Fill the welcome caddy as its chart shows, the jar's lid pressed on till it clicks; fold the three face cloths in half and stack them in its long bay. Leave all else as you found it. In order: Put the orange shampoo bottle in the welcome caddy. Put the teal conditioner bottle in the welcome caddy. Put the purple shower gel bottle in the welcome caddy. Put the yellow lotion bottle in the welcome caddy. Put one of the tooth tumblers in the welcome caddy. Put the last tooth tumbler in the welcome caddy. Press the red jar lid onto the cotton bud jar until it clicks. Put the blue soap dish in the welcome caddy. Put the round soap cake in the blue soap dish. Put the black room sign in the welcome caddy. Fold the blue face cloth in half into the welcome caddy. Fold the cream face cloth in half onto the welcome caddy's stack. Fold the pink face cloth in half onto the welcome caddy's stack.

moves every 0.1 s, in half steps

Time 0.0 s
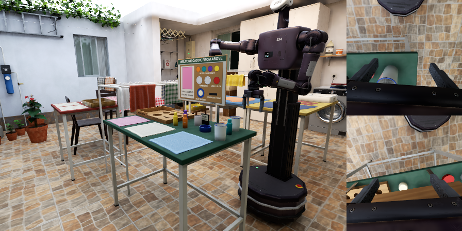C512 R575540622500600500554500416110e591443692 L620561545500600501553501415110e707527566

R503502504 L501500504
B500503500
B499510500
B498521500
B497531500
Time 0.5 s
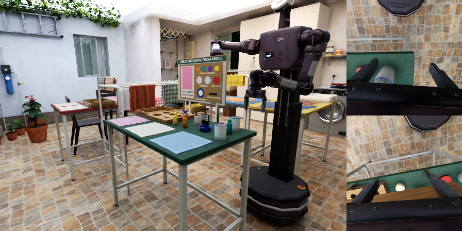C512 R578541618501600500554500416110e594443688 L623561541500600501554500416110e710527563

B496540499
B496549498
R503500504 B496556498
B495560500
B493562501
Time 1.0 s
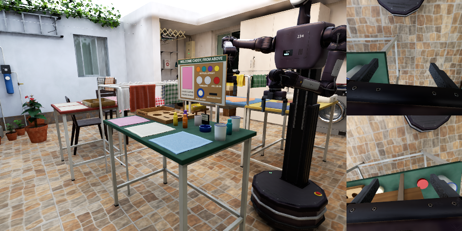C512 R597540593500600500554500416110e611442667 L642561516500600501553501416110e726527541

B493564500
B493563500
B493561501
B493559501
L496506486 B495556501
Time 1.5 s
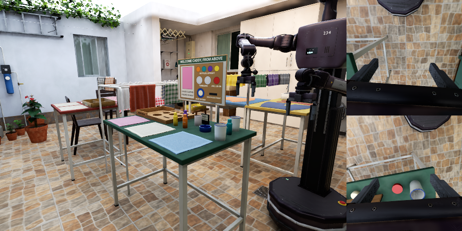C512 R618541567500600500554500416110e631442636 L663561490500600501553501415110e747527513

B496550500
B496541500
B496532500
B497524500
B498514500
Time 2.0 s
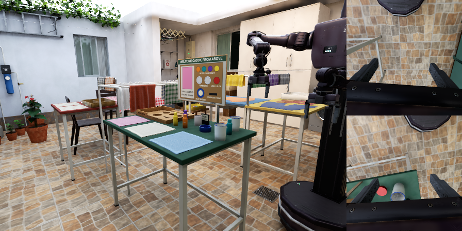C512 R631540552500600500553500415110e645442619 L676561475500600501553501415110e760527496

B500505500
R498500502 B505505500
B511511500
B518520500
B524527500
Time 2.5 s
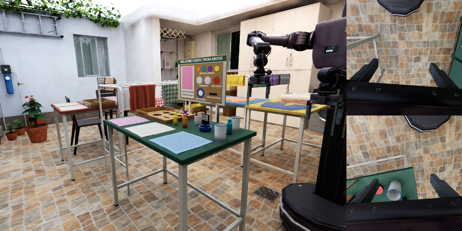C512 R628541545500600499553499415110e644442611 L674561467500600500553500415110e759527489

B530534500
B535539501
B539543501
B542546500
B543548500
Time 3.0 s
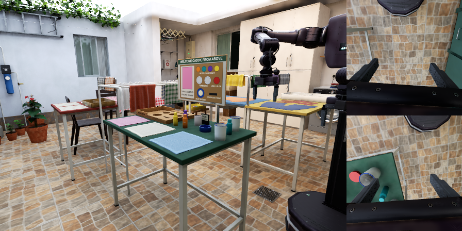C512 R623541513500600500554500416110e639442582 L668561435500600501554500416110e755527459

B544549501
B544549501
B544548500
B542545500
B538542501
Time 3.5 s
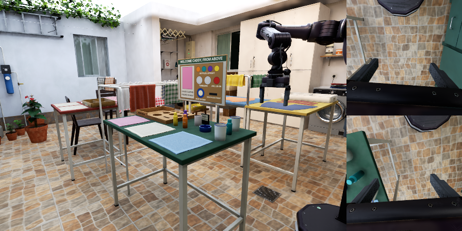C512 R617541477500600500554500416110e633442546 L663561399500600501554501416110e749527424

B534538501
B529532500
B523525500
B517519500
B511512500
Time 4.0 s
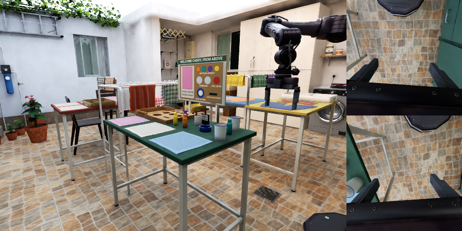C512 R614540457500600500554500416110e629442524 L660561380500600501554501416110e745527402

hold
B502500500
B506500500
B512501500
B517501500
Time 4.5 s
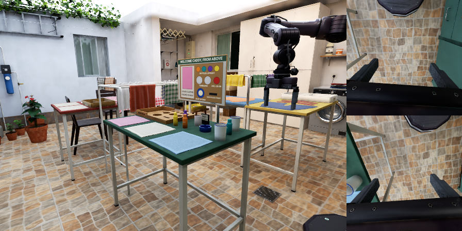C512 R612540455500600500554500416110e627442521 L657561378500600500554500416110e743527399

B521502501
B526503501
B530503500
B533502499
B536502500
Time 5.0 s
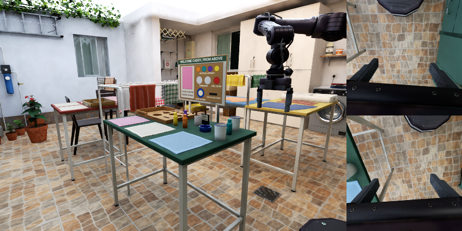C512 R598540445500600500554500416110e615442512 L644561368500600501554501416110e731527390

B540503500
B543504500
B546504500
B548503500
B549503500
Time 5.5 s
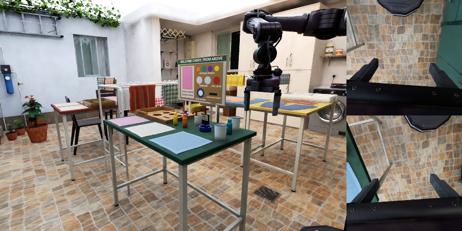C512 R578541429500600500554500416110e595442497 L624561352500600501554501416110e711527375

B551504500
B552504500
B553504500
B553504501
B553504501
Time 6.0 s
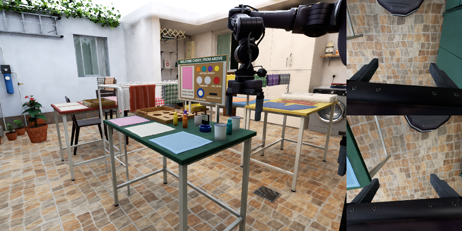C512 R555541412500600500554500416110e572442480 L600561335500600501554500416110e688527358

B552504500
B551504500
B549504500
B547504500
B545504500
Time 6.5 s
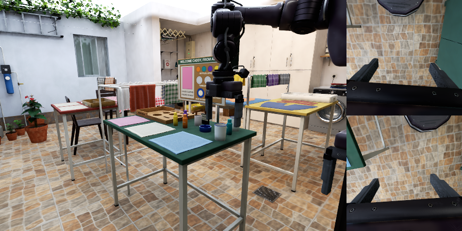C512 R533541395500600500554500416110e549442463 L578561318500600501554500416110e666527341

B542503500
B540503500
B536503500
B532502500
B528502500
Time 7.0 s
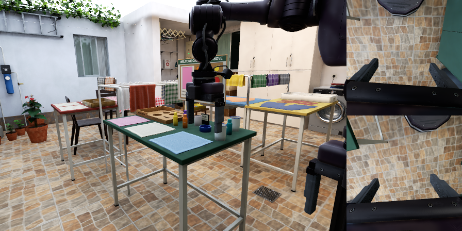C512 R516541383500600500554500416110e532442450 L562561306500600501554500416110e649527328

B525502500
B520502500
B515501500
B511501500
B506500500
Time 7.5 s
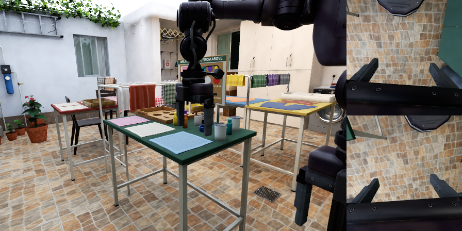C512 R509541377500600500554500416110e524442444 L555561300500600501554500416110e641527321

hold
hold
hold
hold
hold
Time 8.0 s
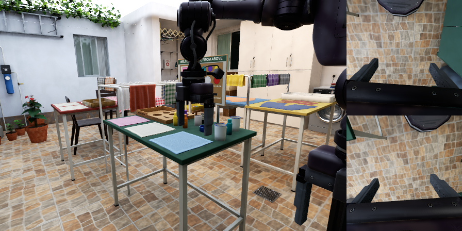C512 R509540377500600500554500416110e524442443 L555561300500600501554500416110e640527321

hold
hold
hold
hold
B503500500
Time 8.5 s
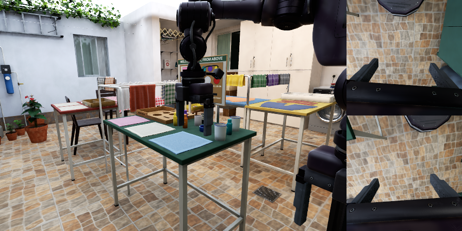C512 R509541377500600500554500416110e524442443 L555561300500600501554500416110e640527321

B509499500
B517499500
B525498500
B532498500
B537497500
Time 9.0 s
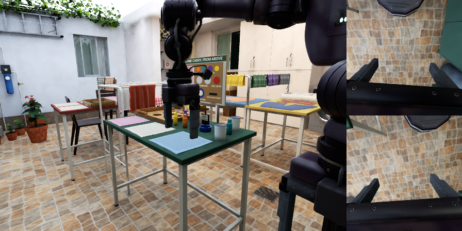C512 R498541371500600500554500416110e514442438 L543561294500600501554500416110e630527316

B541497499
B545497499
B548497500
B549497500
B549496500
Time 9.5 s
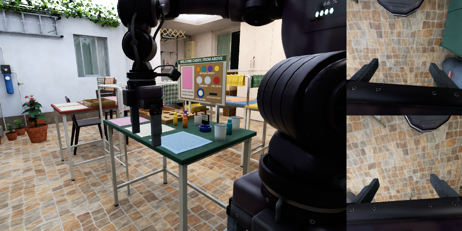C512 R475541359500600500554500416110e492442426 L520561282500600501554500416110e608527304

B548496499
B546497499
B542497500
B538497500
B533498500
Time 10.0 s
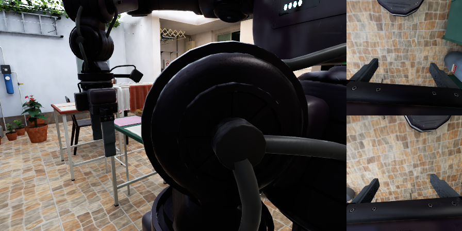C512 R454541348500600500554500416110e471442415 L499561270500600501554500416110e587527292

B526499500
B519499500
B512499500
B505499499
B502500497
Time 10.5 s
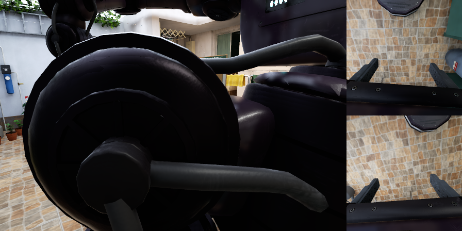C512 R447541344500600500554500416110e462442411 L493561267500600501554500416110e578527288

B505500493
B509500488
B514500484
B518500479
B521500474
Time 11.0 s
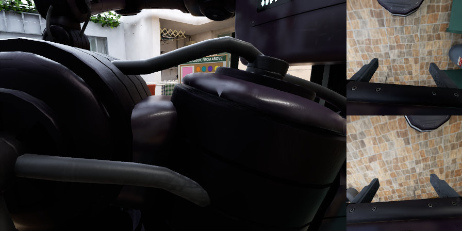C512 R442541348500600500548500412110e461442412 L482561268500600501548501412110e570527284

B524500469
B528500465
B531500461
B533499458
B536499454
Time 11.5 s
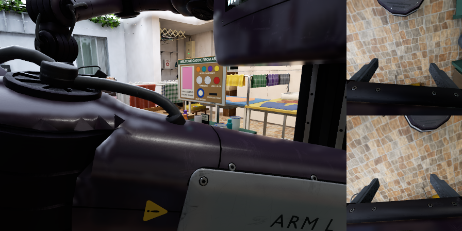C512 R430540359500600500535500406110e459442420 L458561275500600501535501406110e549527278

B539499450
B542499447
B544499444
B546498441
B548498439
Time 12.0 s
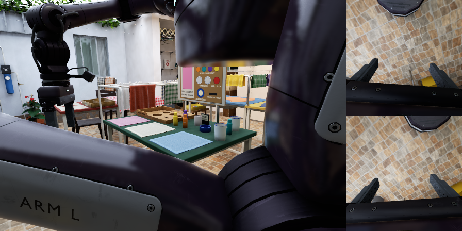C512 R416540379500600500514500401110e457442432 L425561290500600501514501401110e515527274

B550498437
B551498435
B553498434
B553498433
B554497432
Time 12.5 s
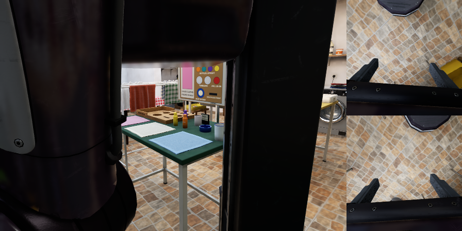C512 R405541405500600500488500401110e458442446 L391561317501600500488501401110e474527278

B554497432
B554498432
B553498431
B553498432
B552498434
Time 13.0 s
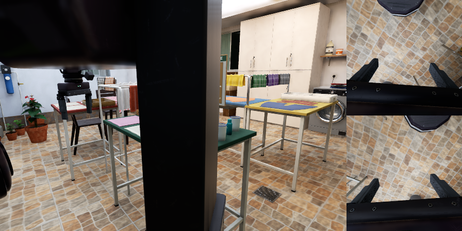C512 R401541434500600500463500407110e462442460 L364561353501600500463500407110e435527293

B551498436
B550498437
B548498439
B546498441
B544498444
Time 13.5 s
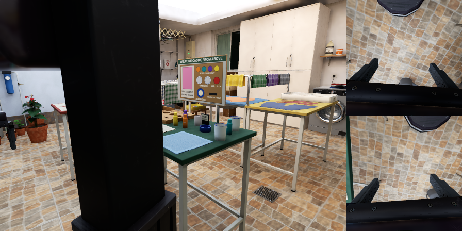C512 R404541461500600500442500419110e470442471 L349561390501600500442500419110e403527316

B542499447
B539499450
B536499453
B534499457
B531500461
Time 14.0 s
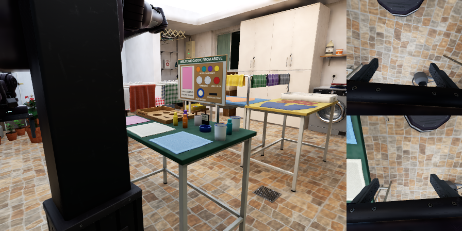C512 R410541481500600500428500431110e478442478 L344561421501600500428500431110e383527339

B527500465
R499498496 B524500469
B521500474
B517500479
B513500483
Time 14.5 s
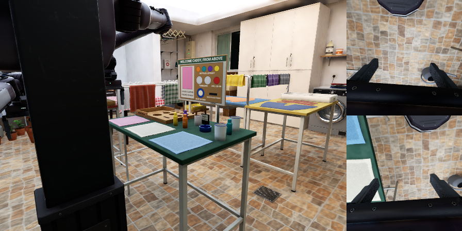C512 R415541491500600500421500438110e483442482 L343561438501600500421500438110e373527354

B509500488
B506500493
hold
B503502496
B506505490
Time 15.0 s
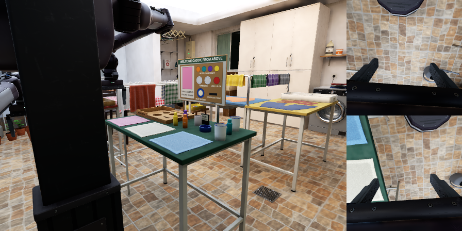C512 R417540493500600500420500441110e484442483 L343561442500600500420500441110e370527358

B511509482
B516513476
B520516470
B524519464
B529521457
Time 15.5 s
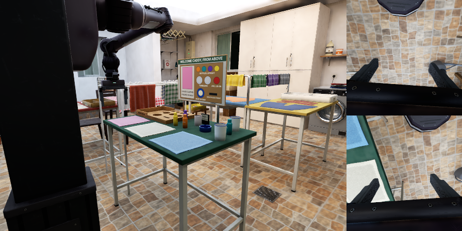C512 R418541497500600500413500450110e483442480 L339561455501600500413501450110e358527367

B533524451
B536526446
B539529442
B542531437
B545533432
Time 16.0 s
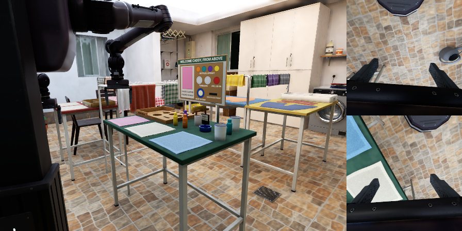C512 R423541504500600500404500471110e482442473 L336561480501600500404500471110e336527390

B548534429
B551535426
B552537423
B553538421
B555538419
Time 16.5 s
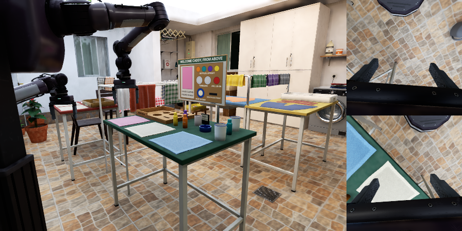C512 R431541511500600500400500500110e479442464 L341561514500600500400500500110e315527427

B556538418
B556539417
B556539418
B555539419
B554538420
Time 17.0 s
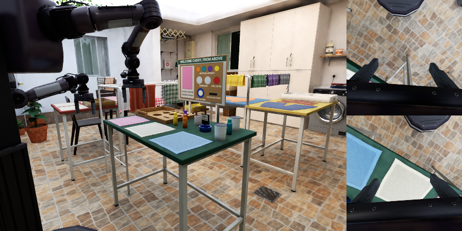C512 R441541516500600500405500531110e472442456 L357561547500600499405501531110e305527473

B553538421
B552537423
B550535426
B548533430
B545532434
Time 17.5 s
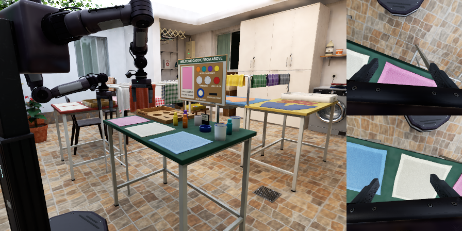C512 R452541518500600500418500557110e465442451 L380561572500600499418501557110e309527516

B541530438
B538528442
B535526448
B531524453
B527521459
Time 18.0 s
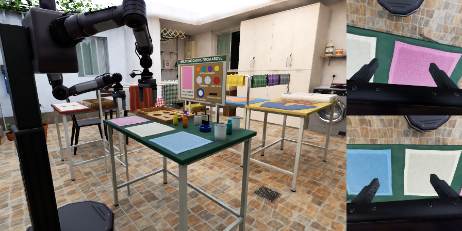C512 R460541517500600500431500573110e458442449 L400561584500600499431500573110e319527545

B523517465
B519514472
B514511478
B510508484
B505505491
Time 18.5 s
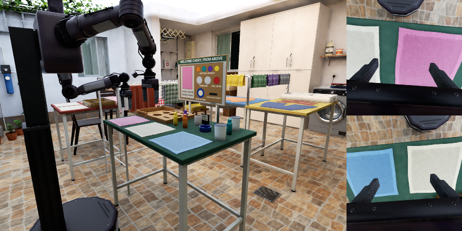C512 R463541516500600500438500579110e455442448 L410561588500600499438500579110e327527559

hold
hold
hold
hold
hold
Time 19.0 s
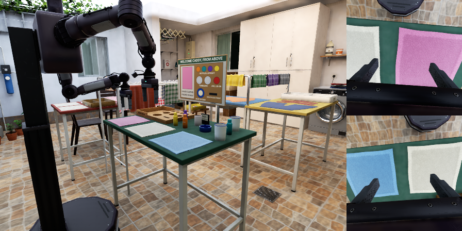C512 R463541516500600500438500579110e454442449 L410561588500600499438500579110e327527559

hold
hold
hold
hold
hold
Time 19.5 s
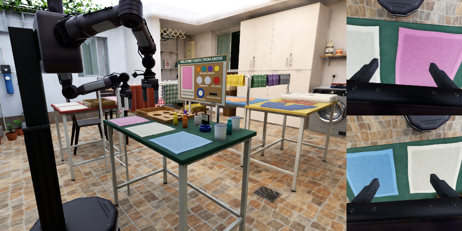C512 R463541516500600500438500579110e454442449 L410561588500600499438500579110e327527559

B501500500
B506500500
B513499500
B521499500
B528498500
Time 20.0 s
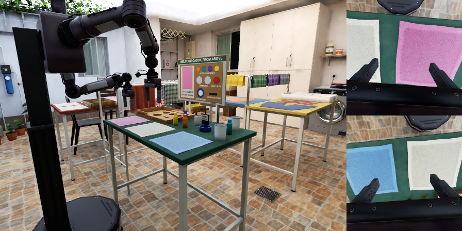C512 R468540520500600500438500579110e459442452 L415561592500600500438500579110e332527562

B534498499
B539498499
B543498499
B547497500
B549497500
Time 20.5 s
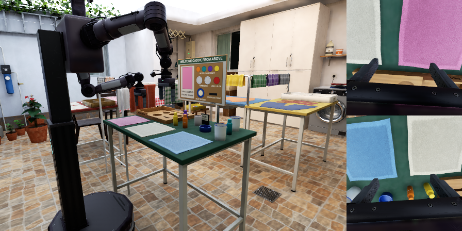C512 R488541533500600500438500579110e477442465 L435561605500600499439501579110e350527575

B549497499
B549497499
B548497500
B545498500
B541498499
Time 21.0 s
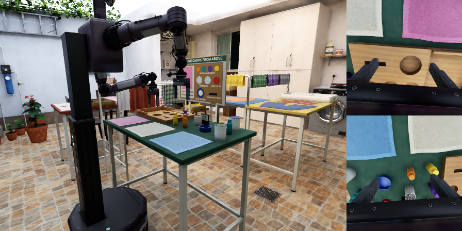C512 R510541548500600500439500579110e499442479 L457561620500600499439500579110e372527590

B536498499
B531498500
B524499500
B517499500
B510499500
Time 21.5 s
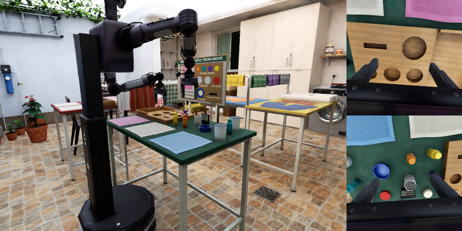C512 R521541556500600500439500579110e512442488 L469561628500600499439500579110e385527599

hold
hold
hold
hold
hold
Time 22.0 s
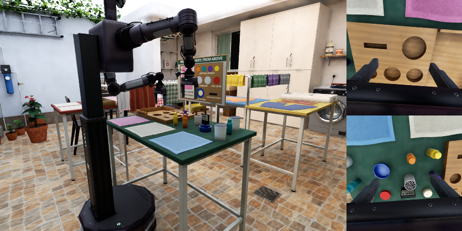C512 R521540555500600500439500579110e513442488 L469561628500600499439500579110e386527600

R498500502502500498500 L493496509502500498495
R494498501503500495492 L484488515503502495484
R490494500505498493500 L479484518503504495500e496500486
R488494500507498491500 L483490511
hold
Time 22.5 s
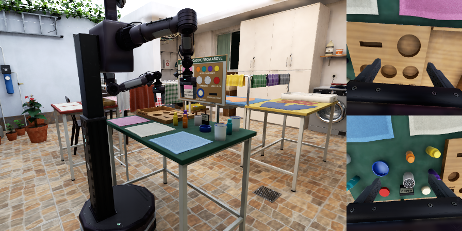C512 R520540556505600504438500578102e512443485 L466559631503600501440501580094e384527598

hold
hold
hold
hold
hold
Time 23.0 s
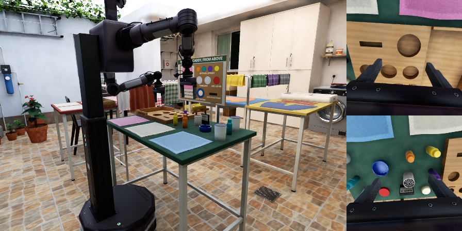C512 R520540556505600504438500578102e511443485 L466559631502600501440500580094e384527598

hold
hold
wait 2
R496498501
R494496501 L496498501
R492496499 L494498501
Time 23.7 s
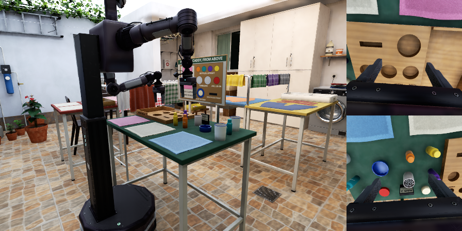C512 R520540556505600504438500578102e511443485 L466559631502600501440500580094e384527598

L494498501
hold
hold
hold
L500496500500500498500
L507490505503502495500
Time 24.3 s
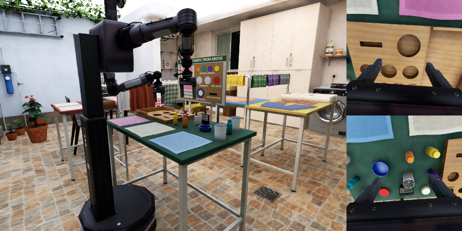C512 R519540556505600504438500578102e511443485 L466558632503600502440501580094e384527598

L520482513509504491500
L535470519516506485500
L550458522521508480500
L562448522524512476500
L570436521528516471500
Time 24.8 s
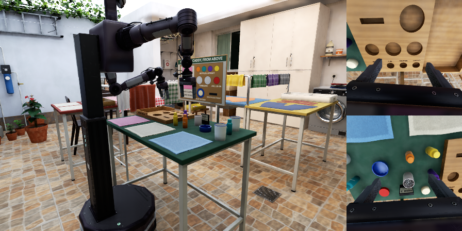C512 R519540556505600504438500578102e511443485 L480548637521596519447495585094e386527608

L575426514529520467500
L576420506531524465500
L574418496531528465500
L568422485529532467500
L557432477527536469500e516454597
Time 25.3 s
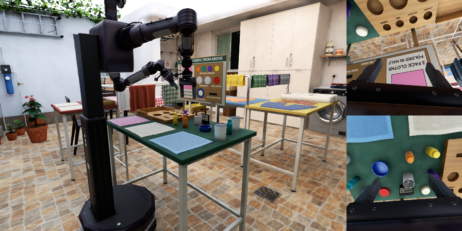C512 R519540556505600504438500578102e511443485 L501527636556575534467483593094e389521631

L540446471526538474500e509440604
L522464472521538480500e500432601
L503484479518538489500e493424596
L483502493516536497500e484416590
L465516510511530506500e477408583
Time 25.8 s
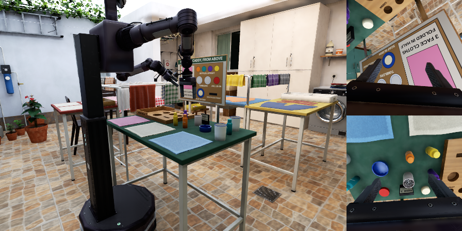C512 R519540556505600504438500578102e511443485 L503521631575562524498467594094e388501658

L446526531506520513500e469404574
L431530552505512515500e458402564
L420528568501504520500e450404553
L409524577497496521500e441408538
L400520581495488521500e437412526
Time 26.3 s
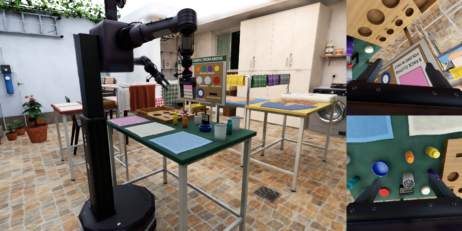C512 R519540556505600504438500578102e511443485 L482529648564574521508466594094e374474674

L393516580491482522500e435422514
L392510572489476520500e436436504
L392508562487474518500e435448496
L397506551482472517500e438456492
L403506538482472515500e443468487
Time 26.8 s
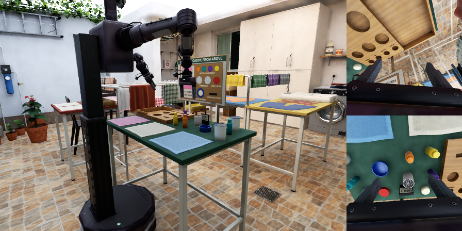C512 R519540556505600504438500578102e511443485 L453532666545586523490479597094e354457675

L411504524482472511500e445474485
L419504515481472509500e451482484
L430504507483476509500e461490484
L441504499483478507500e467496483
L453502495485482505500e473500484
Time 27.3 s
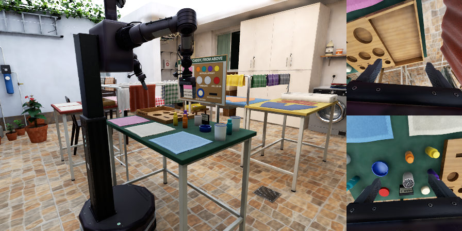C512 R519540556505600504438500578102e511442485 L434533668534593517468495595094e340453669

L465502494488486502500e478502487
L475500494492490501500e487500492
L483500493494494501500
L491500495496496501500
hold
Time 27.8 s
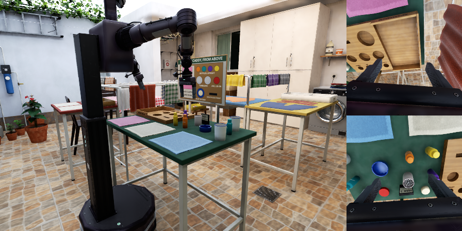C512 R519540556505600504438500578102e511443485 L429534667532594513461500592094e335453667

hold
hold
hold
R498498498
L499498496
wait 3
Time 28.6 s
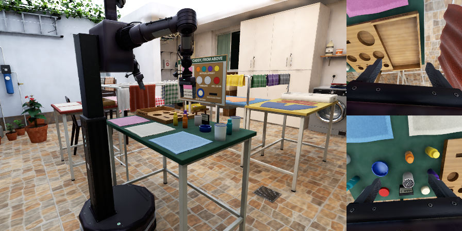C512 R519540556505600504438500578102e511443485 L429534667532594513461500592094e335453667

R496498499504498497497
R494498499505498495489
R490496500509498491500
R486496500512498486478
R484496501514496484500
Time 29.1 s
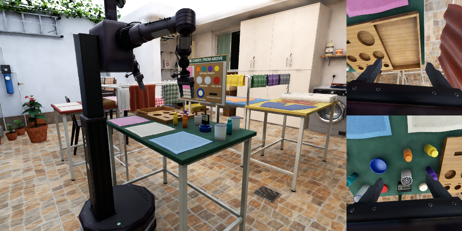C512 R517539557512599511437499577083e509444480 L429534667532594513461500592094e335453667

R484494501516496483486e482524462
R482494501515496481500e480524461
R482492501515496481492
R484492501516496483500
R486494500514496486495
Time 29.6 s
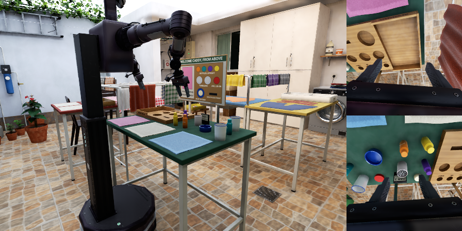C512 R513538557527593525433499575061e503450469 L429534667532594513461500592094e335453667

R488496500510496488500
R490496500507498491500
R494496499505498493500 L500500498
R496498499503498495500
R496498499502500498500
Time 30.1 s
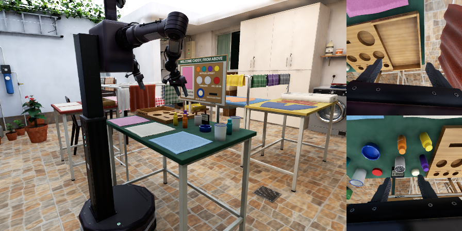C512 R511537557534588532432500573056e499452464 L429534667531594513461500592094e335453667

hold
hold
R500500498
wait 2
R498508498e500512500 L498506498e504506501
R498522498e500526500 L498522498e504520501
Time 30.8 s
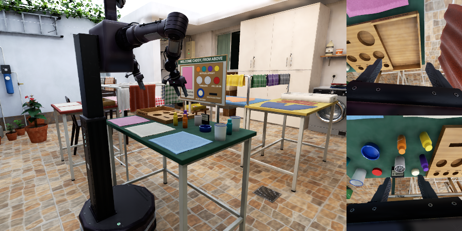C512 R511538557535588532432500573056e499453464 L429534667531594513461500592094e335454667

R500538498e503532504 L498538498e505530503
R500540500e503532504 L500540500e507534503
R498532500e503530504 L500532500e505532503
R498528498e500528502 L498528498e505530503
R497528496e500528502 L498526498e502528502
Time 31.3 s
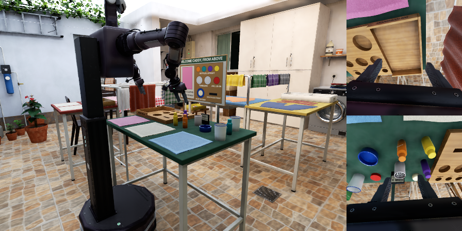C512 R511548558535588532432500573056e499462464 L429544667531594513461500592094e336462667

R498528498e502528502 L498528498e505530503
R498528498e502528502 L498528498e505530503
R500526498e502528502 L498528498e502528502
R500528498e502530502 L500528500e502528502
R498528498e502530502 L500528498e504530501
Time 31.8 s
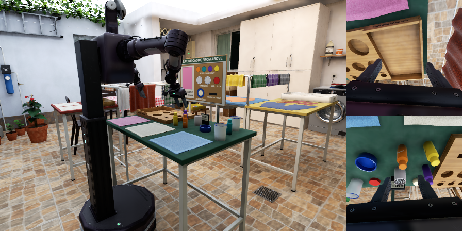C512 R511556557535588532432500573056e499470464 L429553667532594513461500592094e336470667

R498526498e502530502 L498526498e502530502
R498522498e500528502 L498522498e502530502
R500512498e500522500 Le502524502
hold
hold
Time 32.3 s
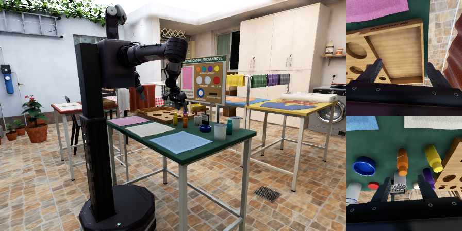C512 R511561557534588532432500573056e499476464 L429557667531594513461500592094e335477667

hold
hold
R500508502
R503518504500500500497
R507530505
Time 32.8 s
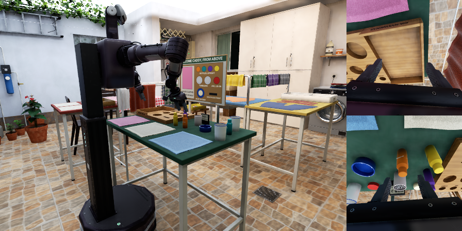C512 R511563558534588532432500573056e500476465 L429557667531594513461500592094e335477667

R511540506
R511544506
R511542506
R509542509
R509542509
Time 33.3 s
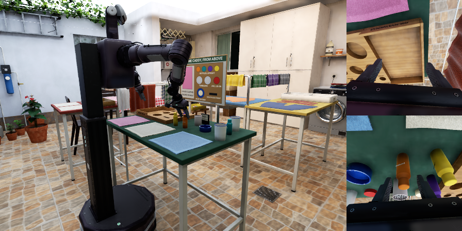C512 R515575560534588532432500573053e504478470 L429557667531594513461500592094e335477667

R509536507
R507530505
R504520501
R502510500e502510502
R500504500
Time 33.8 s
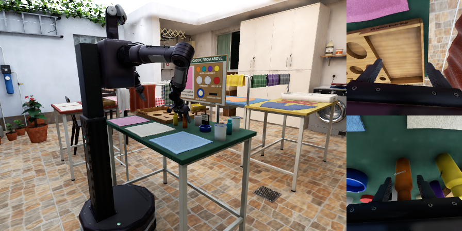C512 R517582562534588532432500573053e506481473 L429557667531594513461500592094e335477667

hold
hold
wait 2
R500500498
R501500496
hold
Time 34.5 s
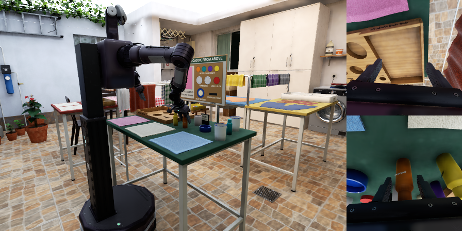C512 R517582562535588532432500573053e506481473 L429557667532594513461500592094e335477667

hold
hold
R498500498500500500496
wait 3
R500498498500500500496
hold
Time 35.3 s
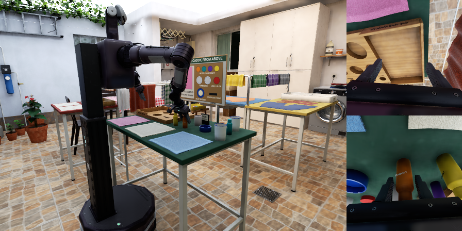C512 R517582562534588532432500573045e506481473 L429557667531594513461500592094e335477667

R500498500500500500496
hold
R498500498502500500496
R498500498
R498500498500500500496
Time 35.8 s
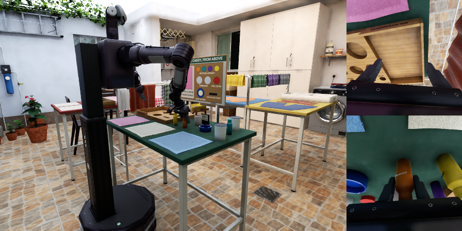C512 R517582562534588532432500573033e506481473 L429557667532594513461500592094e335477667

hold
R500498498500500500496
hold
R500498498500500500496
hold
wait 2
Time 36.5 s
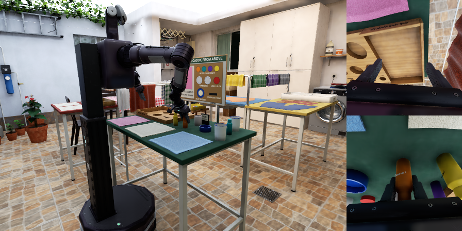C512 R517582562534588532432500573031e506481473 L429557667531594513461500592094e335477667

R498488498
R498476498
R498460498
R498444500
R500432498
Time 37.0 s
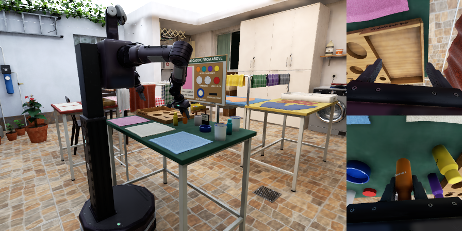C512 R517572562534588532432500573031e504480470 L429557667532594513461500592094e335477667

R500424500
R499426504
R496434513
R492450528e524476537
R491464542e539478556
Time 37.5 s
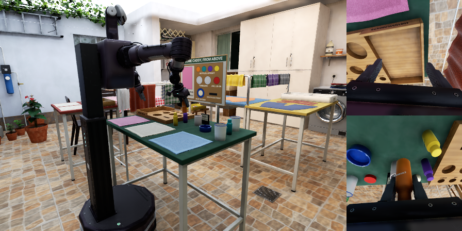C512 R516555566534588532432500573031e505475471 L429557667531594513461500592094e335477667

R489480558e543482576
R485492569e545480594
R483496574
R484498576
R484498576
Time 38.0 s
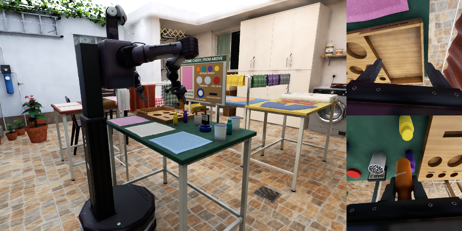C512 R513553586534588532432500573031e515470495 L429557667531594513461500592094e335477667

R483498574
R483498574
R483498574
R483498574e496492588
R483498574
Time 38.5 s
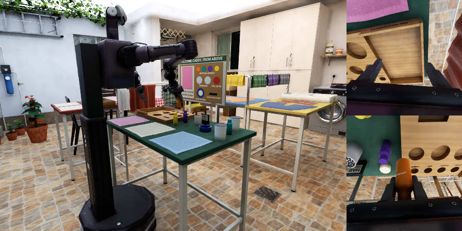C512 R508553608534588532432500573031e517469520 L429557667531594513461500592094e335477667

R485496573
R485498573
R485498573
R485498573
R483498574e471500571
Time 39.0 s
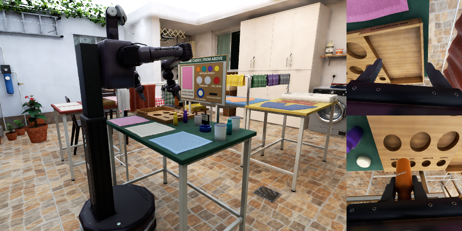C512 R504553629534589532432500573031e512471541 L429557667531594513461500592094e335477667

R483498572
R485498573
R485502573
R487504573
R487506573
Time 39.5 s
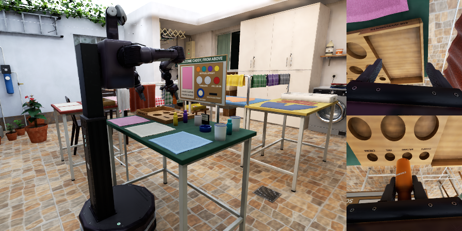C512 R500554651534588532432500573031e502472559 L429557667531594513461500592094e335477667

R487510571
R489514571e439516562
R490518566e437522559
R491522556e441538546
R495536533
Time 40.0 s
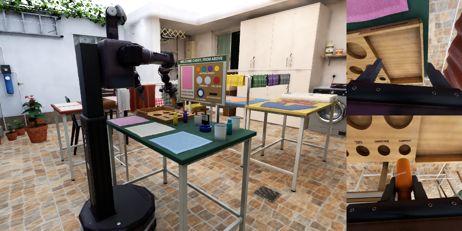C512 R497560669534588532432500573031e486479575 L429557667532594513461500592094e335477667

R498544512
R500542502
R502534498
R499524496
R499514494e494522501
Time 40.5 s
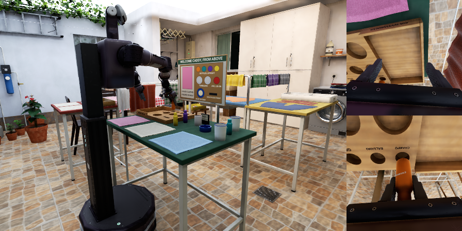C512 R498570671534588532432500573031e481486577 L429557667532594513461500592094e335477667

hold
hold
hold
hold
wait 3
R499496494
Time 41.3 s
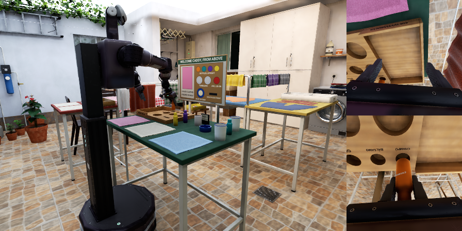C512 R498571670534588532432500573031e482488576 L429557667532594513461500592094e335477667

hold
hold
hold
R499502496
R499508496
R499514496
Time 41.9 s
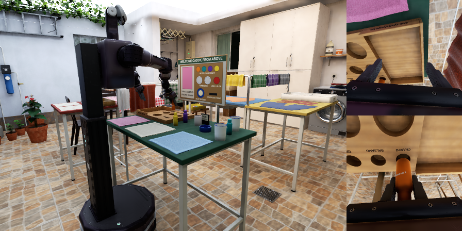C512 R498572670534588532432500573031e482488576 L429557667532594513461500592094e335477667

R497516496
R497518496
R499518496
R501516496
R499514494
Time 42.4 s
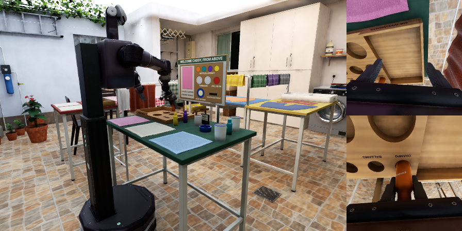C512 R498577670534588532432500573031e480491577 L429557667532594513461500592094e335477667

R499510494
R499504496
hold
hold
hold
R499498496500500500515
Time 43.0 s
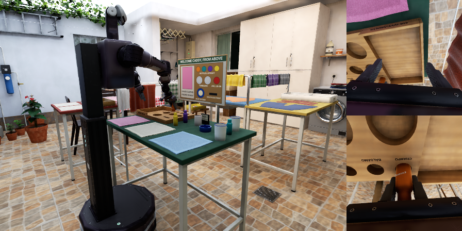C512 R498579670534588532432500573031e479492577 L429557667532594513461500592094e335477667

hold
hold
hold
hold
hold
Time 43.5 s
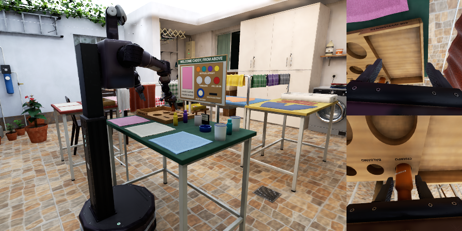C512 R498579670534588532432500573046e479492577 L429557667532594513461500592094e335477667

hold
hold
R495488493
R492474489
R488460486
R485448480
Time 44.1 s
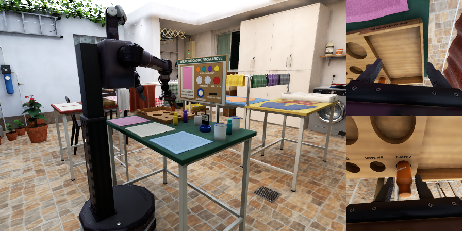C512 R496574669534588532432500573046e482490576 L429557667532594513461500592094e335477667

R483442470
R485442460500500500503e539464478
R491450445
R495460432500500500505
R500466425
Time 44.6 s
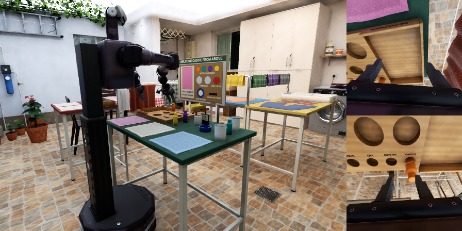C512 R493560657535588533432500573046e495482567 L429557667532594513461501592094e335477667

R502470423500500500508
R506472422
R512476423498500500500
R521484426498502500500
R528490425498504502500e535490442
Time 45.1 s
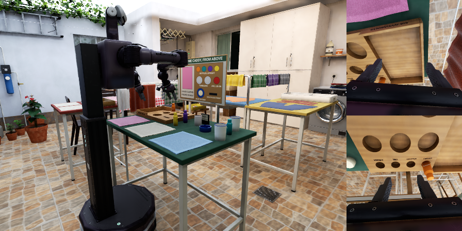C512 R496553636535588532432500573054e507479551 L429557667532594513461500592094e335477667

R535496426496504503500e531490440 Le505494505
R541498429496504503500e527484439
R541500429e526474437
R541500427498502502500e523482431
R541496429498504502500
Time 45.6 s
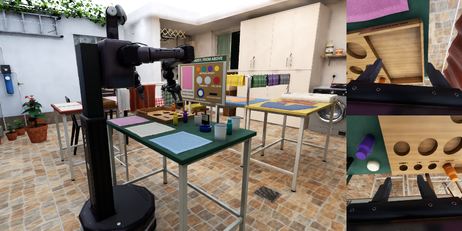C512 R507553617534589530434500575054e515474532 L429558667532594513461500592094e335477667

R543498428498504502500
R543498428498504502500
R541500429498504502500
R541498429498504502500e500494425
R541498429498504502500
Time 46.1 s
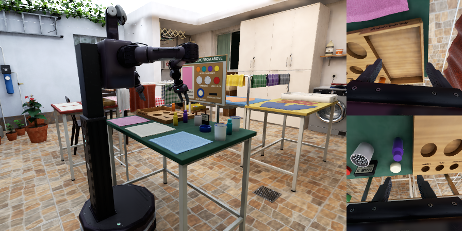C512 R519553597533591527437500578054e518474510 L429557667532594513461500592094e335477667

R542498431498502502500
R541500429496502503500
R543498428498504502500
R544498430498504502500
R541498429498504502500
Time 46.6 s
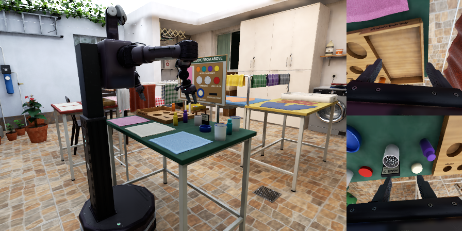C512 R531552578531592524439499580054e513475489 L429557667532594513461500592094e335477667

R541498429498504502500
R541500429498504502500
R542500431498504500500
R542498431498504500500
R542496431498504502500
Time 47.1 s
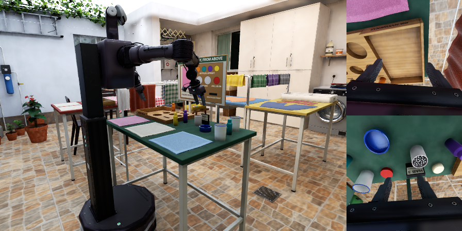C512 R542552559531593522442500582054e505476472 L429557667532594513461500592094e335477667

R540498431
R541500429498502502500
R541500429496504503500
R542500433
R544504434498504500500
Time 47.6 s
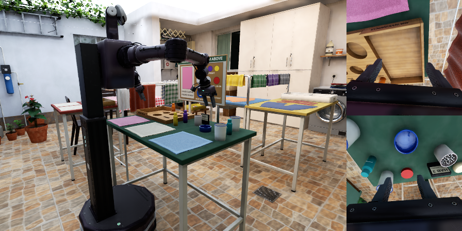C512 R554553540529594519444500583054e498477463 L429557667532594513461500592094e335477667

R544508436
R547514440
R547518442500500500500
R544518446
R539516453
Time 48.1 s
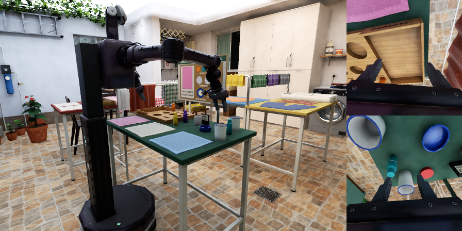C512 R568557523529594519445500584054e495477460 L429557667531594513461500592094e335477667

R530514463
R524510472
R515504481
R506502489
R501500496
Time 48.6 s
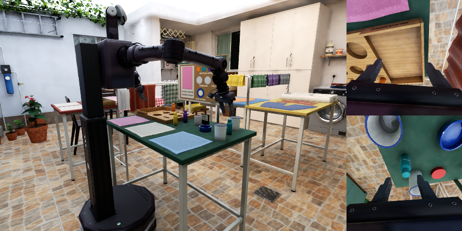C512 R574560516529594519445500584054e496478460 L429557667531594513461500592094e335477667

hold
hold
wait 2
R496498503
R497498505
hold
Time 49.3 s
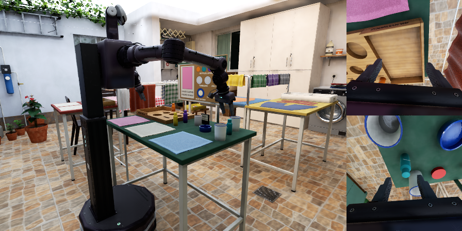C512 R574560517529594519445500584054e496478460 L429557667531594513461500592094e335477667

hold
hold
R500506502
R503518504
R505530507 L498500500
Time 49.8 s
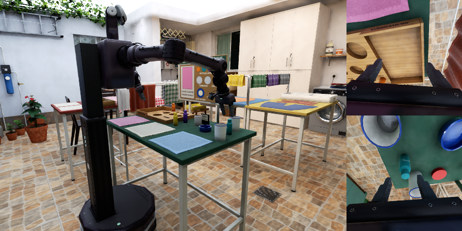C512 R575563517529594519445500584054e497478461 L429557667531594513461500592094e335477667

R509540509
R509546509e522502523
R509546509500500500497
R510542511500500500497
R508544509
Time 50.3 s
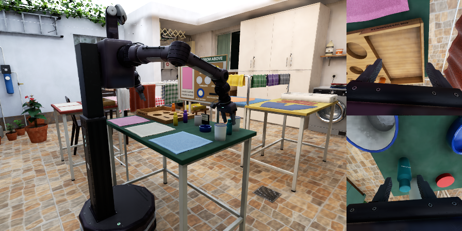C512 R578576520528594519445500584051e502480467 L429558667531594513461500592094e335476667

R508538509
R507530505
R505520503
R500510502
R498502502
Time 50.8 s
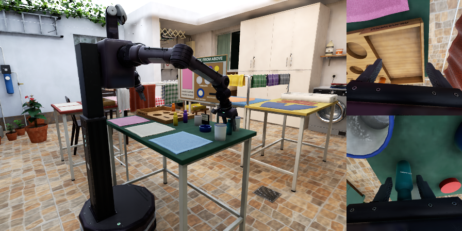C512 R580583522528594519445500584051e504482471 L429557667531594513461500592094e335477667

hold
hold
R498498498500500498496
hold
hold
R498498500
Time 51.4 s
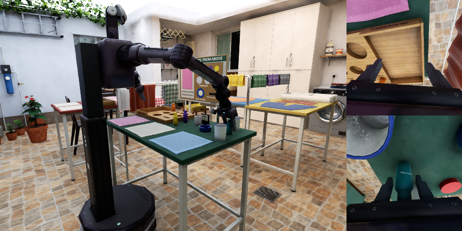C512 R580583521529594518445500584047e504482471 L429557667531594513461500592094e335477667

R498498500500500500496
hold
R498498500500500500496
hold
R498498500500500500496
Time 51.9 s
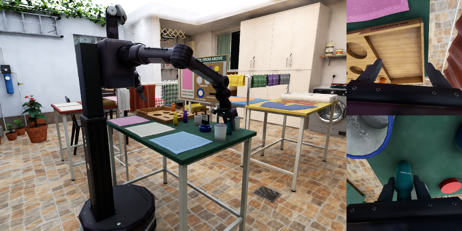C512 R580583522529594518446500584035e504482471 L429557667531594513461500592094e335477667

hold
R498498498500500500496
hold
R498498498500500500496
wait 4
R498498500500500500506
R498498498
hold
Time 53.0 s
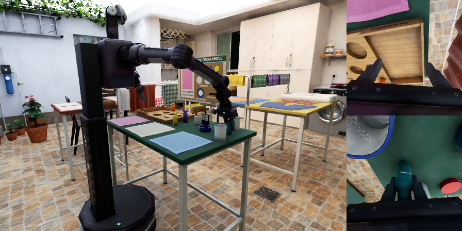C512 R580583521528594519446500584031e505482471 L429557667531594513461500592094e335477667

hold
hold
R498486500
R498474500
R498456500
R498442498
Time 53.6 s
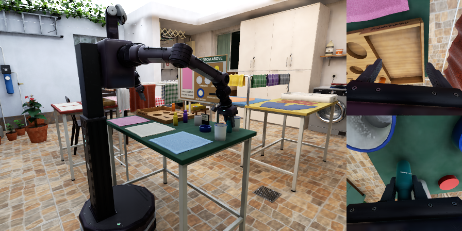C512 R580578521529594518445500584031e503481470 L429557667531594513461500592094e335477667

R498428500
R496422501
R495422505
R491430509
R485446521
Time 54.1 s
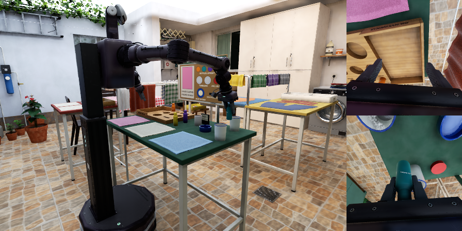C512 R579558522529594519446500584031e501477466 L429557667531594513461500592094e335477667

R477462536500498500500
R468476552
R459488561500496500500e512492514 Le504502501
R458496565e513494520
R458496567500498500500e516498524
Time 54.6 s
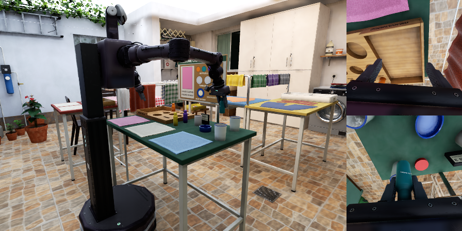C512 R571552536529594519444500583031e503476468 L429557667531594513461500592094e335477667

R454498568500496500500e517496528
R456498568
R456498568502496500500
R456498568
R456498568500496502500
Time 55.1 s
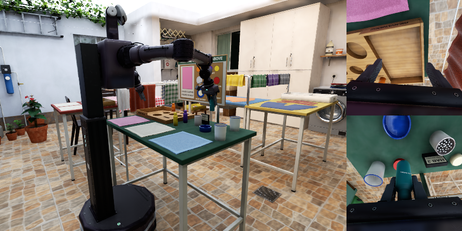C512 R559552556528594520441500581031e507475476 L429557667531594513461500592094e335477667

R456500568
R456498568500496500500
R456498568e523490555
R458498565500498500500e521494555
R458496565500496500500e519498558
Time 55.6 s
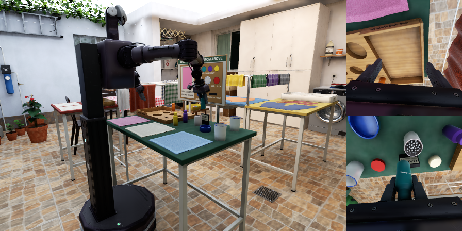C512 R548552575527594521439500579031e514475489 L429557667531594513461500592094e335477667

R456498568e518500564
R458500567500496500500e514496565
R458498565
R458496565502498500500
R456498566502496500500
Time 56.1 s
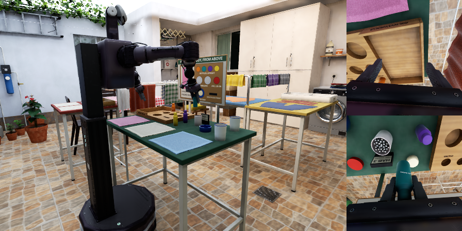C512 R536552594526594522437500577031e517474506 L429558667531594513461500592094e335477667

R456498566
R458498565500498500500
R458498565500496500500
R458498565e492498576
R458498565500498500500e486494577
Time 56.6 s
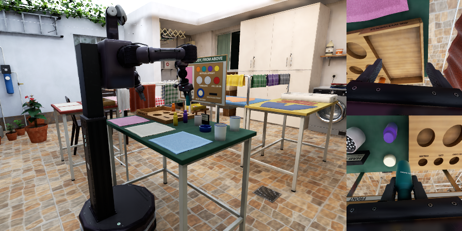C512 R524552613526594522434500575031e517474526 L429558667531594513461500592094e335477667

R458498565502496500500e481498574 Le507496505
R458498565
R460500565502496500500
R464504565
R468506568500498500500
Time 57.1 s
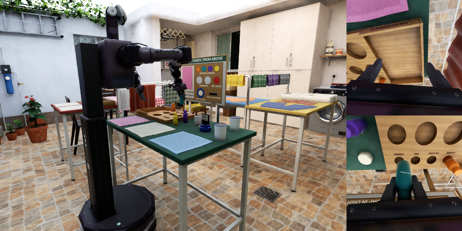C512 R513553632525594523432500573031e511475545 L429558667532594513461500592094e335477667

R473510569
R477514571
R481516570
R484522563e444508568
R487528555
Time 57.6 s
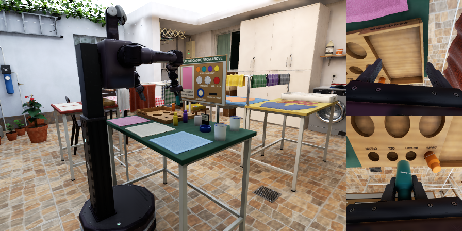C512 R507558652525594523432500573031e498478564 L429558667532594513461500592094e335477667

R492536536
R494544515
R498544502
R499536496
R499524496
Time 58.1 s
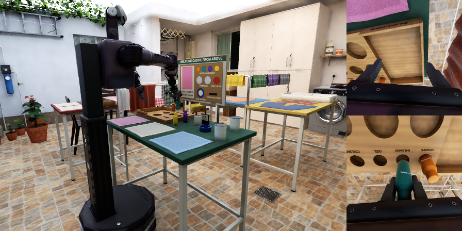C512 R506569658525594523432500573031e491484570 L429557667532594513461500592094e335477667

R499514496
hold
hold
hold
hold
hold
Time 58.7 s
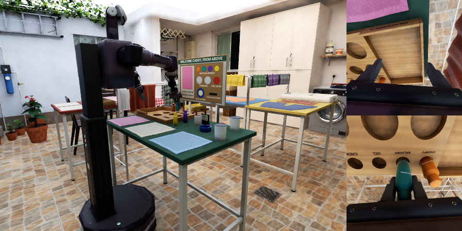C512 R506571658525594523432500573031e491485570 L429558667532594513461500592094e335477667

R499498494
R501498494
hold
hold
hold
R497502496
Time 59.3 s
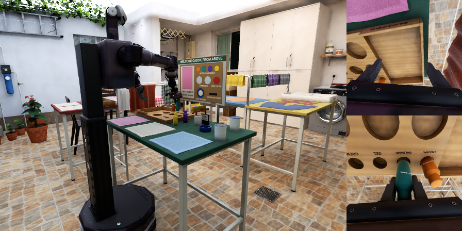C512 R506572658525594523432500573031e491485570 L429558667532594513461500592094e335477667

R497508496
R499514496
R501518496
R499522496
R497522496
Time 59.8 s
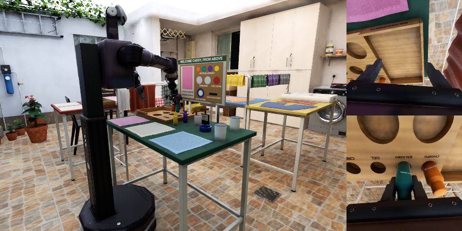C512 R506577658525594523432500573031e490488570 L429558667532594513461500592094e335477667

R499518496
R499514496
R497508496
R497504496
hold
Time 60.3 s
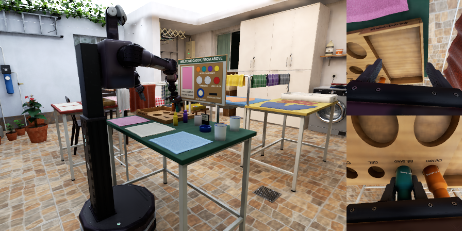C512 R506580658525594523432500573031e489490571 L429558667532594513461500592094e335477667

hold
R499500496
hold
R499500496500500500512
hold
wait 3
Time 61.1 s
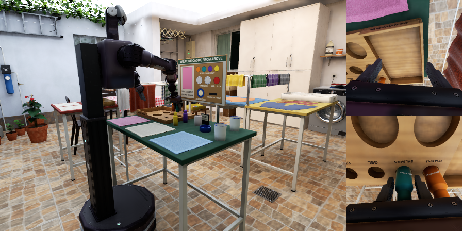C512 R506580658525594523432500573043e489490571 L429558667532594513461500592094e335477667

hold
R499496496
hold
hold
hold
R497488494
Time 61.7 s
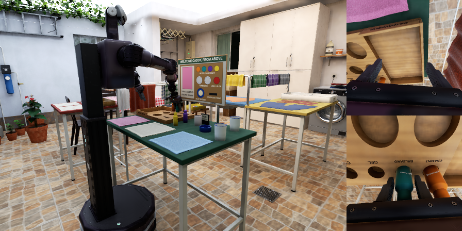C512 R506580658525594523432500573043e489490571 L429558667532594513461500592094e335477667

R492476491
R490460487
R487448484e517470491
R488442476e522464486
R490444463500500500503
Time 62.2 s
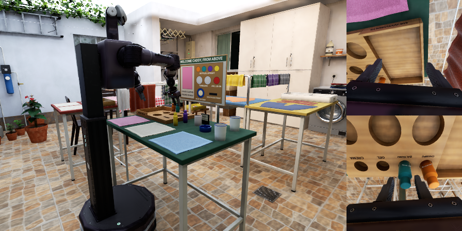C512 R503568654525594523432500573043e495483567 L429558667532594513461501592094e335477667

R496452450
R502462437500500500506
R507470430
R508476426500500500507
R510482425
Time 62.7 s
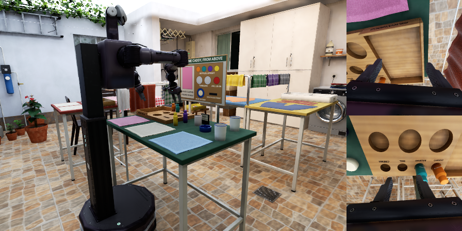C512 R505559636525594524432500573050e507479552 L429557667532594513461500592094e335477667

R512488425e531490440
R512494423e529488439
R514500423
R514504423
R514504421
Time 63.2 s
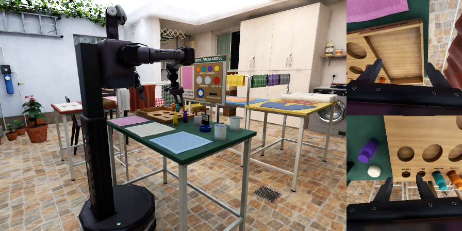C512 R508558615525594524432500573050e515477533 L429558667532594513461500592094e335477667

R514504423
R514504425
R513504429
R510502438
R508502450
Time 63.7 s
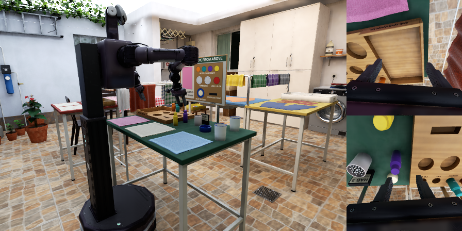C512 R512559597525594524432500573050e518478513 L429557667532594513461500592094e335477667

R508502460e500494464
R506500473
R503498483
hold
R499500496
hold
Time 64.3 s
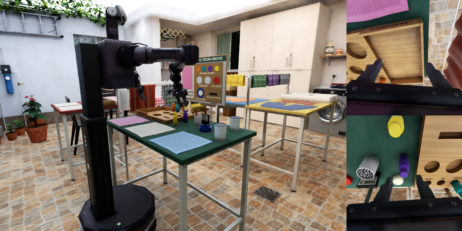C512 R513560592525594524432500573050e517477507 L429557667532594513461500592094e335477667

hold
hold
hold
R498500498
R498500500
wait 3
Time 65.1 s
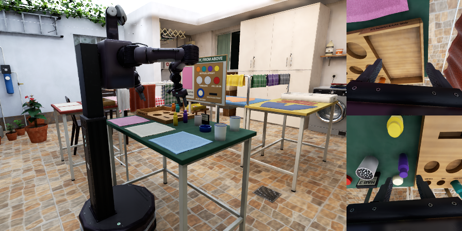C512 R513560592525594524432500573050e517478507 L429558667532594513461500592094e335477667

R502508500
R504518501
R507532503
R511542506
R511546506
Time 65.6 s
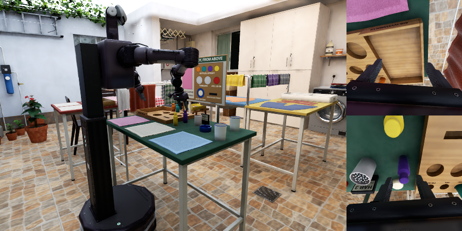C512 R515568593525594523432500573050e517481508 L429557667532594513461500592094e335477667

R511544508500500500500
R511544508
R511544506
R509538505e498516512
R507532505e499508516
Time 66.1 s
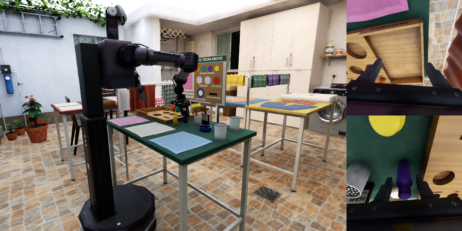C512 R518580596525594523432500573050e517486512 L429557667532594513461500592094e335477667

R505520503e500506510
R502512500
hold
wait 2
R500498498500500500496
hold
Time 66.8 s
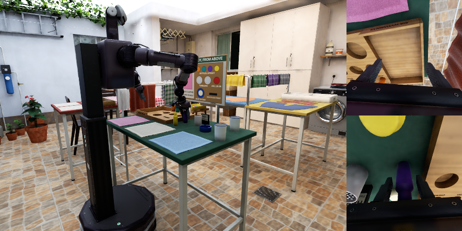C512 R519583596525594523432500573050e517487513 L429557667532594513461500592094e335477667

hold
hold
R500500498500500500496
hold
R498498498500500500496
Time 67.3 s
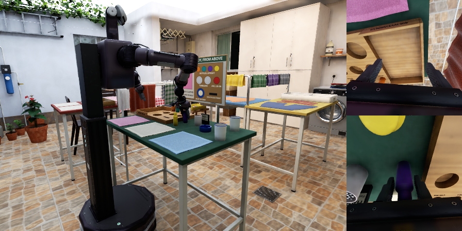C512 R519583597525594523432500573042e517488513 L429557667532594513461500592094e335477667

hold
R500498498500500500496
hold
R500500498502500500496
hold
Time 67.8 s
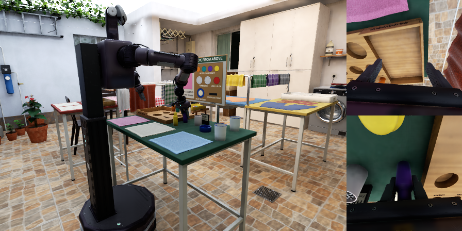C512 R519583597525594523432500573032e517488513 L429558667532594513461500592094e335477667

R499500496500500500496
hold
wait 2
R499490496
R499476496
R500458500
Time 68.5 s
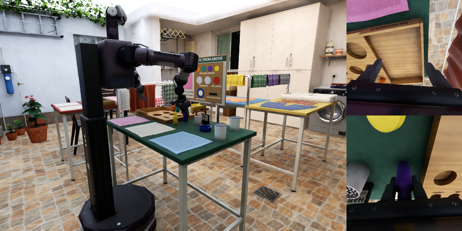C512 R519579596525594523432500573031e517487512 L429558667532594513461500592094e335477667

R498446500
R498438502
R499436506
R499448520e502472524
R496462535
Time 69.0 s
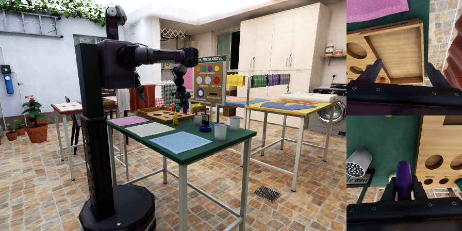C512 R519564600525594524432500573031e518480513 L429557667532594513461500592094e335477667

R494478554
R494490566
R495496570
R493498572
R493500572
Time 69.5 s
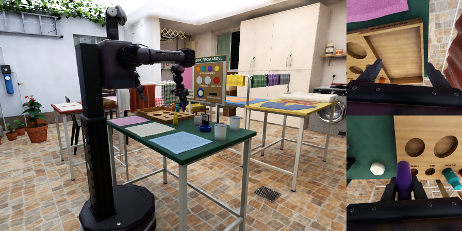C512 R517562619525594523432500573031e516480531 L429558667532594513461500592094e335477667

R493498570
R493498570e473500571
R495498572e469498572
R495498570e465498570
R494500566
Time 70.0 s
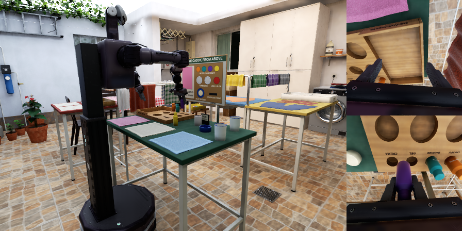C512 R516563640525594523432500573031e508480550 L429558667532594513461500592094e335477667

R496510549
R496526527
R500532510
R500530500
R499522496
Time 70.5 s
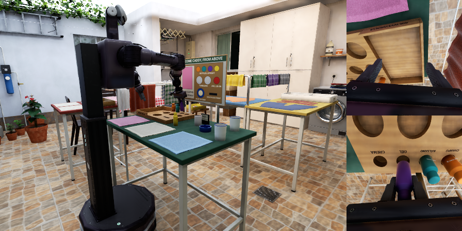C512 R515570646525594523432500573031e502484558 L429557667532594513461500592094e335477667

R499512496
R499506496
R499500496
hold
hold
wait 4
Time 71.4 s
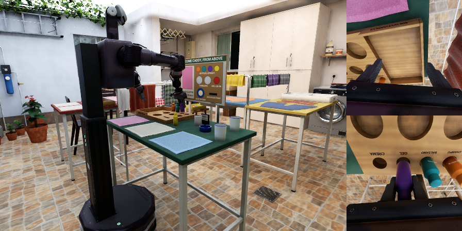C512 R515571646525594523432500573031e502485558 L429558667532594513461500592094e335477667

R499502496
R499508496
R499514496
R499518496
R499522496
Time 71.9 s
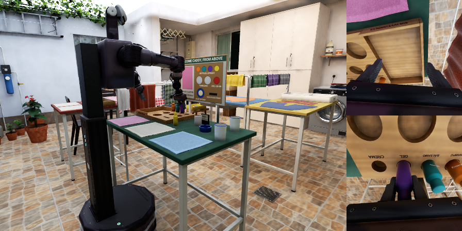C512 R515575646525594523432500573031e502487558 L429558667532594513461500592094e335477667

R500522498
R500518498
R499514496
R497510496
R497506496
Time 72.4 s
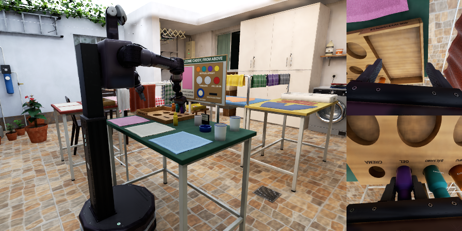C512 R515580646525594523432500573031e501490559 L429558667532594513461500592094e335477667

hold
hold
R499500496500500500512
hold
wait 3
R500498498
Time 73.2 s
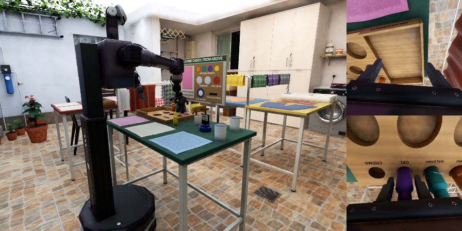C512 R515580646525594523432500573043e501490559 L429558667532594513461500592094e335477667

hold
hold
hold
R497488494
R495476493
R490460489
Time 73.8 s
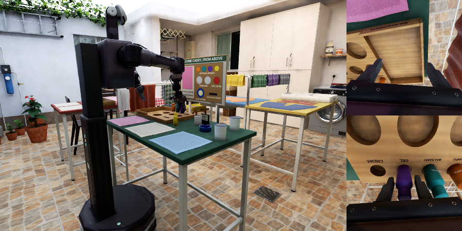C512 R515577645525594523432500573043e501489558 L429558667532594513461500592094e335477667

R485448484e513470490
R484444476
R480446465500500500503
R478454451
R478464439500500500506
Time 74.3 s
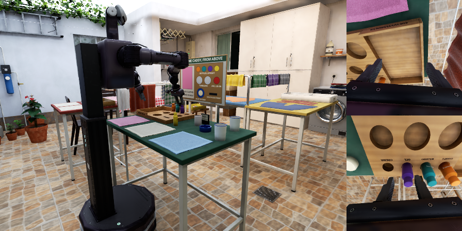C512 R509563636525594524431500573043e507481551 L429558667532594513461501592094e335477667

R479476430
R480480428500500500507e524486450
R480486426
R480490426498496500500
R484496426498494502500
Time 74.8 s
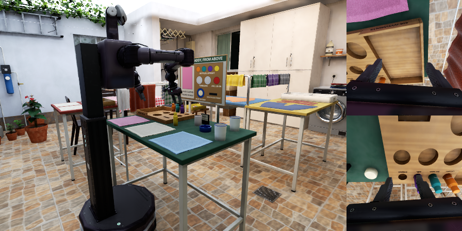C512 R504559617525594524430500571050e514479535 L429558667532594513461501592094e335477667

R486502423500494502500
R485506421500492500500
R485506421500492500500
R486504423500492500500
R488504423498492500500e501496433
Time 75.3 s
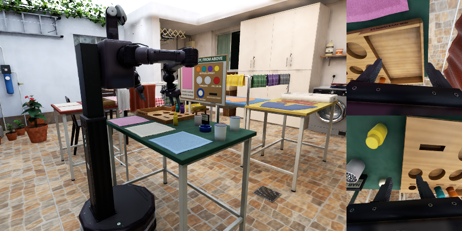C512 R500560595523594526425500566050e518480515 L429557667532594513461500592094e335477667

R488506423498494500500
R486506425500494500500
R487506431500492500500
R490502439500494500500
R492502449500496500500
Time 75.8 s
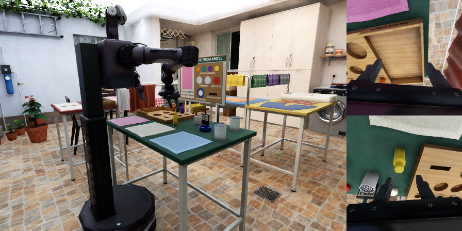C512 R497562577521594527421500562050e515480496 L429557667532594513461500592094e335477667

R492504461500496500500
R494502475
R497500484
hold
hold
hold
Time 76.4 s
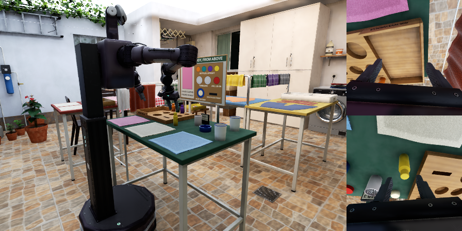C512 R496562572521594527420500560050e513480488 L429557667532594513461500592094e335477667

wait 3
R500500500
hold
R498500498
hold
hold
R502506500
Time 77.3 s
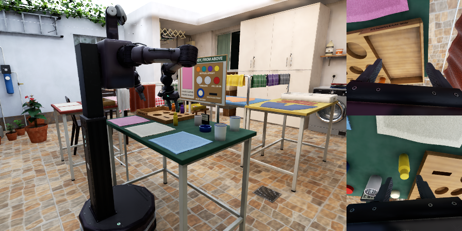C512 R496562572521594527420500560050e513481489 L429557667532594513461500592094e335477667

R502516502
R505528505
R507538507
R508540509e504512512
R505540507
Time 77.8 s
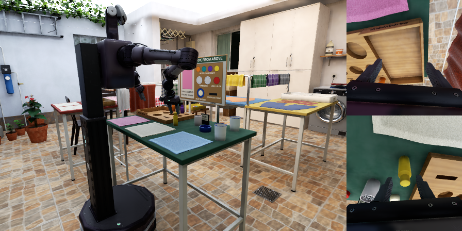C512 R498571574521594527420500560050e514484490 L429558667531594513461500592094e335477667

R508540509
R507540507
R505534507
R503526506
R503518504
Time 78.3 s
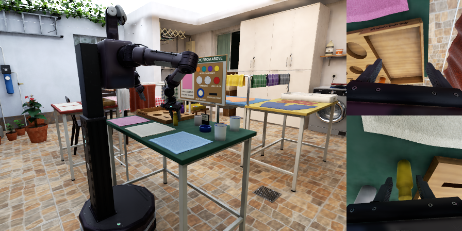C512 R500581577521594527420500560050e514488493 L429557667532594513461500592094e335477667

R500510500
R500504500
hold
hold
hold
R500498498500498500496
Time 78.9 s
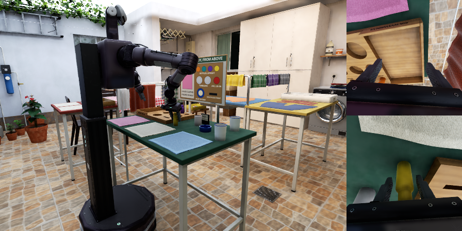C512 R500583577521594527420500560050e514489494 L429557667532594513461500592094e335477667

hold
hold
hold
hold
R498500498500502500496
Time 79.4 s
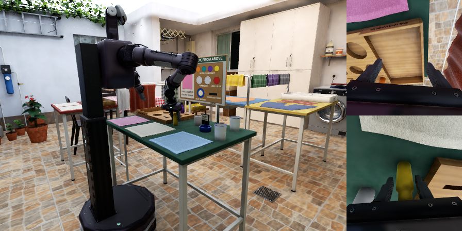C512 R500583577521594527420500560046e514489493 L429557667532594513461500592094e335477667

hold
R500498498500500500496
R500498498
R500498498500500500496
hold
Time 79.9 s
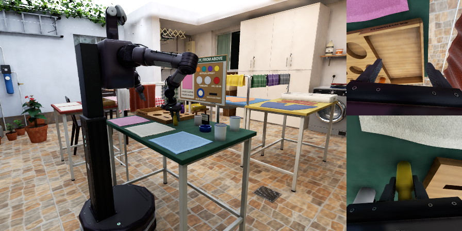C512 R500583577521594527420500560034e514489494 L429557667532594513461500592094e335477667

R500500498500500500496
hold
R498500498500500500496
hold
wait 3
R500488498
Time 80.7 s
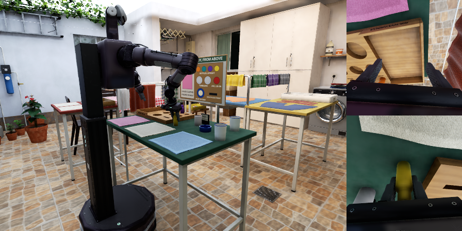C512 R500583577521594527420500560031e514489494 L429557667532594513461500592094e335477667

R500476498
R500458498
R500444498e506472497
R500436502e507468503
R504436510e506474511
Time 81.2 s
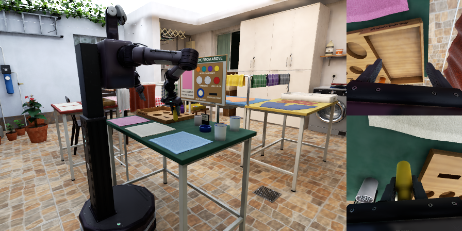C512 R500571577521594527420500560031e514483493 L429557667532594513461500592094e335477667

R510450525500502500500e508478527
R517464540500504500500
R525480555500504500500
R529494566500506500500
R529498570502506500500
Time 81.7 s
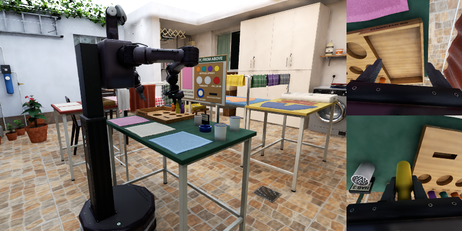C512 R506563590521594526422500563031e517480505 L429557667531594513461500592094e335477667

R529498568502506498500
R529498568500506498500
R529498570500506500500
R531498568502506500500e492494566
R531498568502506500500
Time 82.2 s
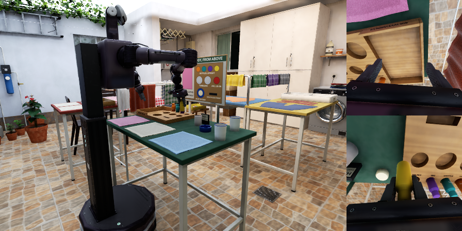C512 R514563610523594525426500568031e517480523 L429558667532594513461500592094e335477667

R531496568502506500500
R529498568500506500500
R529498568500508500500
R529500564502506500500
R522512547502504498500
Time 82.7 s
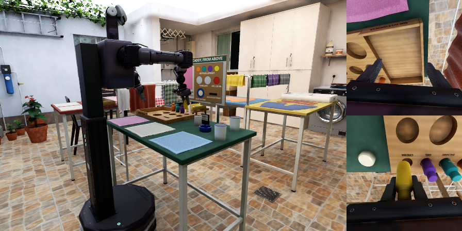C512 R523563630524594523431500572031e512481541 L429558667532594513461500592094e335477667

R513524528
R506532511
R502532502502502500500
R499522496
R499512496500500500500
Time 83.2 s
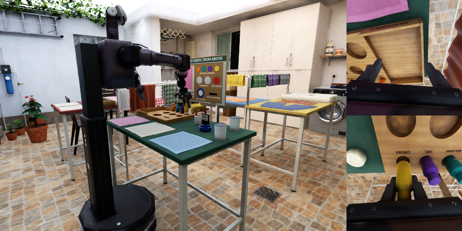C512 R525571634525594523432500573031e510485546 L429557667532594513461500592094e335477667

R499504496
hold
hold
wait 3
R501498496
hold
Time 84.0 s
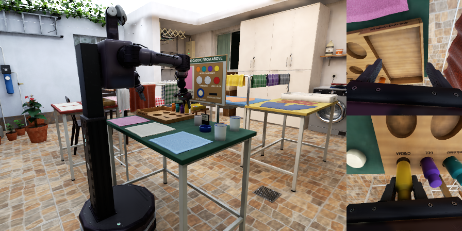C512 R525571634525594523432500573031e509486546 L429558667532594513461500592094e335477667

R499498496
hold
hold
R500502498
R500508498e495502509
R498516498e495500509
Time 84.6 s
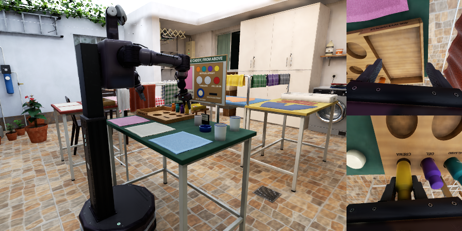C512 R525573634525594523432500573031e509486546 L429557667532594513461500592094e335477667

R498520498e495508507
R500520498
R499520496
R499518496
R500514498
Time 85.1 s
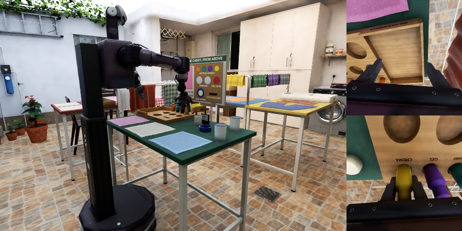C512 R525579634525594523432500573031e508488547 L429558667532594513461500592094e335477667

R497510496
R497506496
hold
hold
R500500498500500500512
hold
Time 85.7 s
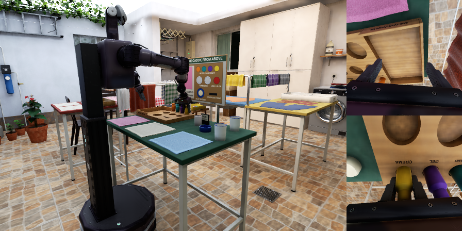C512 R525580634525594523432500573031e508489548 L429557667532594513461500592094e335477667

hold
hold
hold
hold
R497488494
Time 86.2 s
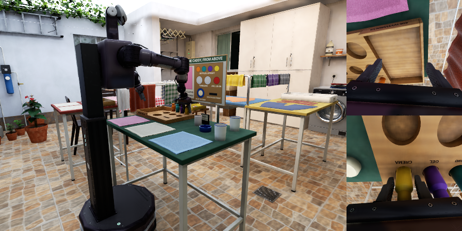C512 R525580634525594523432500573043e508489548 L429558667532594513461500592094e335477667

R494474491
R490460487
R485448484
R486440474
R488442461500500500508e519468465
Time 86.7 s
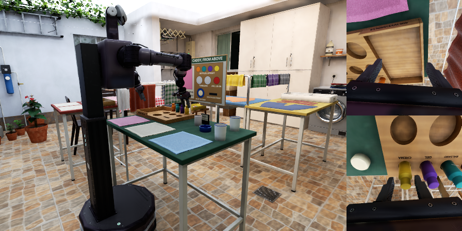C512 R522567630525594523432500573043e511485543 L429558667532594513461501592094e335477667

R493450446e521468454
R497460434500500502515
R502468427
R508470426500500500513
R517478428
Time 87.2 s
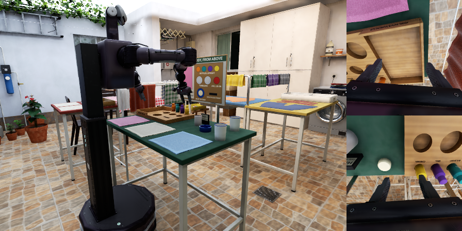C512 R522558611525594524432500573061e517479525 L429557667532594513461500592094e335477667

R528484433498502502504
R540492435
R548498436498502502503e501490443
R550500435498502502500e499492445
R553498437498502502503 Le507496505
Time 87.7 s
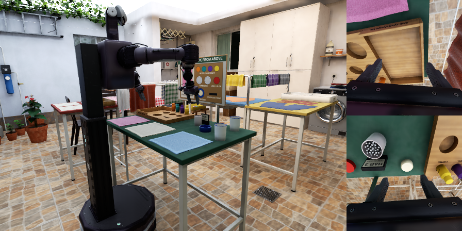C512 R535556594524595522433499574071e517477508 L429558667531594513461500592094e335478667

R553498437498504500500
R553498437498504500503
R551500437498502502500
R553498439498502502503
R553500439
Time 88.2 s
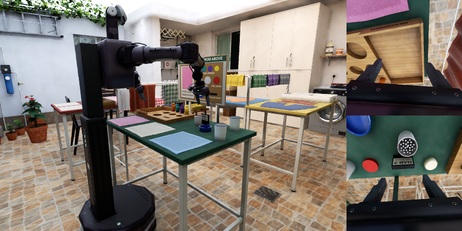C512 R550556577523595520435500576077e515476494 L429557667532594513461500592094e335477667

R551500439498502502503
R551500437496504503500
R551498437498504502503
R551498439498502500500
R551498439498502500504e495496485
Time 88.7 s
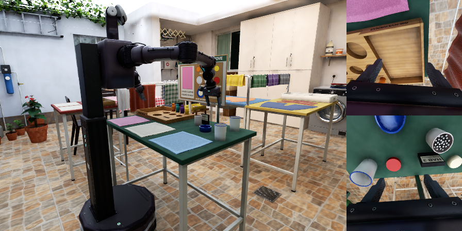C512 R564556560521596517437500577087e512477486 L429557667532594513461500592094e335477667

R553500439498504502500e497492492
R553502441
R556504446498502500500
R557508448
R554508457
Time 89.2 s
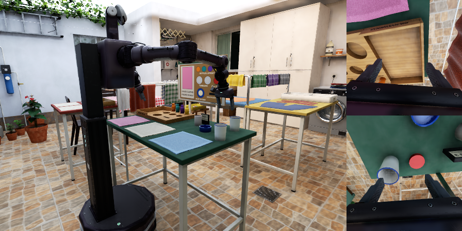C512 R580558545520597516438500579087e512476485 L429557667531594513461500592094e335477667

R549508464
R540506473
R531506479
R520504485
R511502492
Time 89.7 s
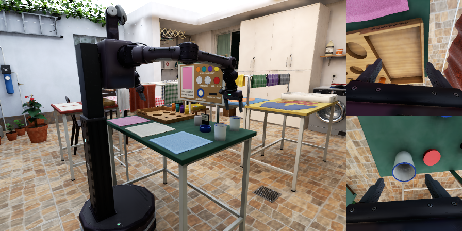C512 R590560539520597516438500579087e514477489 L429557667531594513461500592094e335477667

R503498495
hold
hold
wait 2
R496498501
R494498503
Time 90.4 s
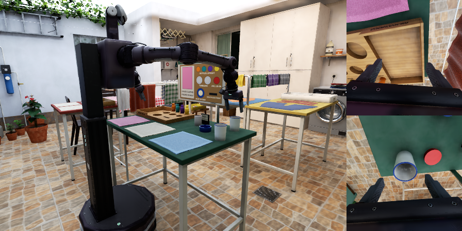C512 R590560539520597516438500579087e514477490 L429557667531594513461500592094e335477667

hold
hold
hold
R500508502
R503522504
R505536505
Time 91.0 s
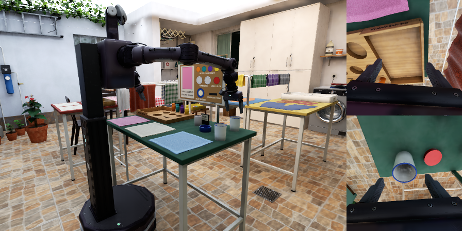C512 R591562539520597516438500579087e514478491 L429557667531594513461500592094e335477667

R507544507500500500497
R509548509
R508550509
R505544507
R505534505
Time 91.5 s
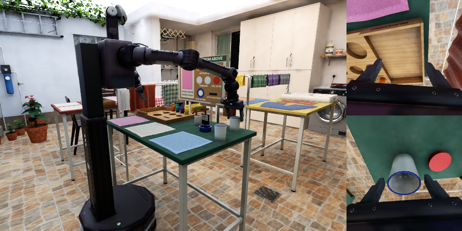C512 R593576542520597516438500579084e516485499 L429557667531594513461500592094e335477667

R503522504
R500512502
hold
R498500498
hold
hold
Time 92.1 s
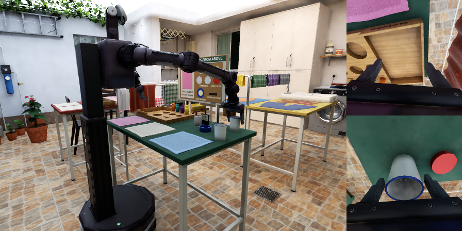C512 R594580542520597516438500579084e516487502 L429557667531594513461500592094e335477667

R496498501500500500497
hold
hold
R498498498500500500497
hold
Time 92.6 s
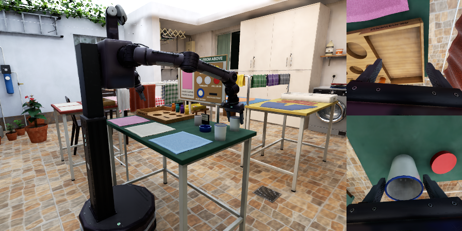C512 R594580543520597516438500579079e516487502 L429557667531594513461500592094e335477667

R498498498500500500497
hold
R496496499500500498497
hold
R498498498500500500497
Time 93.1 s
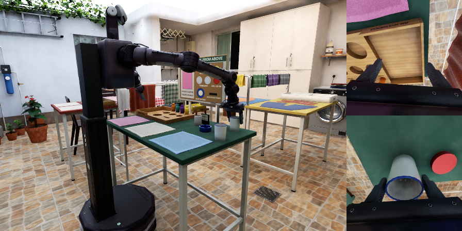C512 R594579542521597516438501579070e516487501 L429557667531594513461500592094e335477667

hold
R496498501500500500497
hold
R498498498502500500497
Re501494508
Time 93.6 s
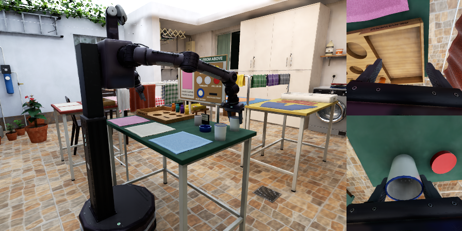C512 R594580543520596516438500579065e516487501 L429557667531594513461500592094e335477667

R498498498500500500497
hold
hold
hold
hold
R496488499
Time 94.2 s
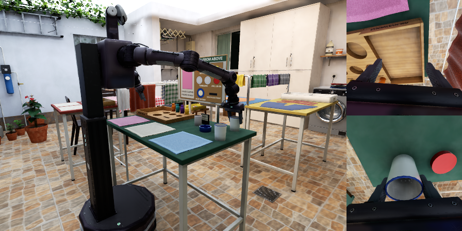C512 R594580542520597516438500579064e516486502 L429557667531594513461500592094e335477667

R493474497
R493456497
R493442495
R489430496
R487426496
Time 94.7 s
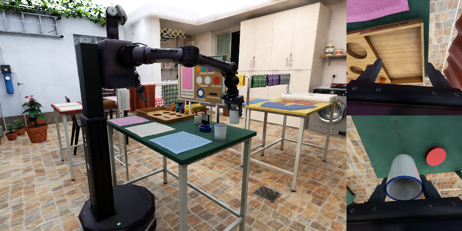C512 R593565542521596516438500579064e515480496 L429557667531594513461500592094e335477667

R478436502
R463450510500498500500
R448468516500494500500
R437484522500492500500
R429492528500492500500
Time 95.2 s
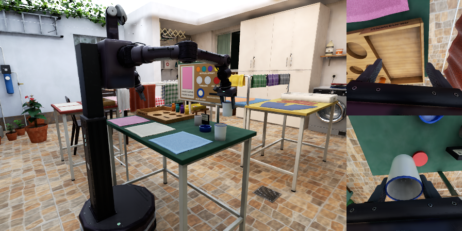C512 R580556546520596517435500576064e512476486 L429557667531594513461500592094e335477667

R426494528500494502500
R424496528500494502500e491496479
R426496530500492500500e493496483
R426496530500492500500e494498491
R426496530500492500500
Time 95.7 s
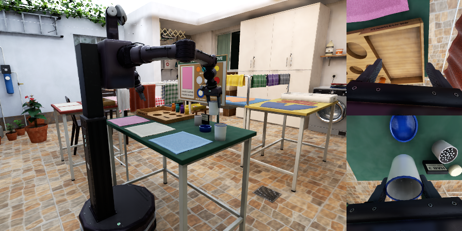C512 R560555554519597518430500571064e510476479 L429557667531594513461500592094e335477667

R431496535500492500500
R436498541500490502500
R441498550500488502500
R444498558500486500500
R447500561500484500500
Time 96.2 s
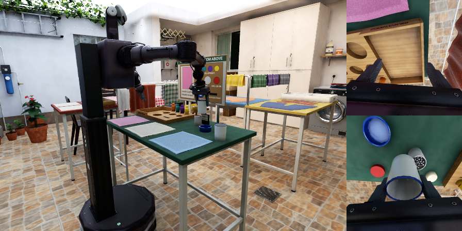C512 R544555568517597520422500563064e511476483 L429557667531594513461500592094e335477667

R449500561500484500500e518498548
R449500561500486500500e518496550
R449498561502486500500e516498552
R449500559502486500500e514498552
R451500559500486500500
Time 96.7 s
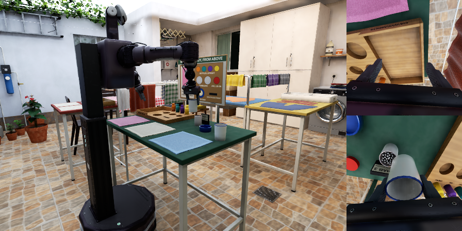C512 R530556585514597522414500552064e516475496 L429557667531594513461500592094e335477667

R451498561500484500500
R451498561500484502500
R451498559500486500500
R449500559502486500500
R449500559502486500500e500498565
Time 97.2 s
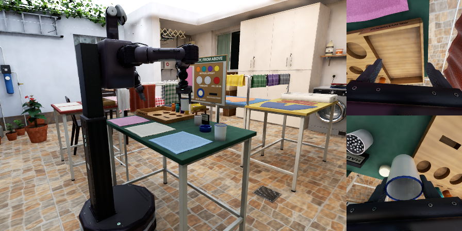C512 R516556602510597524408500539064e518476512 L429558667531594513461500592094e335477667

R451498559500486500500e497492571
R451498561500486500500
R453500560500486500500
R453502560
R453500560
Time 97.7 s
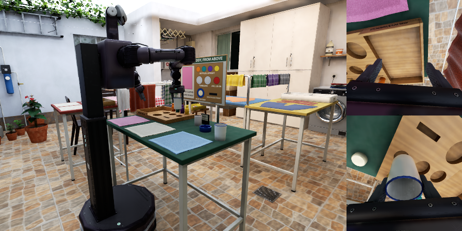C512 R503557620508597524404500529064e516476531 L429558667532594513461500592094e335477667

R455500560502500500500
R457502560
R457502560e471500570
R455502562e467496570
R455500562
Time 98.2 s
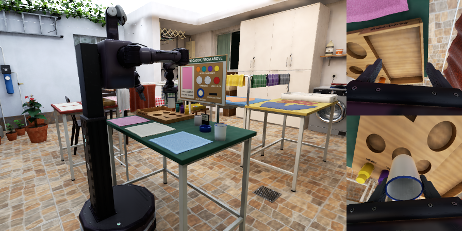C512 R491558638508597525404500529064e508477550 L429557667532594513461500592094e335477667

R455502560
R457504560
R460506555
R470516539
R481528523
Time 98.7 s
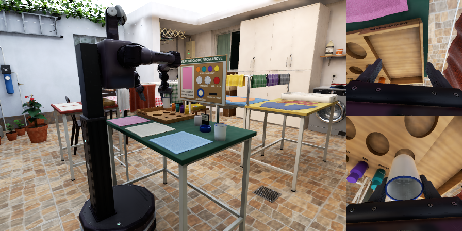C512 R480561653508597525404500529064e497479565 L429558667532594513461500592094e335477667

R493534509
R498532500
R499522496
R499512496
R499504496
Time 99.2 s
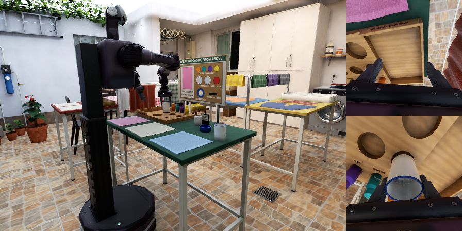C512 R480568654508597525404500529064e494483567 L429557667532594513461500592094e335477667

R499500496
hold
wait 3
R499496496
R501496494
hold
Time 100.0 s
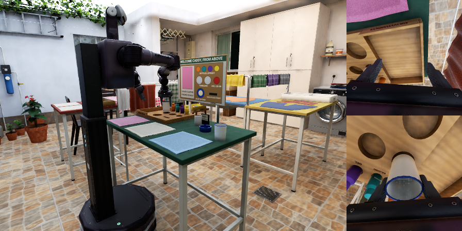C512 R480568653508597525404500529064e495483567 L429558667532594513461500592094e335477667

hold
hold
R500502498
R500508500
R500516498
R500520498
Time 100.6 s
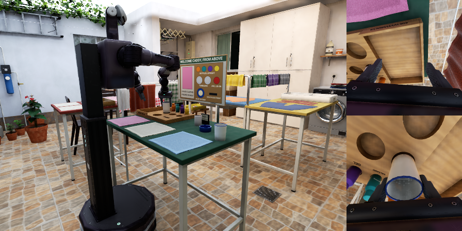C512 R480571654508597525404500529064e494485567 L429558667532594513461500592094e335477667

R499520496
R499520496e493506505
R499518496
R500514498
R499510496
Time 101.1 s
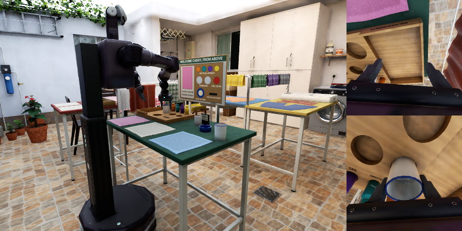C512 R480576654508597525404500529064e493487568 L429558667532594513461500592094e335477667

R499504496
hold
hold
R500500498500500500515
hold
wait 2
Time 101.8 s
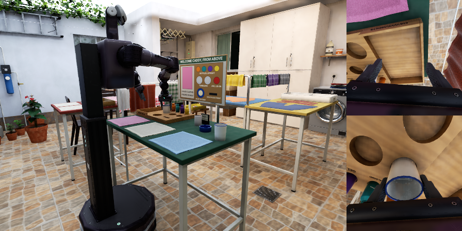C512 R480577654508597525404500529074e493487568 L429558667532594513461500592094e335477667

hold
R499498496
hold
hold
hold
R499488496
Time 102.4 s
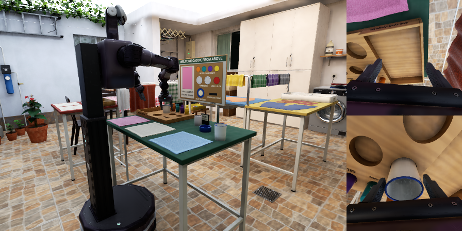C512 R480577654508597525404500529079e493488568 L429558667532594513461500592094e335477667

R497474492
R496458490
R498446486
R500440478
R505442467500500500503
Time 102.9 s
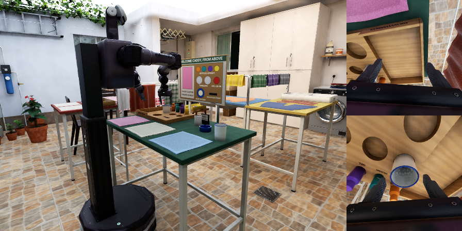C512 R480564650508596525404500529079e497482565 L429558667532594513461501592094e335477667

R513456453e531472467
R519472442500500500506
R523484431
R526490425
R528492425
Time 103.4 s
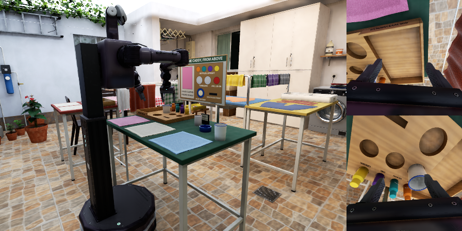C512 R486558633508596525404500529085e508478550 L429558667532594513461500592094e335477667

R530494424
R533496426498504500500
R535496426498508500503e524494435
R537498427500510500500e519494432
R539498427500512500500e519498428
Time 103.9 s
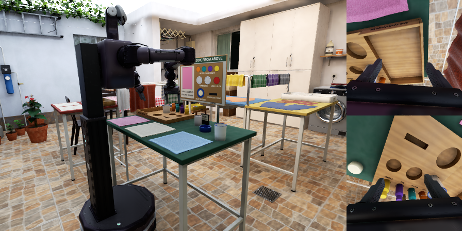C512 R496557613510596525406500535085e516477531 L429557667532594513461501592094e335477667

R539500427500512500500e513498429
R537500429500512500503
R537500429500512500500
R539500429498512500500
R539498429498512500500
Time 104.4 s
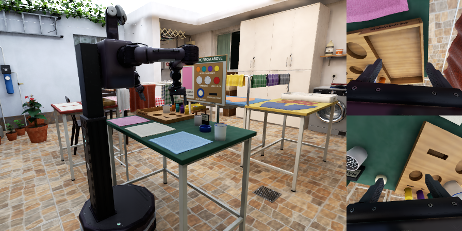C512 R507557594512597523411500546088e518477510 L429558667532594513461500592094e335477667

R539498429500512500500
R539500427500512500500
R539500429500512500500
R539498429500512500500e483492432
R539498429500512500500
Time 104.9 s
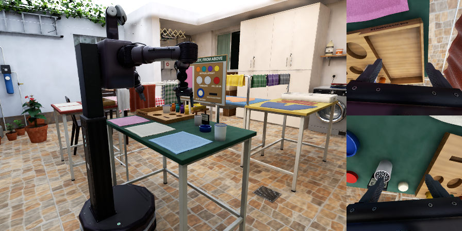C512 R518557574515597522417500556088e514477489 L429558667532594513461500592094e335477667

R537500429500512500500
R539500429500512500500
R539498429500512500500
R539498429500512500500
R539500429500512500500
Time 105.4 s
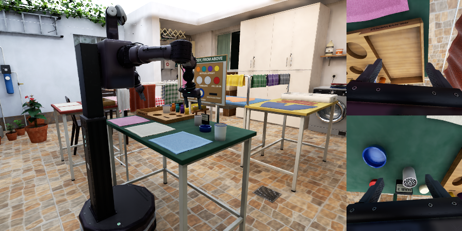C512 R529557555517597520424500565088e505477471 L429557667532594513461500592094e335477667

R537500429500512500500
R537500429500512500500
R537498429500512498500
R539498429498512498500
R539498429498512500500
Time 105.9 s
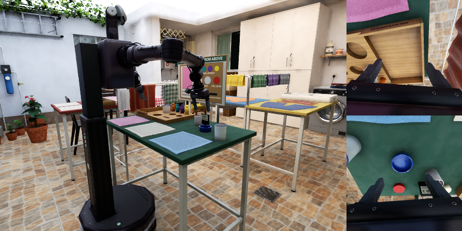C512 R541557535519597518432500573088e495477459 L429557667532594513461500592094e335477667

R537500429500514500500
R535502430500512500500
R533502430500508500500
R531504428
R529506427500502500500
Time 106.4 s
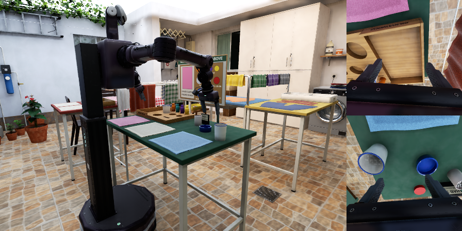C512 R550559515520597516438500578088e487477453 L429557667531594513461500592094e335477667

R527508427e481504485
R524508433e482506489 Le502502502
R519506442
R515504455
R510504464
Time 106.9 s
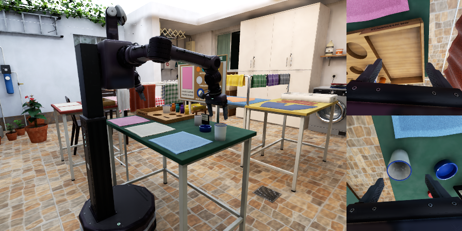C512 R557561499520597516438500578088e482477449 L429557667531594513461500592094e335477667

R506502475
R504500485
hold
R498498498
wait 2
R498498500
hold
R496498503
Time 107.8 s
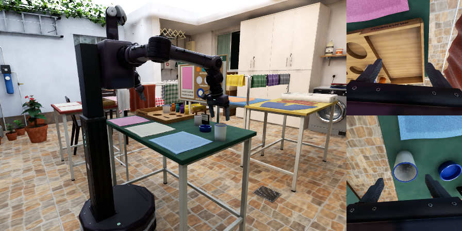C512 R558561496520597516438500578088e481477449 L429557667531594513461500592094e335477667

hold
R496498503
hold
hold
hold
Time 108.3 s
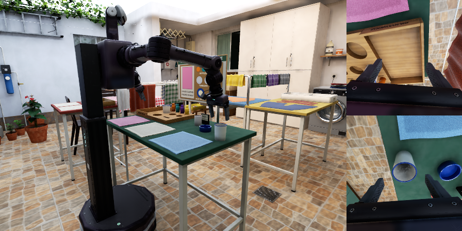C512 R557561497520597516438500578088e481477449 L429557667531594513461500592094e335477667

R500508502
R503520504500500498497
R505532505
R507542507
R509546509
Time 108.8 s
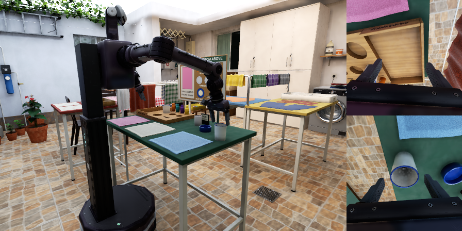C512 R559570498520597516438500578085e484477451 L429557667531594513461500592094e335477667

R507546507
R507540507
R505532505
R501520504
R500510502
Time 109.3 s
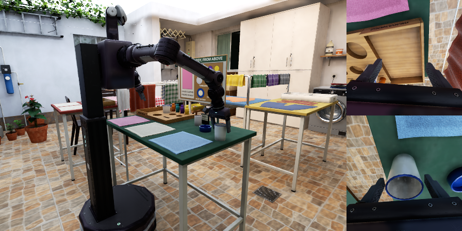C512 R561579500521597516438500578085e489478454 L429557667531594513461500592094e335477667

R500504500
hold
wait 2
R498496500500500500497
hold
R498498500
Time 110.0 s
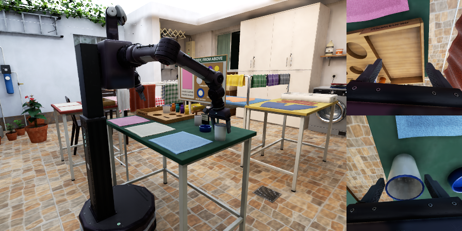C512 R561580500520597516438500578085e490479455 L429557667531594513461500592094e335477667

hold
R498498500500500500497
hold
R498498500500500500497
hold
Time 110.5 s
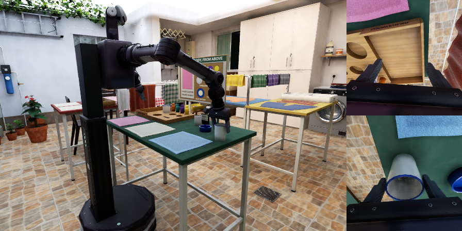C512 R561580500520597516438500578076e490479455 L429557667531594513461500592094e335477667

R496498499500500500497
hold
R498498500500500500497
hold
R498498500500500500497
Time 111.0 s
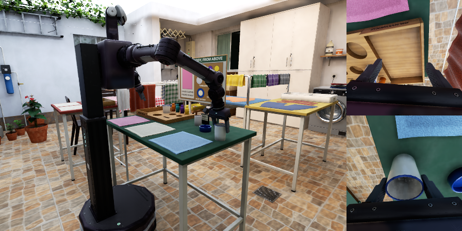C512 R561580500520597516438500578070e490479455 L429557667531594513461500592094e335477667

hold
R498498500500500500497
hold
R498498498500500500497
hold
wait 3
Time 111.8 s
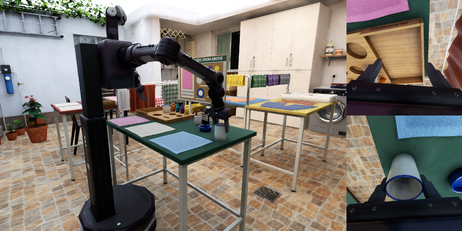C512 R561580500520597516438500578065e490479455 L429557667531594513461500592094e335477667

R498488500
R498474500
R498456500
R496444501
R493436507
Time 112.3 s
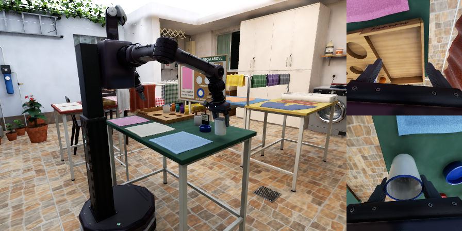C512 R561570500520597516438500578065e487478453 L429557667531594513461500592094e335477667

R488438514
R480452529500496498500
R468470544500492500500
R458484555500488500500
R456492564500488500500
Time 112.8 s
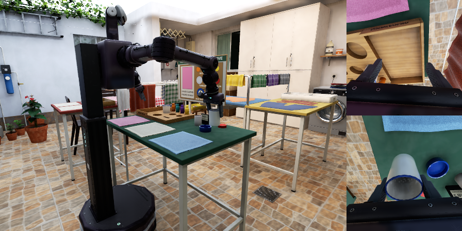C512 R553561511519597517433500574065e485477452 L429557667531594513461500592094e335477667

R452494566500488500500
R452494564500488500500
R452494564502488500500
R454494564502488500500
R454494564500488500500
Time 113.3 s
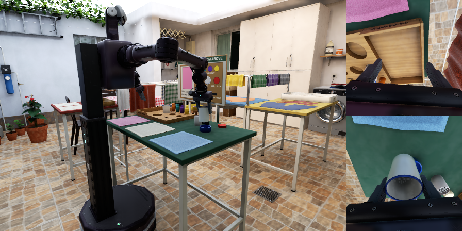C512 R541560529518597520425500566065e489477454 L429557667531594513461500592094e335477667

R454494564500488500500
R456494566500488500500
R456496566500488502500e538496534
R460498567500486502500
R465498570500486500500e542496548 Le504498501
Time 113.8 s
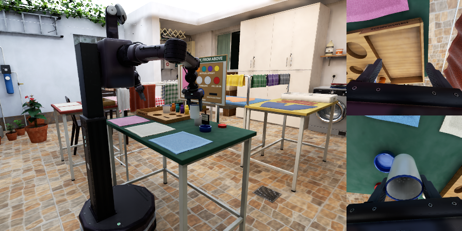C512 R529559548514597521417500556065e498477463 L429557667531594513461500592094e335476667

R465500570500484500500e543498552 Le502506502
R467498572502484500500e541498556
R467500570500484500500e540500560
R467498570500484500500e539498565
R467498570502484500500
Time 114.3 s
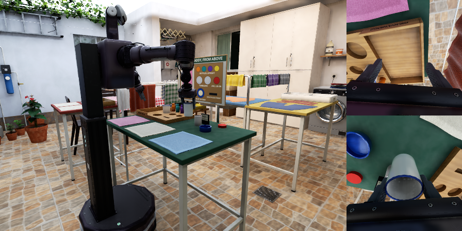C512 R521559568511597523410500543065e509477478 L429557667532594513461500592094e335477667

R467498570502484500500
R467500570500486500500
R467500570500486500500
R467500570500484500500
R467498570500484500500
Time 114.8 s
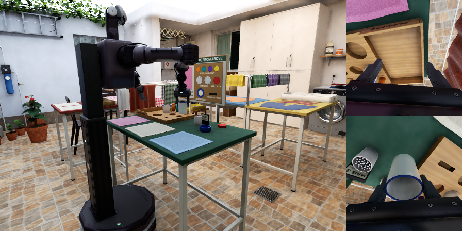C512 R512560589507597524404500529065e516478498 L429557667531594513461500592094e335477667

R467498570502484500500e510498575
R467498570502484500500e506496576
R469500570500486500500e504498576
R471500570500490500500e498504577
R471498570e493502580
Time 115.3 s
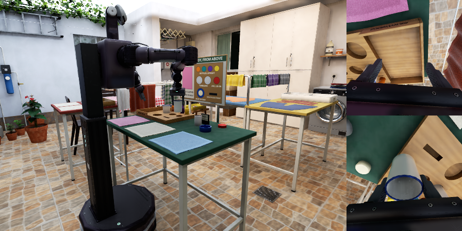C512 R503560609504597525402500517065e517478519 L429557667532594513461500592094e335477667

R473500569
R475500571
R473500571
R473500569
R474502567
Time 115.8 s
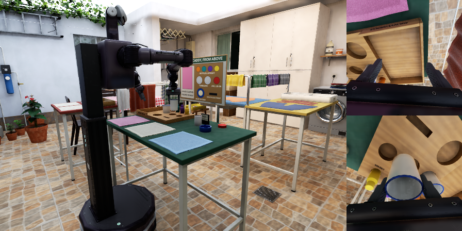C512 R496561629504597525402500517065e513479540 L429558667532594513461500592094e335477667

R479508556
R484514541
R491522520e484506529
R497528505
R500522498
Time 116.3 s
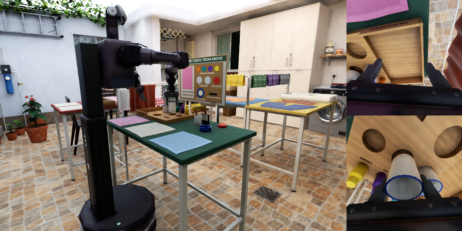C512 R493567638504597525402500517065e508481550 L429558667532594513461500592094e335477667

R499514496
R499504496
hold
hold
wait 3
R501498494
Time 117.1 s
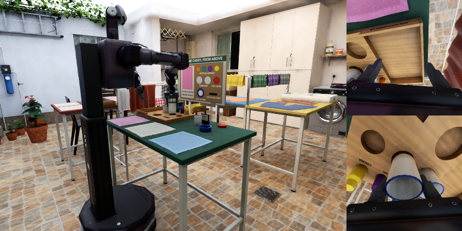C512 R493568637504597525402500517065e508482550 L429558667532594513461500592094e335477667

hold
hold
hold
R500502498
R500506500
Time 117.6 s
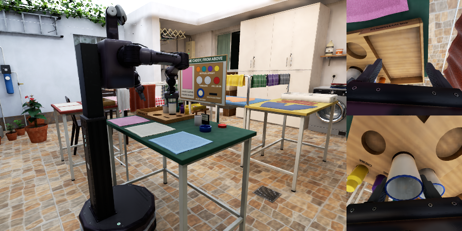C512 R493569637504597525402500517065e508483550 L429558667532594513461500592094e335477667

R500514500
R500518498
R501522496
R501522496
R499518496
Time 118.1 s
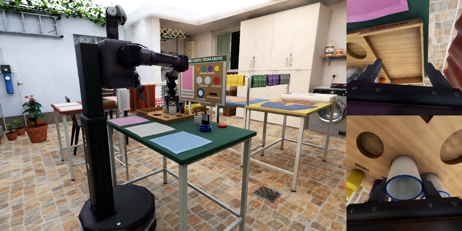C512 R493575637504597526402500517065e507486550 L429558667532594513461500592094e335477667

R499514496
R499510496
R500504498
hold
hold
R500500498500500500512
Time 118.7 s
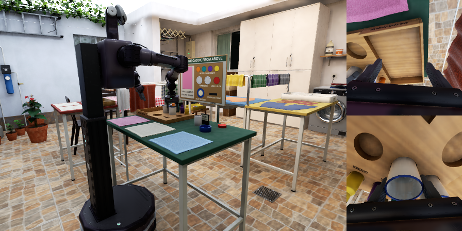C512 R494577637505597525402500517065e507487551 L429558667532594513461500592094e335477667

hold
hold
hold
hold
hold
R499486494
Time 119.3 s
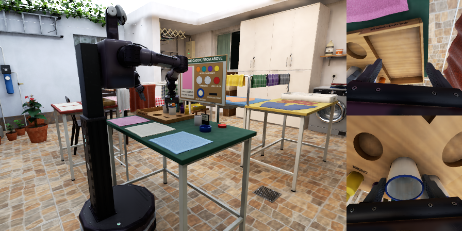C512 R494577638504597525402500517077e507487551 L429558667532594513461500592094e335477667

R499474492
R499460492
R498448488
R503440481e510464488
R510444472
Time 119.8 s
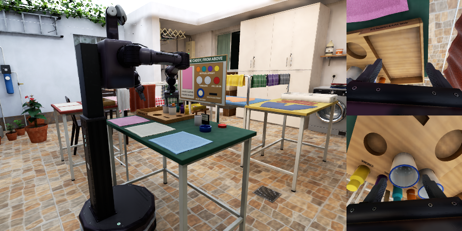C512 R494566635505597526402500517077e509481548 L429558667532594513461500592094e335477667

R520458460498508500500
R530474449498518500503
R539486441498522500500
R544494434498522500504
R544498434498520502500
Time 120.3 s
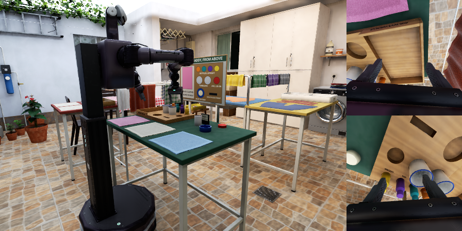C512 R503559621508597523405500532081e514478535 L429557667532594513461500592094e335477667

R544498434498520502500
R546498436498522500500e510494450
R551500437496520501500e509490452
R554500443498518500500
R556502444498518500500
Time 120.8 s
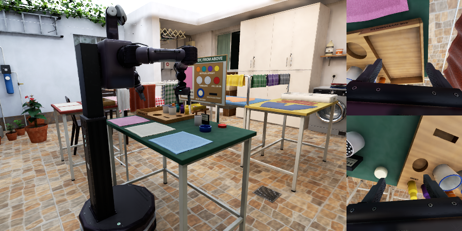C512 R516559605511597519413500550081e517477519 L429558667532594513461500592094e335477667

R558504444498518502500
R558504446498518502500
R558504446498518500500
R558504446498520500500
R558504446498520500500
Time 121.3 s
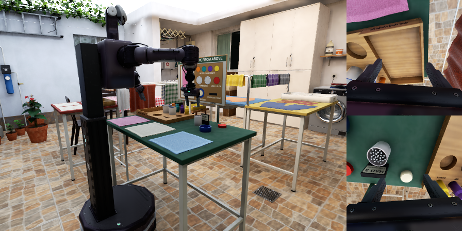C512 R533561590513598515424500564081e517478507 L429557667532594513461500592094e335477667

R558502446498518500500e498494472
R559502448500518502500
R559502448500518502500
R558504446498518500500
R559504448498518500500
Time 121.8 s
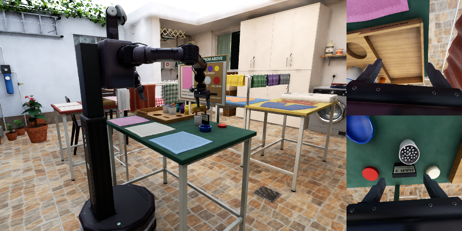C512 R549562576514598512436500577081e516478499 L429557667532594513461500592094e335477667

R557508450498518500500
R555514453498516500500
R556522457500510500500
R556526461e501502506
R551528467
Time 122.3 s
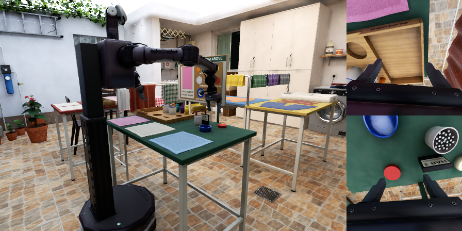C512 R566567563514599510445500584081e516479497 L429557667532594513461500592094e335477667

R545528475
R533526479
R526520484
R517512489
R509506492
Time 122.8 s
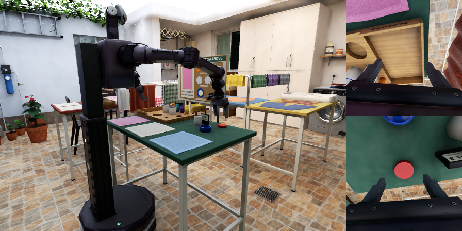C512 R575573558514598510445500584081e516482500 L429557667531594513461500592094e335477667

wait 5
R498498500
hold
hold
hold
R498508500
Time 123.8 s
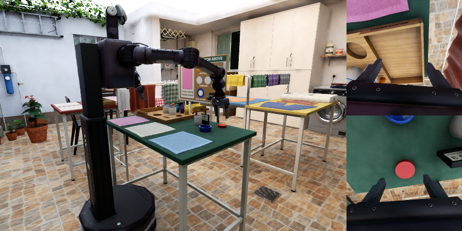C512 R576574558515598510445500584081e516482501 L429557667531594513461500592094e335477667

R498520502
R500530502
R503536504500500500497
R505538503
R503538504
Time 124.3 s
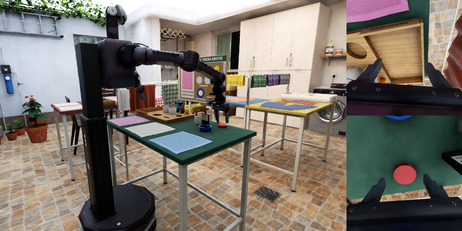C512 R577583559514599509445500584078e516486505 L429557667531594513461500592094e335477667

R503536504
R503532504
R500522502
R498512500
hold
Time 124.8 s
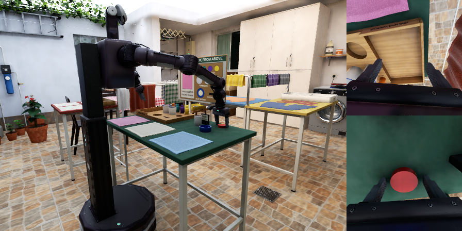C512 R577590560514599509445500584078e516490509 L429557667531594513461500592094e335477667

hold
hold
R500498498500500500494
hold
hold
hold
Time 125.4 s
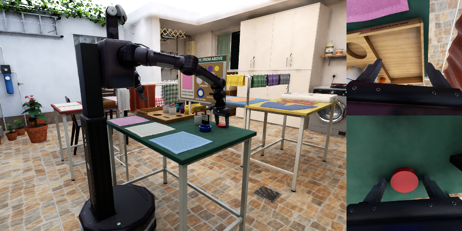C512 R578591560514599509445500584074e516490509 L429557667531594513461500592094e335477667

R498498498500500500494
hold
R498498500500500500494
hold
R498498498500500498494
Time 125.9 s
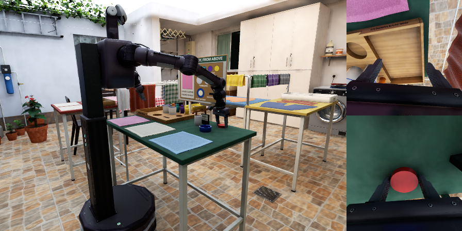C512 R578591560514599509445500584062e516490510 L429557667531594513461500592094e335477667

hold
R498498498500500500494
hold
R498498498500500500494
hold
R498498498
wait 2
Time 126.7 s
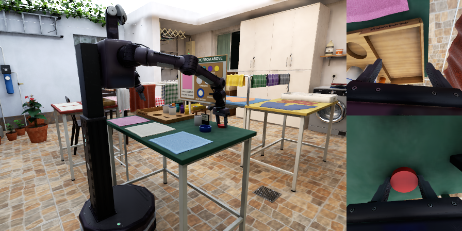C512 R578590560515598509445501584056e516490509 L429557667531594513461500592094e335477667

R496488499
R493476495
R491458493
R487446492e500470476
R482436491e502466473
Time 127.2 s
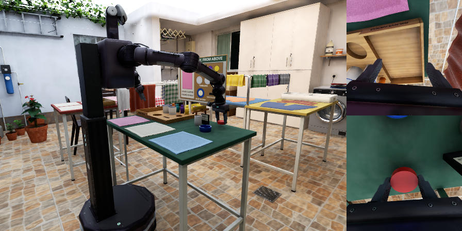C512 R576582559515598509445501584056e516486504 L429557667531594513461500592094e335477667

R473436494e497468470
R458446503500494502500e495476470
R443458511500486502500
R434468519500484500500
R429472522500486500500
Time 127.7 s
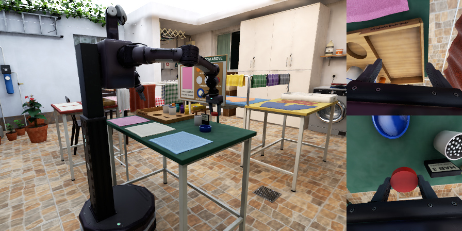C512 R564569561514598511439500579056e515479494 L429557667531594513461500592094e335477667

R427476524500486500500
R429478526500486500500
R432486533
R435494539500498502500
R443502537
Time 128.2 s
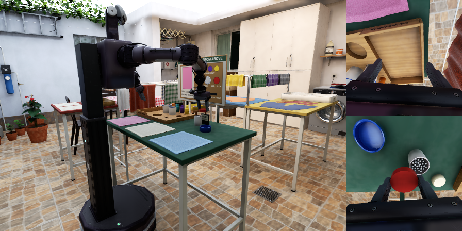C512 R545564570513598512432500573056e515479493 L429557667532594513461500592094e335477667

R456508531e506502527
R475518518e505500519
R489526506
R496522501
R500512498
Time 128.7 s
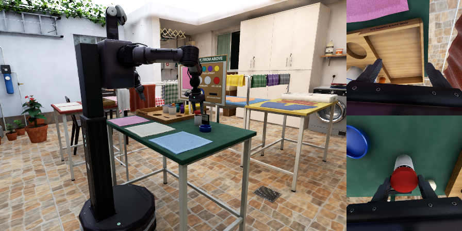C512 R539569575513599512432500573056e516480497 L429557667532594513461500592094e335477667

R499506496
hold
hold
R498502500
R496506501
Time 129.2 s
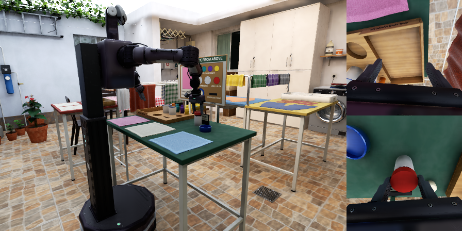C512 R538571575513599512432500573056e516481497 L429557667532594513461500592094e335477667

R498510498
R498510498
R498510498
R500512498
R500512498
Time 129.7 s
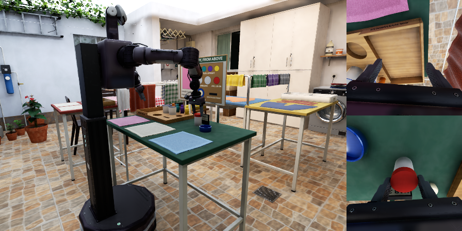C512 R538574575513599512432500573056e516482498 L429557667532594513461500592094e335477667

R498510498
R498508498
hold
R500500498
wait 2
R498502498
R500504498
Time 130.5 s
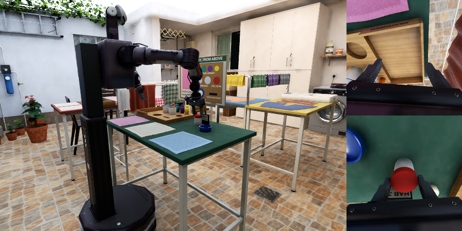C512 R538576575513598512432500573056e516483498 L429557667532594513461500592094e335477667

R500508498
R500510498
R500514498
R500518498
hold
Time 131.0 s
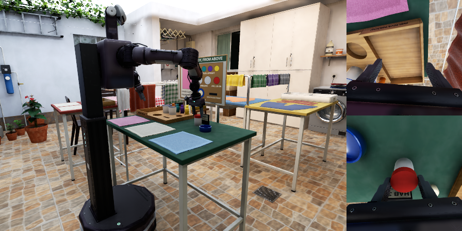C512 R538576575513598512432500573056e516483498 L429557667532594513461500592094e335477667

R500518498
R500518498
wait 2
R500520498
R500522498
R500522498
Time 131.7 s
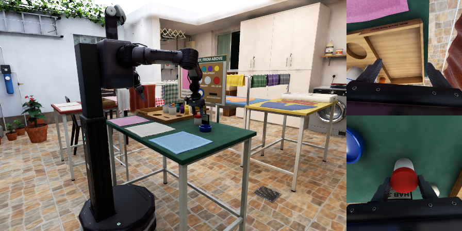C512 R538577575513598512432500573056e516483499 L429557667532594513461500592094e335477667

R497524496
R497526496
R497528496
R497528496
R495528495
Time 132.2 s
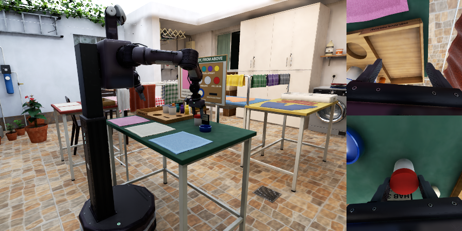C512 R539578575513598512432500573057e516484499 L429557667532594513461500592094e335477667

R495526495
R495526495
hold
hold
hold
R495516495
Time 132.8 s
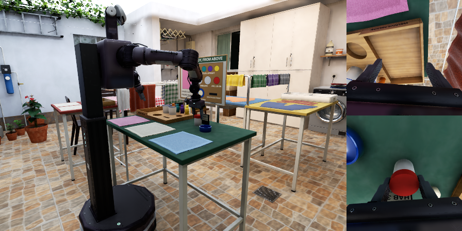C512 R539579575514598512432500573056e516485499 L429557667532594513461500592094e335477667

R497510496
R497500496
R498488498
R498478498
R498472498
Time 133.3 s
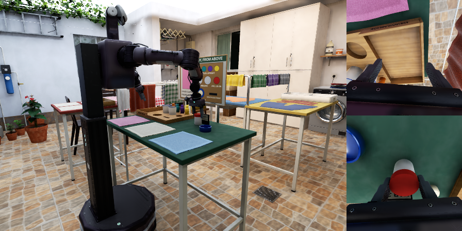C512 R539576575513599512432500573056e516484499 L429557667531594513461500592094e335477667

R497476496
R500480498
R500486500
R500490500
hold
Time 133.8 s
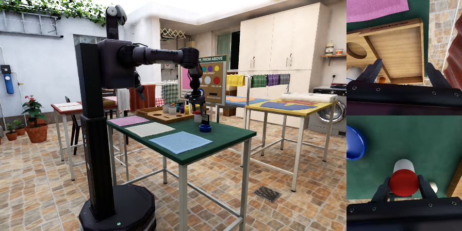C512 R539572575513599512432500573056e516482498 L429557667531594513461500592094e335477667

R498498498
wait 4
R500500498
hold
hold
hold
R496490499
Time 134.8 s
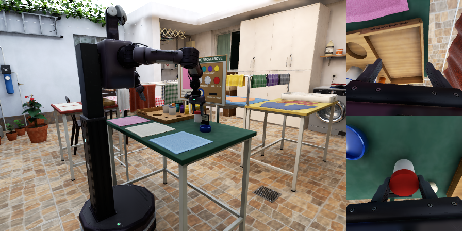C512 R539572575513599512432500573056e516482498 L429557667532594513461500592094e335477667

R492478499
R486464500e502480500
R479458505500498500500 Le507498505
R472462517500490500500
R468474529500480500500
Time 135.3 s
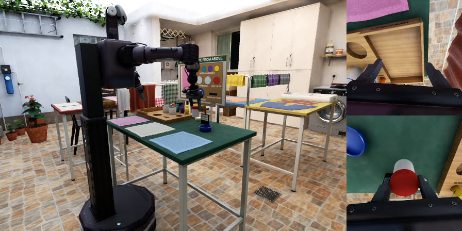C512 R533563578512598513428500569056e516477498 L429557667532594513461500592094e335477667

R466490538500474500500
R465496546500472500500
R463500548500472500500
R463498548502472500500
R463498546502470500500
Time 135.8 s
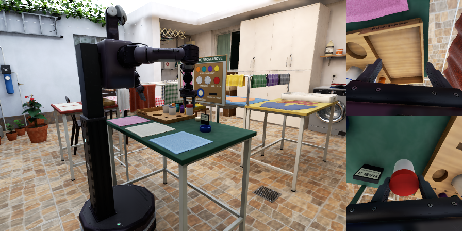C512 R524563591508598516412500548056e517478507 L429558667532594513461500592094e335477667

R463498544502470500500
R465498546502470500500
R465498546500472500500
R465500548500476500500
R465500548502482500500
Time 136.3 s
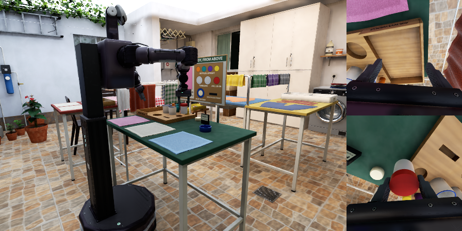C512 R514563605504598518403500523056e517478520 L429558667532594513461500592094e335477667

R467500550502490500500
R470500551
R471502549
R474506543e487502555
R484516525e490502538
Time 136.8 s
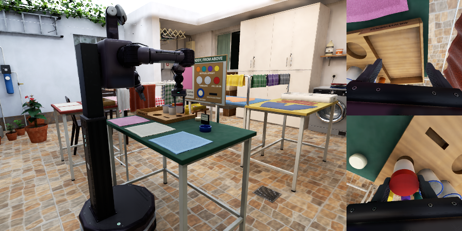C512 R506564619504598518402500521056e515479534 L429557667532594513461500592094e335477667

R493522509
R498520500
R501512496
hold
R500500498
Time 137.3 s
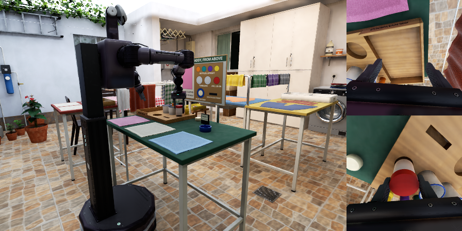C512 R506568619504598518402500521056e514481536 L429557667532594513461500592094e335477667

hold
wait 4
R499496496
hold
hold
hold
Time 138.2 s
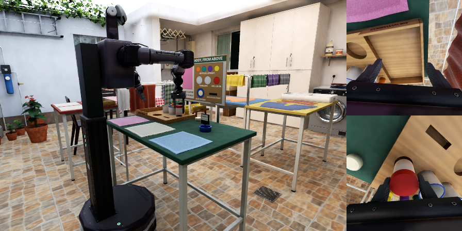C512 R506568619504598518402500521056e514481536 L429558667532594513461500592094e335477667

R501504496
R501508496
R499514496
R500520498
R500522498
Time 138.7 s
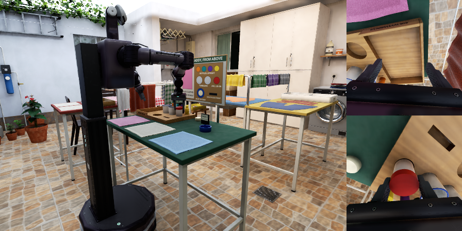C512 R507572619504598518402500521056e514483536 L429558667532594513461500592094e335477667

R497520496
R497518496
R499516496
R500510498
R500504498
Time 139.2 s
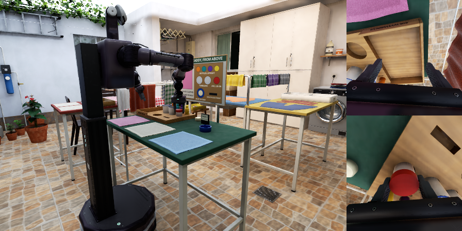C512 R506577619504598518402500521056e513485536 L429557667532594513461500592094e335477667

hold
hold
R500500498500500500512
hold
hold
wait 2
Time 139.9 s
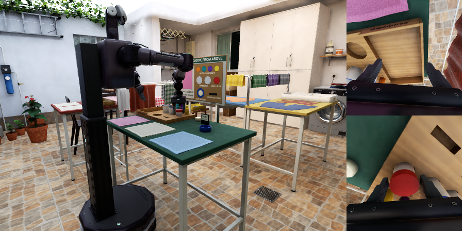C512 R506577619504598518402500521068e513485537 L429558667532594513461500592094e335477667

hold
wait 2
R499490496
R499480496
R499470494
R499464494498500500495
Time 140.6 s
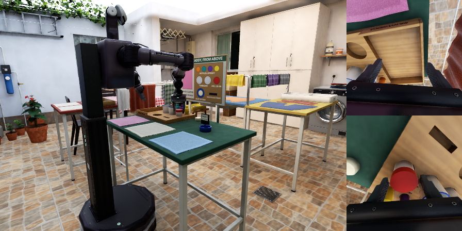C512 R506573619504598518402500521068e514484536 L429558667532594513461500592094e335477667

R499470496494504501500
R499478496490506502494
R500486498486508504500
R500492498485510505500e484480541
R500496498488508502493e486476539
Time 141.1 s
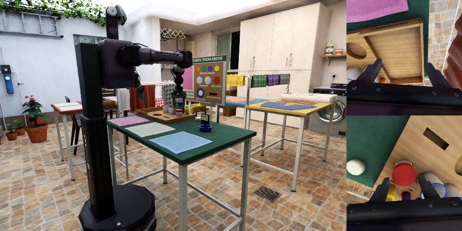C512 R506568618502600508404500527062e512480542 L429558667532594513461500592094e335477667

R500494498494504501500
R499496496498502500500
hold
hold
R500500498
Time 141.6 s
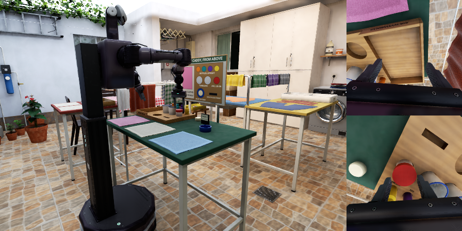C512 R506567619502600505404500529055e511478544 L429557667532594513461500592094e335477667

R500500498500500500494
hold
hold
hold
hold
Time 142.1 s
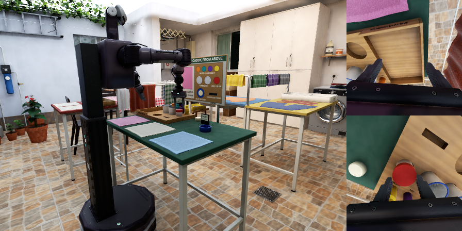C512 R506568619502600505404500529049e511478545 L429558667532594513461500592094e335477667

R500498498500500500494
hold
R500498498500500500494
hold
R499498496500500500494
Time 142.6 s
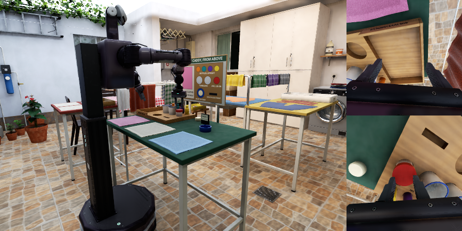C512 R506568619502600505404500529037e511478545 L429558667532594513461500592094e335477667

hold
R499500496502500500494
hold
R499498496500500500497
hold
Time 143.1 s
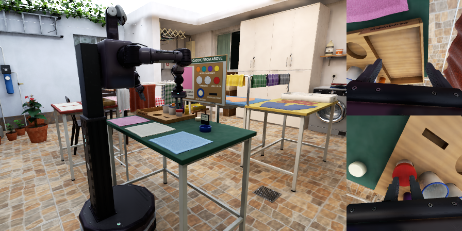C512 R506568619502600505404500529022e511478544 L429557667532594513461500592094e335477667

hold
hold
R500502498e497492509
R500506498e498490511
R498508498e497496509
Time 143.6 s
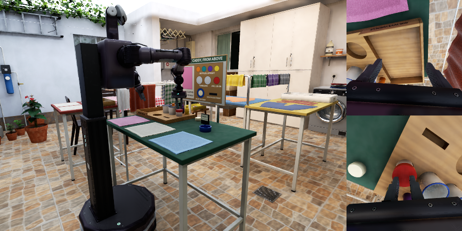C512 R506569619502600505404500529022e511476545 L429557667532594513461500592094e335477667

R499512496e495496507
R500512498
R500510498
R499512496
R499514496
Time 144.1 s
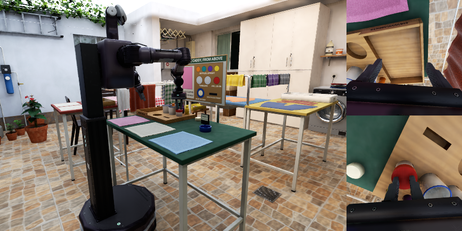C512 R506571619502600505404500529022e510476546 L429557667532594513461500592094e335477667

R499520496
R499524496
R499526496
R499528496
hold
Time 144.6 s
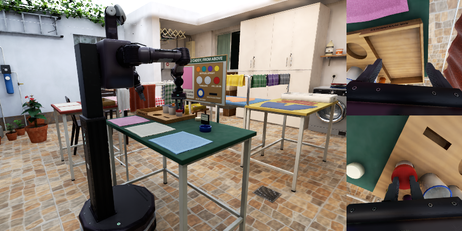C512 R506571619502600505404501529022e510477547 L429557667532594513461500592094e336477667

hold
R499530496
R499532496
R499536496
R499538496
R499540494
hold
R499542496
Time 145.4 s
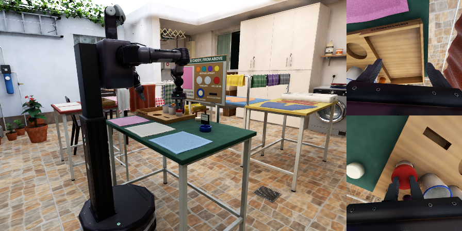C512 R506571619502600505404501529022e510477547 L429557667532594513461500592094e336477667

hold
hold
R499534494
R499524494
R499506494
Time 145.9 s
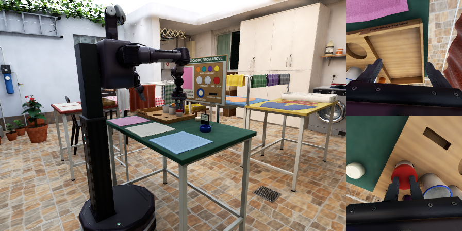C512 R506571619502600504404500529022e510477547 L429558667532594513461500592094e336477667

R499490494502500500508
R498474486
R495462479502500500515e507466483
R494466475
R496476476500500500503
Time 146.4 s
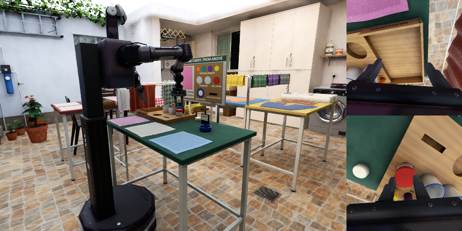C512 R506564615502600505404500529040e512471542 L429557667532594513461500592094e335476667

R499488484
R500492490e498486500
hold
hold
hold
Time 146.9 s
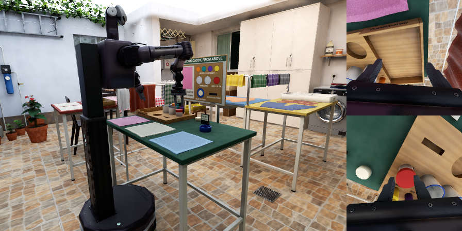C512 R506563613502600505404500529040e512469540 L429557667532594513461500592094e335477667

hold
hold
hold
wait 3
R504500487500502500503
R510502476502504500509
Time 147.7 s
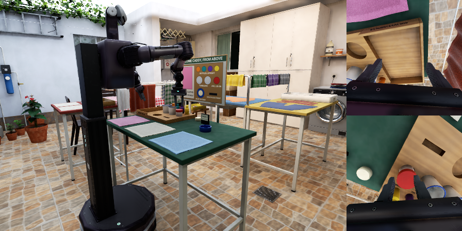C512 R506563612502600505405500530040e512469540 L429558667532594513461501592094e335477667

R518502461502506500500
R522500446502510500517
R528500435502512500500
R533500428502514500508
R535502426502514500500e509496432
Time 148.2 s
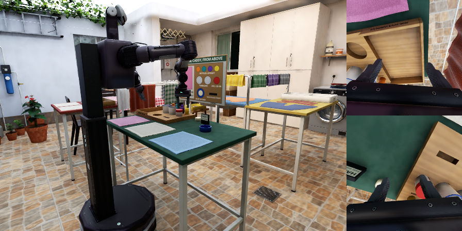C512 R514563596503600507408500540065e517470524 L429557667532594513461500592094e335477667

R535502426502514498508
R533502426500514498500
R533502426500512500508
R535502426502512500500
R535504428502514500504
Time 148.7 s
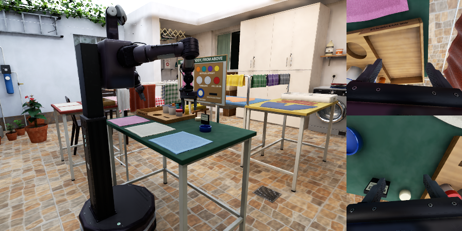C512 R524564576505600507414500551085e517470503 L429557667532594513461500592094e335477667

R535508428500512500500
R537510429500510500504e487502445
R537510429500510500500e486502448
R537510429500510500504e484506452
R537512429500510500500e483506454
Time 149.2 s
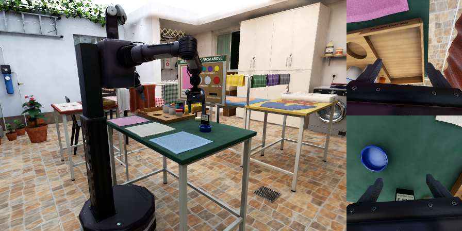C512 R534567556505600507420500560093e513472486 L429557667531594513461500592094e335476667

R538512431500510500503
R535508438500510498500
R530508445500508498500
R523508454500506500500
R517506465500504500500
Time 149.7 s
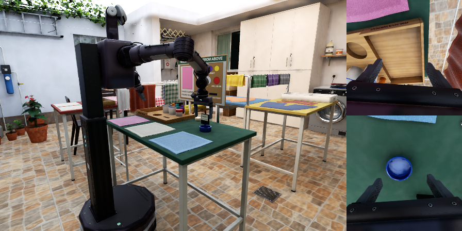C512 R543570541506600507425500566096e508474476 L429557667532594513461500592094e335477667

R511502478500504500500
R506500487500502500503
hold
R500498498
hold
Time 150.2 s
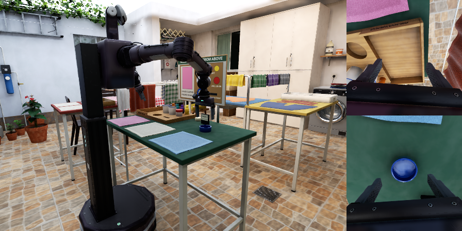C512 R544570539506600507425500567099e507474474 L429557667531594513461500592094e335477667

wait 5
R496498501
hold
hold
hold
R498508500
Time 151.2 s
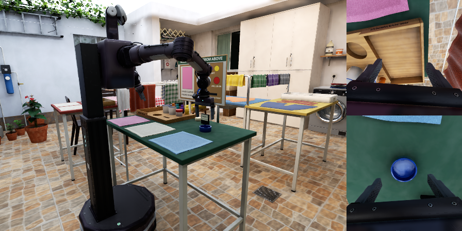C512 R544570539506600507425500567099e507474474 L429557667531594513461500592094e335477667

R500518500500500500497
R500528500
R500536502
R502538502
R502536502
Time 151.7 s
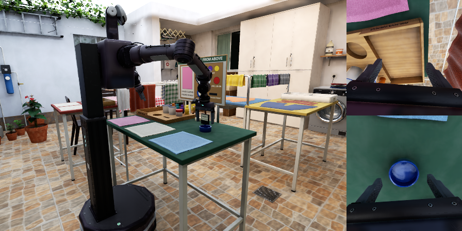C512 R545579540506600507425500567096e508476477 L429557667531594513461500592094e335477667

R500534502
R500530500e511504518
R500522500
R500510500
R498504498
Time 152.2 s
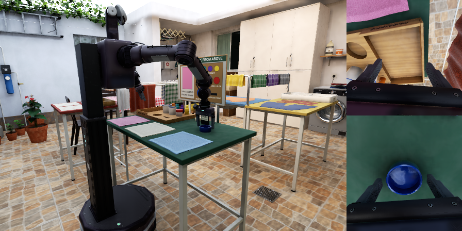C512 R545586540506600507425500566096e510478480 L429557667531594513461500592094e335477667

hold
hold
R498498500500500500496
hold
hold
hold
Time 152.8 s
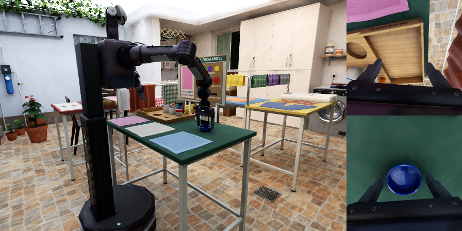C512 R545586540506600507425500567092e510478480 L429557667531594513461500592094e335477667

R498500498500500498496
hold
R500498498500500500496
hold
R498498500500500500496
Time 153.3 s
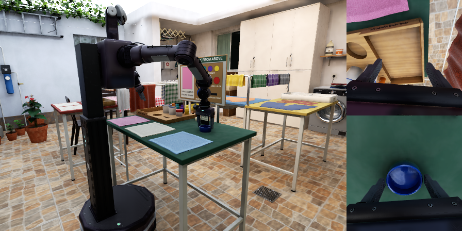C512 R546586540506600507425500567080e510478480 L429557667531594513461500592094e335477667

hold
R498498498500500500496
hold
R500498498500500500496
hold
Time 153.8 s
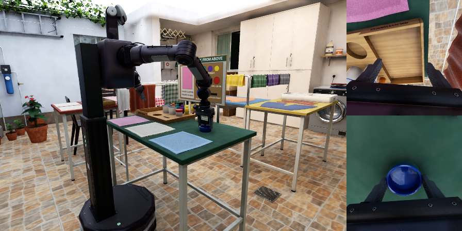C512 R546586540506600506425500567074e510478480 L429557667532594513461500592094e335477667

R498500500500500500496
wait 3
R498488500
R498476500
R498458500
R494446501
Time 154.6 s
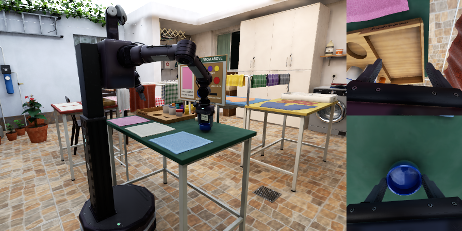C512 R546582540506600506425500567074e509477479 L429558667531594513461500592094e335477667

R482450511500498500500
R469462521500496500500
R457476533500494500500
R446488541500492500500e509492519
R443494546500492500500e515494530
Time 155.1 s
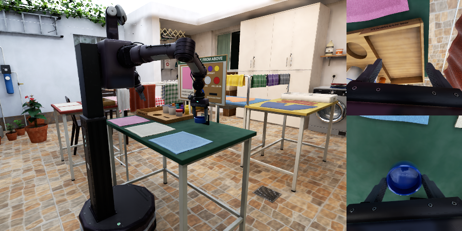C512 R536573547506600507422500563074e509474479 L429557667531594513461500592094e335477667

R443494546500492500500e515496532
R440494544500490500500e516498534
R440494542500490500500e514496534
R442492544502492500500
R442492544500492500500
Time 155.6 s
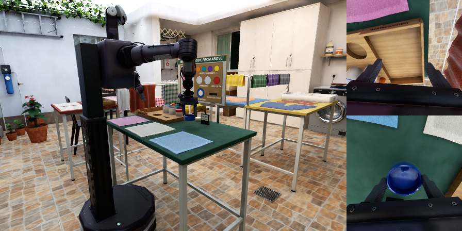C512 R520572560505600507417500557074e513473487 L429558667531594513461500592094e335477667

R442492544500492502500
R442494544500492502500
R444494545500492500500
R447494549500492500500e512492565
R452496552
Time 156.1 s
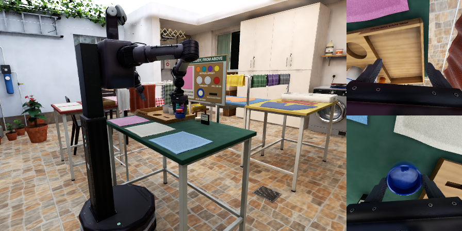C512 R505570573504600507413500550074e517473502 L429557667531594513461500592094e335477667

R454498554
R456498556502500500500
R456498556
R456498556
R456498556e490502579
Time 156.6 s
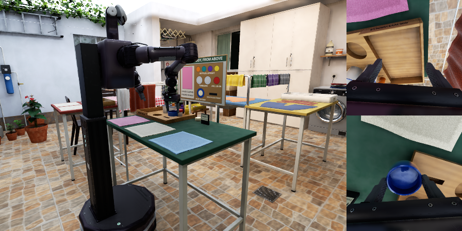C512 R493570589504600508413500550074e517474521 L429558667531594513461500592094e335477667

R456498556e486500577
R458498555e483504572
R458498555e481506568
R456496556
R456498556
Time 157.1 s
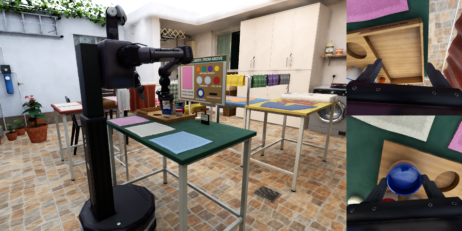C512 R481570606504600507413500550074e512475541 L429557667532594513461500592094e335477667

R456498554
R456498556
R458498555
R458498555e461500561
R458496553
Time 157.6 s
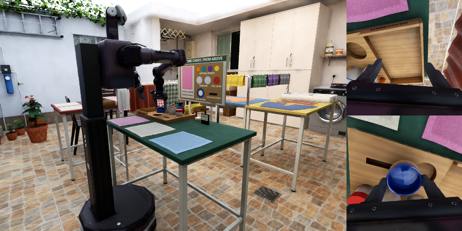C512 R469570622504600507413500550074e503477558 L429557667532594513461500592094e335477667

R462498551
R466504542
R478512526
R489520510
R498520500
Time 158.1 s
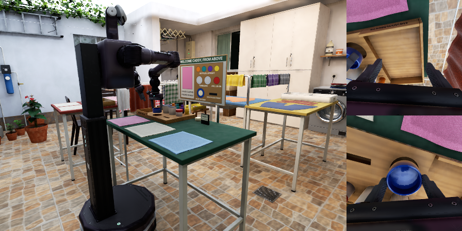C512 R461573632504600508413500550074e495480567 L429558667532594513461500592094e335477667

R499512496
R499504496
hold
hold
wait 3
R501498496
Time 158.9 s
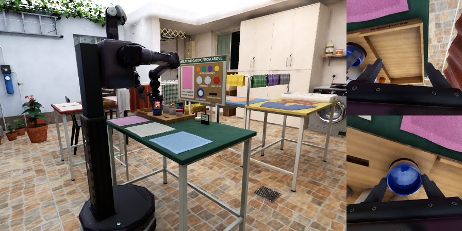C512 R461575632504600508413500550074e494481567 L429558667532594513461500592094e335477667

R503498495
R501498496
hold
hold
R500502498
R500508498
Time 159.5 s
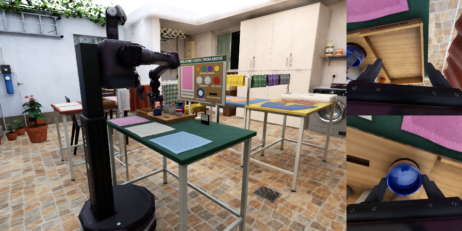C512 R462576632504600508413500550074e495481567 L429558667532594513461500592094e335477667

R500512498
R500514498
R498516498
R498518498
R499516496
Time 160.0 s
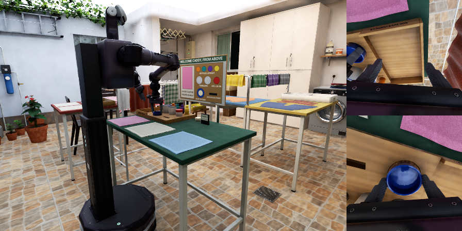C512 R462580632504600508413500550074e494484568 L429558667532594513461500592094e335477667

R499514496
R500510498
R500504498
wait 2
R500498498500500500514
hold
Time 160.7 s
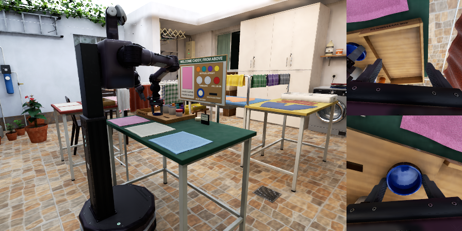C512 R462583632504600508413500550074e493485568 L429558667532594513461500592094e335477667

hold
R499498496
hold
hold
hold
hold
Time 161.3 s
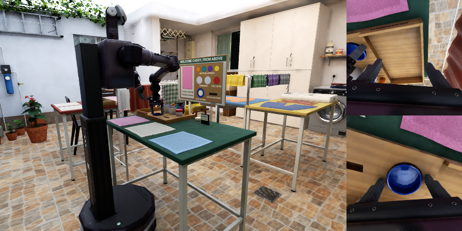C512 R462583632504600508413500550088e493485568 L429558667532594513461500592094e335477667

R499488496e497490505
R499476494e500484502
R499460494e506478497
R501448492e509472494
R506442485
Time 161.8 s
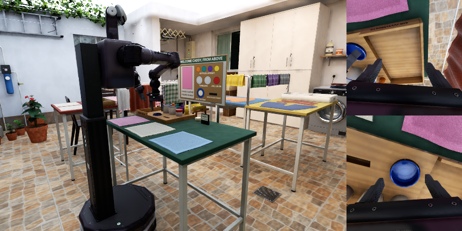C512 R462574631504600508413500550088e495480567 L429558667532594513461500592094e335477667

R511442478500502500497
R523454468502504498500
R536470460502506498500
R545480452504510497500
R550488447504510497500
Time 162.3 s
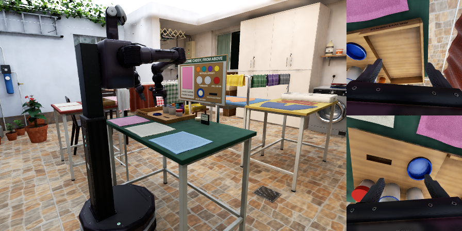C512 R471564621507599510416500555085e504474557 L429558667532594513461500592094e335477667

R554492445504510497496e537490441
R554492445504508497500e531486442
R554492447504508497497
R554492447504510497500
R557492450504510497497
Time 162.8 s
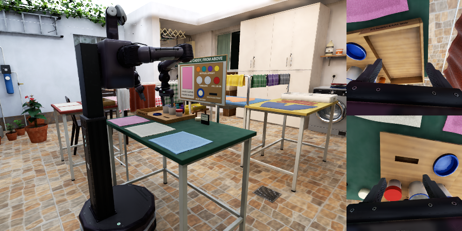C512 R486562607510599513422500562075e513472539 L429557667532594513461500592094e335477667

R560496456504510497496
R563498466502510498500
R569500475501510496500
R572504482503512495500e506494463
R575506486504512497500
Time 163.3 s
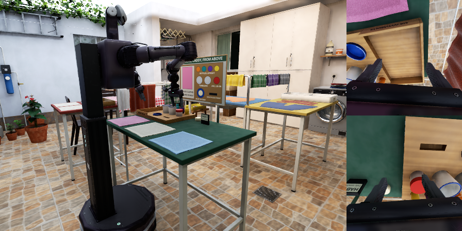C512 R505563600514598514428500570074e517471524 L429558667532594513461500592094e335477667

R575506486502510498500
R575504488504512497497
R575506486504512497500
R573508488503510495500
R568514497501510496496
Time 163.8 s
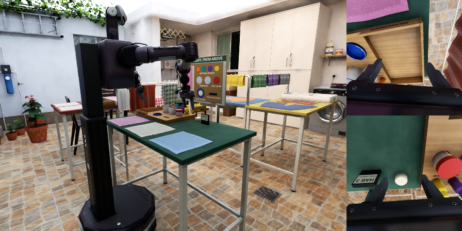C512 R526565597518597515436500577070e517473517 L429557667532594513461500592094e335477667

R562518506502508498500
R550524518e498508527
R536528525
R528524524
R521520519
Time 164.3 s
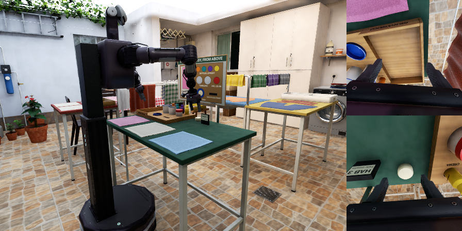C512 R538572603519597515438500578070e517476523 L429558667532594513461500592094e335477667

R514512512
R507506505
R502502502
hold
hold
R502506498
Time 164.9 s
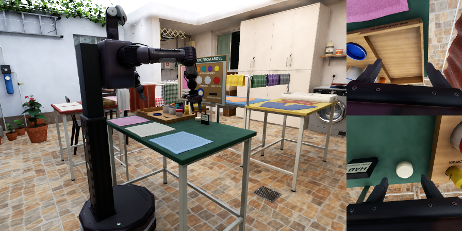C512 R540574605519597515438500578070e517477526 L429557667532594513461500592094e335477667

R502516500500502500497
R504526501
R507532503
R507532505
R505532503
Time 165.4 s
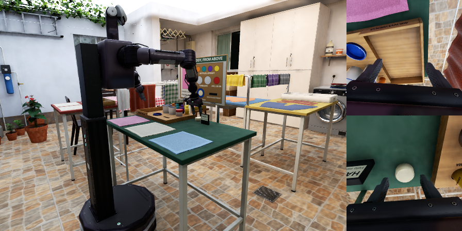C512 R541581606519597514438500579067e516482529 L429558667532594513461500592094e335477667

R504530501
R504528501
R504520501e494508515
R502512500502500500497
hold
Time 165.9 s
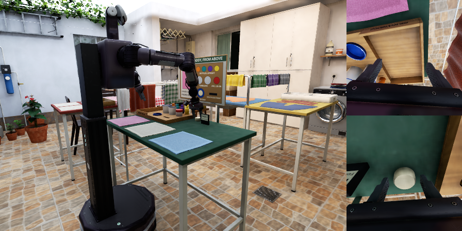C512 R542588607519597515438500579067e515485532 L429557667532594513461500592094e335477667

hold
hold
hold
hold
hold
R500498498500500500497
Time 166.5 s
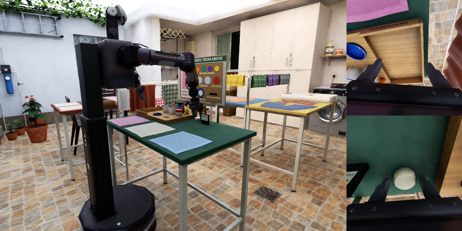C512 R542588607519597515439500579061e515485532 L429558667532594513461500592094e335477667

hold
R498500498500500500497
hold
R499498496500500500497
hold
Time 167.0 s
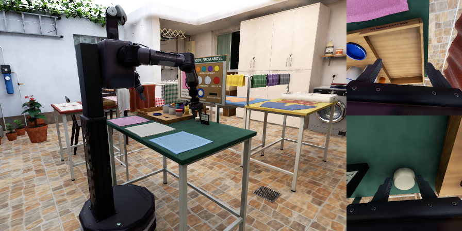C512 R542588607519597515438500579055e515485532 L429558667532594513461500592094e335477667

R500498498500500500497
hold
R499500496500500500497
R499500496
R499498496500500500497
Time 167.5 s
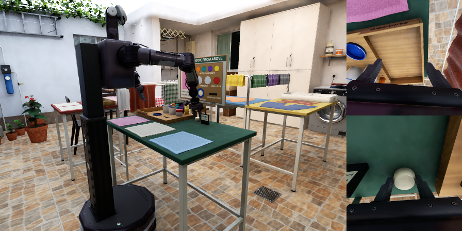C512 R542588607519597515438500579047e515485532 L429558667532594513461500592094e335477667

hold
R500498498500500500497
hold
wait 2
R495488495
R492476491
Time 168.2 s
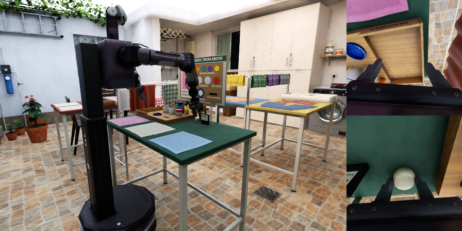C512 R542587607519597514438500579047e515485532 L429558667532594513461500592094e335477667

R488462488
R479452483
R465456473500496500500
R454466467500490500500e508478460
R445474462500490500500e508478460
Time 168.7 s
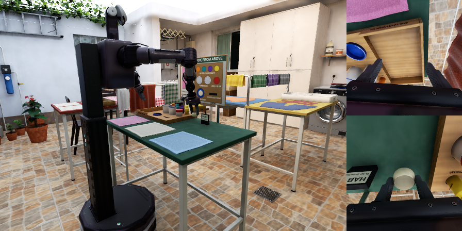C512 R535577601519597515436500577047e517479523 L429558667532594513461500592094e335477667

R441478459500490500500e504484461
R440482457500488500500e504490459
R441482459500488500500e502492463
R439482463500490502500e501494469
R438484469500488502500e500494478
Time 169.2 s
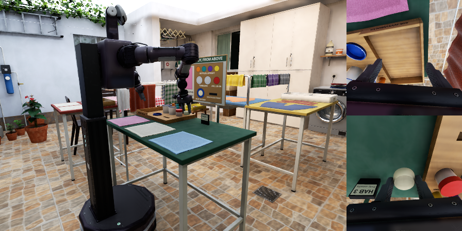C512 R518572591517597518428500569047e518475511 L429558667531594513461500592094e335477667

R437486486500486500500e499492496
R435492500500484500500
R432494515500484500500
R429496526500482500500
R432496529498482500500
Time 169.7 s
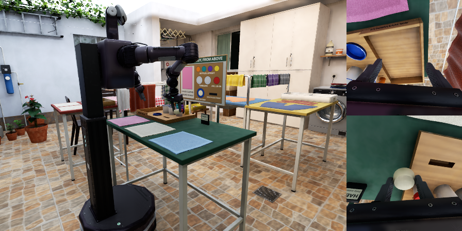C512 R500569592514597520418500558047e518475515 L429557667532594513461500592094e335477667

R432496529498482500500
R434496531500482502500e495500558
R436496532502484502500e493498558
R444496541502490500500
R451498550
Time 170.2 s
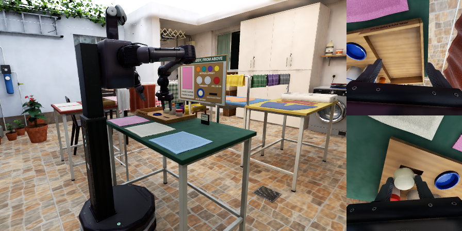C512 R482569602511597522411500545047e515475532 L429557667532594513461500592094e335477667

R456500556
R459500557
R459498557e471502570
R459496557
R459498559
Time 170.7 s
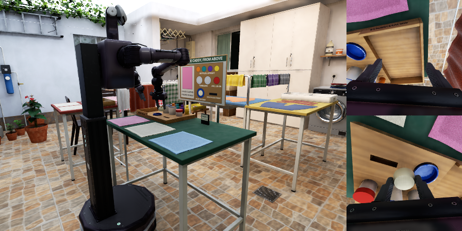C512 R471569619511597522411500545047e507477551 L429558667532594513461500592094e335477667

R461500557
R465504550
R472510539
R483520521
R495526505e490508512
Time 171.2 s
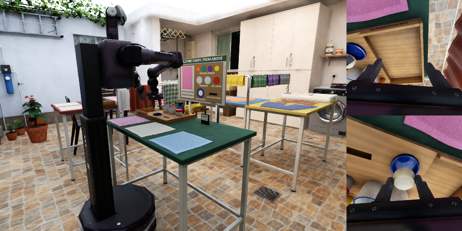C512 R462572632511597521411500545047e499480563 L429558667532594513461500592094e335477667

R500522498
R500512498
R499506496
hold
hold
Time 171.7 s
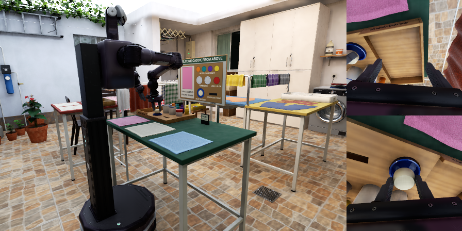C512 R462576632511597522411500545047e498481564 L429558667532594513461500592094e335477667

hold
R500502500
R498506500
R498512500
R500516498
R499518496
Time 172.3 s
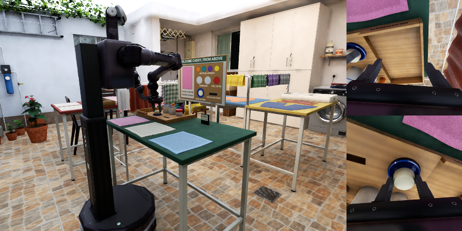C512 R462578633511597522411500545047e498483564 L429558667532594513461500592094e335477667

R499516496
R500510498
R500504498
hold
hold
R500498498500500500512
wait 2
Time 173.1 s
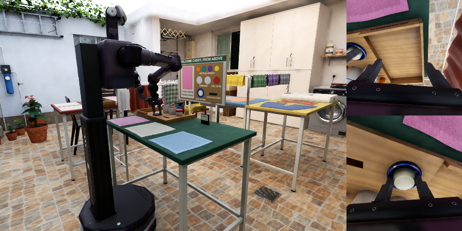C512 R462581632511597522411500545047e497485564 L429558667532594513461500592094e335477667

hold
hold
hold
hold
hold
R499488496
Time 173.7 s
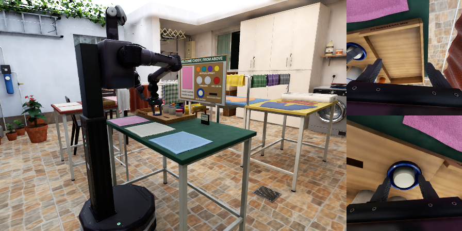C512 R462581632511597522411500545059e497485564 L429558667532594513461500592094e335477667

R499474494
R501458494
R502446489
R506440485e514466488
R515442477500498500497e519464481
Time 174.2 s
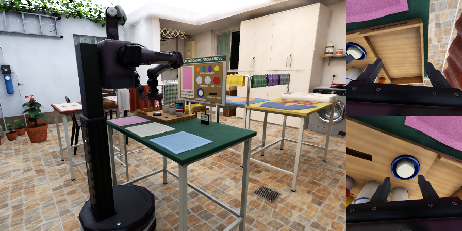C512 R462569631511597522411500545059e500479562 L429557667532594513461500592094e335477667

R529456467498488500500e527470467
R542474457496478501500
R553484449498476500500
R556490444498476500500
R558492444496476501497
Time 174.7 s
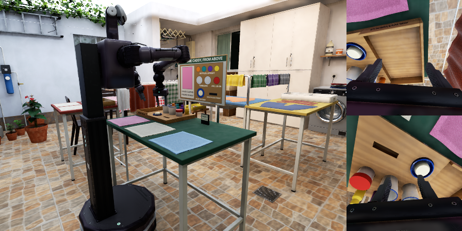C512 R475562619507597522404501528056e510473546 L429558667532594513461500592094e335477667

R556494444496476501500e527484431
R556494446498474500497
R558492446498474500500
R562492445496476501497
R563494449496476501500
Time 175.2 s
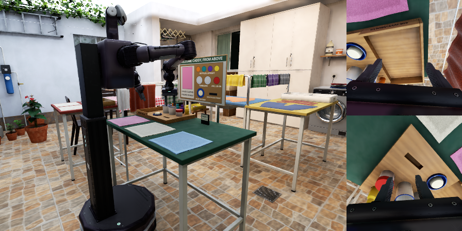C512 R491560605501598520400500504047e516469526 L429557667532594513461501592094e335477667

R566496455498474500497e505492444
R569498461498474498500e503488453
R569498463498474498497e500488462
R569500463498472498500
R571498462498472498497
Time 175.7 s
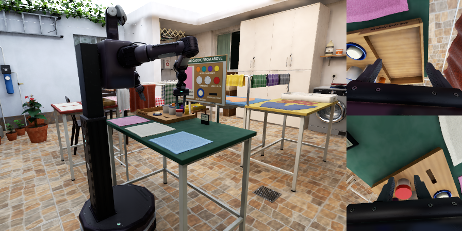C512 R510560594497598517402501479041e517467512 L429558667532594513461500592094e335477667

R571498462498474500500
R571498462498474500500
R571500462498472498500
R571500464498472498500
R569500465498474498500e499490506
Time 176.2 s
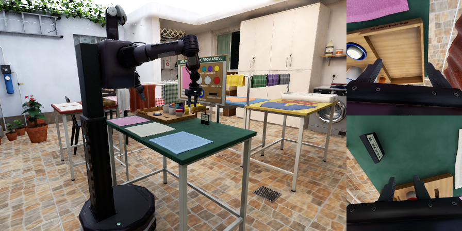C512 R530560584493599514411500454038e517466506 L429557667532594513461500592094e335477667

R569498465498474498500e500488510
R568500467498474498500e501494516
R561510478498482498500e502504528
R552518494500490498500e503512534
R539522502e502512540
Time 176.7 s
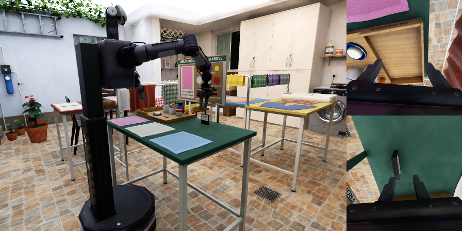C512 R548562578491599511422500438038e517465511 L429557667531594513461500592094e335477667

R527522506
R517514505
R509508503
R504502501
hold
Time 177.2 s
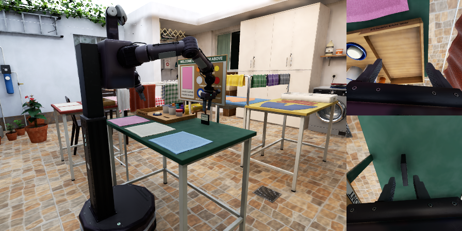C512 R553566579491599511422500438038e517467516 L429557667532594513461500592094e335477667

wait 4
R496500499
hold
hold
hold
R498506498500498500497
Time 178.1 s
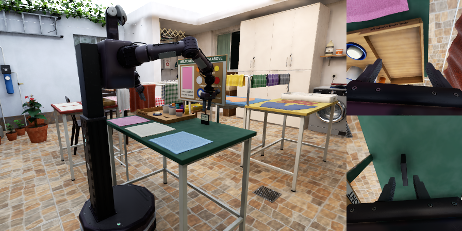C512 R553566579492599511422500438038e517467516 L429557667532594513461500592094e335477667

R498516500
R496524501
R494530501
R494532503
R494532503
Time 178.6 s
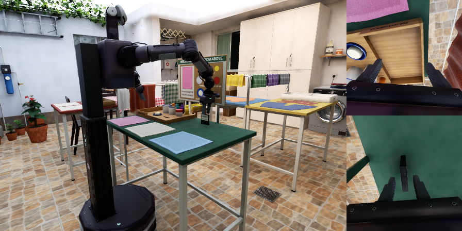C512 R552574580491599511422500437038e517471518 L429557667532594513461500592094e335477667

R496528501
R496526501
R498518500
R498510498
hold
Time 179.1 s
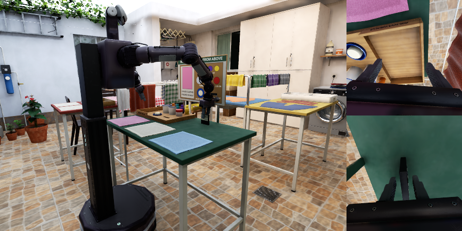C512 R552580581491599511422500437035e517475520 L429557667532594513461500592094e335477667

R498500498
R498498498500500500497
hold
hold
hold
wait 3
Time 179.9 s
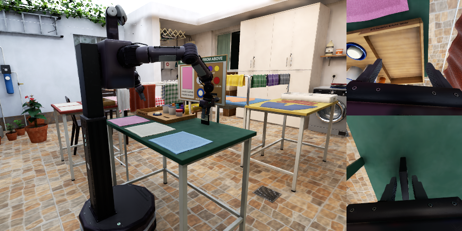C512 R552580581491599511422500437032e517475520 L429557667532594513461500592094e335477667

R498500498500500500497
hold
R498498498500500500497
R500498498
R500498498500500500497
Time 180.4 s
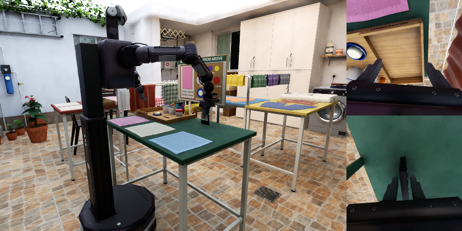C512 R552580581491599511422500437026e517475520 L429557667532594513461500592094e335477667

hold
R498500498500500500497
hold
R498498498500500500497
hold
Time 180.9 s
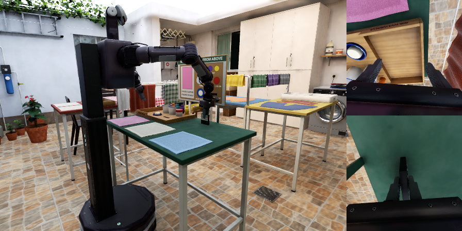C512 R551580581491599510422500437017e517475520 L429557667532594513461500592094e335477667

R499498496500500500497
hold
R500498498502502500497
hold
R498500498500500500500
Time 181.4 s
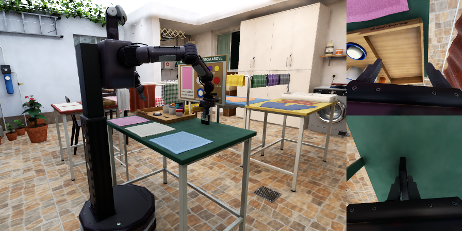C512 R552580581491599511422500438013e517475519 L429557667532594513461500592094e335477667

hold
hold
hold
R497488496
R497476496
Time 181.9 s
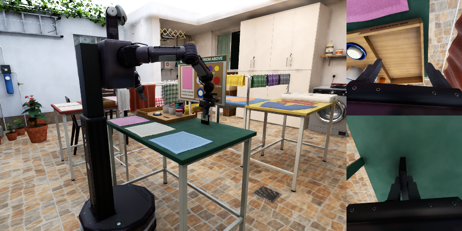C512 R551579581491599511422500438013e517475519 L429558667532594513461500592094e335477667

R496460499
R488450500
R465458499
R445472501
R435482500e499486480
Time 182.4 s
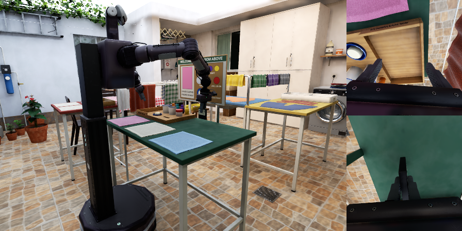C512 R545569581491599511422500438013e517469513 L429557667532594513461500592094e335477667

R428488503e499490482
R426490504e498492488
R425490502
R425488502
R426488504
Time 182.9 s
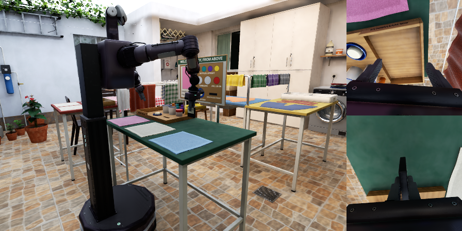C512 R525566582492599511422500438013e517467508 L429557667532594513461500592094e335477667

R425490502
R426492504
R428492507
R432492515
R437494526
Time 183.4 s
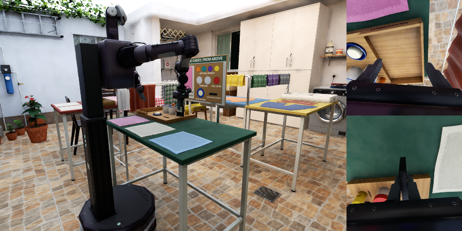C512 R505564585492599511422500438013e517467509 L429557667532594513461500592094e335477667

R443496537e500496553
R447498547e498496563
R447498551e495502568
R447500551e492506566
R449498551e490504564
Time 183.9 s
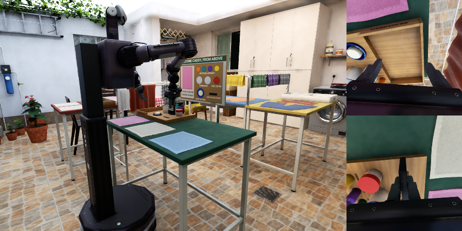C512 R490564598491599510422500438013e516467525 L429558667532594513461500592094e335477667

R453500546
R460502541
R476514524
R489520510
R496520501
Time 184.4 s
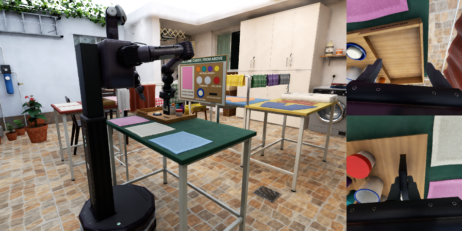C512 R481567608491599511422500438013e513470537 L429558667532594513461500592094e335477667

R499514496
hold
hold
hold
R500504498
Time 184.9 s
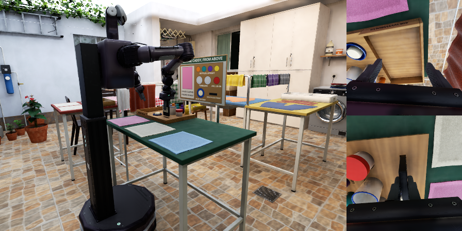C512 R481569608491599511422500438013e513471537 L429558667532594513461500592094e335477667

R498508498
R498514498
R500520498
R500522498
R500520498
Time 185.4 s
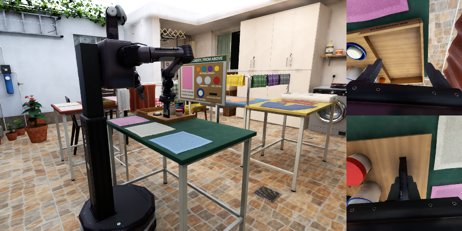C512 R481574608491599511422500438013e513474538 L429558667532594513461500592094e335477667

R500518498
R500516498
R500510498
R499506496
hold
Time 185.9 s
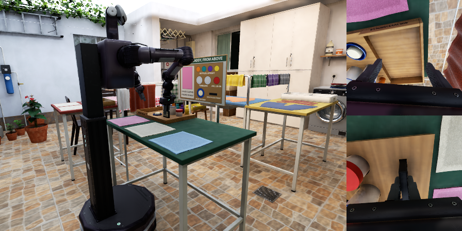C512 R481577608491599511422500438013e513476539 L429557667532594513461500592094e335477667

R499500496
hold
hold
R499500496500500500518
hold
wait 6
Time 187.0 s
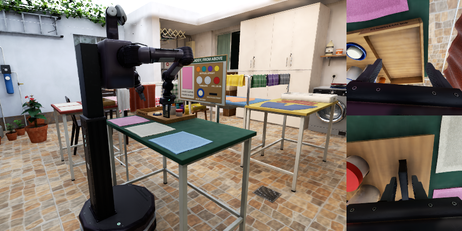C512 R481578608491599511422500438031e513476539 L429558667532594513461500592094e335477667

R500490498
R501480496e502484498
R503468493e501478494
R503458493500500500503e502474489
R498448490 Le505498503
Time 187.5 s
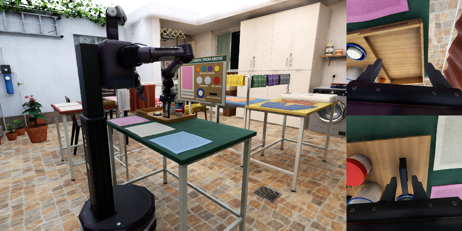C512 R481571607491599511422500438031e513472537 L429558667531594513461500592094e335478667

R496442486500500500509
R492448485
R489456482500500500505
R490462485
R492470489
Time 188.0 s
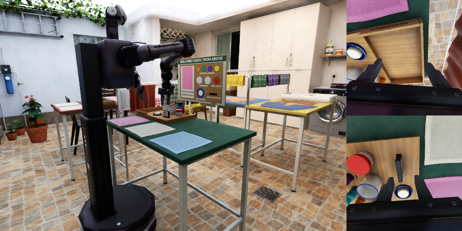C512 R479558604492599511422500438043e514465533 L429558667532594513461500592094e335477667

R494480491
R495488493
hold
hold
hold
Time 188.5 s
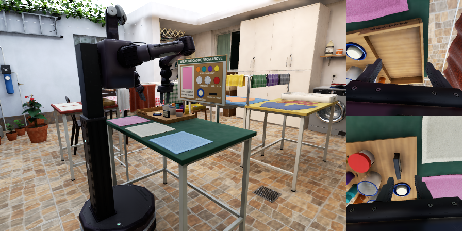C512 R478555603491599511422500438043e514463532 L429558667532594513461500592094e335477667

B497498501
B491493505
R499498494 B482485511
L496494490502500500500 B473477516
B464471520
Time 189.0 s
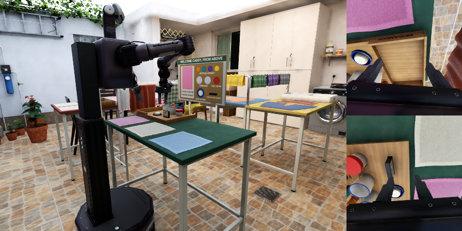C512 R474555595491599510424500435043e513463526 L422558657531594514458500591094e329477656

L499494492 B458466523
B455462526
B453460527
B453460528
B454461527
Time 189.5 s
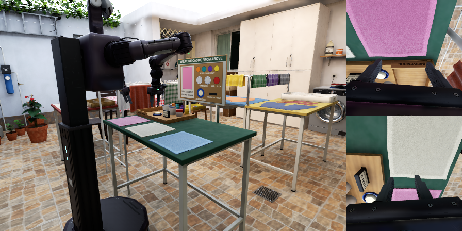C512 R462555569490599510431500427043e508463506 L404557626529594518449500586094e313477617

B458464525
B463469521
B470475517
B478482513
B487489508
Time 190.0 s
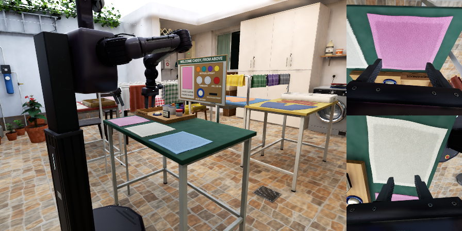C512 R456555551489599509437500423043e506463491 L394557604528594520443500582094e303477586

B495495503
B497495503
B494488507
B489479513
B485470517
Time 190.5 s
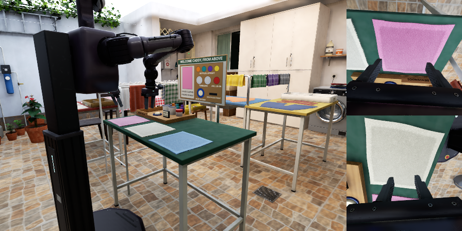C512 R456555548489599508439500421043e508463487 L393558598528594520440501580094e302477577

B481463520
B478457524
B476452528
B475447531
B473444532
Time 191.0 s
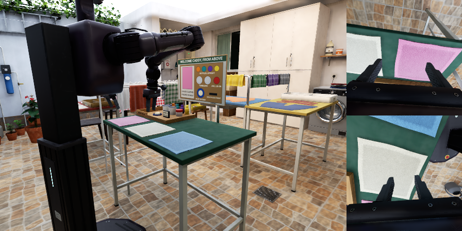C512 R462555528488599507448500415043e518463474 L394558571525594523432500574094e305477544

B471441534
B470439535
B471439535
B471440534
B472441533
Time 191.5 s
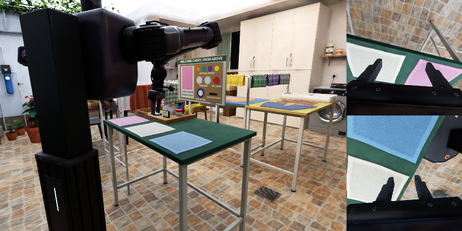C512 R471555503487599506459500409043e534463458 L398557538522594526423500564094e313477499

B473444532
B475448530
B477453527
B480459524
B483466520
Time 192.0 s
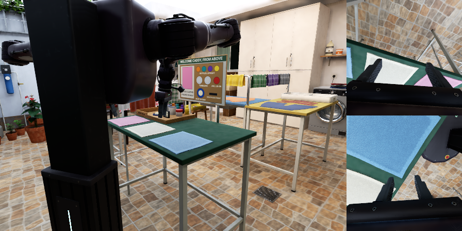C512 R481555485487599504469500405043e549463447 L405557512519594529417500555094e325477463

B486472516
B490480512
B494488507
hold
hold
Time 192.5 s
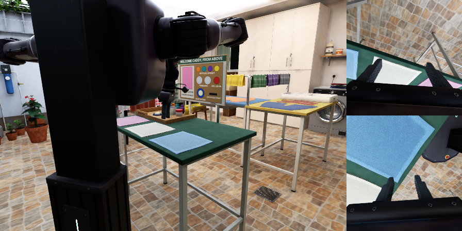C512 R484555481487599504472500404043e554463444 L407557505518594529415500553094e330477451

B500500500
R504500499500496500500 L509500494
R512502500502492500500 L524500488498502502495
R519506507502490498500 L540504483497504505500
R524512512500484498500 L550508484497506505490
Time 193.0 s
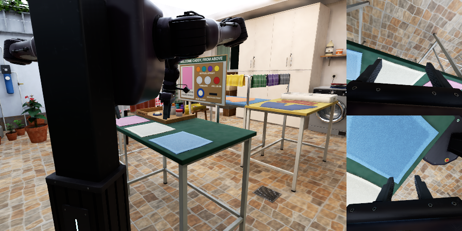C512 R487556483488599503479501402043e555463443 L413559503517595527416499555094e333476456

R527514516500480498500 L560512482495508505500
R529514518501478496500 L566514479493508505486
R531514517501476496500 L569514477493508505500
R529514518501476496500 L571512474495508505495e575490575
R531516519501478496500 L571510474495510505500
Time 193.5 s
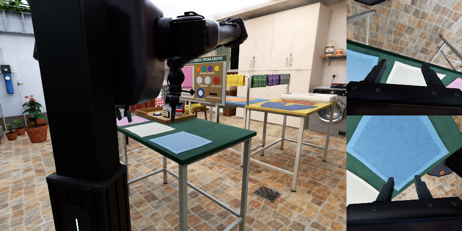C512 R495561488491600501501501400043e554463443 L431563497514597520421499561075e349474476

R531516519502478498500 L569512477493510505496
R531516517502476498500 L569514477493508505500
R529514518501476496503 L570512479495508505495
R529514518501476496500 L569512477495508507500
R529514520501478496500 L569512477493508507496e593504534
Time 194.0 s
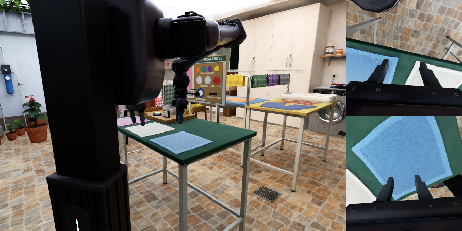C512 R503566494493600500523502403043e553464444 L451567492510599513426498567062e373475490

R531514519501478496500 L569512477493508505500e587506527
R529514520499476496503 L569512477495508505495e584510521
R529514518499476496500 L567512477495510505500e581512513
R529514520502478498500 L568512479495510505495e584508507
R529516518502478498500 L567512477493508505500e585508503
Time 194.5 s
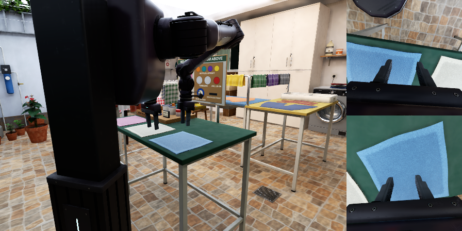C512 R512570500496600499544501410046e551464446 L470570486505600506432499574052e397477495

R529514518501476496500e482500513 L567512477493508505497
R527512518501478496500e482494513 L562510480495508505500
R521510517502482498500e484502513 L552510482496506503500
R518510509502486498500e493512507 L540510483496506503500
R513506508502488498500e497514505 L533504489496504503497e545490489
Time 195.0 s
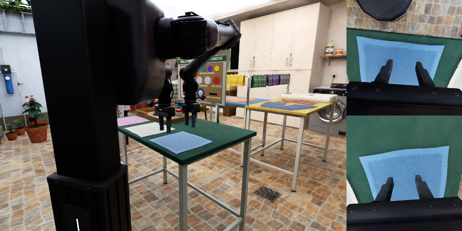C512 R518574505499600500560500420046e549464448 L485574481500600500437500578046e416479493

R509504507 L521502493498502500500e531486493
R503500504500496498500 L512500496500502500500
hold
R498500498 L497500496
hold
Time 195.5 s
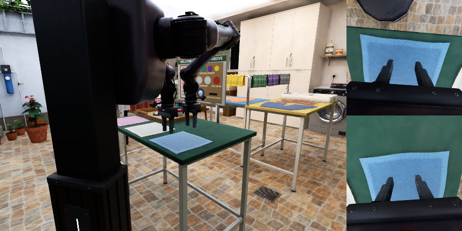C512 R519574506500600499562499422046e548465449 L488574481500600500438500578046e421477492

hold
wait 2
L498498500
L496498501
hold
hold
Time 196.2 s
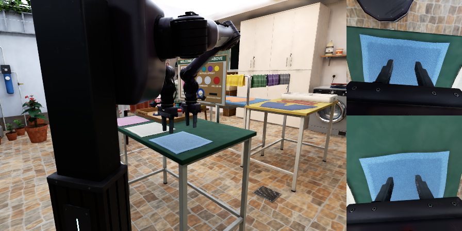C512 R519574506500600499562499422046e548465449 L488574481500600500438500578046e420477492

hold
R497502496 L498504500
R497506496 L498508498
R498514498 L498514498
R500518498e499524504 L500518498
R500522498e504530501 L500522498
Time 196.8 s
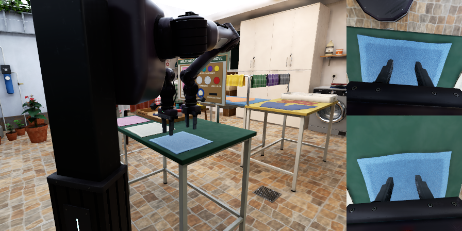C512 R519577505500600499562499422046e548468449 L488577481500600500438500578046e421479492

R500524498e499530504 L500524498
R500526498e493526507 L498526498
R497526496 L498526498
R498526498 L498526498
R498526498 L497526496
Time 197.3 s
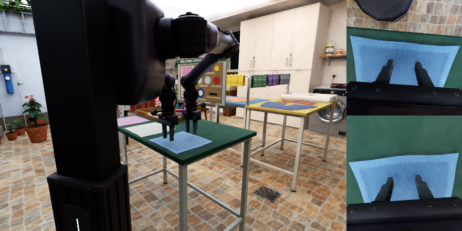C512 R520585505500600499562499422046e548474450 L488585481500600500438500578046e422483491

R498522498 L498524498
R499520496 L500522498
R499516496 L500518498
R500514498 L498512498
R498508498 L498508498
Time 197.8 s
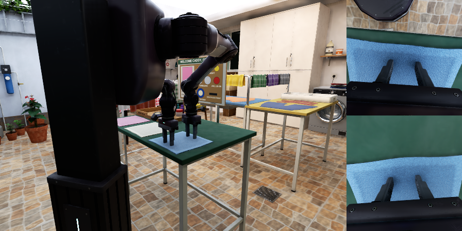C512 R520591505500600499562499422046e547478451 L488590481500600500438500578046e423487490

R498504498500500500497 L498504498
hold
hold
R498504498500500500496
hold
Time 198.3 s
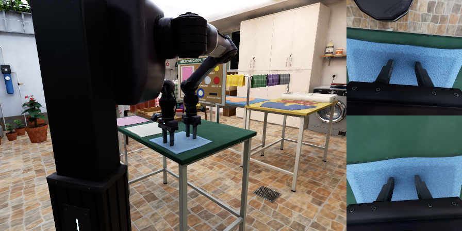C512 R519591505500600500562500422043e546478451 L488591481500600500438500578046e423487490

hold
R499502496500500500497 L498502498500500500495
hold
hold
hold
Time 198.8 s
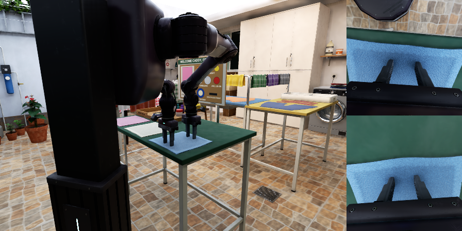C512 R519591505500600500562500422040e547478451 L488591481500600500438500578042e423487490

hold
hold
R500504498500500500495 L498502498500500500495
hold
L498504498498500500497
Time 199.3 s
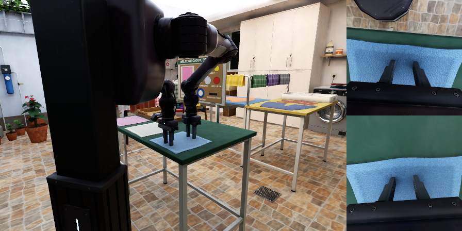C512 R519591505500600500562500422036e547478451 L488591481501600500438500579035e423487490

hold
L496502499
hold
R499502496500500500495 L498504498500500500496
hold
R500504498500500500497
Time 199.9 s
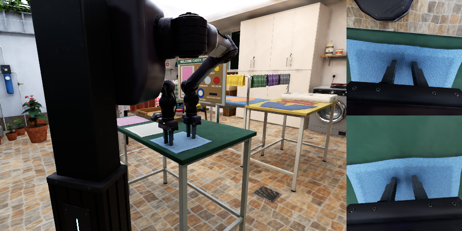C512 R520591505500600500562500422032e547478450 L488591481501600500438501579032e423487490

hold
R499502496500500498495 L498502498500500500495
hold
L496502499500498500497
hold
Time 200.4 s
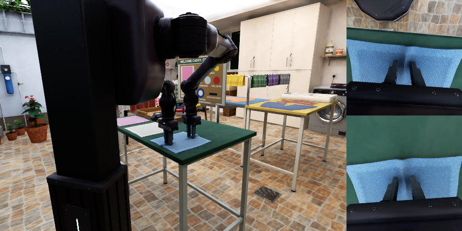C512 R520591505500600500562500422025e547478451 L488591481501600500438501578025e423487490

R500504498500500500495 L498504498500500500496
hold
hold
hold
R500502498500500500495 L498502498500500502495
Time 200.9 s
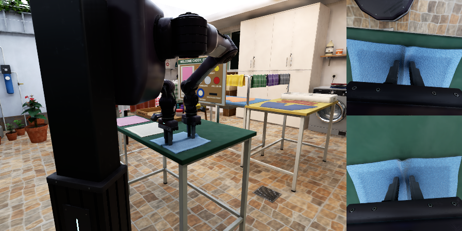C512 R520591505500600500562500422021e547478451 L488591481501600500438501578021e423487490

hold
R499504496500500500497
hold
R499502496500500500496 L496502499500500500495
hold
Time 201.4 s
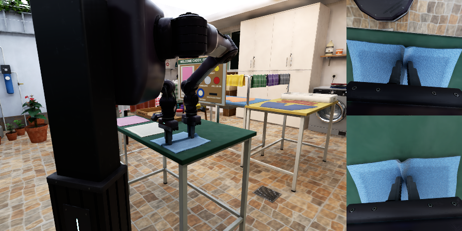C512 R519591505500600500562500422011e547478450 L488591481500600500438500578012e423487490

hold
hold
R500504498498500500497 L498502498500500500497
R500504498498500500497 L498502498500500500497
R500502498500502498497 L496504499500500500497
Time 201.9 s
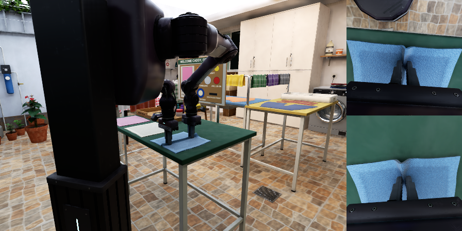C512 R520591505500600500562500422004e547478451 L488591481500600500438500579005e423487490

hold
R500504498500500500500
hold
R500502498500500500497 L496502499498500500497
hold
hold
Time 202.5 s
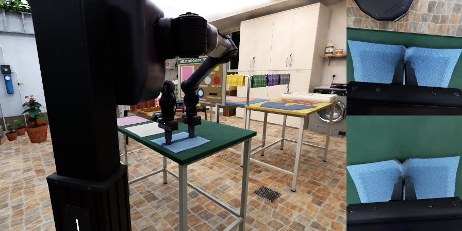C512 R520591505500600500562500422004e547478451 L488591481501600500438501579004e423487490

R498502498500500500505 L496502499500500500505
hold
hold
hold
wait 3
R498498498 L496498499
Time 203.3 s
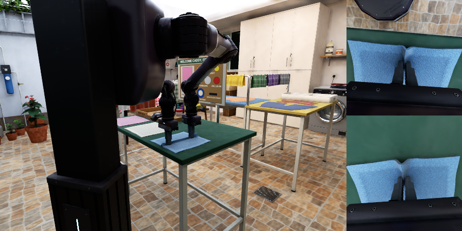C512 R520591505500600500562500422004e547478451 L488591481501600500438501579004e423487490

R498492498 L496492499e506492499
R498482498 L496484499e504486501
R500472498 L497474496
R499464496 L497464496
R498456498 L498456498
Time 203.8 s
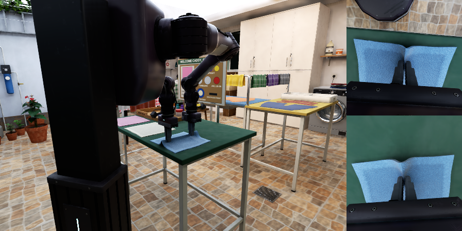C512 R520585505500600500562500422004e548475449 L488585481501600500438501579004e422484491

R498456498 L498454498
R500456498 L498456498
R500454498 L498456500
R498454500e496490501 L498456498e498472500
R498454498e496472499 L498454498e502460500
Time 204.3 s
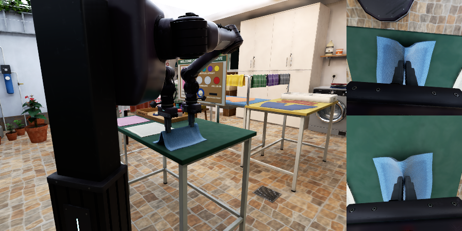C512 R520573506500600500562500422004e551469447 L488573481501600500438501579004e420477492

R497454496 L497454496e502454498
R498454498 L498456498e500460498
R498456498 L496458499e499462496
R500456500 L498456500e499456494
R500456498 L498456498e499464494
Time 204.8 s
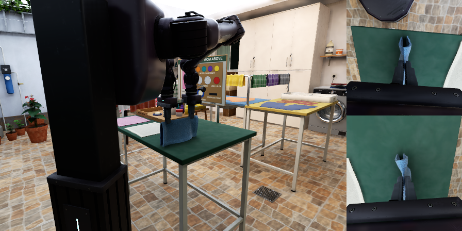C512 R520561505500600500562500422004e551460445 L488561481501600500438501579004e420464491

R498456498 L497456496e495476497
R498460498 L497460496e497480496
R498464498 L496464499e499476494
R498470498 L498470498e499476494
R498476498 L498476498e501478494
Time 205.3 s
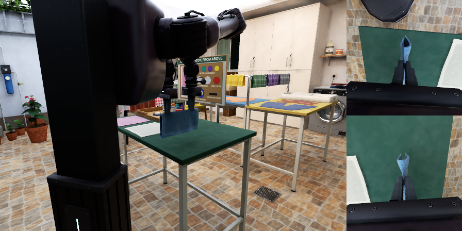C512 R520551505500600500562500422004e552455443 L488551481501600500438501579004e418457490

R500480498 L498482498e505476491
R500486498 L498488498e505484493
R498492498 L498492498e502496498
Le502502500
R498498498
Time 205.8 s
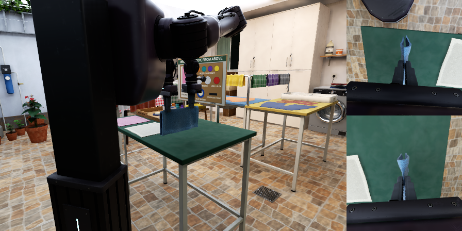C512 R520548505500600499562500422004e552454443 L488548481501600500438501579004e418453489

hold
L498498498
hold
hold
hold
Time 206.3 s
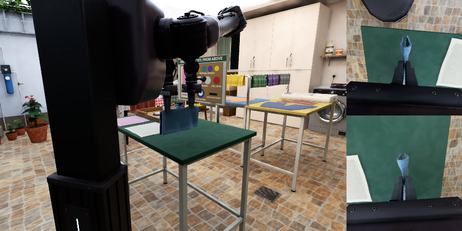C512 R520548505500600499562500422004e552454443 L488548481501600500438501579004e418453489

R496498499
hold
hold
hold
hold
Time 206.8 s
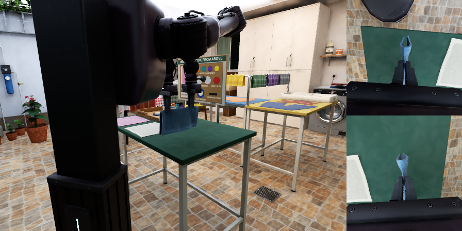C512 R519548505500600500562500422004e551454443 L488548481501600500438501579004e418453489

hold
hold
hold
hold
hold
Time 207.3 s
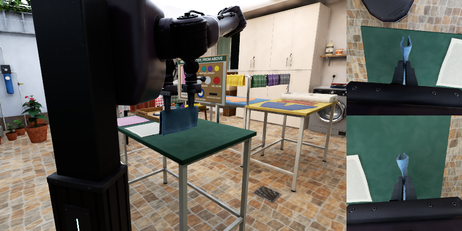C512 R519548505500600499562500422004e551454443 L488548481501600500438501579004e418453489

hold
hold
hold
hold
hold
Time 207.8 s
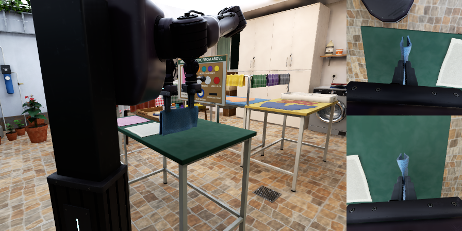C512 R519548505500600499562500422004e551454443 L488548481501600500438501579004e418453489

hold
B503504500
B508511500
B513518500
R493500505500500498500 L491500506500498500500 B517524500
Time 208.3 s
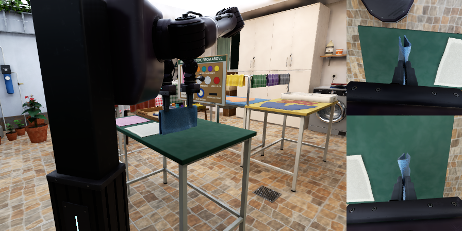C512 R517548509499600500562500422004e548454447 L485548484500600500438500579004e415453493

L492500503 B522531501
B527537501
B530541500
B533545500
B535549500
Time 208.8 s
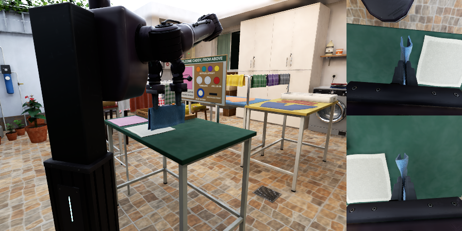C512 R501548530500600500562500422004e532454468 L469548506500600500437500578004e399453513

B537552500
B539554500
B540556501
B540556501
B540555500
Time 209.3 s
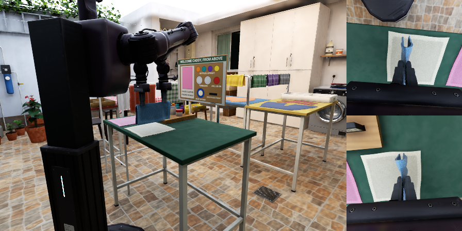C512 R478548560500600500563500422004e510454497 L446548535500600500437500578004e377453543

B539554500
B537551500
B535548501
B532544501
B528540500
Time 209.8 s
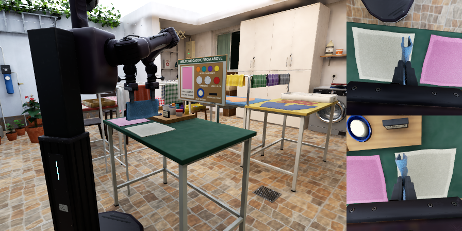C512 R456548588500600500563499422004e489453525 L425548563500600500437500578004e356453570

B524534500
B521529500
B517522500
B511516500
B506509500
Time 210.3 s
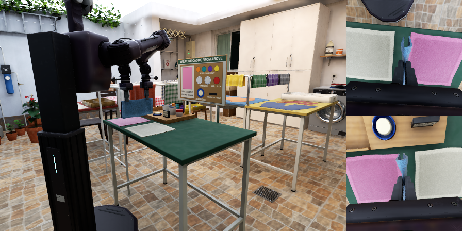C512 R445548602500600499563499422004e478453539 L414548578500600500437501578004e344453585

B503503500
B506502500
B514506500
B523510500
B530513501
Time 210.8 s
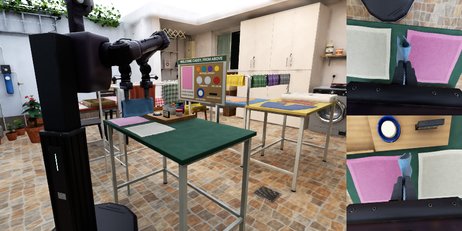C512 R445547607500600500563500422004e477454546 L413547583500600501437500578004e344453591

B536516501
B540518501
B542519500
B543519500
B542519500
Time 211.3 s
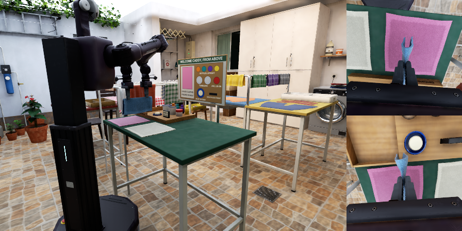C512 R441548633500600500563500422004e473454570 L410548608500600500437500578004e340453615

B539517501
B535515501
B529513501
B522510500
B515507500
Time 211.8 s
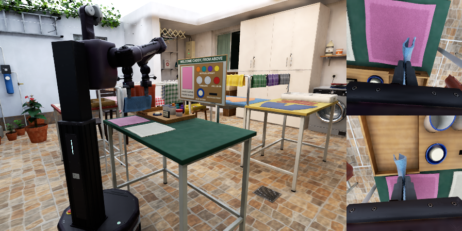C512 R438548653500600499563499422004e471453590 L407548628500600500437501578004e337453635

hold
B506497500
B513489500
B524482500
B532477500
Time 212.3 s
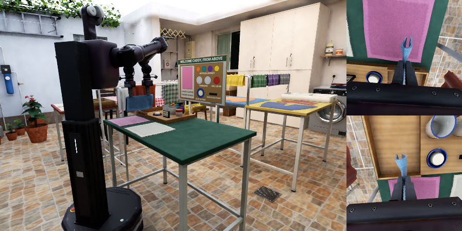C512 R442547657501600500563500422004e476454596 L411547632501600501437500578004e342453641

B536475500
B533477500
B526482499
B515490499
hold
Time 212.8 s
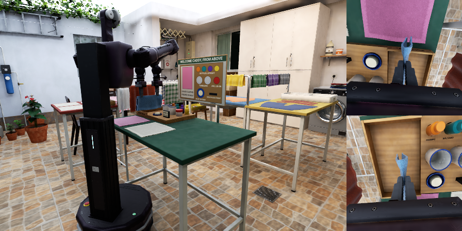C512 R460548671500600499563500422004e491453608 L428548646500600500437500578004e357453653

hold
hold
hold
hold
hold
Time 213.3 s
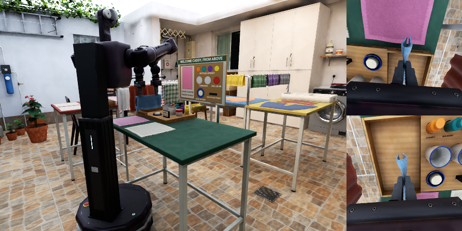C512 R458548670500600500563500422004e490454608 L426548645500600500437500578004e357453652

hold
hold
hold
hold
hold
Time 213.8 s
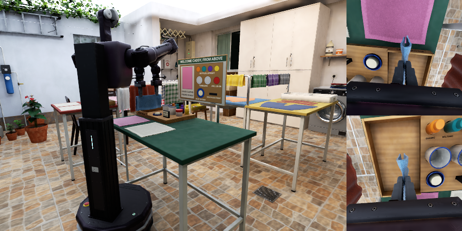C512 R458548670500600500563500422004e491453607 L427548645500600500437500578004e357453652

hold
hold
hold
hold
hold
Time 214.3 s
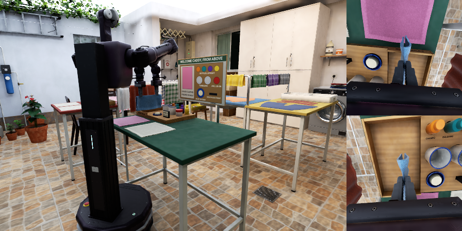C512 R458548670500600500563500422004e491453608 L427548645500600500437500578004e357453652

hold
hold
hold
hold
hold
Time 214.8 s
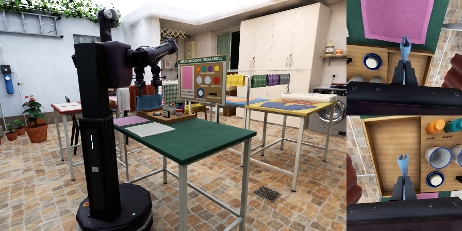C512 R458548670500600500563500422004e491453608 L427548645500600500437500578004e357453652

hold
hold
hold
hold
hold
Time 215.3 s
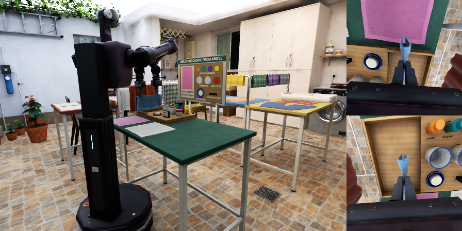C512 R458548670500600500563500422004e491453608 L427548645500600500437500578004e357453652

hold
hold
hold
hold
hold
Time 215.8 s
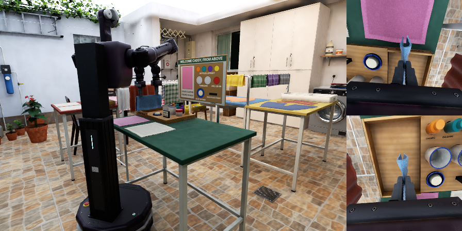C512 R458548670500600500563500422004e491453608 L427548645500600500437500578004e357453652

hold
hold
hold
hold
hold
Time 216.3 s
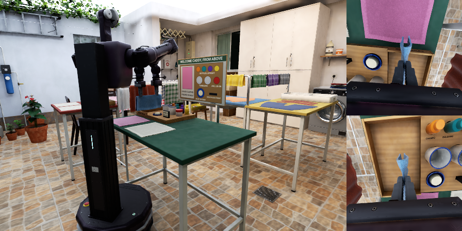C512 R458548670500600500563500422004e491453608 L427548645500600500437500578004e357453652

hold
hold
hold
hold
hold
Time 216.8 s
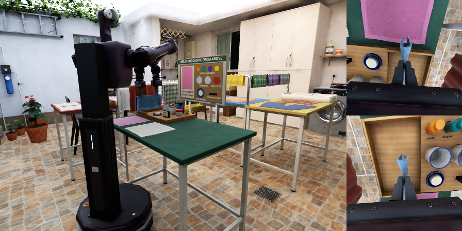C512 R458548670500600500563500422004e491453608 L427548645500600500437500578004e357453652

hold
hold
hold
hold
hold
R499498504 L499498504
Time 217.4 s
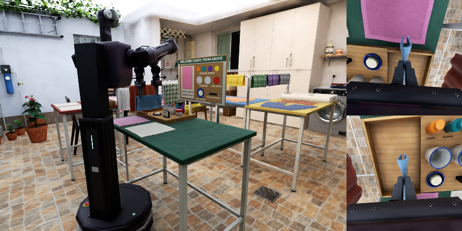C512 R458548670500600500563500422004e491453608 L427548645500600500437500578004e357453652

R500498510502500502500 L500500512502500502500
R501500520505500503500 L499500520505500503500
R503500530507500505500 L501500530507500505500
R502500540509500507500 L502500540509500507500
R502500548509500507500 L504500548509500507500
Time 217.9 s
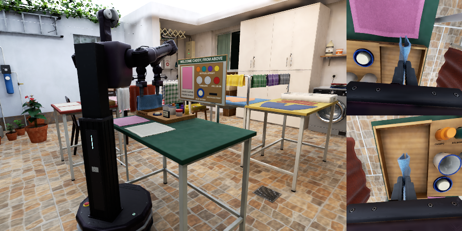C512 R459548679495600505563507422004e490455609 L428548654496600505437493578004e361453651

R504500552509502509500 L504498552509502507500
R505500554511502508500 L503498554511502508500e534494484
R505500554511500508500 L503500556511500508500e539490480
R503498554511500508500 L505500554511500508500e540498482
R501498555511500508500 L503498554511502508500e536504484
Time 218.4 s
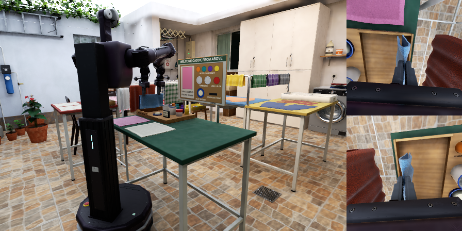C512 R461549694487598514561519423004e487459612 L430548670488598515439481577004e369451647

R496500553513500508500 L496500553511502508500e532508487
R484500549511500508500 L482500552511500508500e519508493
R471502545511500508500 L471502545511500508500e510506496
R466502540511502508500 L466504540511500506500
R471506531509502507500 L469506535509500507500
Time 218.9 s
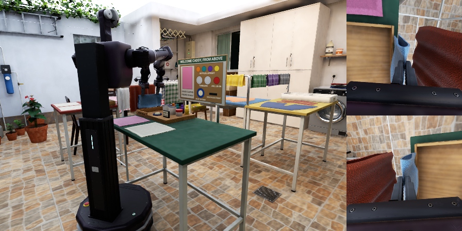C512 R455550708480595524559531425004e481464617 L424549683481595524441469575004e373452646

R481510521507500505500 L479512522507500505500
R487518510 L489518508
R494520503 L494520503
R498518498502500500500 L496518501
R497512496 L497514496
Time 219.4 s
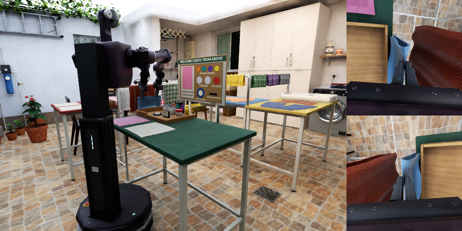C512 R454555711478594526559534427004e479468619 L422555686479594526442467574004e373455646

R497506496 L497508496
hold
hold
L498498498
hold
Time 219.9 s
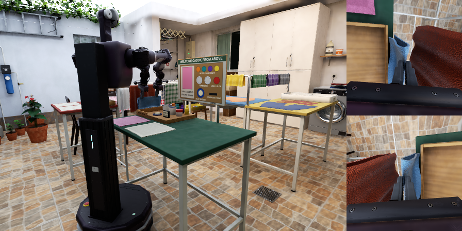C512 R453555711478594526559534427004e479469619 L422555686480594526442467574004e373455647

hold
hold
hold
hold
hold
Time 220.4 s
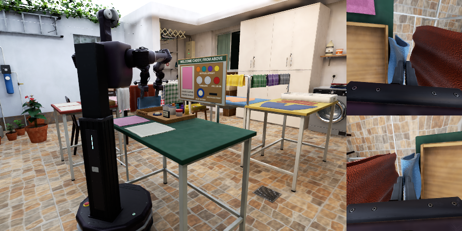C512 R453555711478594526559534427004e479469619 L422555686480594526442467574004e373455647

hold
hold
hold
hold
hold
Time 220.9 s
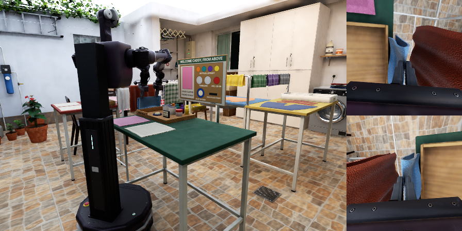C512 R453555711478594526559534427004e479469619 L422555686480594526442467574004e373455647

hold
hold
hold
hold
hold
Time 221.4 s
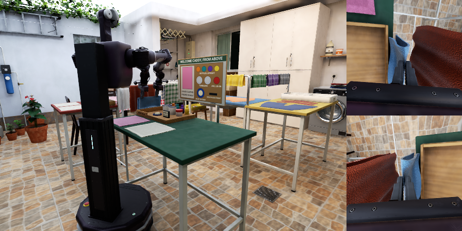C512 R453555711478594526559534427004e479469619 L422555686480594526442467574004e373455647

hold
hold
hold
hold
hold
hold
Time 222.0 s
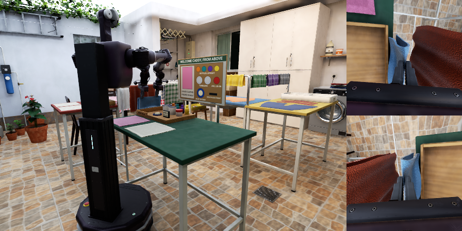C512 R453555711478594526559534427004e479469619 L422555686480594526442467574004e373455647

hold
R501500492 L501500494
R504500487 L504500489502500502500
R510502484 L508502485
R513504480502500502500 L511504480502500502500
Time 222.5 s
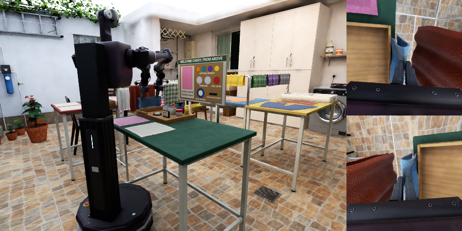C512 R455556708478594527559534427004e482469617 L424556683479594527442466574004e375456646

R516504475 L514504475502500502500
R518506471503500504500 L518506471502500502500
R518506471 L518508471502500502500
R518508471502500502500 L518508473502500502500
R518510473 L516510475
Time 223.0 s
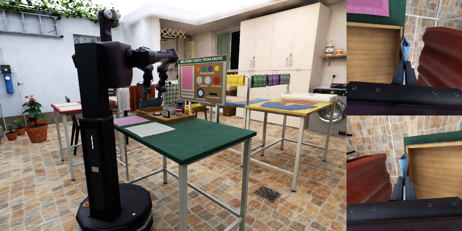C512 R461559701476593529558537427004e492469611 L430558676477593529443464573004e380458643

R516514473 L514514473
R514518475 L514518473e524514486
R514520475 L514518475
R516518475 L515518477502500500500e519526491
R516518475 L515520477e515538495
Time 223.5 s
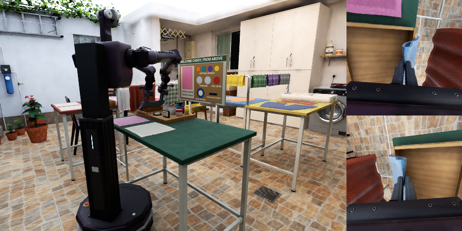C512 R466564695476593529558537427004e498471606 L435564670477593529442463573004e386462640

R515520477 L512522476500500500500e512542498
R511522480500500498500 L513522478498500498500e510538498
R511526480497500496500 L511524480498500498500e506536499
R509528480495500497500 L509528482497500496500e506538499
R509528482495500497500e495508507 L509530482495500497500e504538499
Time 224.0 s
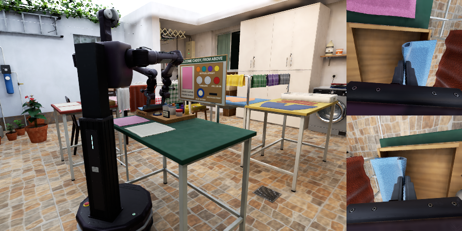C512 R470571689478594526559534426004e500473604 L439571665479594527442466574004e387472640

R510528484495500497500 L508528485495500497500
R510528484495500495500 L507528483495500495500
R509528482493500495500 L507530483493500493500
R507530483491500493500 L508532485491500491500
R508530485490500489500 L508530485491500491500
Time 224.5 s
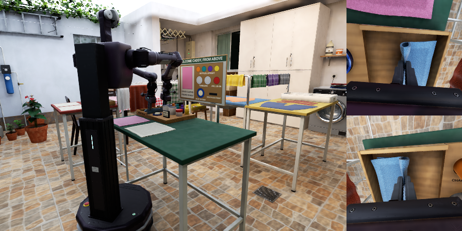C512 R473580685483597520560526425004e498476606 L442580661485597520440475576004e387479641

R508528485490500489500 L508526485491500491500
R510520484491500493500 L508520485491500493500
R508514485493500495500 L508514485493500495500
R508510487 L508510485495500495500
R504506489497500496500 L504506489
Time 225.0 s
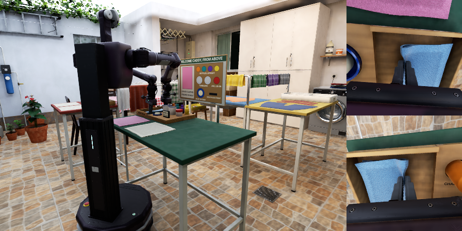C512 R476585682488598514561518423004e496478608 L444585657490599514439483577004e386483642

R503502491 L499502494
L497500496
hold
R498498498
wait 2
R499498494498500498500 L499498496495500497500
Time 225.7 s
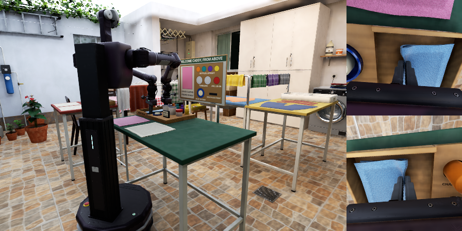C512 R476586681489599513562517423004e496478608 L445585657490599513439483577004e386483641

R503498491493500495500 L503498491493500495500
R505498491491500493500 L504498489493500495500
R504498489493500493500 L504498489493500493500
R504496489495500495500 L503498491493500493500
R501498492495500497500 L501498492
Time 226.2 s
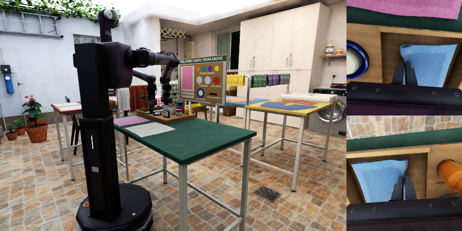C512 R478586679494600507562510422004e493477610 L446585655495600507438491578004e384483643

R499498496 L499498494498500498500
hold
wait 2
R498498498500500498520 L496498499500500500520
hold
hold
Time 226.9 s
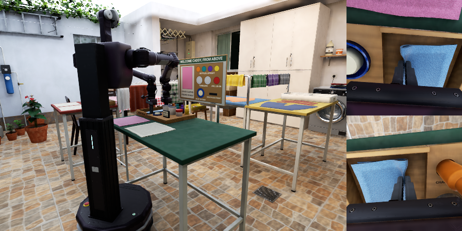C512 R477586679494600506562508422004e493477611 L446585654495600506438492578004e383484643

R499498496
hold
hold
hold
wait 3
R497492496 L498494498
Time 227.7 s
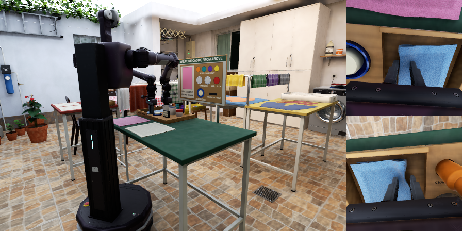C512 R478586679495600506562508422024e493477611 L446585654495600506438492578024e383483644

R499486496498500498503 L499488496498500498503
R501478496 L499478494497500496500
R499472494497500496505 L499470494497500496505
R497462494495500497500 L495462497495500497500
R491454497496500499507 L491456497496500499504
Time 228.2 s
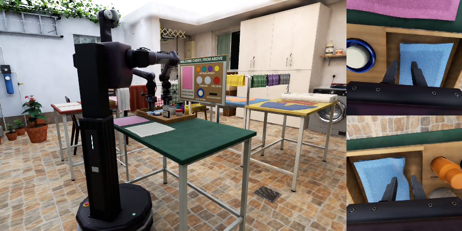C512 R478579678496600504562505422029e493473611 L447579654498600504438496578029e380480646

R486450498498500498500 L486452498498500498500
R481450497497500496504 L482450499498500498505e478468516
R475452498 L475452498498500498500e472464517
R469456497498500498504 L469456497498500498503e468460515
R471460497 L469460499498500498500e470468513
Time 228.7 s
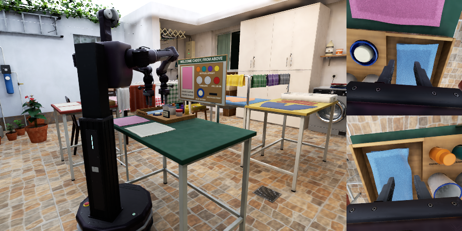C512 R473567678498600501562502422041e491466611 L442566653499600501438499578041e373471650

R473462498498500498500 L471464499498500498503e475468508
R475468498 L475470498
R479474495498500498504 L479474497
R483478497 L483478497498500500500
R488482498 L486482498
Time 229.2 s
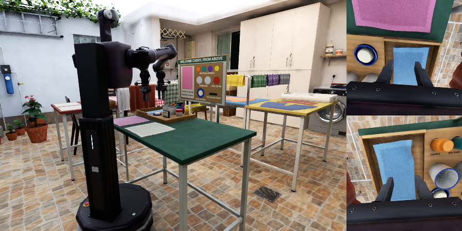C512 R467559678500600500562500422045e489462611 L436558653500600500438500578044e366464652

R489488498 L489488498
R491492497 L492494499500500500503
hold
L498498498
hold
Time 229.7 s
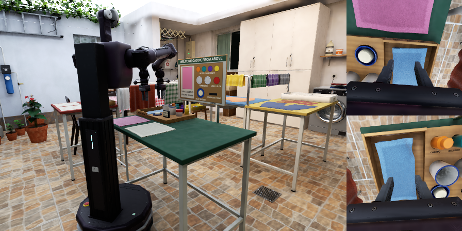C512 R466557678499600500562500422045e489461611 L435557653500600500438500579044e364463653

L498498498500500498503
hold
R498498498 L496500499500500500500
hold
hold
hold
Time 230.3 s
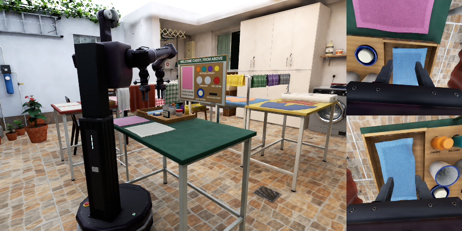C512 R466557678499600500562500422045e489461612 L434557653501600499438501579047e364464653

L497498496 B498499500
B492497500
B483493500
L499496494 B474489500
B466486499
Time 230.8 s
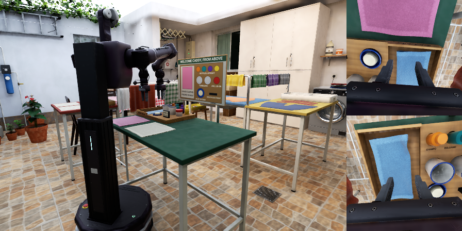C512 R466557672500600499563500422045e490461604 L435557647501600499438501578047e365463646

B458483499
B452480499
B447478500
B443476500
B440475500
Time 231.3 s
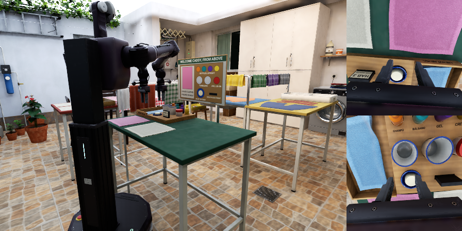C512 R470557641499600500562500422045e493461574 L439557617501600499438501579047e368463616

B439475499
B439475499
B439475499
B441475500
B445477500
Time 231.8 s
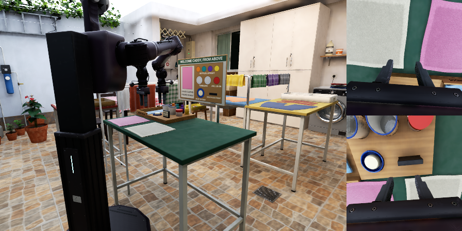C512 R474557604499600500562500422045e496461538 L443556580500600499438501579047e372464580

B450479500
B455482499
B462484499
B469487500
B477491500
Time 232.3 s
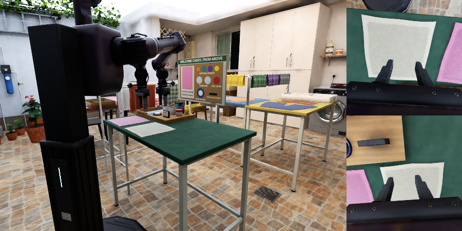C512 R477557579499600500562500422045e499461513 L445556554500600500439501579047e375464554

B486495500
hold
hold
hold
hold
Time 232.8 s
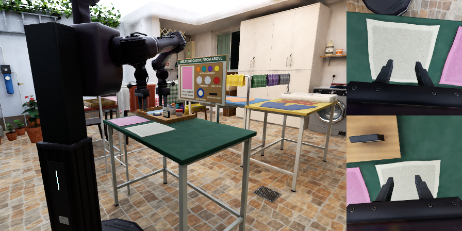C512 R477557576499600499562500422045e499461509 L445557552501600499438501579047e375464551

hold
hold
hold
hold
hold
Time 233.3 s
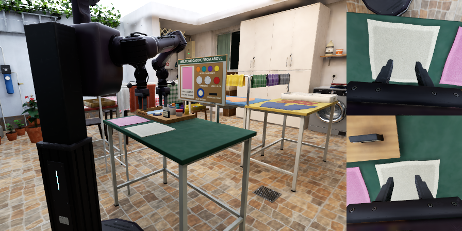C512 R477557575499600500562500422045e499461509 L446556551501600500439501579047e375463551

R495506497 L495506497
R492512491 L492514491
R488524486 L488524488
R483534484 L484534486
R481542483 L481544483
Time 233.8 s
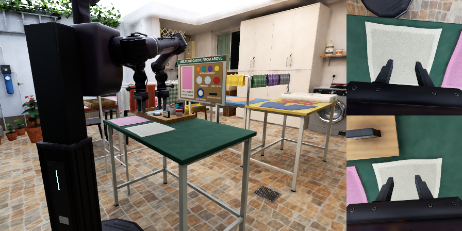C512 R475562573499600500562500422045e500464509 L444562549500600499439501579047e374467552

R479548481 L481548481
R481546483 L481544483
R483540482 L483540484
R485530484 L486532486
R490524487500498500500 L488524488
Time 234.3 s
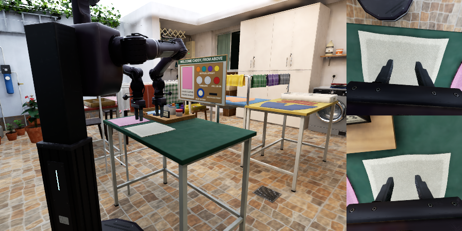C512 R470574569500600500562500422045e500470510 L439574545500600499439501579047e372474553

R493516493 L491516491e500508500
R495508495 L495510495e500502502
R497502496 L498502498e502502500
R498500498 L498500498500498500500e502502500
Le502500500
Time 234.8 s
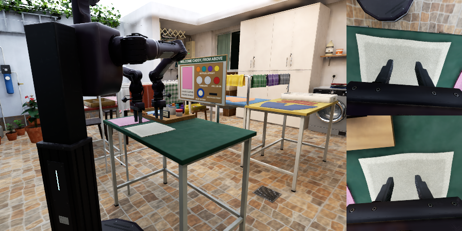C512 R470577568499600499563500422045e500471510 L438577544500600499438501579047e372475553

hold
hold
R498500498 L498502498
R500506498 L498506498
R499514496 L500514498
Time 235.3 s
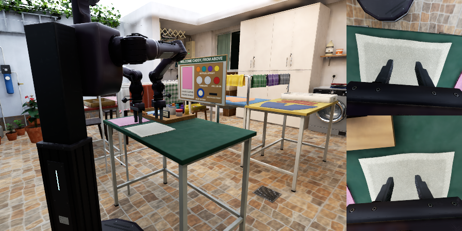C512 R470578568499600499563500422045e500472510 L438578544500600499438501578047e372475553

R497520496 L500520498
R497524496 L497524496
R498524498 L498524498
R498526498 L500526498
R499526496 L499526496
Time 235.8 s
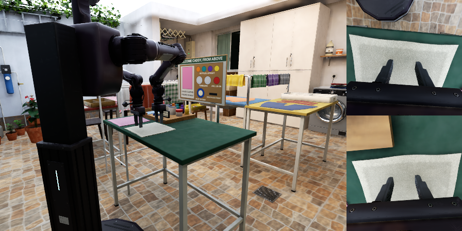C512 R470585568499600499563500422045e499476511 L439584543500600499438501578047e374479552

R499524496 L498524498
R499522496 L498522498
R500518498 L497518496
R498512498 L498514498
R498508498 L498508498
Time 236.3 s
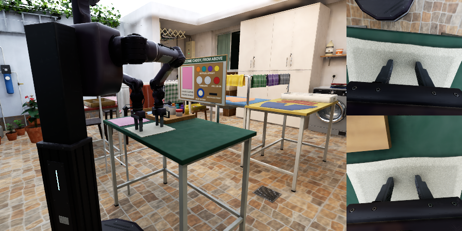C512 R470591568499600499563500422045e498480512 L439590543500600499438501578047e375483552

R498504498 L498504498
L498502498500500500497
hold
hold
L498502498500500500496
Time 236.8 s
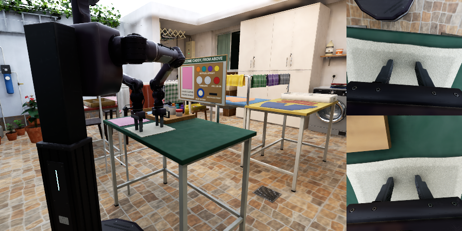C512 R470591568500600500563500422045e497480512 L439591543500600500438501578045e375483552

L498502498500500500509
hold
hold
R498502498500500500495 L498502498500500498495
hold
L498502498500500500495
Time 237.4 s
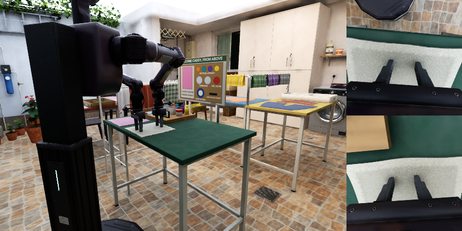C512 R470591568500600500563500422041e497480512 L439591543501600500438501578045e375484552

R497502496500500500496
R497502496 L498502498498500500490
hold
L498502498500500500497
R497502496500500500495 L498502498500500500495
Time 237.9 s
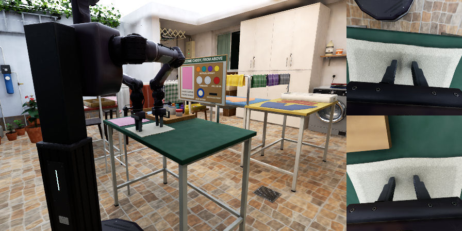C512 R470591568500600500563500422034e497480512 L439591543500600499438501578030e375484552

hold
R497502496500500500497
L498502498500500500495
hold
L498502498
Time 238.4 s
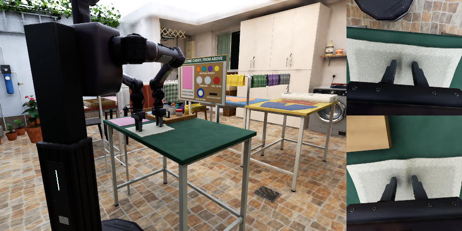C512 R470591568500600500563500422032e498480512 L439591543500600499438501579033e375484552

R500502498498500500495 L498502498500500500495
hold
R500502498500500500497 L498502498500500500496
hold
R499502496
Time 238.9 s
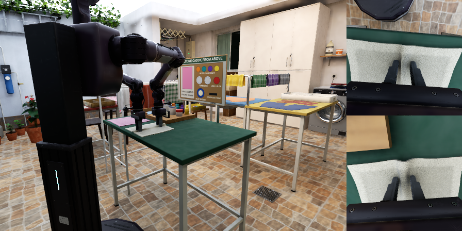C512 R470591568500600500563500422025e497480512 L439591543500600500438501579025e375484551

R499502496500500500495 L498502498500500500495
hold
R500502498500500500497 L498502498500500500497
hold
R500502498500502500495 L498502498500500500495
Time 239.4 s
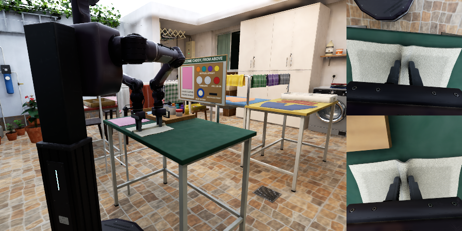C512 R470591568500600500563500422014e498480512 L439591543500600500438500579014e375484551

hold
R500502498500500500497 L498502498500500500497
hold
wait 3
R500498498 L498498498
hold
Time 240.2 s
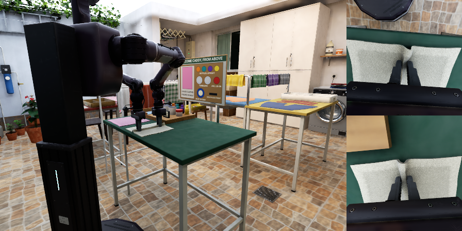C512 R470591568500600500563500422012e498480512 L439590543500600500438500579012e375483552

hold
R498500498
hold
R498500498500500500497 L498500500500500500497
R498500498500500500505
hold
R500500498500500500505 L500500498500500500497
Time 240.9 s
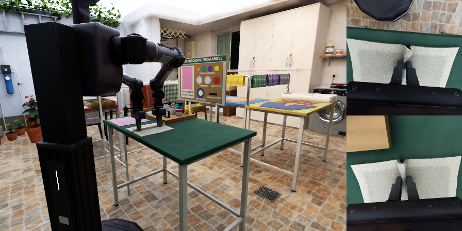C512 R470591568499600500562500422010e498480512 L439590543500600500438500579006e375483552

hold
R500500498500500500505 L499502496
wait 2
R498496498 L499498496
R498492498 L499494496
R500484498 L499488496
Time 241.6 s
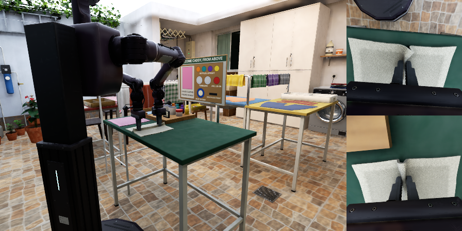C512 R470590568499600500562500422010e498480512 L439589543500600500438500579005e375483552

R500476498 L499480496
R498470498 L497472496
R498466498 L498466498
R498460498 L498460498
R500458498 L498458498
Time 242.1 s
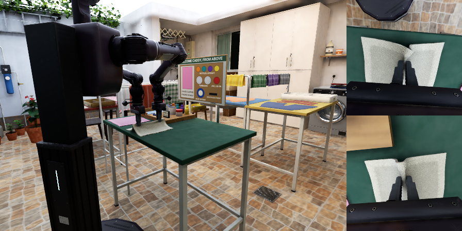C512 R470581568499600500562500422010e500475510 L439581543500600500438500579005e373479552

R500456500 L498458500
R498458498 L496458499
R498456498 L496456499e494474501
R499456496500500498500 L497458496e496472501
R500456498 L498458498e494474501
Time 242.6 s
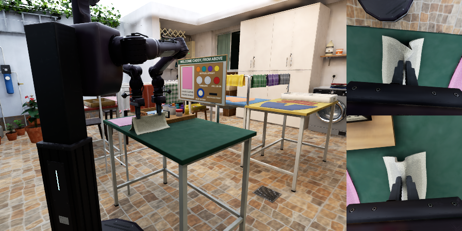C512 R470569568500600500562500422010e502469508 L439569543500600500438501579005e371472553

R498456498 L498458498
R498458498 L498458498
R498456500 L498456498e495466497
R498458498 L498458498e503456491
R500458498 L498460498e501460492
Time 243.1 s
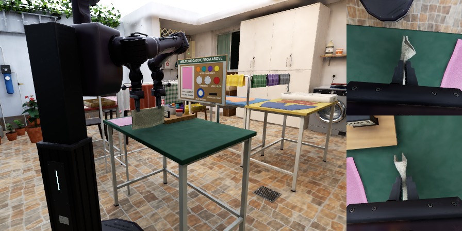C512 R470558568500600500562500422010e503463507 L439558543500600500438500579005e370463552

R500462498 L495464497e495476497
R498466498 L495468497500498500500
R498472498 L496472499
R498476498 L498476498e501480494
R498482498 L498482498e503474491
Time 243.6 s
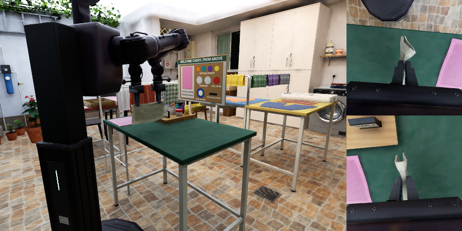C512 R470550568500600500562500422010e503459505 L438550543500600500438500578005e369457551

R500486498 L498484498e503478491
R500488498e490486504 L498488498e501488496
R498492498e488484504
hold
L498498498
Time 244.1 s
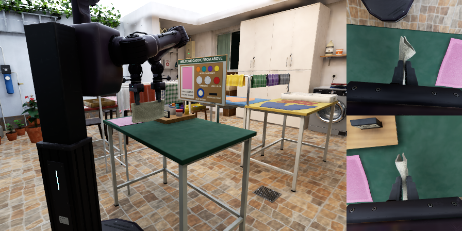C512 R470548568500600500562500422010e502456505 L438548543500600500438500578005e369453550

hold
hold
hold
hold
hold
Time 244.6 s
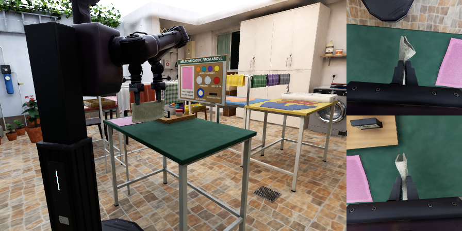C512 R470548568500600500562500422010e502456505 L439548543500600500438500578005e369453550

hold
hold
hold
hold
hold
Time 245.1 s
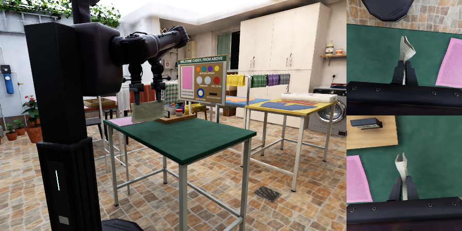C512 R470548568500600500562500422010e502456505 L439548543500600500438500578005e369453550

hold
hold
hold
hold
hold
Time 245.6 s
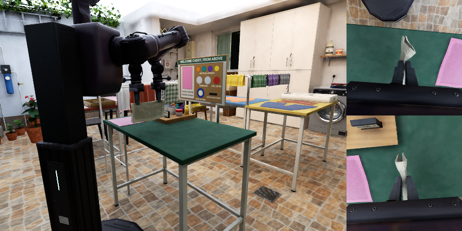C512 R470548568500600500562500422010e502456505 L439548543500600500438500578005e369453550

hold
hold
B504505500
B513516500
B522527499
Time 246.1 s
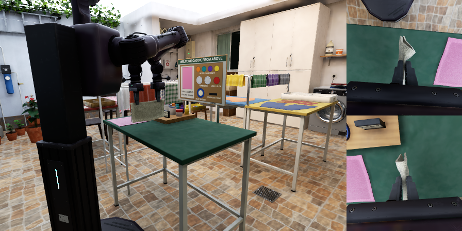C512 R468547571499600500562501422010e500456508 L437547546500600501438499578005e367453553

B530536499
B535542499
B536544499
R501496496 B534542499
B530537499
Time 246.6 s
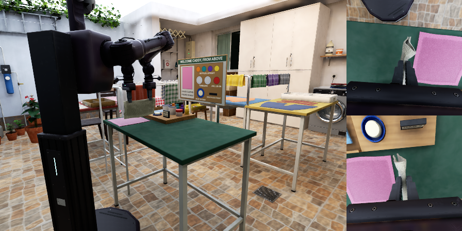C512 R450548598500600499562499422010e484456532 L419548573500600499438501578005e351453577

L500496490 B524528499
B515518499
B506507500
B504502500
B511504500
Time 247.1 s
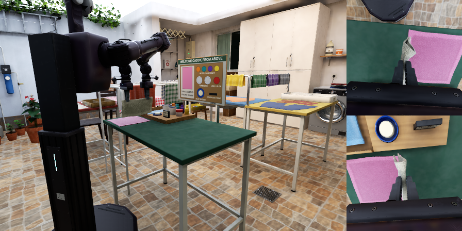C512 R446547605500600500562500421010e478455541 L415548580500600500438500579005e345453587

B521509500
B529512500
B535515500
B539518500
B542519500
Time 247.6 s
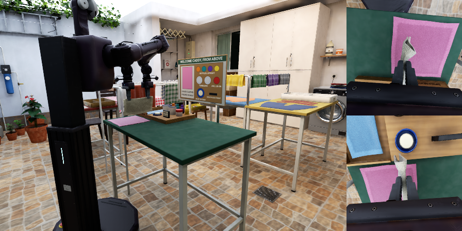C512 R444548626500600499562499421010e476456559 L412548601500600499438501579005e343454605

B542518500
B541517500
B538516500
B533514500
B527512500
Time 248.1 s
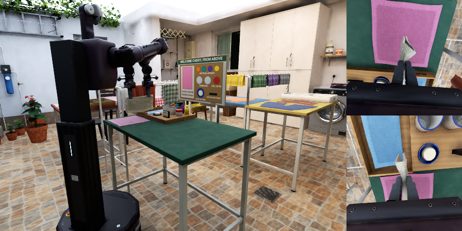C512 R442548648500600499562500421010e474456582 L410548624500600499438501579005e341453629

B520509500
B512505500
B505500500
B508494500
B518487500
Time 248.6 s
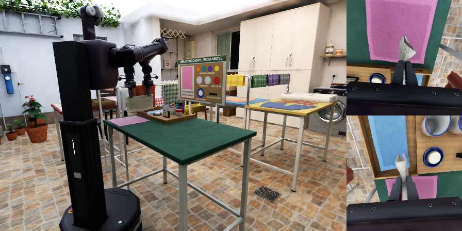C512 R443547653500600500562500422010e475455589 L411547628501600500438500579005e341453636

B528480500
B534477500
B535477500
B531479500
B522485500
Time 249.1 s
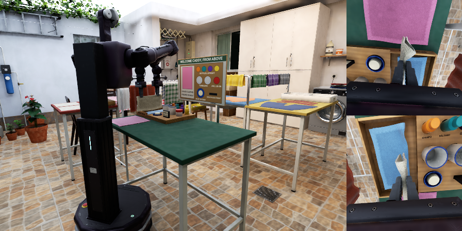C512 R461549668499600499562500421010e491456603 L430549644500600499438500579005e358453649

B510493500
hold
hold
hold
hold
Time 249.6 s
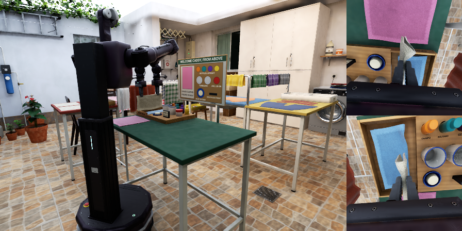C512 R460547667500600500562500422010e493455604 L429548643501600500438500579005e360453650

hold
hold
hold
hold
hold
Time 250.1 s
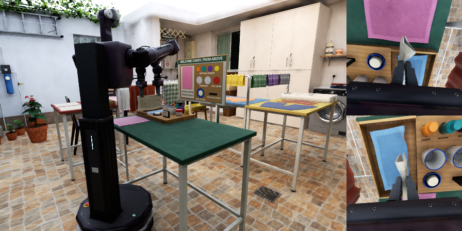C512 R461548668500600500562500421010e493456604 L430548643500600500438500579005e360453651

hold
hold
hold
hold
R496498503 L496498503
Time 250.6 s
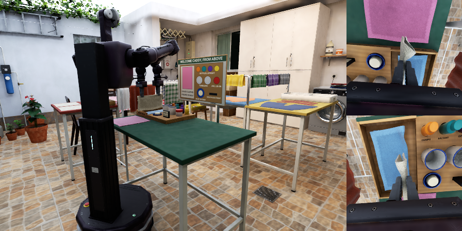C512 R462548668500600500562500421010e493456604 L430548643500600500438500579005e360453651

R498498511502500502500 L498498511502500502500
R498500523505500503500 L498500523505500503500
R499500533507500505500 L499500531507500505500
R499500543509500507500 L499500543507500507500
R498500549509500507500 L498500551509500507500
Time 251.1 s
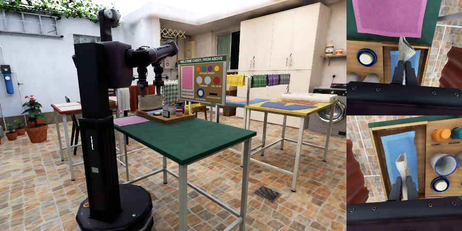C512 R461548677495600505562507422010e492457606 L430548653496600505438494578005e363453649

R498500553509500507500 L498500553511500506500
R499500557511500506500 L497500555511500508500e528496487
R497500557511500508500 L497500557511500508500e537484478
R499500557511500508500 L499500557511500508500e539486478
R497500555511500508500 L497498557511498508500e536498482
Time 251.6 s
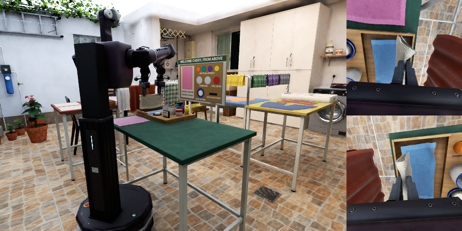C512 R462549693488598514561519423010e487461611 L430549669488598515439481577005e370450645

R492500554511500508500 L493500556511498508500
R482500552511500508500 L482502552511500508500
R471500547511500508500 L469502547511500508500
R466502542511500506500 L464502542511500508500
R467504534511500506500 L467504534509500507500
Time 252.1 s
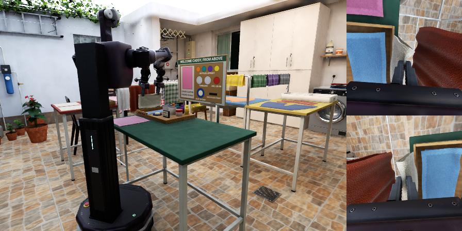C512 R455550707480595524559531426010e480466616 L424550683480595524441469574005e374451644

R477510522 L477512522507500505500
R489520510504500501500 L488518512
R496522503 L494522503
R500518498 L498520498
R499512496 L497512496
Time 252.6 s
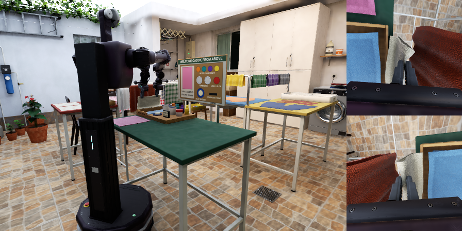C512 R454555710479594526559534427009e477471617 L422555685479594526441466574005e374454645

R497506496 L497506496
L497502496
hold
hold
hold
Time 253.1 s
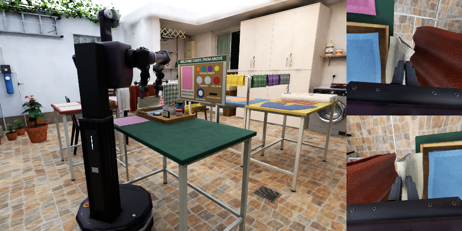C512 R453556710479594527559534427009e477471618 L422556685479594526441466574005e374455645

hold
R499498494
hold
hold
R499498496
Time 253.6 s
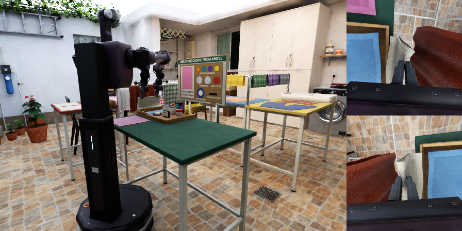C512 R454556710479594527559534427009e478471617 L422556685479594526441466574005e374455645

hold
hold
R496498499 L494498501
R494498501500500502500 L492498503502500502500
R491498506502500502500 L489498508
R489496508502500502500 L487498510503500504500
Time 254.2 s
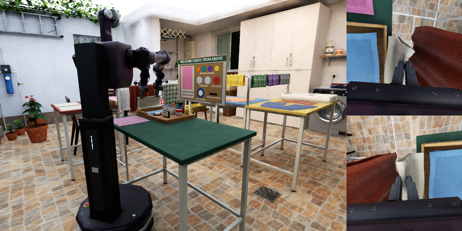C512 R453556711478594527558535427009e477472618 L421555686478594527442465573005e374455645

R489496508502500502500 L487498510503500504500
R491498506 L491498508502500502500
R492498503502500502500 L492496503502500502500
L494496501
L496498499502500500500
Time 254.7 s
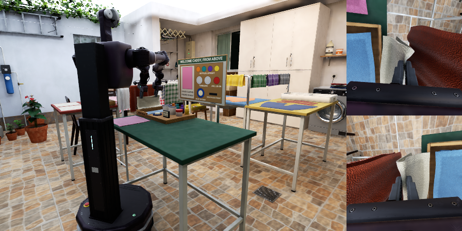C512 R451555713476593528558537427009e475472619 L420555689477593529442463573005e374455645

hold
hold
hold
hold
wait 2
R497494496 L498494498
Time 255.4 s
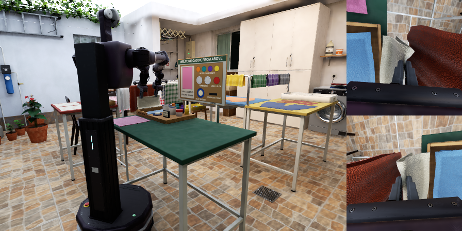C512 R451555713476593529558537427009e475472619 L420555689477593529442463573005e374455645

R497488496 L496490499
R497482496 L496484499
R497480496 L496478499
R498478498 L496476499
R498476498 L496476499
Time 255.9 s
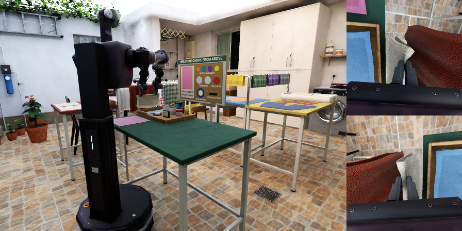C512 R451550714476593529558537427009e474470619 L419550689477593529442463573005e373452645

R498478498 L498480498
R497484496 L498484498
R497490496 L496488499
R497492496 L496492499
hold
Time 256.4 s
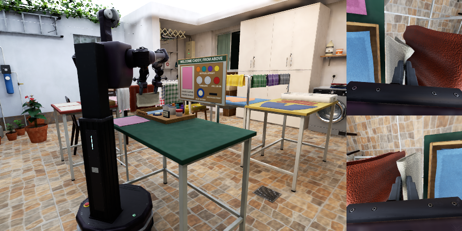C512 R450547714476593529558537427009e474468619 L419547689477593529442463573005e372450645

hold
hold
hold
hold
hold
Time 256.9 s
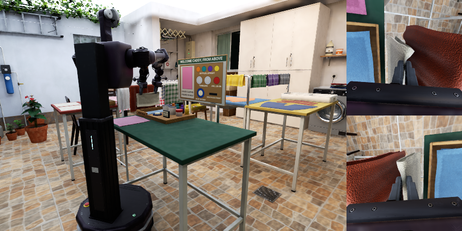C512 R450547714476593529558537427009e474468619 L419547689477593529442463573005e372450645

hold
hold
hold
hold
hold
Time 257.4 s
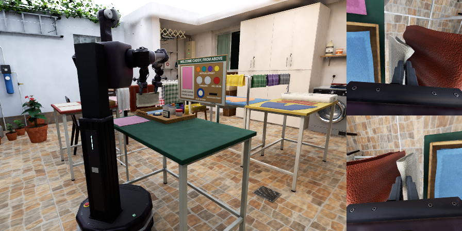C512 R450547714476593529558537427009e474468619 L419547689477593529442463573005e372450645

R499502494 L498502498
R499506494 L498506498
R501510494 L499510496
R501514494 L499514494
R501518494 L499518494
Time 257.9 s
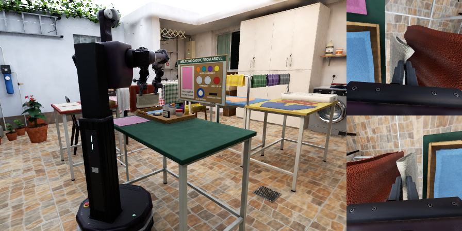C512 R451550714476593528558537427009e475470618 L419550689477593529442463573005e373452645

R499520494 L499520494
R501520494 L499520496
R501516494 L499518496
R501514494 L499514496
R499510494 L499510496
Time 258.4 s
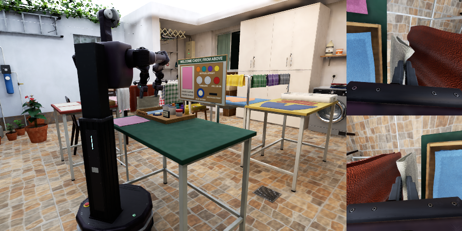C512 R451555713476593528558537427009e475472618 L420555688477593529442463573005e374455646

R499506496
R499502496 L497502496
hold
hold
hold
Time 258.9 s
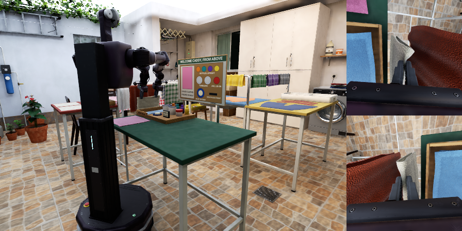C512 R451556713476593529558537427009e475473619 L420556688477593529442463573005e374456646

hold
hold
hold
hold
hold
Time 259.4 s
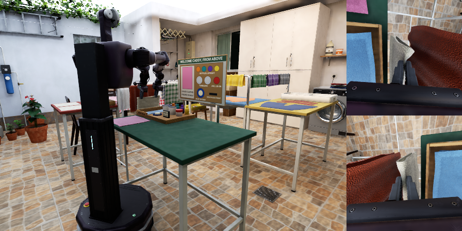C512 R451556713476593529558537427009e475473619 L420556688477593529442463573005e374456646

hold
hold
hold
hold
R501498492 L499500494
R504500487 L504500489
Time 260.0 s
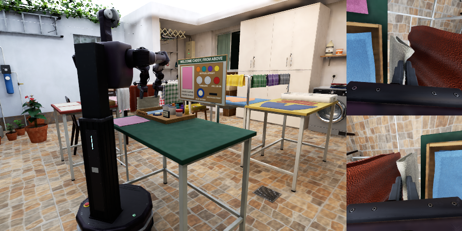C512 R451556713476593529558537427009e476473618 L420556688477593529442463573005e374456646

R509502482 L510500484
R515502477 L513502480
R518500473 L516504473
R517502469 L518504471
R519504469 L518502471
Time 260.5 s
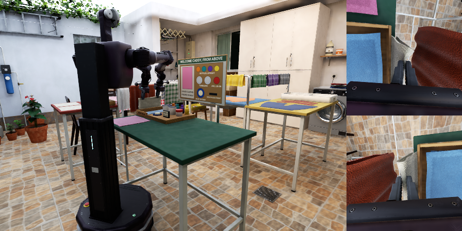C512 R456557707476593529558537427009e484472614 L424557683477593529442463573005e377457644

R520504471e524494486 L518502471
R518504471 L518504471
R518506471 L518506471
R518510473 L516510473e524510486
R516514473 L514514475
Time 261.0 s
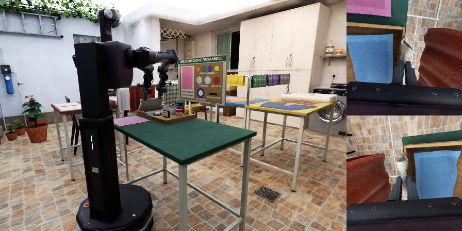C512 R461559700476593529558537427009e493471608 L430559675477593529442463573005e382459641

R516516473 L514518475
R516518475 L514518475
R514518475 L514518475
R514518475 L514518475
R515520477500500498500 L514522475
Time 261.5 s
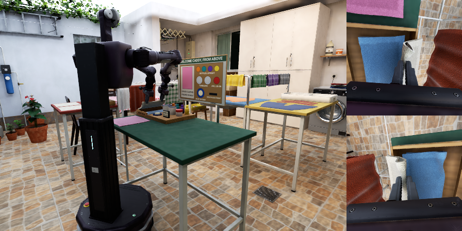C512 R466565693476593529558537427009e498473604 L435565669477593529442463573005e387463639

R513524478 L513522480498500498500e514534496
R513526480497500496500 L511524480495500497500e506534501
R511526482495500495500 L507526483495500497500e502528502
R509526482495500495500 L509528482497500496500e502532502
R509526482495500497500 L509528482495500497500e501538504
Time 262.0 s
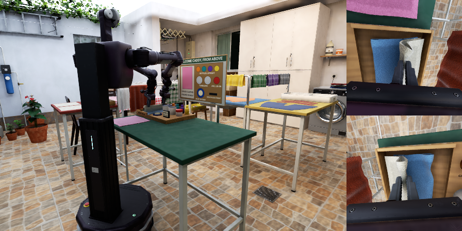C512 R470572688479594526559533426009e500475602 L439572664479594526441467574005e389471639

R511526480493500495500 L509528480493500495500
R513526480491500493500 L513526480493500493500
R515524477491500491500 L513524478493500493500
R514524475491500491500 L512524476491500491500
R513520478491500493500 L513520478491500491500
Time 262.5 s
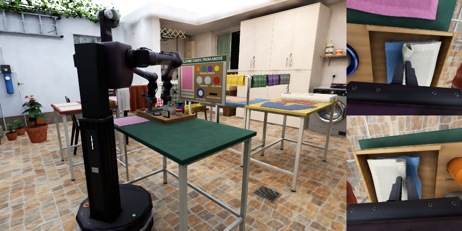C512 R475580683485597518561524424010e499477604 L443580658485597519440476576005e389477639

R513516480493500493500 L511518480491500493500
R510512484495500495500 L509512482493500495500
R506510487495500497500 L506508485495500497500
R504506489 L504506489
R503502491 L501502494498500498500
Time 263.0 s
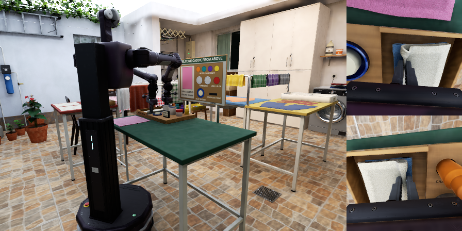C512 R477584679488598513562518423010e498478605 L446584655489598514439482577005e389480639

R501498496500500498500
hold
hold
R498498498 L498500498
hold
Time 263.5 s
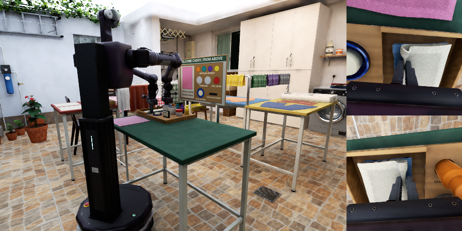C512 R478584679489599513562517423010e498478605 L446584654489599513439483577005e389480639

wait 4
R498498498
hold
hold
R498498498500500500514 L496498499500500498519
hold
L498498498500500500500
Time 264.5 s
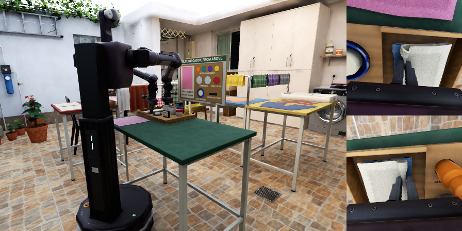C512 R478584679489599513562517423010e498478605 L446584654490599513439483577008e388480640

hold
R498498498
hold
hold
hold
R499496496498500498500 L497496496498500498500
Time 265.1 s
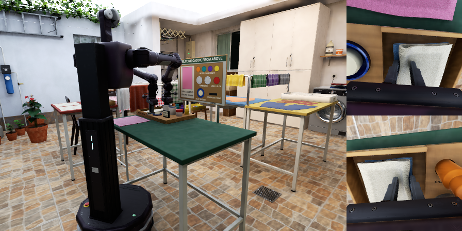C512 R478584679489599513562517423024e498478605 L446584654489599513439483577024e389480639

R501494494495500495500 L499494494495500497500
R503490491493500493500 L501492492493500493500
R504486489489500492500 L502488489490500489503
R502476489489500492500 L504476489488500490500
R501468492491500491506 L503468491489500492506
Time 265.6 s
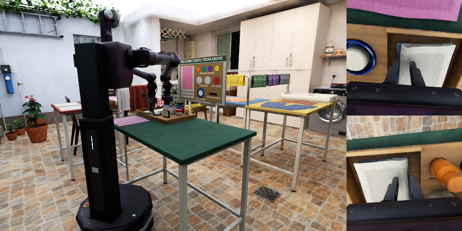C512 R479581677495600505562507422024e494476608 L448581653496600506438493578024e384479643

R497460496 L495460495
R490456500497500496510 L488456500498500498504
R482454501e483474511 L480456503e480472511
R474458502498500498514 L474458504500500500505e478468512
R472460500 L470460503498500498500
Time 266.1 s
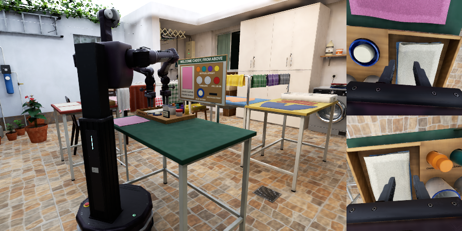C512 R476570678498600502563503422038e492469609 L445569653498600503438497578039e377471647

R469462499498500498504 L469462499498500498503
R471464499 L471464499498500498500
R473466498498500498500 L473470498
R477472498 L478472500
R479476497498500500504 L479476497498500498504
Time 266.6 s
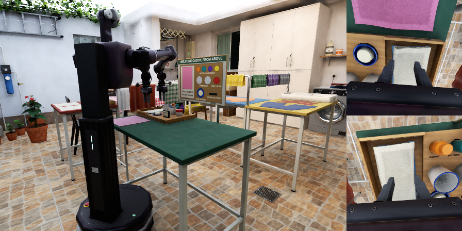C512 R469561678500600500562500422042e489464610 L438560653500600501438499578042e368466651

R484480499 L484482499
R488484498500500498500 L486486500
R491490497 L489490498
R493494497 L493494497
R496496499 L496496499
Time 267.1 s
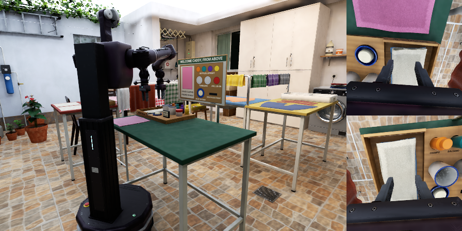C512 R466557678500600500562500422046e488463610 L435557653500600500438500578046e365464652

R498498498
hold
hold
B497501500
B490506500
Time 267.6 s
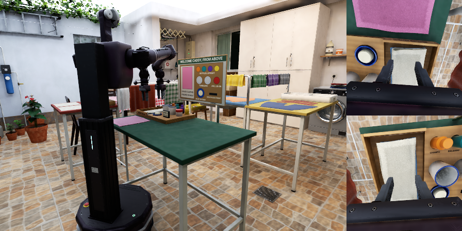C512 R466557678500600499563500422046e487463610 L435557653500600500438500578046e364464652

B478512500
B467517500
B458522501
B451526501
B447528501
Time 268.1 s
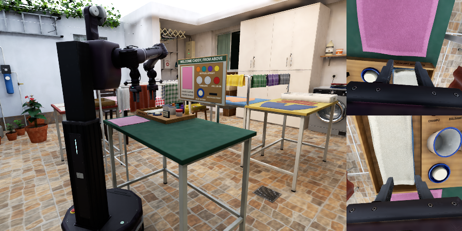C512 R448557660500600500563500422046e472462595 L416557635500600500438500578046e348464637

B446528500
B447528500
B450527501
B456523501
B464519500
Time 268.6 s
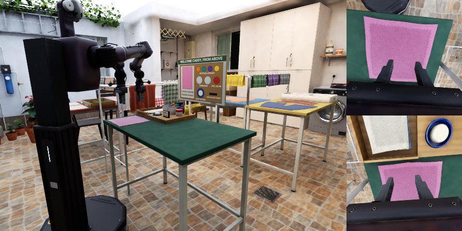C512 R425557638500600500563500422046e449463573 L394557613500600500437500578046e326464614

B473514500
B484508500
hold
hold
hold
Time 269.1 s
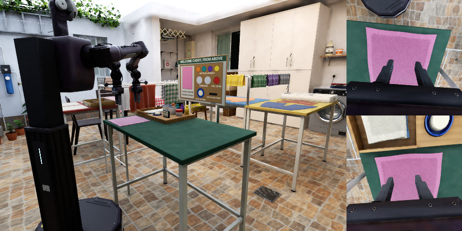C512 R422558634500600499563500422046e442463567 L390557609500600500437500578046e320464607

hold
hold
hold
hold
hold
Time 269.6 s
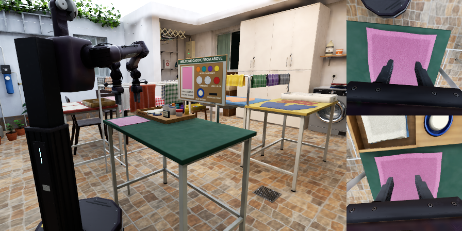C512 R421557634500600500563500422046e443463566 L390557609500600500438500578046e320464607

hold
hold
R497502496 L497502496
R497508494 L497508494
R497518492 L497518492
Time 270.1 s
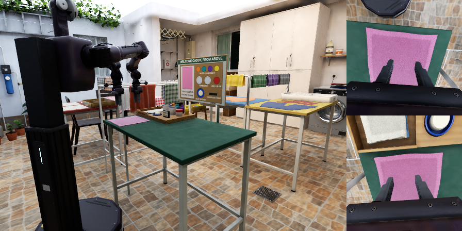C512 R421559633500600500563500422046e443463566 L390559608500600500438500578046e320465607

R498526490 L497526492
R498534488 L499534492
R498538488 L498540490
R498540488 L498542488
R498538488 L496540488
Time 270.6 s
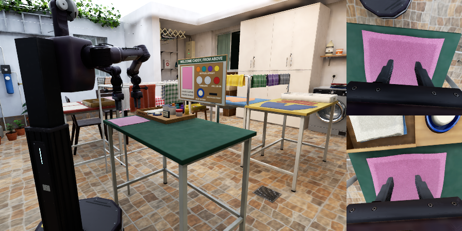C512 R422569631500600500563500422046e445468567 L390569606500600500438500578046e322471608

R496534490 L498534490
R497528492 L498528490
R499524492 L497522492
R499518492 L497518494
R499510494 L497512496
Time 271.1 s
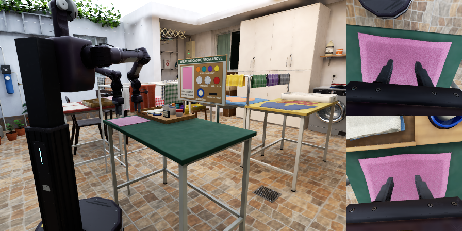C512 R421576629500600500563500422046e445473567 L390576604500600500438500578046e323476607

R497504496 L497506496
hold
R498500498
hold
hold
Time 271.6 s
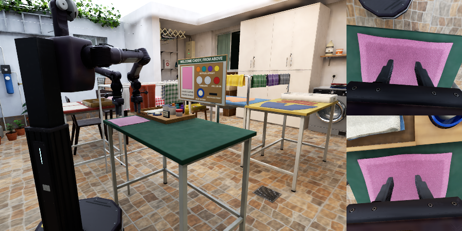C512 R421577629500600500563500422046e445473567 L390577604500600500438500578046e323476607

R497500496 L498502498
R497506496 L498508498e506500499
R500514498 L498514498500502500500
R500518498500502500500 L498518498
R497522496 L498524498
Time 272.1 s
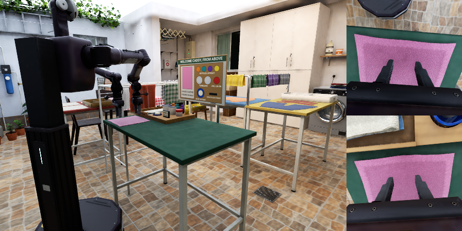C512 R422581629500600500562500422046e445475567 L390581604500600500438500579046e324477607

R495526497 L496526499
R497526496 L496526499
R497526496 L498526498
R497524496 L498524498
R500520498 L498522498
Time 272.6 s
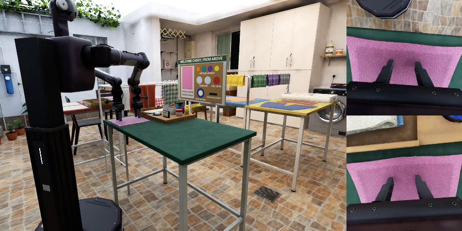C512 R421588629500600500562500422046e443480568 L390588604500600500438500579046e325482606

R500518498 L498518498
R498514498 L498512498
R498508498 L498508498
L498506498500502500500
R498504498
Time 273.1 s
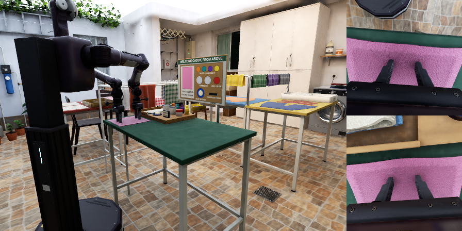C512 R421591629500600500562500422046e442482568 L390591604500600500439500579046e326484606

hold
hold
R498502498500502500495 L498504498500500500495
hold
R498504498500500500500
hold
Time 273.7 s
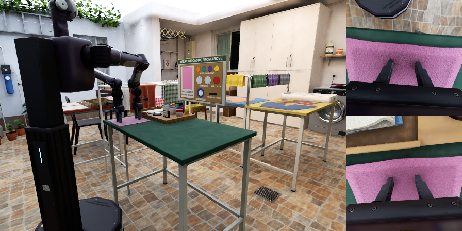C512 R421591629500600500562500421046e442482568 L390591604500600500438500579042e326484606

hold
hold
R497502496500500500495 L496504499500500500495
hold
R499502496500500500497 L498504498500500500497
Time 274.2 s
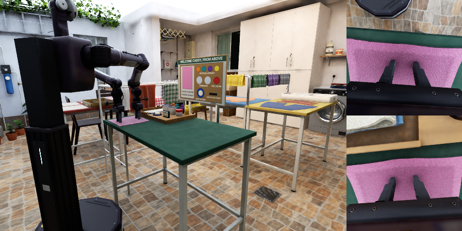C512 R421591629500600500562500421037e442482568 L390591604500600500439500579038e326484606

hold
hold
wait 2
R498498498 L498498498
hold
hold
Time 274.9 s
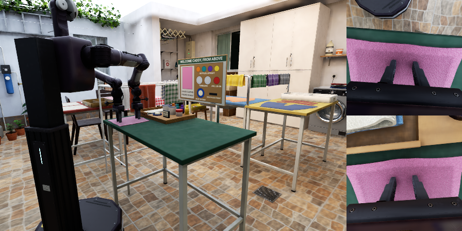C512 R421591629500600500562500421034e443482568 L390591604500600500439500579035e326484606

hold
hold
R500502498500500500496 L498504498500500500496
R499504496
R499502496500502500495 L497504496500500500495
R499502496500502500505 L497504496500500500495
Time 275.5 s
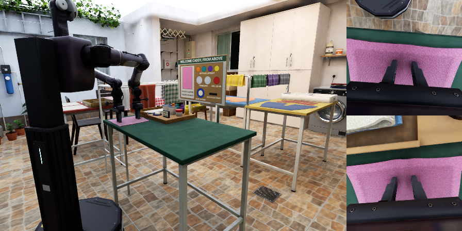C512 R421591629500600500561500421029e443482568 L390591604500600500439500579028e326484606

R499504496500500500505 L498504498500500500495
R500502498500500498505 L496504499
R498502498500500498490 L496504499500500500497
hold
R499502496500500500509
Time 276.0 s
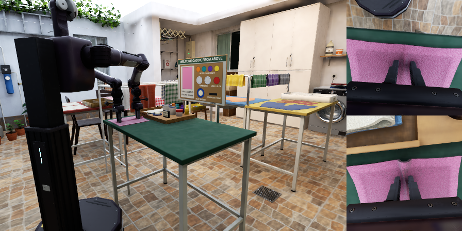C512 R421591629500600500561500421016e442482568 L390591604500600500439500579024e326484606

hold
hold
R498498498 L498498498
hold
hold
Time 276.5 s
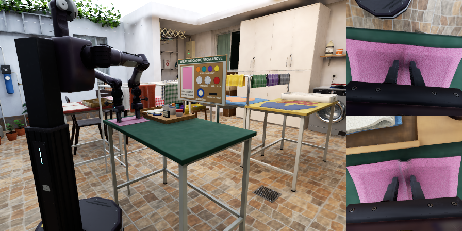C512 R421591629500600500561500421025e443482568 L390591604500600500439500579024e326484606

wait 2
R498502498 L498504498
R498504498500500500495 L496504499500500498495
L496504499
hold
R497502496500500500495
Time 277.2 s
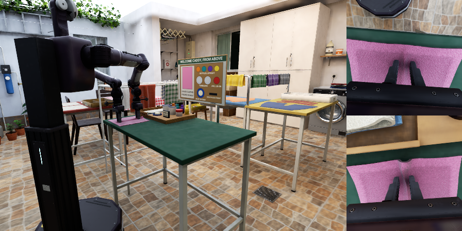C512 R421591629500600500561500421020e443482568 L390591604501600500439500579020e325484606

L496504499500500502495
R500502498500500500495
L496504499500500500495
R499502496500500500497
L496504499498500500497
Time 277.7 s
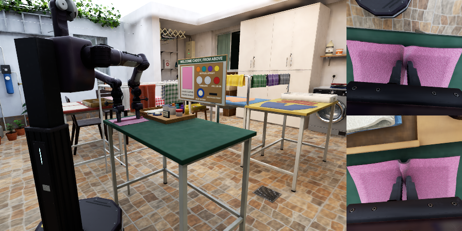C512 R421591629500600500561500421007e443482568 L390591604501600500439500579012e325484606

R498502498500500500497
L498504498500500500497
hold
hold
hold
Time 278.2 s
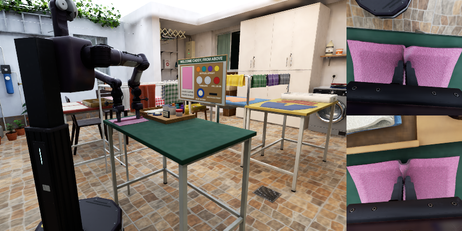C512 R422591628500600500561500421004e443482568 L390591604501600500439500579005e325484606

R498498498 L496500499500500500497
R498492498 L496494499
R498484498 L498484498
R498474498 L498474498500500500505
R497464496 L495466497
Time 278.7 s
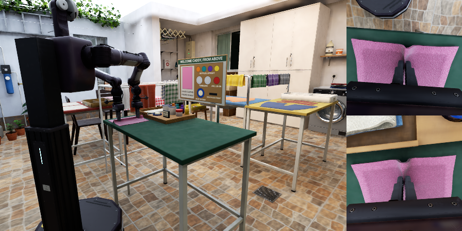C512 R421587629500600500561500421004e444480567 L390587604501600500439500579004e324483607

R499458496 L495460497
R500454498 L498454498
R498452498 L498452498
R498452498 L498452498
R500452498 L498452498e496472501
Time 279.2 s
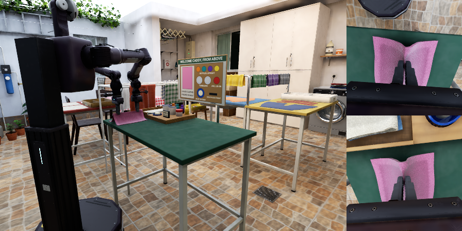C512 R421574628500600500561500421004e447474566 L390574604501600500439500579004e322476608

R498450500 L498452500e496468501
R498450500 L498452500e494472501
R498450502 L498452502e498474498
R500452500 L496452503e497466496
R498452500 L496450503e503454491
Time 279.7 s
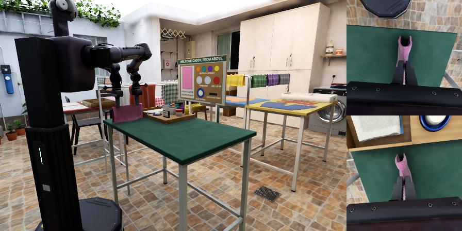C512 R422561629500600500561500421004e448466564 L390561605501600500439500579004e320467608

R498452502500498500500 L498452500e501458492
R498456500 L498456498
R496460501 L498462500
R498466500e486478504 L498466502
R498472500e485476505 L498472500e501478494
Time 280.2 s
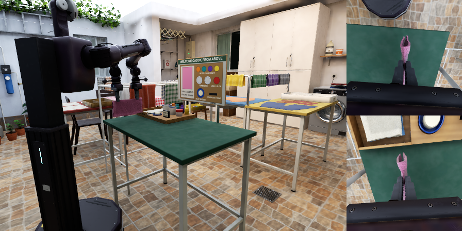C512 R422550630500600500562500421004e447460563 L390550606501600500439500579004e319459606

R498476500e486482504 L496478501500498500500e503474491
R498482498e488486504 L498482498e503480493
R498488498 L498488498e503490495
R500492498 L498492498
hold
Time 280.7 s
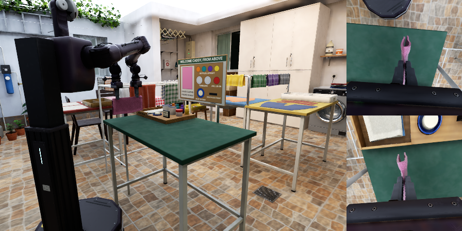C512 R422547630500600500562500421004e446456562 L390547606501600500438500579004e319454605

hold
R498498498
hold
hold
hold
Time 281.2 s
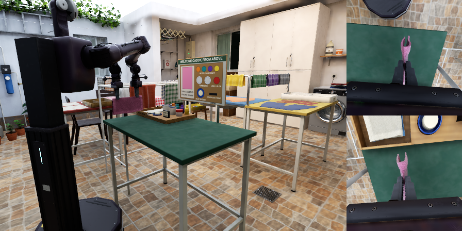C512 R422547630500600500562500421004e446456562 L390547606501600500438500579004e319454605

hold
hold
hold
hold
hold
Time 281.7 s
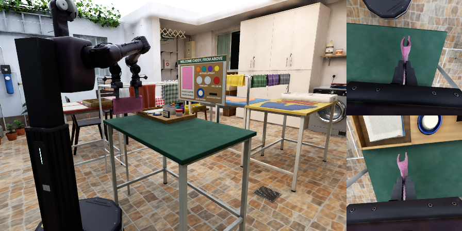C512 R422547630500600500562500421004e446456562 L390547606501600500438500579004e319454605

hold
hold
hold
hold
hold
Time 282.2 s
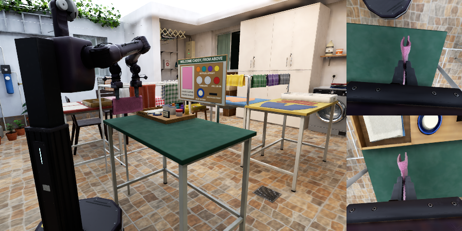C512 R422547630500600500562500421004e446456562 L390547606501600500438500579004e319454605

hold
hold
hold
hold
hold
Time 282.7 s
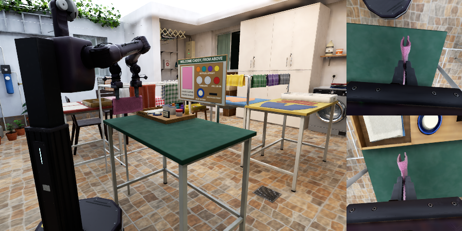C512 R422547630500600500562500421004e446456562 L390547606501600500438500579004e319454605

hold
hold
hold
hold
hold
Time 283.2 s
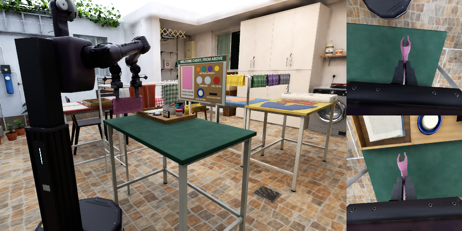C512 R422547630500600500562500421004e446456562 L390547606501600500438500579004e319454605

B503499500
B509495500
B517491500
B524488500
B530485500
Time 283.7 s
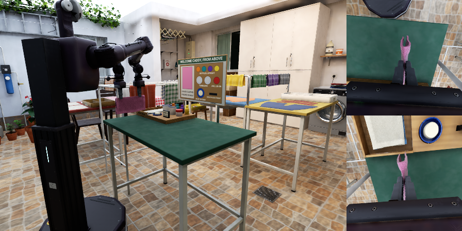C512 R428547637500600500562500421004e451456568 L396547613501600500438500579004e324454610

B535482500
B539480500
B542479500
B543478501
B543478501
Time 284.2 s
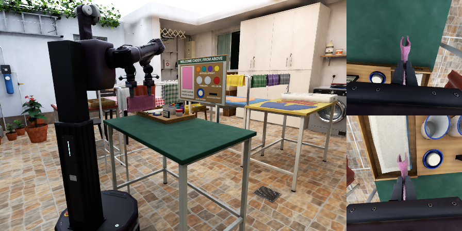C512 R446547656500600500562500422004e468456586 L414547631501600500438500578004e341454628

B542478500
B540480500
B536482500
B531484500
B526487500
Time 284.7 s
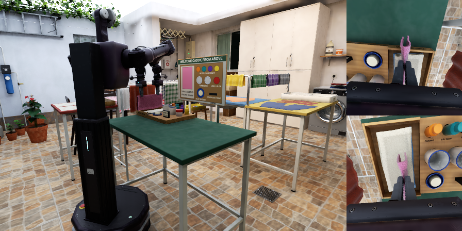C512 R462547672500600500562500422004e485456603 L430547648500600500438500578004e357454645

B519490500
B511494500
B504498500
hold
hold
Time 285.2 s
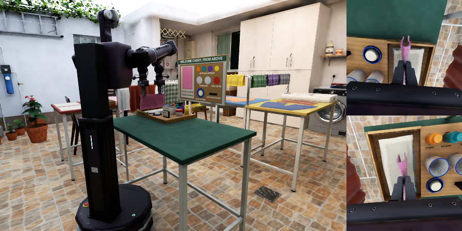C512 R464546675500600500562500421004e489456607 L433547650501600500438500578004e361453650

hold
hold
hold
hold
hold
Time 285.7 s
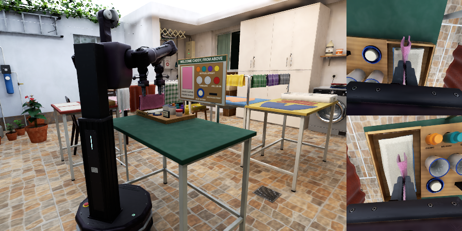C512 R465547675500600500562500421004e489456607 L433547651500600500438500578004e362454649

hold
hold
hold
hold
hold
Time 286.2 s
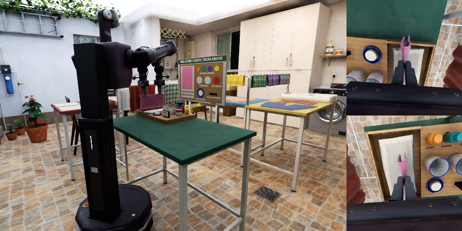C512 R465547675500600500562500421004e489456607 L433547651501600500438500578004e362454649

R496500503 L496500503
R495498509502500502500 L495498509502500502500
R495498517505500503500 L493498517505500503500
R494498523507500505500 L492498526507500505500
R491498532509500505500 L491498534509500507500
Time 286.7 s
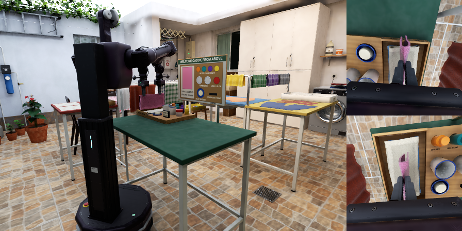C512 R464547680497600504562505422004e488457608 L432547656497600504438495578004e363453649

R490498540509500507500 L490498540509500507500
R490498548511500508500 L489500546511500508500e524486484
R488498553514500510500 L488498553514498510500e531480479
R486496553514500510500 L488496553514500510500e529488481
R486498553514500510500 L486496553512500510500e526498486
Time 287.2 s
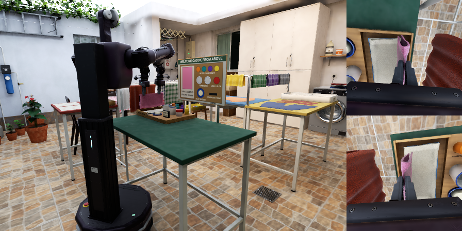C512 R461547694488598515561519423004e485461611 L429547670489598514439482577004e369450645

R480498550514500510500 L478498552512500510500
R473498547513500508500 L471498549514500510500
R469498546513500508500 L469498546513500508500
R467496546512500510500 L467498544511500508500
R468498542511500508500 L466500542511500508500
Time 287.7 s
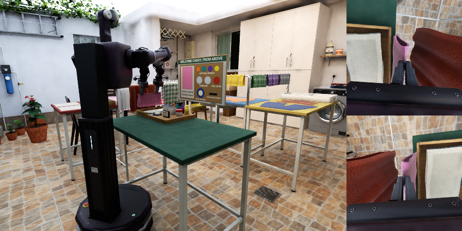C512 R454547708479595525559533426004e480465616 L422547684481595525441468574004e371450644

R471502537511500506500 L471504537511500508500
R481514523509500505500 L479514524
R491522509505500503500 L489524510505500503500
R496526501 L496528501
R497524496 L499526496
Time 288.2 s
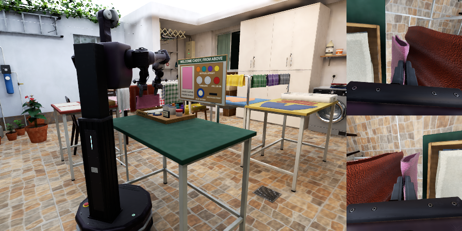C512 R451552713476593530558538428004e476470618 L419552688477593530442463573004e373453644

R499522494 L497522496
R499516496 L498516498
R500510498 L498508498
R497506496 L496504499
hold
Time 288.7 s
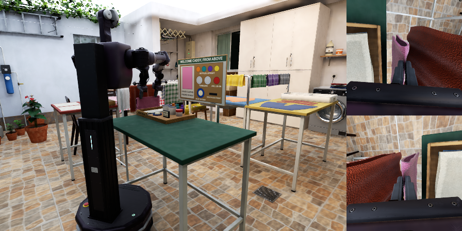C512 R451556713477593530558538428004e476473618 L419556689477593529442463573004e373456645

L497500496
hold
hold
hold
hold
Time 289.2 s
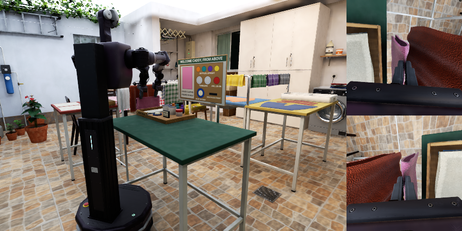C512 R451556713477593530558538427004e476473618 L419556688477593530442463573004e373456645

hold
hold
hold
hold
hold
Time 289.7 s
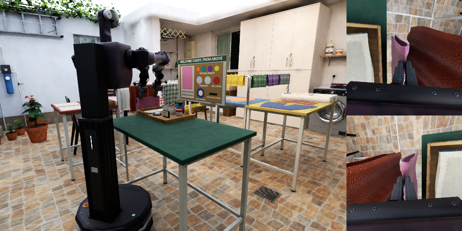C512 R451556713477593530558538427004e476473618 L419556688477593530442463573004e373456645

hold
hold
hold
hold
R501498492 L499498494
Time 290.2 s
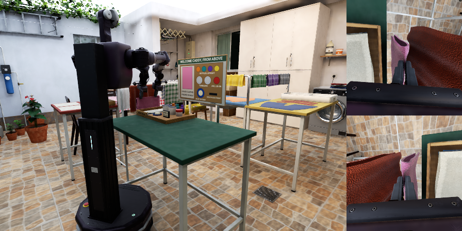C512 R451556713477593530558538428004e476473618 L419556688477593529442463573004e373456645

R504500487 L502500489
R511500482 L508500485
R513500478 L513502480
R516502473 L516502475
R520502471 L520502471
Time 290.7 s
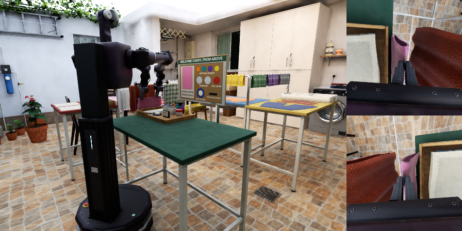C512 R454557708477593530558538427004e482472615 L423557684477593530442463573004e376457644

R519502469 L519502469
R519502469 L518502471
R518504471 L518504471
R518504473 L518506471
R516508473 L516510473
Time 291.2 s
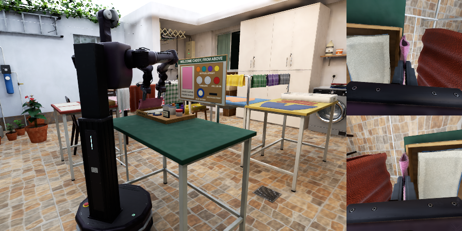C512 R460558700477593530558538427004e492472609 L429558676477593530442463573004e380458642

R516512473 L516512475
R516516475 L514516475
R516518475 L514518475
R514520475e511506490 L514518475
R514520475e511504490 L515518477
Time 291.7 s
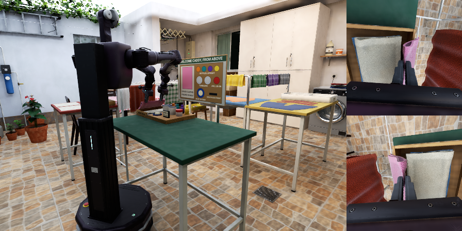C512 R465564694477593530558538428004e498473604 L434563669477593529442463573004e385462639

R515518477 L513520478500500498500
R515520477498500498500 L513520478e508532499
R513524478 L511522480497500496500e507540503
R511526480495500497500 L511526480495500497500e506538501
R509526482495500495500 L511528480495500497500e506534499
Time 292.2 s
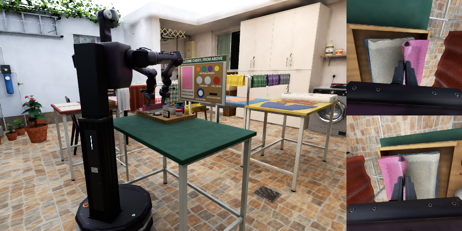C512 R470570689478594527558535426004e500475601 L438570664479594527441466574004e387470639

R509526482495500495500 L511528480495500495500
R513526480495500495500 L511524480493500495500
R515524477493500493500 L513522480493500493500
R516522475491500491500 L514522475491500491500
R514520475489500492500 L514522475491500491500
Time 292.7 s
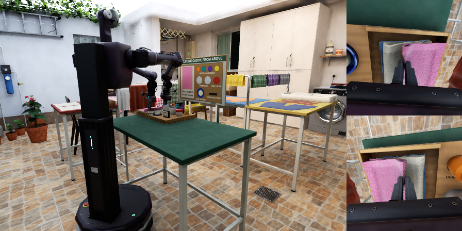C512 R474578683484597520560526424004e500476602 L442578658485597520440475576004e388476639

R513518478491500493500 L515520477491500491500
R513514478491500493500 L511514480491500493500
R511510482493500495500 L509510482493500495500
R508508487495500495500 L508508487495500497500
R504506489 L502506489497500496500
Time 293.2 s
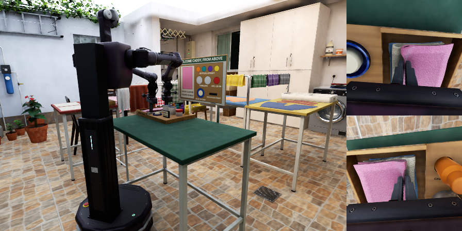C512 R477582679489598514561518423004e498477603 L446581654489598514439482577004e388479639

R501502494 L499504492
R499500496
hold
hold
R501498494495500497500 L501498494495500497500
R505498491493500495500 L503498491493500495500
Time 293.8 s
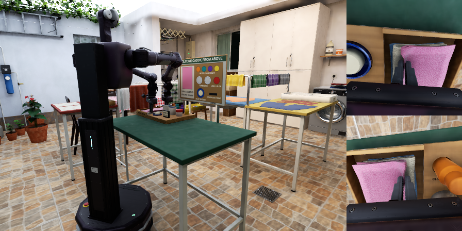C512 R478582678490599513561516423004e498477604 L446582653491599513438484577004e387479640

R504498489491500493500 L504498489491500493500
R506498487491500491500 L506498487491500491500
R504496489493500493500 L502498489493500493500
R501496494495500495500 L501498494493500495500
R499498496
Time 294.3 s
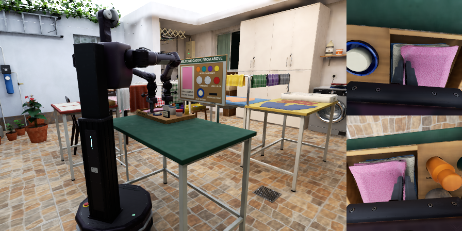C512 R480582676495600506562508422004e495476606 L448582651496600506438493578004e384480642

R499498496
L497498496
hold
hold
R498498498500500500520 L496500501500500500520
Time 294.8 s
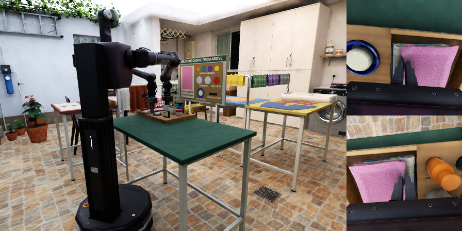C512 R480582676495600506562508422004e495476606 L448582651496600505438494578004e384480642

hold
L497498496
L497498496
hold
hold
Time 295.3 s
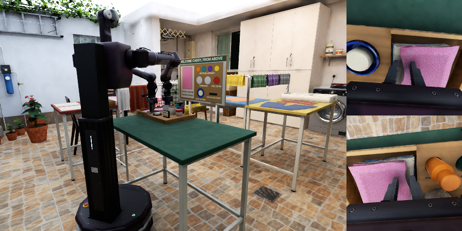C512 R480582676495600506562508422024e495476606 L448582651496600505438494578024e384480642

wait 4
R496498499
hold
hold
hold
R499494496498500498500 L500494498
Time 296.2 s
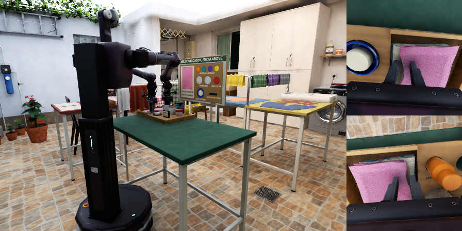C512 R480582676495600506562508422024e495476606 L448582651496600505438494578024e384480642

R501488496497500496500 L499488496498500498500
R501480496497500496500 L499480494497500496500
R499472494495500497504 L497472494497500496504
R493464497 L493466497
R488458502500500500509 L488460504498500500509
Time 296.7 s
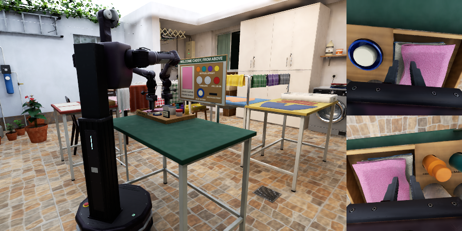C512 R480576675498600503562504422024e494473607 L448576651498600503438496578027e381477644

R483458505 L483456505e483470511
R479456507500500500512 L477456506500500498503
R475454506498500498500 L475456506
R476454504498500498504 L475456506498500498504
R476456502498500498500e481474509 L476456504
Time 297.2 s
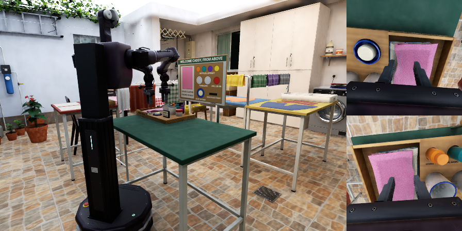C512 R475564677498600502562503422040e492467608 L443564653499600502438498578040e374469648

R478454502 L478456502e479468505
R480456501500500498500 L478458502498500500500e480466503
R480462501498500498504 L480462503498500498504e480472503
R482468501 L482468503e484472501
R486472502 L484472503e489472498
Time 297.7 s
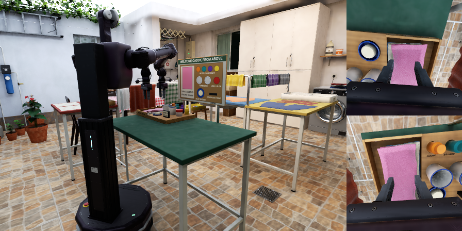C512 R470553678499600501562501422044e489461609 L438553654500600501438500578044e367460649

R488478502 L488478500e493478497
R490482500500500498500 L490482500
R493488497 L492488499
R496492499 L494492499
hold
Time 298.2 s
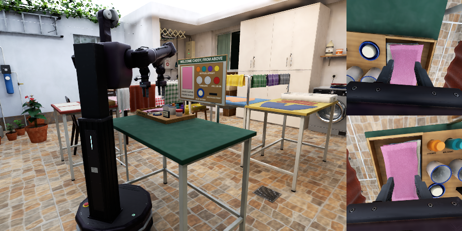C512 R468549679500600500562500422044e488459609 L436549654500600501438500578044e365456649

L498498498
R497498496
hold
R497496496500500500506 L498498498500500500506
R495494495 L495496495
R491492493500500500515 L491492493500500498515
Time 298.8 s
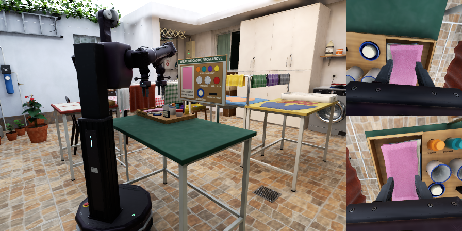C512 R467549678500600500562501422048e488458609 L436549654500600500438500578056e365456649

R488488488 L486486490
R483482484500500500519 L481482485500500500515
R476476479e497484496 L476476479
R474472476500500500515e495474493 L474472476500500500515e479476497
R474470474e495476493 L474472476e479474497
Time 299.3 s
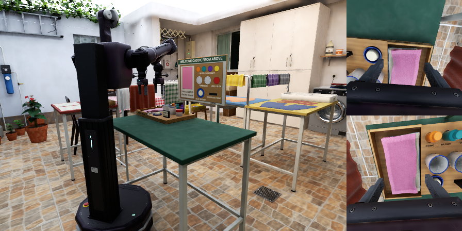C512 R462543674500600501562501422088e489454606 L430543649501600501438500578088e360452649

R474472476500500500509 L474474478500500500510e480482499
R478476479 L478478479e482486499
R483482482498500500506e494486499 L481480483498500500505e487482496
R484484486e490486500 L486484486e489484496
R486486490 L488488490
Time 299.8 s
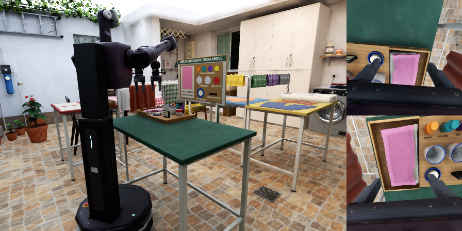C512 R457538669500600500562500422103e489449604 L426538645501600500438501578103e354446649

R490492489 L491492491
R495494495 L493494495
R497496496 L495496497
R498498498500500500503 L498498498500500500503
hold
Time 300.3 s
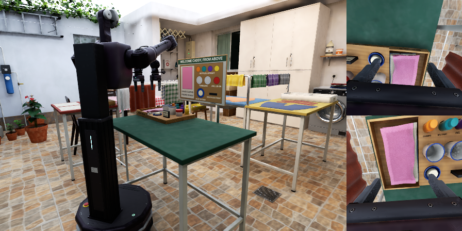C512 R457537669500600500562500422103e489448604 L425537644501600500438501578103e353446648

hold
hold
hold
hold
B497501500
B490505500
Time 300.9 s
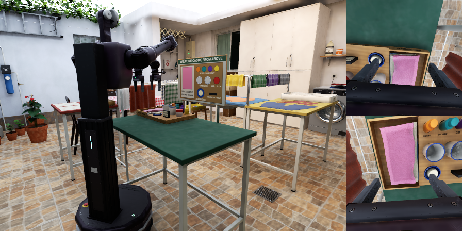C512 R456537668499600500562500422106e489448603 L425537644500600499438501578106e353446648

B480511500
B470516500
R489492492502500498500 B461520500
B454524499
B448527499
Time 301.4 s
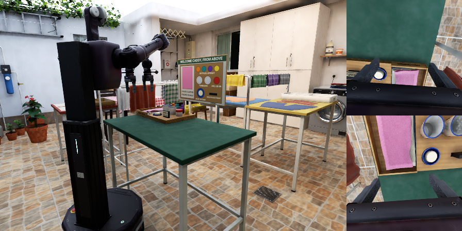C512 R440536651500600500562500422106e475448589 L408537627501600500438501578106e339446634

B445529499
B444529500
B444529500
B447527500
B451525499
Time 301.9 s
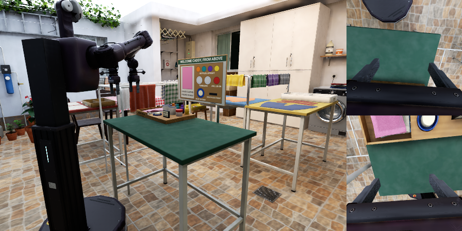C512 R416536627500600500562500422106e451448564 L384537602501600500438501578106e315446609

B457522499
B465519500
B474514500
B484508500
B494503500
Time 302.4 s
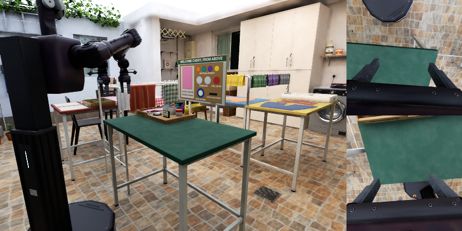C512 R403536614500600500562500422106e436448550 L372537590501600500438501578106e301446595

hold
hold
hold
hold
hold
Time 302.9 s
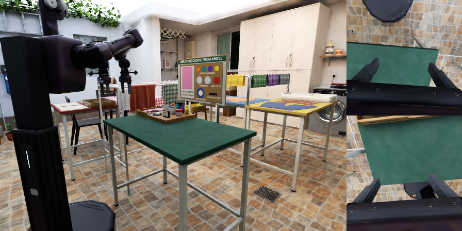C512 R405537615500600500562500421106e437448550 L373537590500600500438501579106e301446595

hold
hold
hold
R500500498
hold
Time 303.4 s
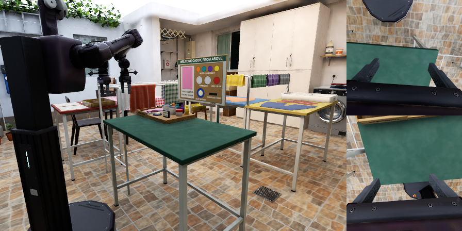C512 R405537615500600500562500421106e437448550 L373537591500600500438501578106e301446595

hold
hold
R498498498
hold
hold
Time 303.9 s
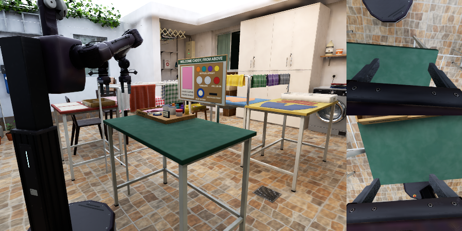C512 R404537615500600500562500421106e437448550 L373537590501600500438501578106e301446595

hold
hold
hold
R498498498
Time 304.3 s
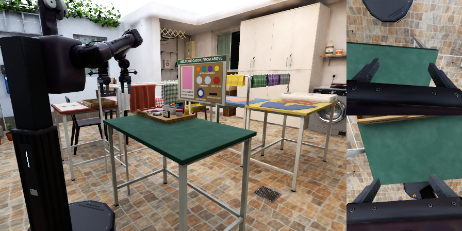C512 R404537615500600500562500421106e437448550 L373537590501600500438501578106e301446595

done
